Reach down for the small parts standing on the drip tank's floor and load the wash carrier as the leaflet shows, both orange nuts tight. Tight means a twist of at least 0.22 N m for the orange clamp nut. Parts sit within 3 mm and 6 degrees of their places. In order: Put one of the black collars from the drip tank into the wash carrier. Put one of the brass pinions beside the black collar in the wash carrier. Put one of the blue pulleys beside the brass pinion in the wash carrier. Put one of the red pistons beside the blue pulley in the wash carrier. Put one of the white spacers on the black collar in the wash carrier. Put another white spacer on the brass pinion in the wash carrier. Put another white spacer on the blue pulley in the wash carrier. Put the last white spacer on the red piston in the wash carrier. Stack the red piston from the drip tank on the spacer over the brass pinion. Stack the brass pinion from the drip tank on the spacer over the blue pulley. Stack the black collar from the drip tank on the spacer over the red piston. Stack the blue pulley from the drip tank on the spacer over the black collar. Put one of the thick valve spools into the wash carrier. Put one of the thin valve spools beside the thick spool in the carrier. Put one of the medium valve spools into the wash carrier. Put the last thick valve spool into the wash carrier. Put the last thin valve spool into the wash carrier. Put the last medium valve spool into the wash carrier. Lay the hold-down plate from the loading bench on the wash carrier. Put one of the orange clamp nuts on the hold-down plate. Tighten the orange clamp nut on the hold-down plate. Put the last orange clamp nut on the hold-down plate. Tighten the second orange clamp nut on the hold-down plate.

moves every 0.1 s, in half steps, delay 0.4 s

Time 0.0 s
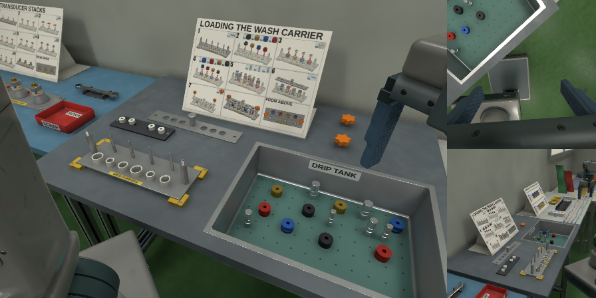C538 R546549292500600500551500414110e458496284

hold
R501498514
R504496535
R508496570
R511500604
R514514625
R514534631500500500460
R514560625500500500460
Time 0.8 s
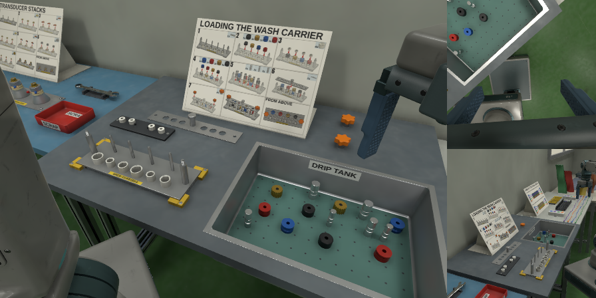C538 R547548302500600500551500414110e460496285

R513582614501500498460
R509600600501500498471
R509610587
R509618579
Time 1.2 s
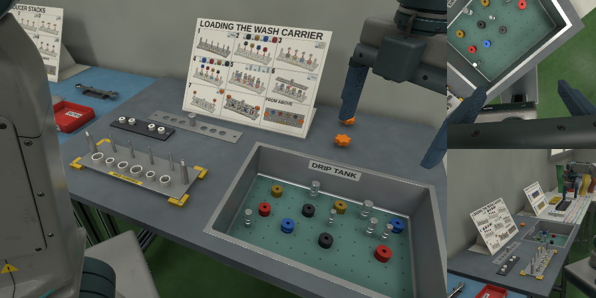C538 R549555326500600500551500414071e469498290

R508624573
R507626569
R508626567
R509624563
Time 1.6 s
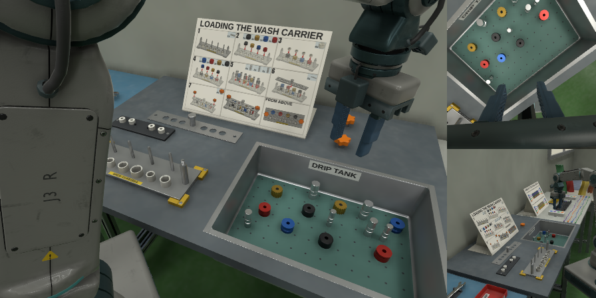C538 R552581348500600500551500414042e480502298

R509620560
R507598551
R504570535
R503538518
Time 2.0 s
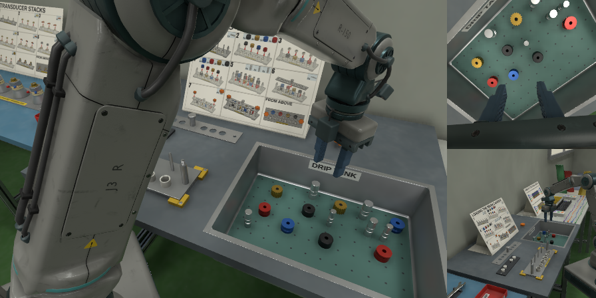C538 R553604360500600500551500414042e492509308

R502516507
hold
hold
hold
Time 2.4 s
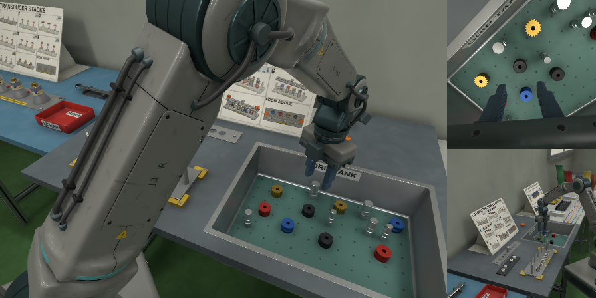C538 R554620369500600500551500414042e499516316

hold
R498522499
R498548499
R500576500
R500590500
R498590499
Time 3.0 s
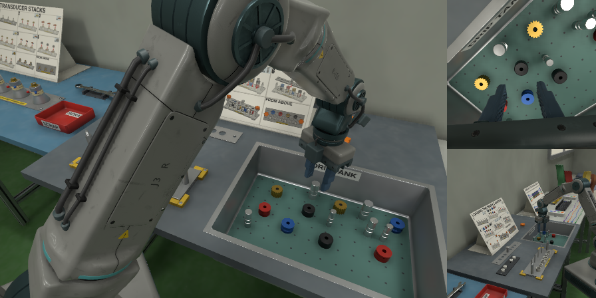C538 R554621369500600500551500414042e500517316

R500578500
R500556500500500500500
R499536502
R499516502
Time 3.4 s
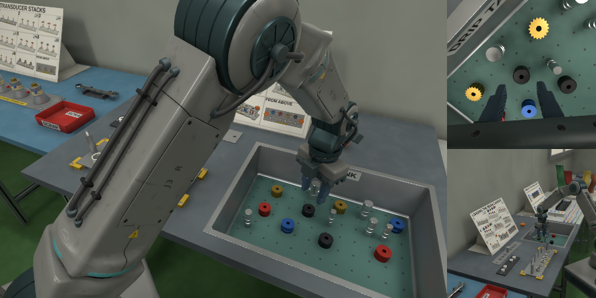C538 R554640369500600500551500414042e506523321

R500504500
hold
R500498500500500500460
R500500500500500500460
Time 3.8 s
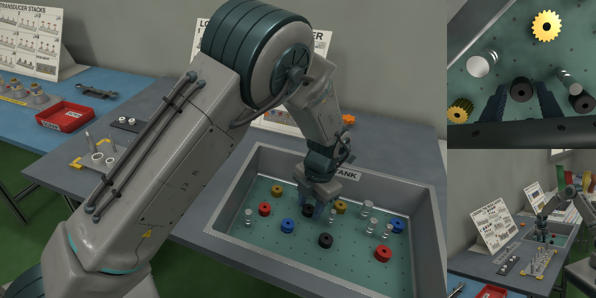C538 R554648369500600500551500414042e509528324

R500500500500500500469
hold
hold
hold
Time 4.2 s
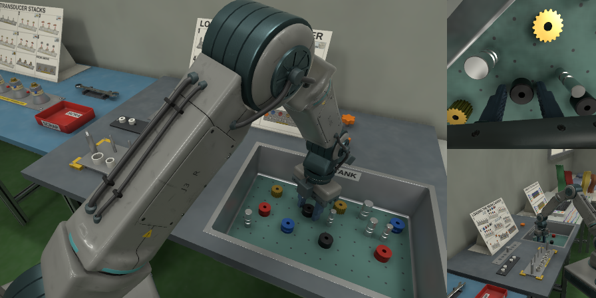C538 R554648369500600500551500414031e509528324

R497478500
R490456502
R465430507
R436416513
R411412521
R397418522
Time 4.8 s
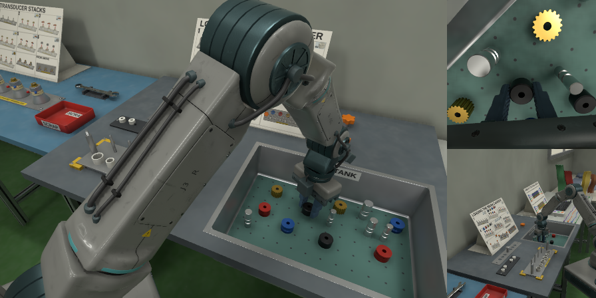C538 R552642369500600500550500414031e507525323

R391426522
R388428523
R387430524
R386432526
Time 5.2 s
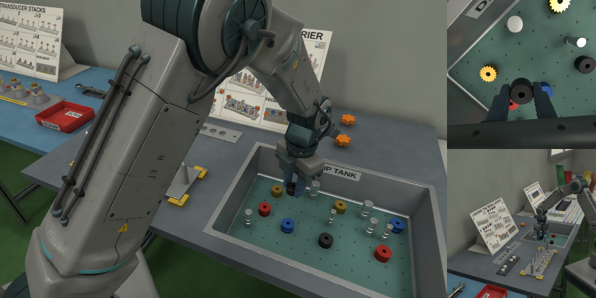C538 R536627373500600500551500414031e492513319

R383438526
R380444526
R377452526
R376458528
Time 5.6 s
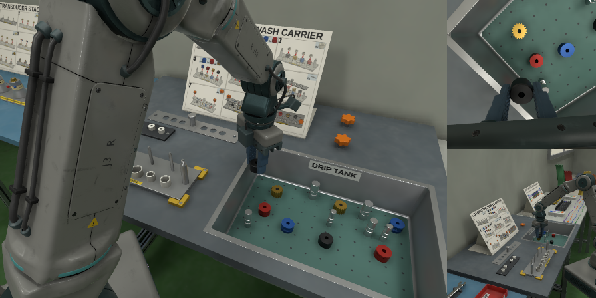C538 R512612378500600500550500414031e476504313

R373466528
R373472528
R372480530
R370486528
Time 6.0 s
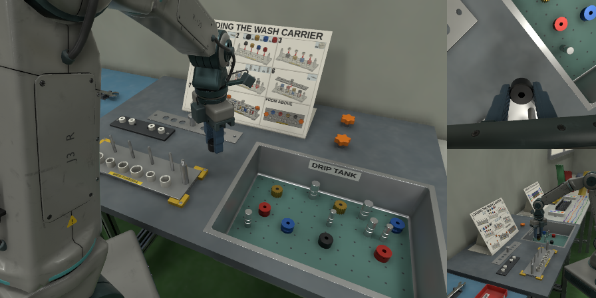C538 R482600384500600500550500414031e465501309

R369494530
R369498530
R374500527
R386498526
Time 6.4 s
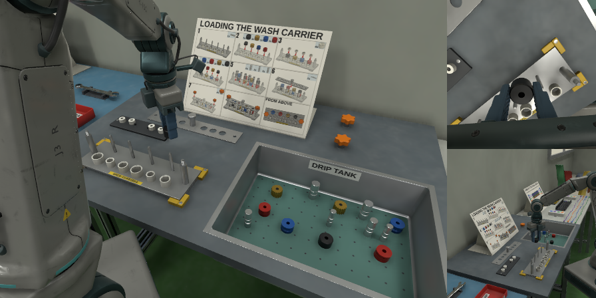C538 R455597390500600500551500414031e458500310

R412498519
R441500513
R472500505
R492498501
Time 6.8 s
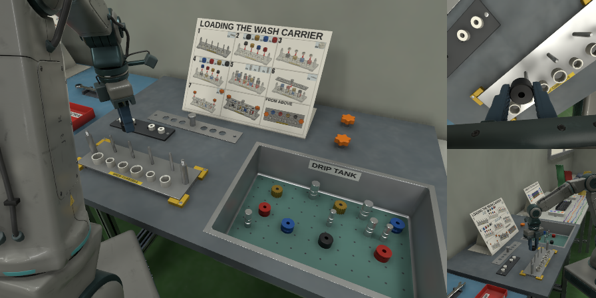C538 R429596396500600499551499414031e454502318

hold
hold
hold
hold
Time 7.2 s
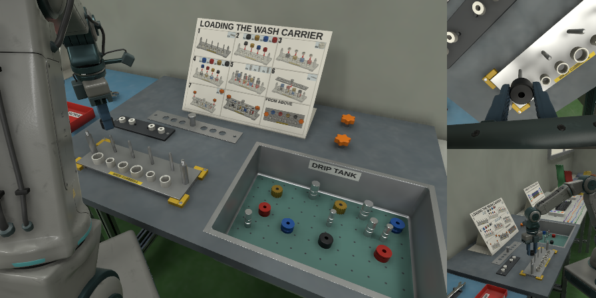C538 R424597397500600499551500414031e452504321

R500508500
R497516500
R494520500
R494520500
R497520500
R497524500
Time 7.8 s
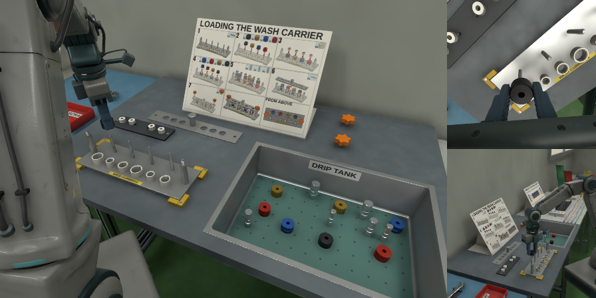C538 R424598397500600499551500414031e452504322

R498530499
R500538500
R500550500
R500558500
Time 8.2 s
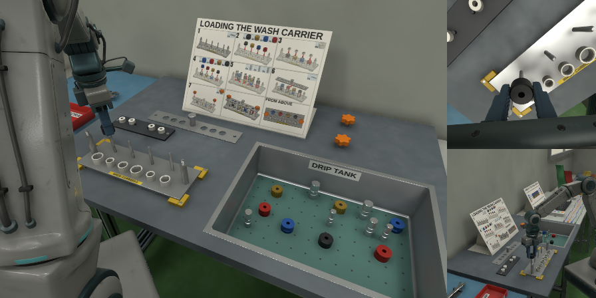C538 R423603397500600499550500414031e452505324

R500548500
R500530500501500498510e505510515
R498514499503500500509e506504508
Re503500503
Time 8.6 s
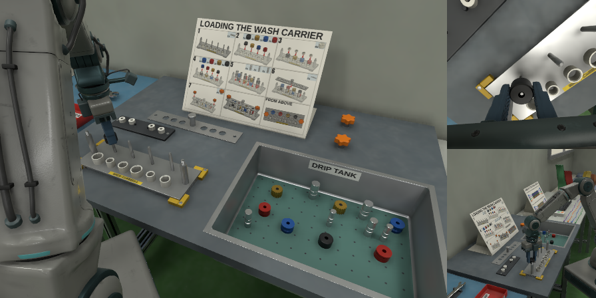C538 R423613397500600499550500414031e452507329

R500500500
hold
hold
R500476500
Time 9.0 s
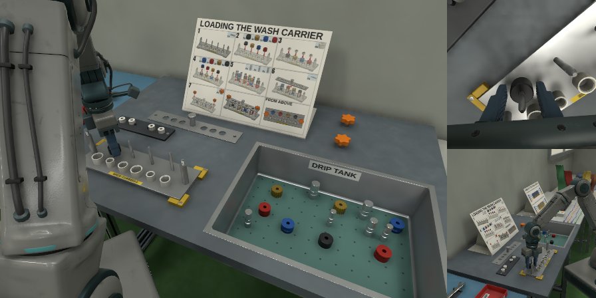C538 R423618397500600500551500414040e453508331

R500452500
R501426498
R510414498
R544426495498496499500
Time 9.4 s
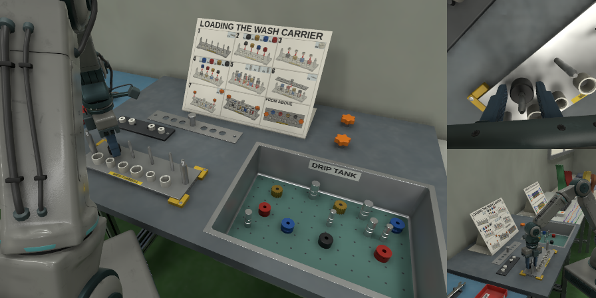C538 R423616398500600500550500414040e453508330

R579452491498490499500
R611478490499486502500
R631492486499484502500
R638500484498484499500
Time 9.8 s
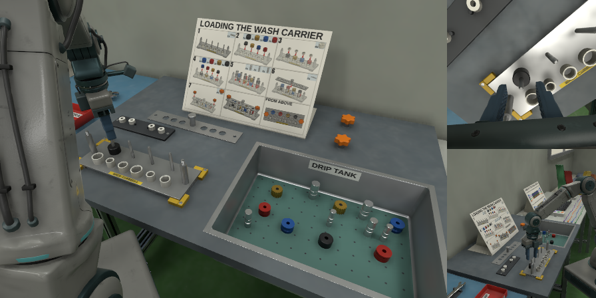C538 R426600397500600500552500414040e453504321

R638502484498484499500
R636502485500482500500
R639502485500482500503
R639502485501484498500
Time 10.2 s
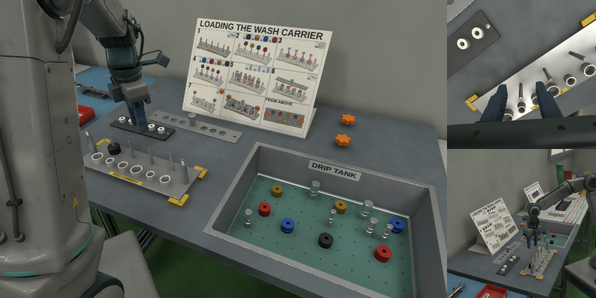C538 R452597394500600500561500421040e459501314

R638508487500484497500
R635518487498482499500
R634532486500482500500
R630548487500482500500
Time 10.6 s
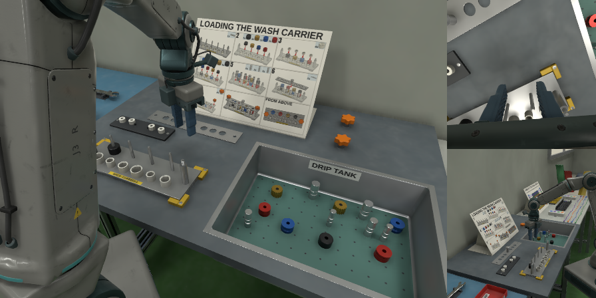C538 R482598391499600500570501429043e467502312

R621562488500482500500
R611578490500484500500
R600590491501484498500
R582602491501486498500
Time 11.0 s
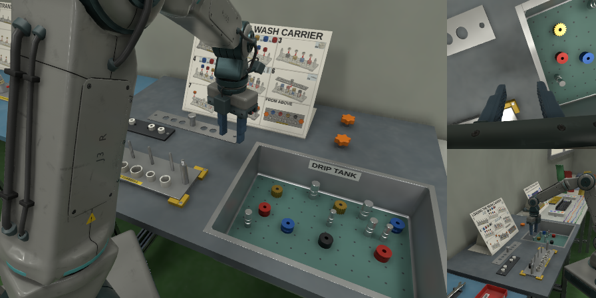C538 R510604388499600500579501439043e479506316

R559604493501490498500
R534586497
R513558500501498498500
R502530501
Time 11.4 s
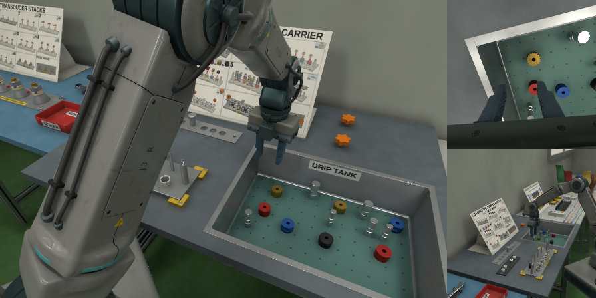C538 R531623386499600500586501448043e494516322

hold
hold
hold
hold
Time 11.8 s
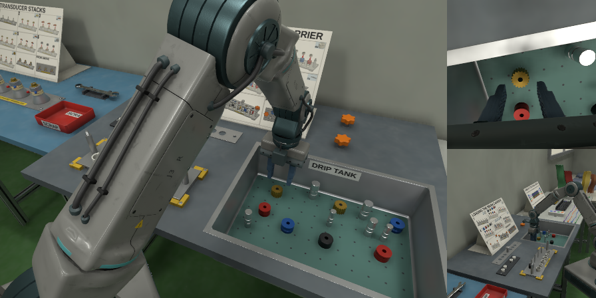C538 R536637386500600500587501450043e501522327

R500516500
R497534500
R497544500
R499544502
R499536502
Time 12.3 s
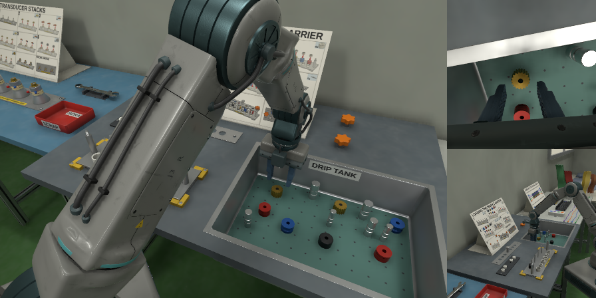C538 R536639386500600500587500450043e501523327

R500528500
hold
hold
R500500500
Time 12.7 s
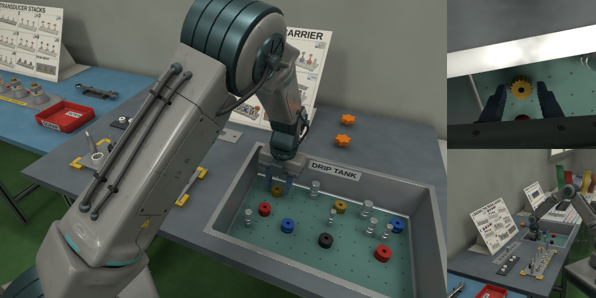C538 R535647386500600500587500450043e503527330

R500500500500500500460
R500500500498500499460
R500500500500500500464
R498500499500500500500
hold
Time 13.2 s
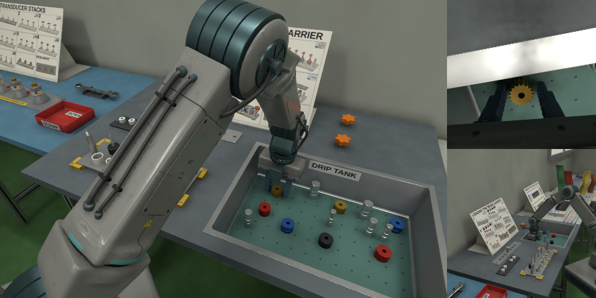C538 R535648386500600500587500450036e504528331

hold
hold
hold
hold
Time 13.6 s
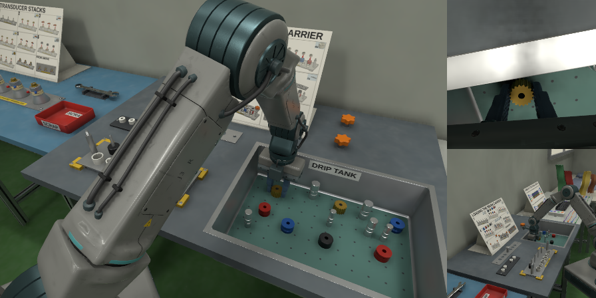C538 R535648386500600500587500450031e504528331

R500476500
R497448500
R486412501
R473388501
R453376502
R436378503
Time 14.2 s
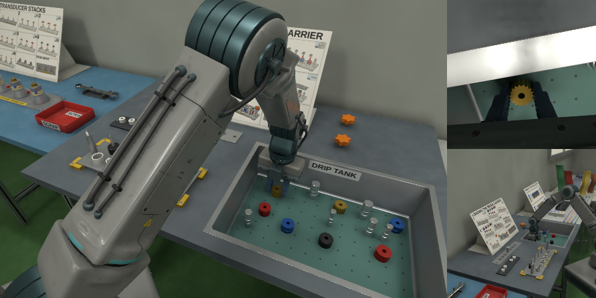C538 R535645386500600500587500450031e502525329

R418386503
R404398504
R390416505
R379434506
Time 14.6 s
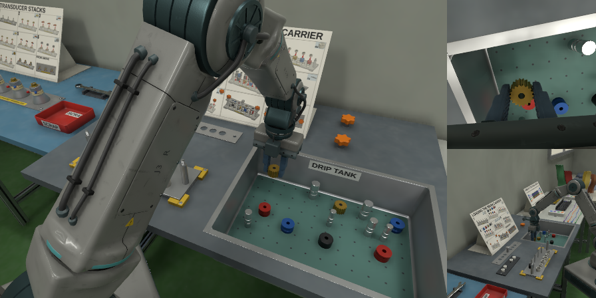C538 R526619386500600501587500450031e490513321

R367458507
R362478508
R360492506
R360500506
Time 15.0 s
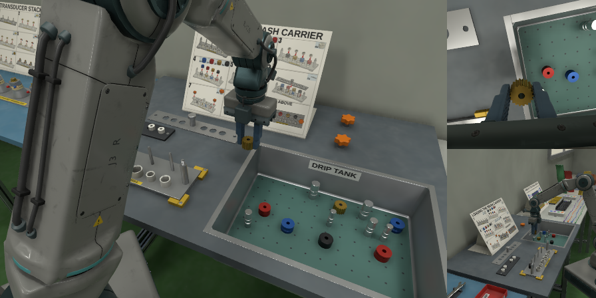C538 R503601388500600500587500450031e474504313

R360504506
R362508508
R367508507
R376510507
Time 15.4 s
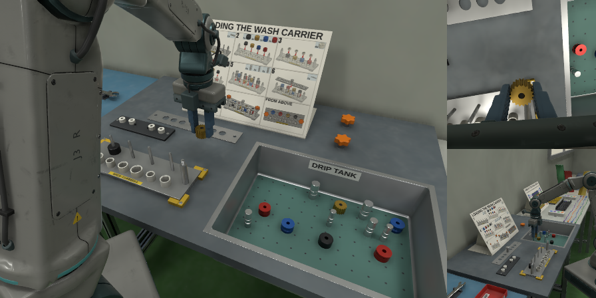C538 R478598389500600500587500450031e464501310

R404508504
R436504503
R470500501
R490500499
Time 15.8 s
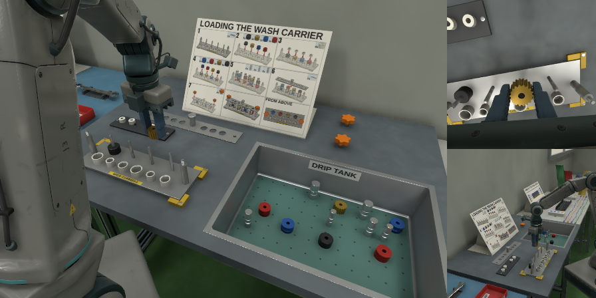C538 R445600391500600500587500450031e458501313

R500500500
hold
R502500501
R502508501
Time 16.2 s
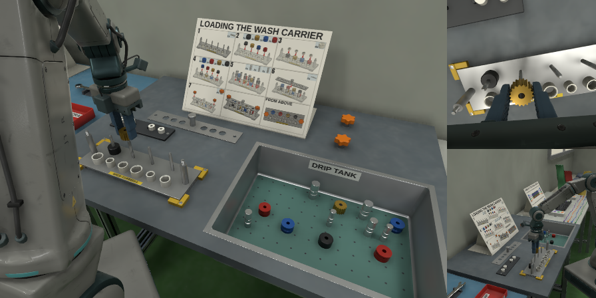C538 R437601391500600500587500450031e456501315

R503518503
R502528501
R501538498
R501550498
R500558500e514516533
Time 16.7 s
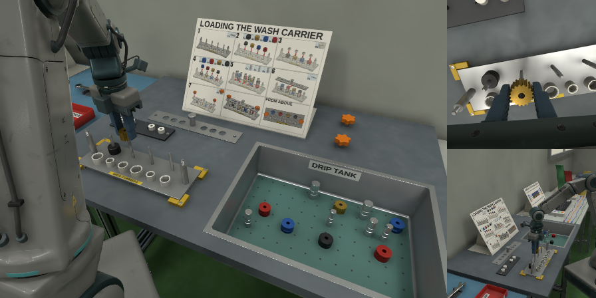C538 R437603391500600500587500450031e457502316

R500552500
R500536500500500500510
R498516499500500500509
hold
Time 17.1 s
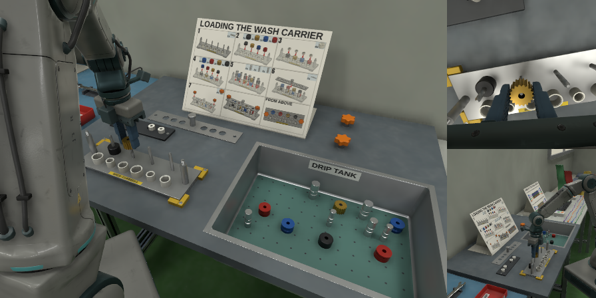C538 R437613391500600500587500450031e459504322

hold
hold
hold
R500478500
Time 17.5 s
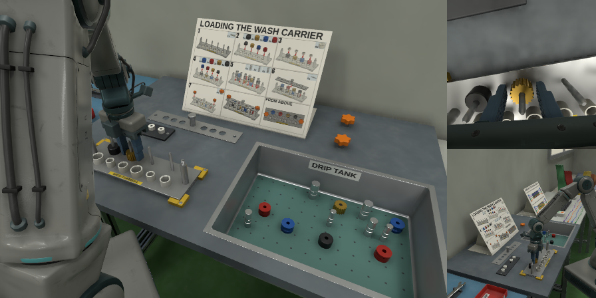C538 R437618391500600500587500450040e459506325

R501452498
R503428500
R510418498
R537430487
R572450475
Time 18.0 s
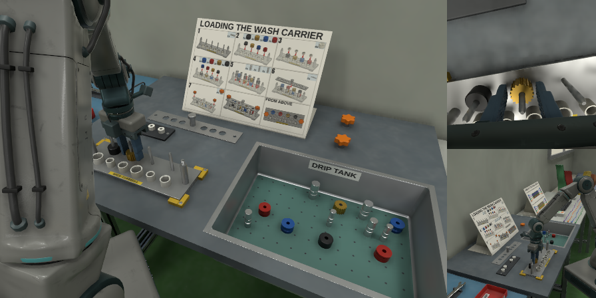C538 R437615391500600500587500450040e459504322

R605472464
R623488458
R628504455
R630514456500500500503
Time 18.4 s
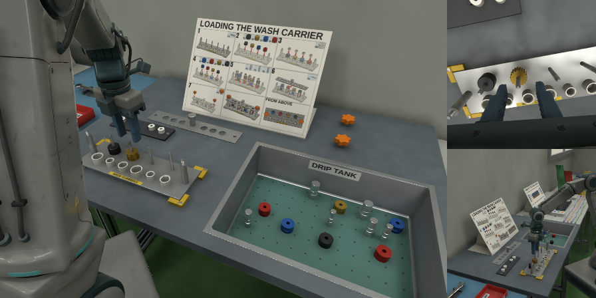C538 R442600389500600500587500450040e458500311

R630526456
R627536456
R623546458
R620556458
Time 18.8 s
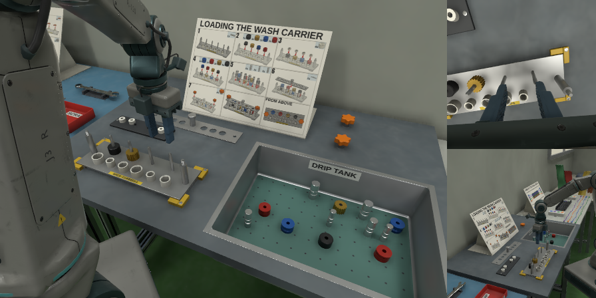C538 R472599380499600500587501450043e460498303

R616564460
R613570460
R611574463
R607578465
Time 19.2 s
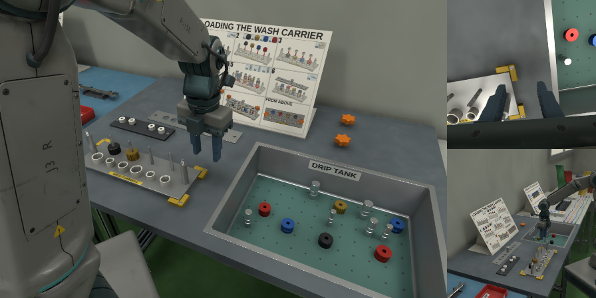C538 R495606372499600500587501450043e468500304

R602578467
R594572470
R573556476
R548536484
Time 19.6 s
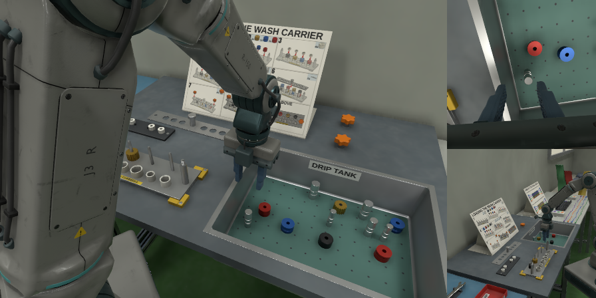C538 R519622364499600500587501450043e484506310

R523516491
R507504498
hold
R499500502
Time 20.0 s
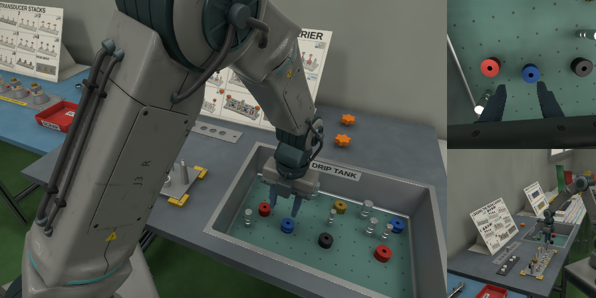C538 R537635357499600500587501450043e497513312

R500504500
R499516502
R499532502
R497542500
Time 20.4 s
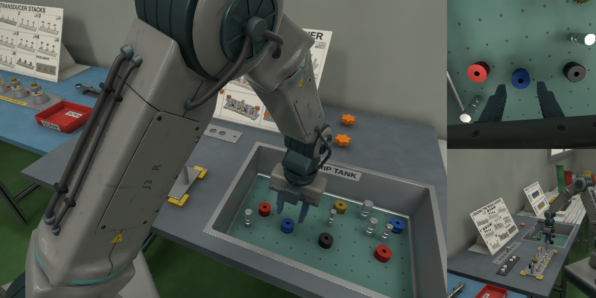C538 R538637357500600500587500450043e497513312

R497542500
R497536500
R500526500
R501514498
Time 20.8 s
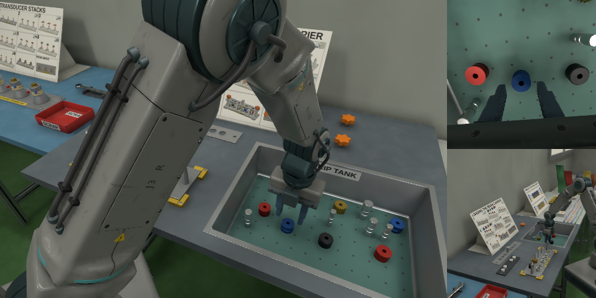C538 R538642357500600500587500450043e500516315

hold
hold
R500500500500500500460
R500500500500500500460
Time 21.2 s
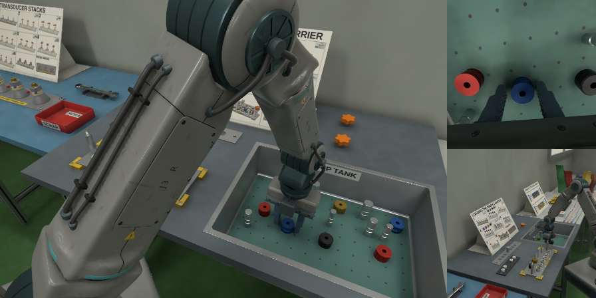C538 R538648357500600500587500450043e503519317

R500500500500500500460
R500500500500500500490
R500500500500500500490
R500500500500500500490
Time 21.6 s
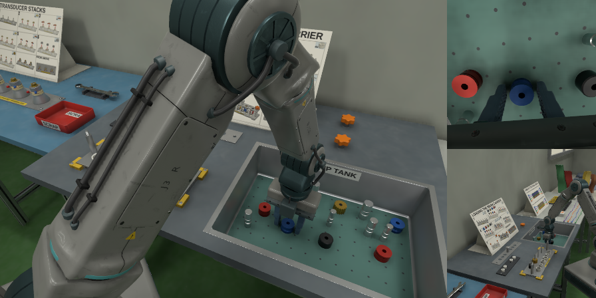C538 R538648357500600500587500450030e503519317

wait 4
R497476500
R490450502
R468422510
R445404518
R424396524
R411398527
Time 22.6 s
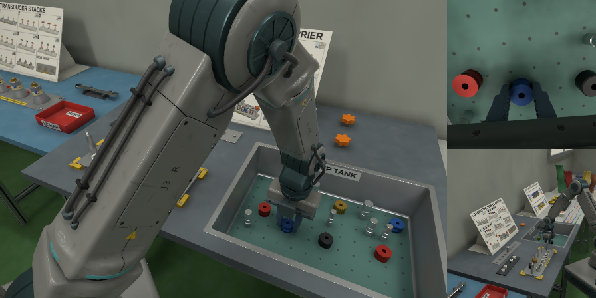C538 R537643357500600500587500450030e500516315

R403404530
R398410533
R391420535
R386430537
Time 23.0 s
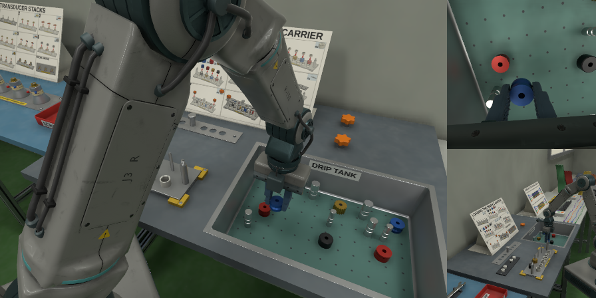C538 R523623362501600500587500450030e483505309

R378446540
R374460542
R370474544
R368486543
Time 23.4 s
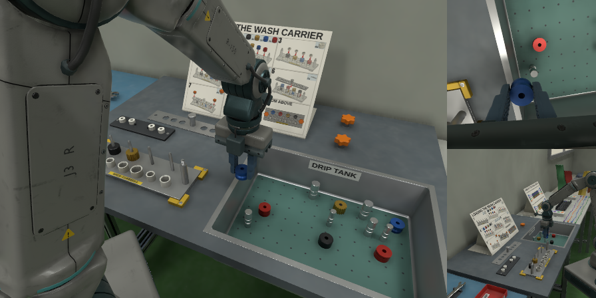C538 R500605369500600500587500450030e466499302

R373500541500500500500
R382508539
R410508531
R441508520
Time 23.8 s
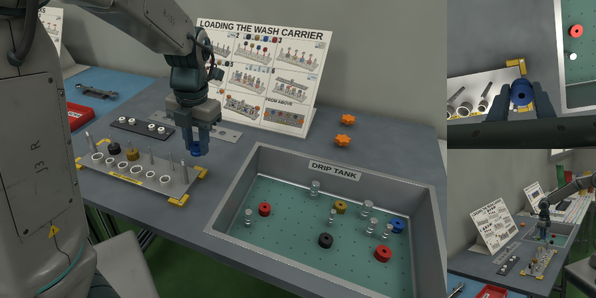C538 R476599377500600500587500450030e459498302

R471504509
hold
hold
hold
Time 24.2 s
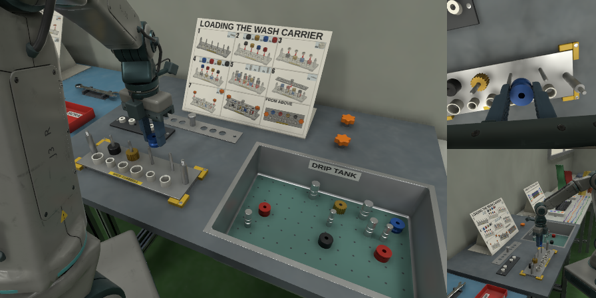C538 R452601385500600500587499450030e458499307

hold
R501510498
R501520498
R502530501
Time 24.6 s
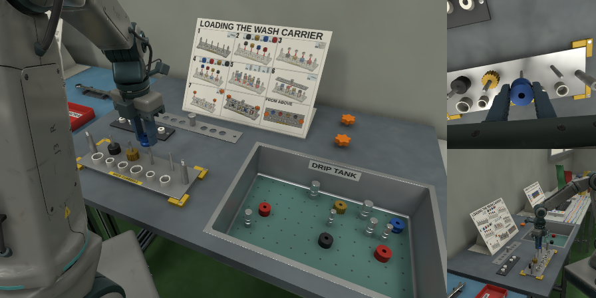C538 R451601385500600500587500450030e458499308

R500538500
R500552500
R500558500
R500550500
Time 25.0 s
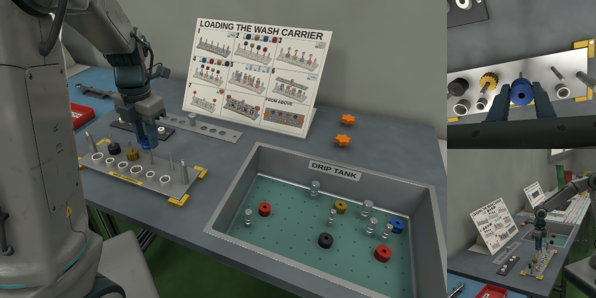C538 R451606385500600500587500450030e459500310

R500534500502500501510
R498516499
hold
hold
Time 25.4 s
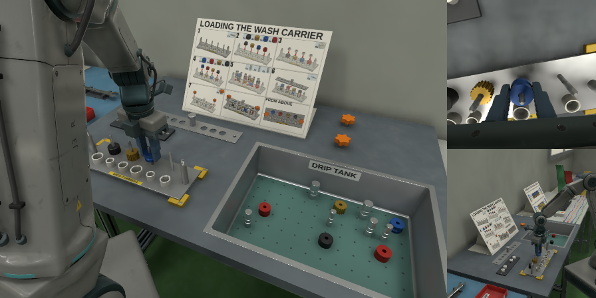C538 R451616385500600500587500450030e461502316

hold
hold
R500476500
R503448500
R504420498
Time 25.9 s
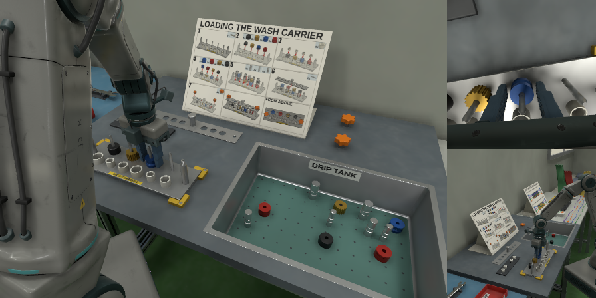C538 R451618385500600500587500450040e462503317

R514410496
R546428489498498499500
R585456484498496499503
R617482477
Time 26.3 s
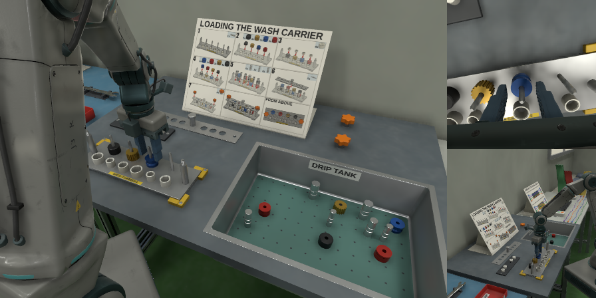C538 R452608385500600501587501450040e460501311

R634496473500496500500
R642504469500496500500
R644506471500496500500
R638520471500496500500
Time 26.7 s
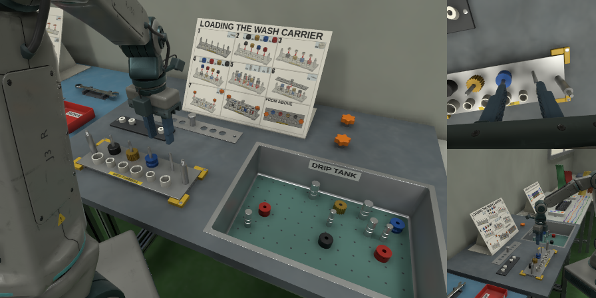C538 R468597382500600500588500452043e459498303

R633538472498496499500
R622564475498496499500
R606588481500496500500
R582606484501496498500
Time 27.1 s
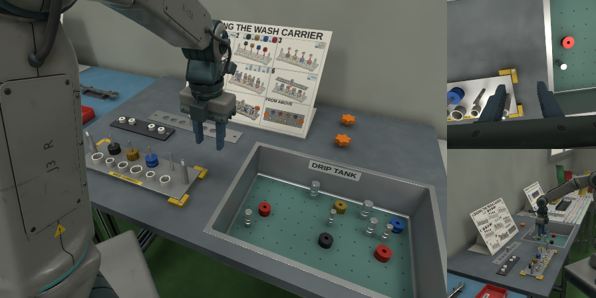C538 R497599376499600501589501455043e467499303

R561612487
R535592493
R514566499500498500500
R500532500
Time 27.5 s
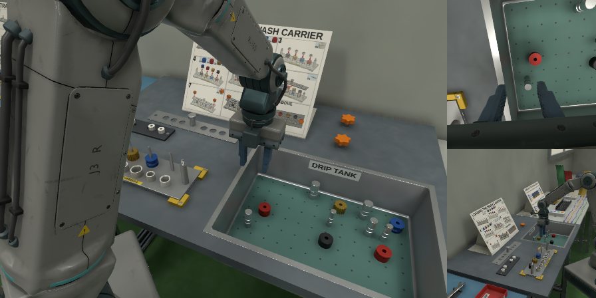C538 R520616371499600500591501458043e482505311

hold
R500500500
R500500500
R500504500
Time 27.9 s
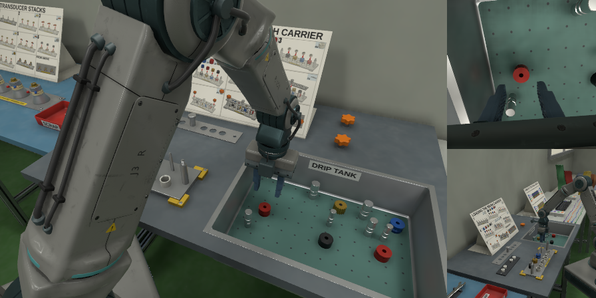C538 R525631370499600500591501459043e490511317

R498522499
R500546500
R500564500
R499568502
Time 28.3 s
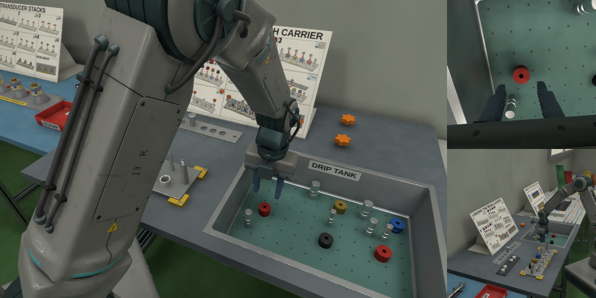C538 R525631370500600500591500459043e490511317

R497556500
R500538500
R500518500e512510505
Re507502498
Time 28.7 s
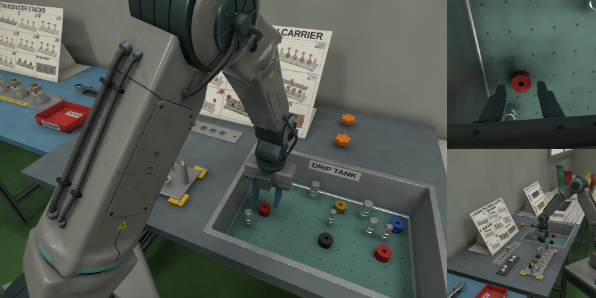C538 R525643370500600500591500459043e495516322

hold
R498500499500500500460
R498500499500500500460
R501500498500500500464
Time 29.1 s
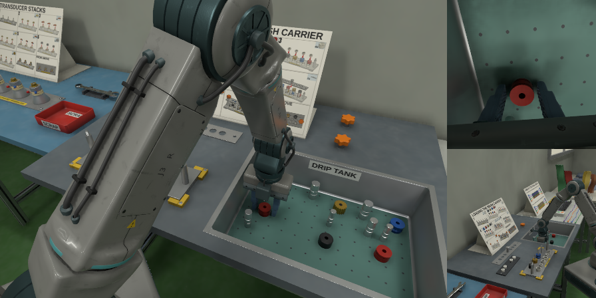C538 R525648370500600500591500459043e498519324

hold
hold
hold
R500478500
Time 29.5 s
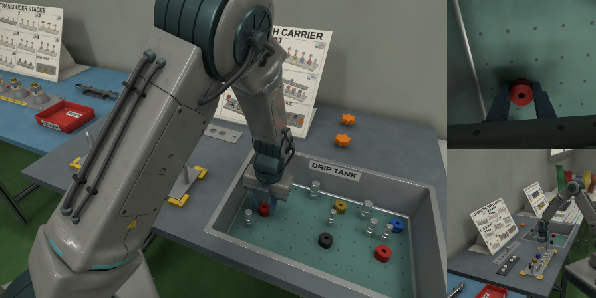C538 R525648370500600500591500459030e498519324

R497452500
R492418501
R483396501
R470380504
R455378506
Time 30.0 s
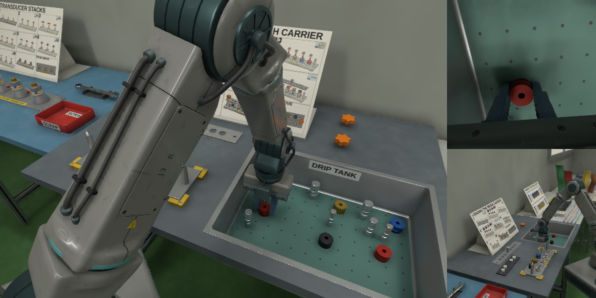C538 R525644370500600500591500459030e496517322

R440384509
R426394513
R406418514
R388444517
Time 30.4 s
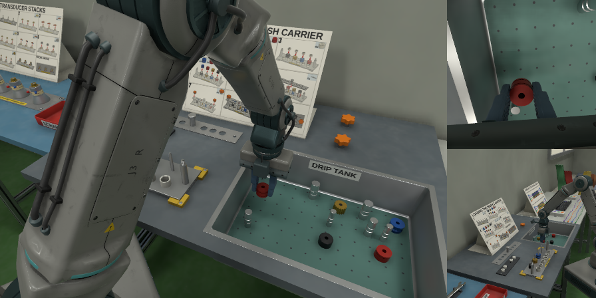C538 R520623370500600500591500459030e483506311

R377472518
R371492518500500500500
R374500518
R385500517
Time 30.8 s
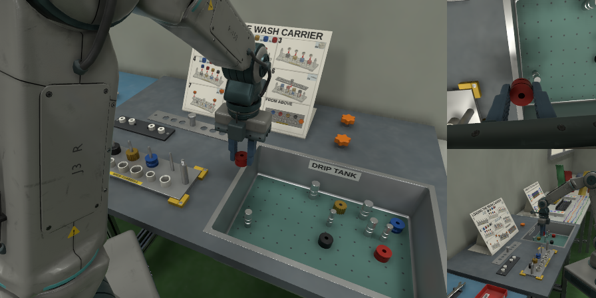C538 R499602374500600500591500459030e468500304

R413500512
R444500507
R473500503
hold
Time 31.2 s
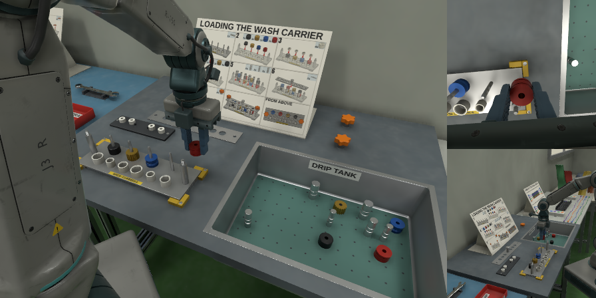C538 R476601377500600500591500459030e460498302

R500500500
hold
R500500500
R502508501
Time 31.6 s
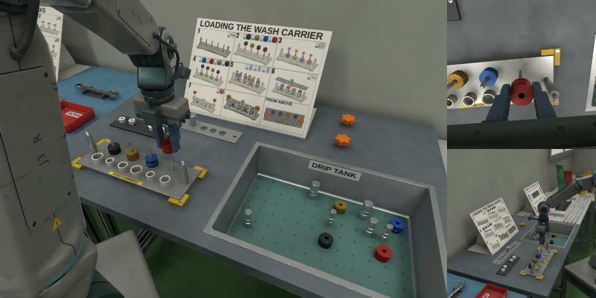C538 R465601378500600500591500459030e459498302

R503520503
R502532501
R500540500
R500550500
R500556500
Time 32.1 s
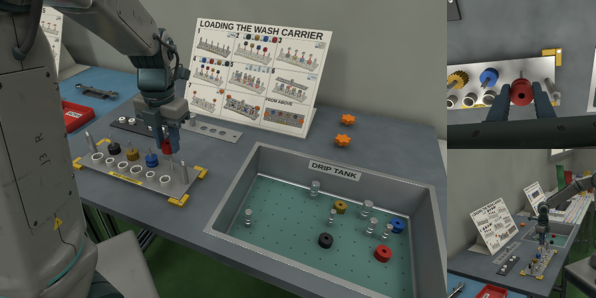C538 R466603379500600500591500459030e459498303

R500550500
R498534499500500500510
R498516499
R500504500
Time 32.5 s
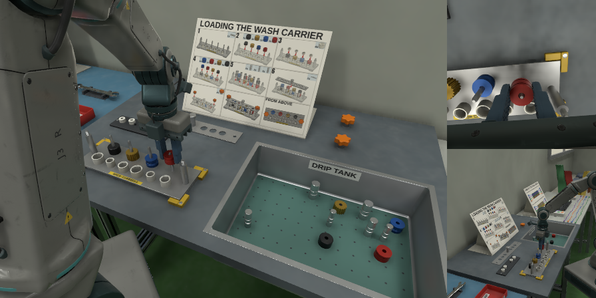C538 R466613379500600500591500459030e463500309

hold
hold
hold
R500480500
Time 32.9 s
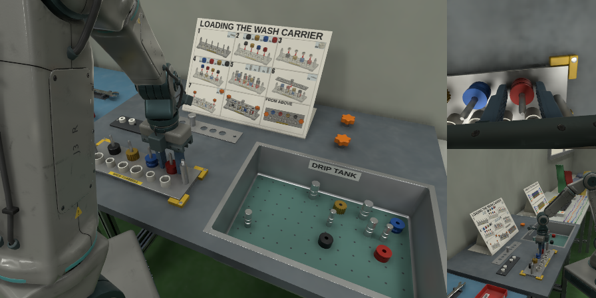C538 R466618379500600500591500459040e464501312

R500456500
R500430500
R497418503500502500500
R480426523500510500500
R461446546500522500491
R440472573500532500500
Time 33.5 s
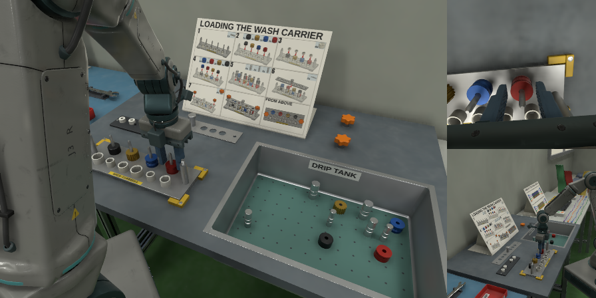C538 R466612379500600500591500459040e462499307

R426490589500540500500
R418506598500546500500
R415514601500546500500
R415520601502546501500
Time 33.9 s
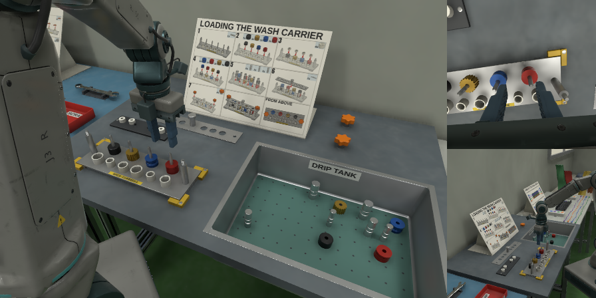C538 R460598385500600500586500449031e460500308

R415524599502546501500
R417528597503546500500
R419530597503546500500
R426532589502544501500
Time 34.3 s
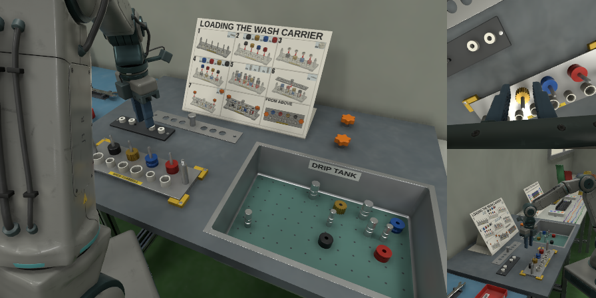C538 R443599406500600499565499424031e460508329

R434530580502538501500
R451522560503528500500
R469514539503518500500
R487506518500510500500
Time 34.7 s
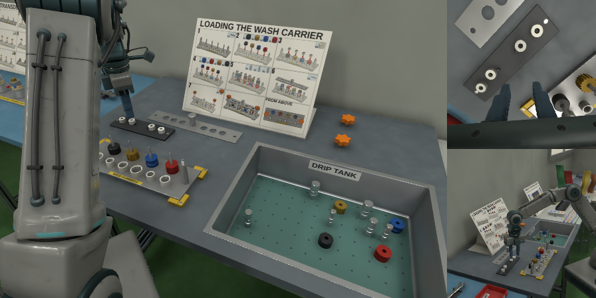C538 R425605426500600500536500407031e451522349

hold
hold
hold
R500500500
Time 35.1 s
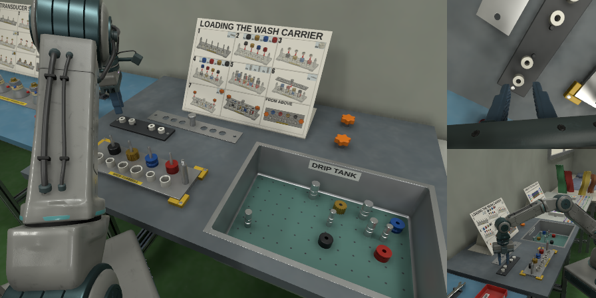C538 R416609438500600500519500402031e444531357

R500502500
R500514500
R501528498
R501536498
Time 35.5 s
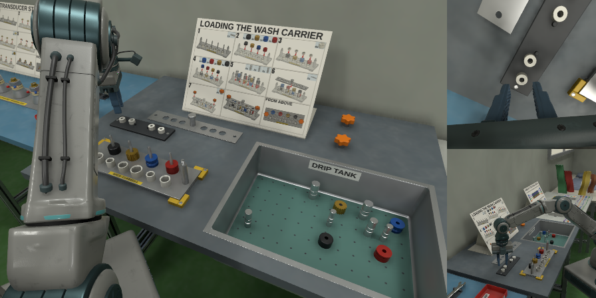C538 R416609438500600499518499402031e444531357

R501536498
R501530498
R501524498
R500512500
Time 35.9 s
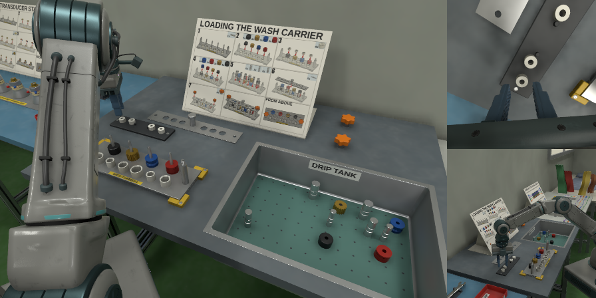C538 R416614438500600499518499402031e444532358

hold
hold
R501500498502500501469
hold
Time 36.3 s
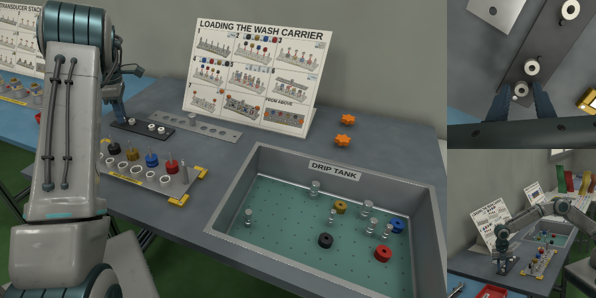C538 R416619438500600500518499402031e444533359

hold
hold
hold
hold
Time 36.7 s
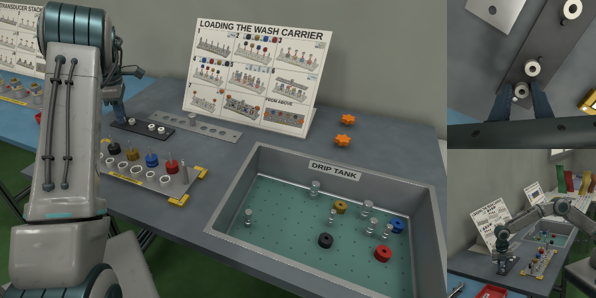C538 R416619438500600500518500402019e445533359

R500480500
R498456499
R501432490
R504424477e511466472
R509436455
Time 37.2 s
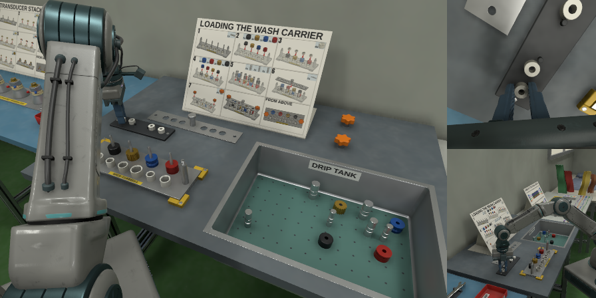C538 R416618438500600500518500402019e445532358

R515458431498500499500
R517478404
R521488384
R522496379
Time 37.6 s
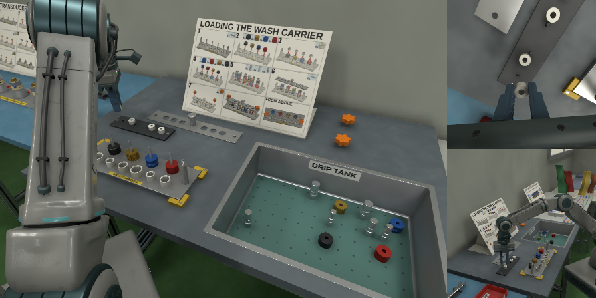C538 R417604433500600501518501402019e446525352

R523498390
R516500417
R510500445
R504500474
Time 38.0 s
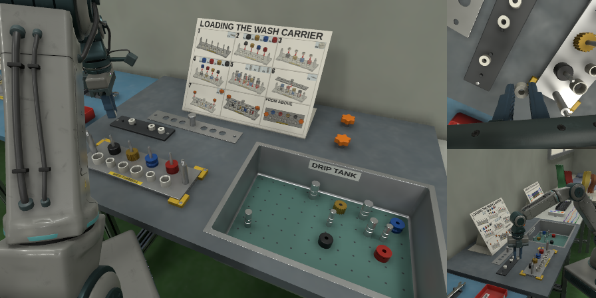C538 R421601408500600501518501402019e450510333

R501500493
hold
hold
R498508499
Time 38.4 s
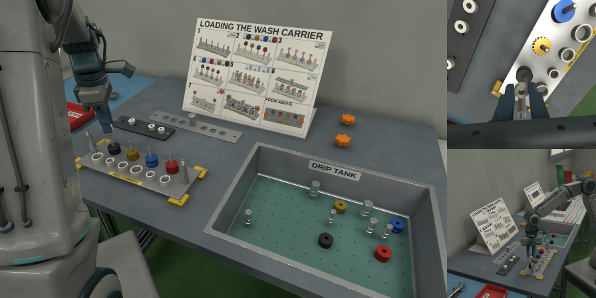C538 R423601398500600500518500402019e450504323

R500516497
R500522497
R498524499
R500532500
R500540500
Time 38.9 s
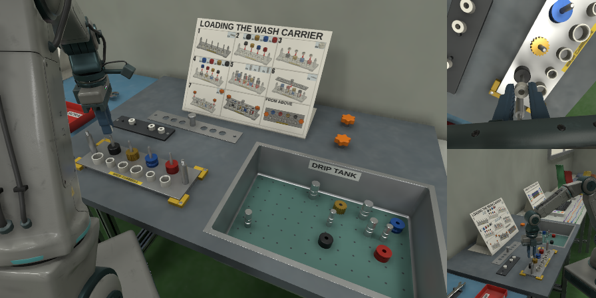C538 R423603398500600500518500402019e450505323

R500536500
R500526500500500500510
R500512500500500500509
hold
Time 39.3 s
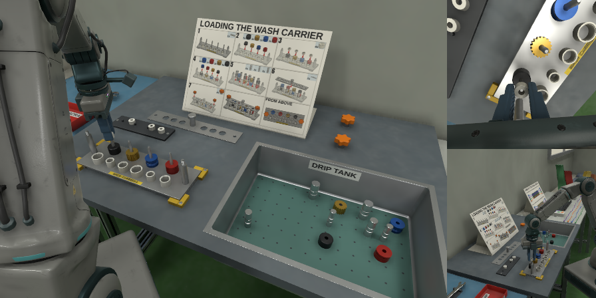C538 R423610397500600500518500402019e450506326

hold
hold
hold
R500478500
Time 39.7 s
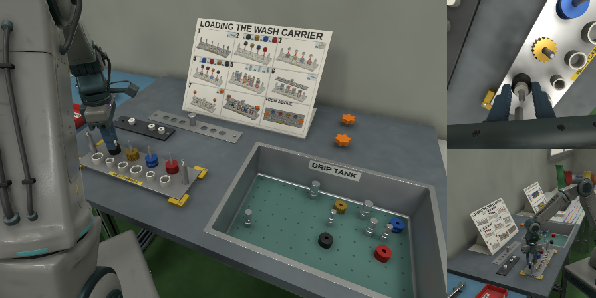C538 R423613397500600500518500402028e450507328

R502456501
R502442507503504500500
R501444520500512500503
R501464551500532500500
R502490581500550500500
R502508605500564500500
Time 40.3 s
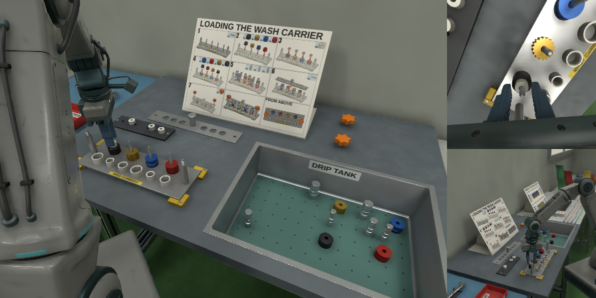C538 R423605398500600500517500401028e450505325

R504514615500572500500
R505526607500572500500
R504538593500566500500
R502536565503550500500
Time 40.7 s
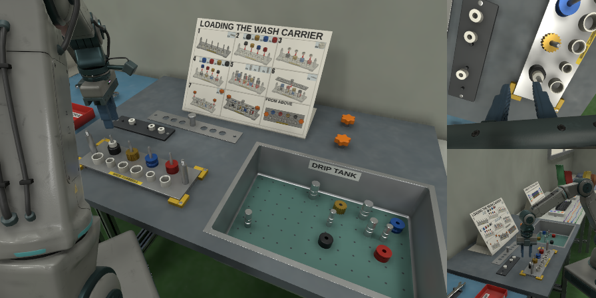C538 R423601410500600500491500400031e448511335

R500526543503532500500
R500512518
hold
hold
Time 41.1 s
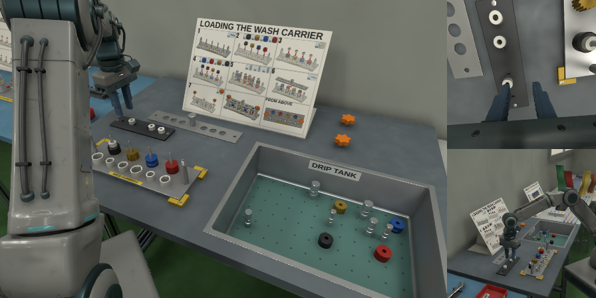C538 R424607432500600499444499417031e444524351

R501498498
R502500501500502500500
hold
R500508500500500500500
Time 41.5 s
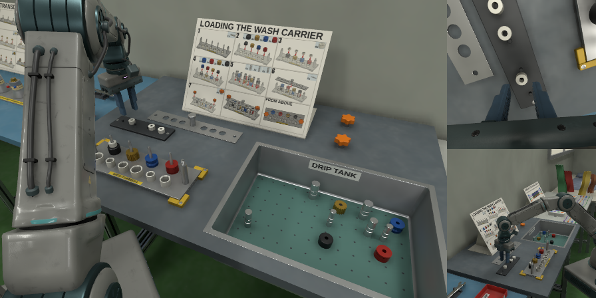C538 R424610435500600500437500423031e444526353

R500520497
R500532497
R501536498
R500534500
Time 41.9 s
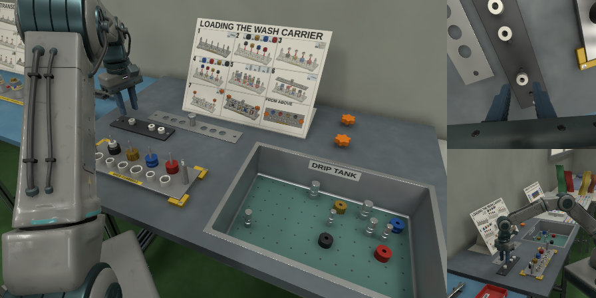C538 R424610435500600500436500423031e444526353

R500528500
R498518499
hold
hold
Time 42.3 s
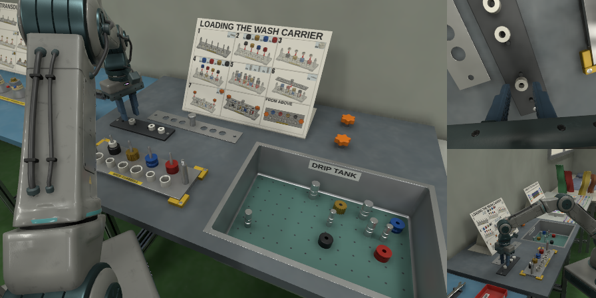C538 R424617435500600500436500423031e443528355

R500500500500500500469
hold
hold
hold
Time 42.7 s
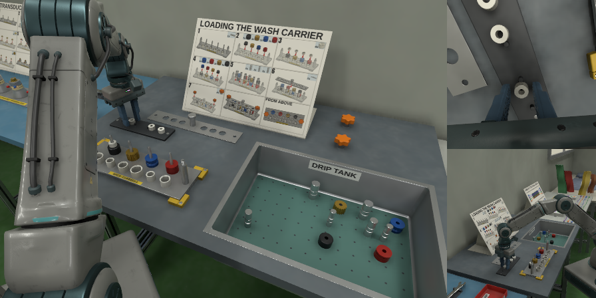C538 R424619435500600500436500423031e443529355

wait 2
R501480498e510494495
R503460497
R507440482
R510434461
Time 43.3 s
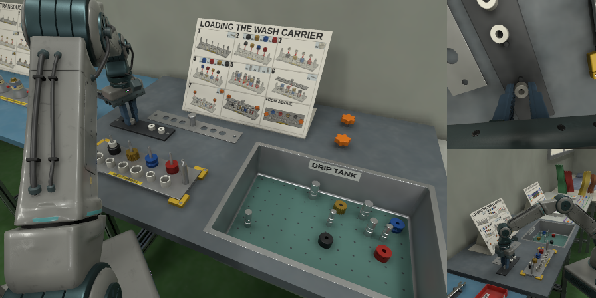C538 R424619435500600500436500423018e443529355

R520442428
R529458399
R534474384
R535484382
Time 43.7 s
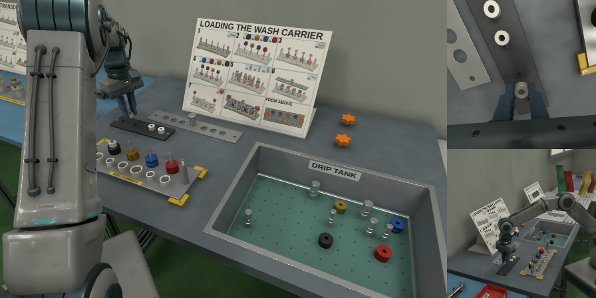C538 R425609431500600500436500423018e445523350

R533492388
R531496397
R522498422
R515500449
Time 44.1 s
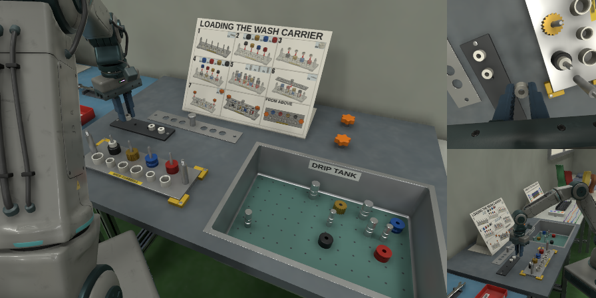C538 R432602409500600501436500423018e449508329

R508500478
R504500493
hold
hold
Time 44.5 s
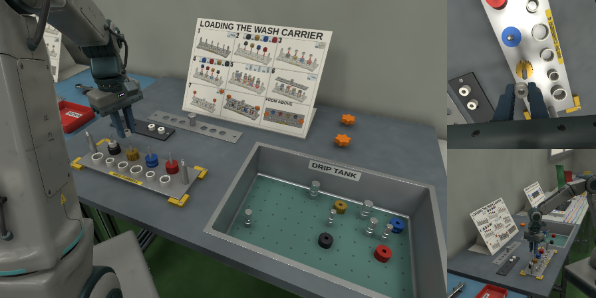C538 R437602392500600500436500423018e450501315

R500510500
R500522500
R499536502
R499544502
R500542500
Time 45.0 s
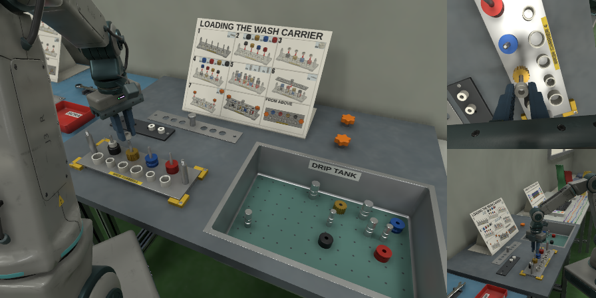C538 R437602391500600500436500423018e450501315

R500534500500500500510
R500518500
R500506500
hold
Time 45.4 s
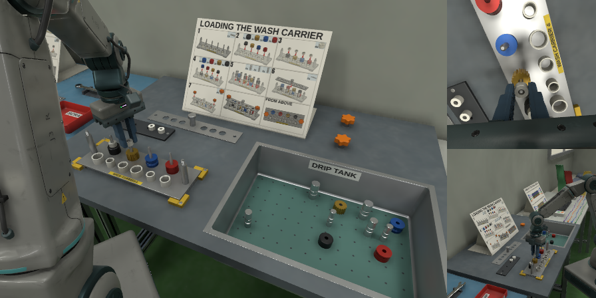C538 R437611391500600500436500423018e450503319

hold
hold
R500480500
R500462500
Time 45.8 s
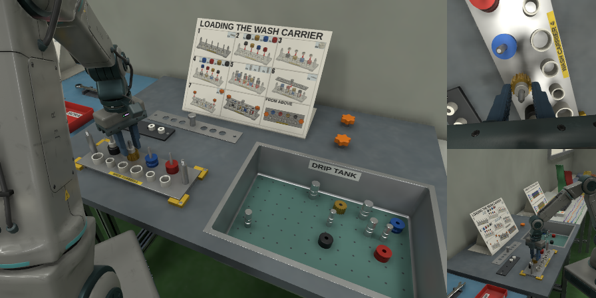C538 R437613391500600500436500423028e450503320

R500448503
R504446511500496500503
R506458539500486500500
R509480569500476500500
R512506597500468500500
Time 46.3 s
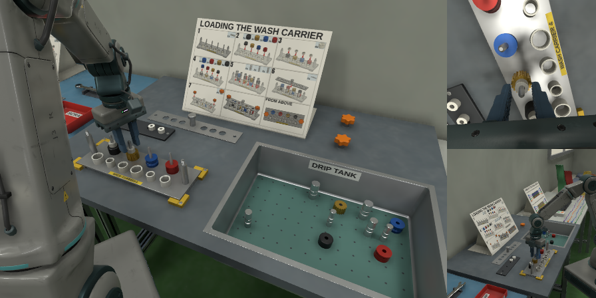C538 R437606391500600500436500423028e450502317

R514524610500462500500
R515534605500462500500
R513536593500466500500
R509528569502474501500
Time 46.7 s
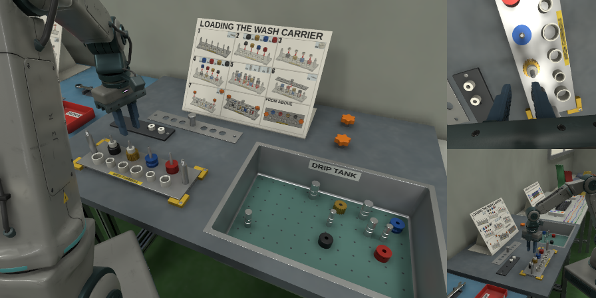C538 R438601402500600500446500416028e451506325

R506520545502484501500
R504510520503492500500
hold
hold
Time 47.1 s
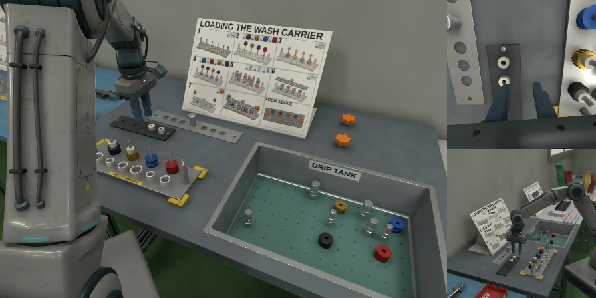C538 R441608423500600499470499405031e454517343

hold
R502522501
R502544501
R500550500
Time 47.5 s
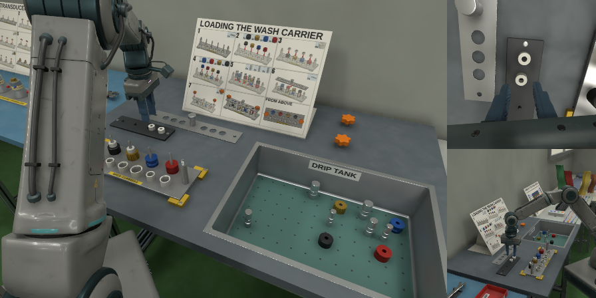C538 R442610426500600500475500403031e454519345

R500538500
R500520500
hold
hold
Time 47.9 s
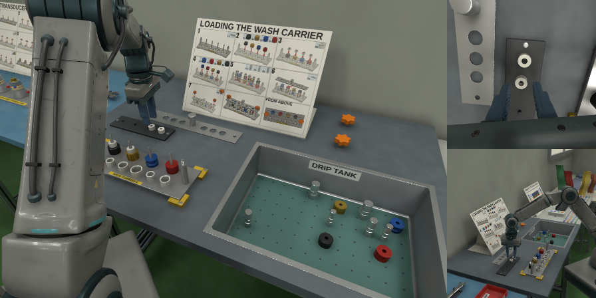C538 R442616427500600500475500403031e454521347

R500498497500500500468
hold
R500500500
hold
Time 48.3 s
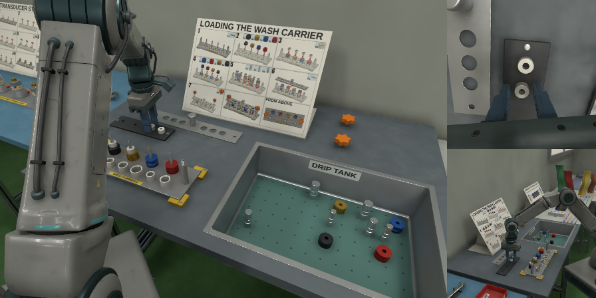C538 R442619427500600500475500403031e454521348

hold
hold
R500476500
R502450494
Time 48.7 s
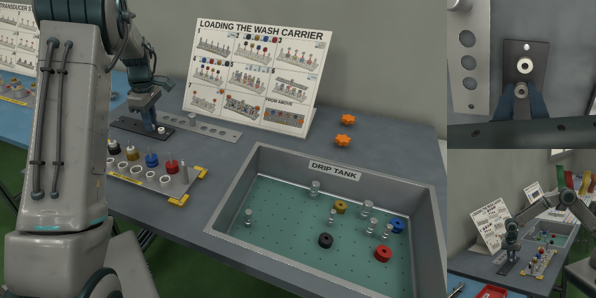C538 R442619427500600500475500403018e454521348

R507430467
R515428434
R522444398
R527464373
R530482367
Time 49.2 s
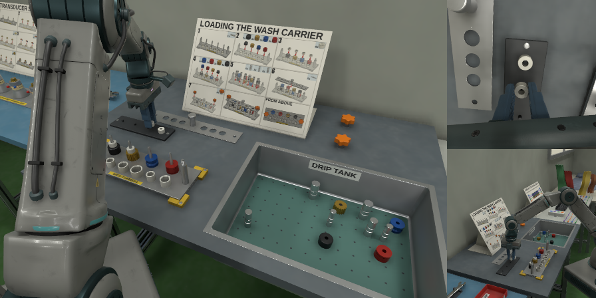C538 R442613426500600500475500403018e454517343

R527490373497500500500
R522496400
R516500432
R507502467
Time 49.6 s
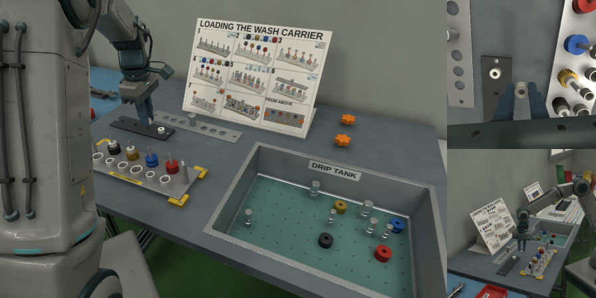C538 R447602404500600501475501403018e455504321

hold
hold
hold
R500510500
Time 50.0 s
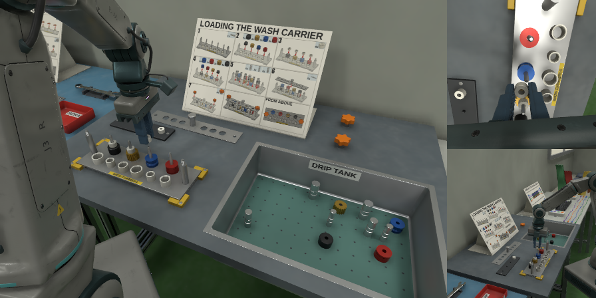C538 R451602385500600500475500403018e454499308

R502522501
R502536501
R500544500
R500540500
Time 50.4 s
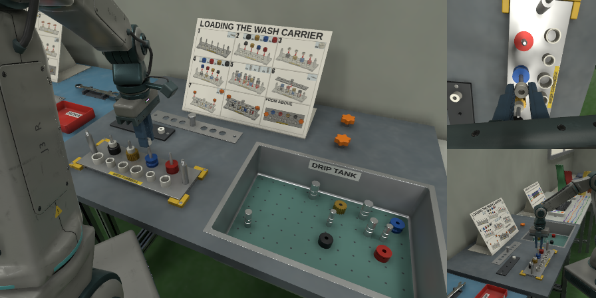C538 R451602385500600500475500403018e454499308

R500532500500500500510
R500518500
hold
hold
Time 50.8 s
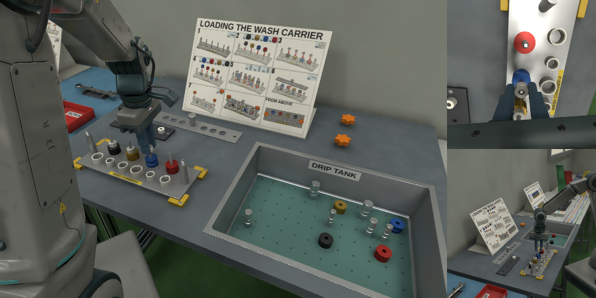C538 R451610385500600500475500403018e455501313

hold
R500482500
R500462500
R500446503
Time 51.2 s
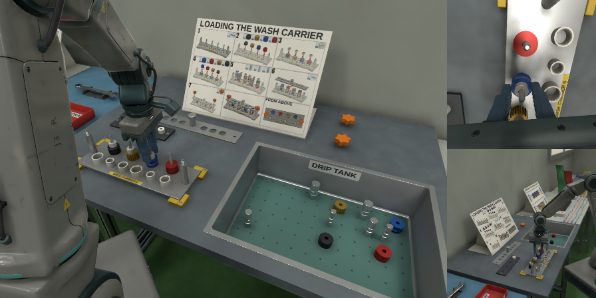C538 R451613385500600500475500403028e455501314

R501446511500500500503
R499460541
R497482574
R496506602
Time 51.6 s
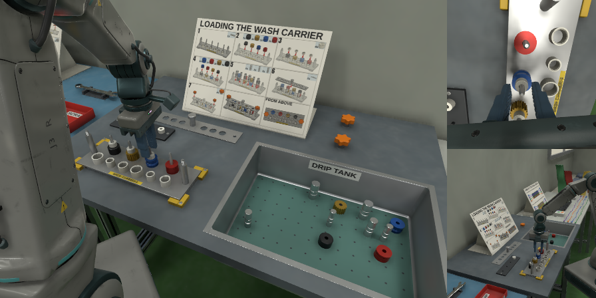C538 R451606385500600500475500403028e454500311

R497522614
R497532611
R496536600
R497530574
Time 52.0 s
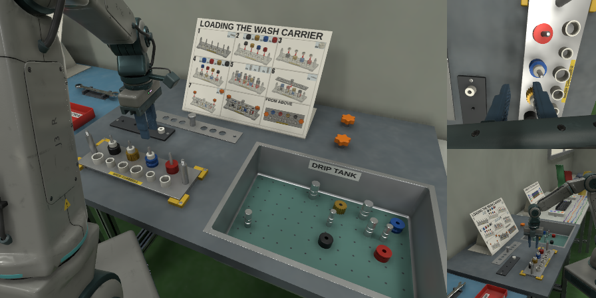C538 R451602402500600499475499403031e456503320

R499522547
R500510521e507514519
hold
hold
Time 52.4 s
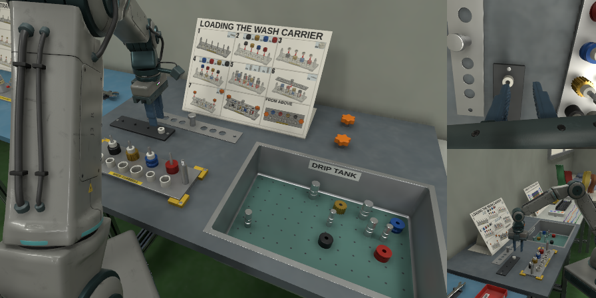C538 R450608420500600499475499403031e457514339

R500500500
R500502500
R500514500
R500526500
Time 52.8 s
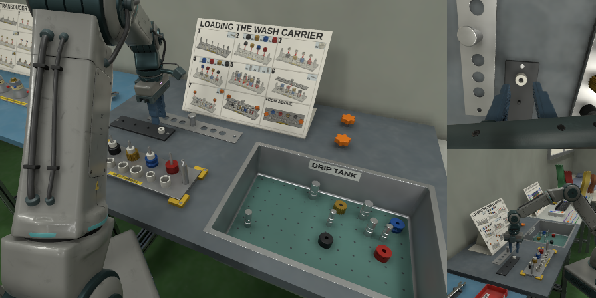C538 R450609422500600500475500403031e458516342

R500536500
R500536500
R500530500
R500522500
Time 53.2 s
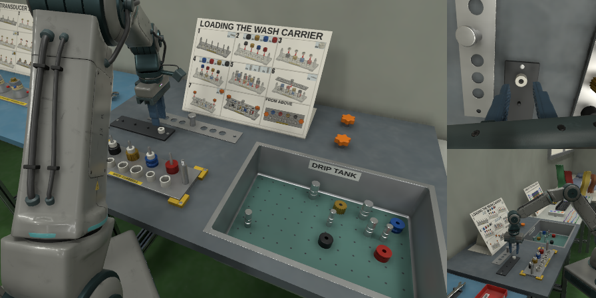C538 R450612422500600500475500403031e458517343

R501512498
hold
R500500500
R500500500500500500468
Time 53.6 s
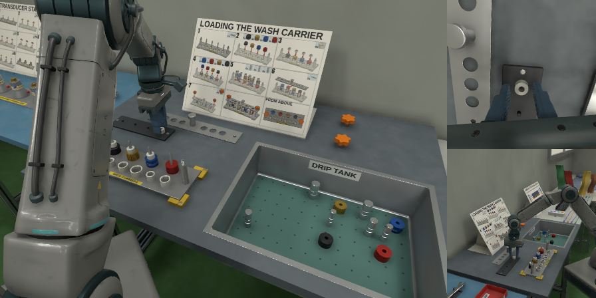C538 R450619423500600500475500403031e458519345

hold
hold
hold
hold
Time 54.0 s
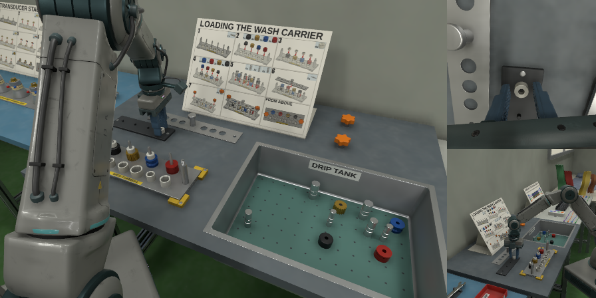C538 R450619423500600500475500403024e458519345

hold
R500480500
R500456497
R505432485
R512422468
R524436436
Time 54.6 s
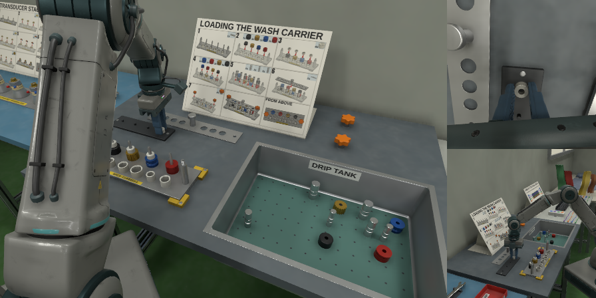C538 R450618423500600500475500403018e458518345

R531458405
R540480386
R542492381
R541498382
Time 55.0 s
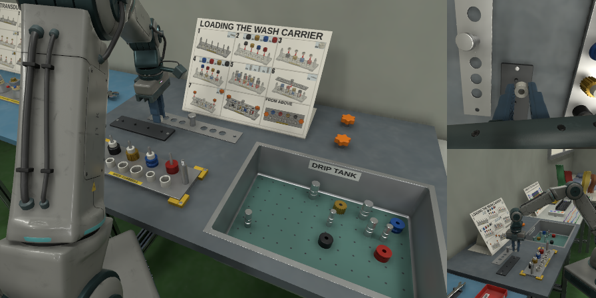C538 R452604416500600500475500403018e458511334

R537500392
R529500417
R520500446
R509500474
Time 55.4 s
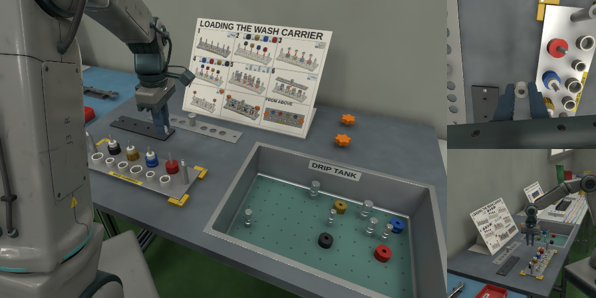C538 R461601391500600501475501403018e457501313

hold
hold
hold
R500512500
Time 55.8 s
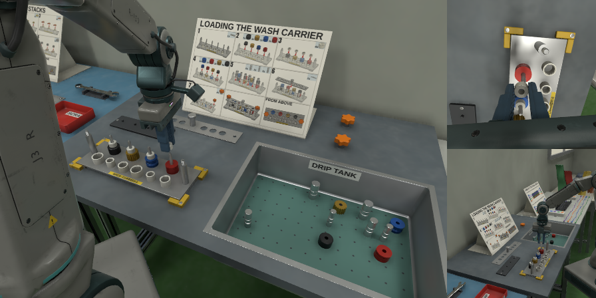C538 R465601379500600500475500403018e456498303

R500524500
R499536502
R500542500
R500542500
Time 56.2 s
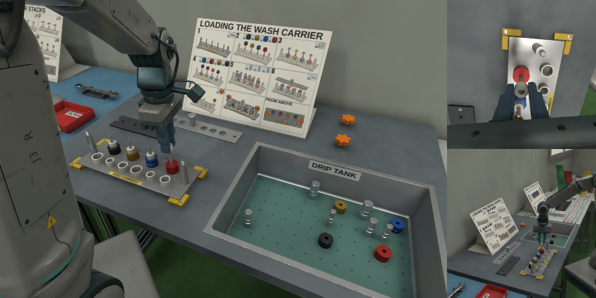C538 R465603378500600500475500403018e456498303

R500534500500500500510
R500520500
hold
hold
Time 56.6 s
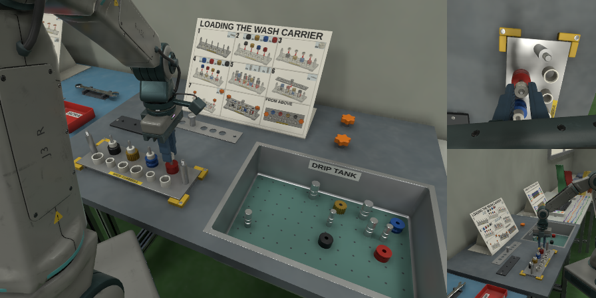C538 R465610379500600500475500403018e457499308

hold
R500476500
R501452498
R512434495
R530432489500498500500
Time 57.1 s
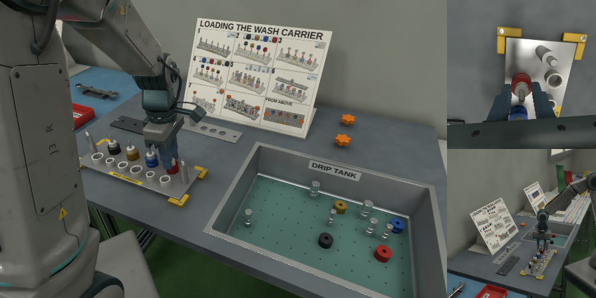C538 R465613379500600500475500403028e458500310

R568438479500492500500
R602446467500488500500
R623458458500486500500
R630468456500486500500
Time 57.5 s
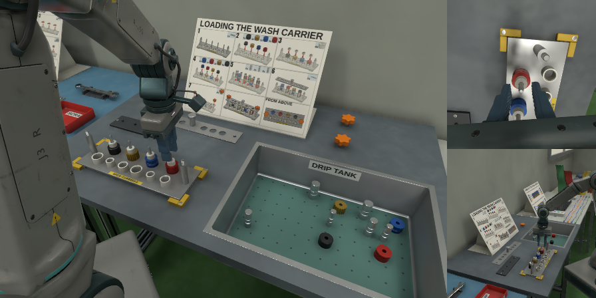C538 R467602378500600500475500403028e456498302

R633478456498486499500
R634488454498486499500
R634500454500484500500
R633512456500484500514
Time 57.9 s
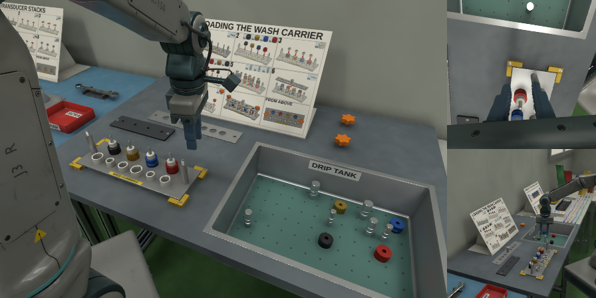C538 R489592371500600501484501401028e458497296

R632526457498484499500
R630538459498484499500
R626550458500484500500
R622562460500484500500
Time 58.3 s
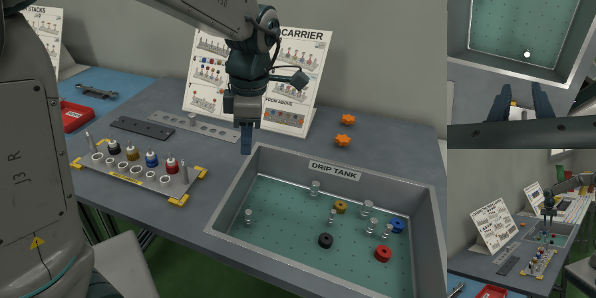C538 R517590361499600501495501400028e465498300

R616572463501486498500
R612580465500486497500
R609582465500486497500
R608582466501484498500
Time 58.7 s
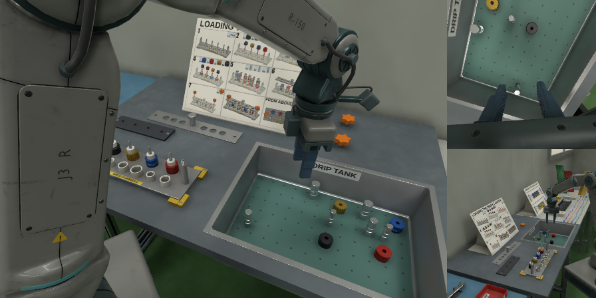C538 R544599352499600500507500400042e481504307

R605580467501486498500
R597576470501488498500
R574560479501490498500
R549540486500492500500
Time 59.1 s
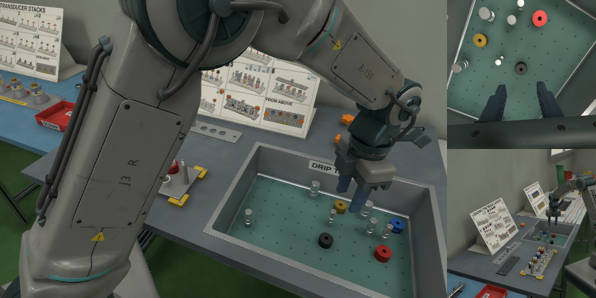C538 R571618344500600500519500402042e501515312

R524518494
hold
hold
hold
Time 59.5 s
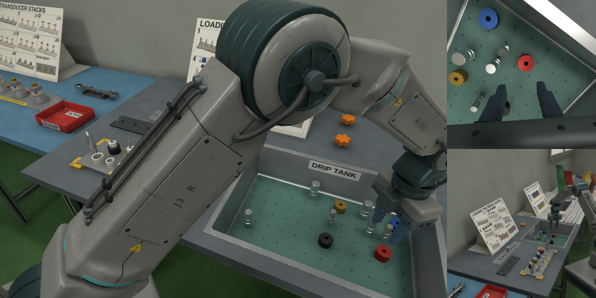C538 R586630338499600500526500403042e516528312

hold
hold
R502522501
R503546500
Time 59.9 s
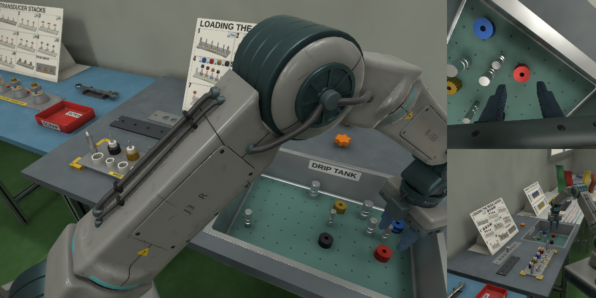C538 R588631338500600500527500404042e517528312

R503566500
R501570498
R500558500
R500538500
R500516500
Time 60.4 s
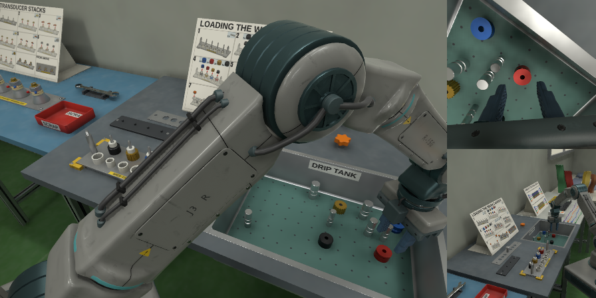C538 R589637338499600500527500404042e519532313

hold
hold
R500500500501500498460
R500500500501500498460
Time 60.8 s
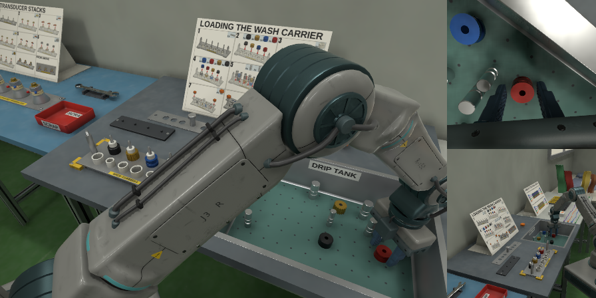C538 R589648338499600500527500404042e522536314

R501500498500500500460
hold
hold
hold
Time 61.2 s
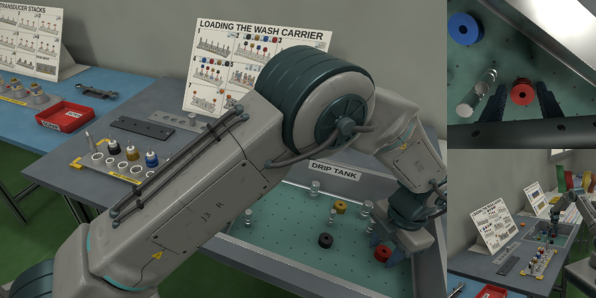C538 R589648338500600501526501404042e522536314

R499500502500500500490
R500500500500500500490
R500500500500500500490
hold
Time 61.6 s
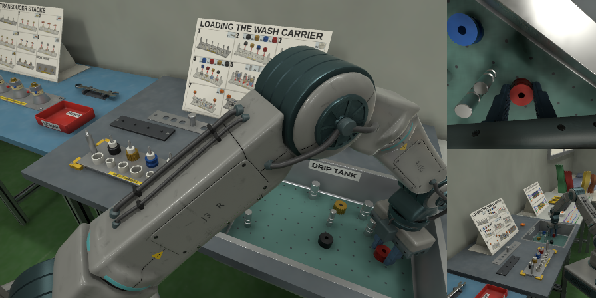C538 R589648338500600500527500404030e522536314

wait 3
R497478500
R490456502
R465432513
R435424523
R410420531
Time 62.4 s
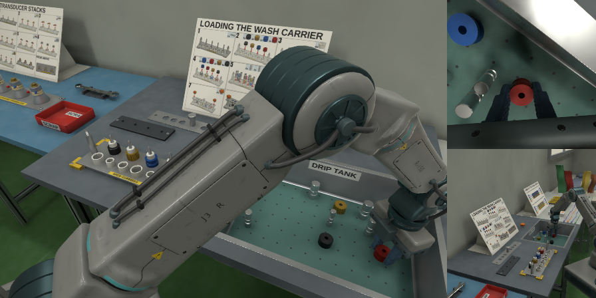C538 R589646338500600500526500404030e522536314

R396424535
R391430538
R390434540
R388436538
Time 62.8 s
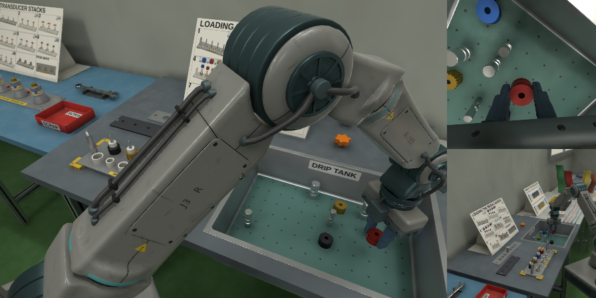C538 R577632342501600500526500404030e510523314

R387438540
R385438541
R385442541
R384448540
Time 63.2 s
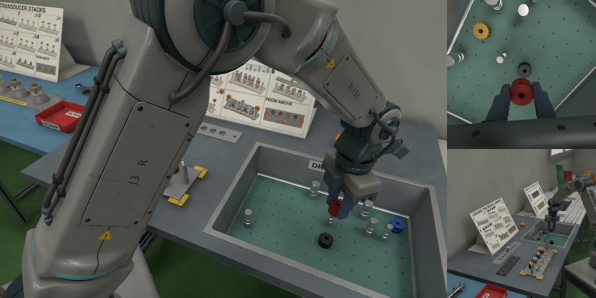C538 R551616351500600501526500404030e491509312

R383454541
R378460543
R378468543
R377476545500500500500
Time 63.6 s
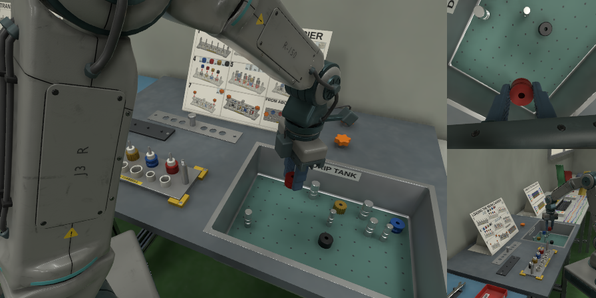C538 R529605359500600501526500404030e474502306

R374484545
R374492545
R376498543
R374504545
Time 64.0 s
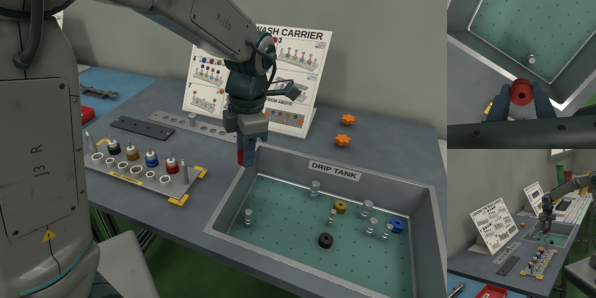C538 R500598369500600500526500404030e463498301

R374508545
R374510545
R377510545
R381508543
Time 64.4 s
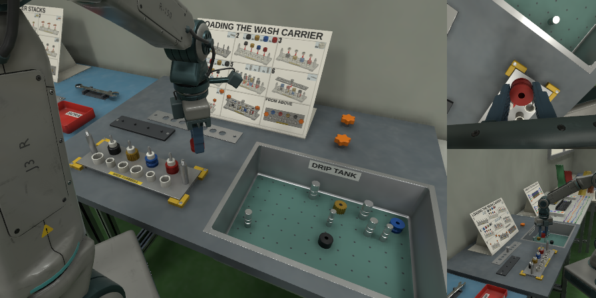C538 R477598377500600500526500404030e457498302

R390508540
R414508529
R445504518
R474500509
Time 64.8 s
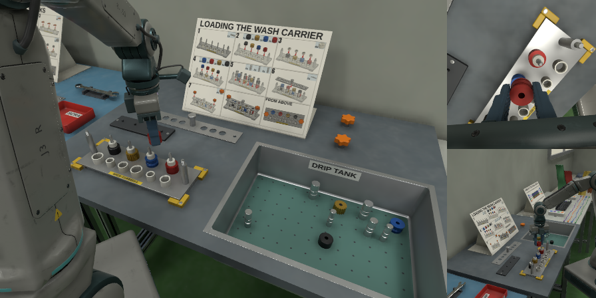C538 R447600388500600500526500404030e455499309

hold
hold
hold
R501510498
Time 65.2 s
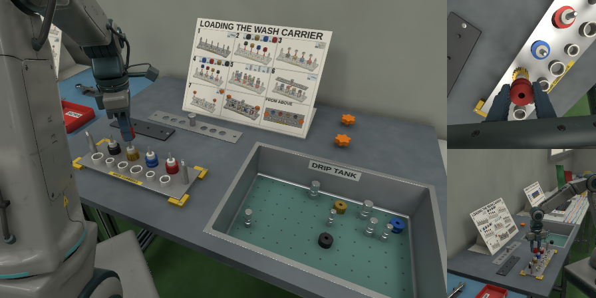C538 R437601391500600500526500404030e453501314

R501520498
R501528498
R500528500
R500526500
R500524500500500500510
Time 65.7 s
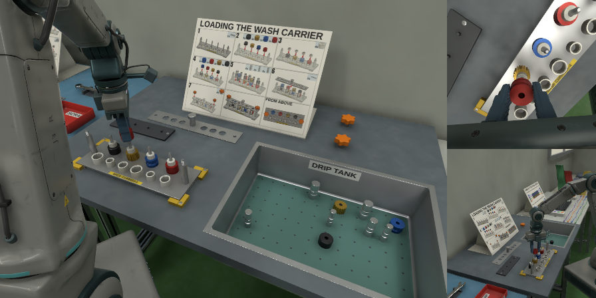C538 R437604391500600500526500404030e453501315

R500516500
hold
hold
hold
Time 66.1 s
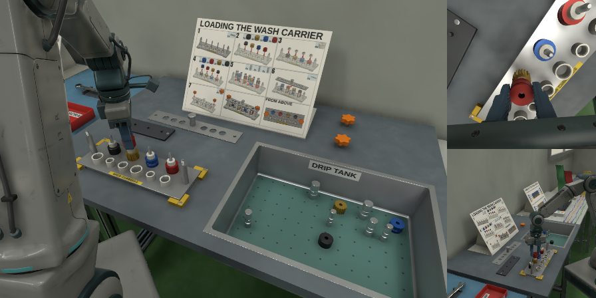C538 R437609391500600500526500404032e453503318

hold
R501478498
R506456500
R528448495501498498500
R557454491500494497500
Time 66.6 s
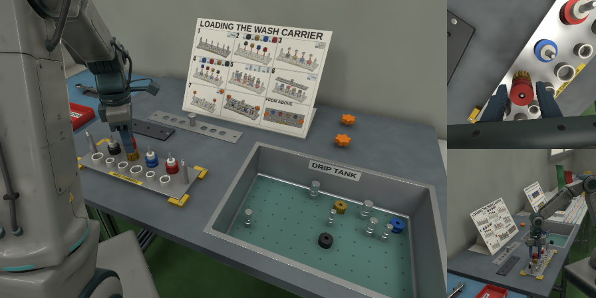C538 R437609391500600500526500404040e453503319

R595466487500492497500
R623480482501490496500
R639492480501488496500
R640498478501488496500
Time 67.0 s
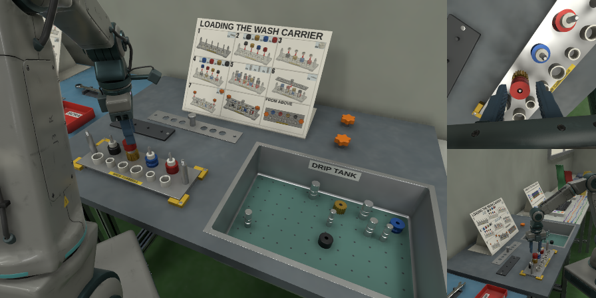C538 R443600390501600500528500404040e454500313

R639506480501488496500
R640510481502488494500
R640516481502488494500
R638522481502488494503
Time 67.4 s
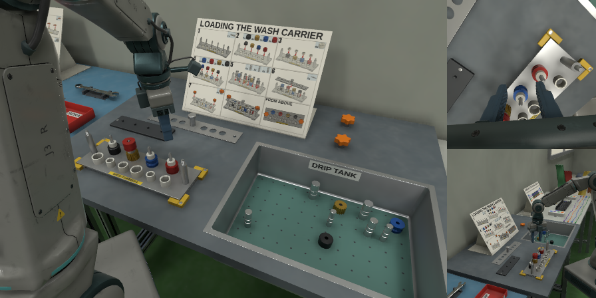C538 R475597386504600502537500407040e458499307

R635528481502488494500
R635534481502488494500
R635540481501488496500
R632546482501488496500
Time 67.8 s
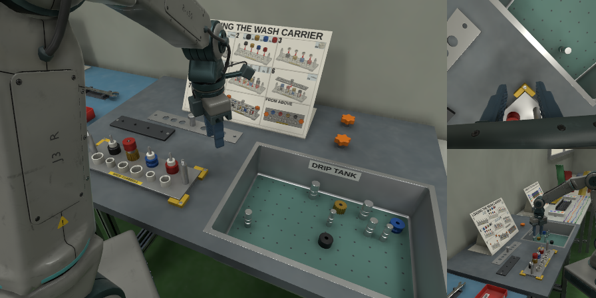C538 R504601382507600504545501411043e465500309

R629552482502488494500
R628556483504488495500
R628558483504488495500
R625560483504488495500
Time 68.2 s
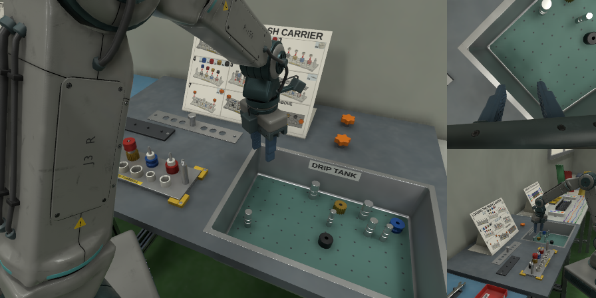C538 R529609378509599505552500415043e478505314

R619556484504488495500
R612552486504490495500
R587540491502492494500
R555528494
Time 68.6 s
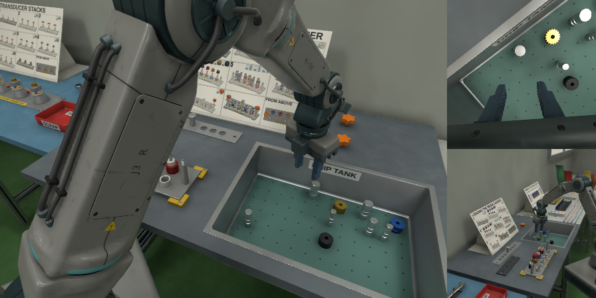C538 R559623374511599509561500420043e496515318

R524512500501498498500
R508502499
hold
hold
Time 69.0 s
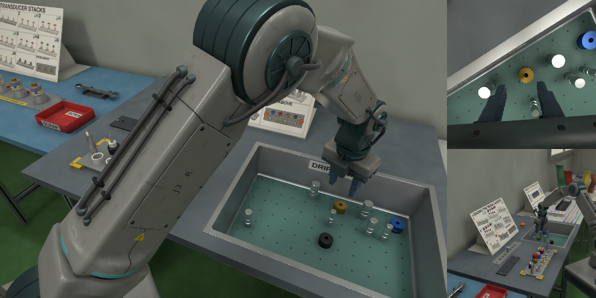C538 R575631372513599511564500423043e509525319

R499500502
hold
R500512500
R500534500
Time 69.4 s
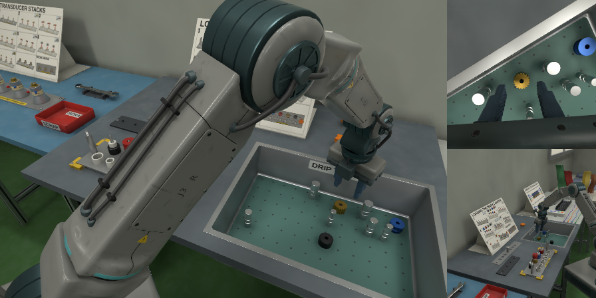C538 R576630372513599511565500424043e510525319

R500558500
R499570502
R497566500
R500548500
R501526498
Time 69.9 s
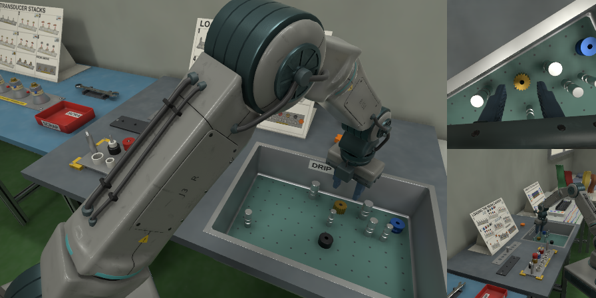C538 R576635372513599511565500424043e512528321

R501510498
hold
hold
R500500500500500500460
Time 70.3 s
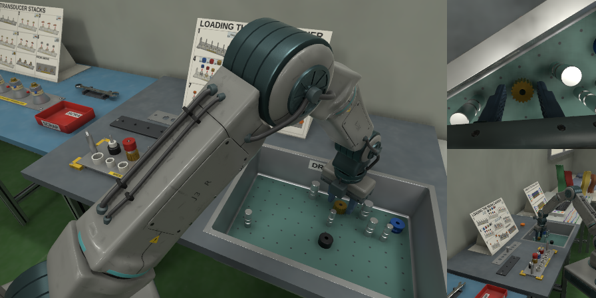C538 R576647372513599511565500424043e515533323

R500500500500500500460
R500500500500500500467
hold
hold
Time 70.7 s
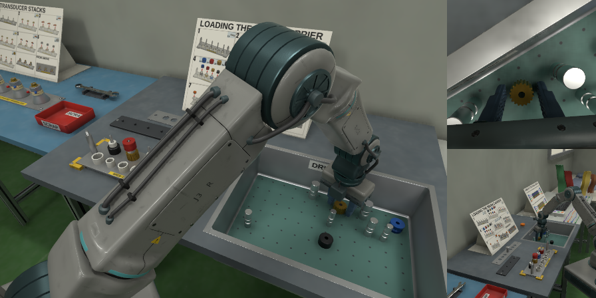C538 R576648372513599511565500424031e515533323

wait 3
R497476500
R489452501
R461424503
R428410507
R404404510
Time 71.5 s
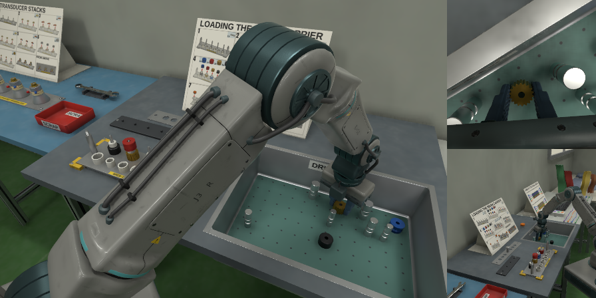C538 R575645372513599511564500424031e515532323

R393410511
R387416511
R383418513
R380422513
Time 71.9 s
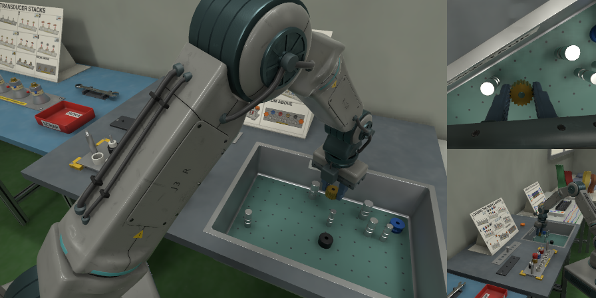C538 R562629373514598511564500424031e502519319

R378430513
R372438514500500500500
R369446514
R365458513
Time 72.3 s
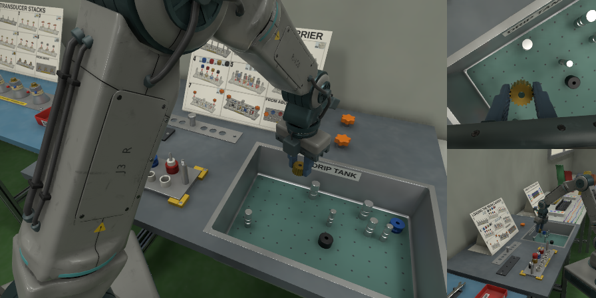C538 R535610376513598512564500424031e482506313

R364468515
R361480515
R359488516
R359498516
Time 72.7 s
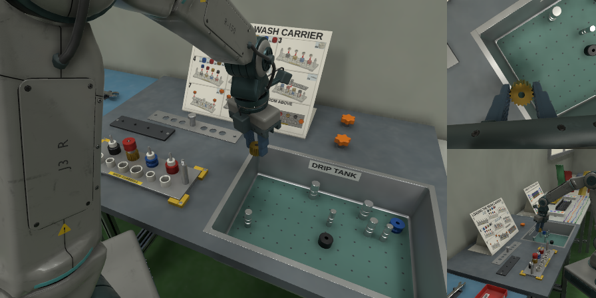C538 R511600379514598512564500424031e466499305

R361506515
R366512514
R376512512
R404510510
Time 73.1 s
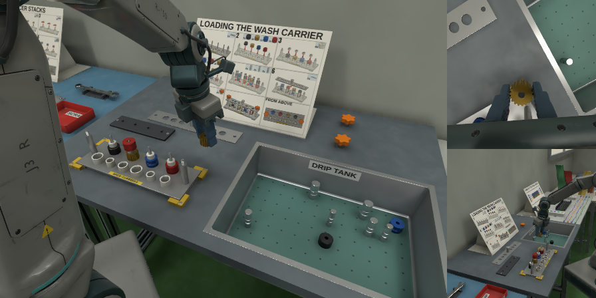C538 R477598382514598511564500423031e457497300

R437506506
R470502504
R490500502
hold
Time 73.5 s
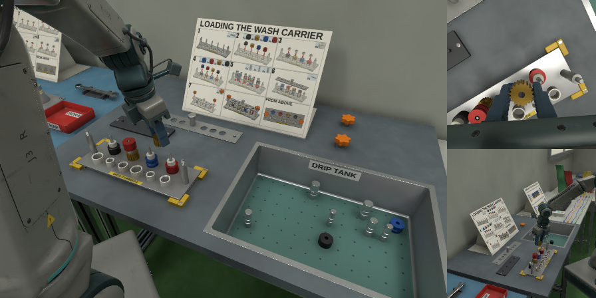C538 R454600385514598511564500424031e453498302

hold
R503508500
R503520500
R503526500
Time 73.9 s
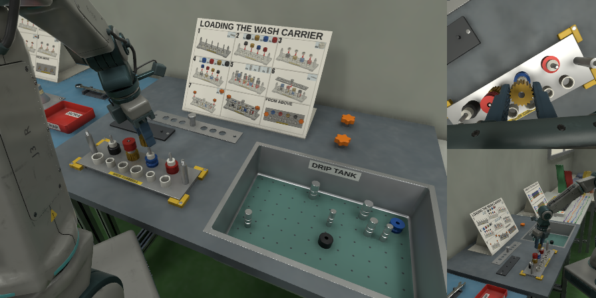C538 R451601385513598511564500424031e453498303

R500526500
R498526499
R500526500500500500510
R500514500500498500509
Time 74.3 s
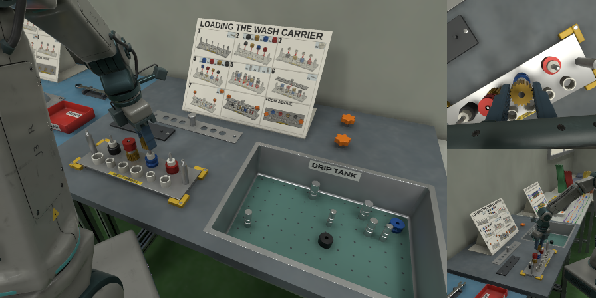C538 R452604385513599511564500423031e453498305

R500504500
hold
hold
hold
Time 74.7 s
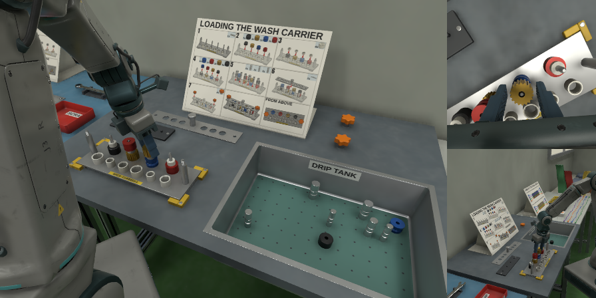C538 R452609385513598511565500424040e454499308

R501476498
R501452498
R504442498
R510450495
R529470491
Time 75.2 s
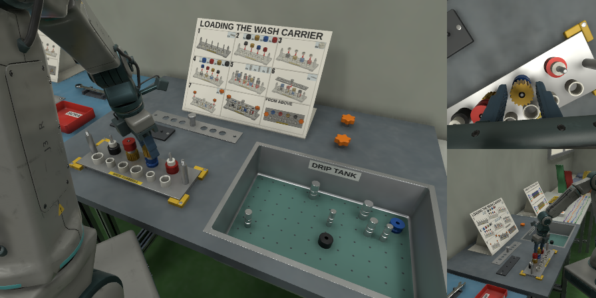C538 R452606385513598511565500424040e454499307

R554490480499502502500
R587502469497502503500
R615502459496500505500
R628500452496500505500
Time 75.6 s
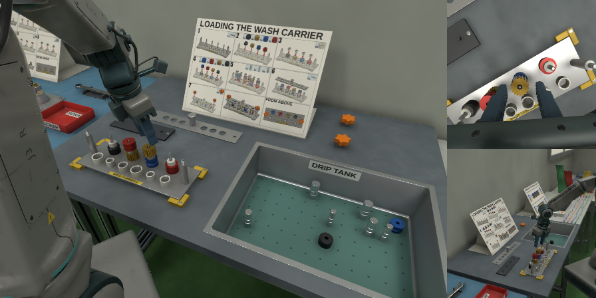C538 R456597384513598511565500424040e453497300

R631502449495500503500
R631500452495500503500
R633500453496500505503
R634500452496500505500
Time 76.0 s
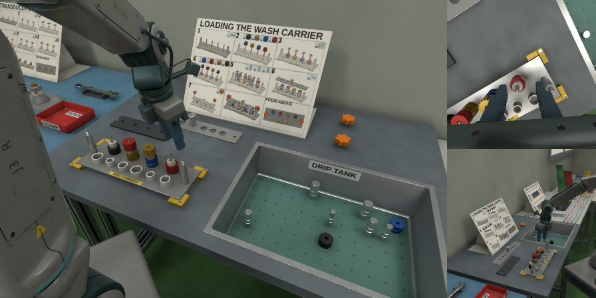C538 R477598376510599509565501424040e454497295

R632502450
R634506452496500502500
R633512453496500505500
R633524453496500505500
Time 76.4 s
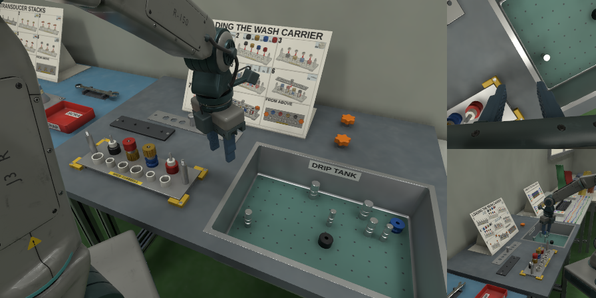C538 R508598365506600506565501424043e460497296

R627538454495500503500
R616560457495500503500
R601582463497500503500
R577602471497500503500
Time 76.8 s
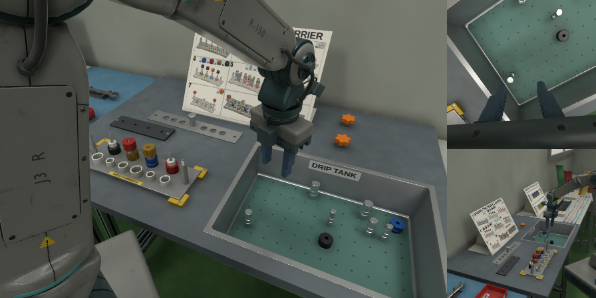C538 R536601354503600503565501424043e472500302

R554608480
R531592492
R511564496
R500530500
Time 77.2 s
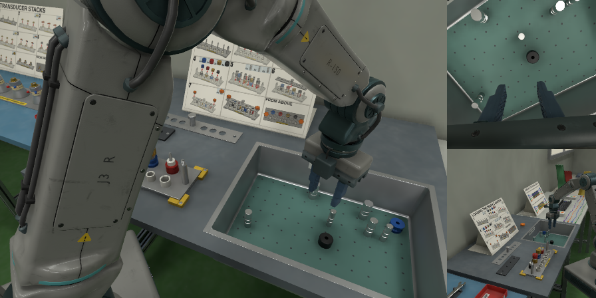C538 R555617347500600501565501424043e491509309

R499510502
hold
hold
R499522502
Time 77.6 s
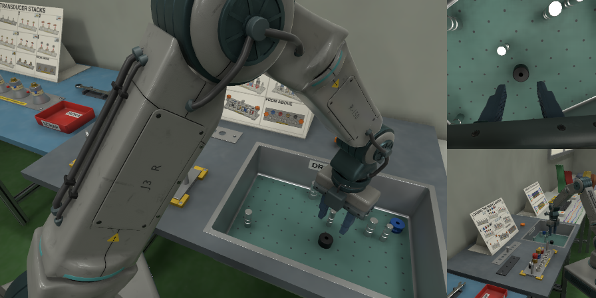C538 R559631346500600501565500424043e500515313

R500546503
R500566503499500502500
R500568500
R500556500
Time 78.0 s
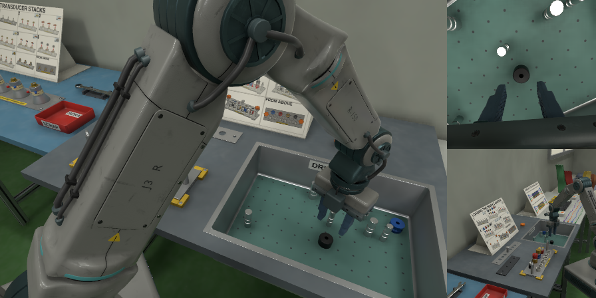C538 R559633346501600501565500424043e501516314

R500536500
R500516500
hold
hold
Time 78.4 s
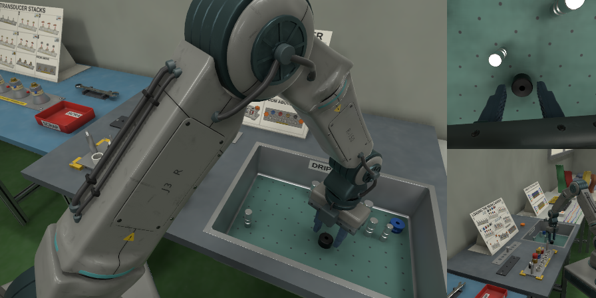C538 R559646346500600500565500424043e507522318

R500500500500500500460
R500500500500500500460
R500500500500500500469
hold
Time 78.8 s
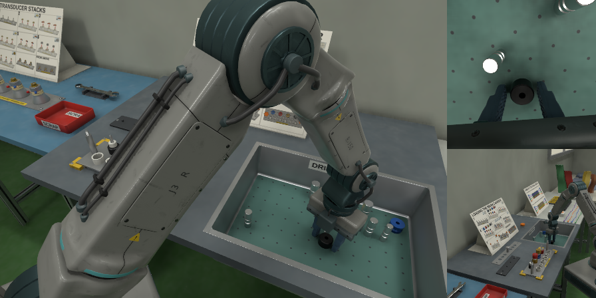C538 R559648346500600500565500424041e508523318

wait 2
R497478500
R493450502
R472418508
R449398517
R431386525
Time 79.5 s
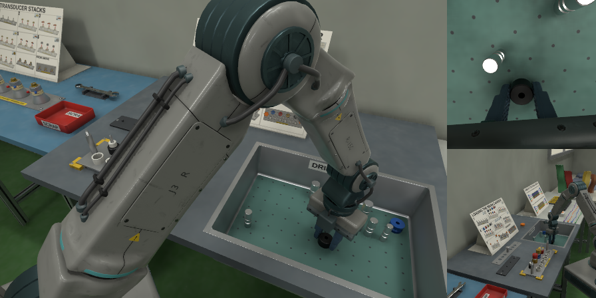C538 R559648346500600500565500424031e507522318

R421386527
R416390528
R411394529
R406398533
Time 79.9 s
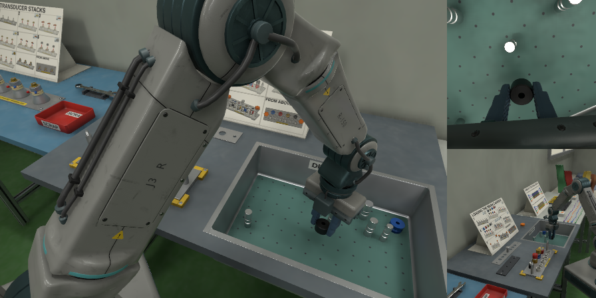C538 R551630349500600500565500424031e493511313

R399406535
R391420538
R381438540
R373460544500500500500
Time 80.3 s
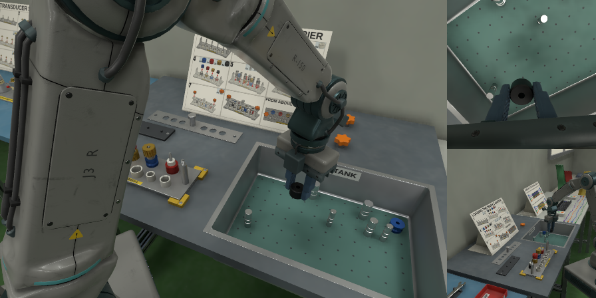C538 R533607355500600500565500424031e474501305

R369482545
R367504547
R370524547
R377538545
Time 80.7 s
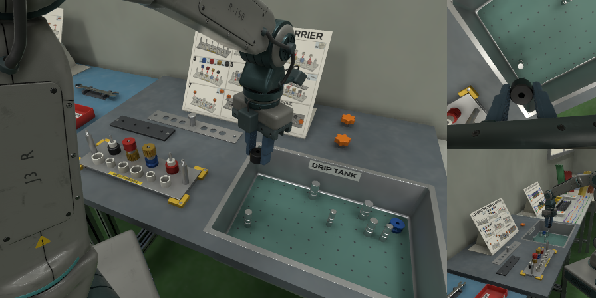C538 R506591364500600500565500424031e461497297

R388542538
R414534529
R441524520
R471512509
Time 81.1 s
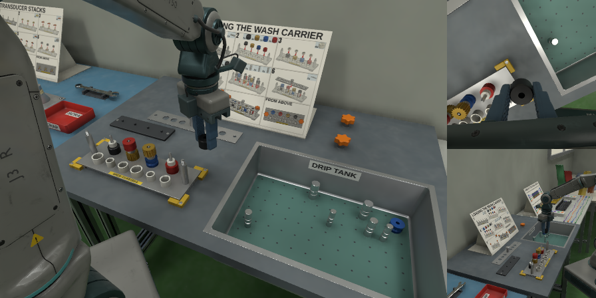C538 R479595374501600500565500424031e457497298

R492504503
hold
hold
hold
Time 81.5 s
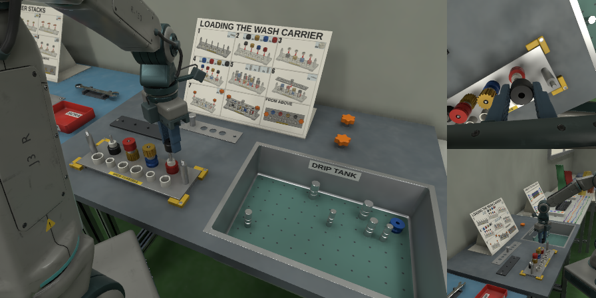C538 R465600378500600500565500424031e456498302

R502508501
R502520501
R502526501
R500526500
R500526497
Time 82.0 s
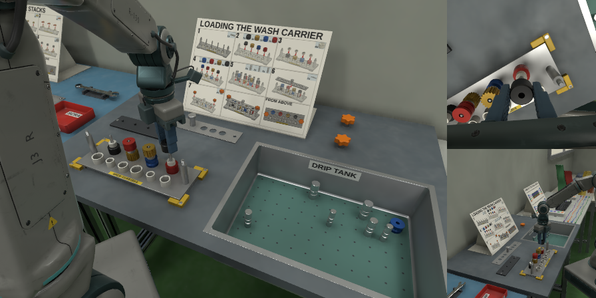C538 R466601379500600500565500424031e456498303

R500526500500500500510
R500516500500500500509
hold
hold
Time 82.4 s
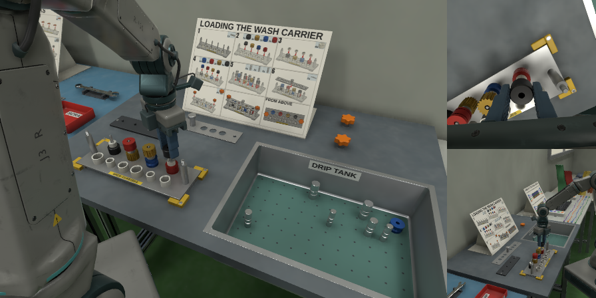C538 R466607379500600500565500424031e458499306

hold
hold
R500476500
R504452498
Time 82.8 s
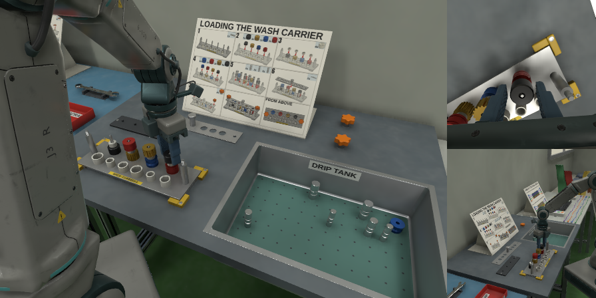C538 R466609379500600500565500424040e458499307

R524436497501504498500
R551434493503506497500
R590452488505510494500
R619476481507514492500
R638492481505516491500
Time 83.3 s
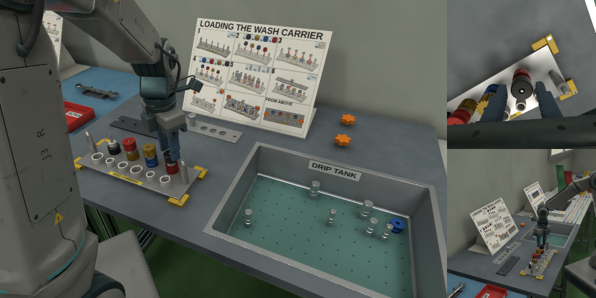C538 R467601378500600500564500423040e457498302

R642498479506516490500
R640500478506516490500
R641498477506516490500
R643498481505516488500
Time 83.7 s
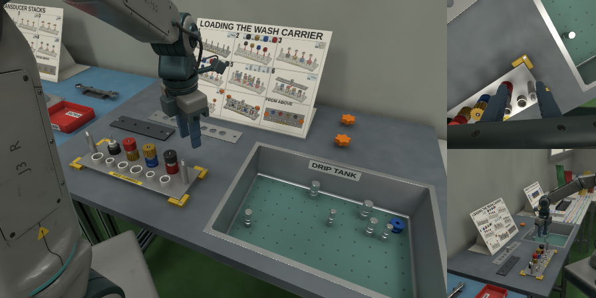C538 R487594376505600504558501419040e458497299

R642500479505518488500
R642500479505518488500
R642500479505516488503
R642502479505516488500
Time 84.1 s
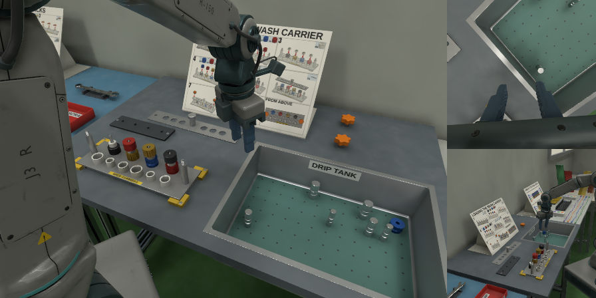C538 R517594371512599507548500412040e465499302

R643504478505516488500
R642510479506516487500
R640520478505518485500
R636534480503518487500
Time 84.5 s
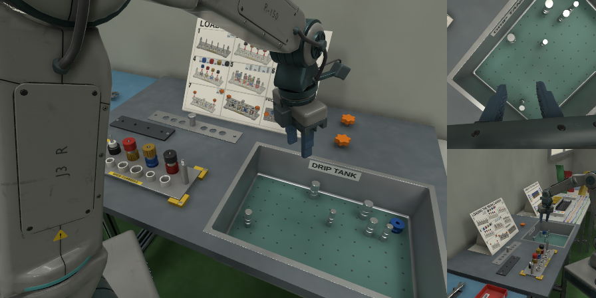C538 R550594366522597508536500407043e477503307

R630550480503518487500
R619572484503518487500
R602590485503516487500
R579606491502512489500
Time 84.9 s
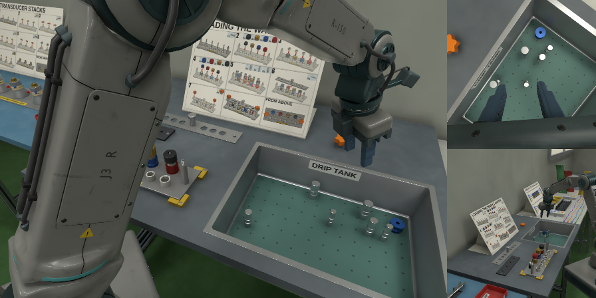C538 R580598361531595507524500403043e492511313

R556610493502510491500
R530590499502506494500
R511562502
R500532503
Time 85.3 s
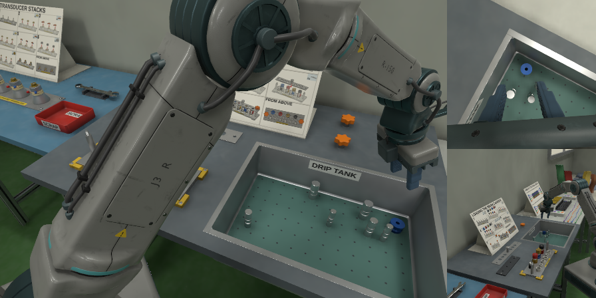C538 R600613358539592505513500401043e507524320

R499512502
hold
hold
hold
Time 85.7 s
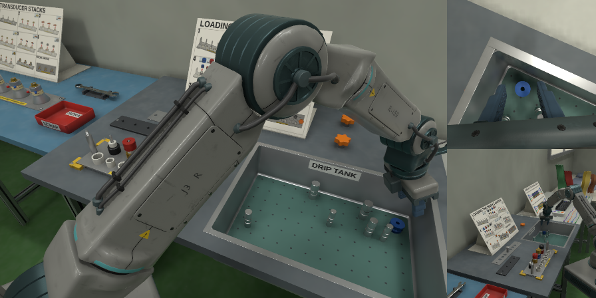C538 R606629357542591504510500400043e513531324

R500522500
R500548500
R500568500
R499570502
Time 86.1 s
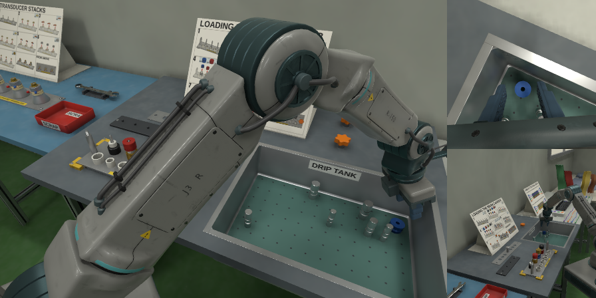C538 R606630357542591504510500400043e513531324

R497556500
R500538500
R500518500
hold
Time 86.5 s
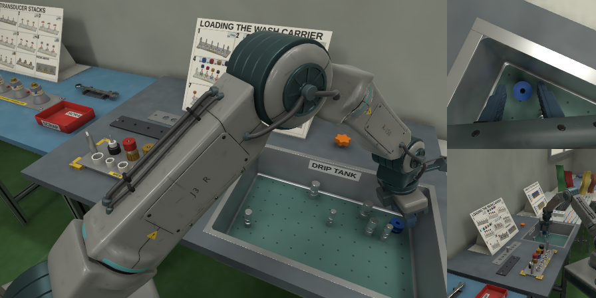C538 R606642357542591504510500400043e516537326

hold
R500498500500500500460
R500498500500500500460
R500500500500500500461
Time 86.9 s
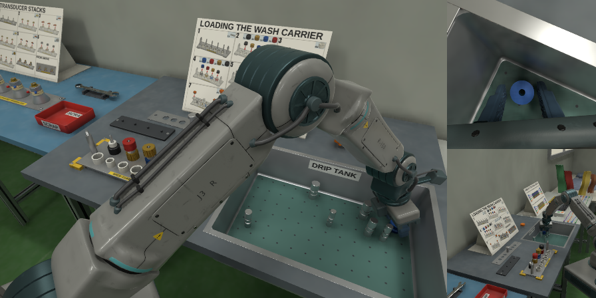C538 R606647357542591504510500400043e518540328

hold
hold
hold
R497476500
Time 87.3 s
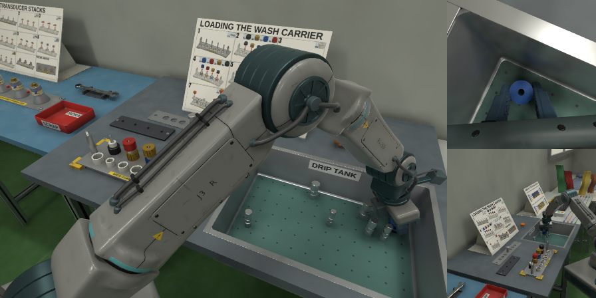C538 R606647357542591504510500400031e518540328

R490450502
R462422507
R432408515
R405404521
R394408522
R388414525
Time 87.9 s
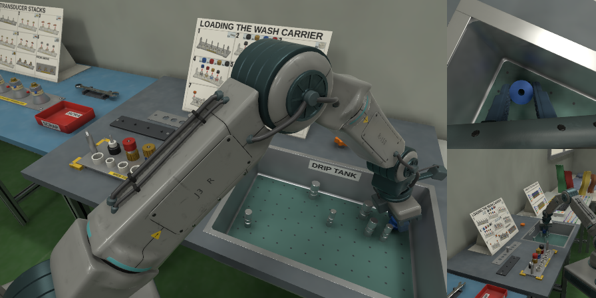C538 R605641357542591504510500400031e513533326

R383420526
R380426526
R377434526
R373442528
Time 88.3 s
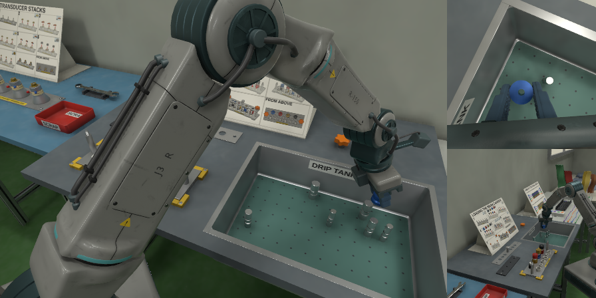C538 R582619363542591505510501400031e493516325

R367450528
R365460529
R363468530
R363478530
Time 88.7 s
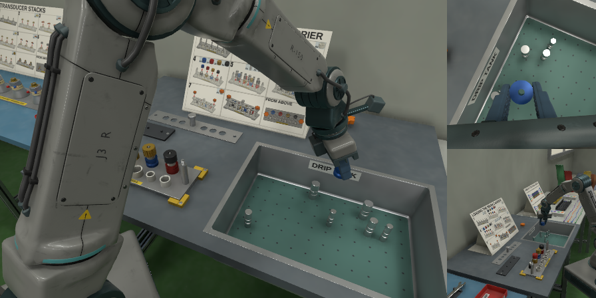C538 R559606367542591505510501400031e472505318

R362486532498500499500
R361494533
R359498532
R360500530
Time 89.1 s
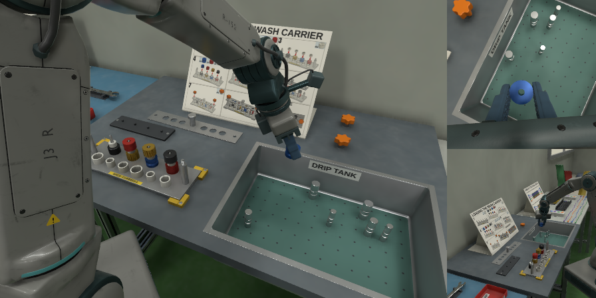C538 R531598374542591505510501400031e459500309

R360502530
R361504533
R361504533
R362504532
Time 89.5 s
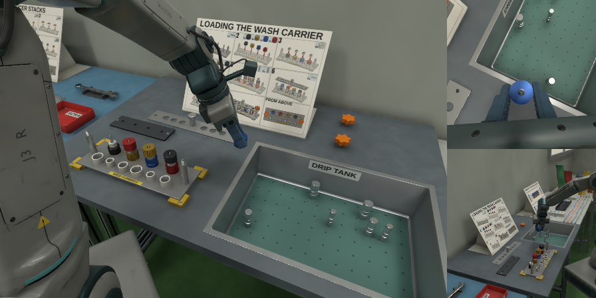C538 R501596380543590504510500400031e452498305

R362504532
R362506532
R362508532
R366508530
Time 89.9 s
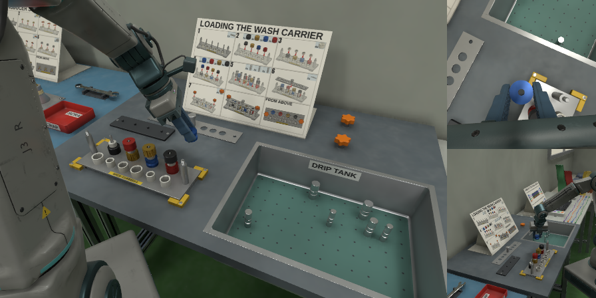C538 R468597388543590504510500400031e446500309

R376508528
R405506521
R437504515
R471502506
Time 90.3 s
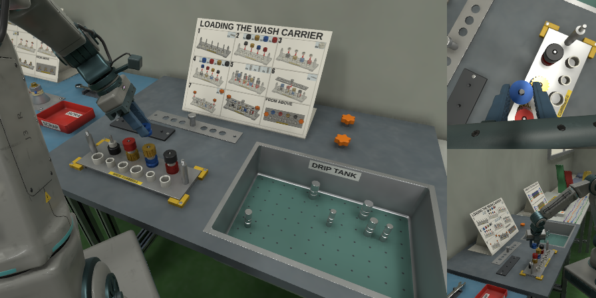C538 R442598394542590504510500400031e438503318

hold
hold
hold
hold
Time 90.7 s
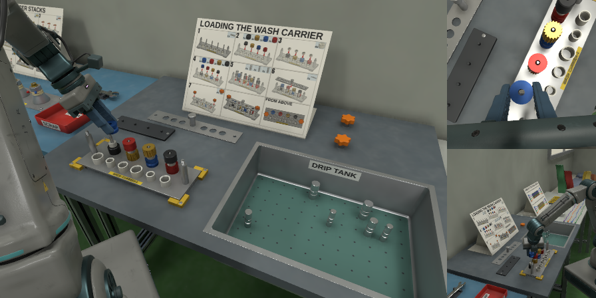C538 R424600398542591504510500400031e432507324

R500510497
R498520496
R498526496
R500528500
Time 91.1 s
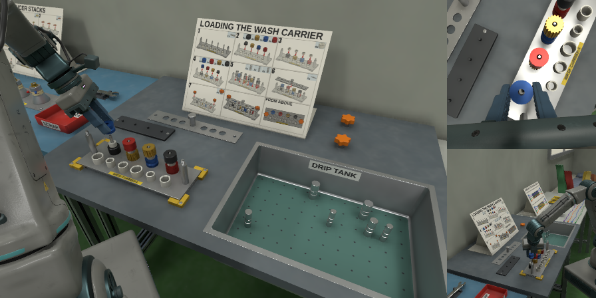C538 R424600398542591504510500400031e432507324

R500528500
R500526500500500500510
R501516498
hold
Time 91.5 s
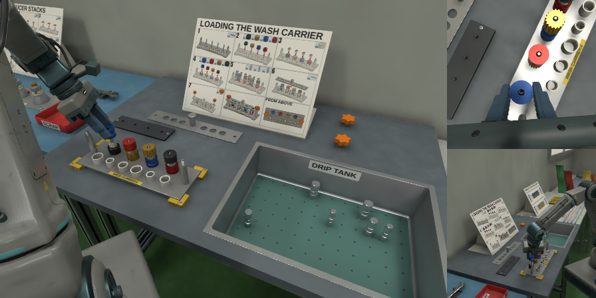C538 R424605397542591504510500400031e431508325

R500500500
hold
hold
R500478500
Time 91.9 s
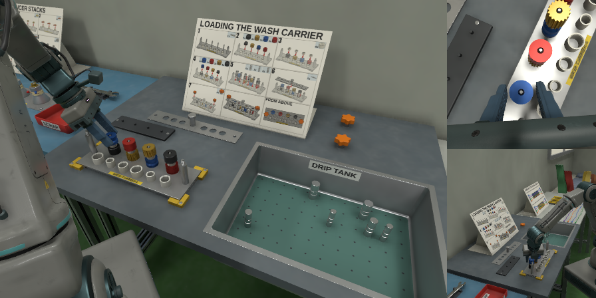C538 R424608397542590504510500400041e430509327

R507454498
R535442493500494503500
R569446488500488506500
R605462482499484507500
R626478476498480509500
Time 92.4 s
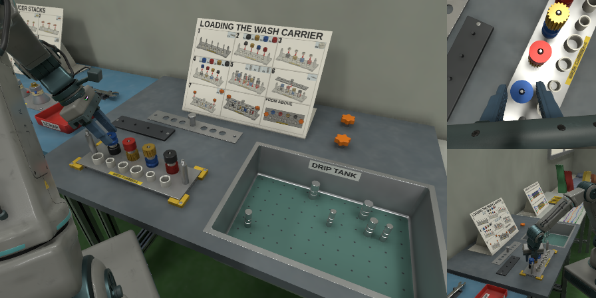C538 R425602397542591504510500401041e431508325

R636490474497476510500
R637494473497476510500
R636496474497476510500
R636496474496476507500
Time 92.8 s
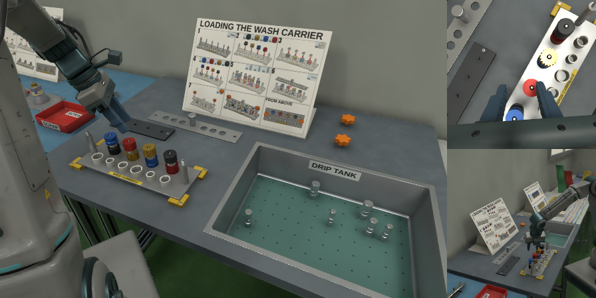C538 R444596394537593508521500402041e442501313

R636498474496476507500
R636498474495476509500
R636500474495476509500
R636500474495476509500
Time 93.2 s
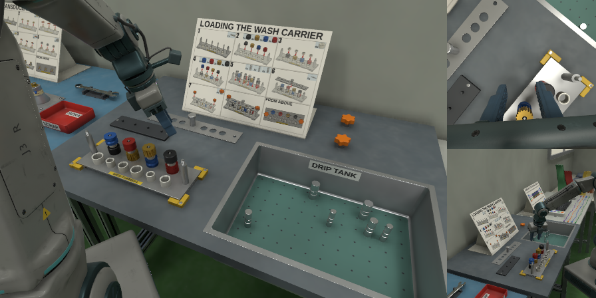C538 R473595389528595512538500408041e451498303

R637504473493476508500
R636510474493476508492
R636518474493476508500e549520550
R634524473495476506500
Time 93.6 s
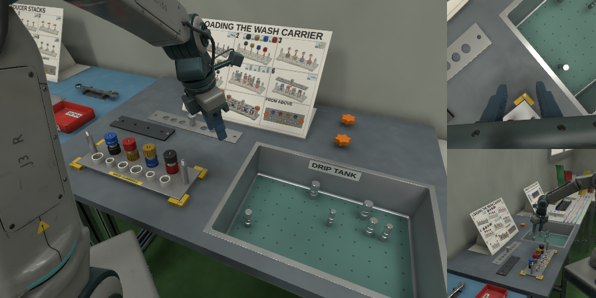C538 R505594382518597513555501417041e457498304

R631534473493474505500
R631542473492474506500
R627552475492474506500
R624558475492476506500
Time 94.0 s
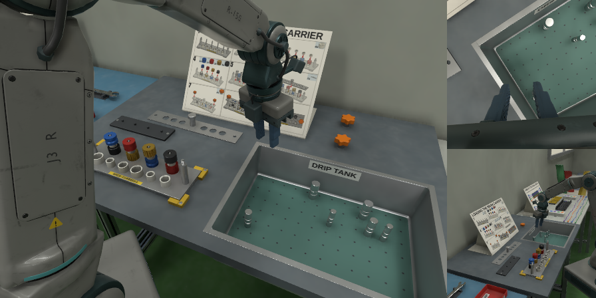C538 R530598377512599511567500426033e468502313

R620566474493476505500
R619572475493476505500
R612572477492478503500
R602568480493480502500
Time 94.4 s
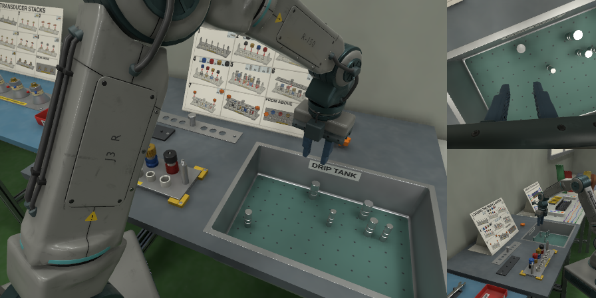C538 R558608372505600507580500440033e488513323

R577552484496484502500
R552534489497490500500
R525514495498494499500
hold
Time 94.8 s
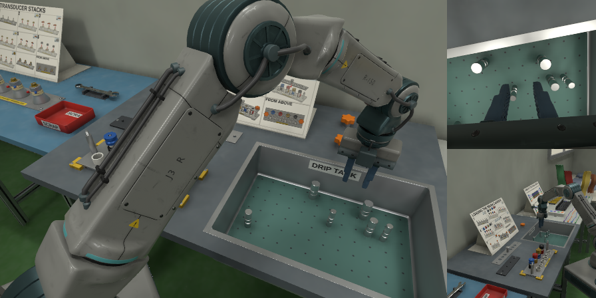C538 R581623367501600502589500454033e509530328

hold
hold
R499518502
R500538503
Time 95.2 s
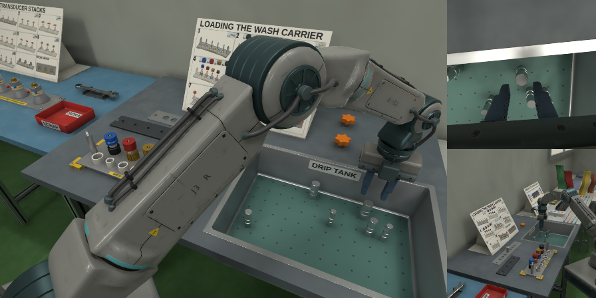C538 R589628365500600500591500459033e515537328

R502550501
R502550501
R500542500
R500530500
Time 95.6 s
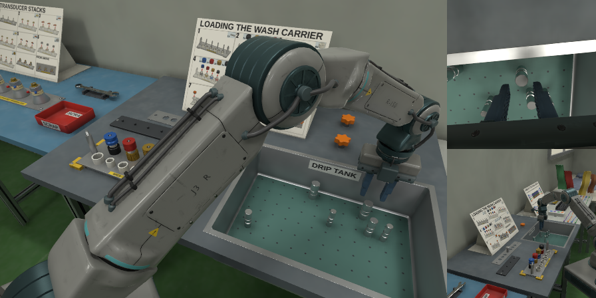C538 R588632366500600500591500459033e516538329

R500514500
hold
hold
R500500500500500500467
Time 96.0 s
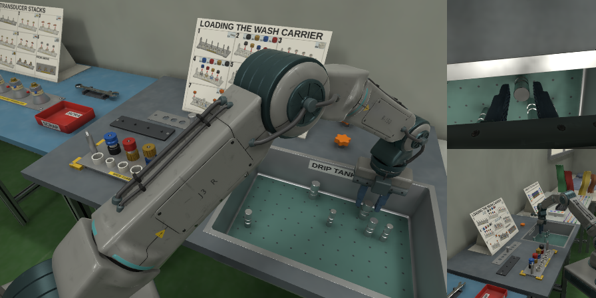C538 R589640366500600500591500458033e518542330

hold
hold
hold
hold
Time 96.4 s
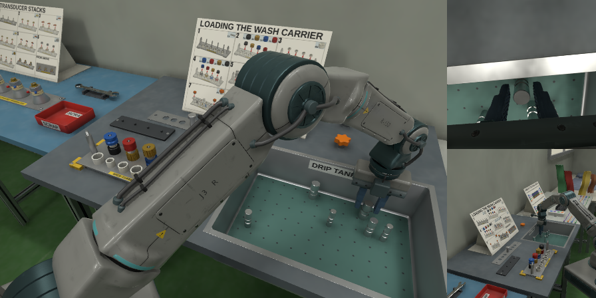C538 R589641366500600500591500458021e518543330

hold
R497476500
R490450499
R465420504
R438402508
R416394512e421416490
R403396512499500502500
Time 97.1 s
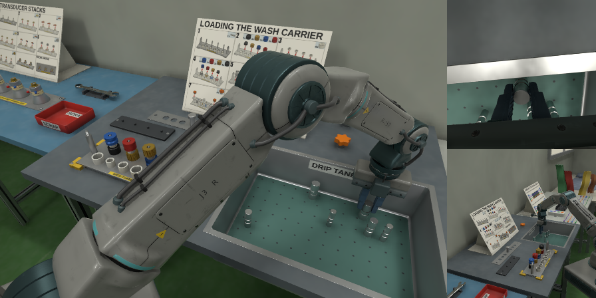C538 R588638366500600500591500458021e516540330

R397402512
R395404512
R389410513
R383418516
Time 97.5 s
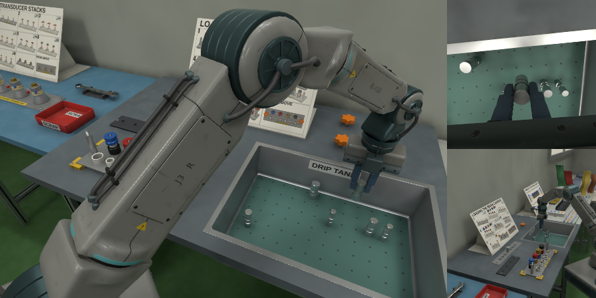C538 R574618367501600501591500458021e501523327

R378428516
R374438515
R368448516
R364458517
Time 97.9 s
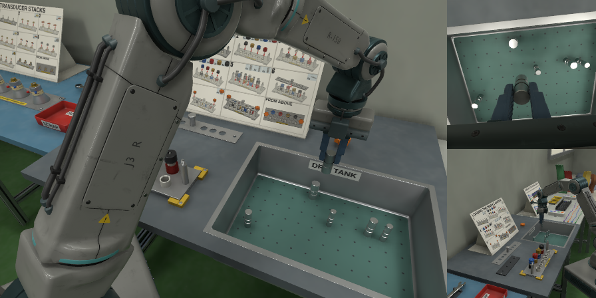C538 R552599370500600500591500458021e483509319

R362470519
R361480518
R361490518500500500500
R360496519
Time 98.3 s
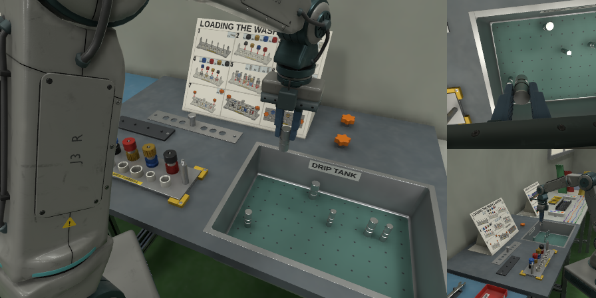C538 R525587374500600500591500458021e467501309

R360502519
R360506519
R361508518
R361512518
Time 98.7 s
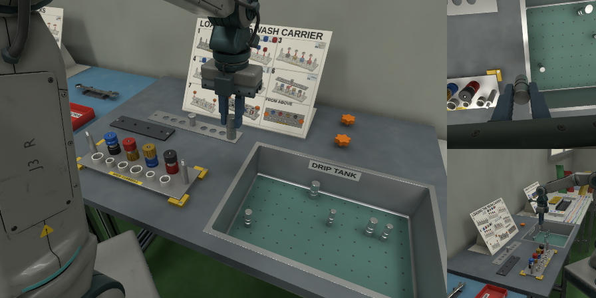C538 R495583377501600500591500458021e458498301

R361518518
R362524516
R364530517
R367536517
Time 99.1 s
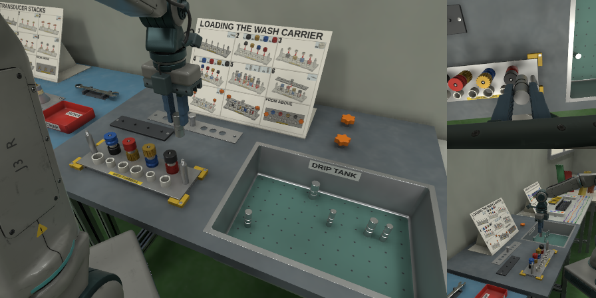C538 R466585381500600500591500458021e453497299

R375546517
R389552515
R423550510e473516543
R458542506
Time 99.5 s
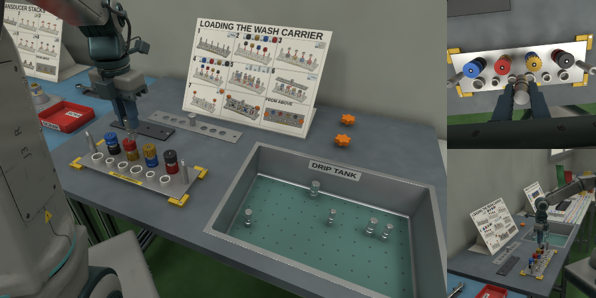C538 R436591385500600500591500458021e449499306

R486524501
hold
hold
hold
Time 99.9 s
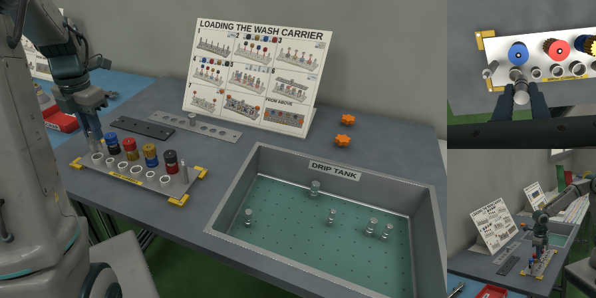C538 R416601388500600500591500458021e444502315

R502508501
R502516501
R502522501
R500522500
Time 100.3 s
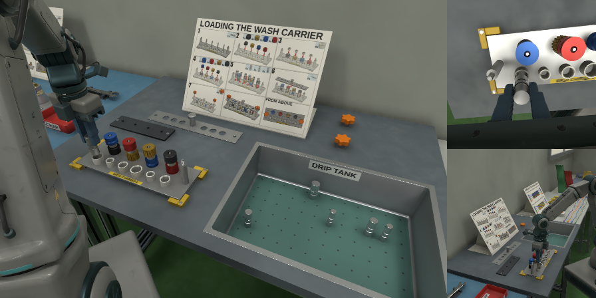C538 R415603388500600500591500458021e444502316

R501522498
R500520500500500500510
R500512500500500500509
hold
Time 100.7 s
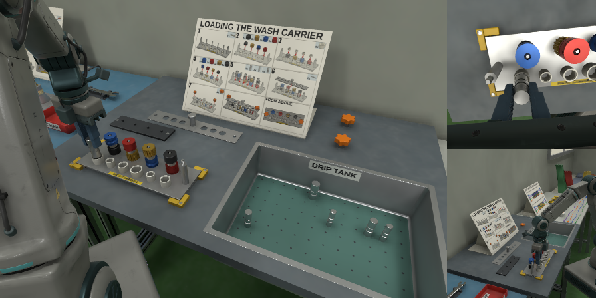C538 R415608388500600500591500458021e444503318

hold
hold
hold
hold
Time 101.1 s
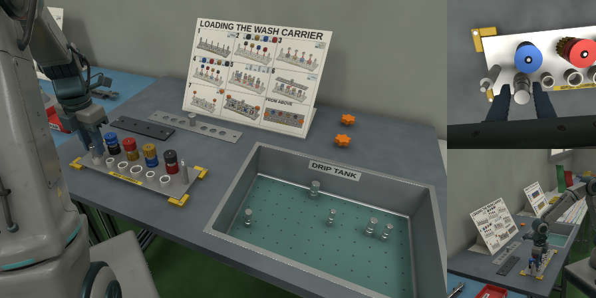C538 R415610388500600500591500458030e444503320

R501478498
R504452498
R520422496
R541412493
R577428484
R609454478
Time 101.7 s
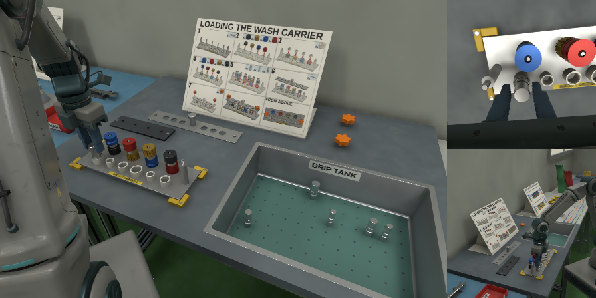C538 R416604388500600500591500458030e444502317

R630476475
R636488474
R637496473
R640498472
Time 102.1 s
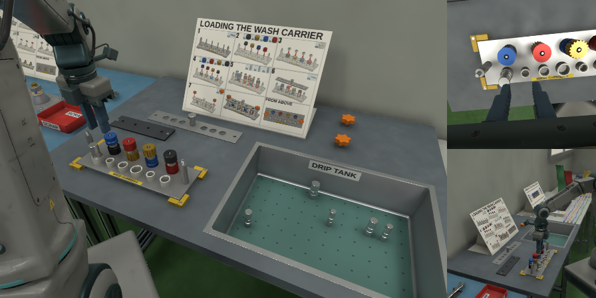C538 R434590384500600500591500458030e448499305

R640498472
R638500474
R637500473
R638500474
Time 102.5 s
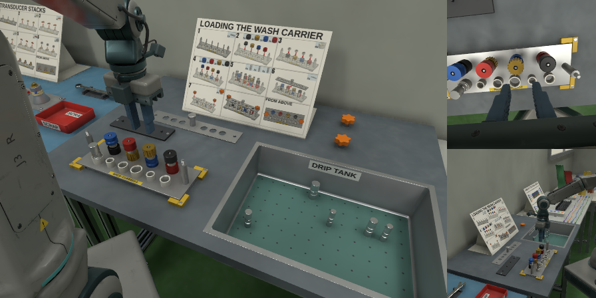C538 R460589379499600500591501458030e452497298

R638500474
R638500474498500499495
R638504474
R638508474
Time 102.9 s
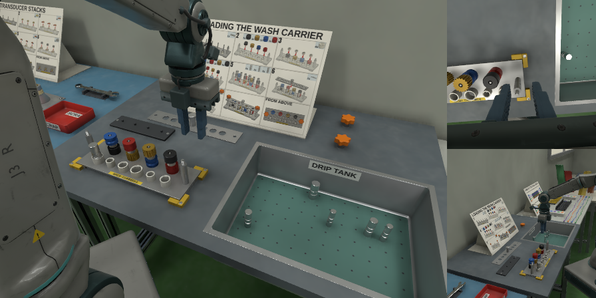C538 R489589374499600500591501458030e457497298

R636516474501500498500
R636526474
R633542474e566532552
R626556476
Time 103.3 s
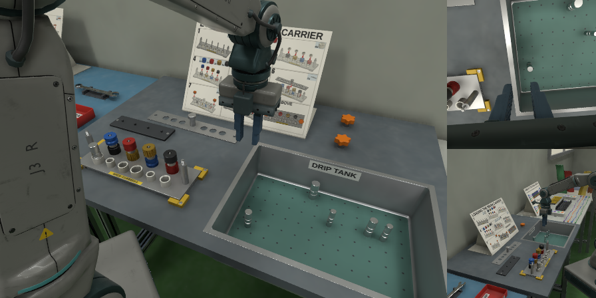C538 R519590368499600500591500458025e465500305

R610576479
R597594483
R574608487
R553612493
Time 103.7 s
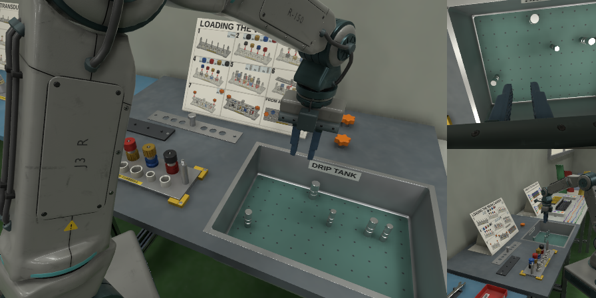C538 R546598363500600500591500459025e480506316

R528592495
R511562499
R502530501
R499510502
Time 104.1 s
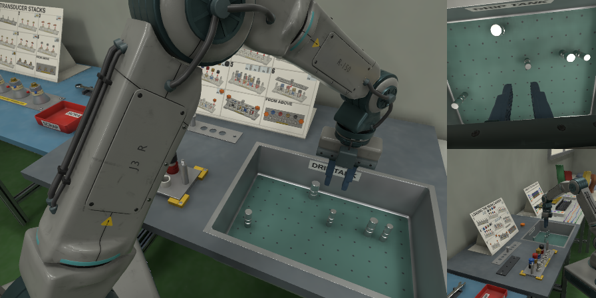C538 R564622359500600500591500458025e496517323

hold
hold
R499518502
R497536503
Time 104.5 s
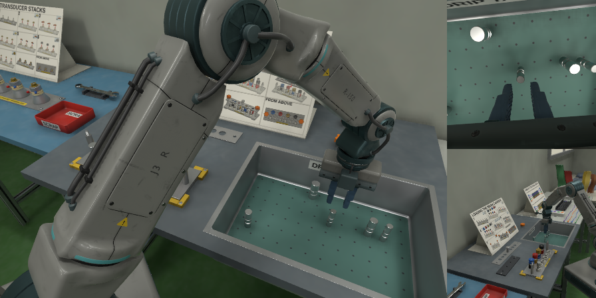C538 R565628359500600500591500458025e499521325

R499550502
R502548501
R500540500
R500528500
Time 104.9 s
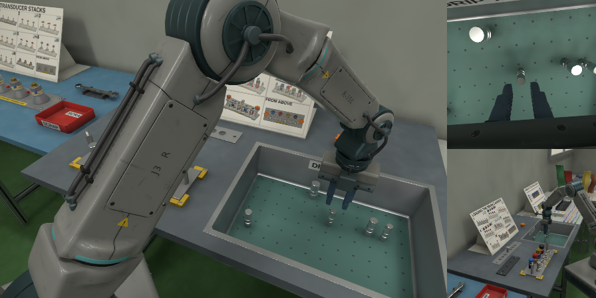C538 R565633359500600500591500458025e500522326

R500516500
hold
hold
R500498500500500500475
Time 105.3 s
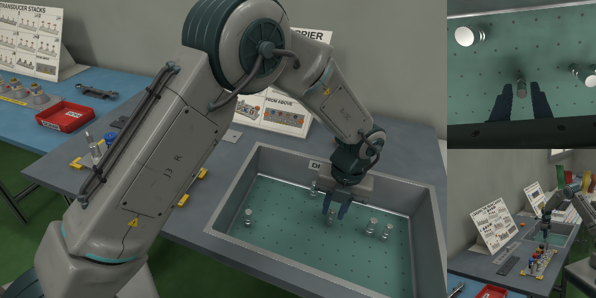C538 R565641359500600500591500458025e504526328

hold
hold
hold
hold
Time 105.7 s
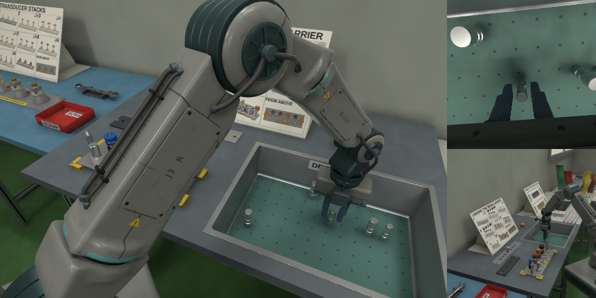C538 R565641359500600500591500458013e504526329

hold
R497478500
R492452501
R470422504e454456486
R445404508
R424394514
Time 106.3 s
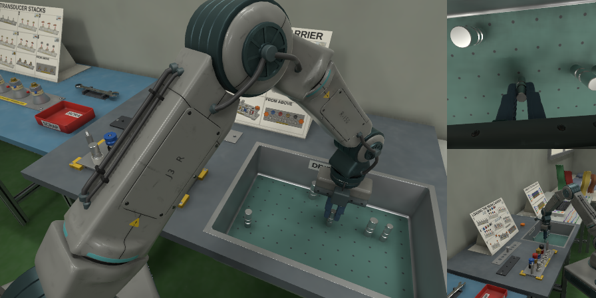C538 R565638360500600500591500458013e503526328

R412396514
R405402516
R399408516
R392416518
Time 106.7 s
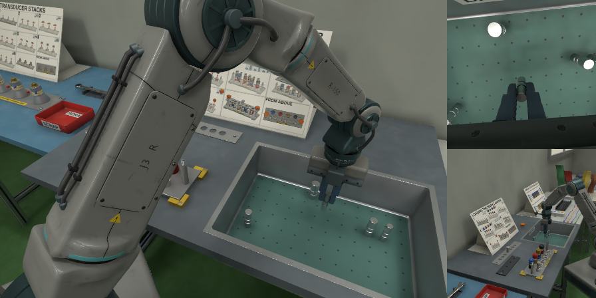C538 R555621361501600500591499458013e490514323

R387426518
R380438520
R374448521
R368462521
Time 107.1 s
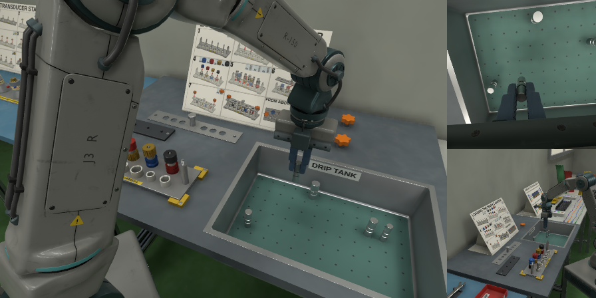C538 R533601365501600500591500458013e473503313

R367474523
R366486524
R364496523
R364502523
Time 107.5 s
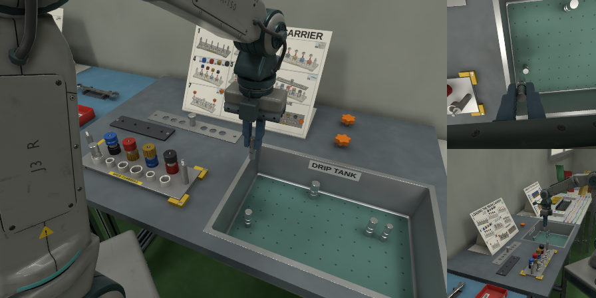C538 R504589370501600500591500458013e461498302

R366506524
R366512524
R364516523
R365522522
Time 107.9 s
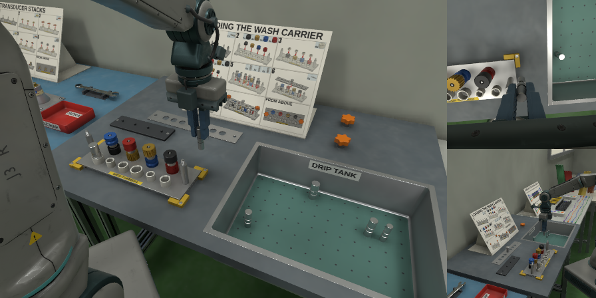C538 R478588374500600500591500458013e454497296

R369528524
R377536523
R388542520
R420542513
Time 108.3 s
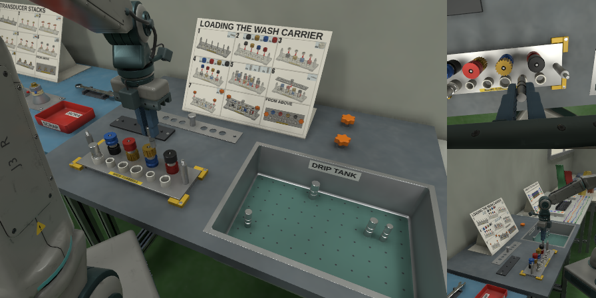C538 R446593379500600500591500458013e451497298

R457538508
R485522503
hold
hold
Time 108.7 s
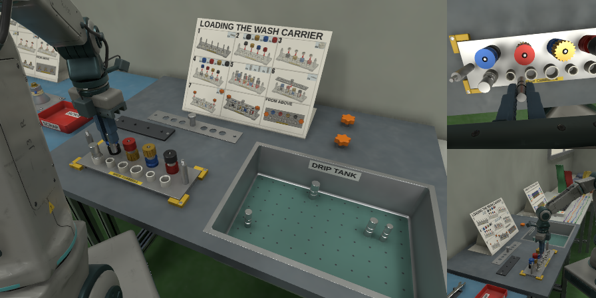C538 R427600383500600500591500458013e448499308

hold
R502508501
R502518501
R502524501
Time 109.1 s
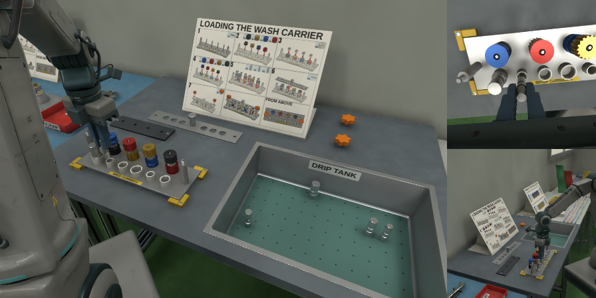C538 R425603383500600500591500458013e447500310

R500524500
R501524498
R500522500500500500510e491504508
R500512500500500500509
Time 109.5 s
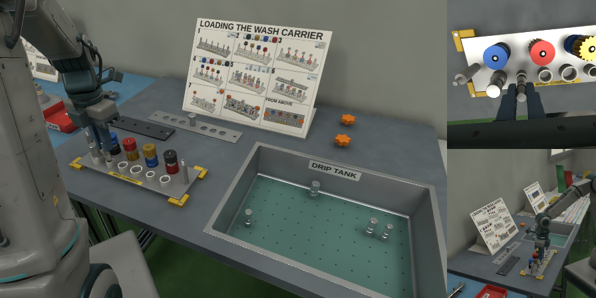C538 R425606384500600500591500458013e447500312

hold
hold
hold
hold
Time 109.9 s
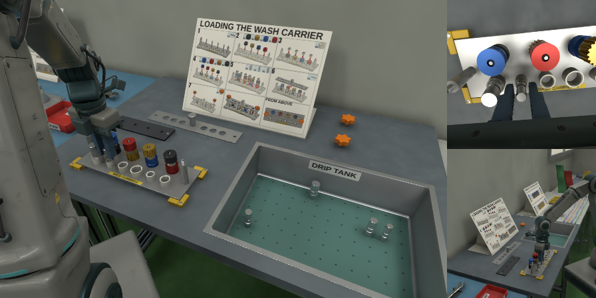C538 R425611384500600500591500458022e446501314

R500478500
R501452498
R503430497
R507426498
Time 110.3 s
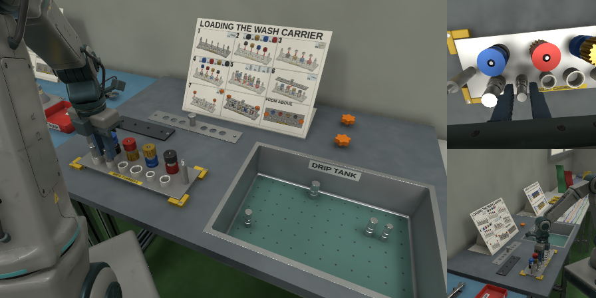C538 R425610384500600500591500458022e446501314

R517446496
R535474490
R569492481
R600498473
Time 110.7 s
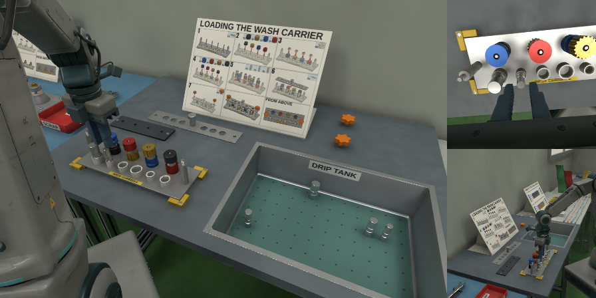C538 R425598383500600500591500458022e447499307

R622498465
R632498463500500500507
R636500461
R638502463
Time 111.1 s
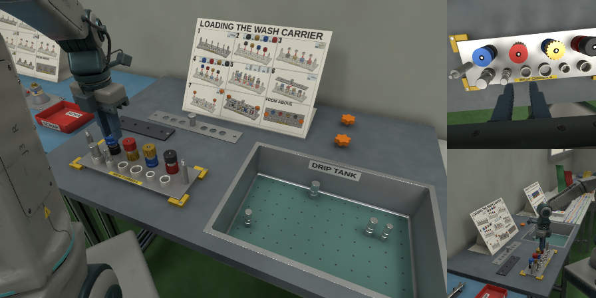C538 R439594380500600500591500458022e450498301

R638506463
R636512461
R635522463
R631536465
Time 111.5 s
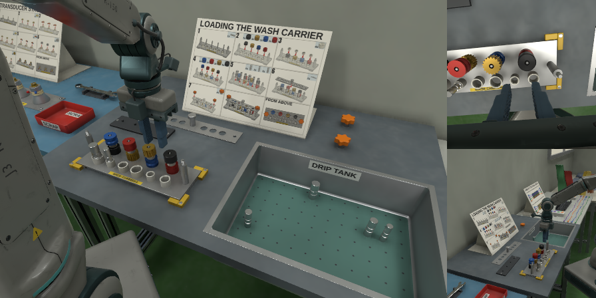C538 R467594372499600500591501458029e453497294

R617560468
R599584474
R572606480
R549614486
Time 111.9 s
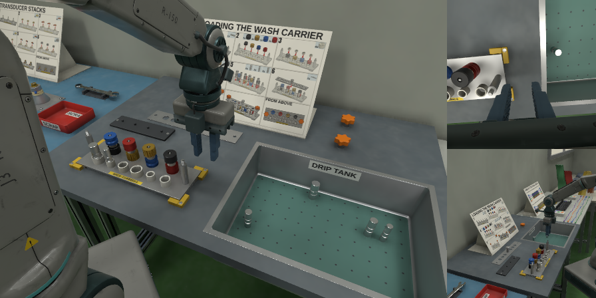C538 R499600363499600500591501458029e458497297

R525594492
R510564498
R502532501
hold
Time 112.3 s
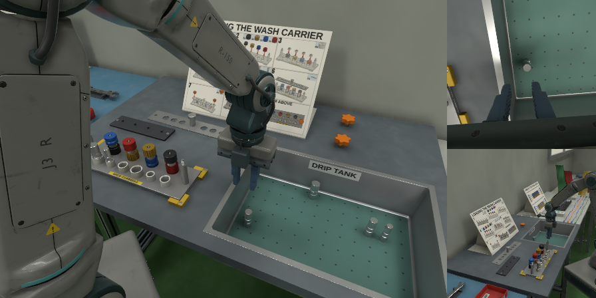C538 R512619359499600500591501458029e468502311

hold
hold
R499518502
R497536500
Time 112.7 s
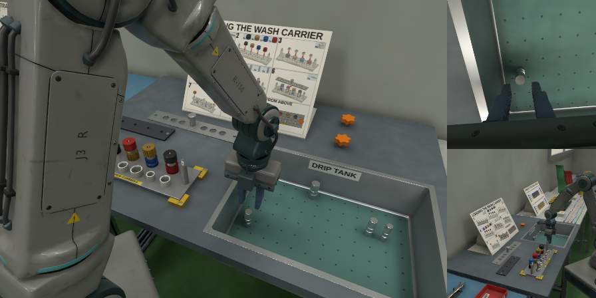C538 R514628359500600500591500458029e472504316

R497550500e515518534
R497550500e517520536
R499542502e515518529
R500528500
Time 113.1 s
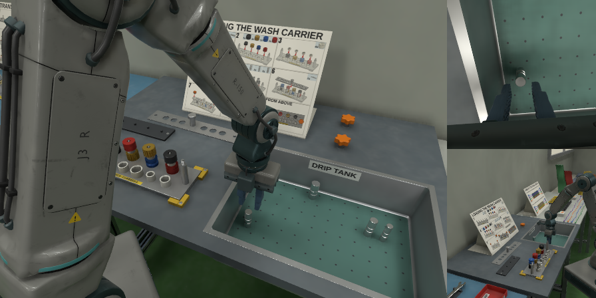C538 R513632359500600500591500458029e473506319

R500514500
R500504500
hold
R501498498500500500471
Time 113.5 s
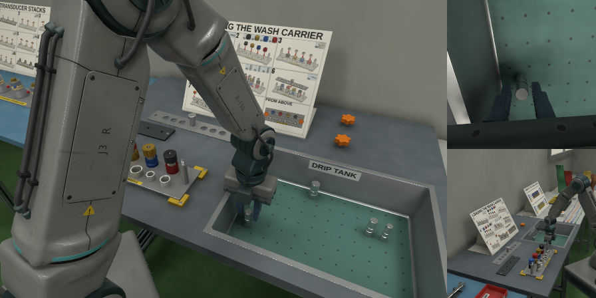C538 R513641359500600500591500458029e476509325

hold
R500500500
hold
hold
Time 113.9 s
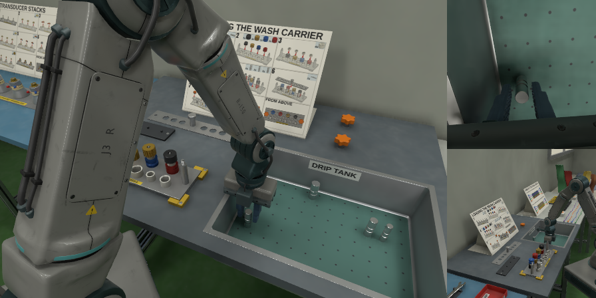C538 R513641359500600500591500458017e477510325

hold
R500478500
R497450500
R493416502
R483390504
R471376506
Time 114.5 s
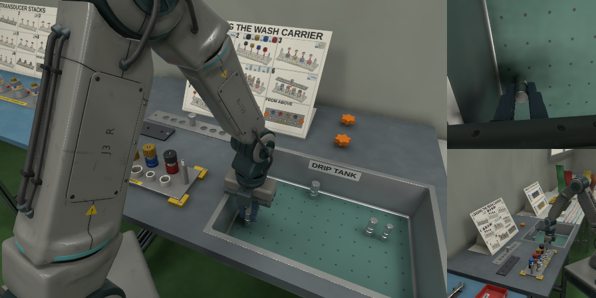C538 R513640359500600500591500458017e476509324

R458372509
R447376513
R436382516
R419394520
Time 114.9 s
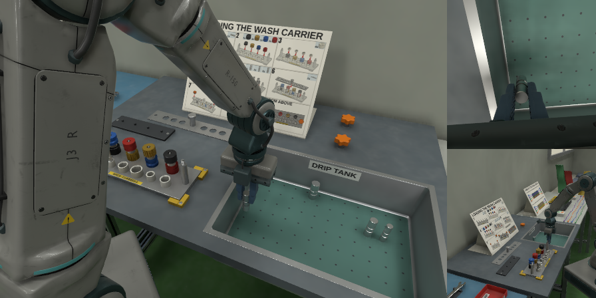C538 R510618360500600500591500458017e466501310

R404408526
R389434528
R378460532
R371492534500500500500
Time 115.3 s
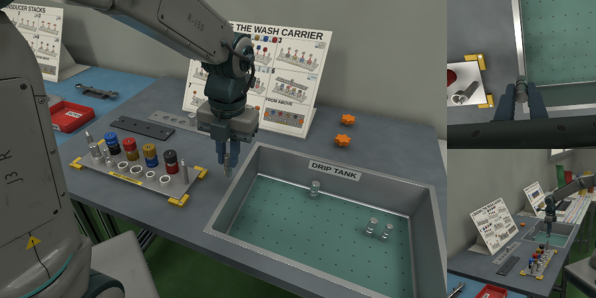C538 R494591364500600500591500458017e456497294

R371518534
R375540532
R379554530
R387566527
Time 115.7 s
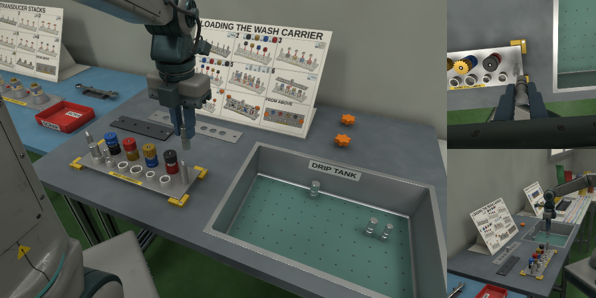C538 R471584370501600500591500458017e452496289

R400568525
R426554521
R451538514
R476518506
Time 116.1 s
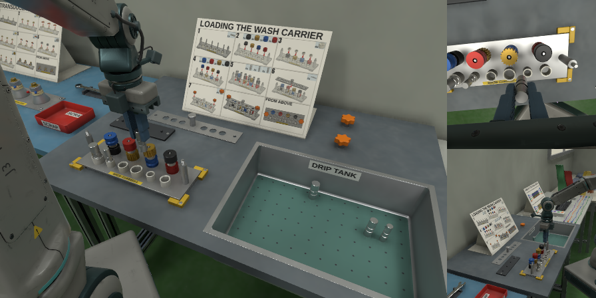C538 R446594376501600500591499458017e450497297

R493506502
R500500500
hold
R500502500
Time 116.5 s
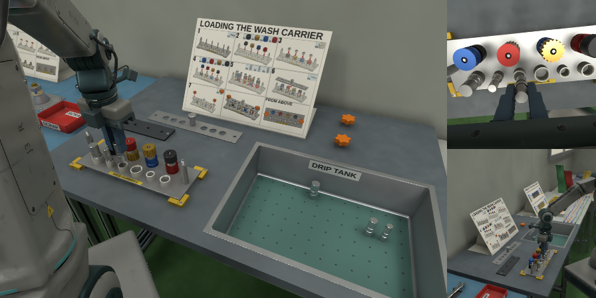C538 R434603379500600500591500458017e449499305

R500508500
R502516501
R503522500
R501524498
R500522500
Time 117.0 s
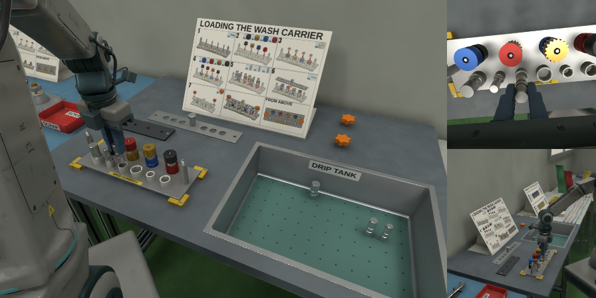C538 R434604379500600500591500458017e449499306

R500520500500500500510
R500514500500500500509
hold
hold
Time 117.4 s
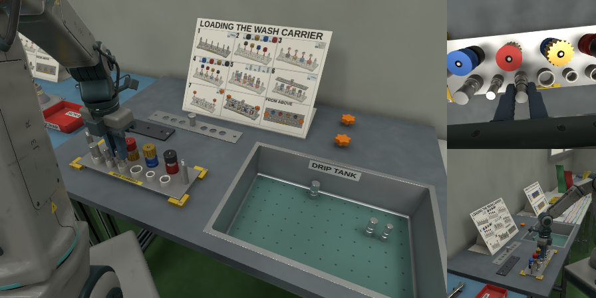C538 R435609379500600500591500458017e449499308

hold
hold
R500478500
R501458498
R506450500
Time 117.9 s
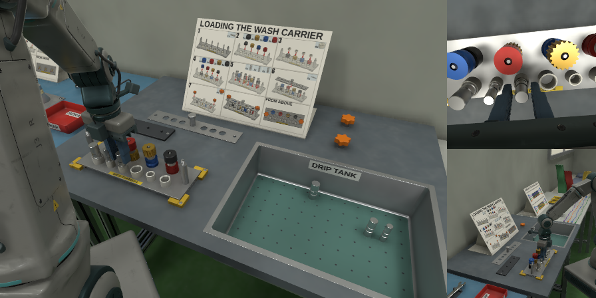C538 R435611379500600500591500458026e449500309

R513458500
R533478502500500500500
R557494501503498500500
R588502502504498498500
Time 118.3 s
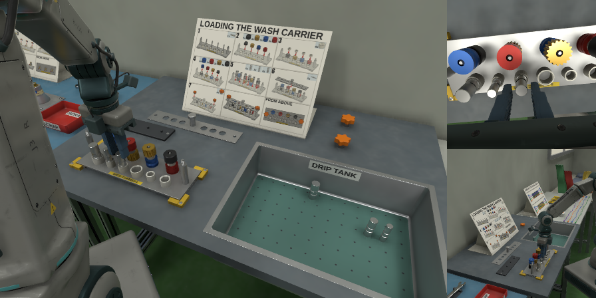C538 R435603379500600500591500458026e449499305

R614502503504498498500
R629500503504498498500
R634500504504498498500
R634500504505498497500
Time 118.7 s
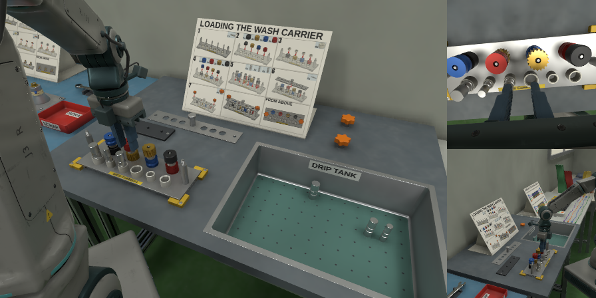C538 R446601380500600502591500459026e451498302

R634500504504498495500
R634500504504498495500
R634500504504498498507e529510530
R634500504504498498500
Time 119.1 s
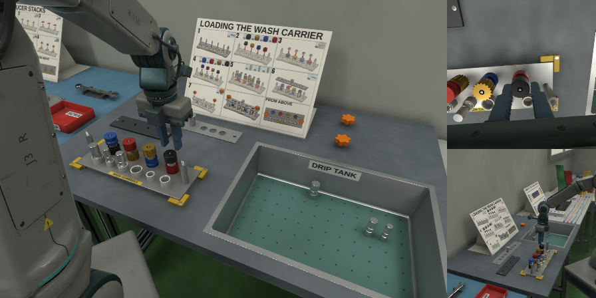C538 R478601381502600506592501461026e456498303

R632502506505496497500
R634506504505498497500
R634510504505498497500
R634516504505498497500
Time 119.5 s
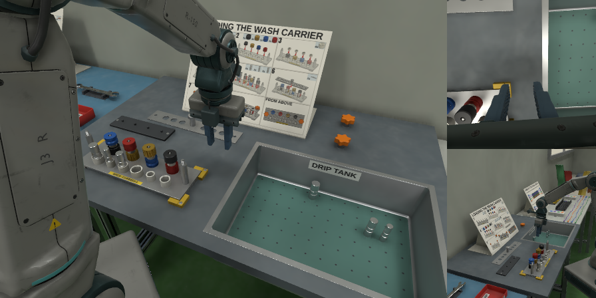C538 R506601382503600508593500462033e463500309

R629526506505498497500
R622542505505498497500
R612560504505498497500
R591580504504498498500
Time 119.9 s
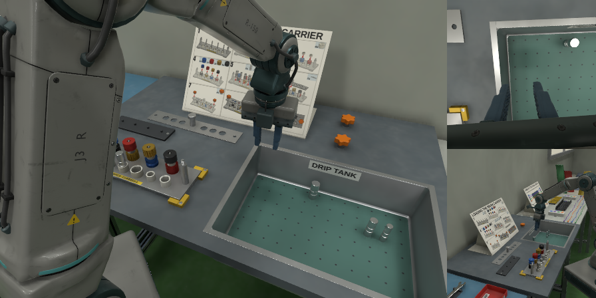C538 R535604382504599512593500464033e475506317

R568590503504498498500
R540578503
R516554503
R503526503
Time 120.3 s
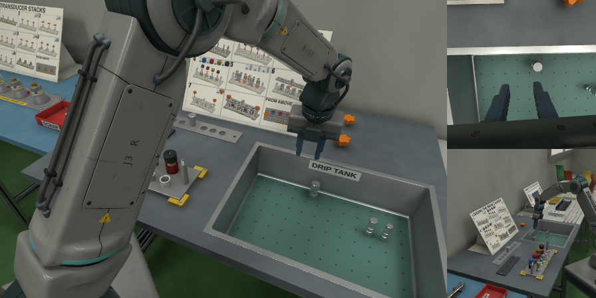C538 R555615383505599515594500466033e491516325

hold
hold
hold
R499518502
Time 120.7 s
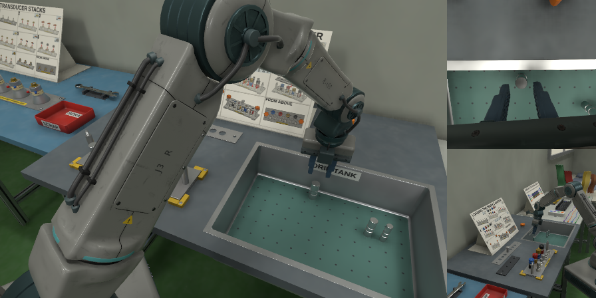C538 R561628383506599516594500466033e498522328

R499538502
R499552502
R497552500
R498542499
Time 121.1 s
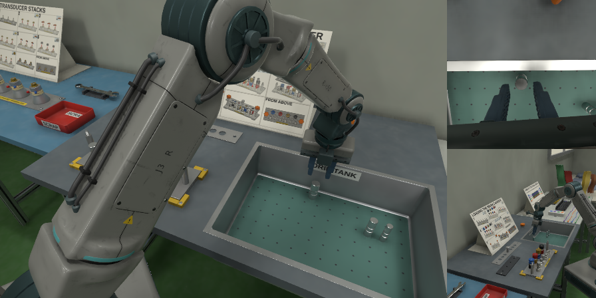C538 R560629383506599516594500466033e499523328

R500530500
R500514500
hold
R500500500
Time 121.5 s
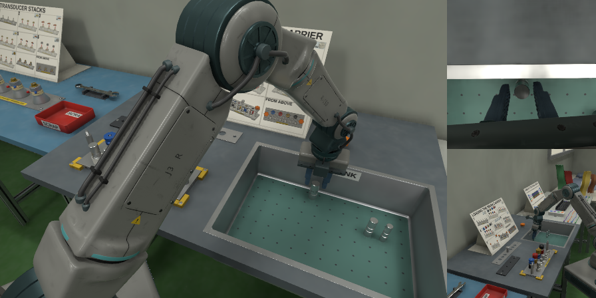C538 R560639383506599516594500466033e502527331

R500500500500500500467
hold
hold
hold
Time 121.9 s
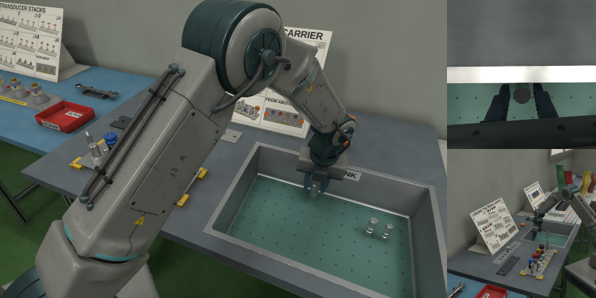C538 R560641383506599516594500466033e503528331

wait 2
R500478500
R496452499e478476492
R477420499e458454482
R456398496e441440470
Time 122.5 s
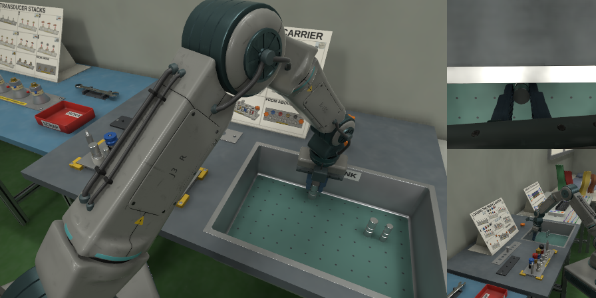C538 R560641383506599516594500466021e503528331

R439386495e427434459
R427386493e423436455
R419388493e421442451
R413392494
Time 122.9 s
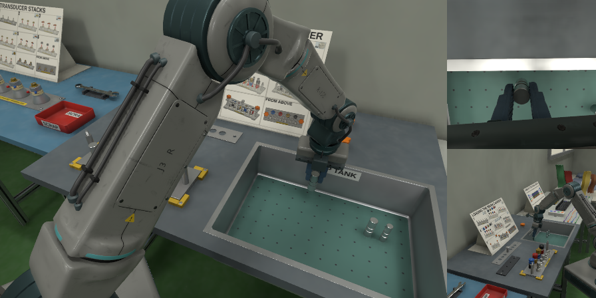C538 R556626383506598516594500466021e495519328

R406402493
R399410492
R389424491
R379438491
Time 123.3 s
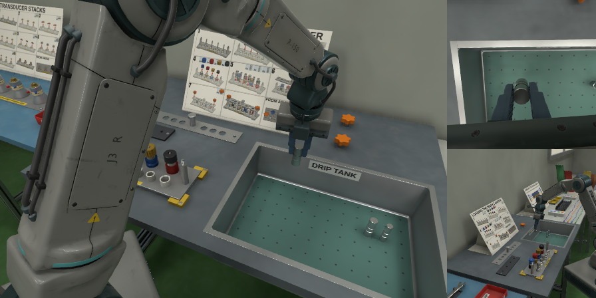C538 R539603382506598516594500466021e478507317

R370458491
R366474490
R364492489500500500500
R363502490
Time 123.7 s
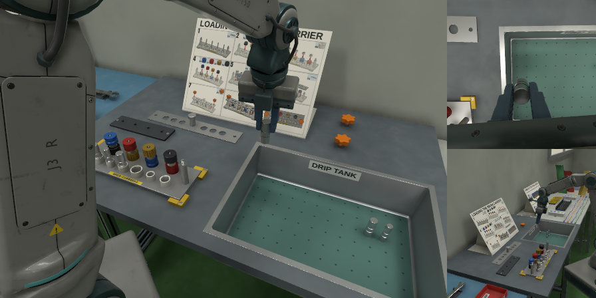C538 R513585380506598516594500466021e463499303

R365512492
R366520490
R369532490
R373542491
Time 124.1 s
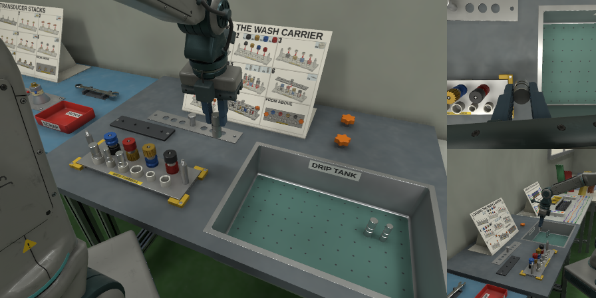C538 R487584378506598516594500466021e454496291

R385554493
R402560492
R434556494
R466546497
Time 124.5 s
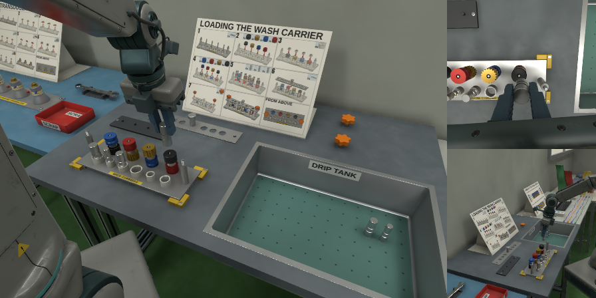C538 R460590376506598516594500466021e450496287

R490526499
R497508500
hold
hold
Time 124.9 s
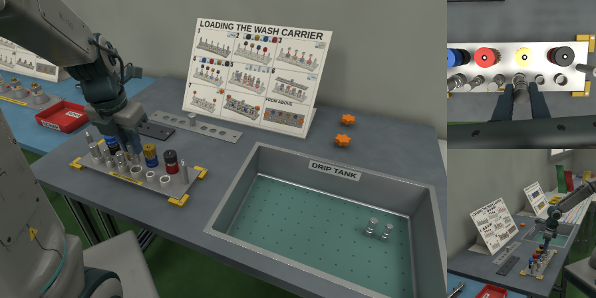C538 R444602375506598516594500466021e449496292

R502506501
R503516500
R501522498
R500522500
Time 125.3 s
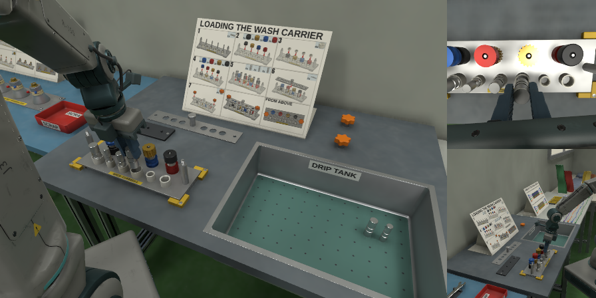C538 R444603375506599516594500466021e450497293

R500522500
R500522500500498500510
R500514500500498500509
hold
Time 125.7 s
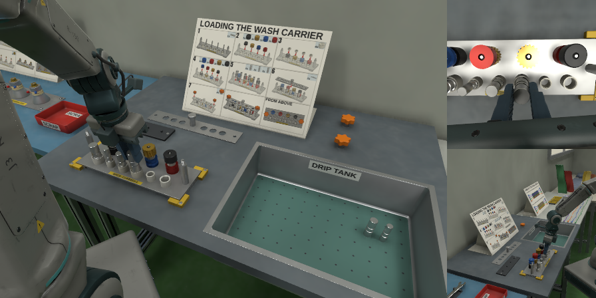C538 R444607375506599516594500466021e450497296

hold
hold
hold
R500476500
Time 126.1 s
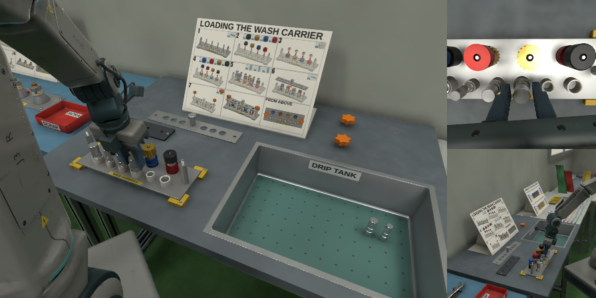C538 R444610375506599516594500467030e450497298

R500452500
R503432497
R508426497
R524446497500496500500
R542474494499492502500
R574492487497486500500
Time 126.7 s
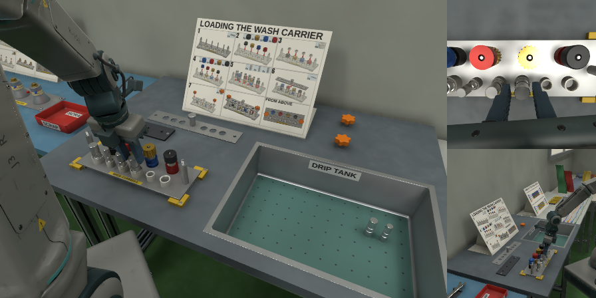C538 R444602375506598516594500467030e449496292

R602496482497482500500
R623498477496478502500
R631500476494474500500
R634502476494474500500
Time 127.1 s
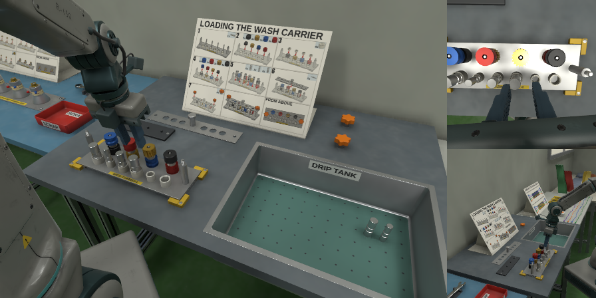C538 R453594374504599516596500472030e449496286

R634500476496474499500
R636500474496474499500
R636500474496474499500
R637502475496474499500
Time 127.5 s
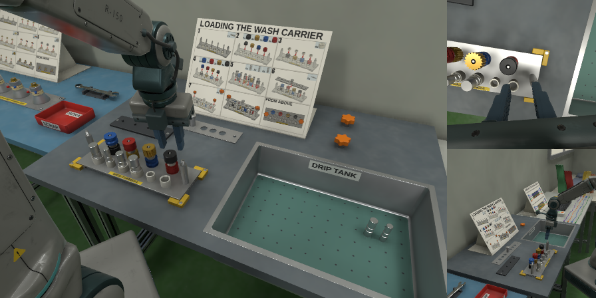C538 R477594370501599514599501488030e452496287

R636500477496474499500
R634500476494474498500
R636500474495474496495
R637504475497474497500e567526555
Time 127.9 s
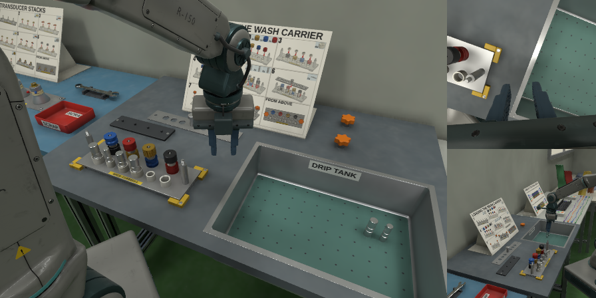C538 R509594364498599511600501509030e460497296

R637506475496474499500
R636512477496474499500
R634520476497474497500
R631532476495474496500
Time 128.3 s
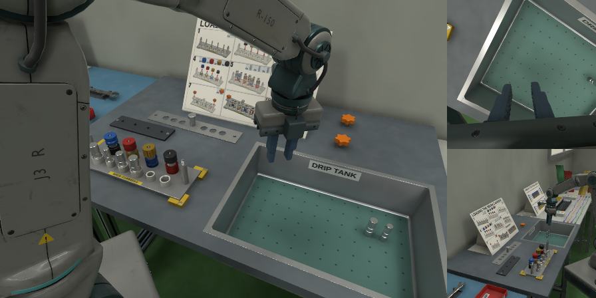C538 R538594358498600507596500527025e473502307

R627544478495472496500
R618564480498472496500
R606582481498474496500
R584596488498478496500
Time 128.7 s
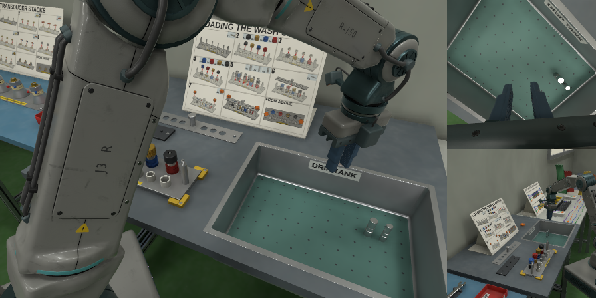C538 R567598353497600503589501545025e492512316

R562602492498484496500
R535586496500492497500
R514560499500496497500
R502528501
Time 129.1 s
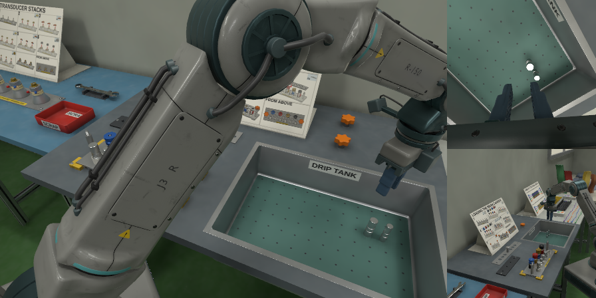C538 R587612349499600501580501560025e512527319

hold
R499500502
hold
hold
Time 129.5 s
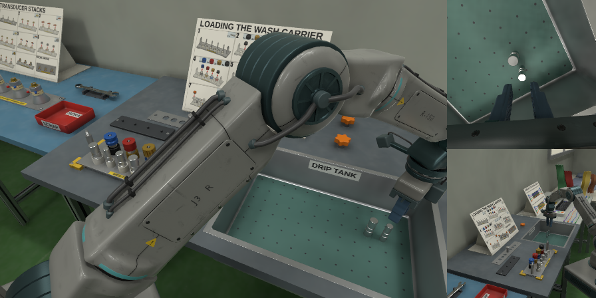C538 R594628348500600500576500565025e518535320

hold
R499518502
R499536502e508516512
R500550503
R502548501
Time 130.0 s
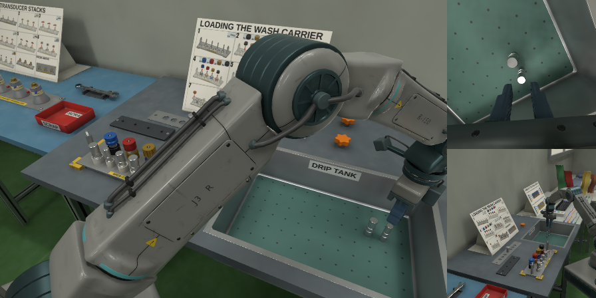C538 R594628348500600500576500565025e518534320

R501540498
R501528498
R500516500
hold
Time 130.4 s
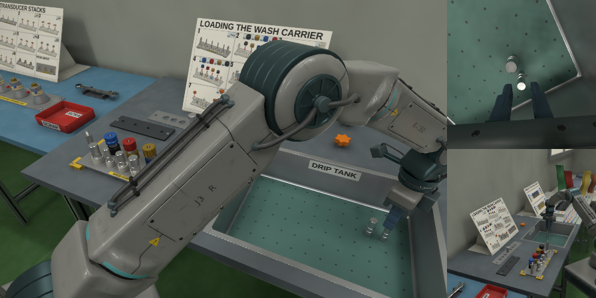C538 R594637349500600500576500565025e520538322

hold
R498498499500500500475
hold
hold
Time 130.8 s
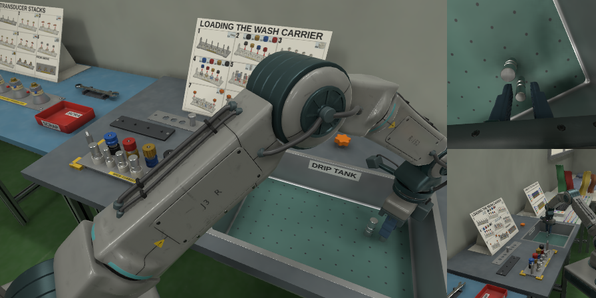C538 R594641349500600500576500565025e521540323

hold
hold
hold
R500476500
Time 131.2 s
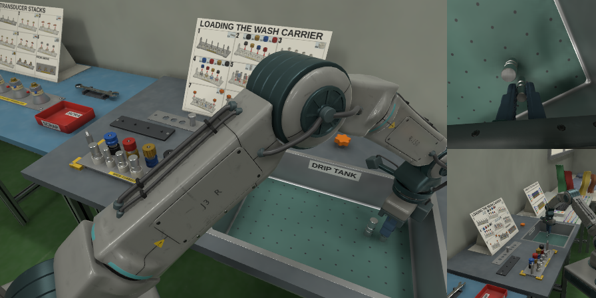C538 R594641349500600500576500565013e521540323

R499450502
R493414502
R485388503
R468374504
R452374506e438434489
R434382509
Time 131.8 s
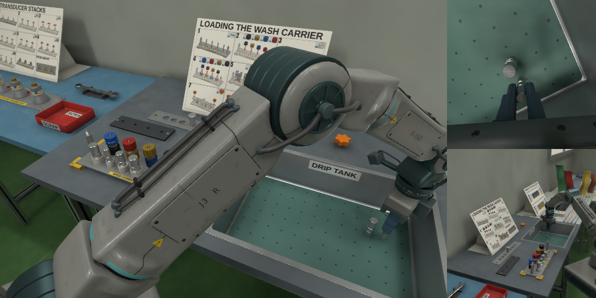C538 R594634349500600500576500565013e518535321

R417390513
R400406515
R388422517
R378440519
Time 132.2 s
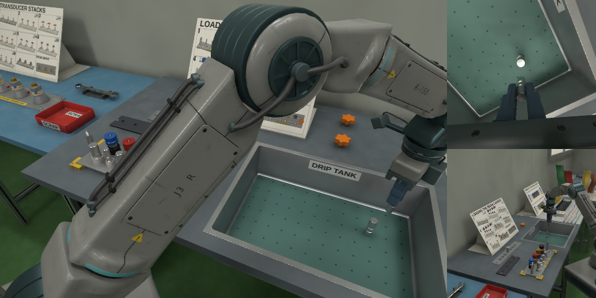C538 R586608350501600500576499565013e505521318

R372454520
R367470520
R364480523
R363490522
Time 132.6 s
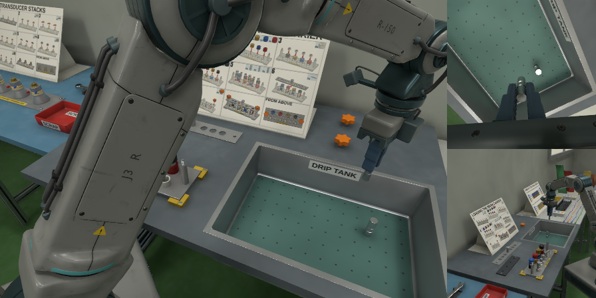C538 R561588354501600500576499565013e486507312

R363496522
R363500522
R363500522
R363504522
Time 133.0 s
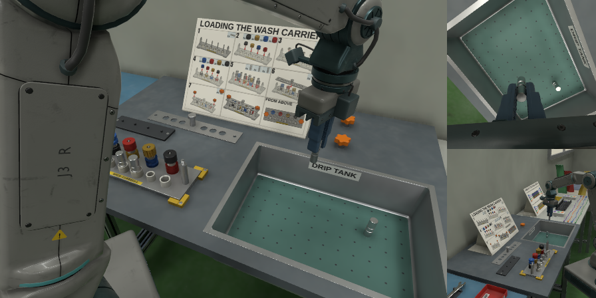C538 R533583358501600500576499565013e469500302

R363508522
R364512523
R365516522
R367526520
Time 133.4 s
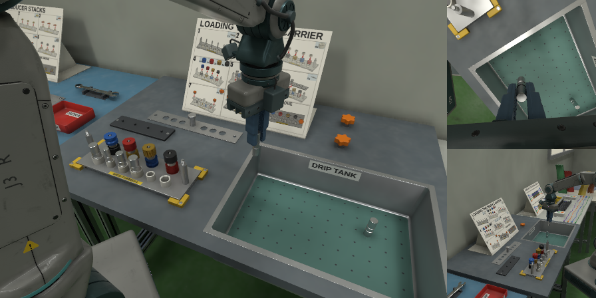C538 R504583363500600500576500565013e457497293

R370536520
R384554519
R402566516
R438562510
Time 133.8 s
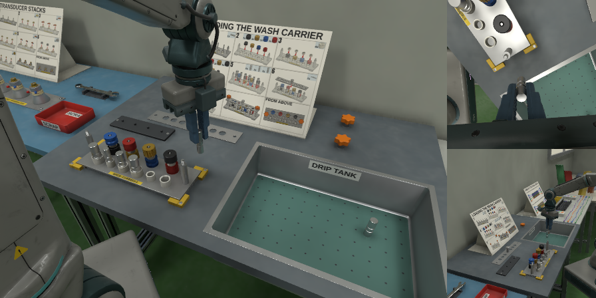C538 R475587367500600500576500565013e452496288

R469550505
R493528502
R500510500
hold
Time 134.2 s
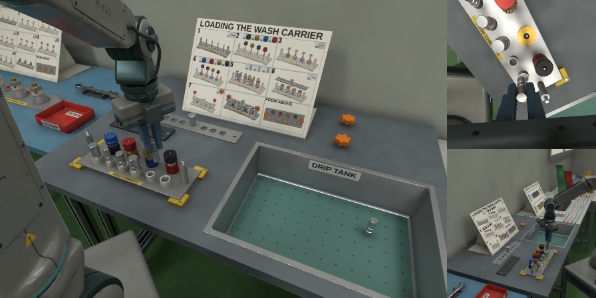C538 R456598370500600500576500565013e451496294

hold
R500508503
R500516503
R500522500
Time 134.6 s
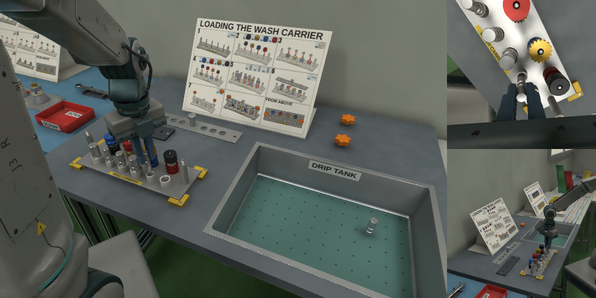C538 R454603370500600500576500565013e452497296

R500524500
R500524500
R500522500500500500510
R500514500500500500509
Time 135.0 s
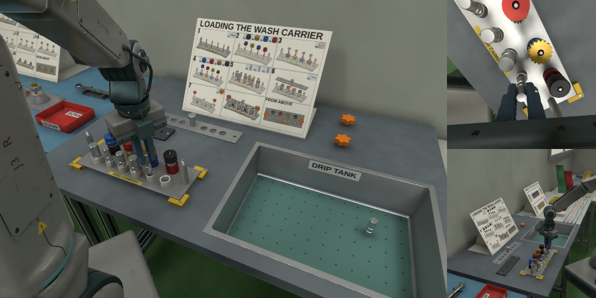C538 R454606371500600500576500565013e453497298

hold
hold
hold
hold
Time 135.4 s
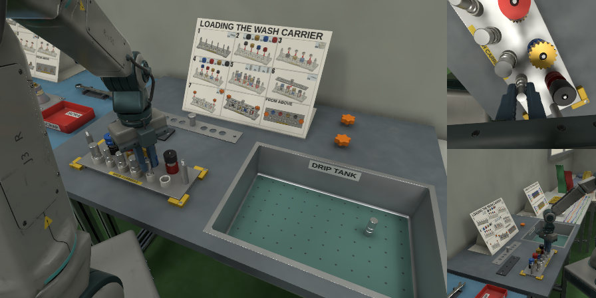C538 R454610371500600500576500565023e453498301

R500476500
R503450500
R517422496
R538412493
R572428490
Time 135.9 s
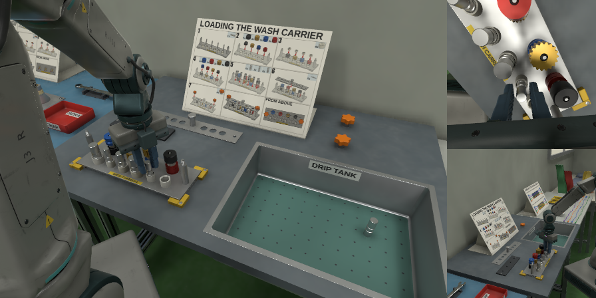C538 R454609371500600500576500565022e453497300

R602456485
R625478483
R635488481
R640494481
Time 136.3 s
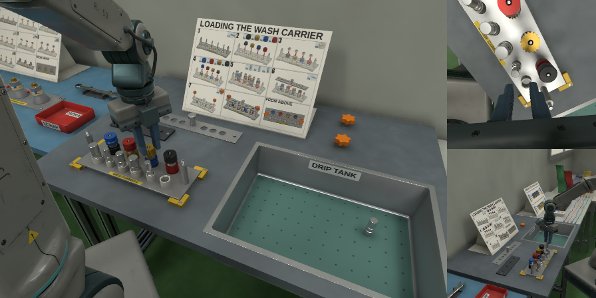C538 R464592369500600500576500565022e451496290

R640498481
R639500480
R639500480
R640500481
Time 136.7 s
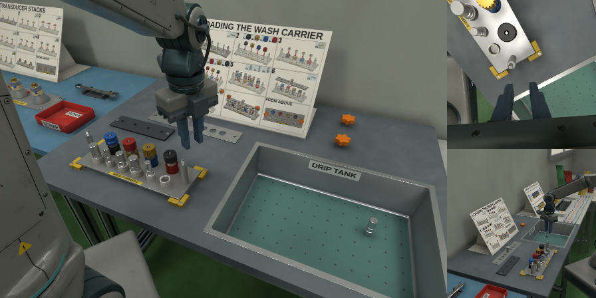C538 R493589365499600500576500565022e455496292

R640502481500500500507e555518550
R639504482
R638508484
R638514481
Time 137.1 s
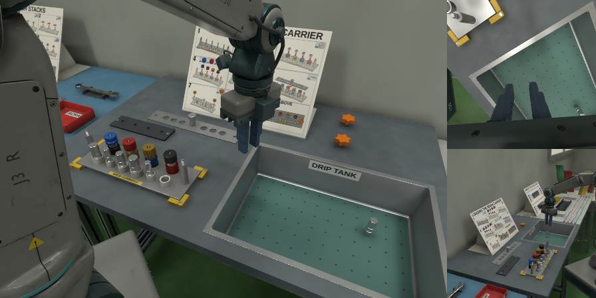C538 R519589362499600500576500565022e465498300

R638524481
R633540483
R626556485
R611578485
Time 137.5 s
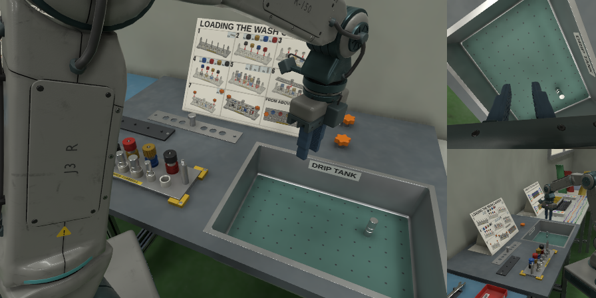C538 R548590358499600500576501565029e480505311

R593598487
R572612493
R551614496
R527592499
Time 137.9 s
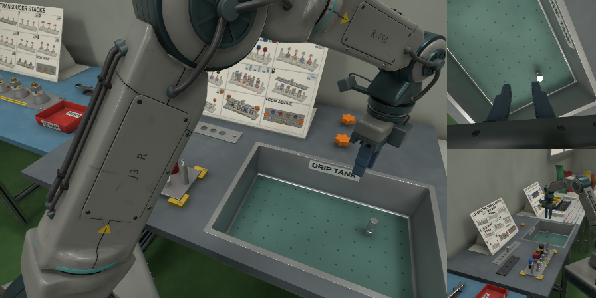C538 R577604353499600500576501565029e500517318

R509564502
R500532503
hold
hold
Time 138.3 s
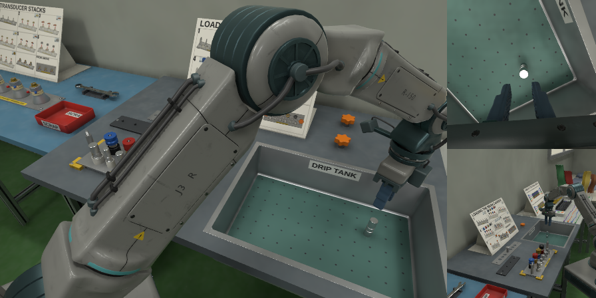C538 R587625352499600500576501565029e513529321

hold
hold
R499518502e499506510
R497536500
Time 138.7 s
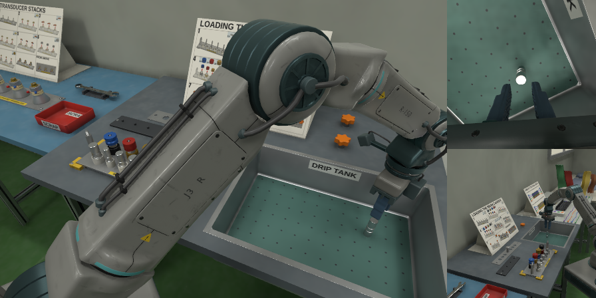C538 R587628352500600500576500565029e514531322

R499548502
R500550500
R500542500
R500530500
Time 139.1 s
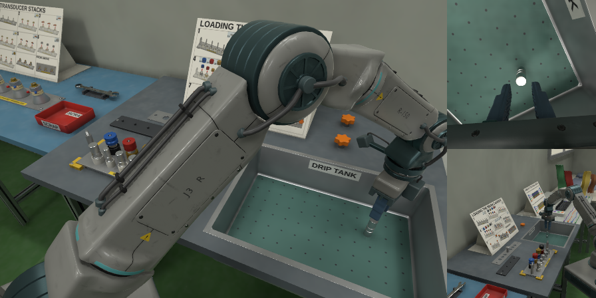C538 R586632353500600500576500565029e514532323

R500514500
hold
hold
R500500500500500500471
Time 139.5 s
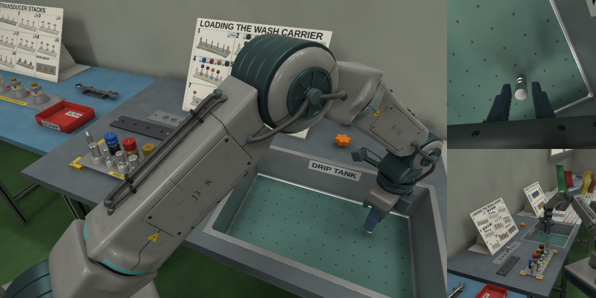C538 R587641353500600500576500565029e517536324

hold
hold
hold
hold
hold
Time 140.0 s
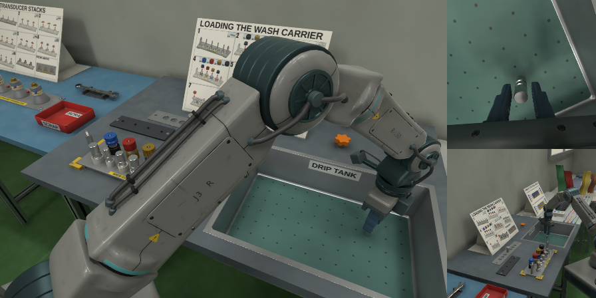C538 R587641353500600500576500565017e517536324

R498476499
R497446500
R492408501
R483382501
R469366502
R455364503e433436482
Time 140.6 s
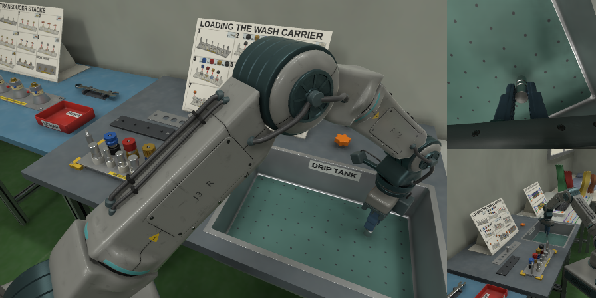C538 R587638353500600500576500565017e516534323

R438372508500500500500
R421384509
R400402512
R383422513
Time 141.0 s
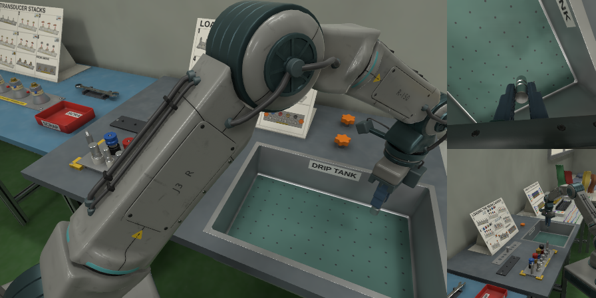C538 R582613353500600500576500565017e504521319

R368446516
R361464515
R358480515
R357490517
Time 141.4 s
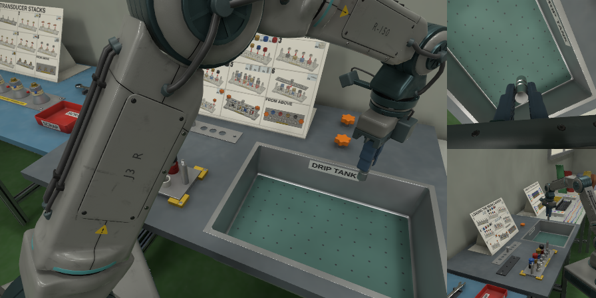C538 R560588356501600501576499565017e486508312

R357496516
R357500516
R355502515
R354502517
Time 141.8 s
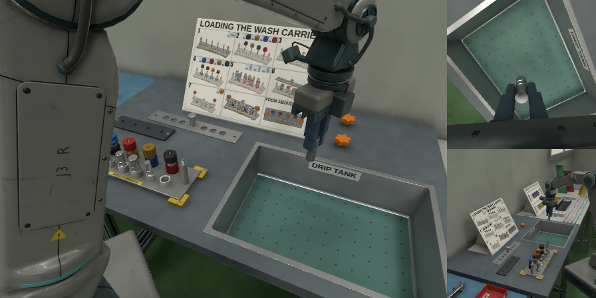C538 R531583359500600501576499565017e468499302

R355504518
R358510518
R366518514
R378528513500500500500
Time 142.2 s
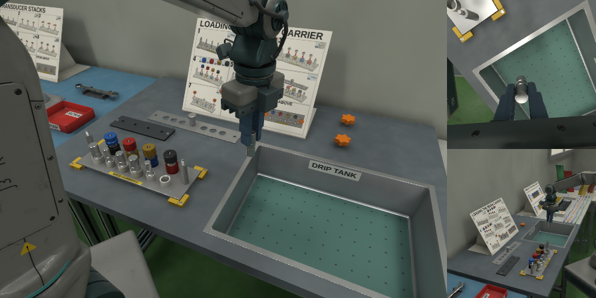C538 R501583362500600500576499565017e456496291

R403556512
R433580508
R465578504
R486558501
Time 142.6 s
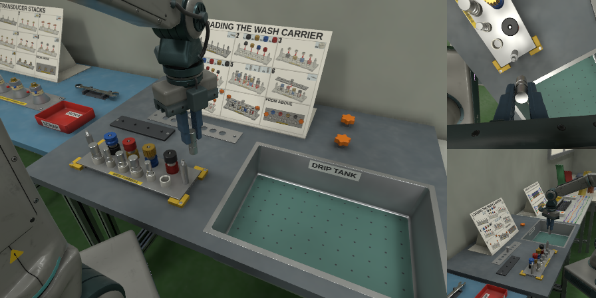C538 R476586365500600500576500565017e450496286

R497532500
hold
hold
hold
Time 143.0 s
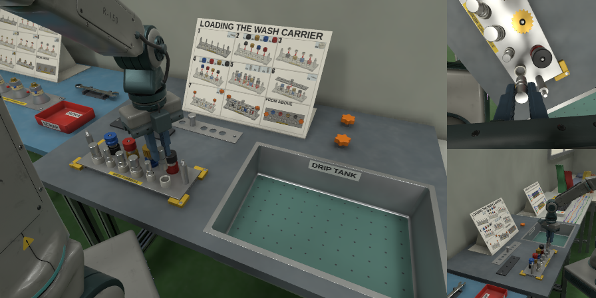C538 R463600366500600500576500565017e452496292

R500508500
R500516500
R500522500
R500524500
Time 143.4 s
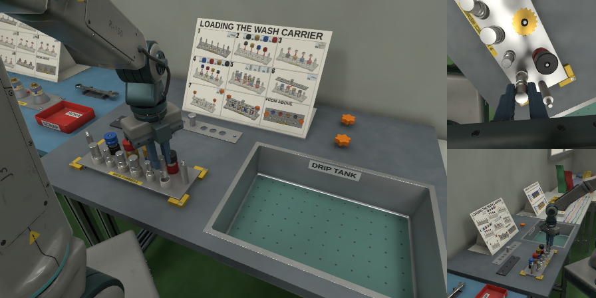C538 R463603366500600500576500565017e452496293

R500524500
R500520500500500500510
R500512500500500500509
hold
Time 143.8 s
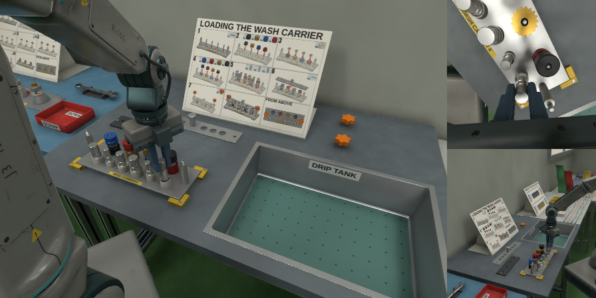C538 R463607367500600500576500565017e453497296

hold
hold
hold
R500478500
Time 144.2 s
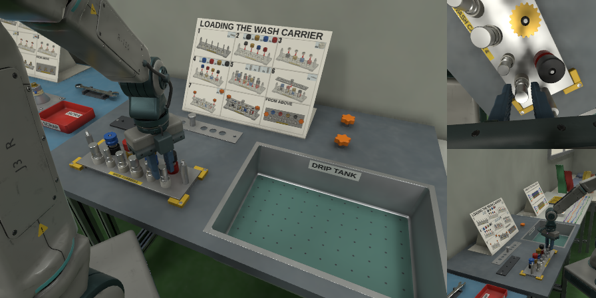C538 R463610367500600500576500565026e454497298

R500456500
R500450503500502500500
R502460510500506500514
R504480530499514502500
R508496552499526502500
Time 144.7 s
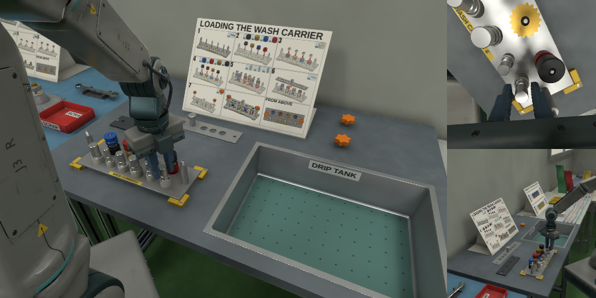C538 R463606367500600500576500565026e453497295

R512502587500542500500
R516502614500556500500
R518502632500564500500e521534610
R520502639501568498500
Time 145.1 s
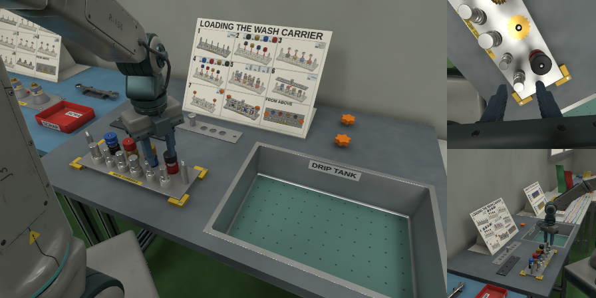C538 R464601373500600500583500556040e454497298

R519502640501570498500
R520502639503570500500
R520506630503566500500
R517512615501558498500
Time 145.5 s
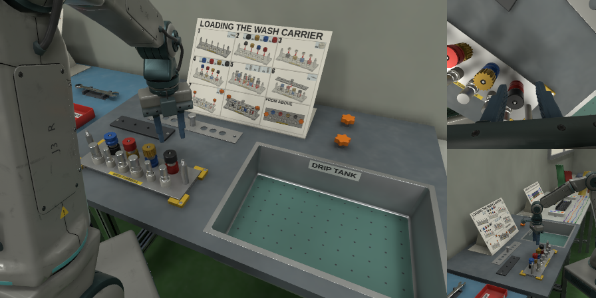C538 R467601395500600499598500521040e459504320

R511516583500542500500
R507518553502526501500
R503512524503512500500
hold
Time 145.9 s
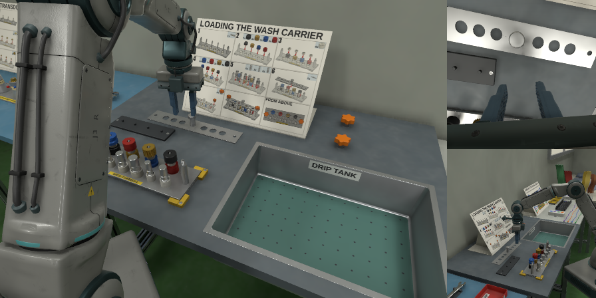C538 R471602423500600499596500472040e460517343

hold
R501498498
hold
hold
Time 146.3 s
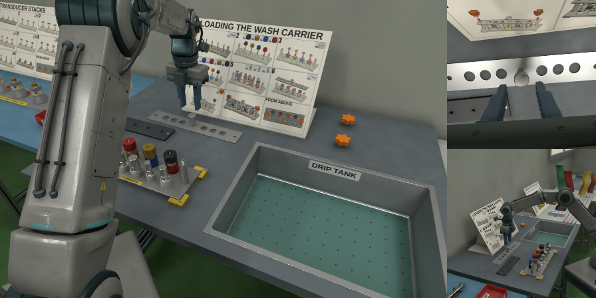C538 R472605433500600500590500456040e461523349

R503514500
R503530500
R502540501
R500540500
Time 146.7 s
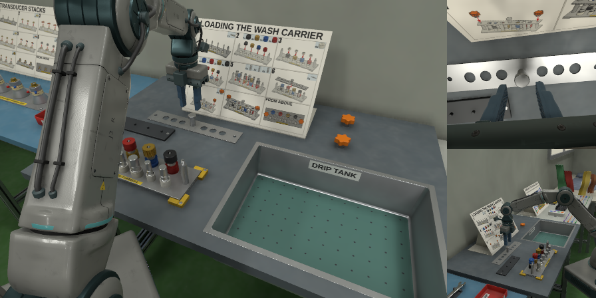C538 R472605433500600500590500457040e461523349

R500532500
R500524500
hold
hold
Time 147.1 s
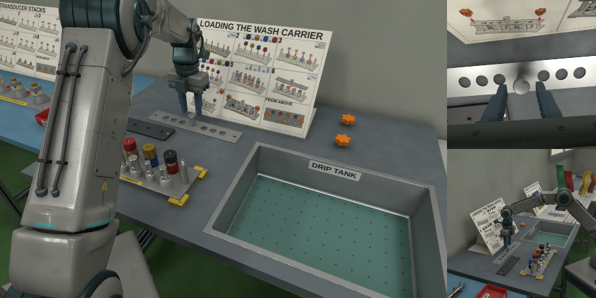C538 R473613433500600500590500457040e461525351

R501500498
R501500498500500500460
R500500500
hold
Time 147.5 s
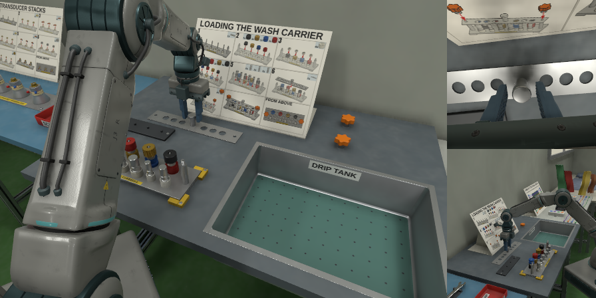C538 R473615433500600500590500457040e461525351

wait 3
R498480499
R497458495
R485432477
R473420455
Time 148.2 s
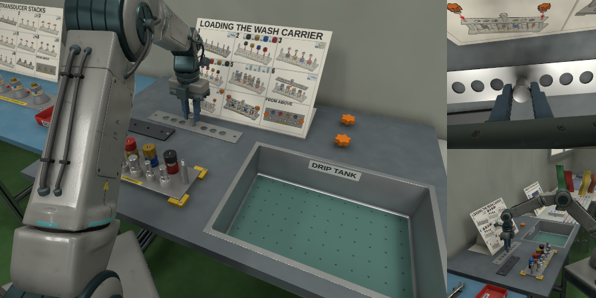C538 R473616433500600500590500457025e461526351

R460424436
R455438424500498500500
R448452416
R447462412500498500500
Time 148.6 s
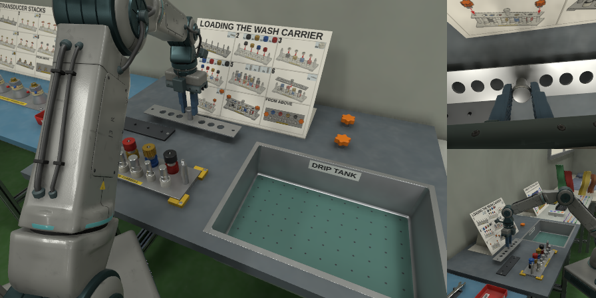C538 R470605429500600500590500456025e459519345

R445472411
R445480411500498500500
R445484411
R447488415499498502500
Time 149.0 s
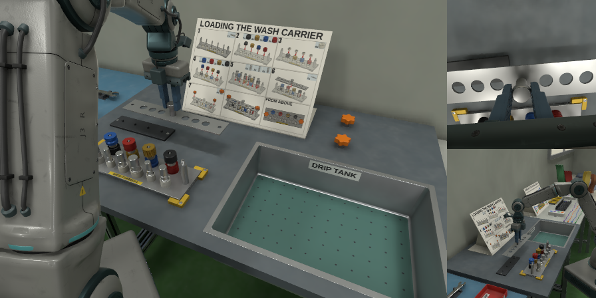C538 R458594409500600501591500458025e455507328

R460492434
R473496455
R487498478498498499500
hold
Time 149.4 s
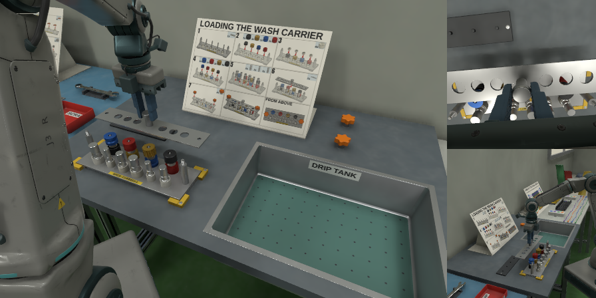C538 R448591393500600501591500458025e451500311

R500496500500500500500
R500496500
R500496497
R495498485
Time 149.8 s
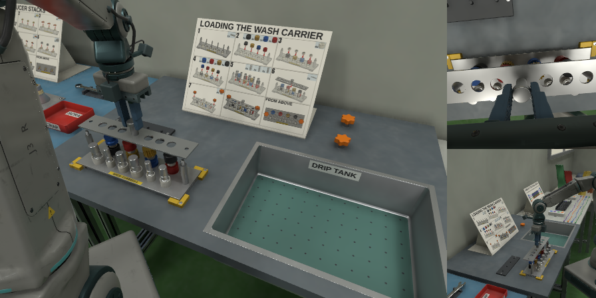C538 R444592387500600500591500459025e450499306

R490500475
R488502474
R493504484
R497508492
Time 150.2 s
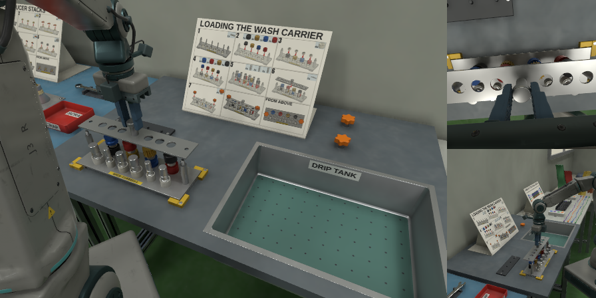C538 R443592386500600500591500459025e450499305

R498510499
R498512499
R500514500
R501514498
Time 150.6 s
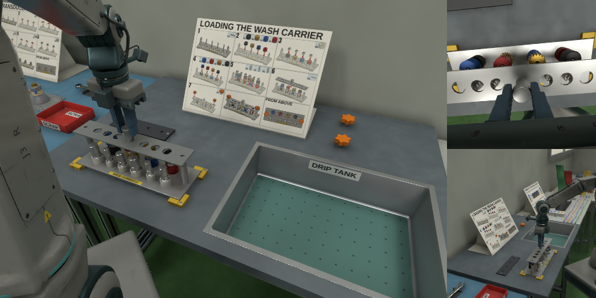C538 R442594383500600500591500459025e450498302

R501512498
R500506500
hold
hold
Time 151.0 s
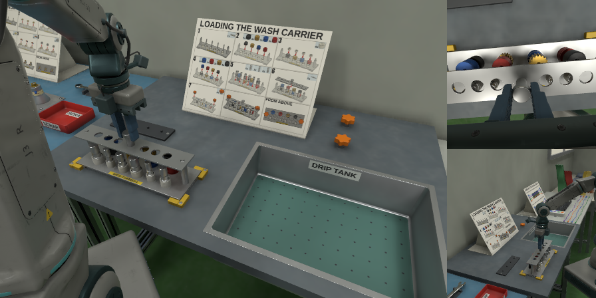C538 R442597383500600500591500459025e450498304

R500502500500500500525
hold
hold
hold
hold
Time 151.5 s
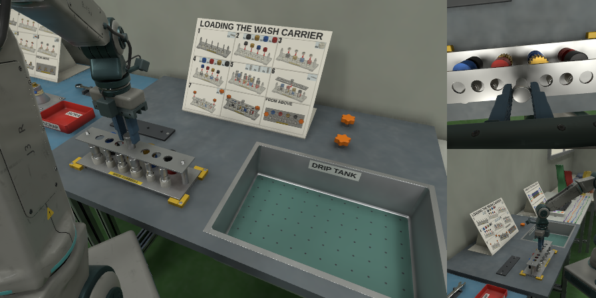C538 R442598383500600500591500459025e450499305

hold
R500478500
R503458500
R526448504
R554454507500502500500
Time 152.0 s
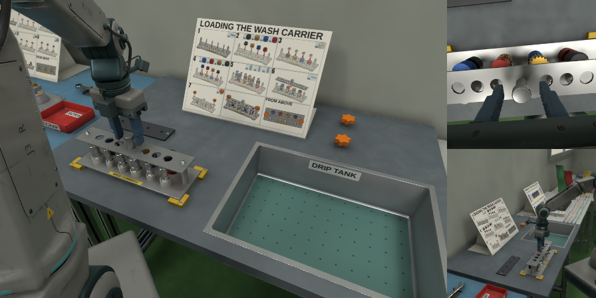C538 R442598383500600500591500459050e450499305

R592466516501504498500
R619480521503504500500
R635492524501506498500
R638498524501506498500
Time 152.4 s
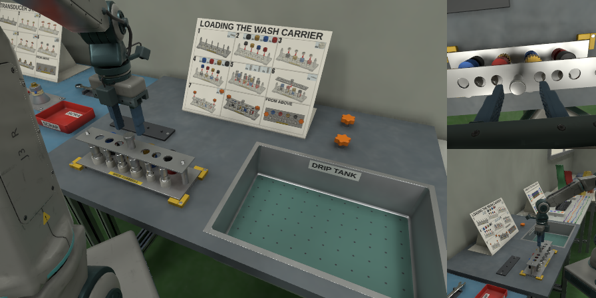C538 R447589384500600500591500458050e451498301

R636504522501506498500
R636506522503506500500
R636510522504506498500e534518553
R636514522503506497503
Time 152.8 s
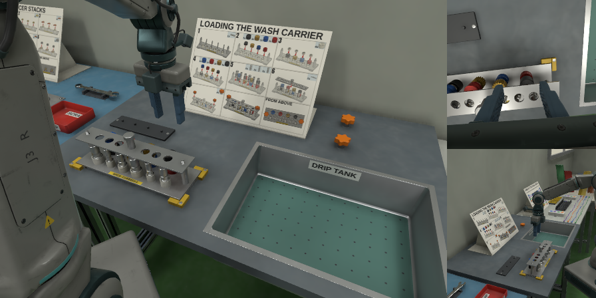C538 R474586388501600501589500455050e456499306

R634520523503506497500
R635524524503506497500
R635526524503506497500
R632530524504506498500
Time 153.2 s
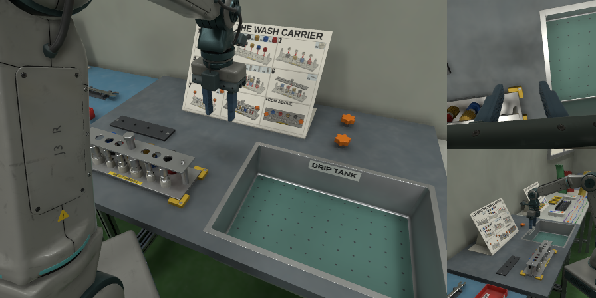C538 R503588393501600503587500451053e463503317

R634534523504506498500
R632538521
R631540523503506497500
R629542524503506497500
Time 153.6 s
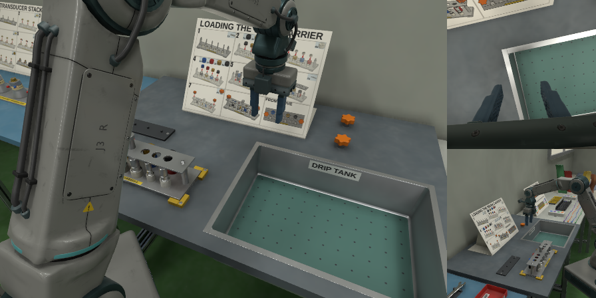C538 R532594398503600505585500448053e477512329

R625540523503506497500
R615536523504506498500
R588528517
R558518513501502498500
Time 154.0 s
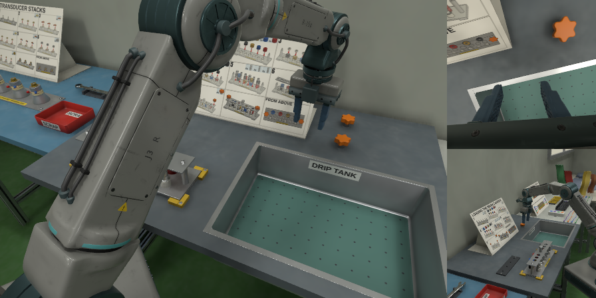C538 R560602402504600506583500444053e495527339

R528508508501502498500
hold
hold
hold
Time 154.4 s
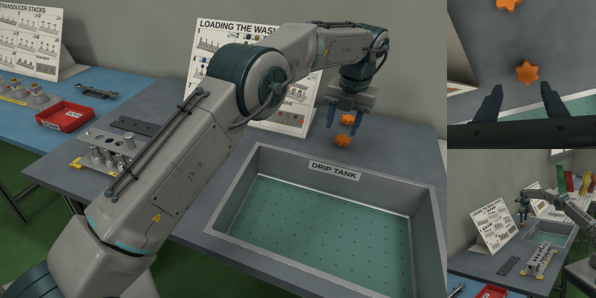C538 R580608406505600507582500442053e510547343

R500500500
hold
R500508500
R503522503
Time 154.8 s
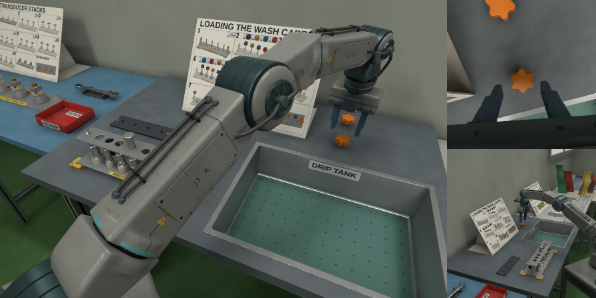C538 R580609406505600507581500442053e511548344

R503534503
R504540501
R502538501
R500532500
R500518500
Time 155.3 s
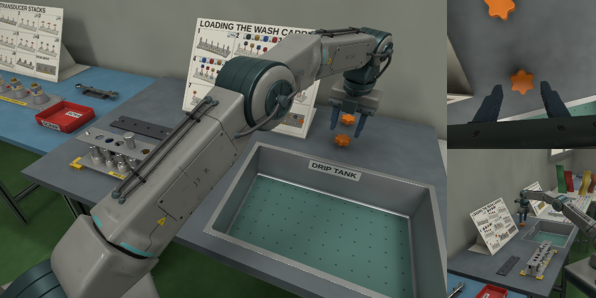C538 R580612406505600507581500442053e511550344

R498506499
hold
R500500500
R500500500500500500460
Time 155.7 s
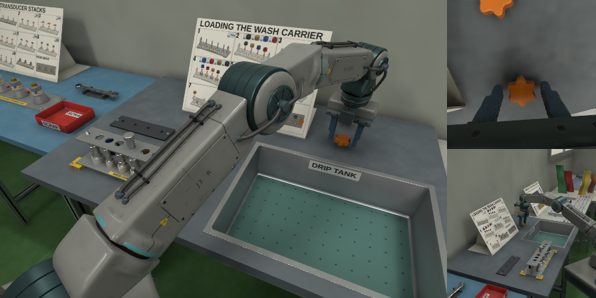C538 R581619407505600507581500442053e512551345

R501500498500500500460
R500500500500500500460
R500498500500500500490
R500498500500500500490
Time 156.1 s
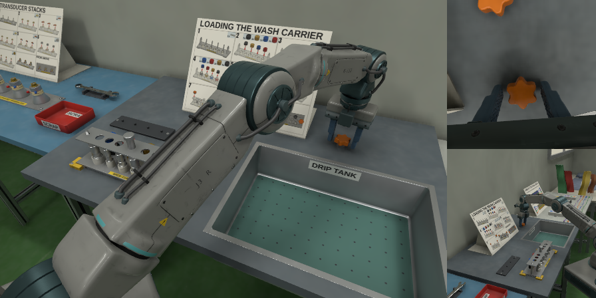C538 R580619406505600507581500442053e512551345

R500498500500500500490
hold
hold
hold
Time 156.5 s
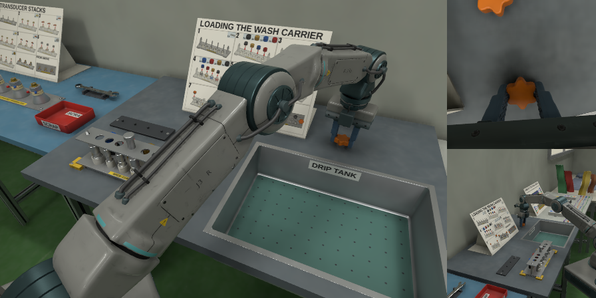C538 R581619406505600507581500442037e512551345

hold
R498480499
R491458495500496500500
R462442486500488500500
R427440474500478500500
R398442465500470500500e419378459
R383452458500464500500e413384451
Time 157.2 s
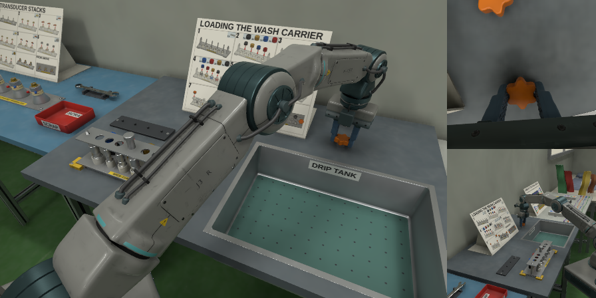C538 R580617406505600507581500442037e511549344

R376464454499462502500
R374470453499460502500
R374474453499460502500
R373478454499462502500
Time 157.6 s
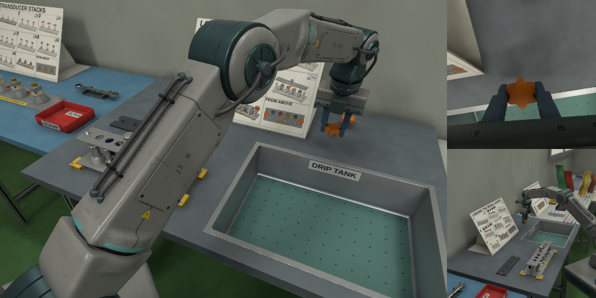C538 R561604400504600509592500460037e496525336

R372480453499462502500
R372484453499460502500
R372488453498460499500
R373492454498460499500
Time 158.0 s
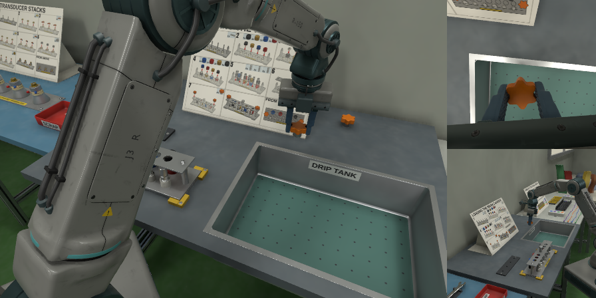C538 R538599391501600509599500484037e480509322

R372494453499462502500
R373496454499462502500
R380498455499464502500
R392498460499466502500
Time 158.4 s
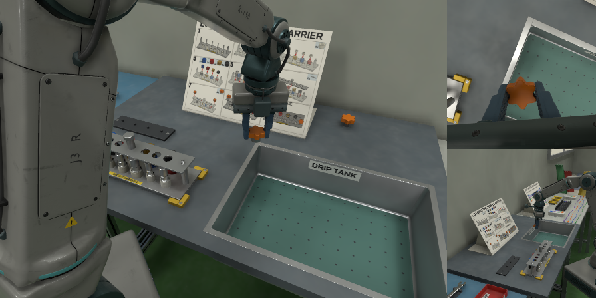C538 R507596380500600509599499516037e465500306

R420500471499476502500
R446500483499484502500
R474500493
R491498498
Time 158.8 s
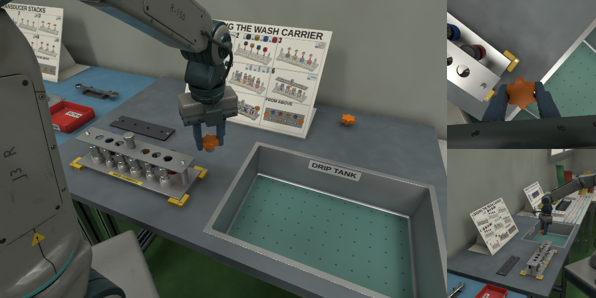C538 R485595371497600508592499539037e454496293

hold
hold
R502508501
R504516501
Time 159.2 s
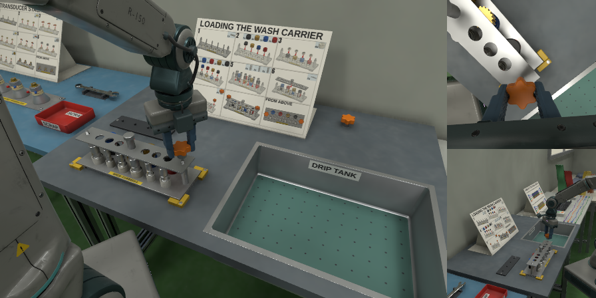C538 R475595368496600508588500548037e452496289

R504520501500498500500
R501516498
R500510500
hold
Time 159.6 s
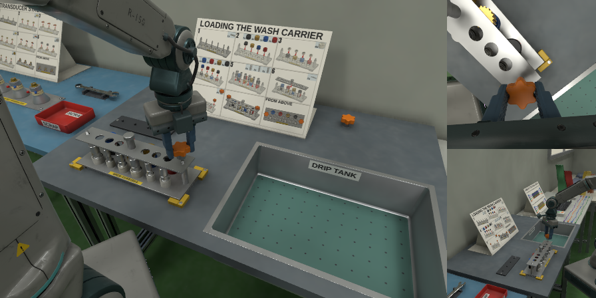C538 R475598368496600507588500548037e453496290

hold
hold
R500498500500520500500
R500498500500540500500
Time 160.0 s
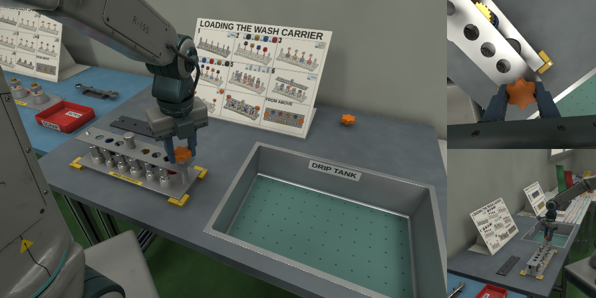C538 R475600368496600507587500549037e453496291

R500498500500550500500
R500498500500550500500
R500498500500548500500
R500498500500546500500
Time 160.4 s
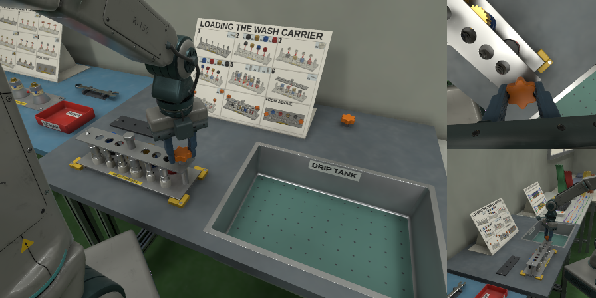C538 R475600368497600508595500532037e453496291

R500498500501538498500
R500498500501526498513
hold
hold
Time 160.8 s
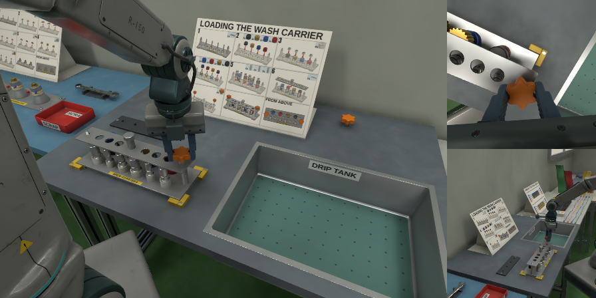C538 R475600368500600508600500497037e453496291

R501502498500500500500
R501500498500494500500
R500500500497458500500
R500498500494418500500
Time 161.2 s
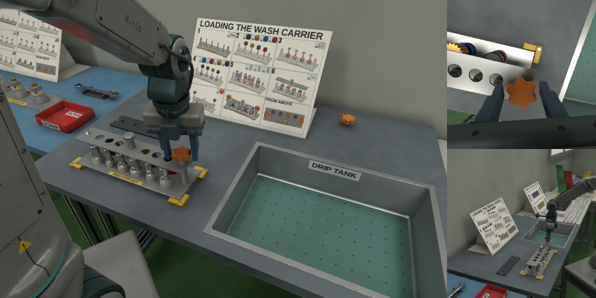C538 R475599368501600509599500489050e452496290

R500500500493398499500
R500500500494396498500
R500500500495396496500
R501500498495396496500
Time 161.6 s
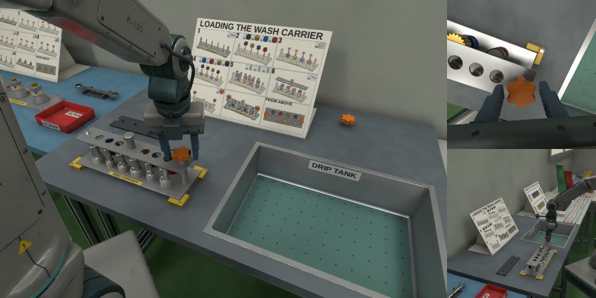C538 R475599368499600507598500519050e453496291

R501500498495394496500
R500500500498394496500
R500500500500396497500
R500500500501400498500
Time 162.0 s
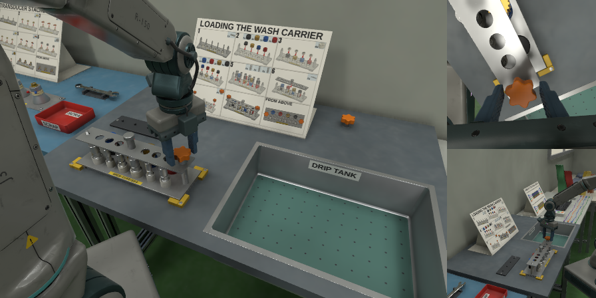C538 R475599368498600502558500582050e454496294

R500500500500418500500
R500500500500442500500
R500500500500470500500
hold
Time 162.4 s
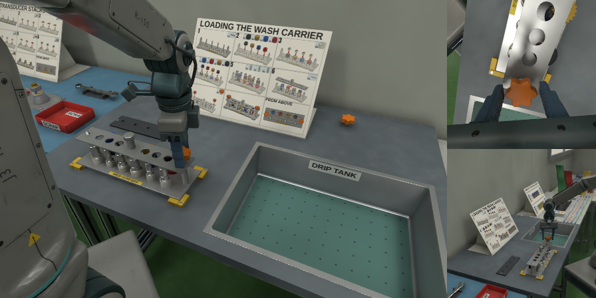C538 R475599368500600500478500598050e454497294

hold
R500500500500496500500
R498500499500492500460
R498500499500494500460
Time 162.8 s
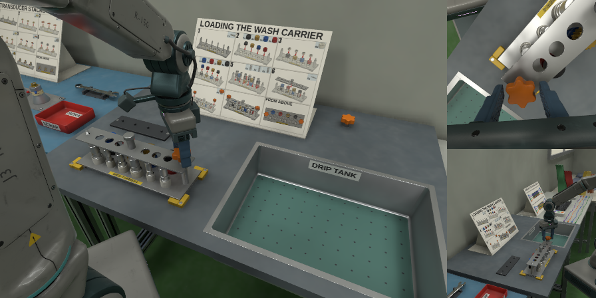C538 R475600368500600500459500591050e454497294

R500500500500498500460
R500500500500500500490
R500500500500508500490
R500500500500550500490
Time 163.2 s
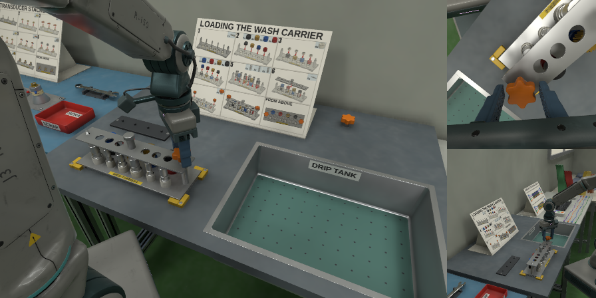C538 R475600368500600500456500590037e454496294

R500500500500594500500
R500500500500618500500
R500500500500622500500
R500500500500622500500
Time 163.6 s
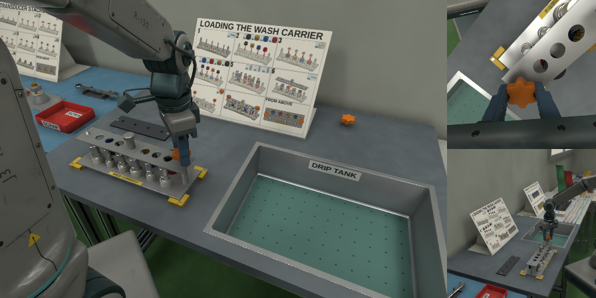C538 R475600368500600500469500595037e454497294

R500500500500622500500
R500500500500622500500
R500500500500622500500
R500500500500622500500
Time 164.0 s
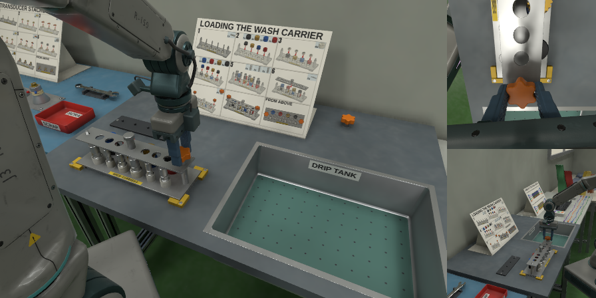C538 R475600368500600500553500585037e454497294

R500500500500622500500
R500500500500622500500
R500500500500622500500
R500500500500624500500
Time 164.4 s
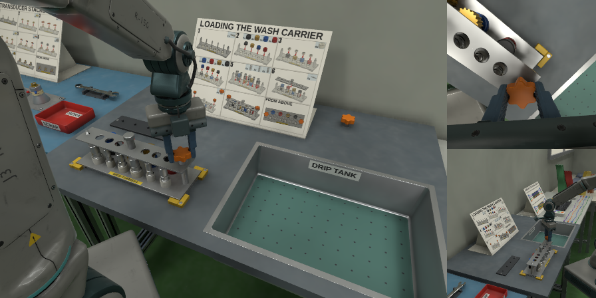C538 R475600368500600500599500512037e454497294

R500500500500624500500
R500500500498622499500
R500500500498622499500
R500500500500622500500
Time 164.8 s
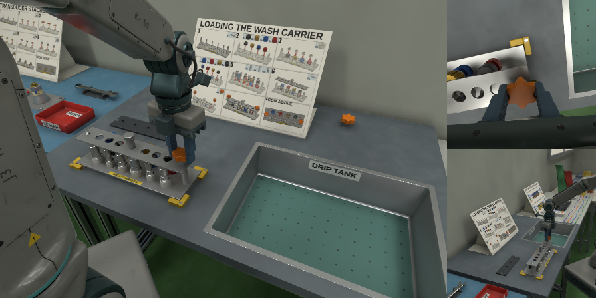C538 R475600368500600500571501430037e454497294

R500500500500622500500
R500500500500622500500
R500500500500622500500
R500500500500622500500
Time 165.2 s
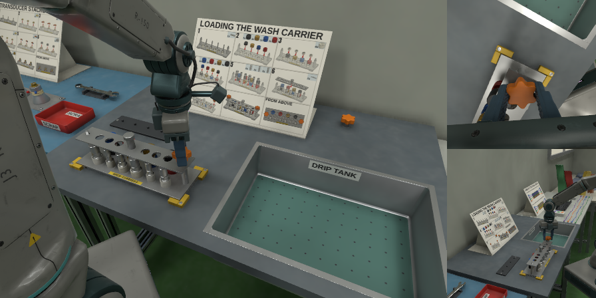C538 R475600368500600500479500402037e454497294

R500500500500620500500
R500500500500600500500
R500500500500576500513
R500500500500542500500
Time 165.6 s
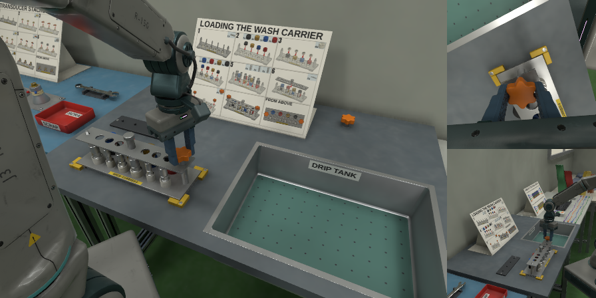C538 R475600368500600500416500445037e454497294

hold
R500500500500502500500
R500500500500492500500
R500500500500450500500
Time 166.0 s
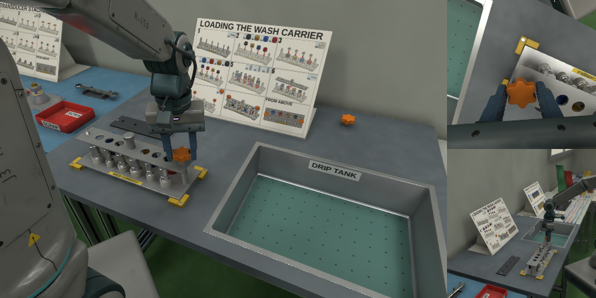C538 R475600368500600500400500499050e454497294

R500498500500406500500
R500498500500382500500
R500500500500378500500
R500500500500378500500
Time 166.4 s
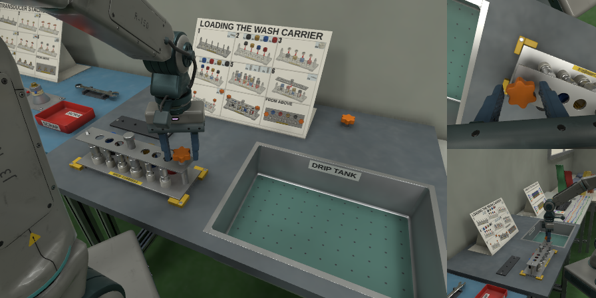C538 R475600368500600500401500485050e454497294

R500500500500378500500
R500500500500378500500
R500500500498378499500
R501500498498378499500
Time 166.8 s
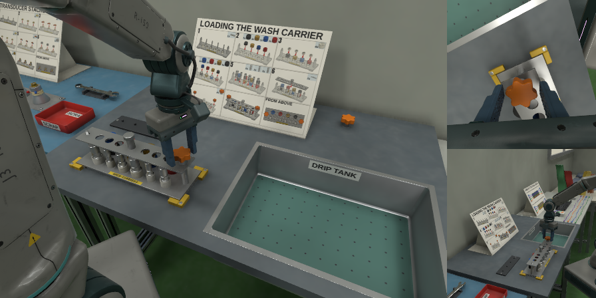C538 R475600368500600500448500415050e454497294

R501500498500378500500
R500500500499378502500
R500500500499378502500
R500500500500378500500
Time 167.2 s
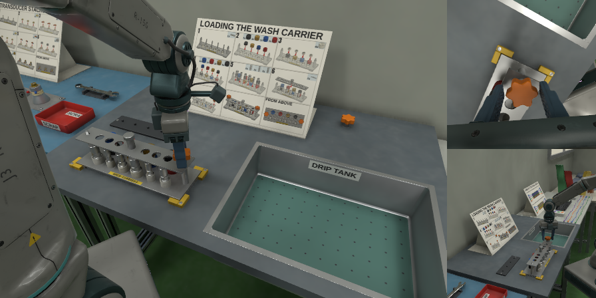C538 R475600368500600500534500406050e454497294

R498500499500378500500
R500500500500376500500
R502500501500376500500
R501500498500378500500
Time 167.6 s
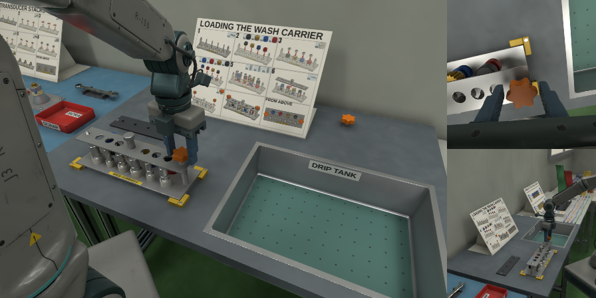C538 R475600368500600500598500478050e454497294

R498498499500378500500
R500500500500378500500
R500500500500378500500
R500500500500378500500
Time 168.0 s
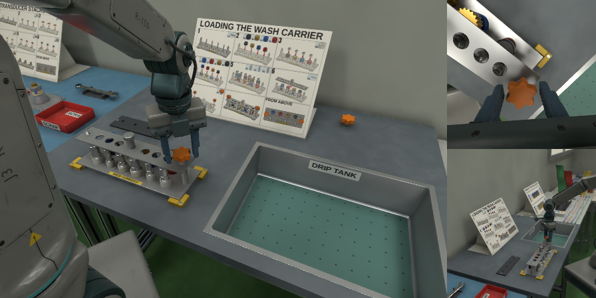C538 R475600368500600500584500554050e454497294

R500500500500380500500
R500500500500392500500
R501500498500410500500
R501500498500448500500
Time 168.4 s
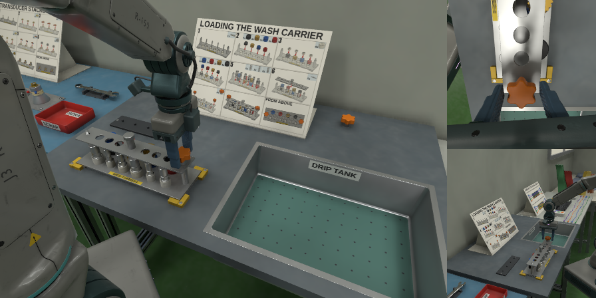C538 R475600368500600500500500600050e454497294

R500500500500480500500
hold
hold
R500498500500492500500
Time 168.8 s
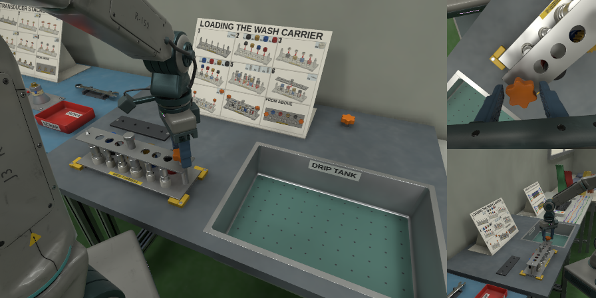C538 R475600368500600500450500586050e455497294

R500498500500484500460
R500500500500488500460
R500500500500496500460
R500500500500500500490
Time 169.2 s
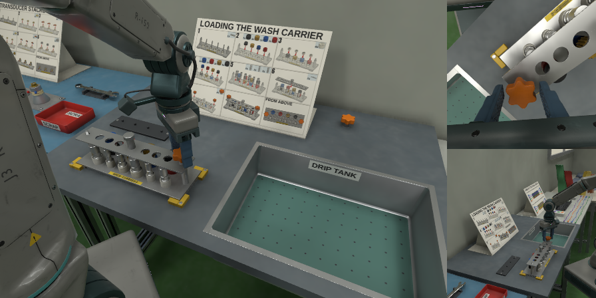C538 R475600368500600500447500585050e455497294

R500500500500508500490
R500500500500548500490
R500500500500590500500
R500500500501612498500
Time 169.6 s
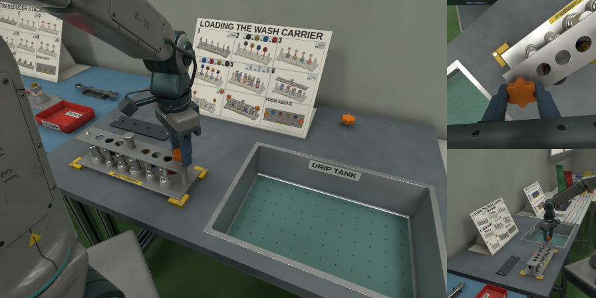C538 R475600368500600500442500582037e455497294

R500500500501616498500
R500500500500618500500
R500500500500618500500
R500500500500618500500
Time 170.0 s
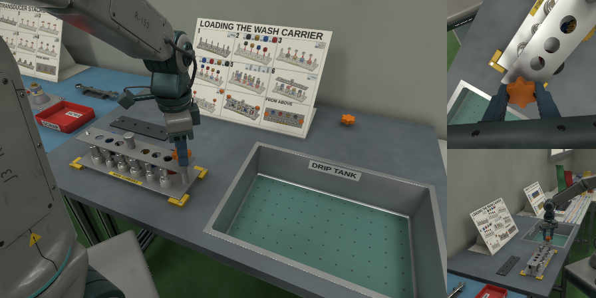C538 R475600368500600500504500600037e454497294

R500500500500618500500
R500500500500616500500
R500500500498616499500
R500500500498618499500
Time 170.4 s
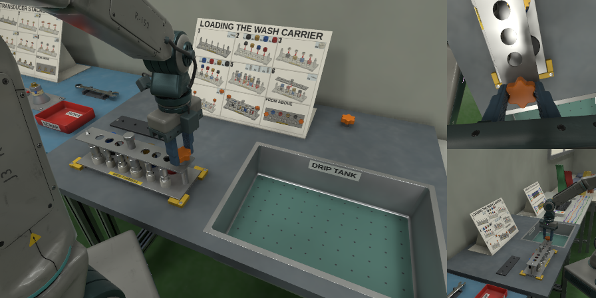C538 R475600368499600500571500570037e454497294

R500500500500618500500
R500500500500618500500
R500500500498618499500
R500500500498616499500
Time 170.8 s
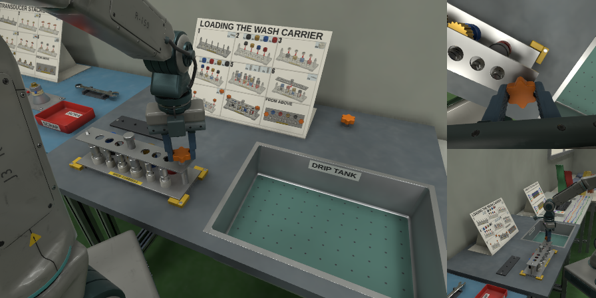C538 R475600368499600500598501482037e455497294

R500500500498616499500
R500500500498618499500
R500500500498618499500
R500500500498618499500
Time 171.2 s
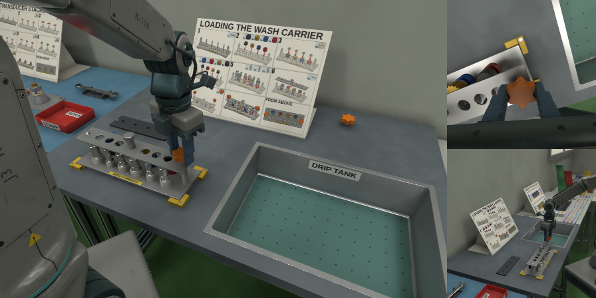C538 R475600368499600500560501420037e454497294

R500500500500618500500
R500500500500618500500
R500500500498616499500
R500500500500616500500
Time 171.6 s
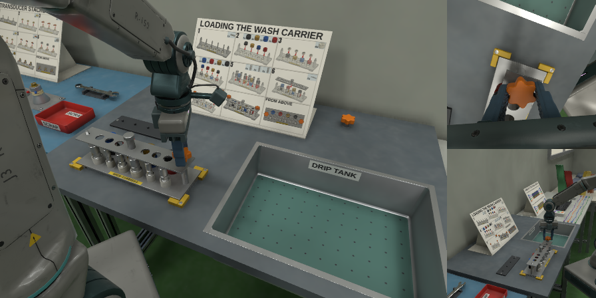C538 R475600368500600500468500405037e454497294

R500500500500612500500
R500500500500590500500
R500500500500560500513
R500500500500530500500
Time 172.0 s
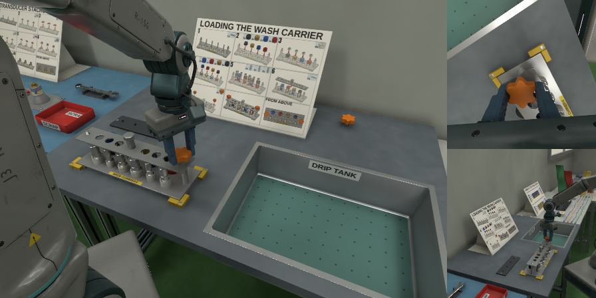C538 R475600368500600500412500452037e454497294

R500500500500510500500
hold
R500500500500492500500
R500500500500450500500
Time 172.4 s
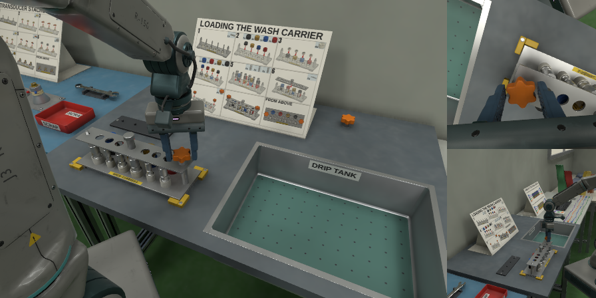C538 R475600368500600500400500499050e454497294

R500500500500406500500
R500500500500382500500
R500500500500378500500
R500500500500378500500
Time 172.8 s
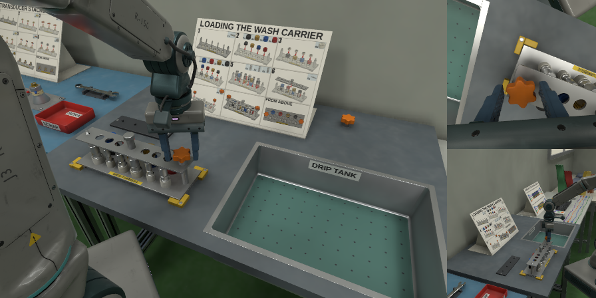C538 R475600368500600500403500475050e454497294

R500500500500378500500
R500500500500378500500
R500500500500378500500
R500500500498378499500
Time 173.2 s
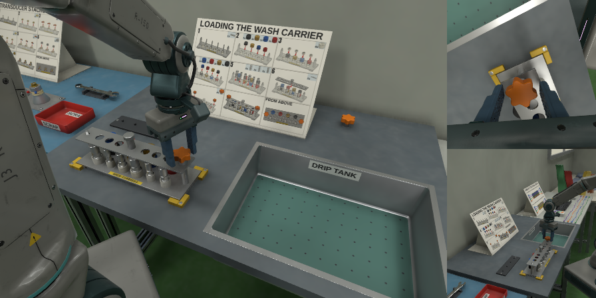C538 R475600368500600500448500414050e454497294

R500500500498378499500
R501500498499378502500
R501500498499378502500
R500500500500378500500
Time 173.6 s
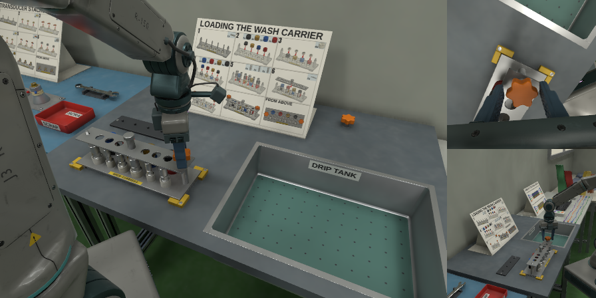C538 R475600368500600500544500410050e454497294

R500500500500378500500
R500498500500378500500
R500500500500378500500
R500500500500378500500
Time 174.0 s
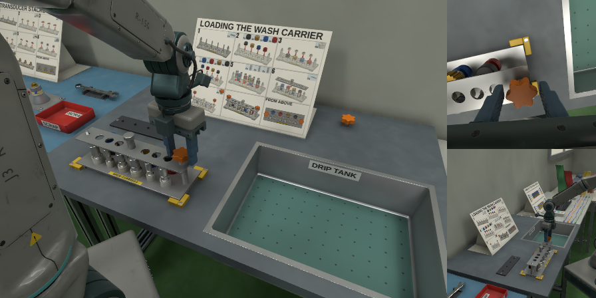C538 R475600368500600500595500468050e455497295

R500500500500378500500
R500500500500378500500
R501500498500378500500
R501500498500378500500
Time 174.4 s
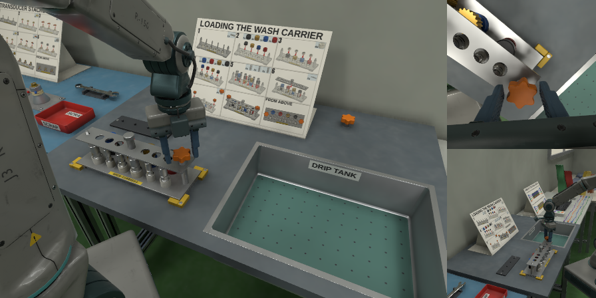C538 R475600368500600500585500553050e455497294

R500500500500380500500
R500500500500390500500
R500500500500410500500
R500498500500446500500
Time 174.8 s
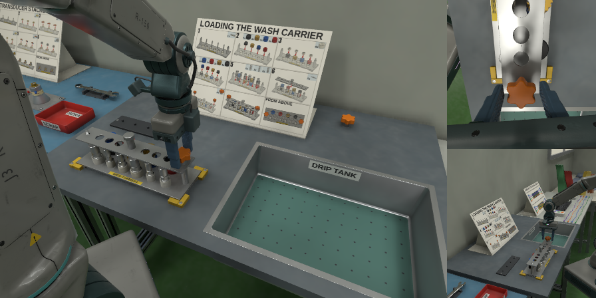C538 R475600368500600500512500599050e455497294

hold
hold
hold
R500500500500492500500
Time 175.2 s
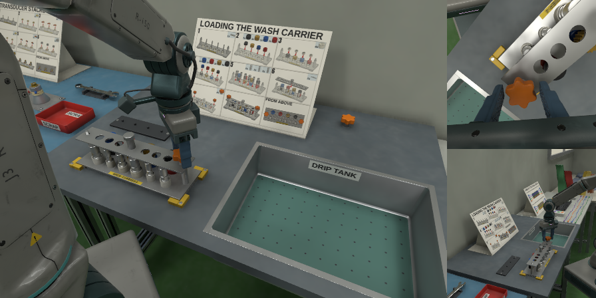C538 R475600368500600500450500587050e455497294

R500502500500486500460
R501502498500490500460
R500500500500496500462
hold
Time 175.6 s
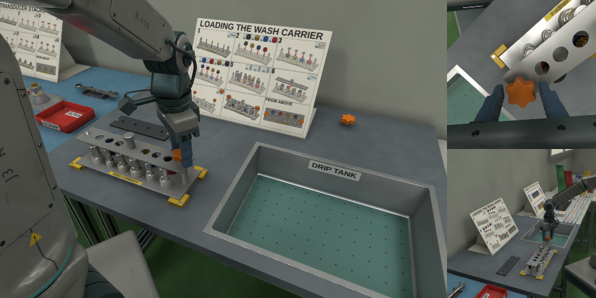C538 R475600368500600500446500584046e455497294

R500500500500508500500
R500500500500548500500
R500500500500590500500
R500500500501612498500
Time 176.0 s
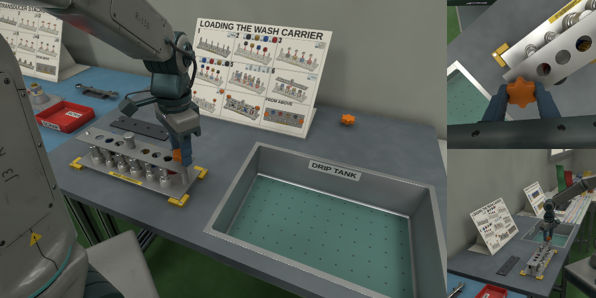C538 R475600368500600500443500582037e455497294

R500500500501616498500
R500500500500618500500
R500500500500618500500
R500500500501618498500
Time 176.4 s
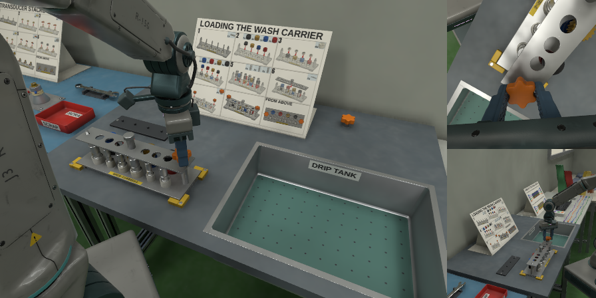C538 R475600368500600500505500600037e455497294

R500500500500616500500
R500500500500616500500
R500502500500618497500
R500502500500618500500
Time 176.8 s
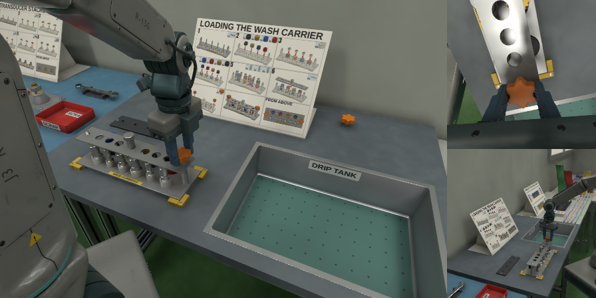C538 R475600368500600500572500570037e455497294

R500500500500616500500
R500500500498616499500
R500500500500618500500
R500500500500618500500
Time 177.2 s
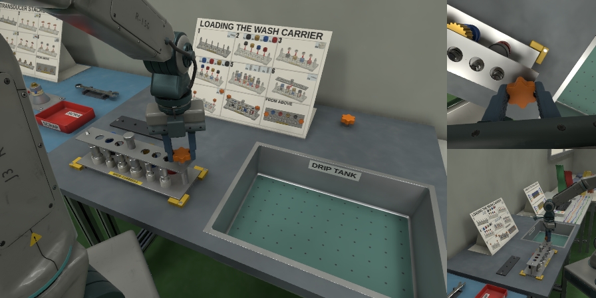C538 R475600368499600500600501492037e455497295

R500500500498618499500
R500500500498616499500
R500500500500616500500
R500500500500618500500
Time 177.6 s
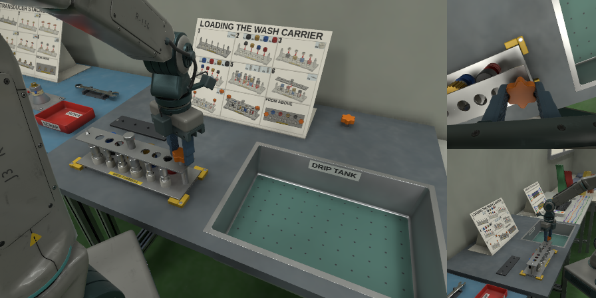C538 R475600368499600500550500414037e455497294

R500500500498618499500
R500500500498616499500
R500500500500616500500
R500500500500618500500
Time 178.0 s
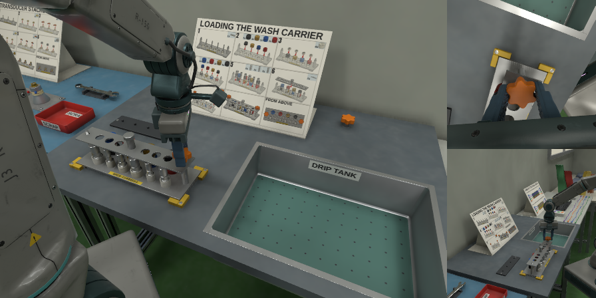C538 R475600368500600500478500402037e455497294

R500500500500614500500
R500500500500588500500
R500500500500560500513
R500500500500530500500
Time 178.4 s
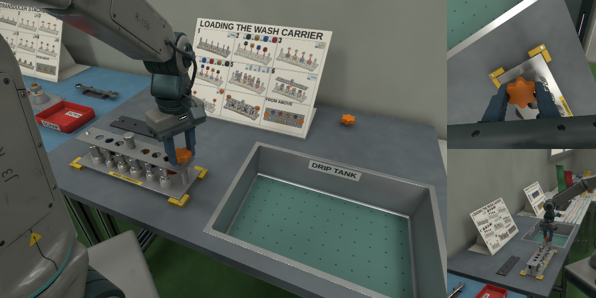C538 R475600368500600500408500462037e455497295

R500500500500510500500
hold
R500500500500492500500
R500500500500450500500
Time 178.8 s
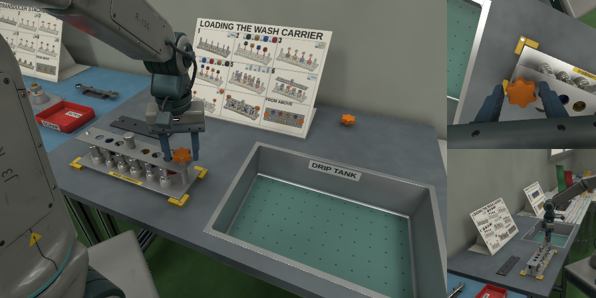C538 R475600368500600500400500498050e455497295

R500500500500404500500
R500500500500382500500
R500500500500378500500
R501500498500378500500
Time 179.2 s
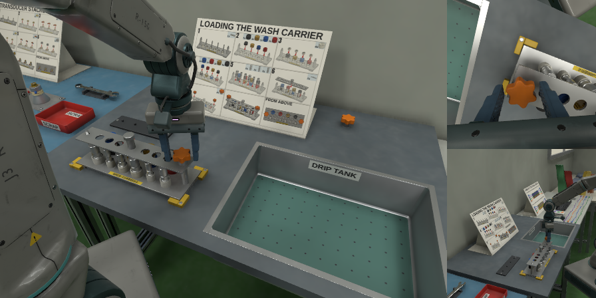C538 R475600368500600500403500475050e455497295

R501500498500378500500
R500500500500378500500
R500500500500378500500
R500500500500378500500
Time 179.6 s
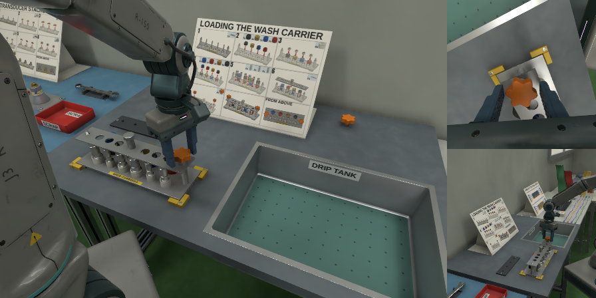C538 R475600368500600500449500414050e455497295

R500500500500378500500
R500500500498378499500
R500500500498378499500
R500500500499378502500
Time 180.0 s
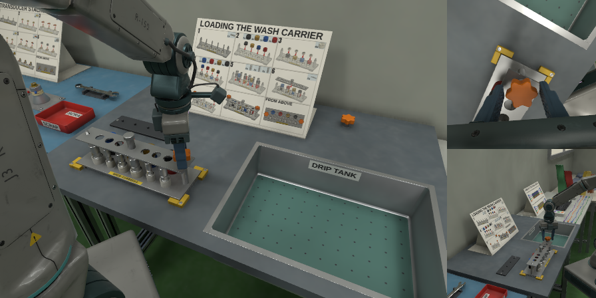C538 R475600368500600501534501406050e455497294

R500500500499378502500
R500500500500378500500
R498500499500378500500
R501500498500378500500
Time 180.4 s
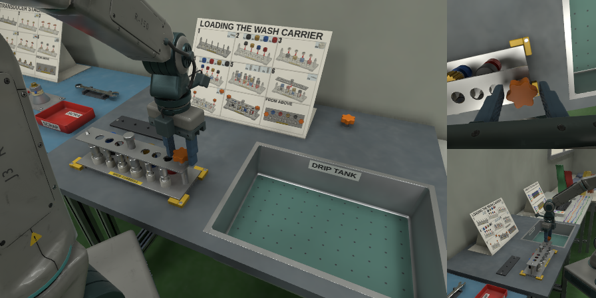C538 R475600368500600500598500479050e455497295

R501500498500378500500
R500500500500378500500
R500498500500378500500
R500498500500378500500
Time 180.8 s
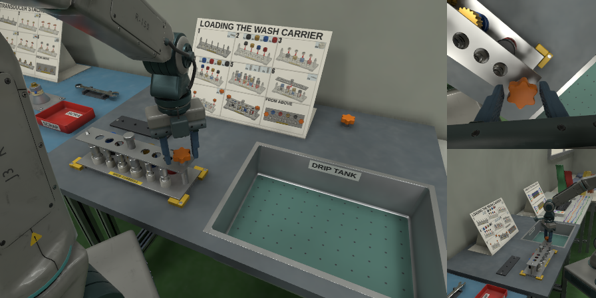C538 R475600368500600500584500554050e455497295

R500500500500380500500
R500500500500392500500
R500500500500410500500
R500500500500446500500
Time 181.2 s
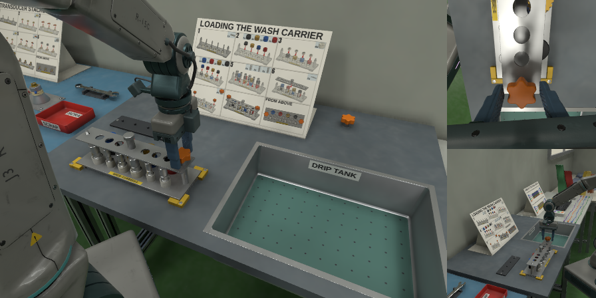C538 R475600368500600500511500599050e455497295

hold
hold
R501500498500500500500
hold
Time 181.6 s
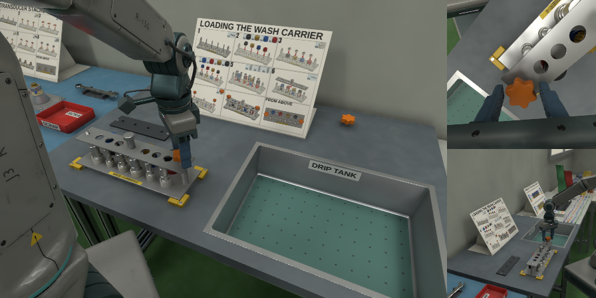C538 R475600368500600500449500586050e455497295

hold
R500500500500490500500
R499500502500480500460
R499500502500486500460
R500498500500494500462
hold
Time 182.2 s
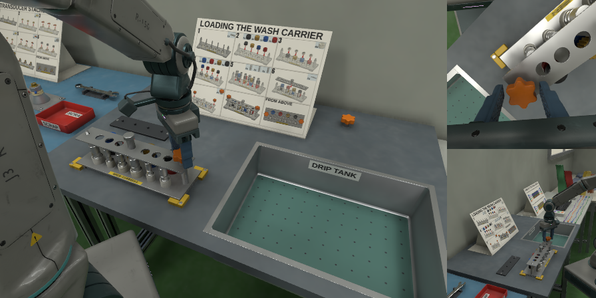C538 R475600368500600500448500586050e455497295

R500498500500508500500
R500498500500548500500
R500498500500592500500
R500498500500614500500
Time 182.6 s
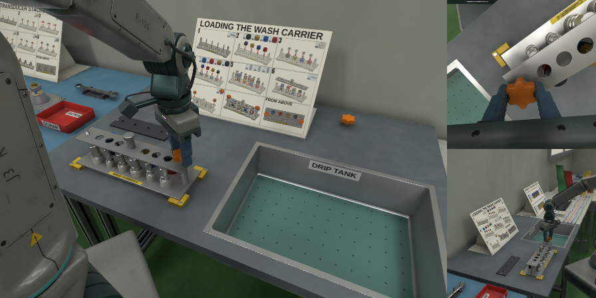C538 R475600368500600500441500581037e455497295

R500498500501616498500
R500500500501616498500
R500500500501618498500
R500500500501618498500
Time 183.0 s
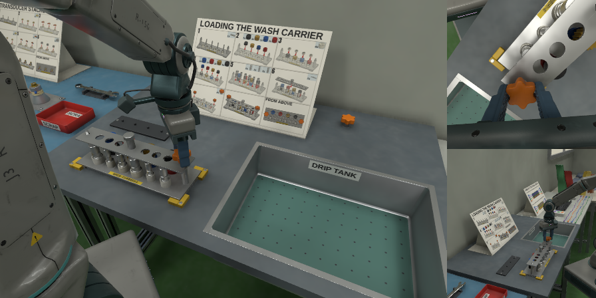C538 R475600368500600500481500598037e455497295

R500500500501618498500
R500500500501618498500
R500500500501618498500
R500500500500618497500
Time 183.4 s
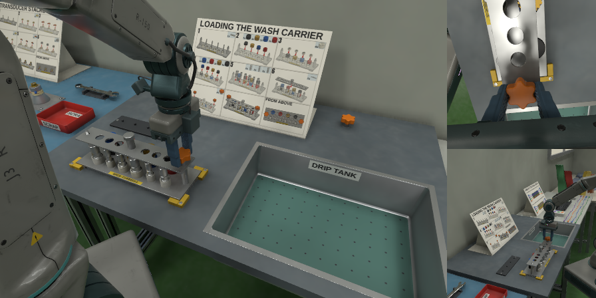C538 R475600368500600500562500578037e455497295

R500500500500618497500
R500500500498618499500
R500500500500616500500
R498498499500616500500
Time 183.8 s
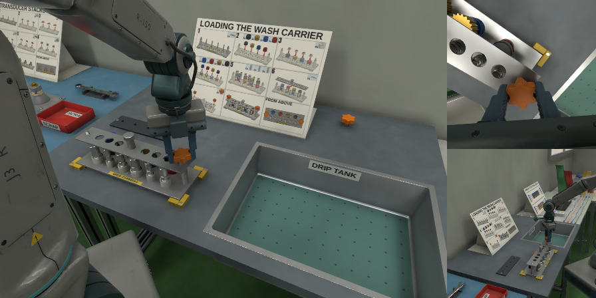C538 R475601368499600500600501504037e455497295

R498498499498618499500
R498498499498618499500
R498498499498618499500
R498498499500618500500
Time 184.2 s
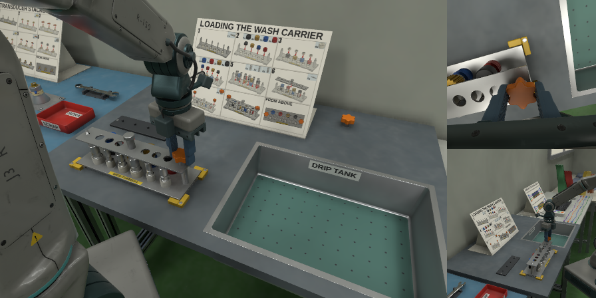C538 R475601368499600500569501427037e455497295

R499498502500618500500
R499498502500618500500
R499500502500618500500
R499500502500618500500
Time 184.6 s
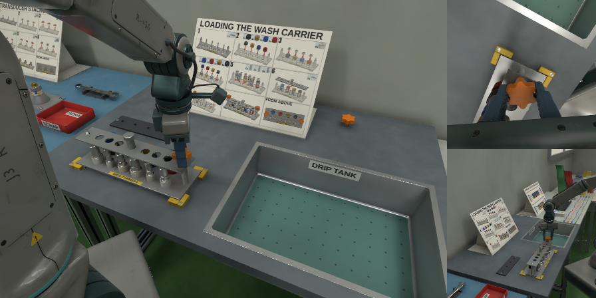C538 R475601368500600500479500402037e455497295

R499500502500614500500
R499498502500590500500
R499498502500560500513
R499498502500530500500
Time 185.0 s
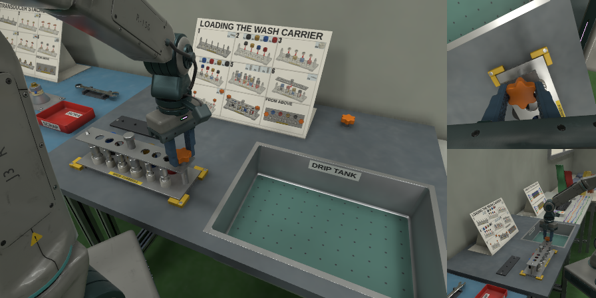C538 R475601368500600500412500452037e455497295

R500500500
hold
R501500498500492500500
R500500500500450500500
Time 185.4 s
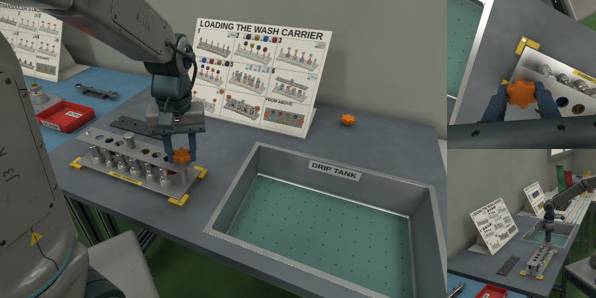C538 R475600368500600500400500498050e455497295

R500500500500406500500
R500500500500384500500
R500500500500378500500
R500500500500378500500
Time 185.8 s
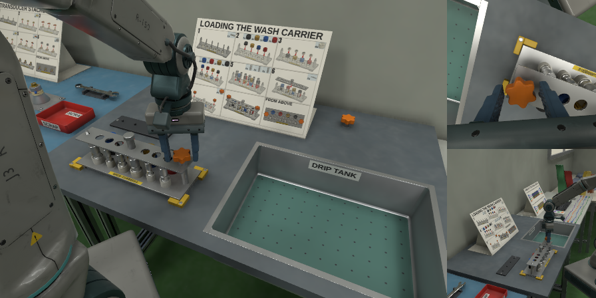C538 R475601368500600500400500493050e455497295

R500500500500378500500
R501500498500378500500
R501498498500378500500
R500500500500378500500
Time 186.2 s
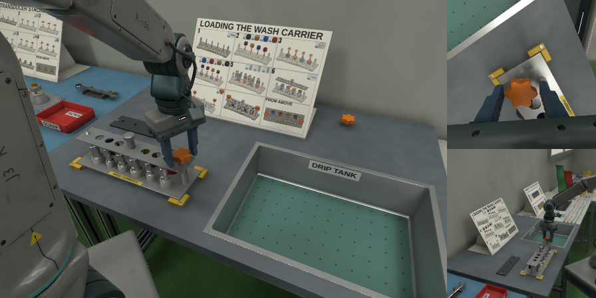C538 R475601368500600500448500414050e455497295

R500500500500378500500
R500500500498378499500
R500500500498378499500
R500500500499378502500
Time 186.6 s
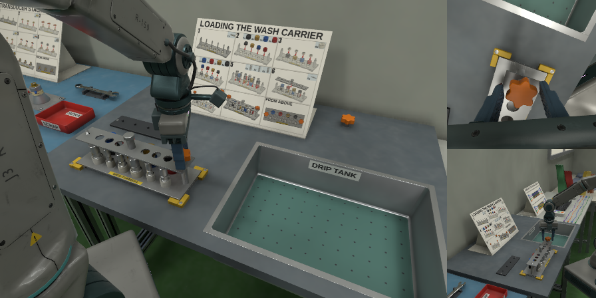C538 R475600368500600501534501406050e455497294

R500500500499378502500
R500500500500378500500
R500500500500378500500
R500498500500378500500
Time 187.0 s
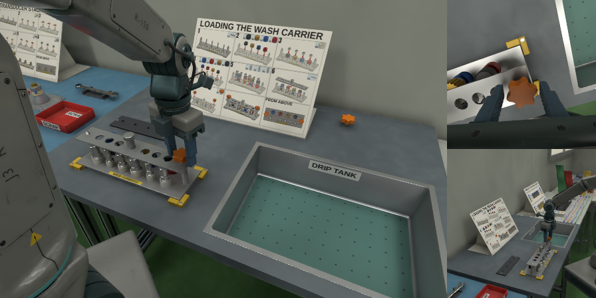C538 R475601368500600500590500457050e455497295

R500498500500384500500
R500500500500408500500
R501500498500438500500
R501500498500468500500
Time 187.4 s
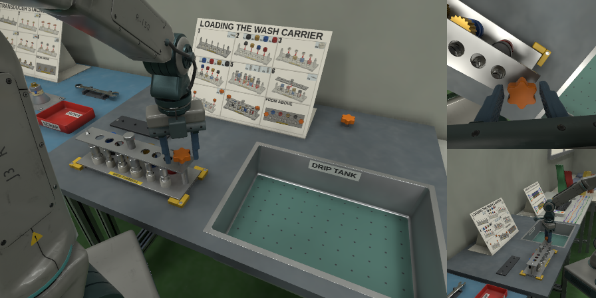C538 R475601368500600500590500543050e455497295

hold
R500500500
hold
R500500500500498500500
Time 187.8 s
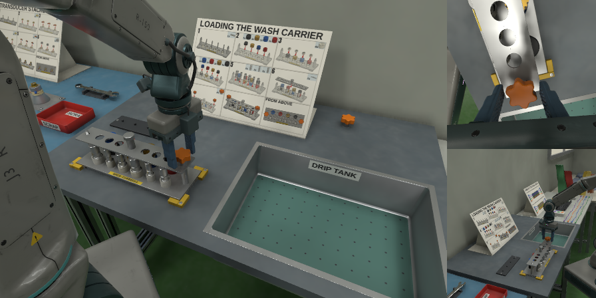C538 R475601368500600500550500587050e455497295

R500500500500490500500
R502500501500482500460
R502500501500486500460
R500500500500494500460
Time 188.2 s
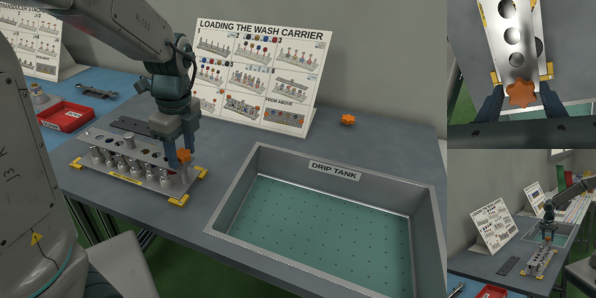C538 R475601368500600500547500588050e455497295

R500500500500498500490
R500500500500508500490
R500500500500548500490
R500500500500590500500
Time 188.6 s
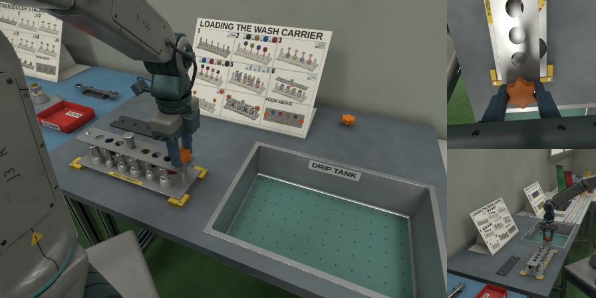C538 R475601368500600500540500592037e455497295

R500500500501610498500
R500500500501614498500
R500500500501616498500
R500500500501616498500
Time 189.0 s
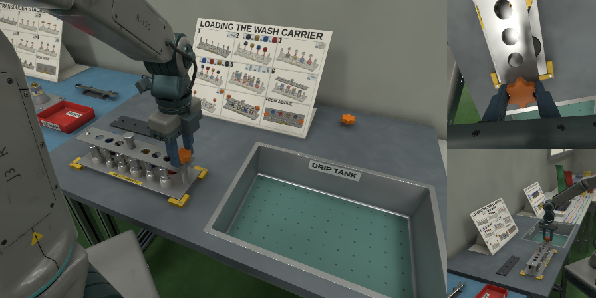C538 R475601368500600500575500566037e455497295

R500500500500616497500
R500500500500616497500
R500500500500616497500
R500500500498616499500
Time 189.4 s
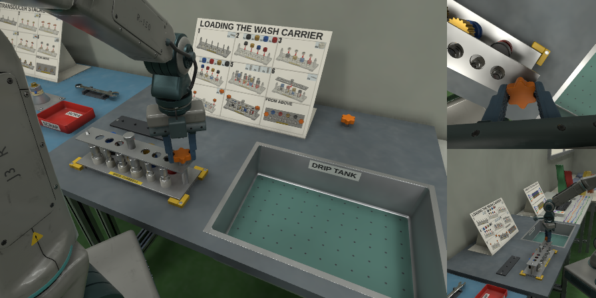C538 R475601368499600500600501499037e455497295

R500500500500616500500
R500500500498616499500
R500500500498618499500
R499500502500618500500
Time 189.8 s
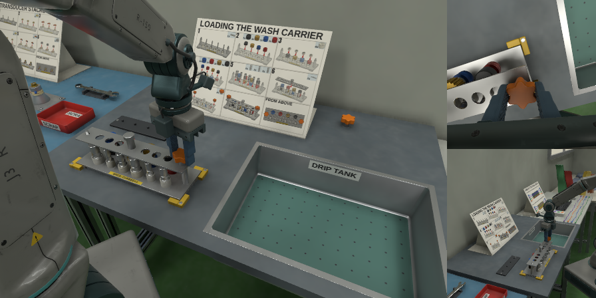C538 R475601368500600500557501418037e455497295

R499500502500616500500
R499500502500616500500
R499500502500616500500
R499500502500612500500
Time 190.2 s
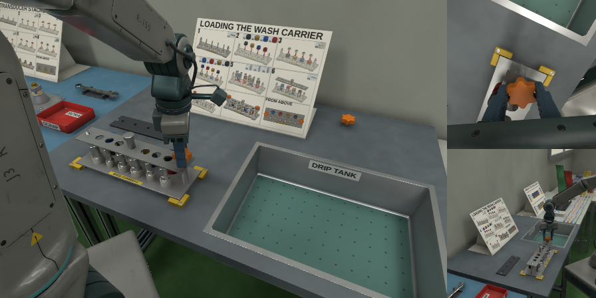C538 R475601368500600500475500403037e455497295

R499500502500588500500
R499500502500562500500
R499500502500550500500
R499500502500546500500
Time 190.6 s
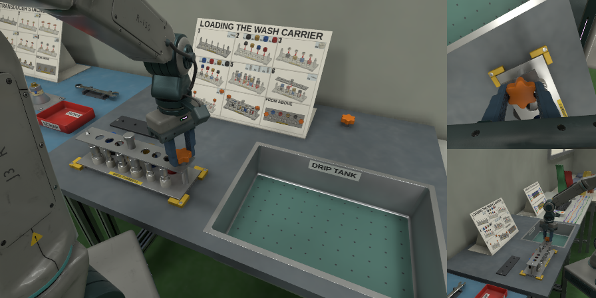C538 R475601368500600500417500444037e455497295

R499500502500540500500
R499500502500532500500
R499500502500520500500
hold
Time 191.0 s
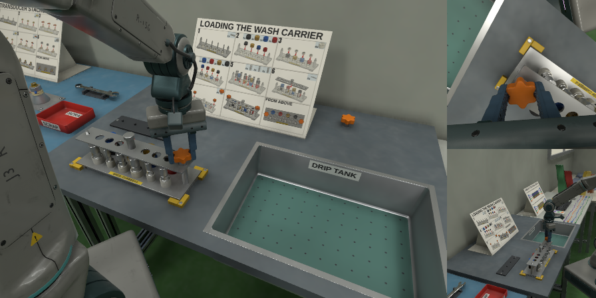C538 R475601368500600500402500482037e455497295

hold
R499500502500502500513
hold
hold
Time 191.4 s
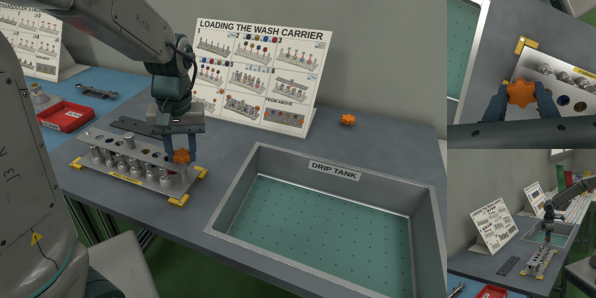C538 R475601368500600500400500496037e455497295

hold
hold
hold
R501478498
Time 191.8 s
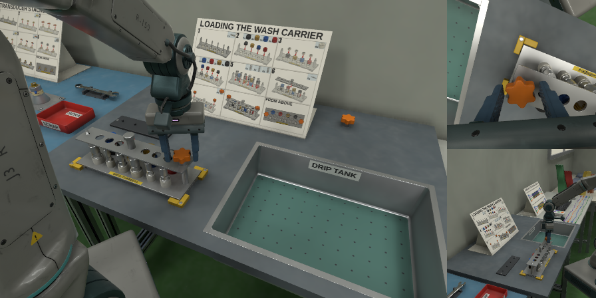C538 R475601368500600500400500497050e455497295

R504456501498498499500
R520432504497490500500
R542424510494476500500
R577432521490456497500
R607452529485438495500
R625472536484430494500e548514570
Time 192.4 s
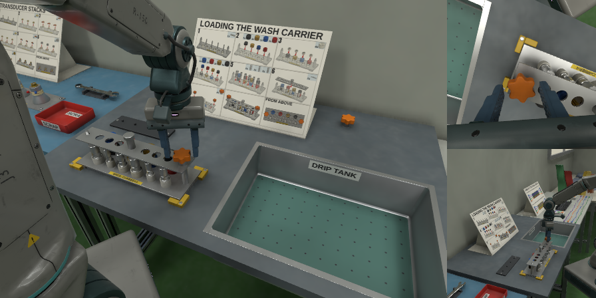C538 R476595368500600500400500495050e453496292

R632484534485428493500
R630488536485426490500
R635490537486426488500
R634490541489424485500
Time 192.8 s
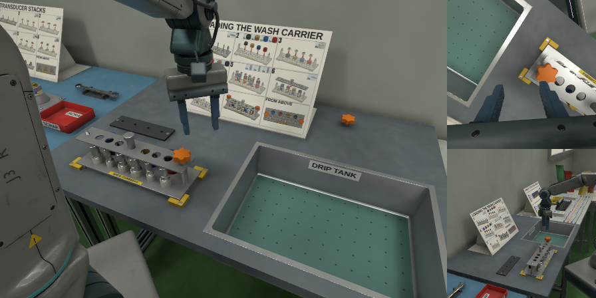C538 R493582373503600493408500461050e460498301

R632490540492424485500
R631490541493426484500
R630492545497426482503
R624500552500424482500
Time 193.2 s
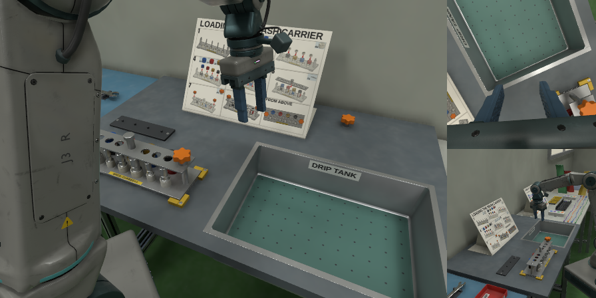C538 R521579381516598488441500419050e471503313

R618506556502424483500
R611518564504426483500
R603528570507426482500
R592538577509424484500
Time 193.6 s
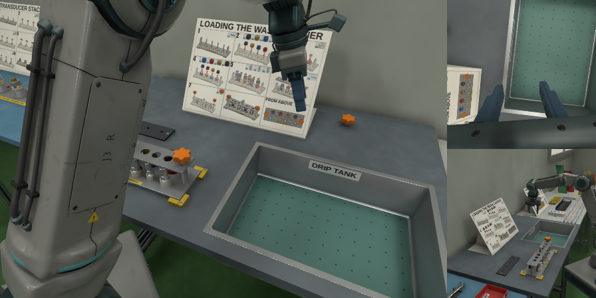C538 R552577391533594499499500400053e482509319

R584548583510424485500
R576562589513426485500
R565572590515430489500
R551582578515440492500
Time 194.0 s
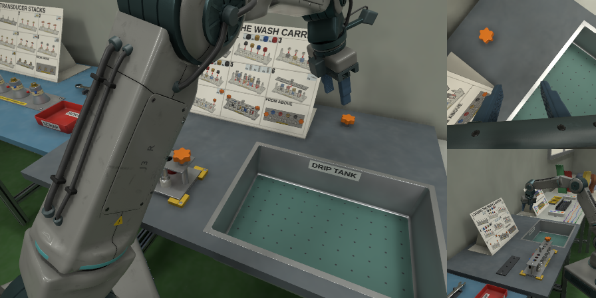C538 R573582405538590522551500414053e497518323

R539584559512454495500
R521570537508472497500
R508552518504486498500
R499526507
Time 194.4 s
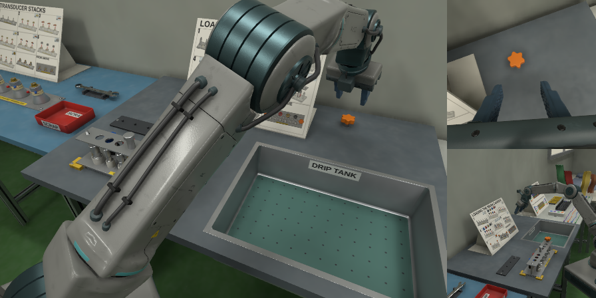C538 R588597422528584546586500448053e517537326

hold
R499500502
hold
R502504501
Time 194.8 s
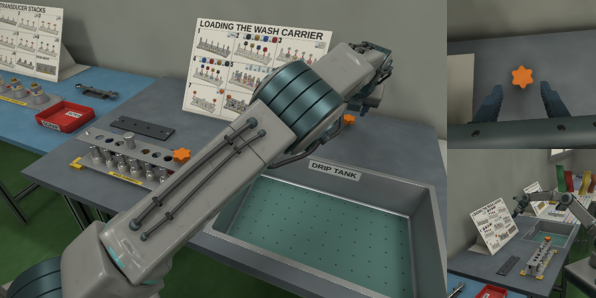C538 R591608427522582552592500461053e523548328

R506514508
R511528518
R513540525500502500500
R515540526
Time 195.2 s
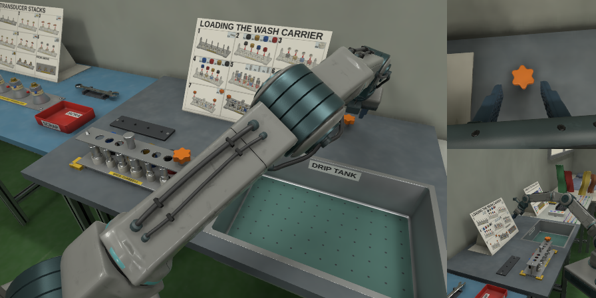C538 R590608427522582552592500461053e523548328

R510532522
R508524515
R503512508
hold
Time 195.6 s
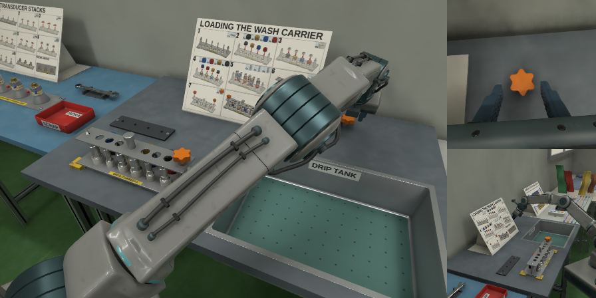C538 R593616432523582552592500460053e524556333

hold
R500498497500500500460
R501498498500500500460
R500498500500500500462
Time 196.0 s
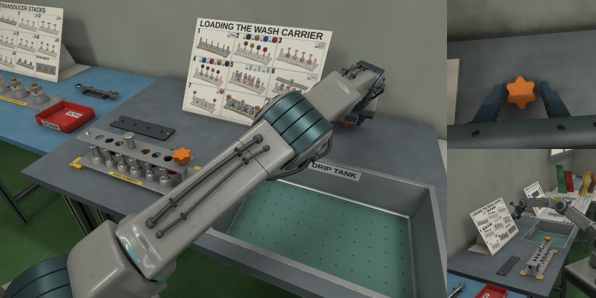C538 R594619434523582552592500460053e524561336

hold
hold
hold
R498478499
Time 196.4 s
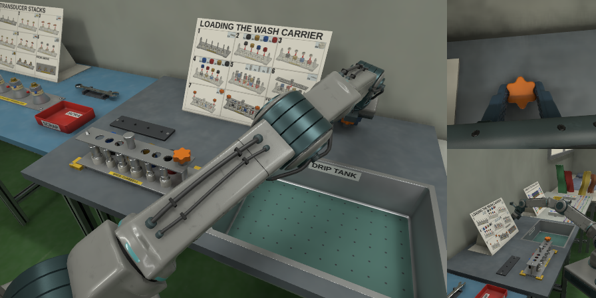C538 R594619434523582552592500460037e524561336

R494452492500498500500
R471430467501490498500e503428447
R446426437500480500500e500396408
R423430415500472500500
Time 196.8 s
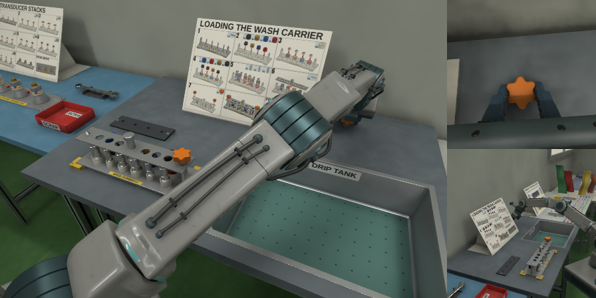C538 R594616434523582552592500460037e524560336

R407446412500468503500
R390460419499466502500
R377468431499464502500
R366478448499464502500
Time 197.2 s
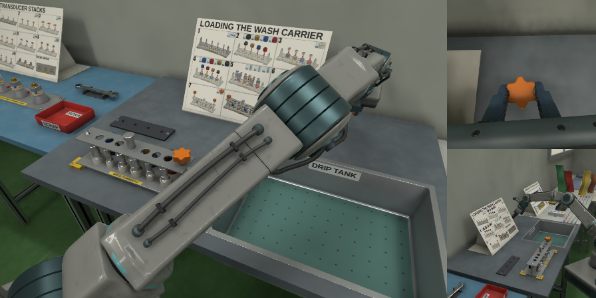C538 R584603423517582555596499471037e523541320

R359486461499464502500
R356492474499464502500
R354494483499464502500
R353498490500466503500
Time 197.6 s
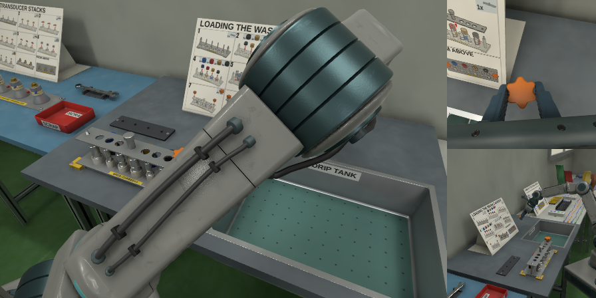C538 R559596408503582557600499495037e516524300

R353500493500468503500e479480482
R352500494499468502500e481484489
R355500494500466500500e480484496
R355500494500466500500e480486501
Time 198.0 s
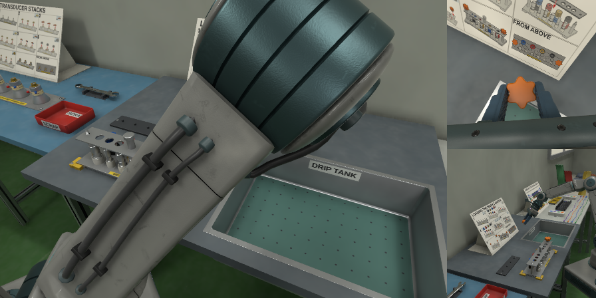C538 R529594404489582556598499520037e509516292

R355500494500468503500e481488507
R355500494500468503500e481490513
R355498494500468500500e483492520
R356498492500468500500e482492527
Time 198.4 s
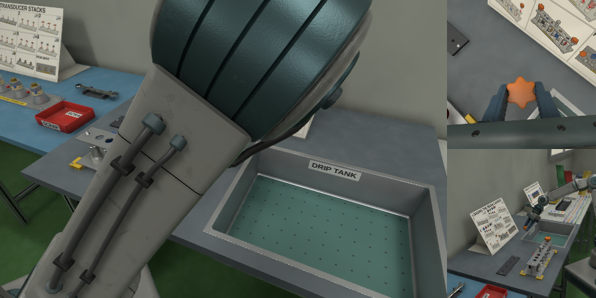C538 R494595403475582551589500545037e504512291

R356500492500468500500
R356500492500468500500
R356498492502468501500
R357500491500468503500
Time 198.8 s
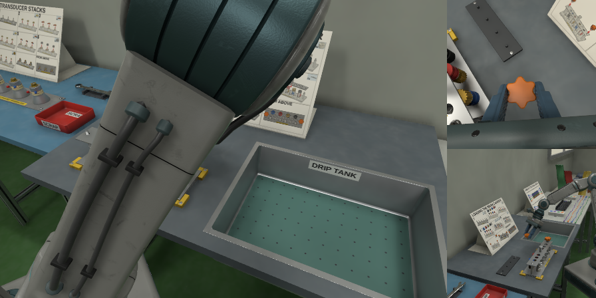C538 R468594402465582545578500562037e499510295

R360500491499468502500
R365498492500470500500
R377498492500472500500
R406498493502478501500
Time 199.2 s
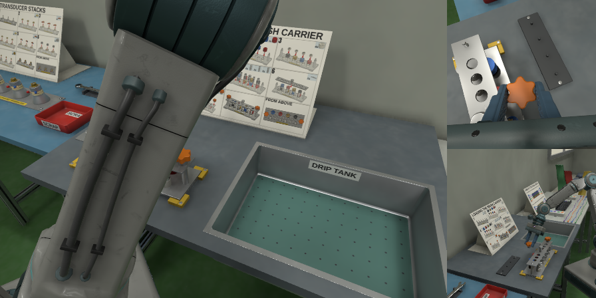C538 R437595400455582536562500579037e494509305

R439498498502486501500
R470498498
R491498498500498500500
hold
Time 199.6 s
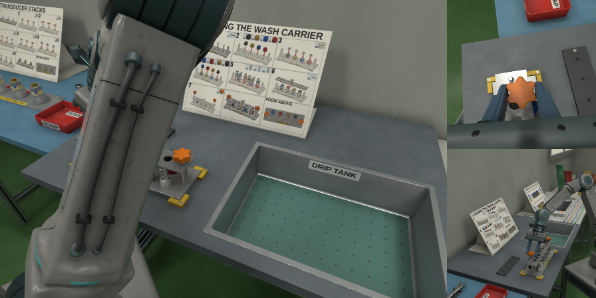C538 R410595398449582525544500590037e487510317

hold
R502500501
hold
R500504500
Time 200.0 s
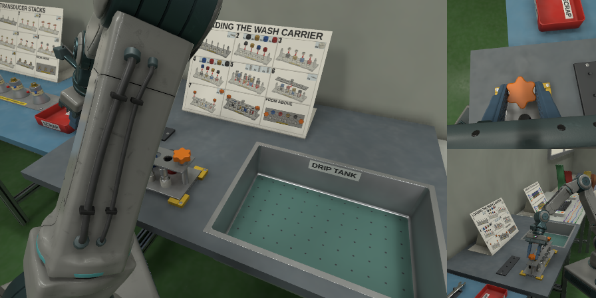C538 R407594398448582524542500591037e486510319

R498508499
R498512499
R500514500
R501516498
R500514497
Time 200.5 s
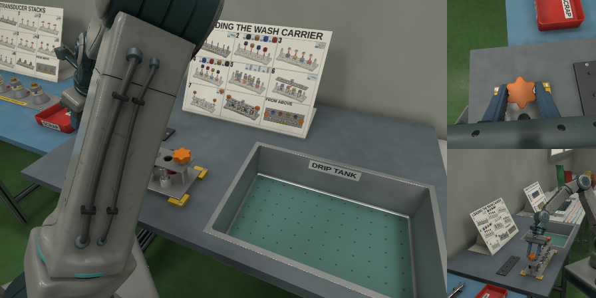C538 R407595398448582524542500591037e486510320

R498510499
R499506502
R499502502
hold
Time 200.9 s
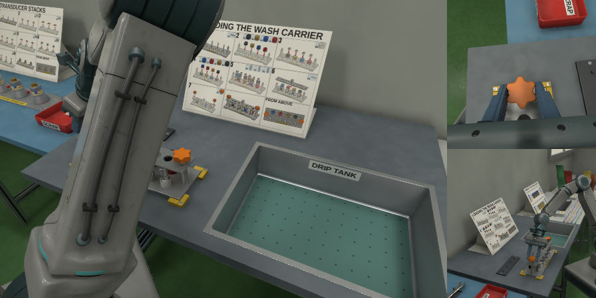C538 R407599398448582524542500591037e487511321

hold
R500502503500520500500
R500502503500540500500
R500502506500550500500
R502504504500550500500
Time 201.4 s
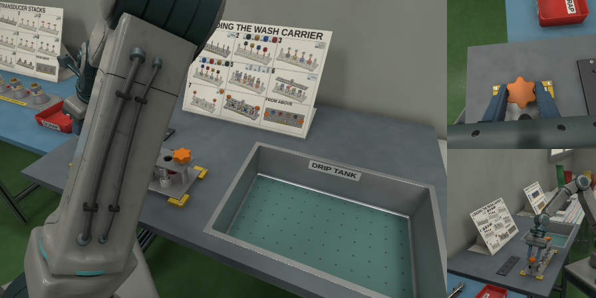C538 R408599398448582524542500591037e487511321

R502504504500550500500
R502504504498548499500
R502504504498536499500
R500502503500524500513
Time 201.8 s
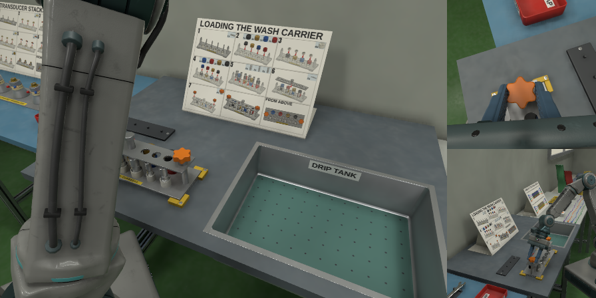C538 R408599398458582540569500573037e472503313

R500502503500512500500
R499502502498504499500
hold
R501500498498496499500
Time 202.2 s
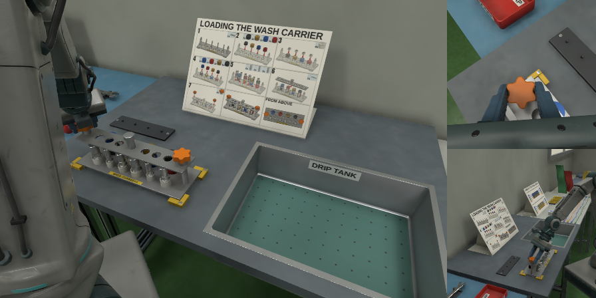C538 R408599399471581550586500551050e457499306

R500500497489470491500
R500500497482442484500
R501500498476422479500
R501500496477410472500
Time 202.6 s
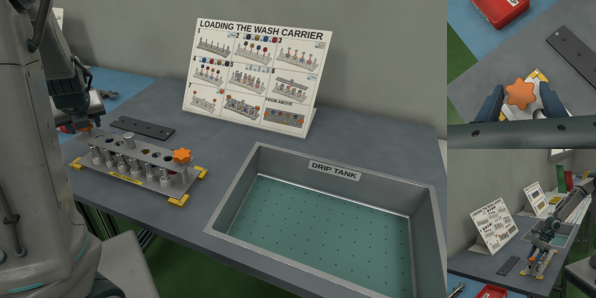C538 R408599399471582549586500551050e456499306

R501500496482402463500
R503500497490400460500
R503500497495400459500
R504500498502400457500
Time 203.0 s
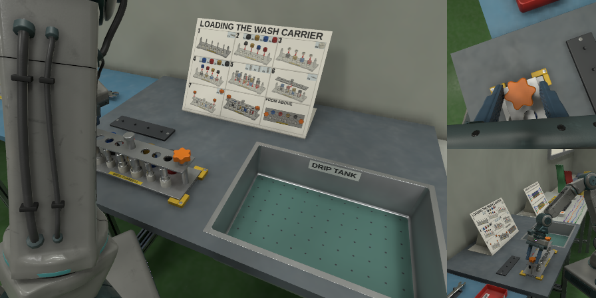C538 R408599398467592519549499587050e470505320

R503500500507398464500
R501500498507398480500
R501500498502400494500
R503500500500400500500
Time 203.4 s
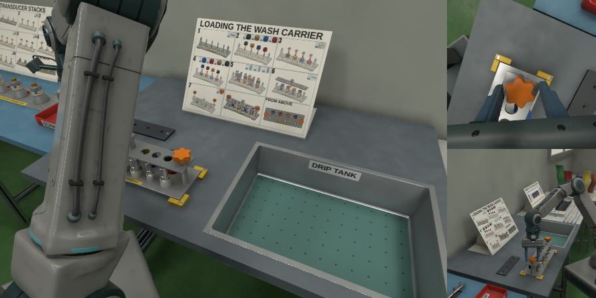C538 R409600398491600499477499597050e470513335

R500500500500398500500
R500500500500398500500e535534527
R500500500500398500500
R500500500500398500500
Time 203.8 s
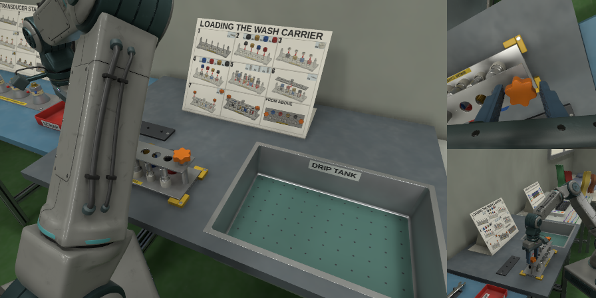C538 R409600398500600500412500548050e472518340

R498500499500408500500
R500500500500432500500
R500500500500456500500
R501500498500480500500
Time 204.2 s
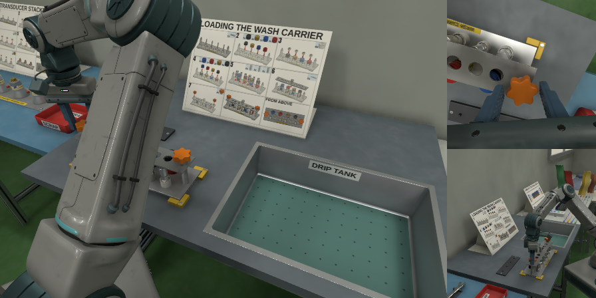C538 R409600398500600500401500484050e479525346

hold
R500500500
hold
R498500499500498500500
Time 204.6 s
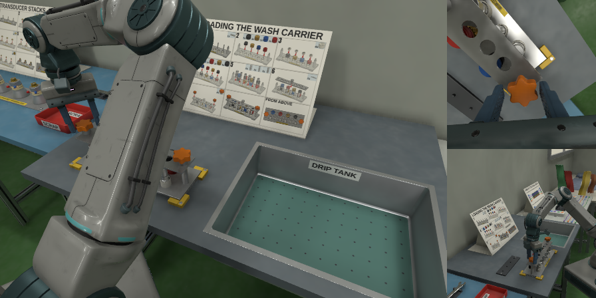C538 R409600397500600500413500450050e482528348

R498500496500492500500
R498502496500490500460
R500502497500494500460
R498500499500498500460
R498500499500500500490
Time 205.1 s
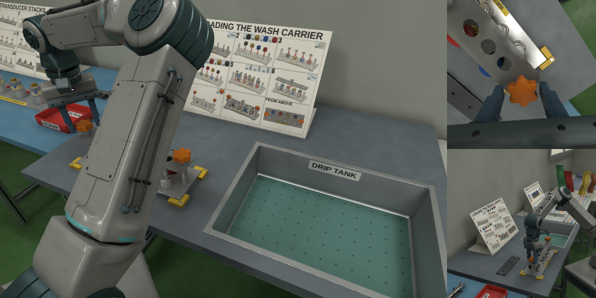C538 R409600397500600500415500447050e482528348

R498500499500518500490e498498499
R500500500500562500490
R500500500500598500500
R498500499500614500500
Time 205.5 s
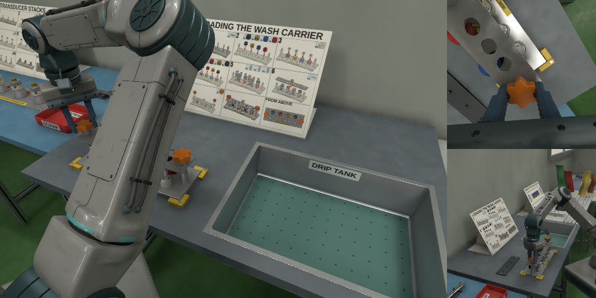C538 R409600397500600500416500446037e482529348

R498500499500616500500
R498500499502618501500
R498500499502618501500e468468473
R498500499500616500500
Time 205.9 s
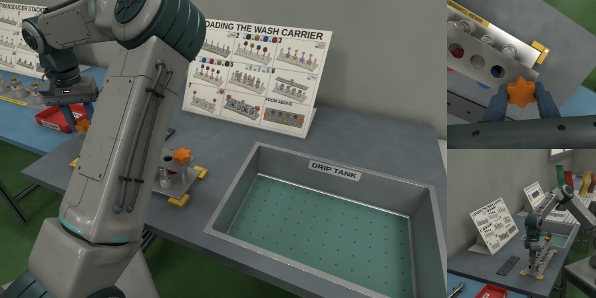C538 R409600397500600500401500514037e477523344

R498500499502616501500
R498500499502616501500
R498500499502616501500
R498500499500616500500
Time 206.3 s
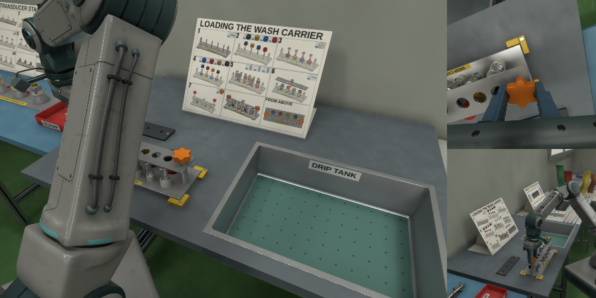C538 R409600397500600500446500584037e470516339

R498500499501618498500
R498500499503618500500
R498500499503616500500
R498500499501616498500
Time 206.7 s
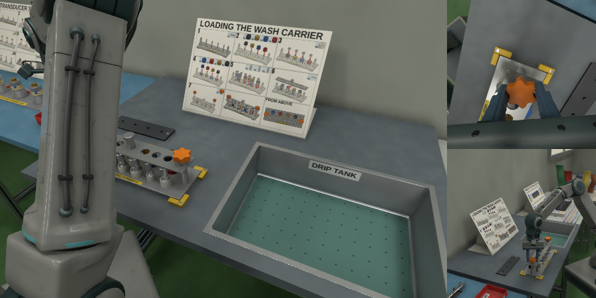C538 R409600397500600499517501599037e462511333

R500500500501616498500
R500500500501616498500
R500500500501618498500
R500500500501618498500
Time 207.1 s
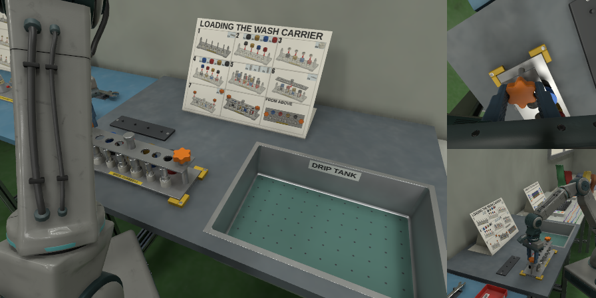C538 R409600397500600500586501551037e455508330

R500500500501616498500
R500500500501616498500
R501500498501616498500
R501502498501616498500
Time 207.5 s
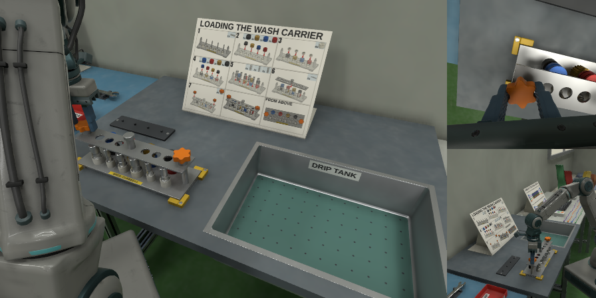C538 R409600397499600500595500469037e450506327

R501502498500618500500
R501502498500618500500
R501502498498616499500
R500502497500616500500
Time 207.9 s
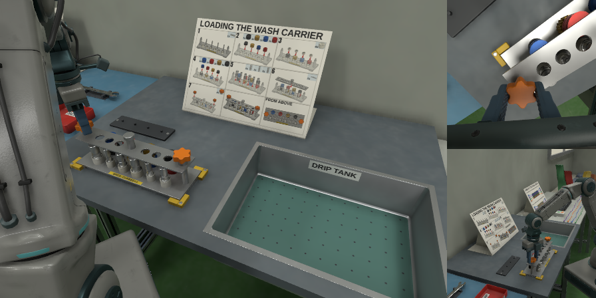C538 R409600397499600500529500404037e446505325

R500502497500606500500
R500502497498580499500
R500500497498550499513
R501500498500524500500
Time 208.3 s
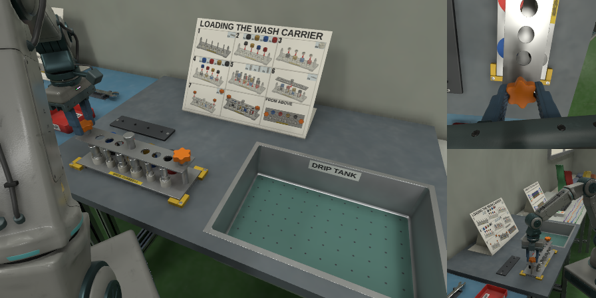C538 R408600397499600500456500410037e442505323

R501500498
hold
R500500500498482499500
R500500500500436500500
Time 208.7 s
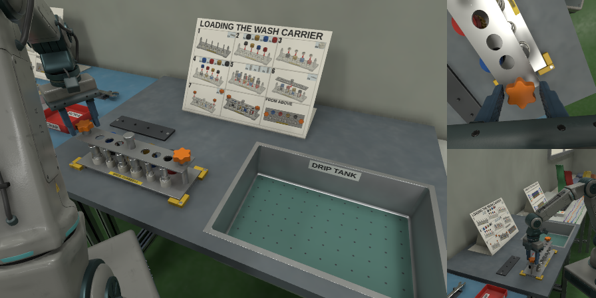C538 R408600397500600500424500436050e440505323

R502500501500396500500
R500500500500380500500
R500500500500378500500e525504511
R500500500500378500500
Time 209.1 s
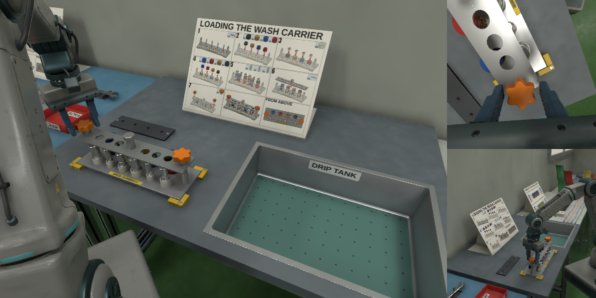C538 R408600397500600500446500416050e441505323

R501500498500378500500
R498500499498378499500
R500500500498378499500
R502500501499378502500
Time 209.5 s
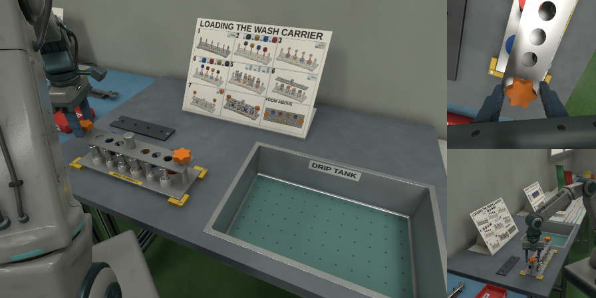C538 R409600397500600500521500402050e445505325

R500500500499378502500
R500500500500378500500
R500500500500378500500
R501500498500378500500
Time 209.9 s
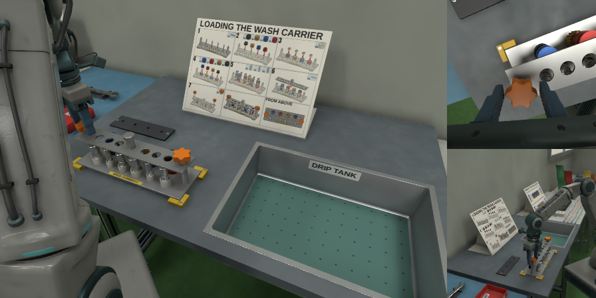C538 R409600397500600500589500455050e450506327

R501498498500378500500
R500500500498378499500
R500500500498378499500e534516522
R500500500500378500500
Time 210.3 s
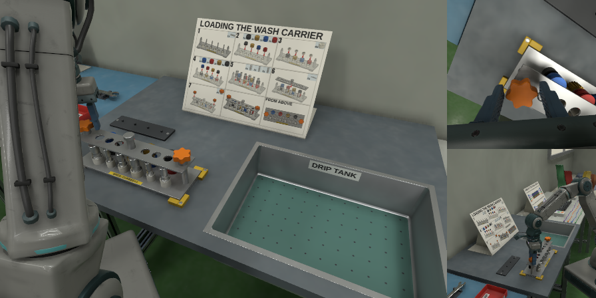C538 R409600397500600500591500541050e454508329

R500500500500378500500
R498500499500378500500
R500500500500378500500
R502500501500378500500
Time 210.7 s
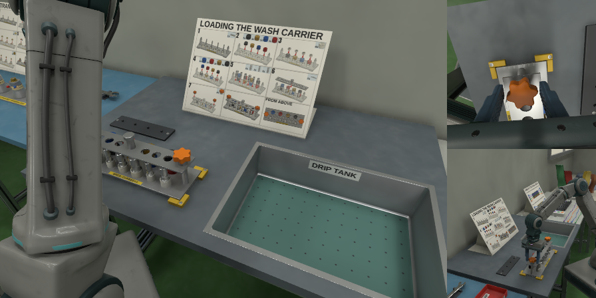C538 R409600397500600500514500599050e461510333

R500500500500384500500e541530530
R500500500500396500500
R501500498500420500500
R498500499500458500500
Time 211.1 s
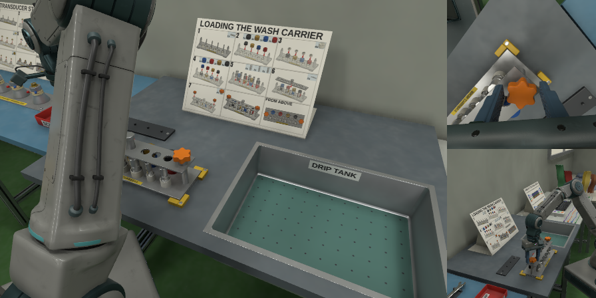C538 R409600397500600500440500580050e469515338

hold
hold
hold
R502498501500494500500
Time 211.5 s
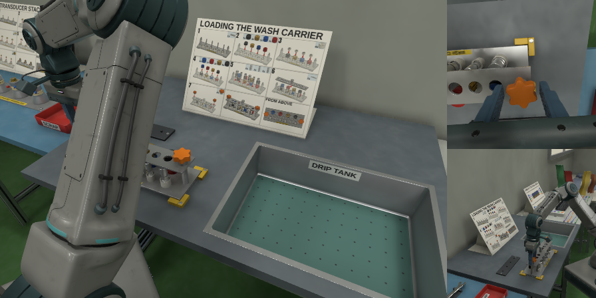C538 R408600397500600500406500534050e475520342

R502498501500488500460
R500500500500492500460
R498500499500498500462
hold
R498500499500508500500
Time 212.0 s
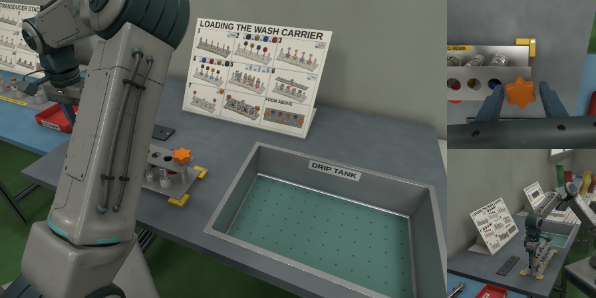C538 R409600397500600500405500530038e475520342

R498500499500546500500
R498500499500590500500
R498500499500612500500
R498502499500616500500
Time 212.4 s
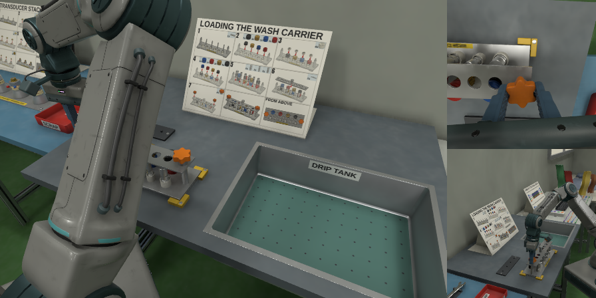C538 R409600397500600500405500531037e475520342

R498502499500616500500e467478477
R498502499500616500500
R498502499500618500500
R498502499500618500500
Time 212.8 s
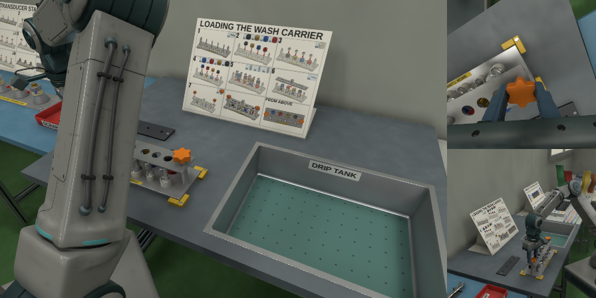C538 R409600397500600500460500592037e467514337

R500502500500616500500
R500502500500616500500
R500502500501616498500
R500502500501616498500
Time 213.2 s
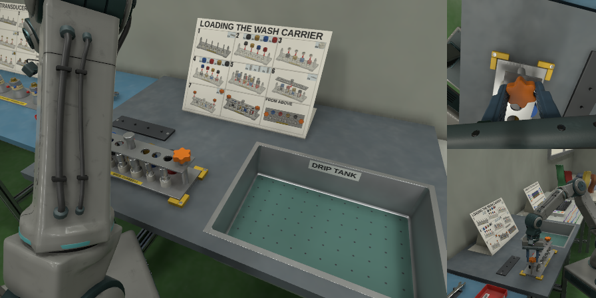C538 R409600397500600500543500590037e460510332

R500502500501618498500
R500502500501618498500
R500502500501616498500
R500502500501616498500
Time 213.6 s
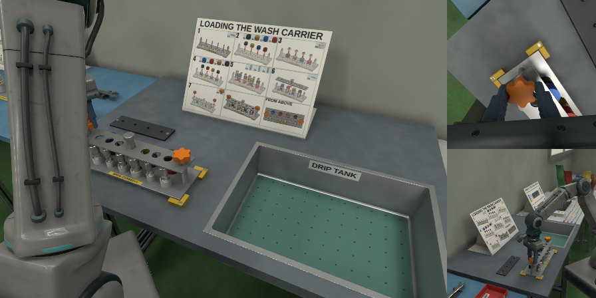C538 R409600397500600500596500527037e454508329

R500502500501616498500
R500502500501616498500
R500502500501616498500
R501502498501618498500
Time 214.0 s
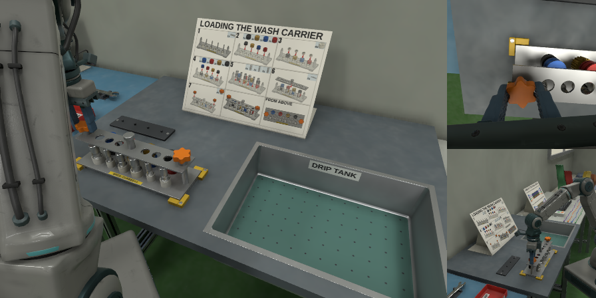C538 R409600397500600500584500445037e449506327

R501502498501618498500
R501502498501616498500
R501502498501616498500
R501502498500612500500
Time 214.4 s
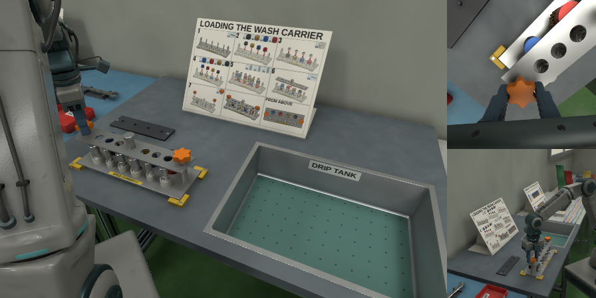C538 R408600397499600500514500401037e445506325

R501502498500588500500
R501502498500560497513
R501502498498530499500
R501500498500510500500
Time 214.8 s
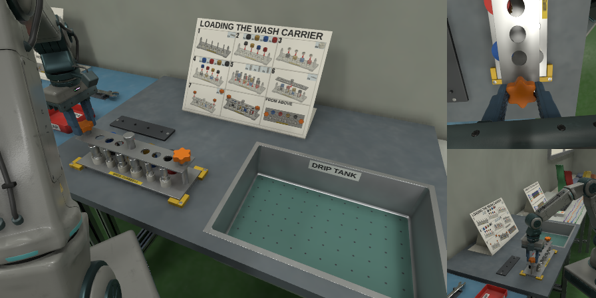C538 R408600397499600500437500422037e441505323

hold
R500498500500492500500
R500500500500450500500
R500500500500404500500
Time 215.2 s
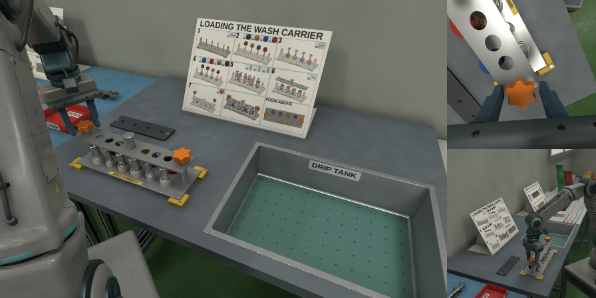C538 R409600397500600500423500436050e440505323

R500500500500382500500
R500500500500378500500
R500500500500378500500
R501500498500378500500e525502511
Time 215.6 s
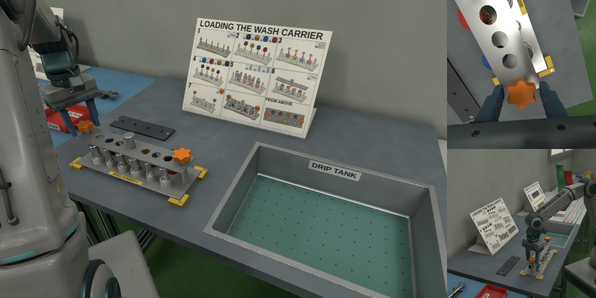C538 R409600397500600500460500409050e441505323

R500500500500378500500
R502500501500378500500
R500500500498378499500
R500500500498378499500
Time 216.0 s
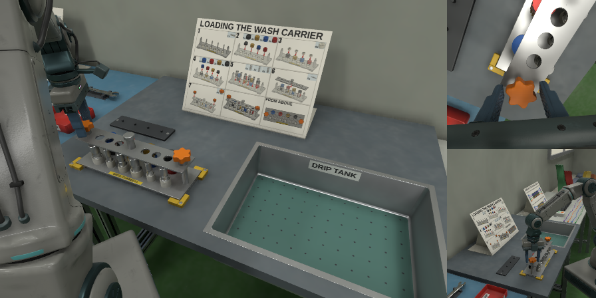C538 R409600397500600500536500407050e446506325

R500500500499378502500
R501500498499378502500
R501500498500378500500
R500500500500378500500
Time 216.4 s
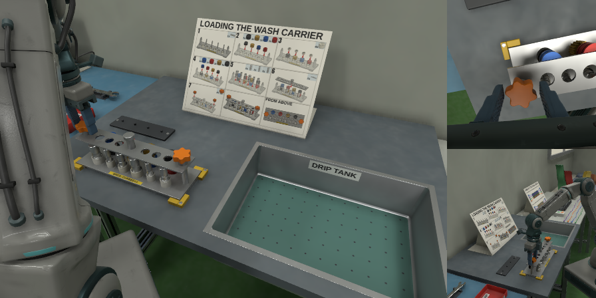C538 R409600397500600500595500469050e450506327

R500500500498378499500
R500500500498378499500e533514520
R498500499500378500500
R500500500500378500500
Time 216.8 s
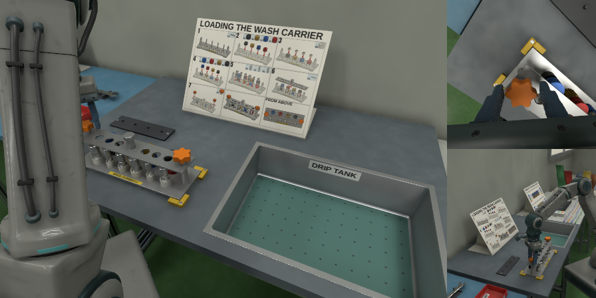C538 R409600397499600500583500555050e455508330

R500500500500378500500
R500500500500378500500
R500500500500378500500e542528525
R500500500500382500500
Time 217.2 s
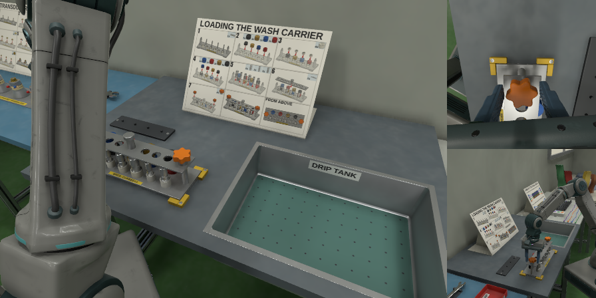C538 R409600397500600500498500600050e462511334

R500500500500394500500
R500500500500410500500
R500500500500446500500
hold
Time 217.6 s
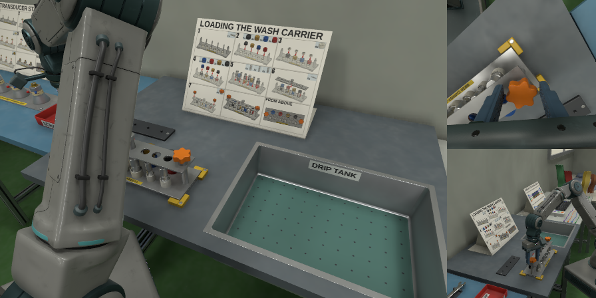C538 R409600397500600500429500570050e470516339

R498498499500498500500
hold
R500500500500500500500
R501500498500492500500
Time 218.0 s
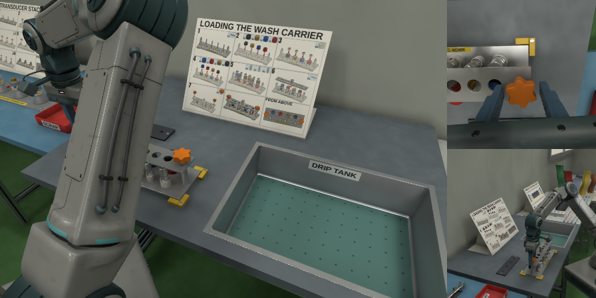C538 R409600397500600500406500534050e474520342

R501500498500484500460
R501500498500488500460
R500500500500496500461
hold
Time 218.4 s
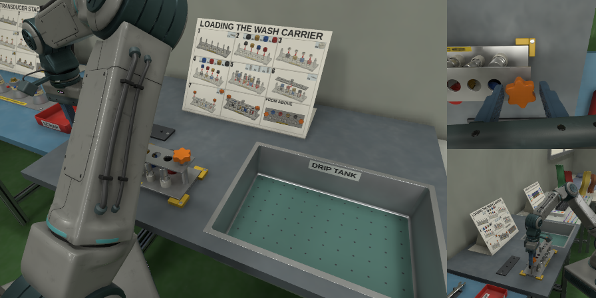C538 R409600397500600500405500530050e474520342

R500500500500508500500
R500500500500548500500
R500500500500590500500
R500500500500612500500e467472477
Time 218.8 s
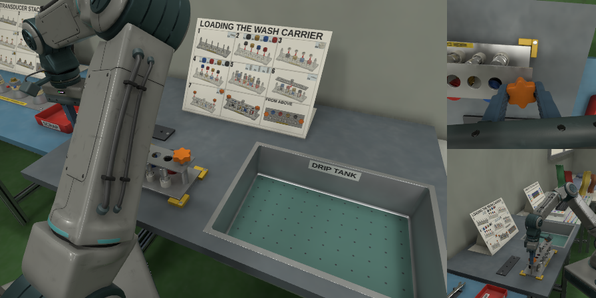C538 R409600397500600500404500527037e475520342

R500502500500616500500
R500502500500618500500
R500502500500618500500
R501502498500616500500
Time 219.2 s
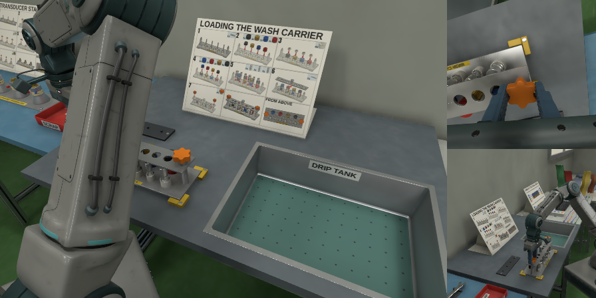C538 R409600397500600500432500573037e470516338

R501502498500616500500
R501502498500618500500
R501502498501618498500
R501502498501618498500
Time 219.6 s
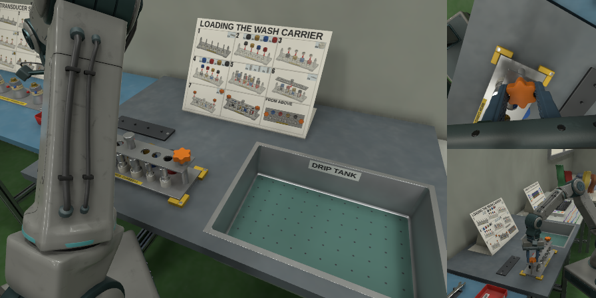C538 R409600397500600500510500599037e462511334

R501502498501616498500
R500502497501616498500
R500502497501618498500
R500502497501618498500
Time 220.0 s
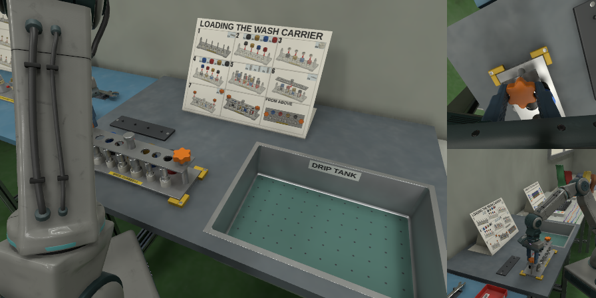C538 R409600397500600500582501557037e455508330

R500502497501616498500
R500502497500616500500
R500502497500616500500
R500502497500618500500
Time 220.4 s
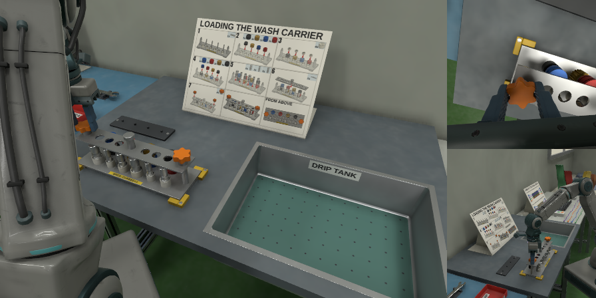C538 R409600397500600500597500475037e450506327

R500502497500618500500
R500502497500616500500
R500502497500616500500
R498502499500618500500
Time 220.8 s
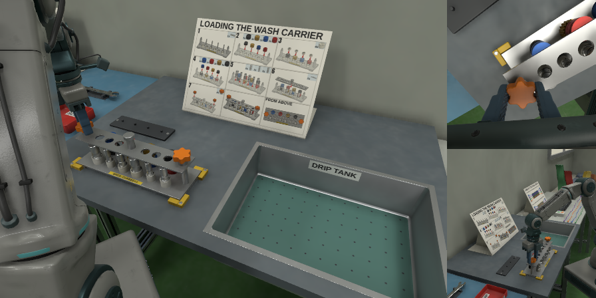C538 R409600397500600500544500410037e446506325

R498502499500612500500
R498502499500588500500
R498502499500560500513
R498502499500530500500
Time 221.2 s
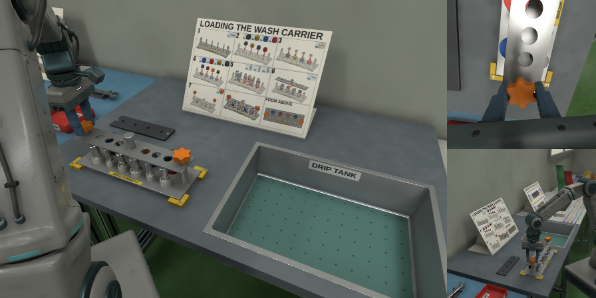C538 R409600397499600500452500412037e442505324

hold
hold
R501498498500492500500
R500498500500452500500
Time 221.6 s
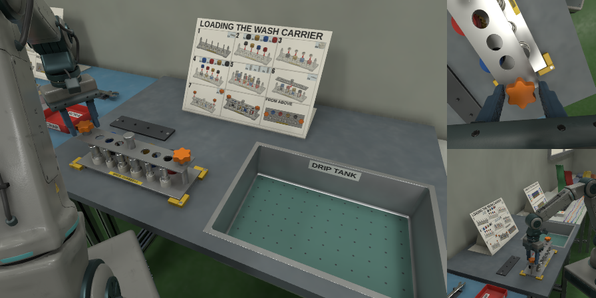C538 R408601397499600500423500436050e440505323

R502500501500406500500
R502500501500382500500
R500500500500378500500e523502510
R498500499500378500500
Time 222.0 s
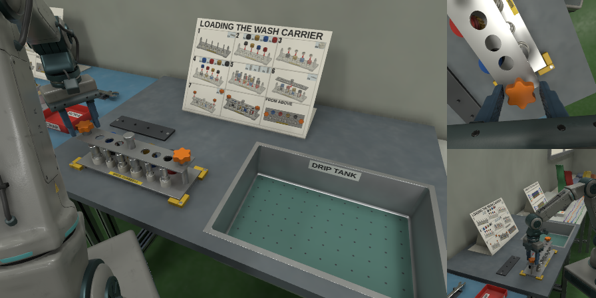C538 R408600397500600500440500420050e440505323

R503500500500378500500
R501500498500378500500
R500500500500378500500
R500500500500378500500
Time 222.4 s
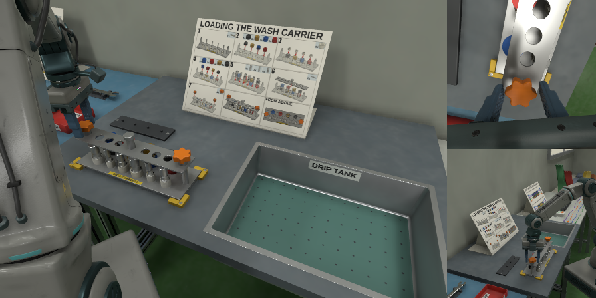C538 R408600397500600500514500401050e445505325

R500500500498380499500
R500500500498380499500
R500500500500378500500
R500500500500378500500
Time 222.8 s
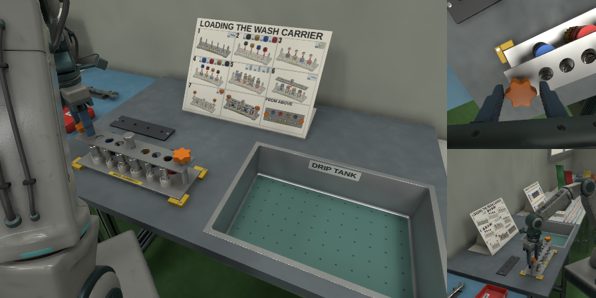C538 R409601397500600500586500449050e449506326

R501500498500378500500e531510516
R500500500500378500500
R502500501498378499500
R500498500498378499500
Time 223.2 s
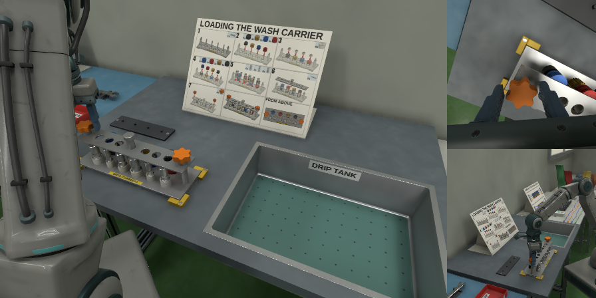C538 R409601397500600500594500534050e453507329

R500500500500384500500
R500500500500408500500
R498500499500438500500
R498500499500470500500
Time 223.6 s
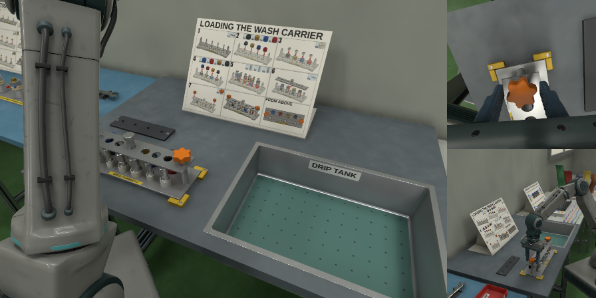C538 R409600397500600500532500595050e460510333

R501500498500490500500
hold
hold
R500500500500492500500
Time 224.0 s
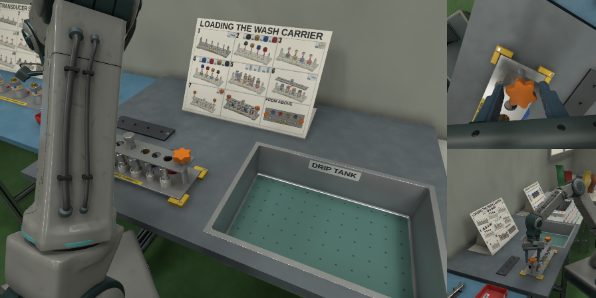C538 R409601397500600500483500599050e464512335

R502500501500484500460
R502500501500488500460
R500500500500496500462
hold
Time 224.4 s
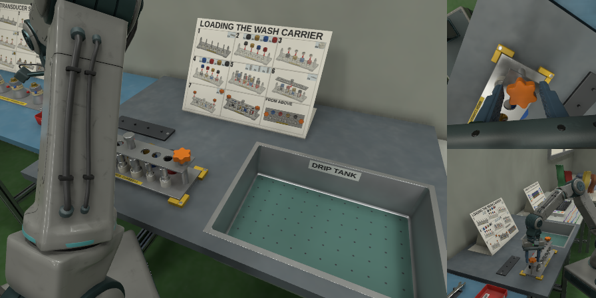C538 R408600397500600500481500598050e464512335

R500500500500508500500
R500500500500550500500
R500500500500596500500
R500500500500618500500
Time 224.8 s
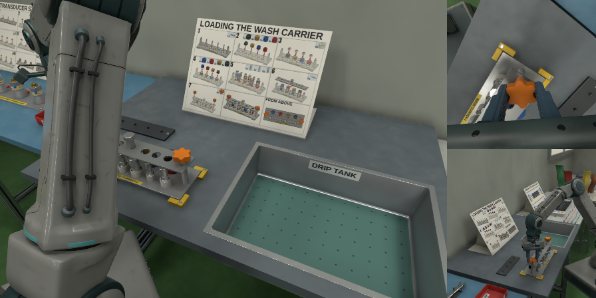C538 R409600397500600500476500597037e465512335

R500500500500620500500
R500500500500622500500
R500500500500622500500
R500500500500622500500
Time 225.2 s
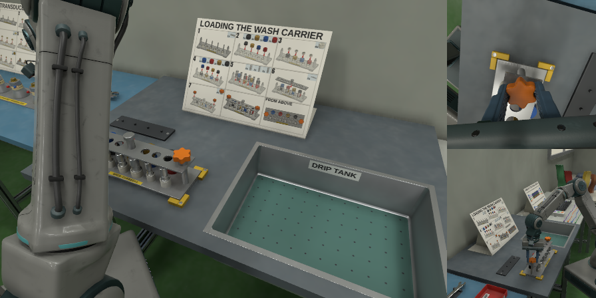C538 R409600397500600500542500591037e460510332

R500500500502622501500e481494489
R500500500503622500500
R500500500501622498500
R500500500501622498500
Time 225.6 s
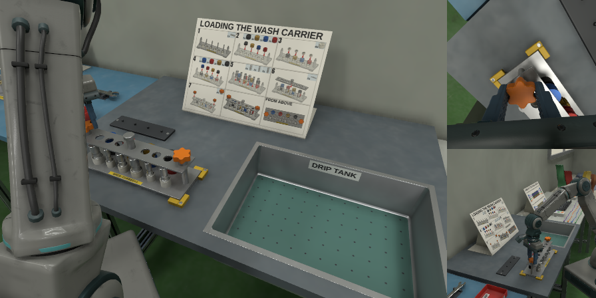C538 R409601397500600499597500524037e453507329

R500500500501622498500
R500500500501622498500
R500500500501622498500
R500500500501622498500
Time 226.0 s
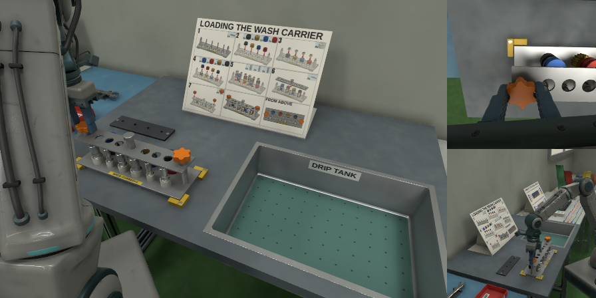C538 R409601397500600500586500449037e449506327

R500500500501622498500
R500500500501622498500
R500500500501618498500
R500500500501600498500
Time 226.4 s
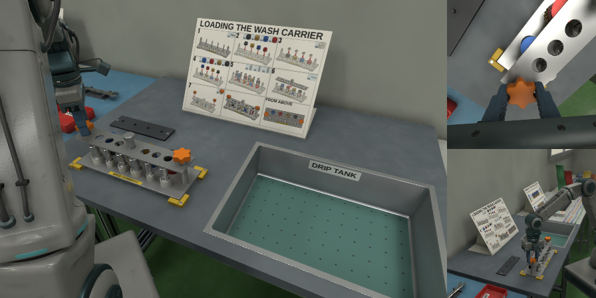C538 R409601397500600500514500401037e444506325

R500500500501576498513
R500500500501544498500
hold
hold
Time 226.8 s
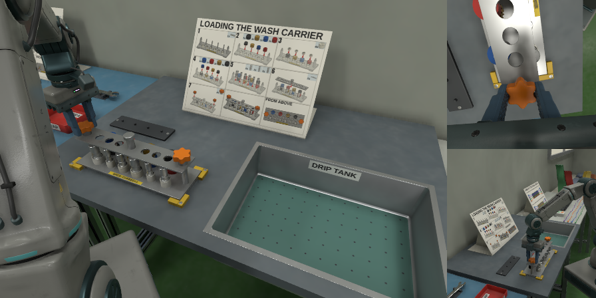C538 R409601397499600500436499423037e441505323

R503500500500490500500
R500500500500450500500
R500500500498406499500
R500500500498382499500
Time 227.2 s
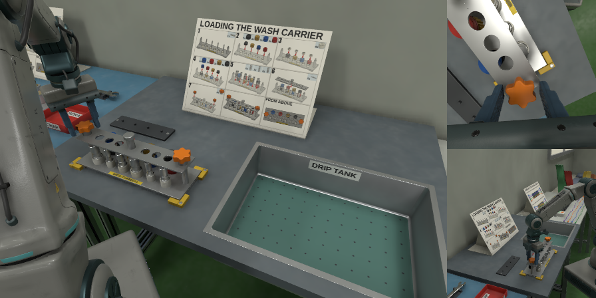C538 R408601397500600500423500436050e440505323

R500500500500378500500
R500500500500378500500
R501500498500378500500
R500500500499378502500
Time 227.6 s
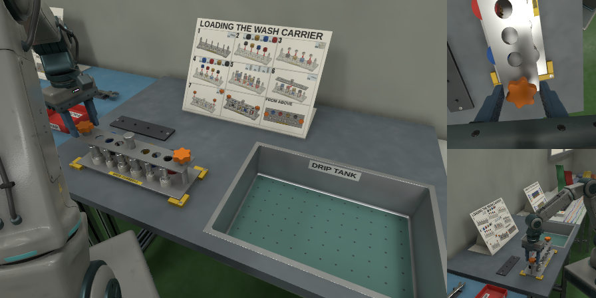C538 R409601397500600500480500402050e442505324

R500500500497380500500
R500500500498380499500
R500500500500378500500
R501500498500378500500e529506512
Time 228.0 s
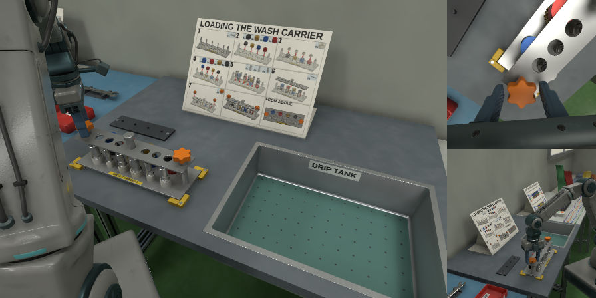C538 R408601397500600500564500423050e446506325

R500500500500378500500
R500500500500378500500
R500498500500378500500
R501500498498378499500
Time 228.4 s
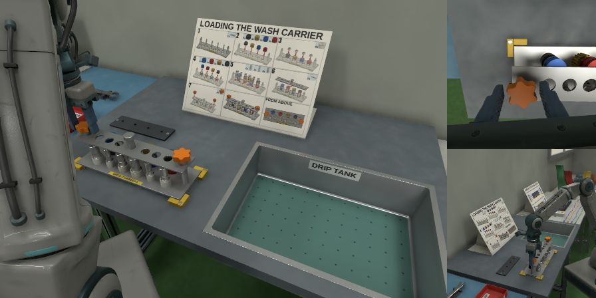C538 R409601397500600500600500501050e451507328

R500500500498378499500
R500500500500378500500
R500500500500384500500
R500500500500410500500
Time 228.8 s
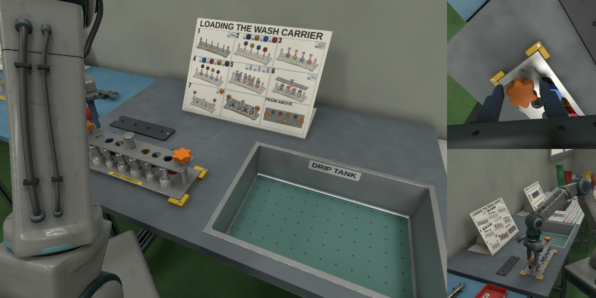C538 R409601397500600500570500571050e457509331

R500500500500438500500
R500500500500468500500
hold
hold
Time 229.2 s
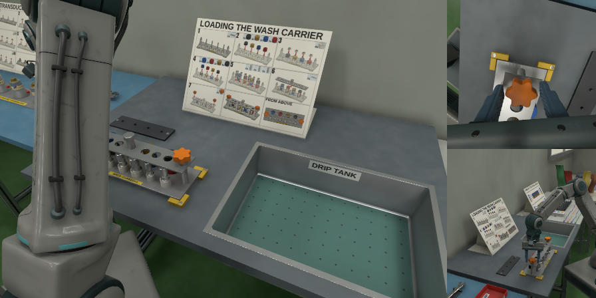C538 R409601397500600500492500600050e462511334

hold
R501498498500490500500
R501498498500482500460
R501500498500486500460
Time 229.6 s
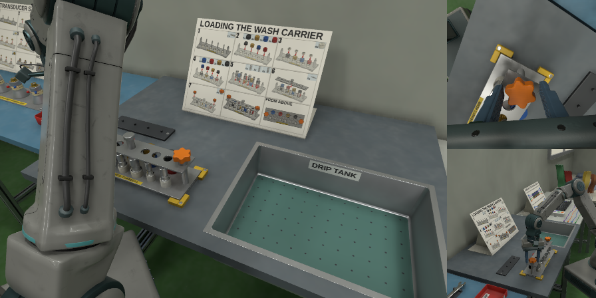C538 R408601397500600500483500599050e464512335

R500500500500496500462
hold
R500500500500508500500
R500500500500546500500
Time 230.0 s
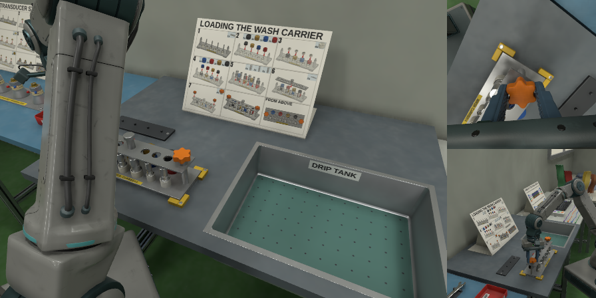C538 R409601397500600500475500597037e464512335

R500502500500590500500e478490489
R500502500500612500500
R500502500500618500500
R501502498500618500500
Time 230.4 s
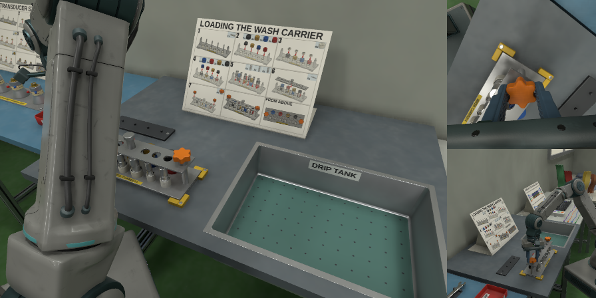C538 R409601397500600500497500600037e463511334

R501502498500616500500
R501502498500616500500
R501502498500618500500
R501502498500618500500
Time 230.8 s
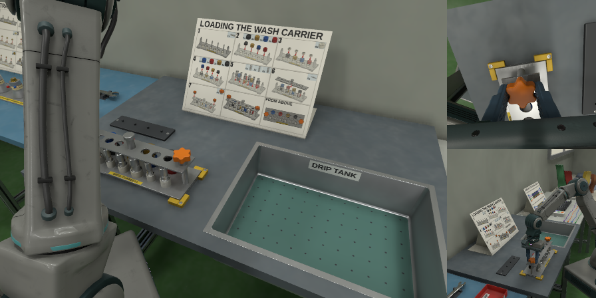C538 R409601397500600500573500568037e457509331

R500502497500616500500
R500502497501616498500
R500502497501616498500
R501502498500618500500
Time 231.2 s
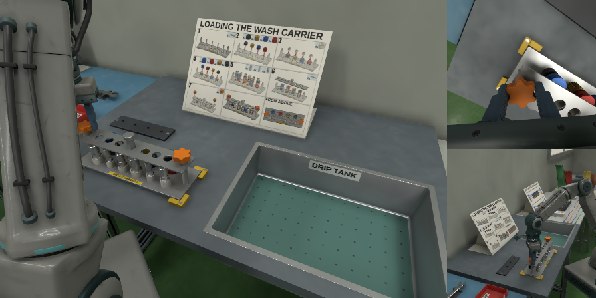C538 R409601397500600500600500499037e451507328

R501502498500618500500
R501502498501616498500
R500502497501616498500
R500502497501616498500
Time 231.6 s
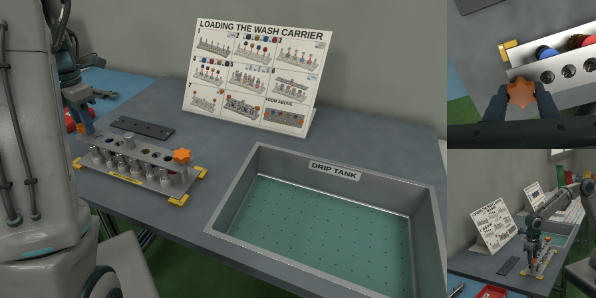C538 R409601397500600500565500424037e447506326

R501502498501612498500
R501502498501588498500
R501502498501564498500
R501502498501550498500
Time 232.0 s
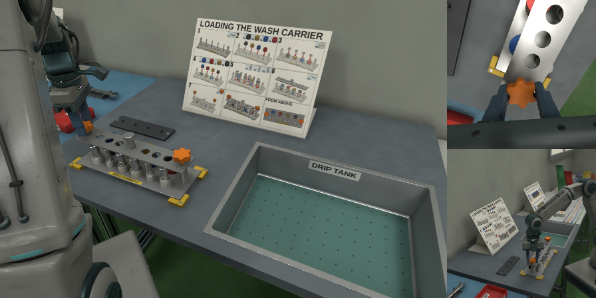C538 R409601397500600500486500401037e443505324

R501502498501546498500
R501502498501540498500
R500502500501532498500
R500502500501520498500
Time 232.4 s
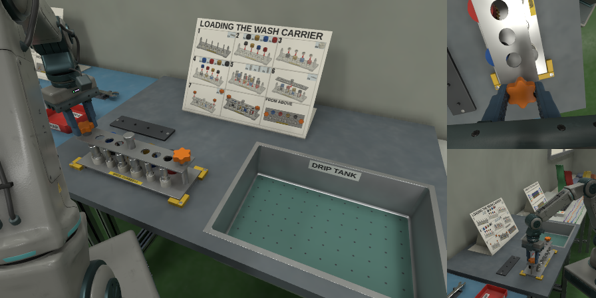C538 R409601397499600500438499422037e441505323

hold
hold
R501502498501502498513
hold
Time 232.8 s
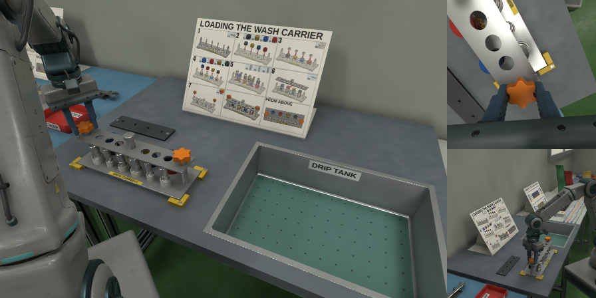C538 R409601397499600500422499437037e440505323

R500500500
hold
hold
hold
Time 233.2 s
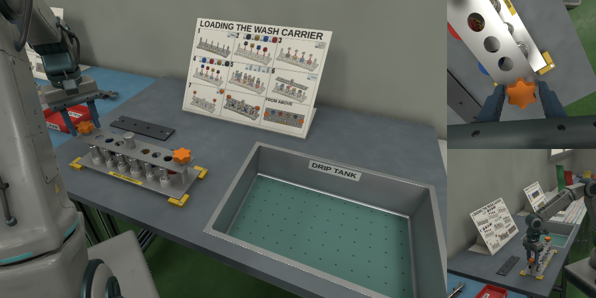C538 R409601397500600500421500438050e440505323

R500474500500500500504
R500446500500500500540
R500414500500500500540
R500398500500500500531
R500408500
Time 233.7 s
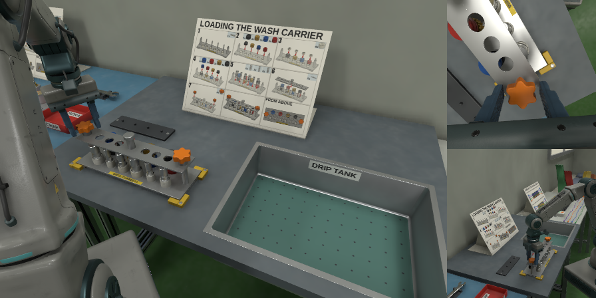C538 R409599397500600500421500438050e440505322

R501434498
R500466500
hold
hold
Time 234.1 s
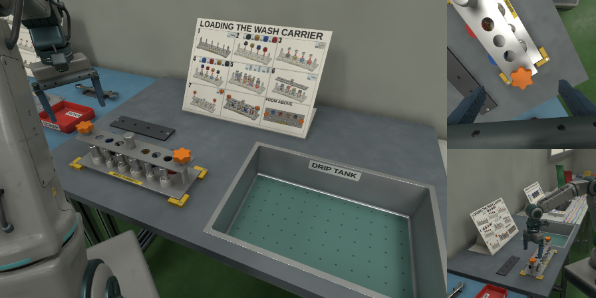C538 R409582397500600501421500438110e441502317

hold
hold
hold
hold
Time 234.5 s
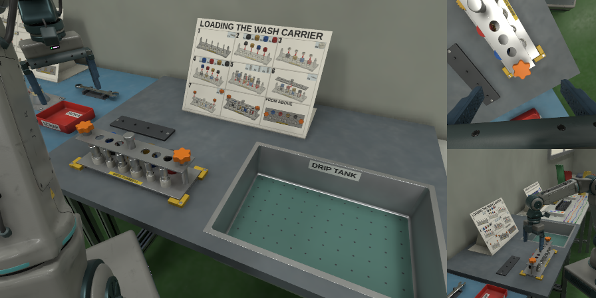C538 R409576397500600500421500438110e441502316

hold
hold
hold
hold
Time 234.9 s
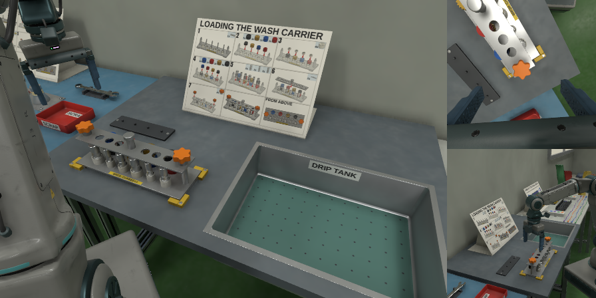C538 R409576397500600500421500438110e441502316

hold
hold
hold
hold
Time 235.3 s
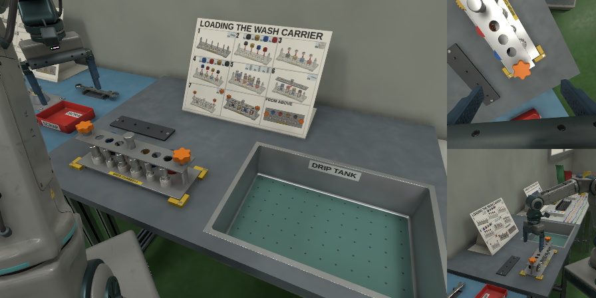C538 R409576397500600500421500438110e441502316

done
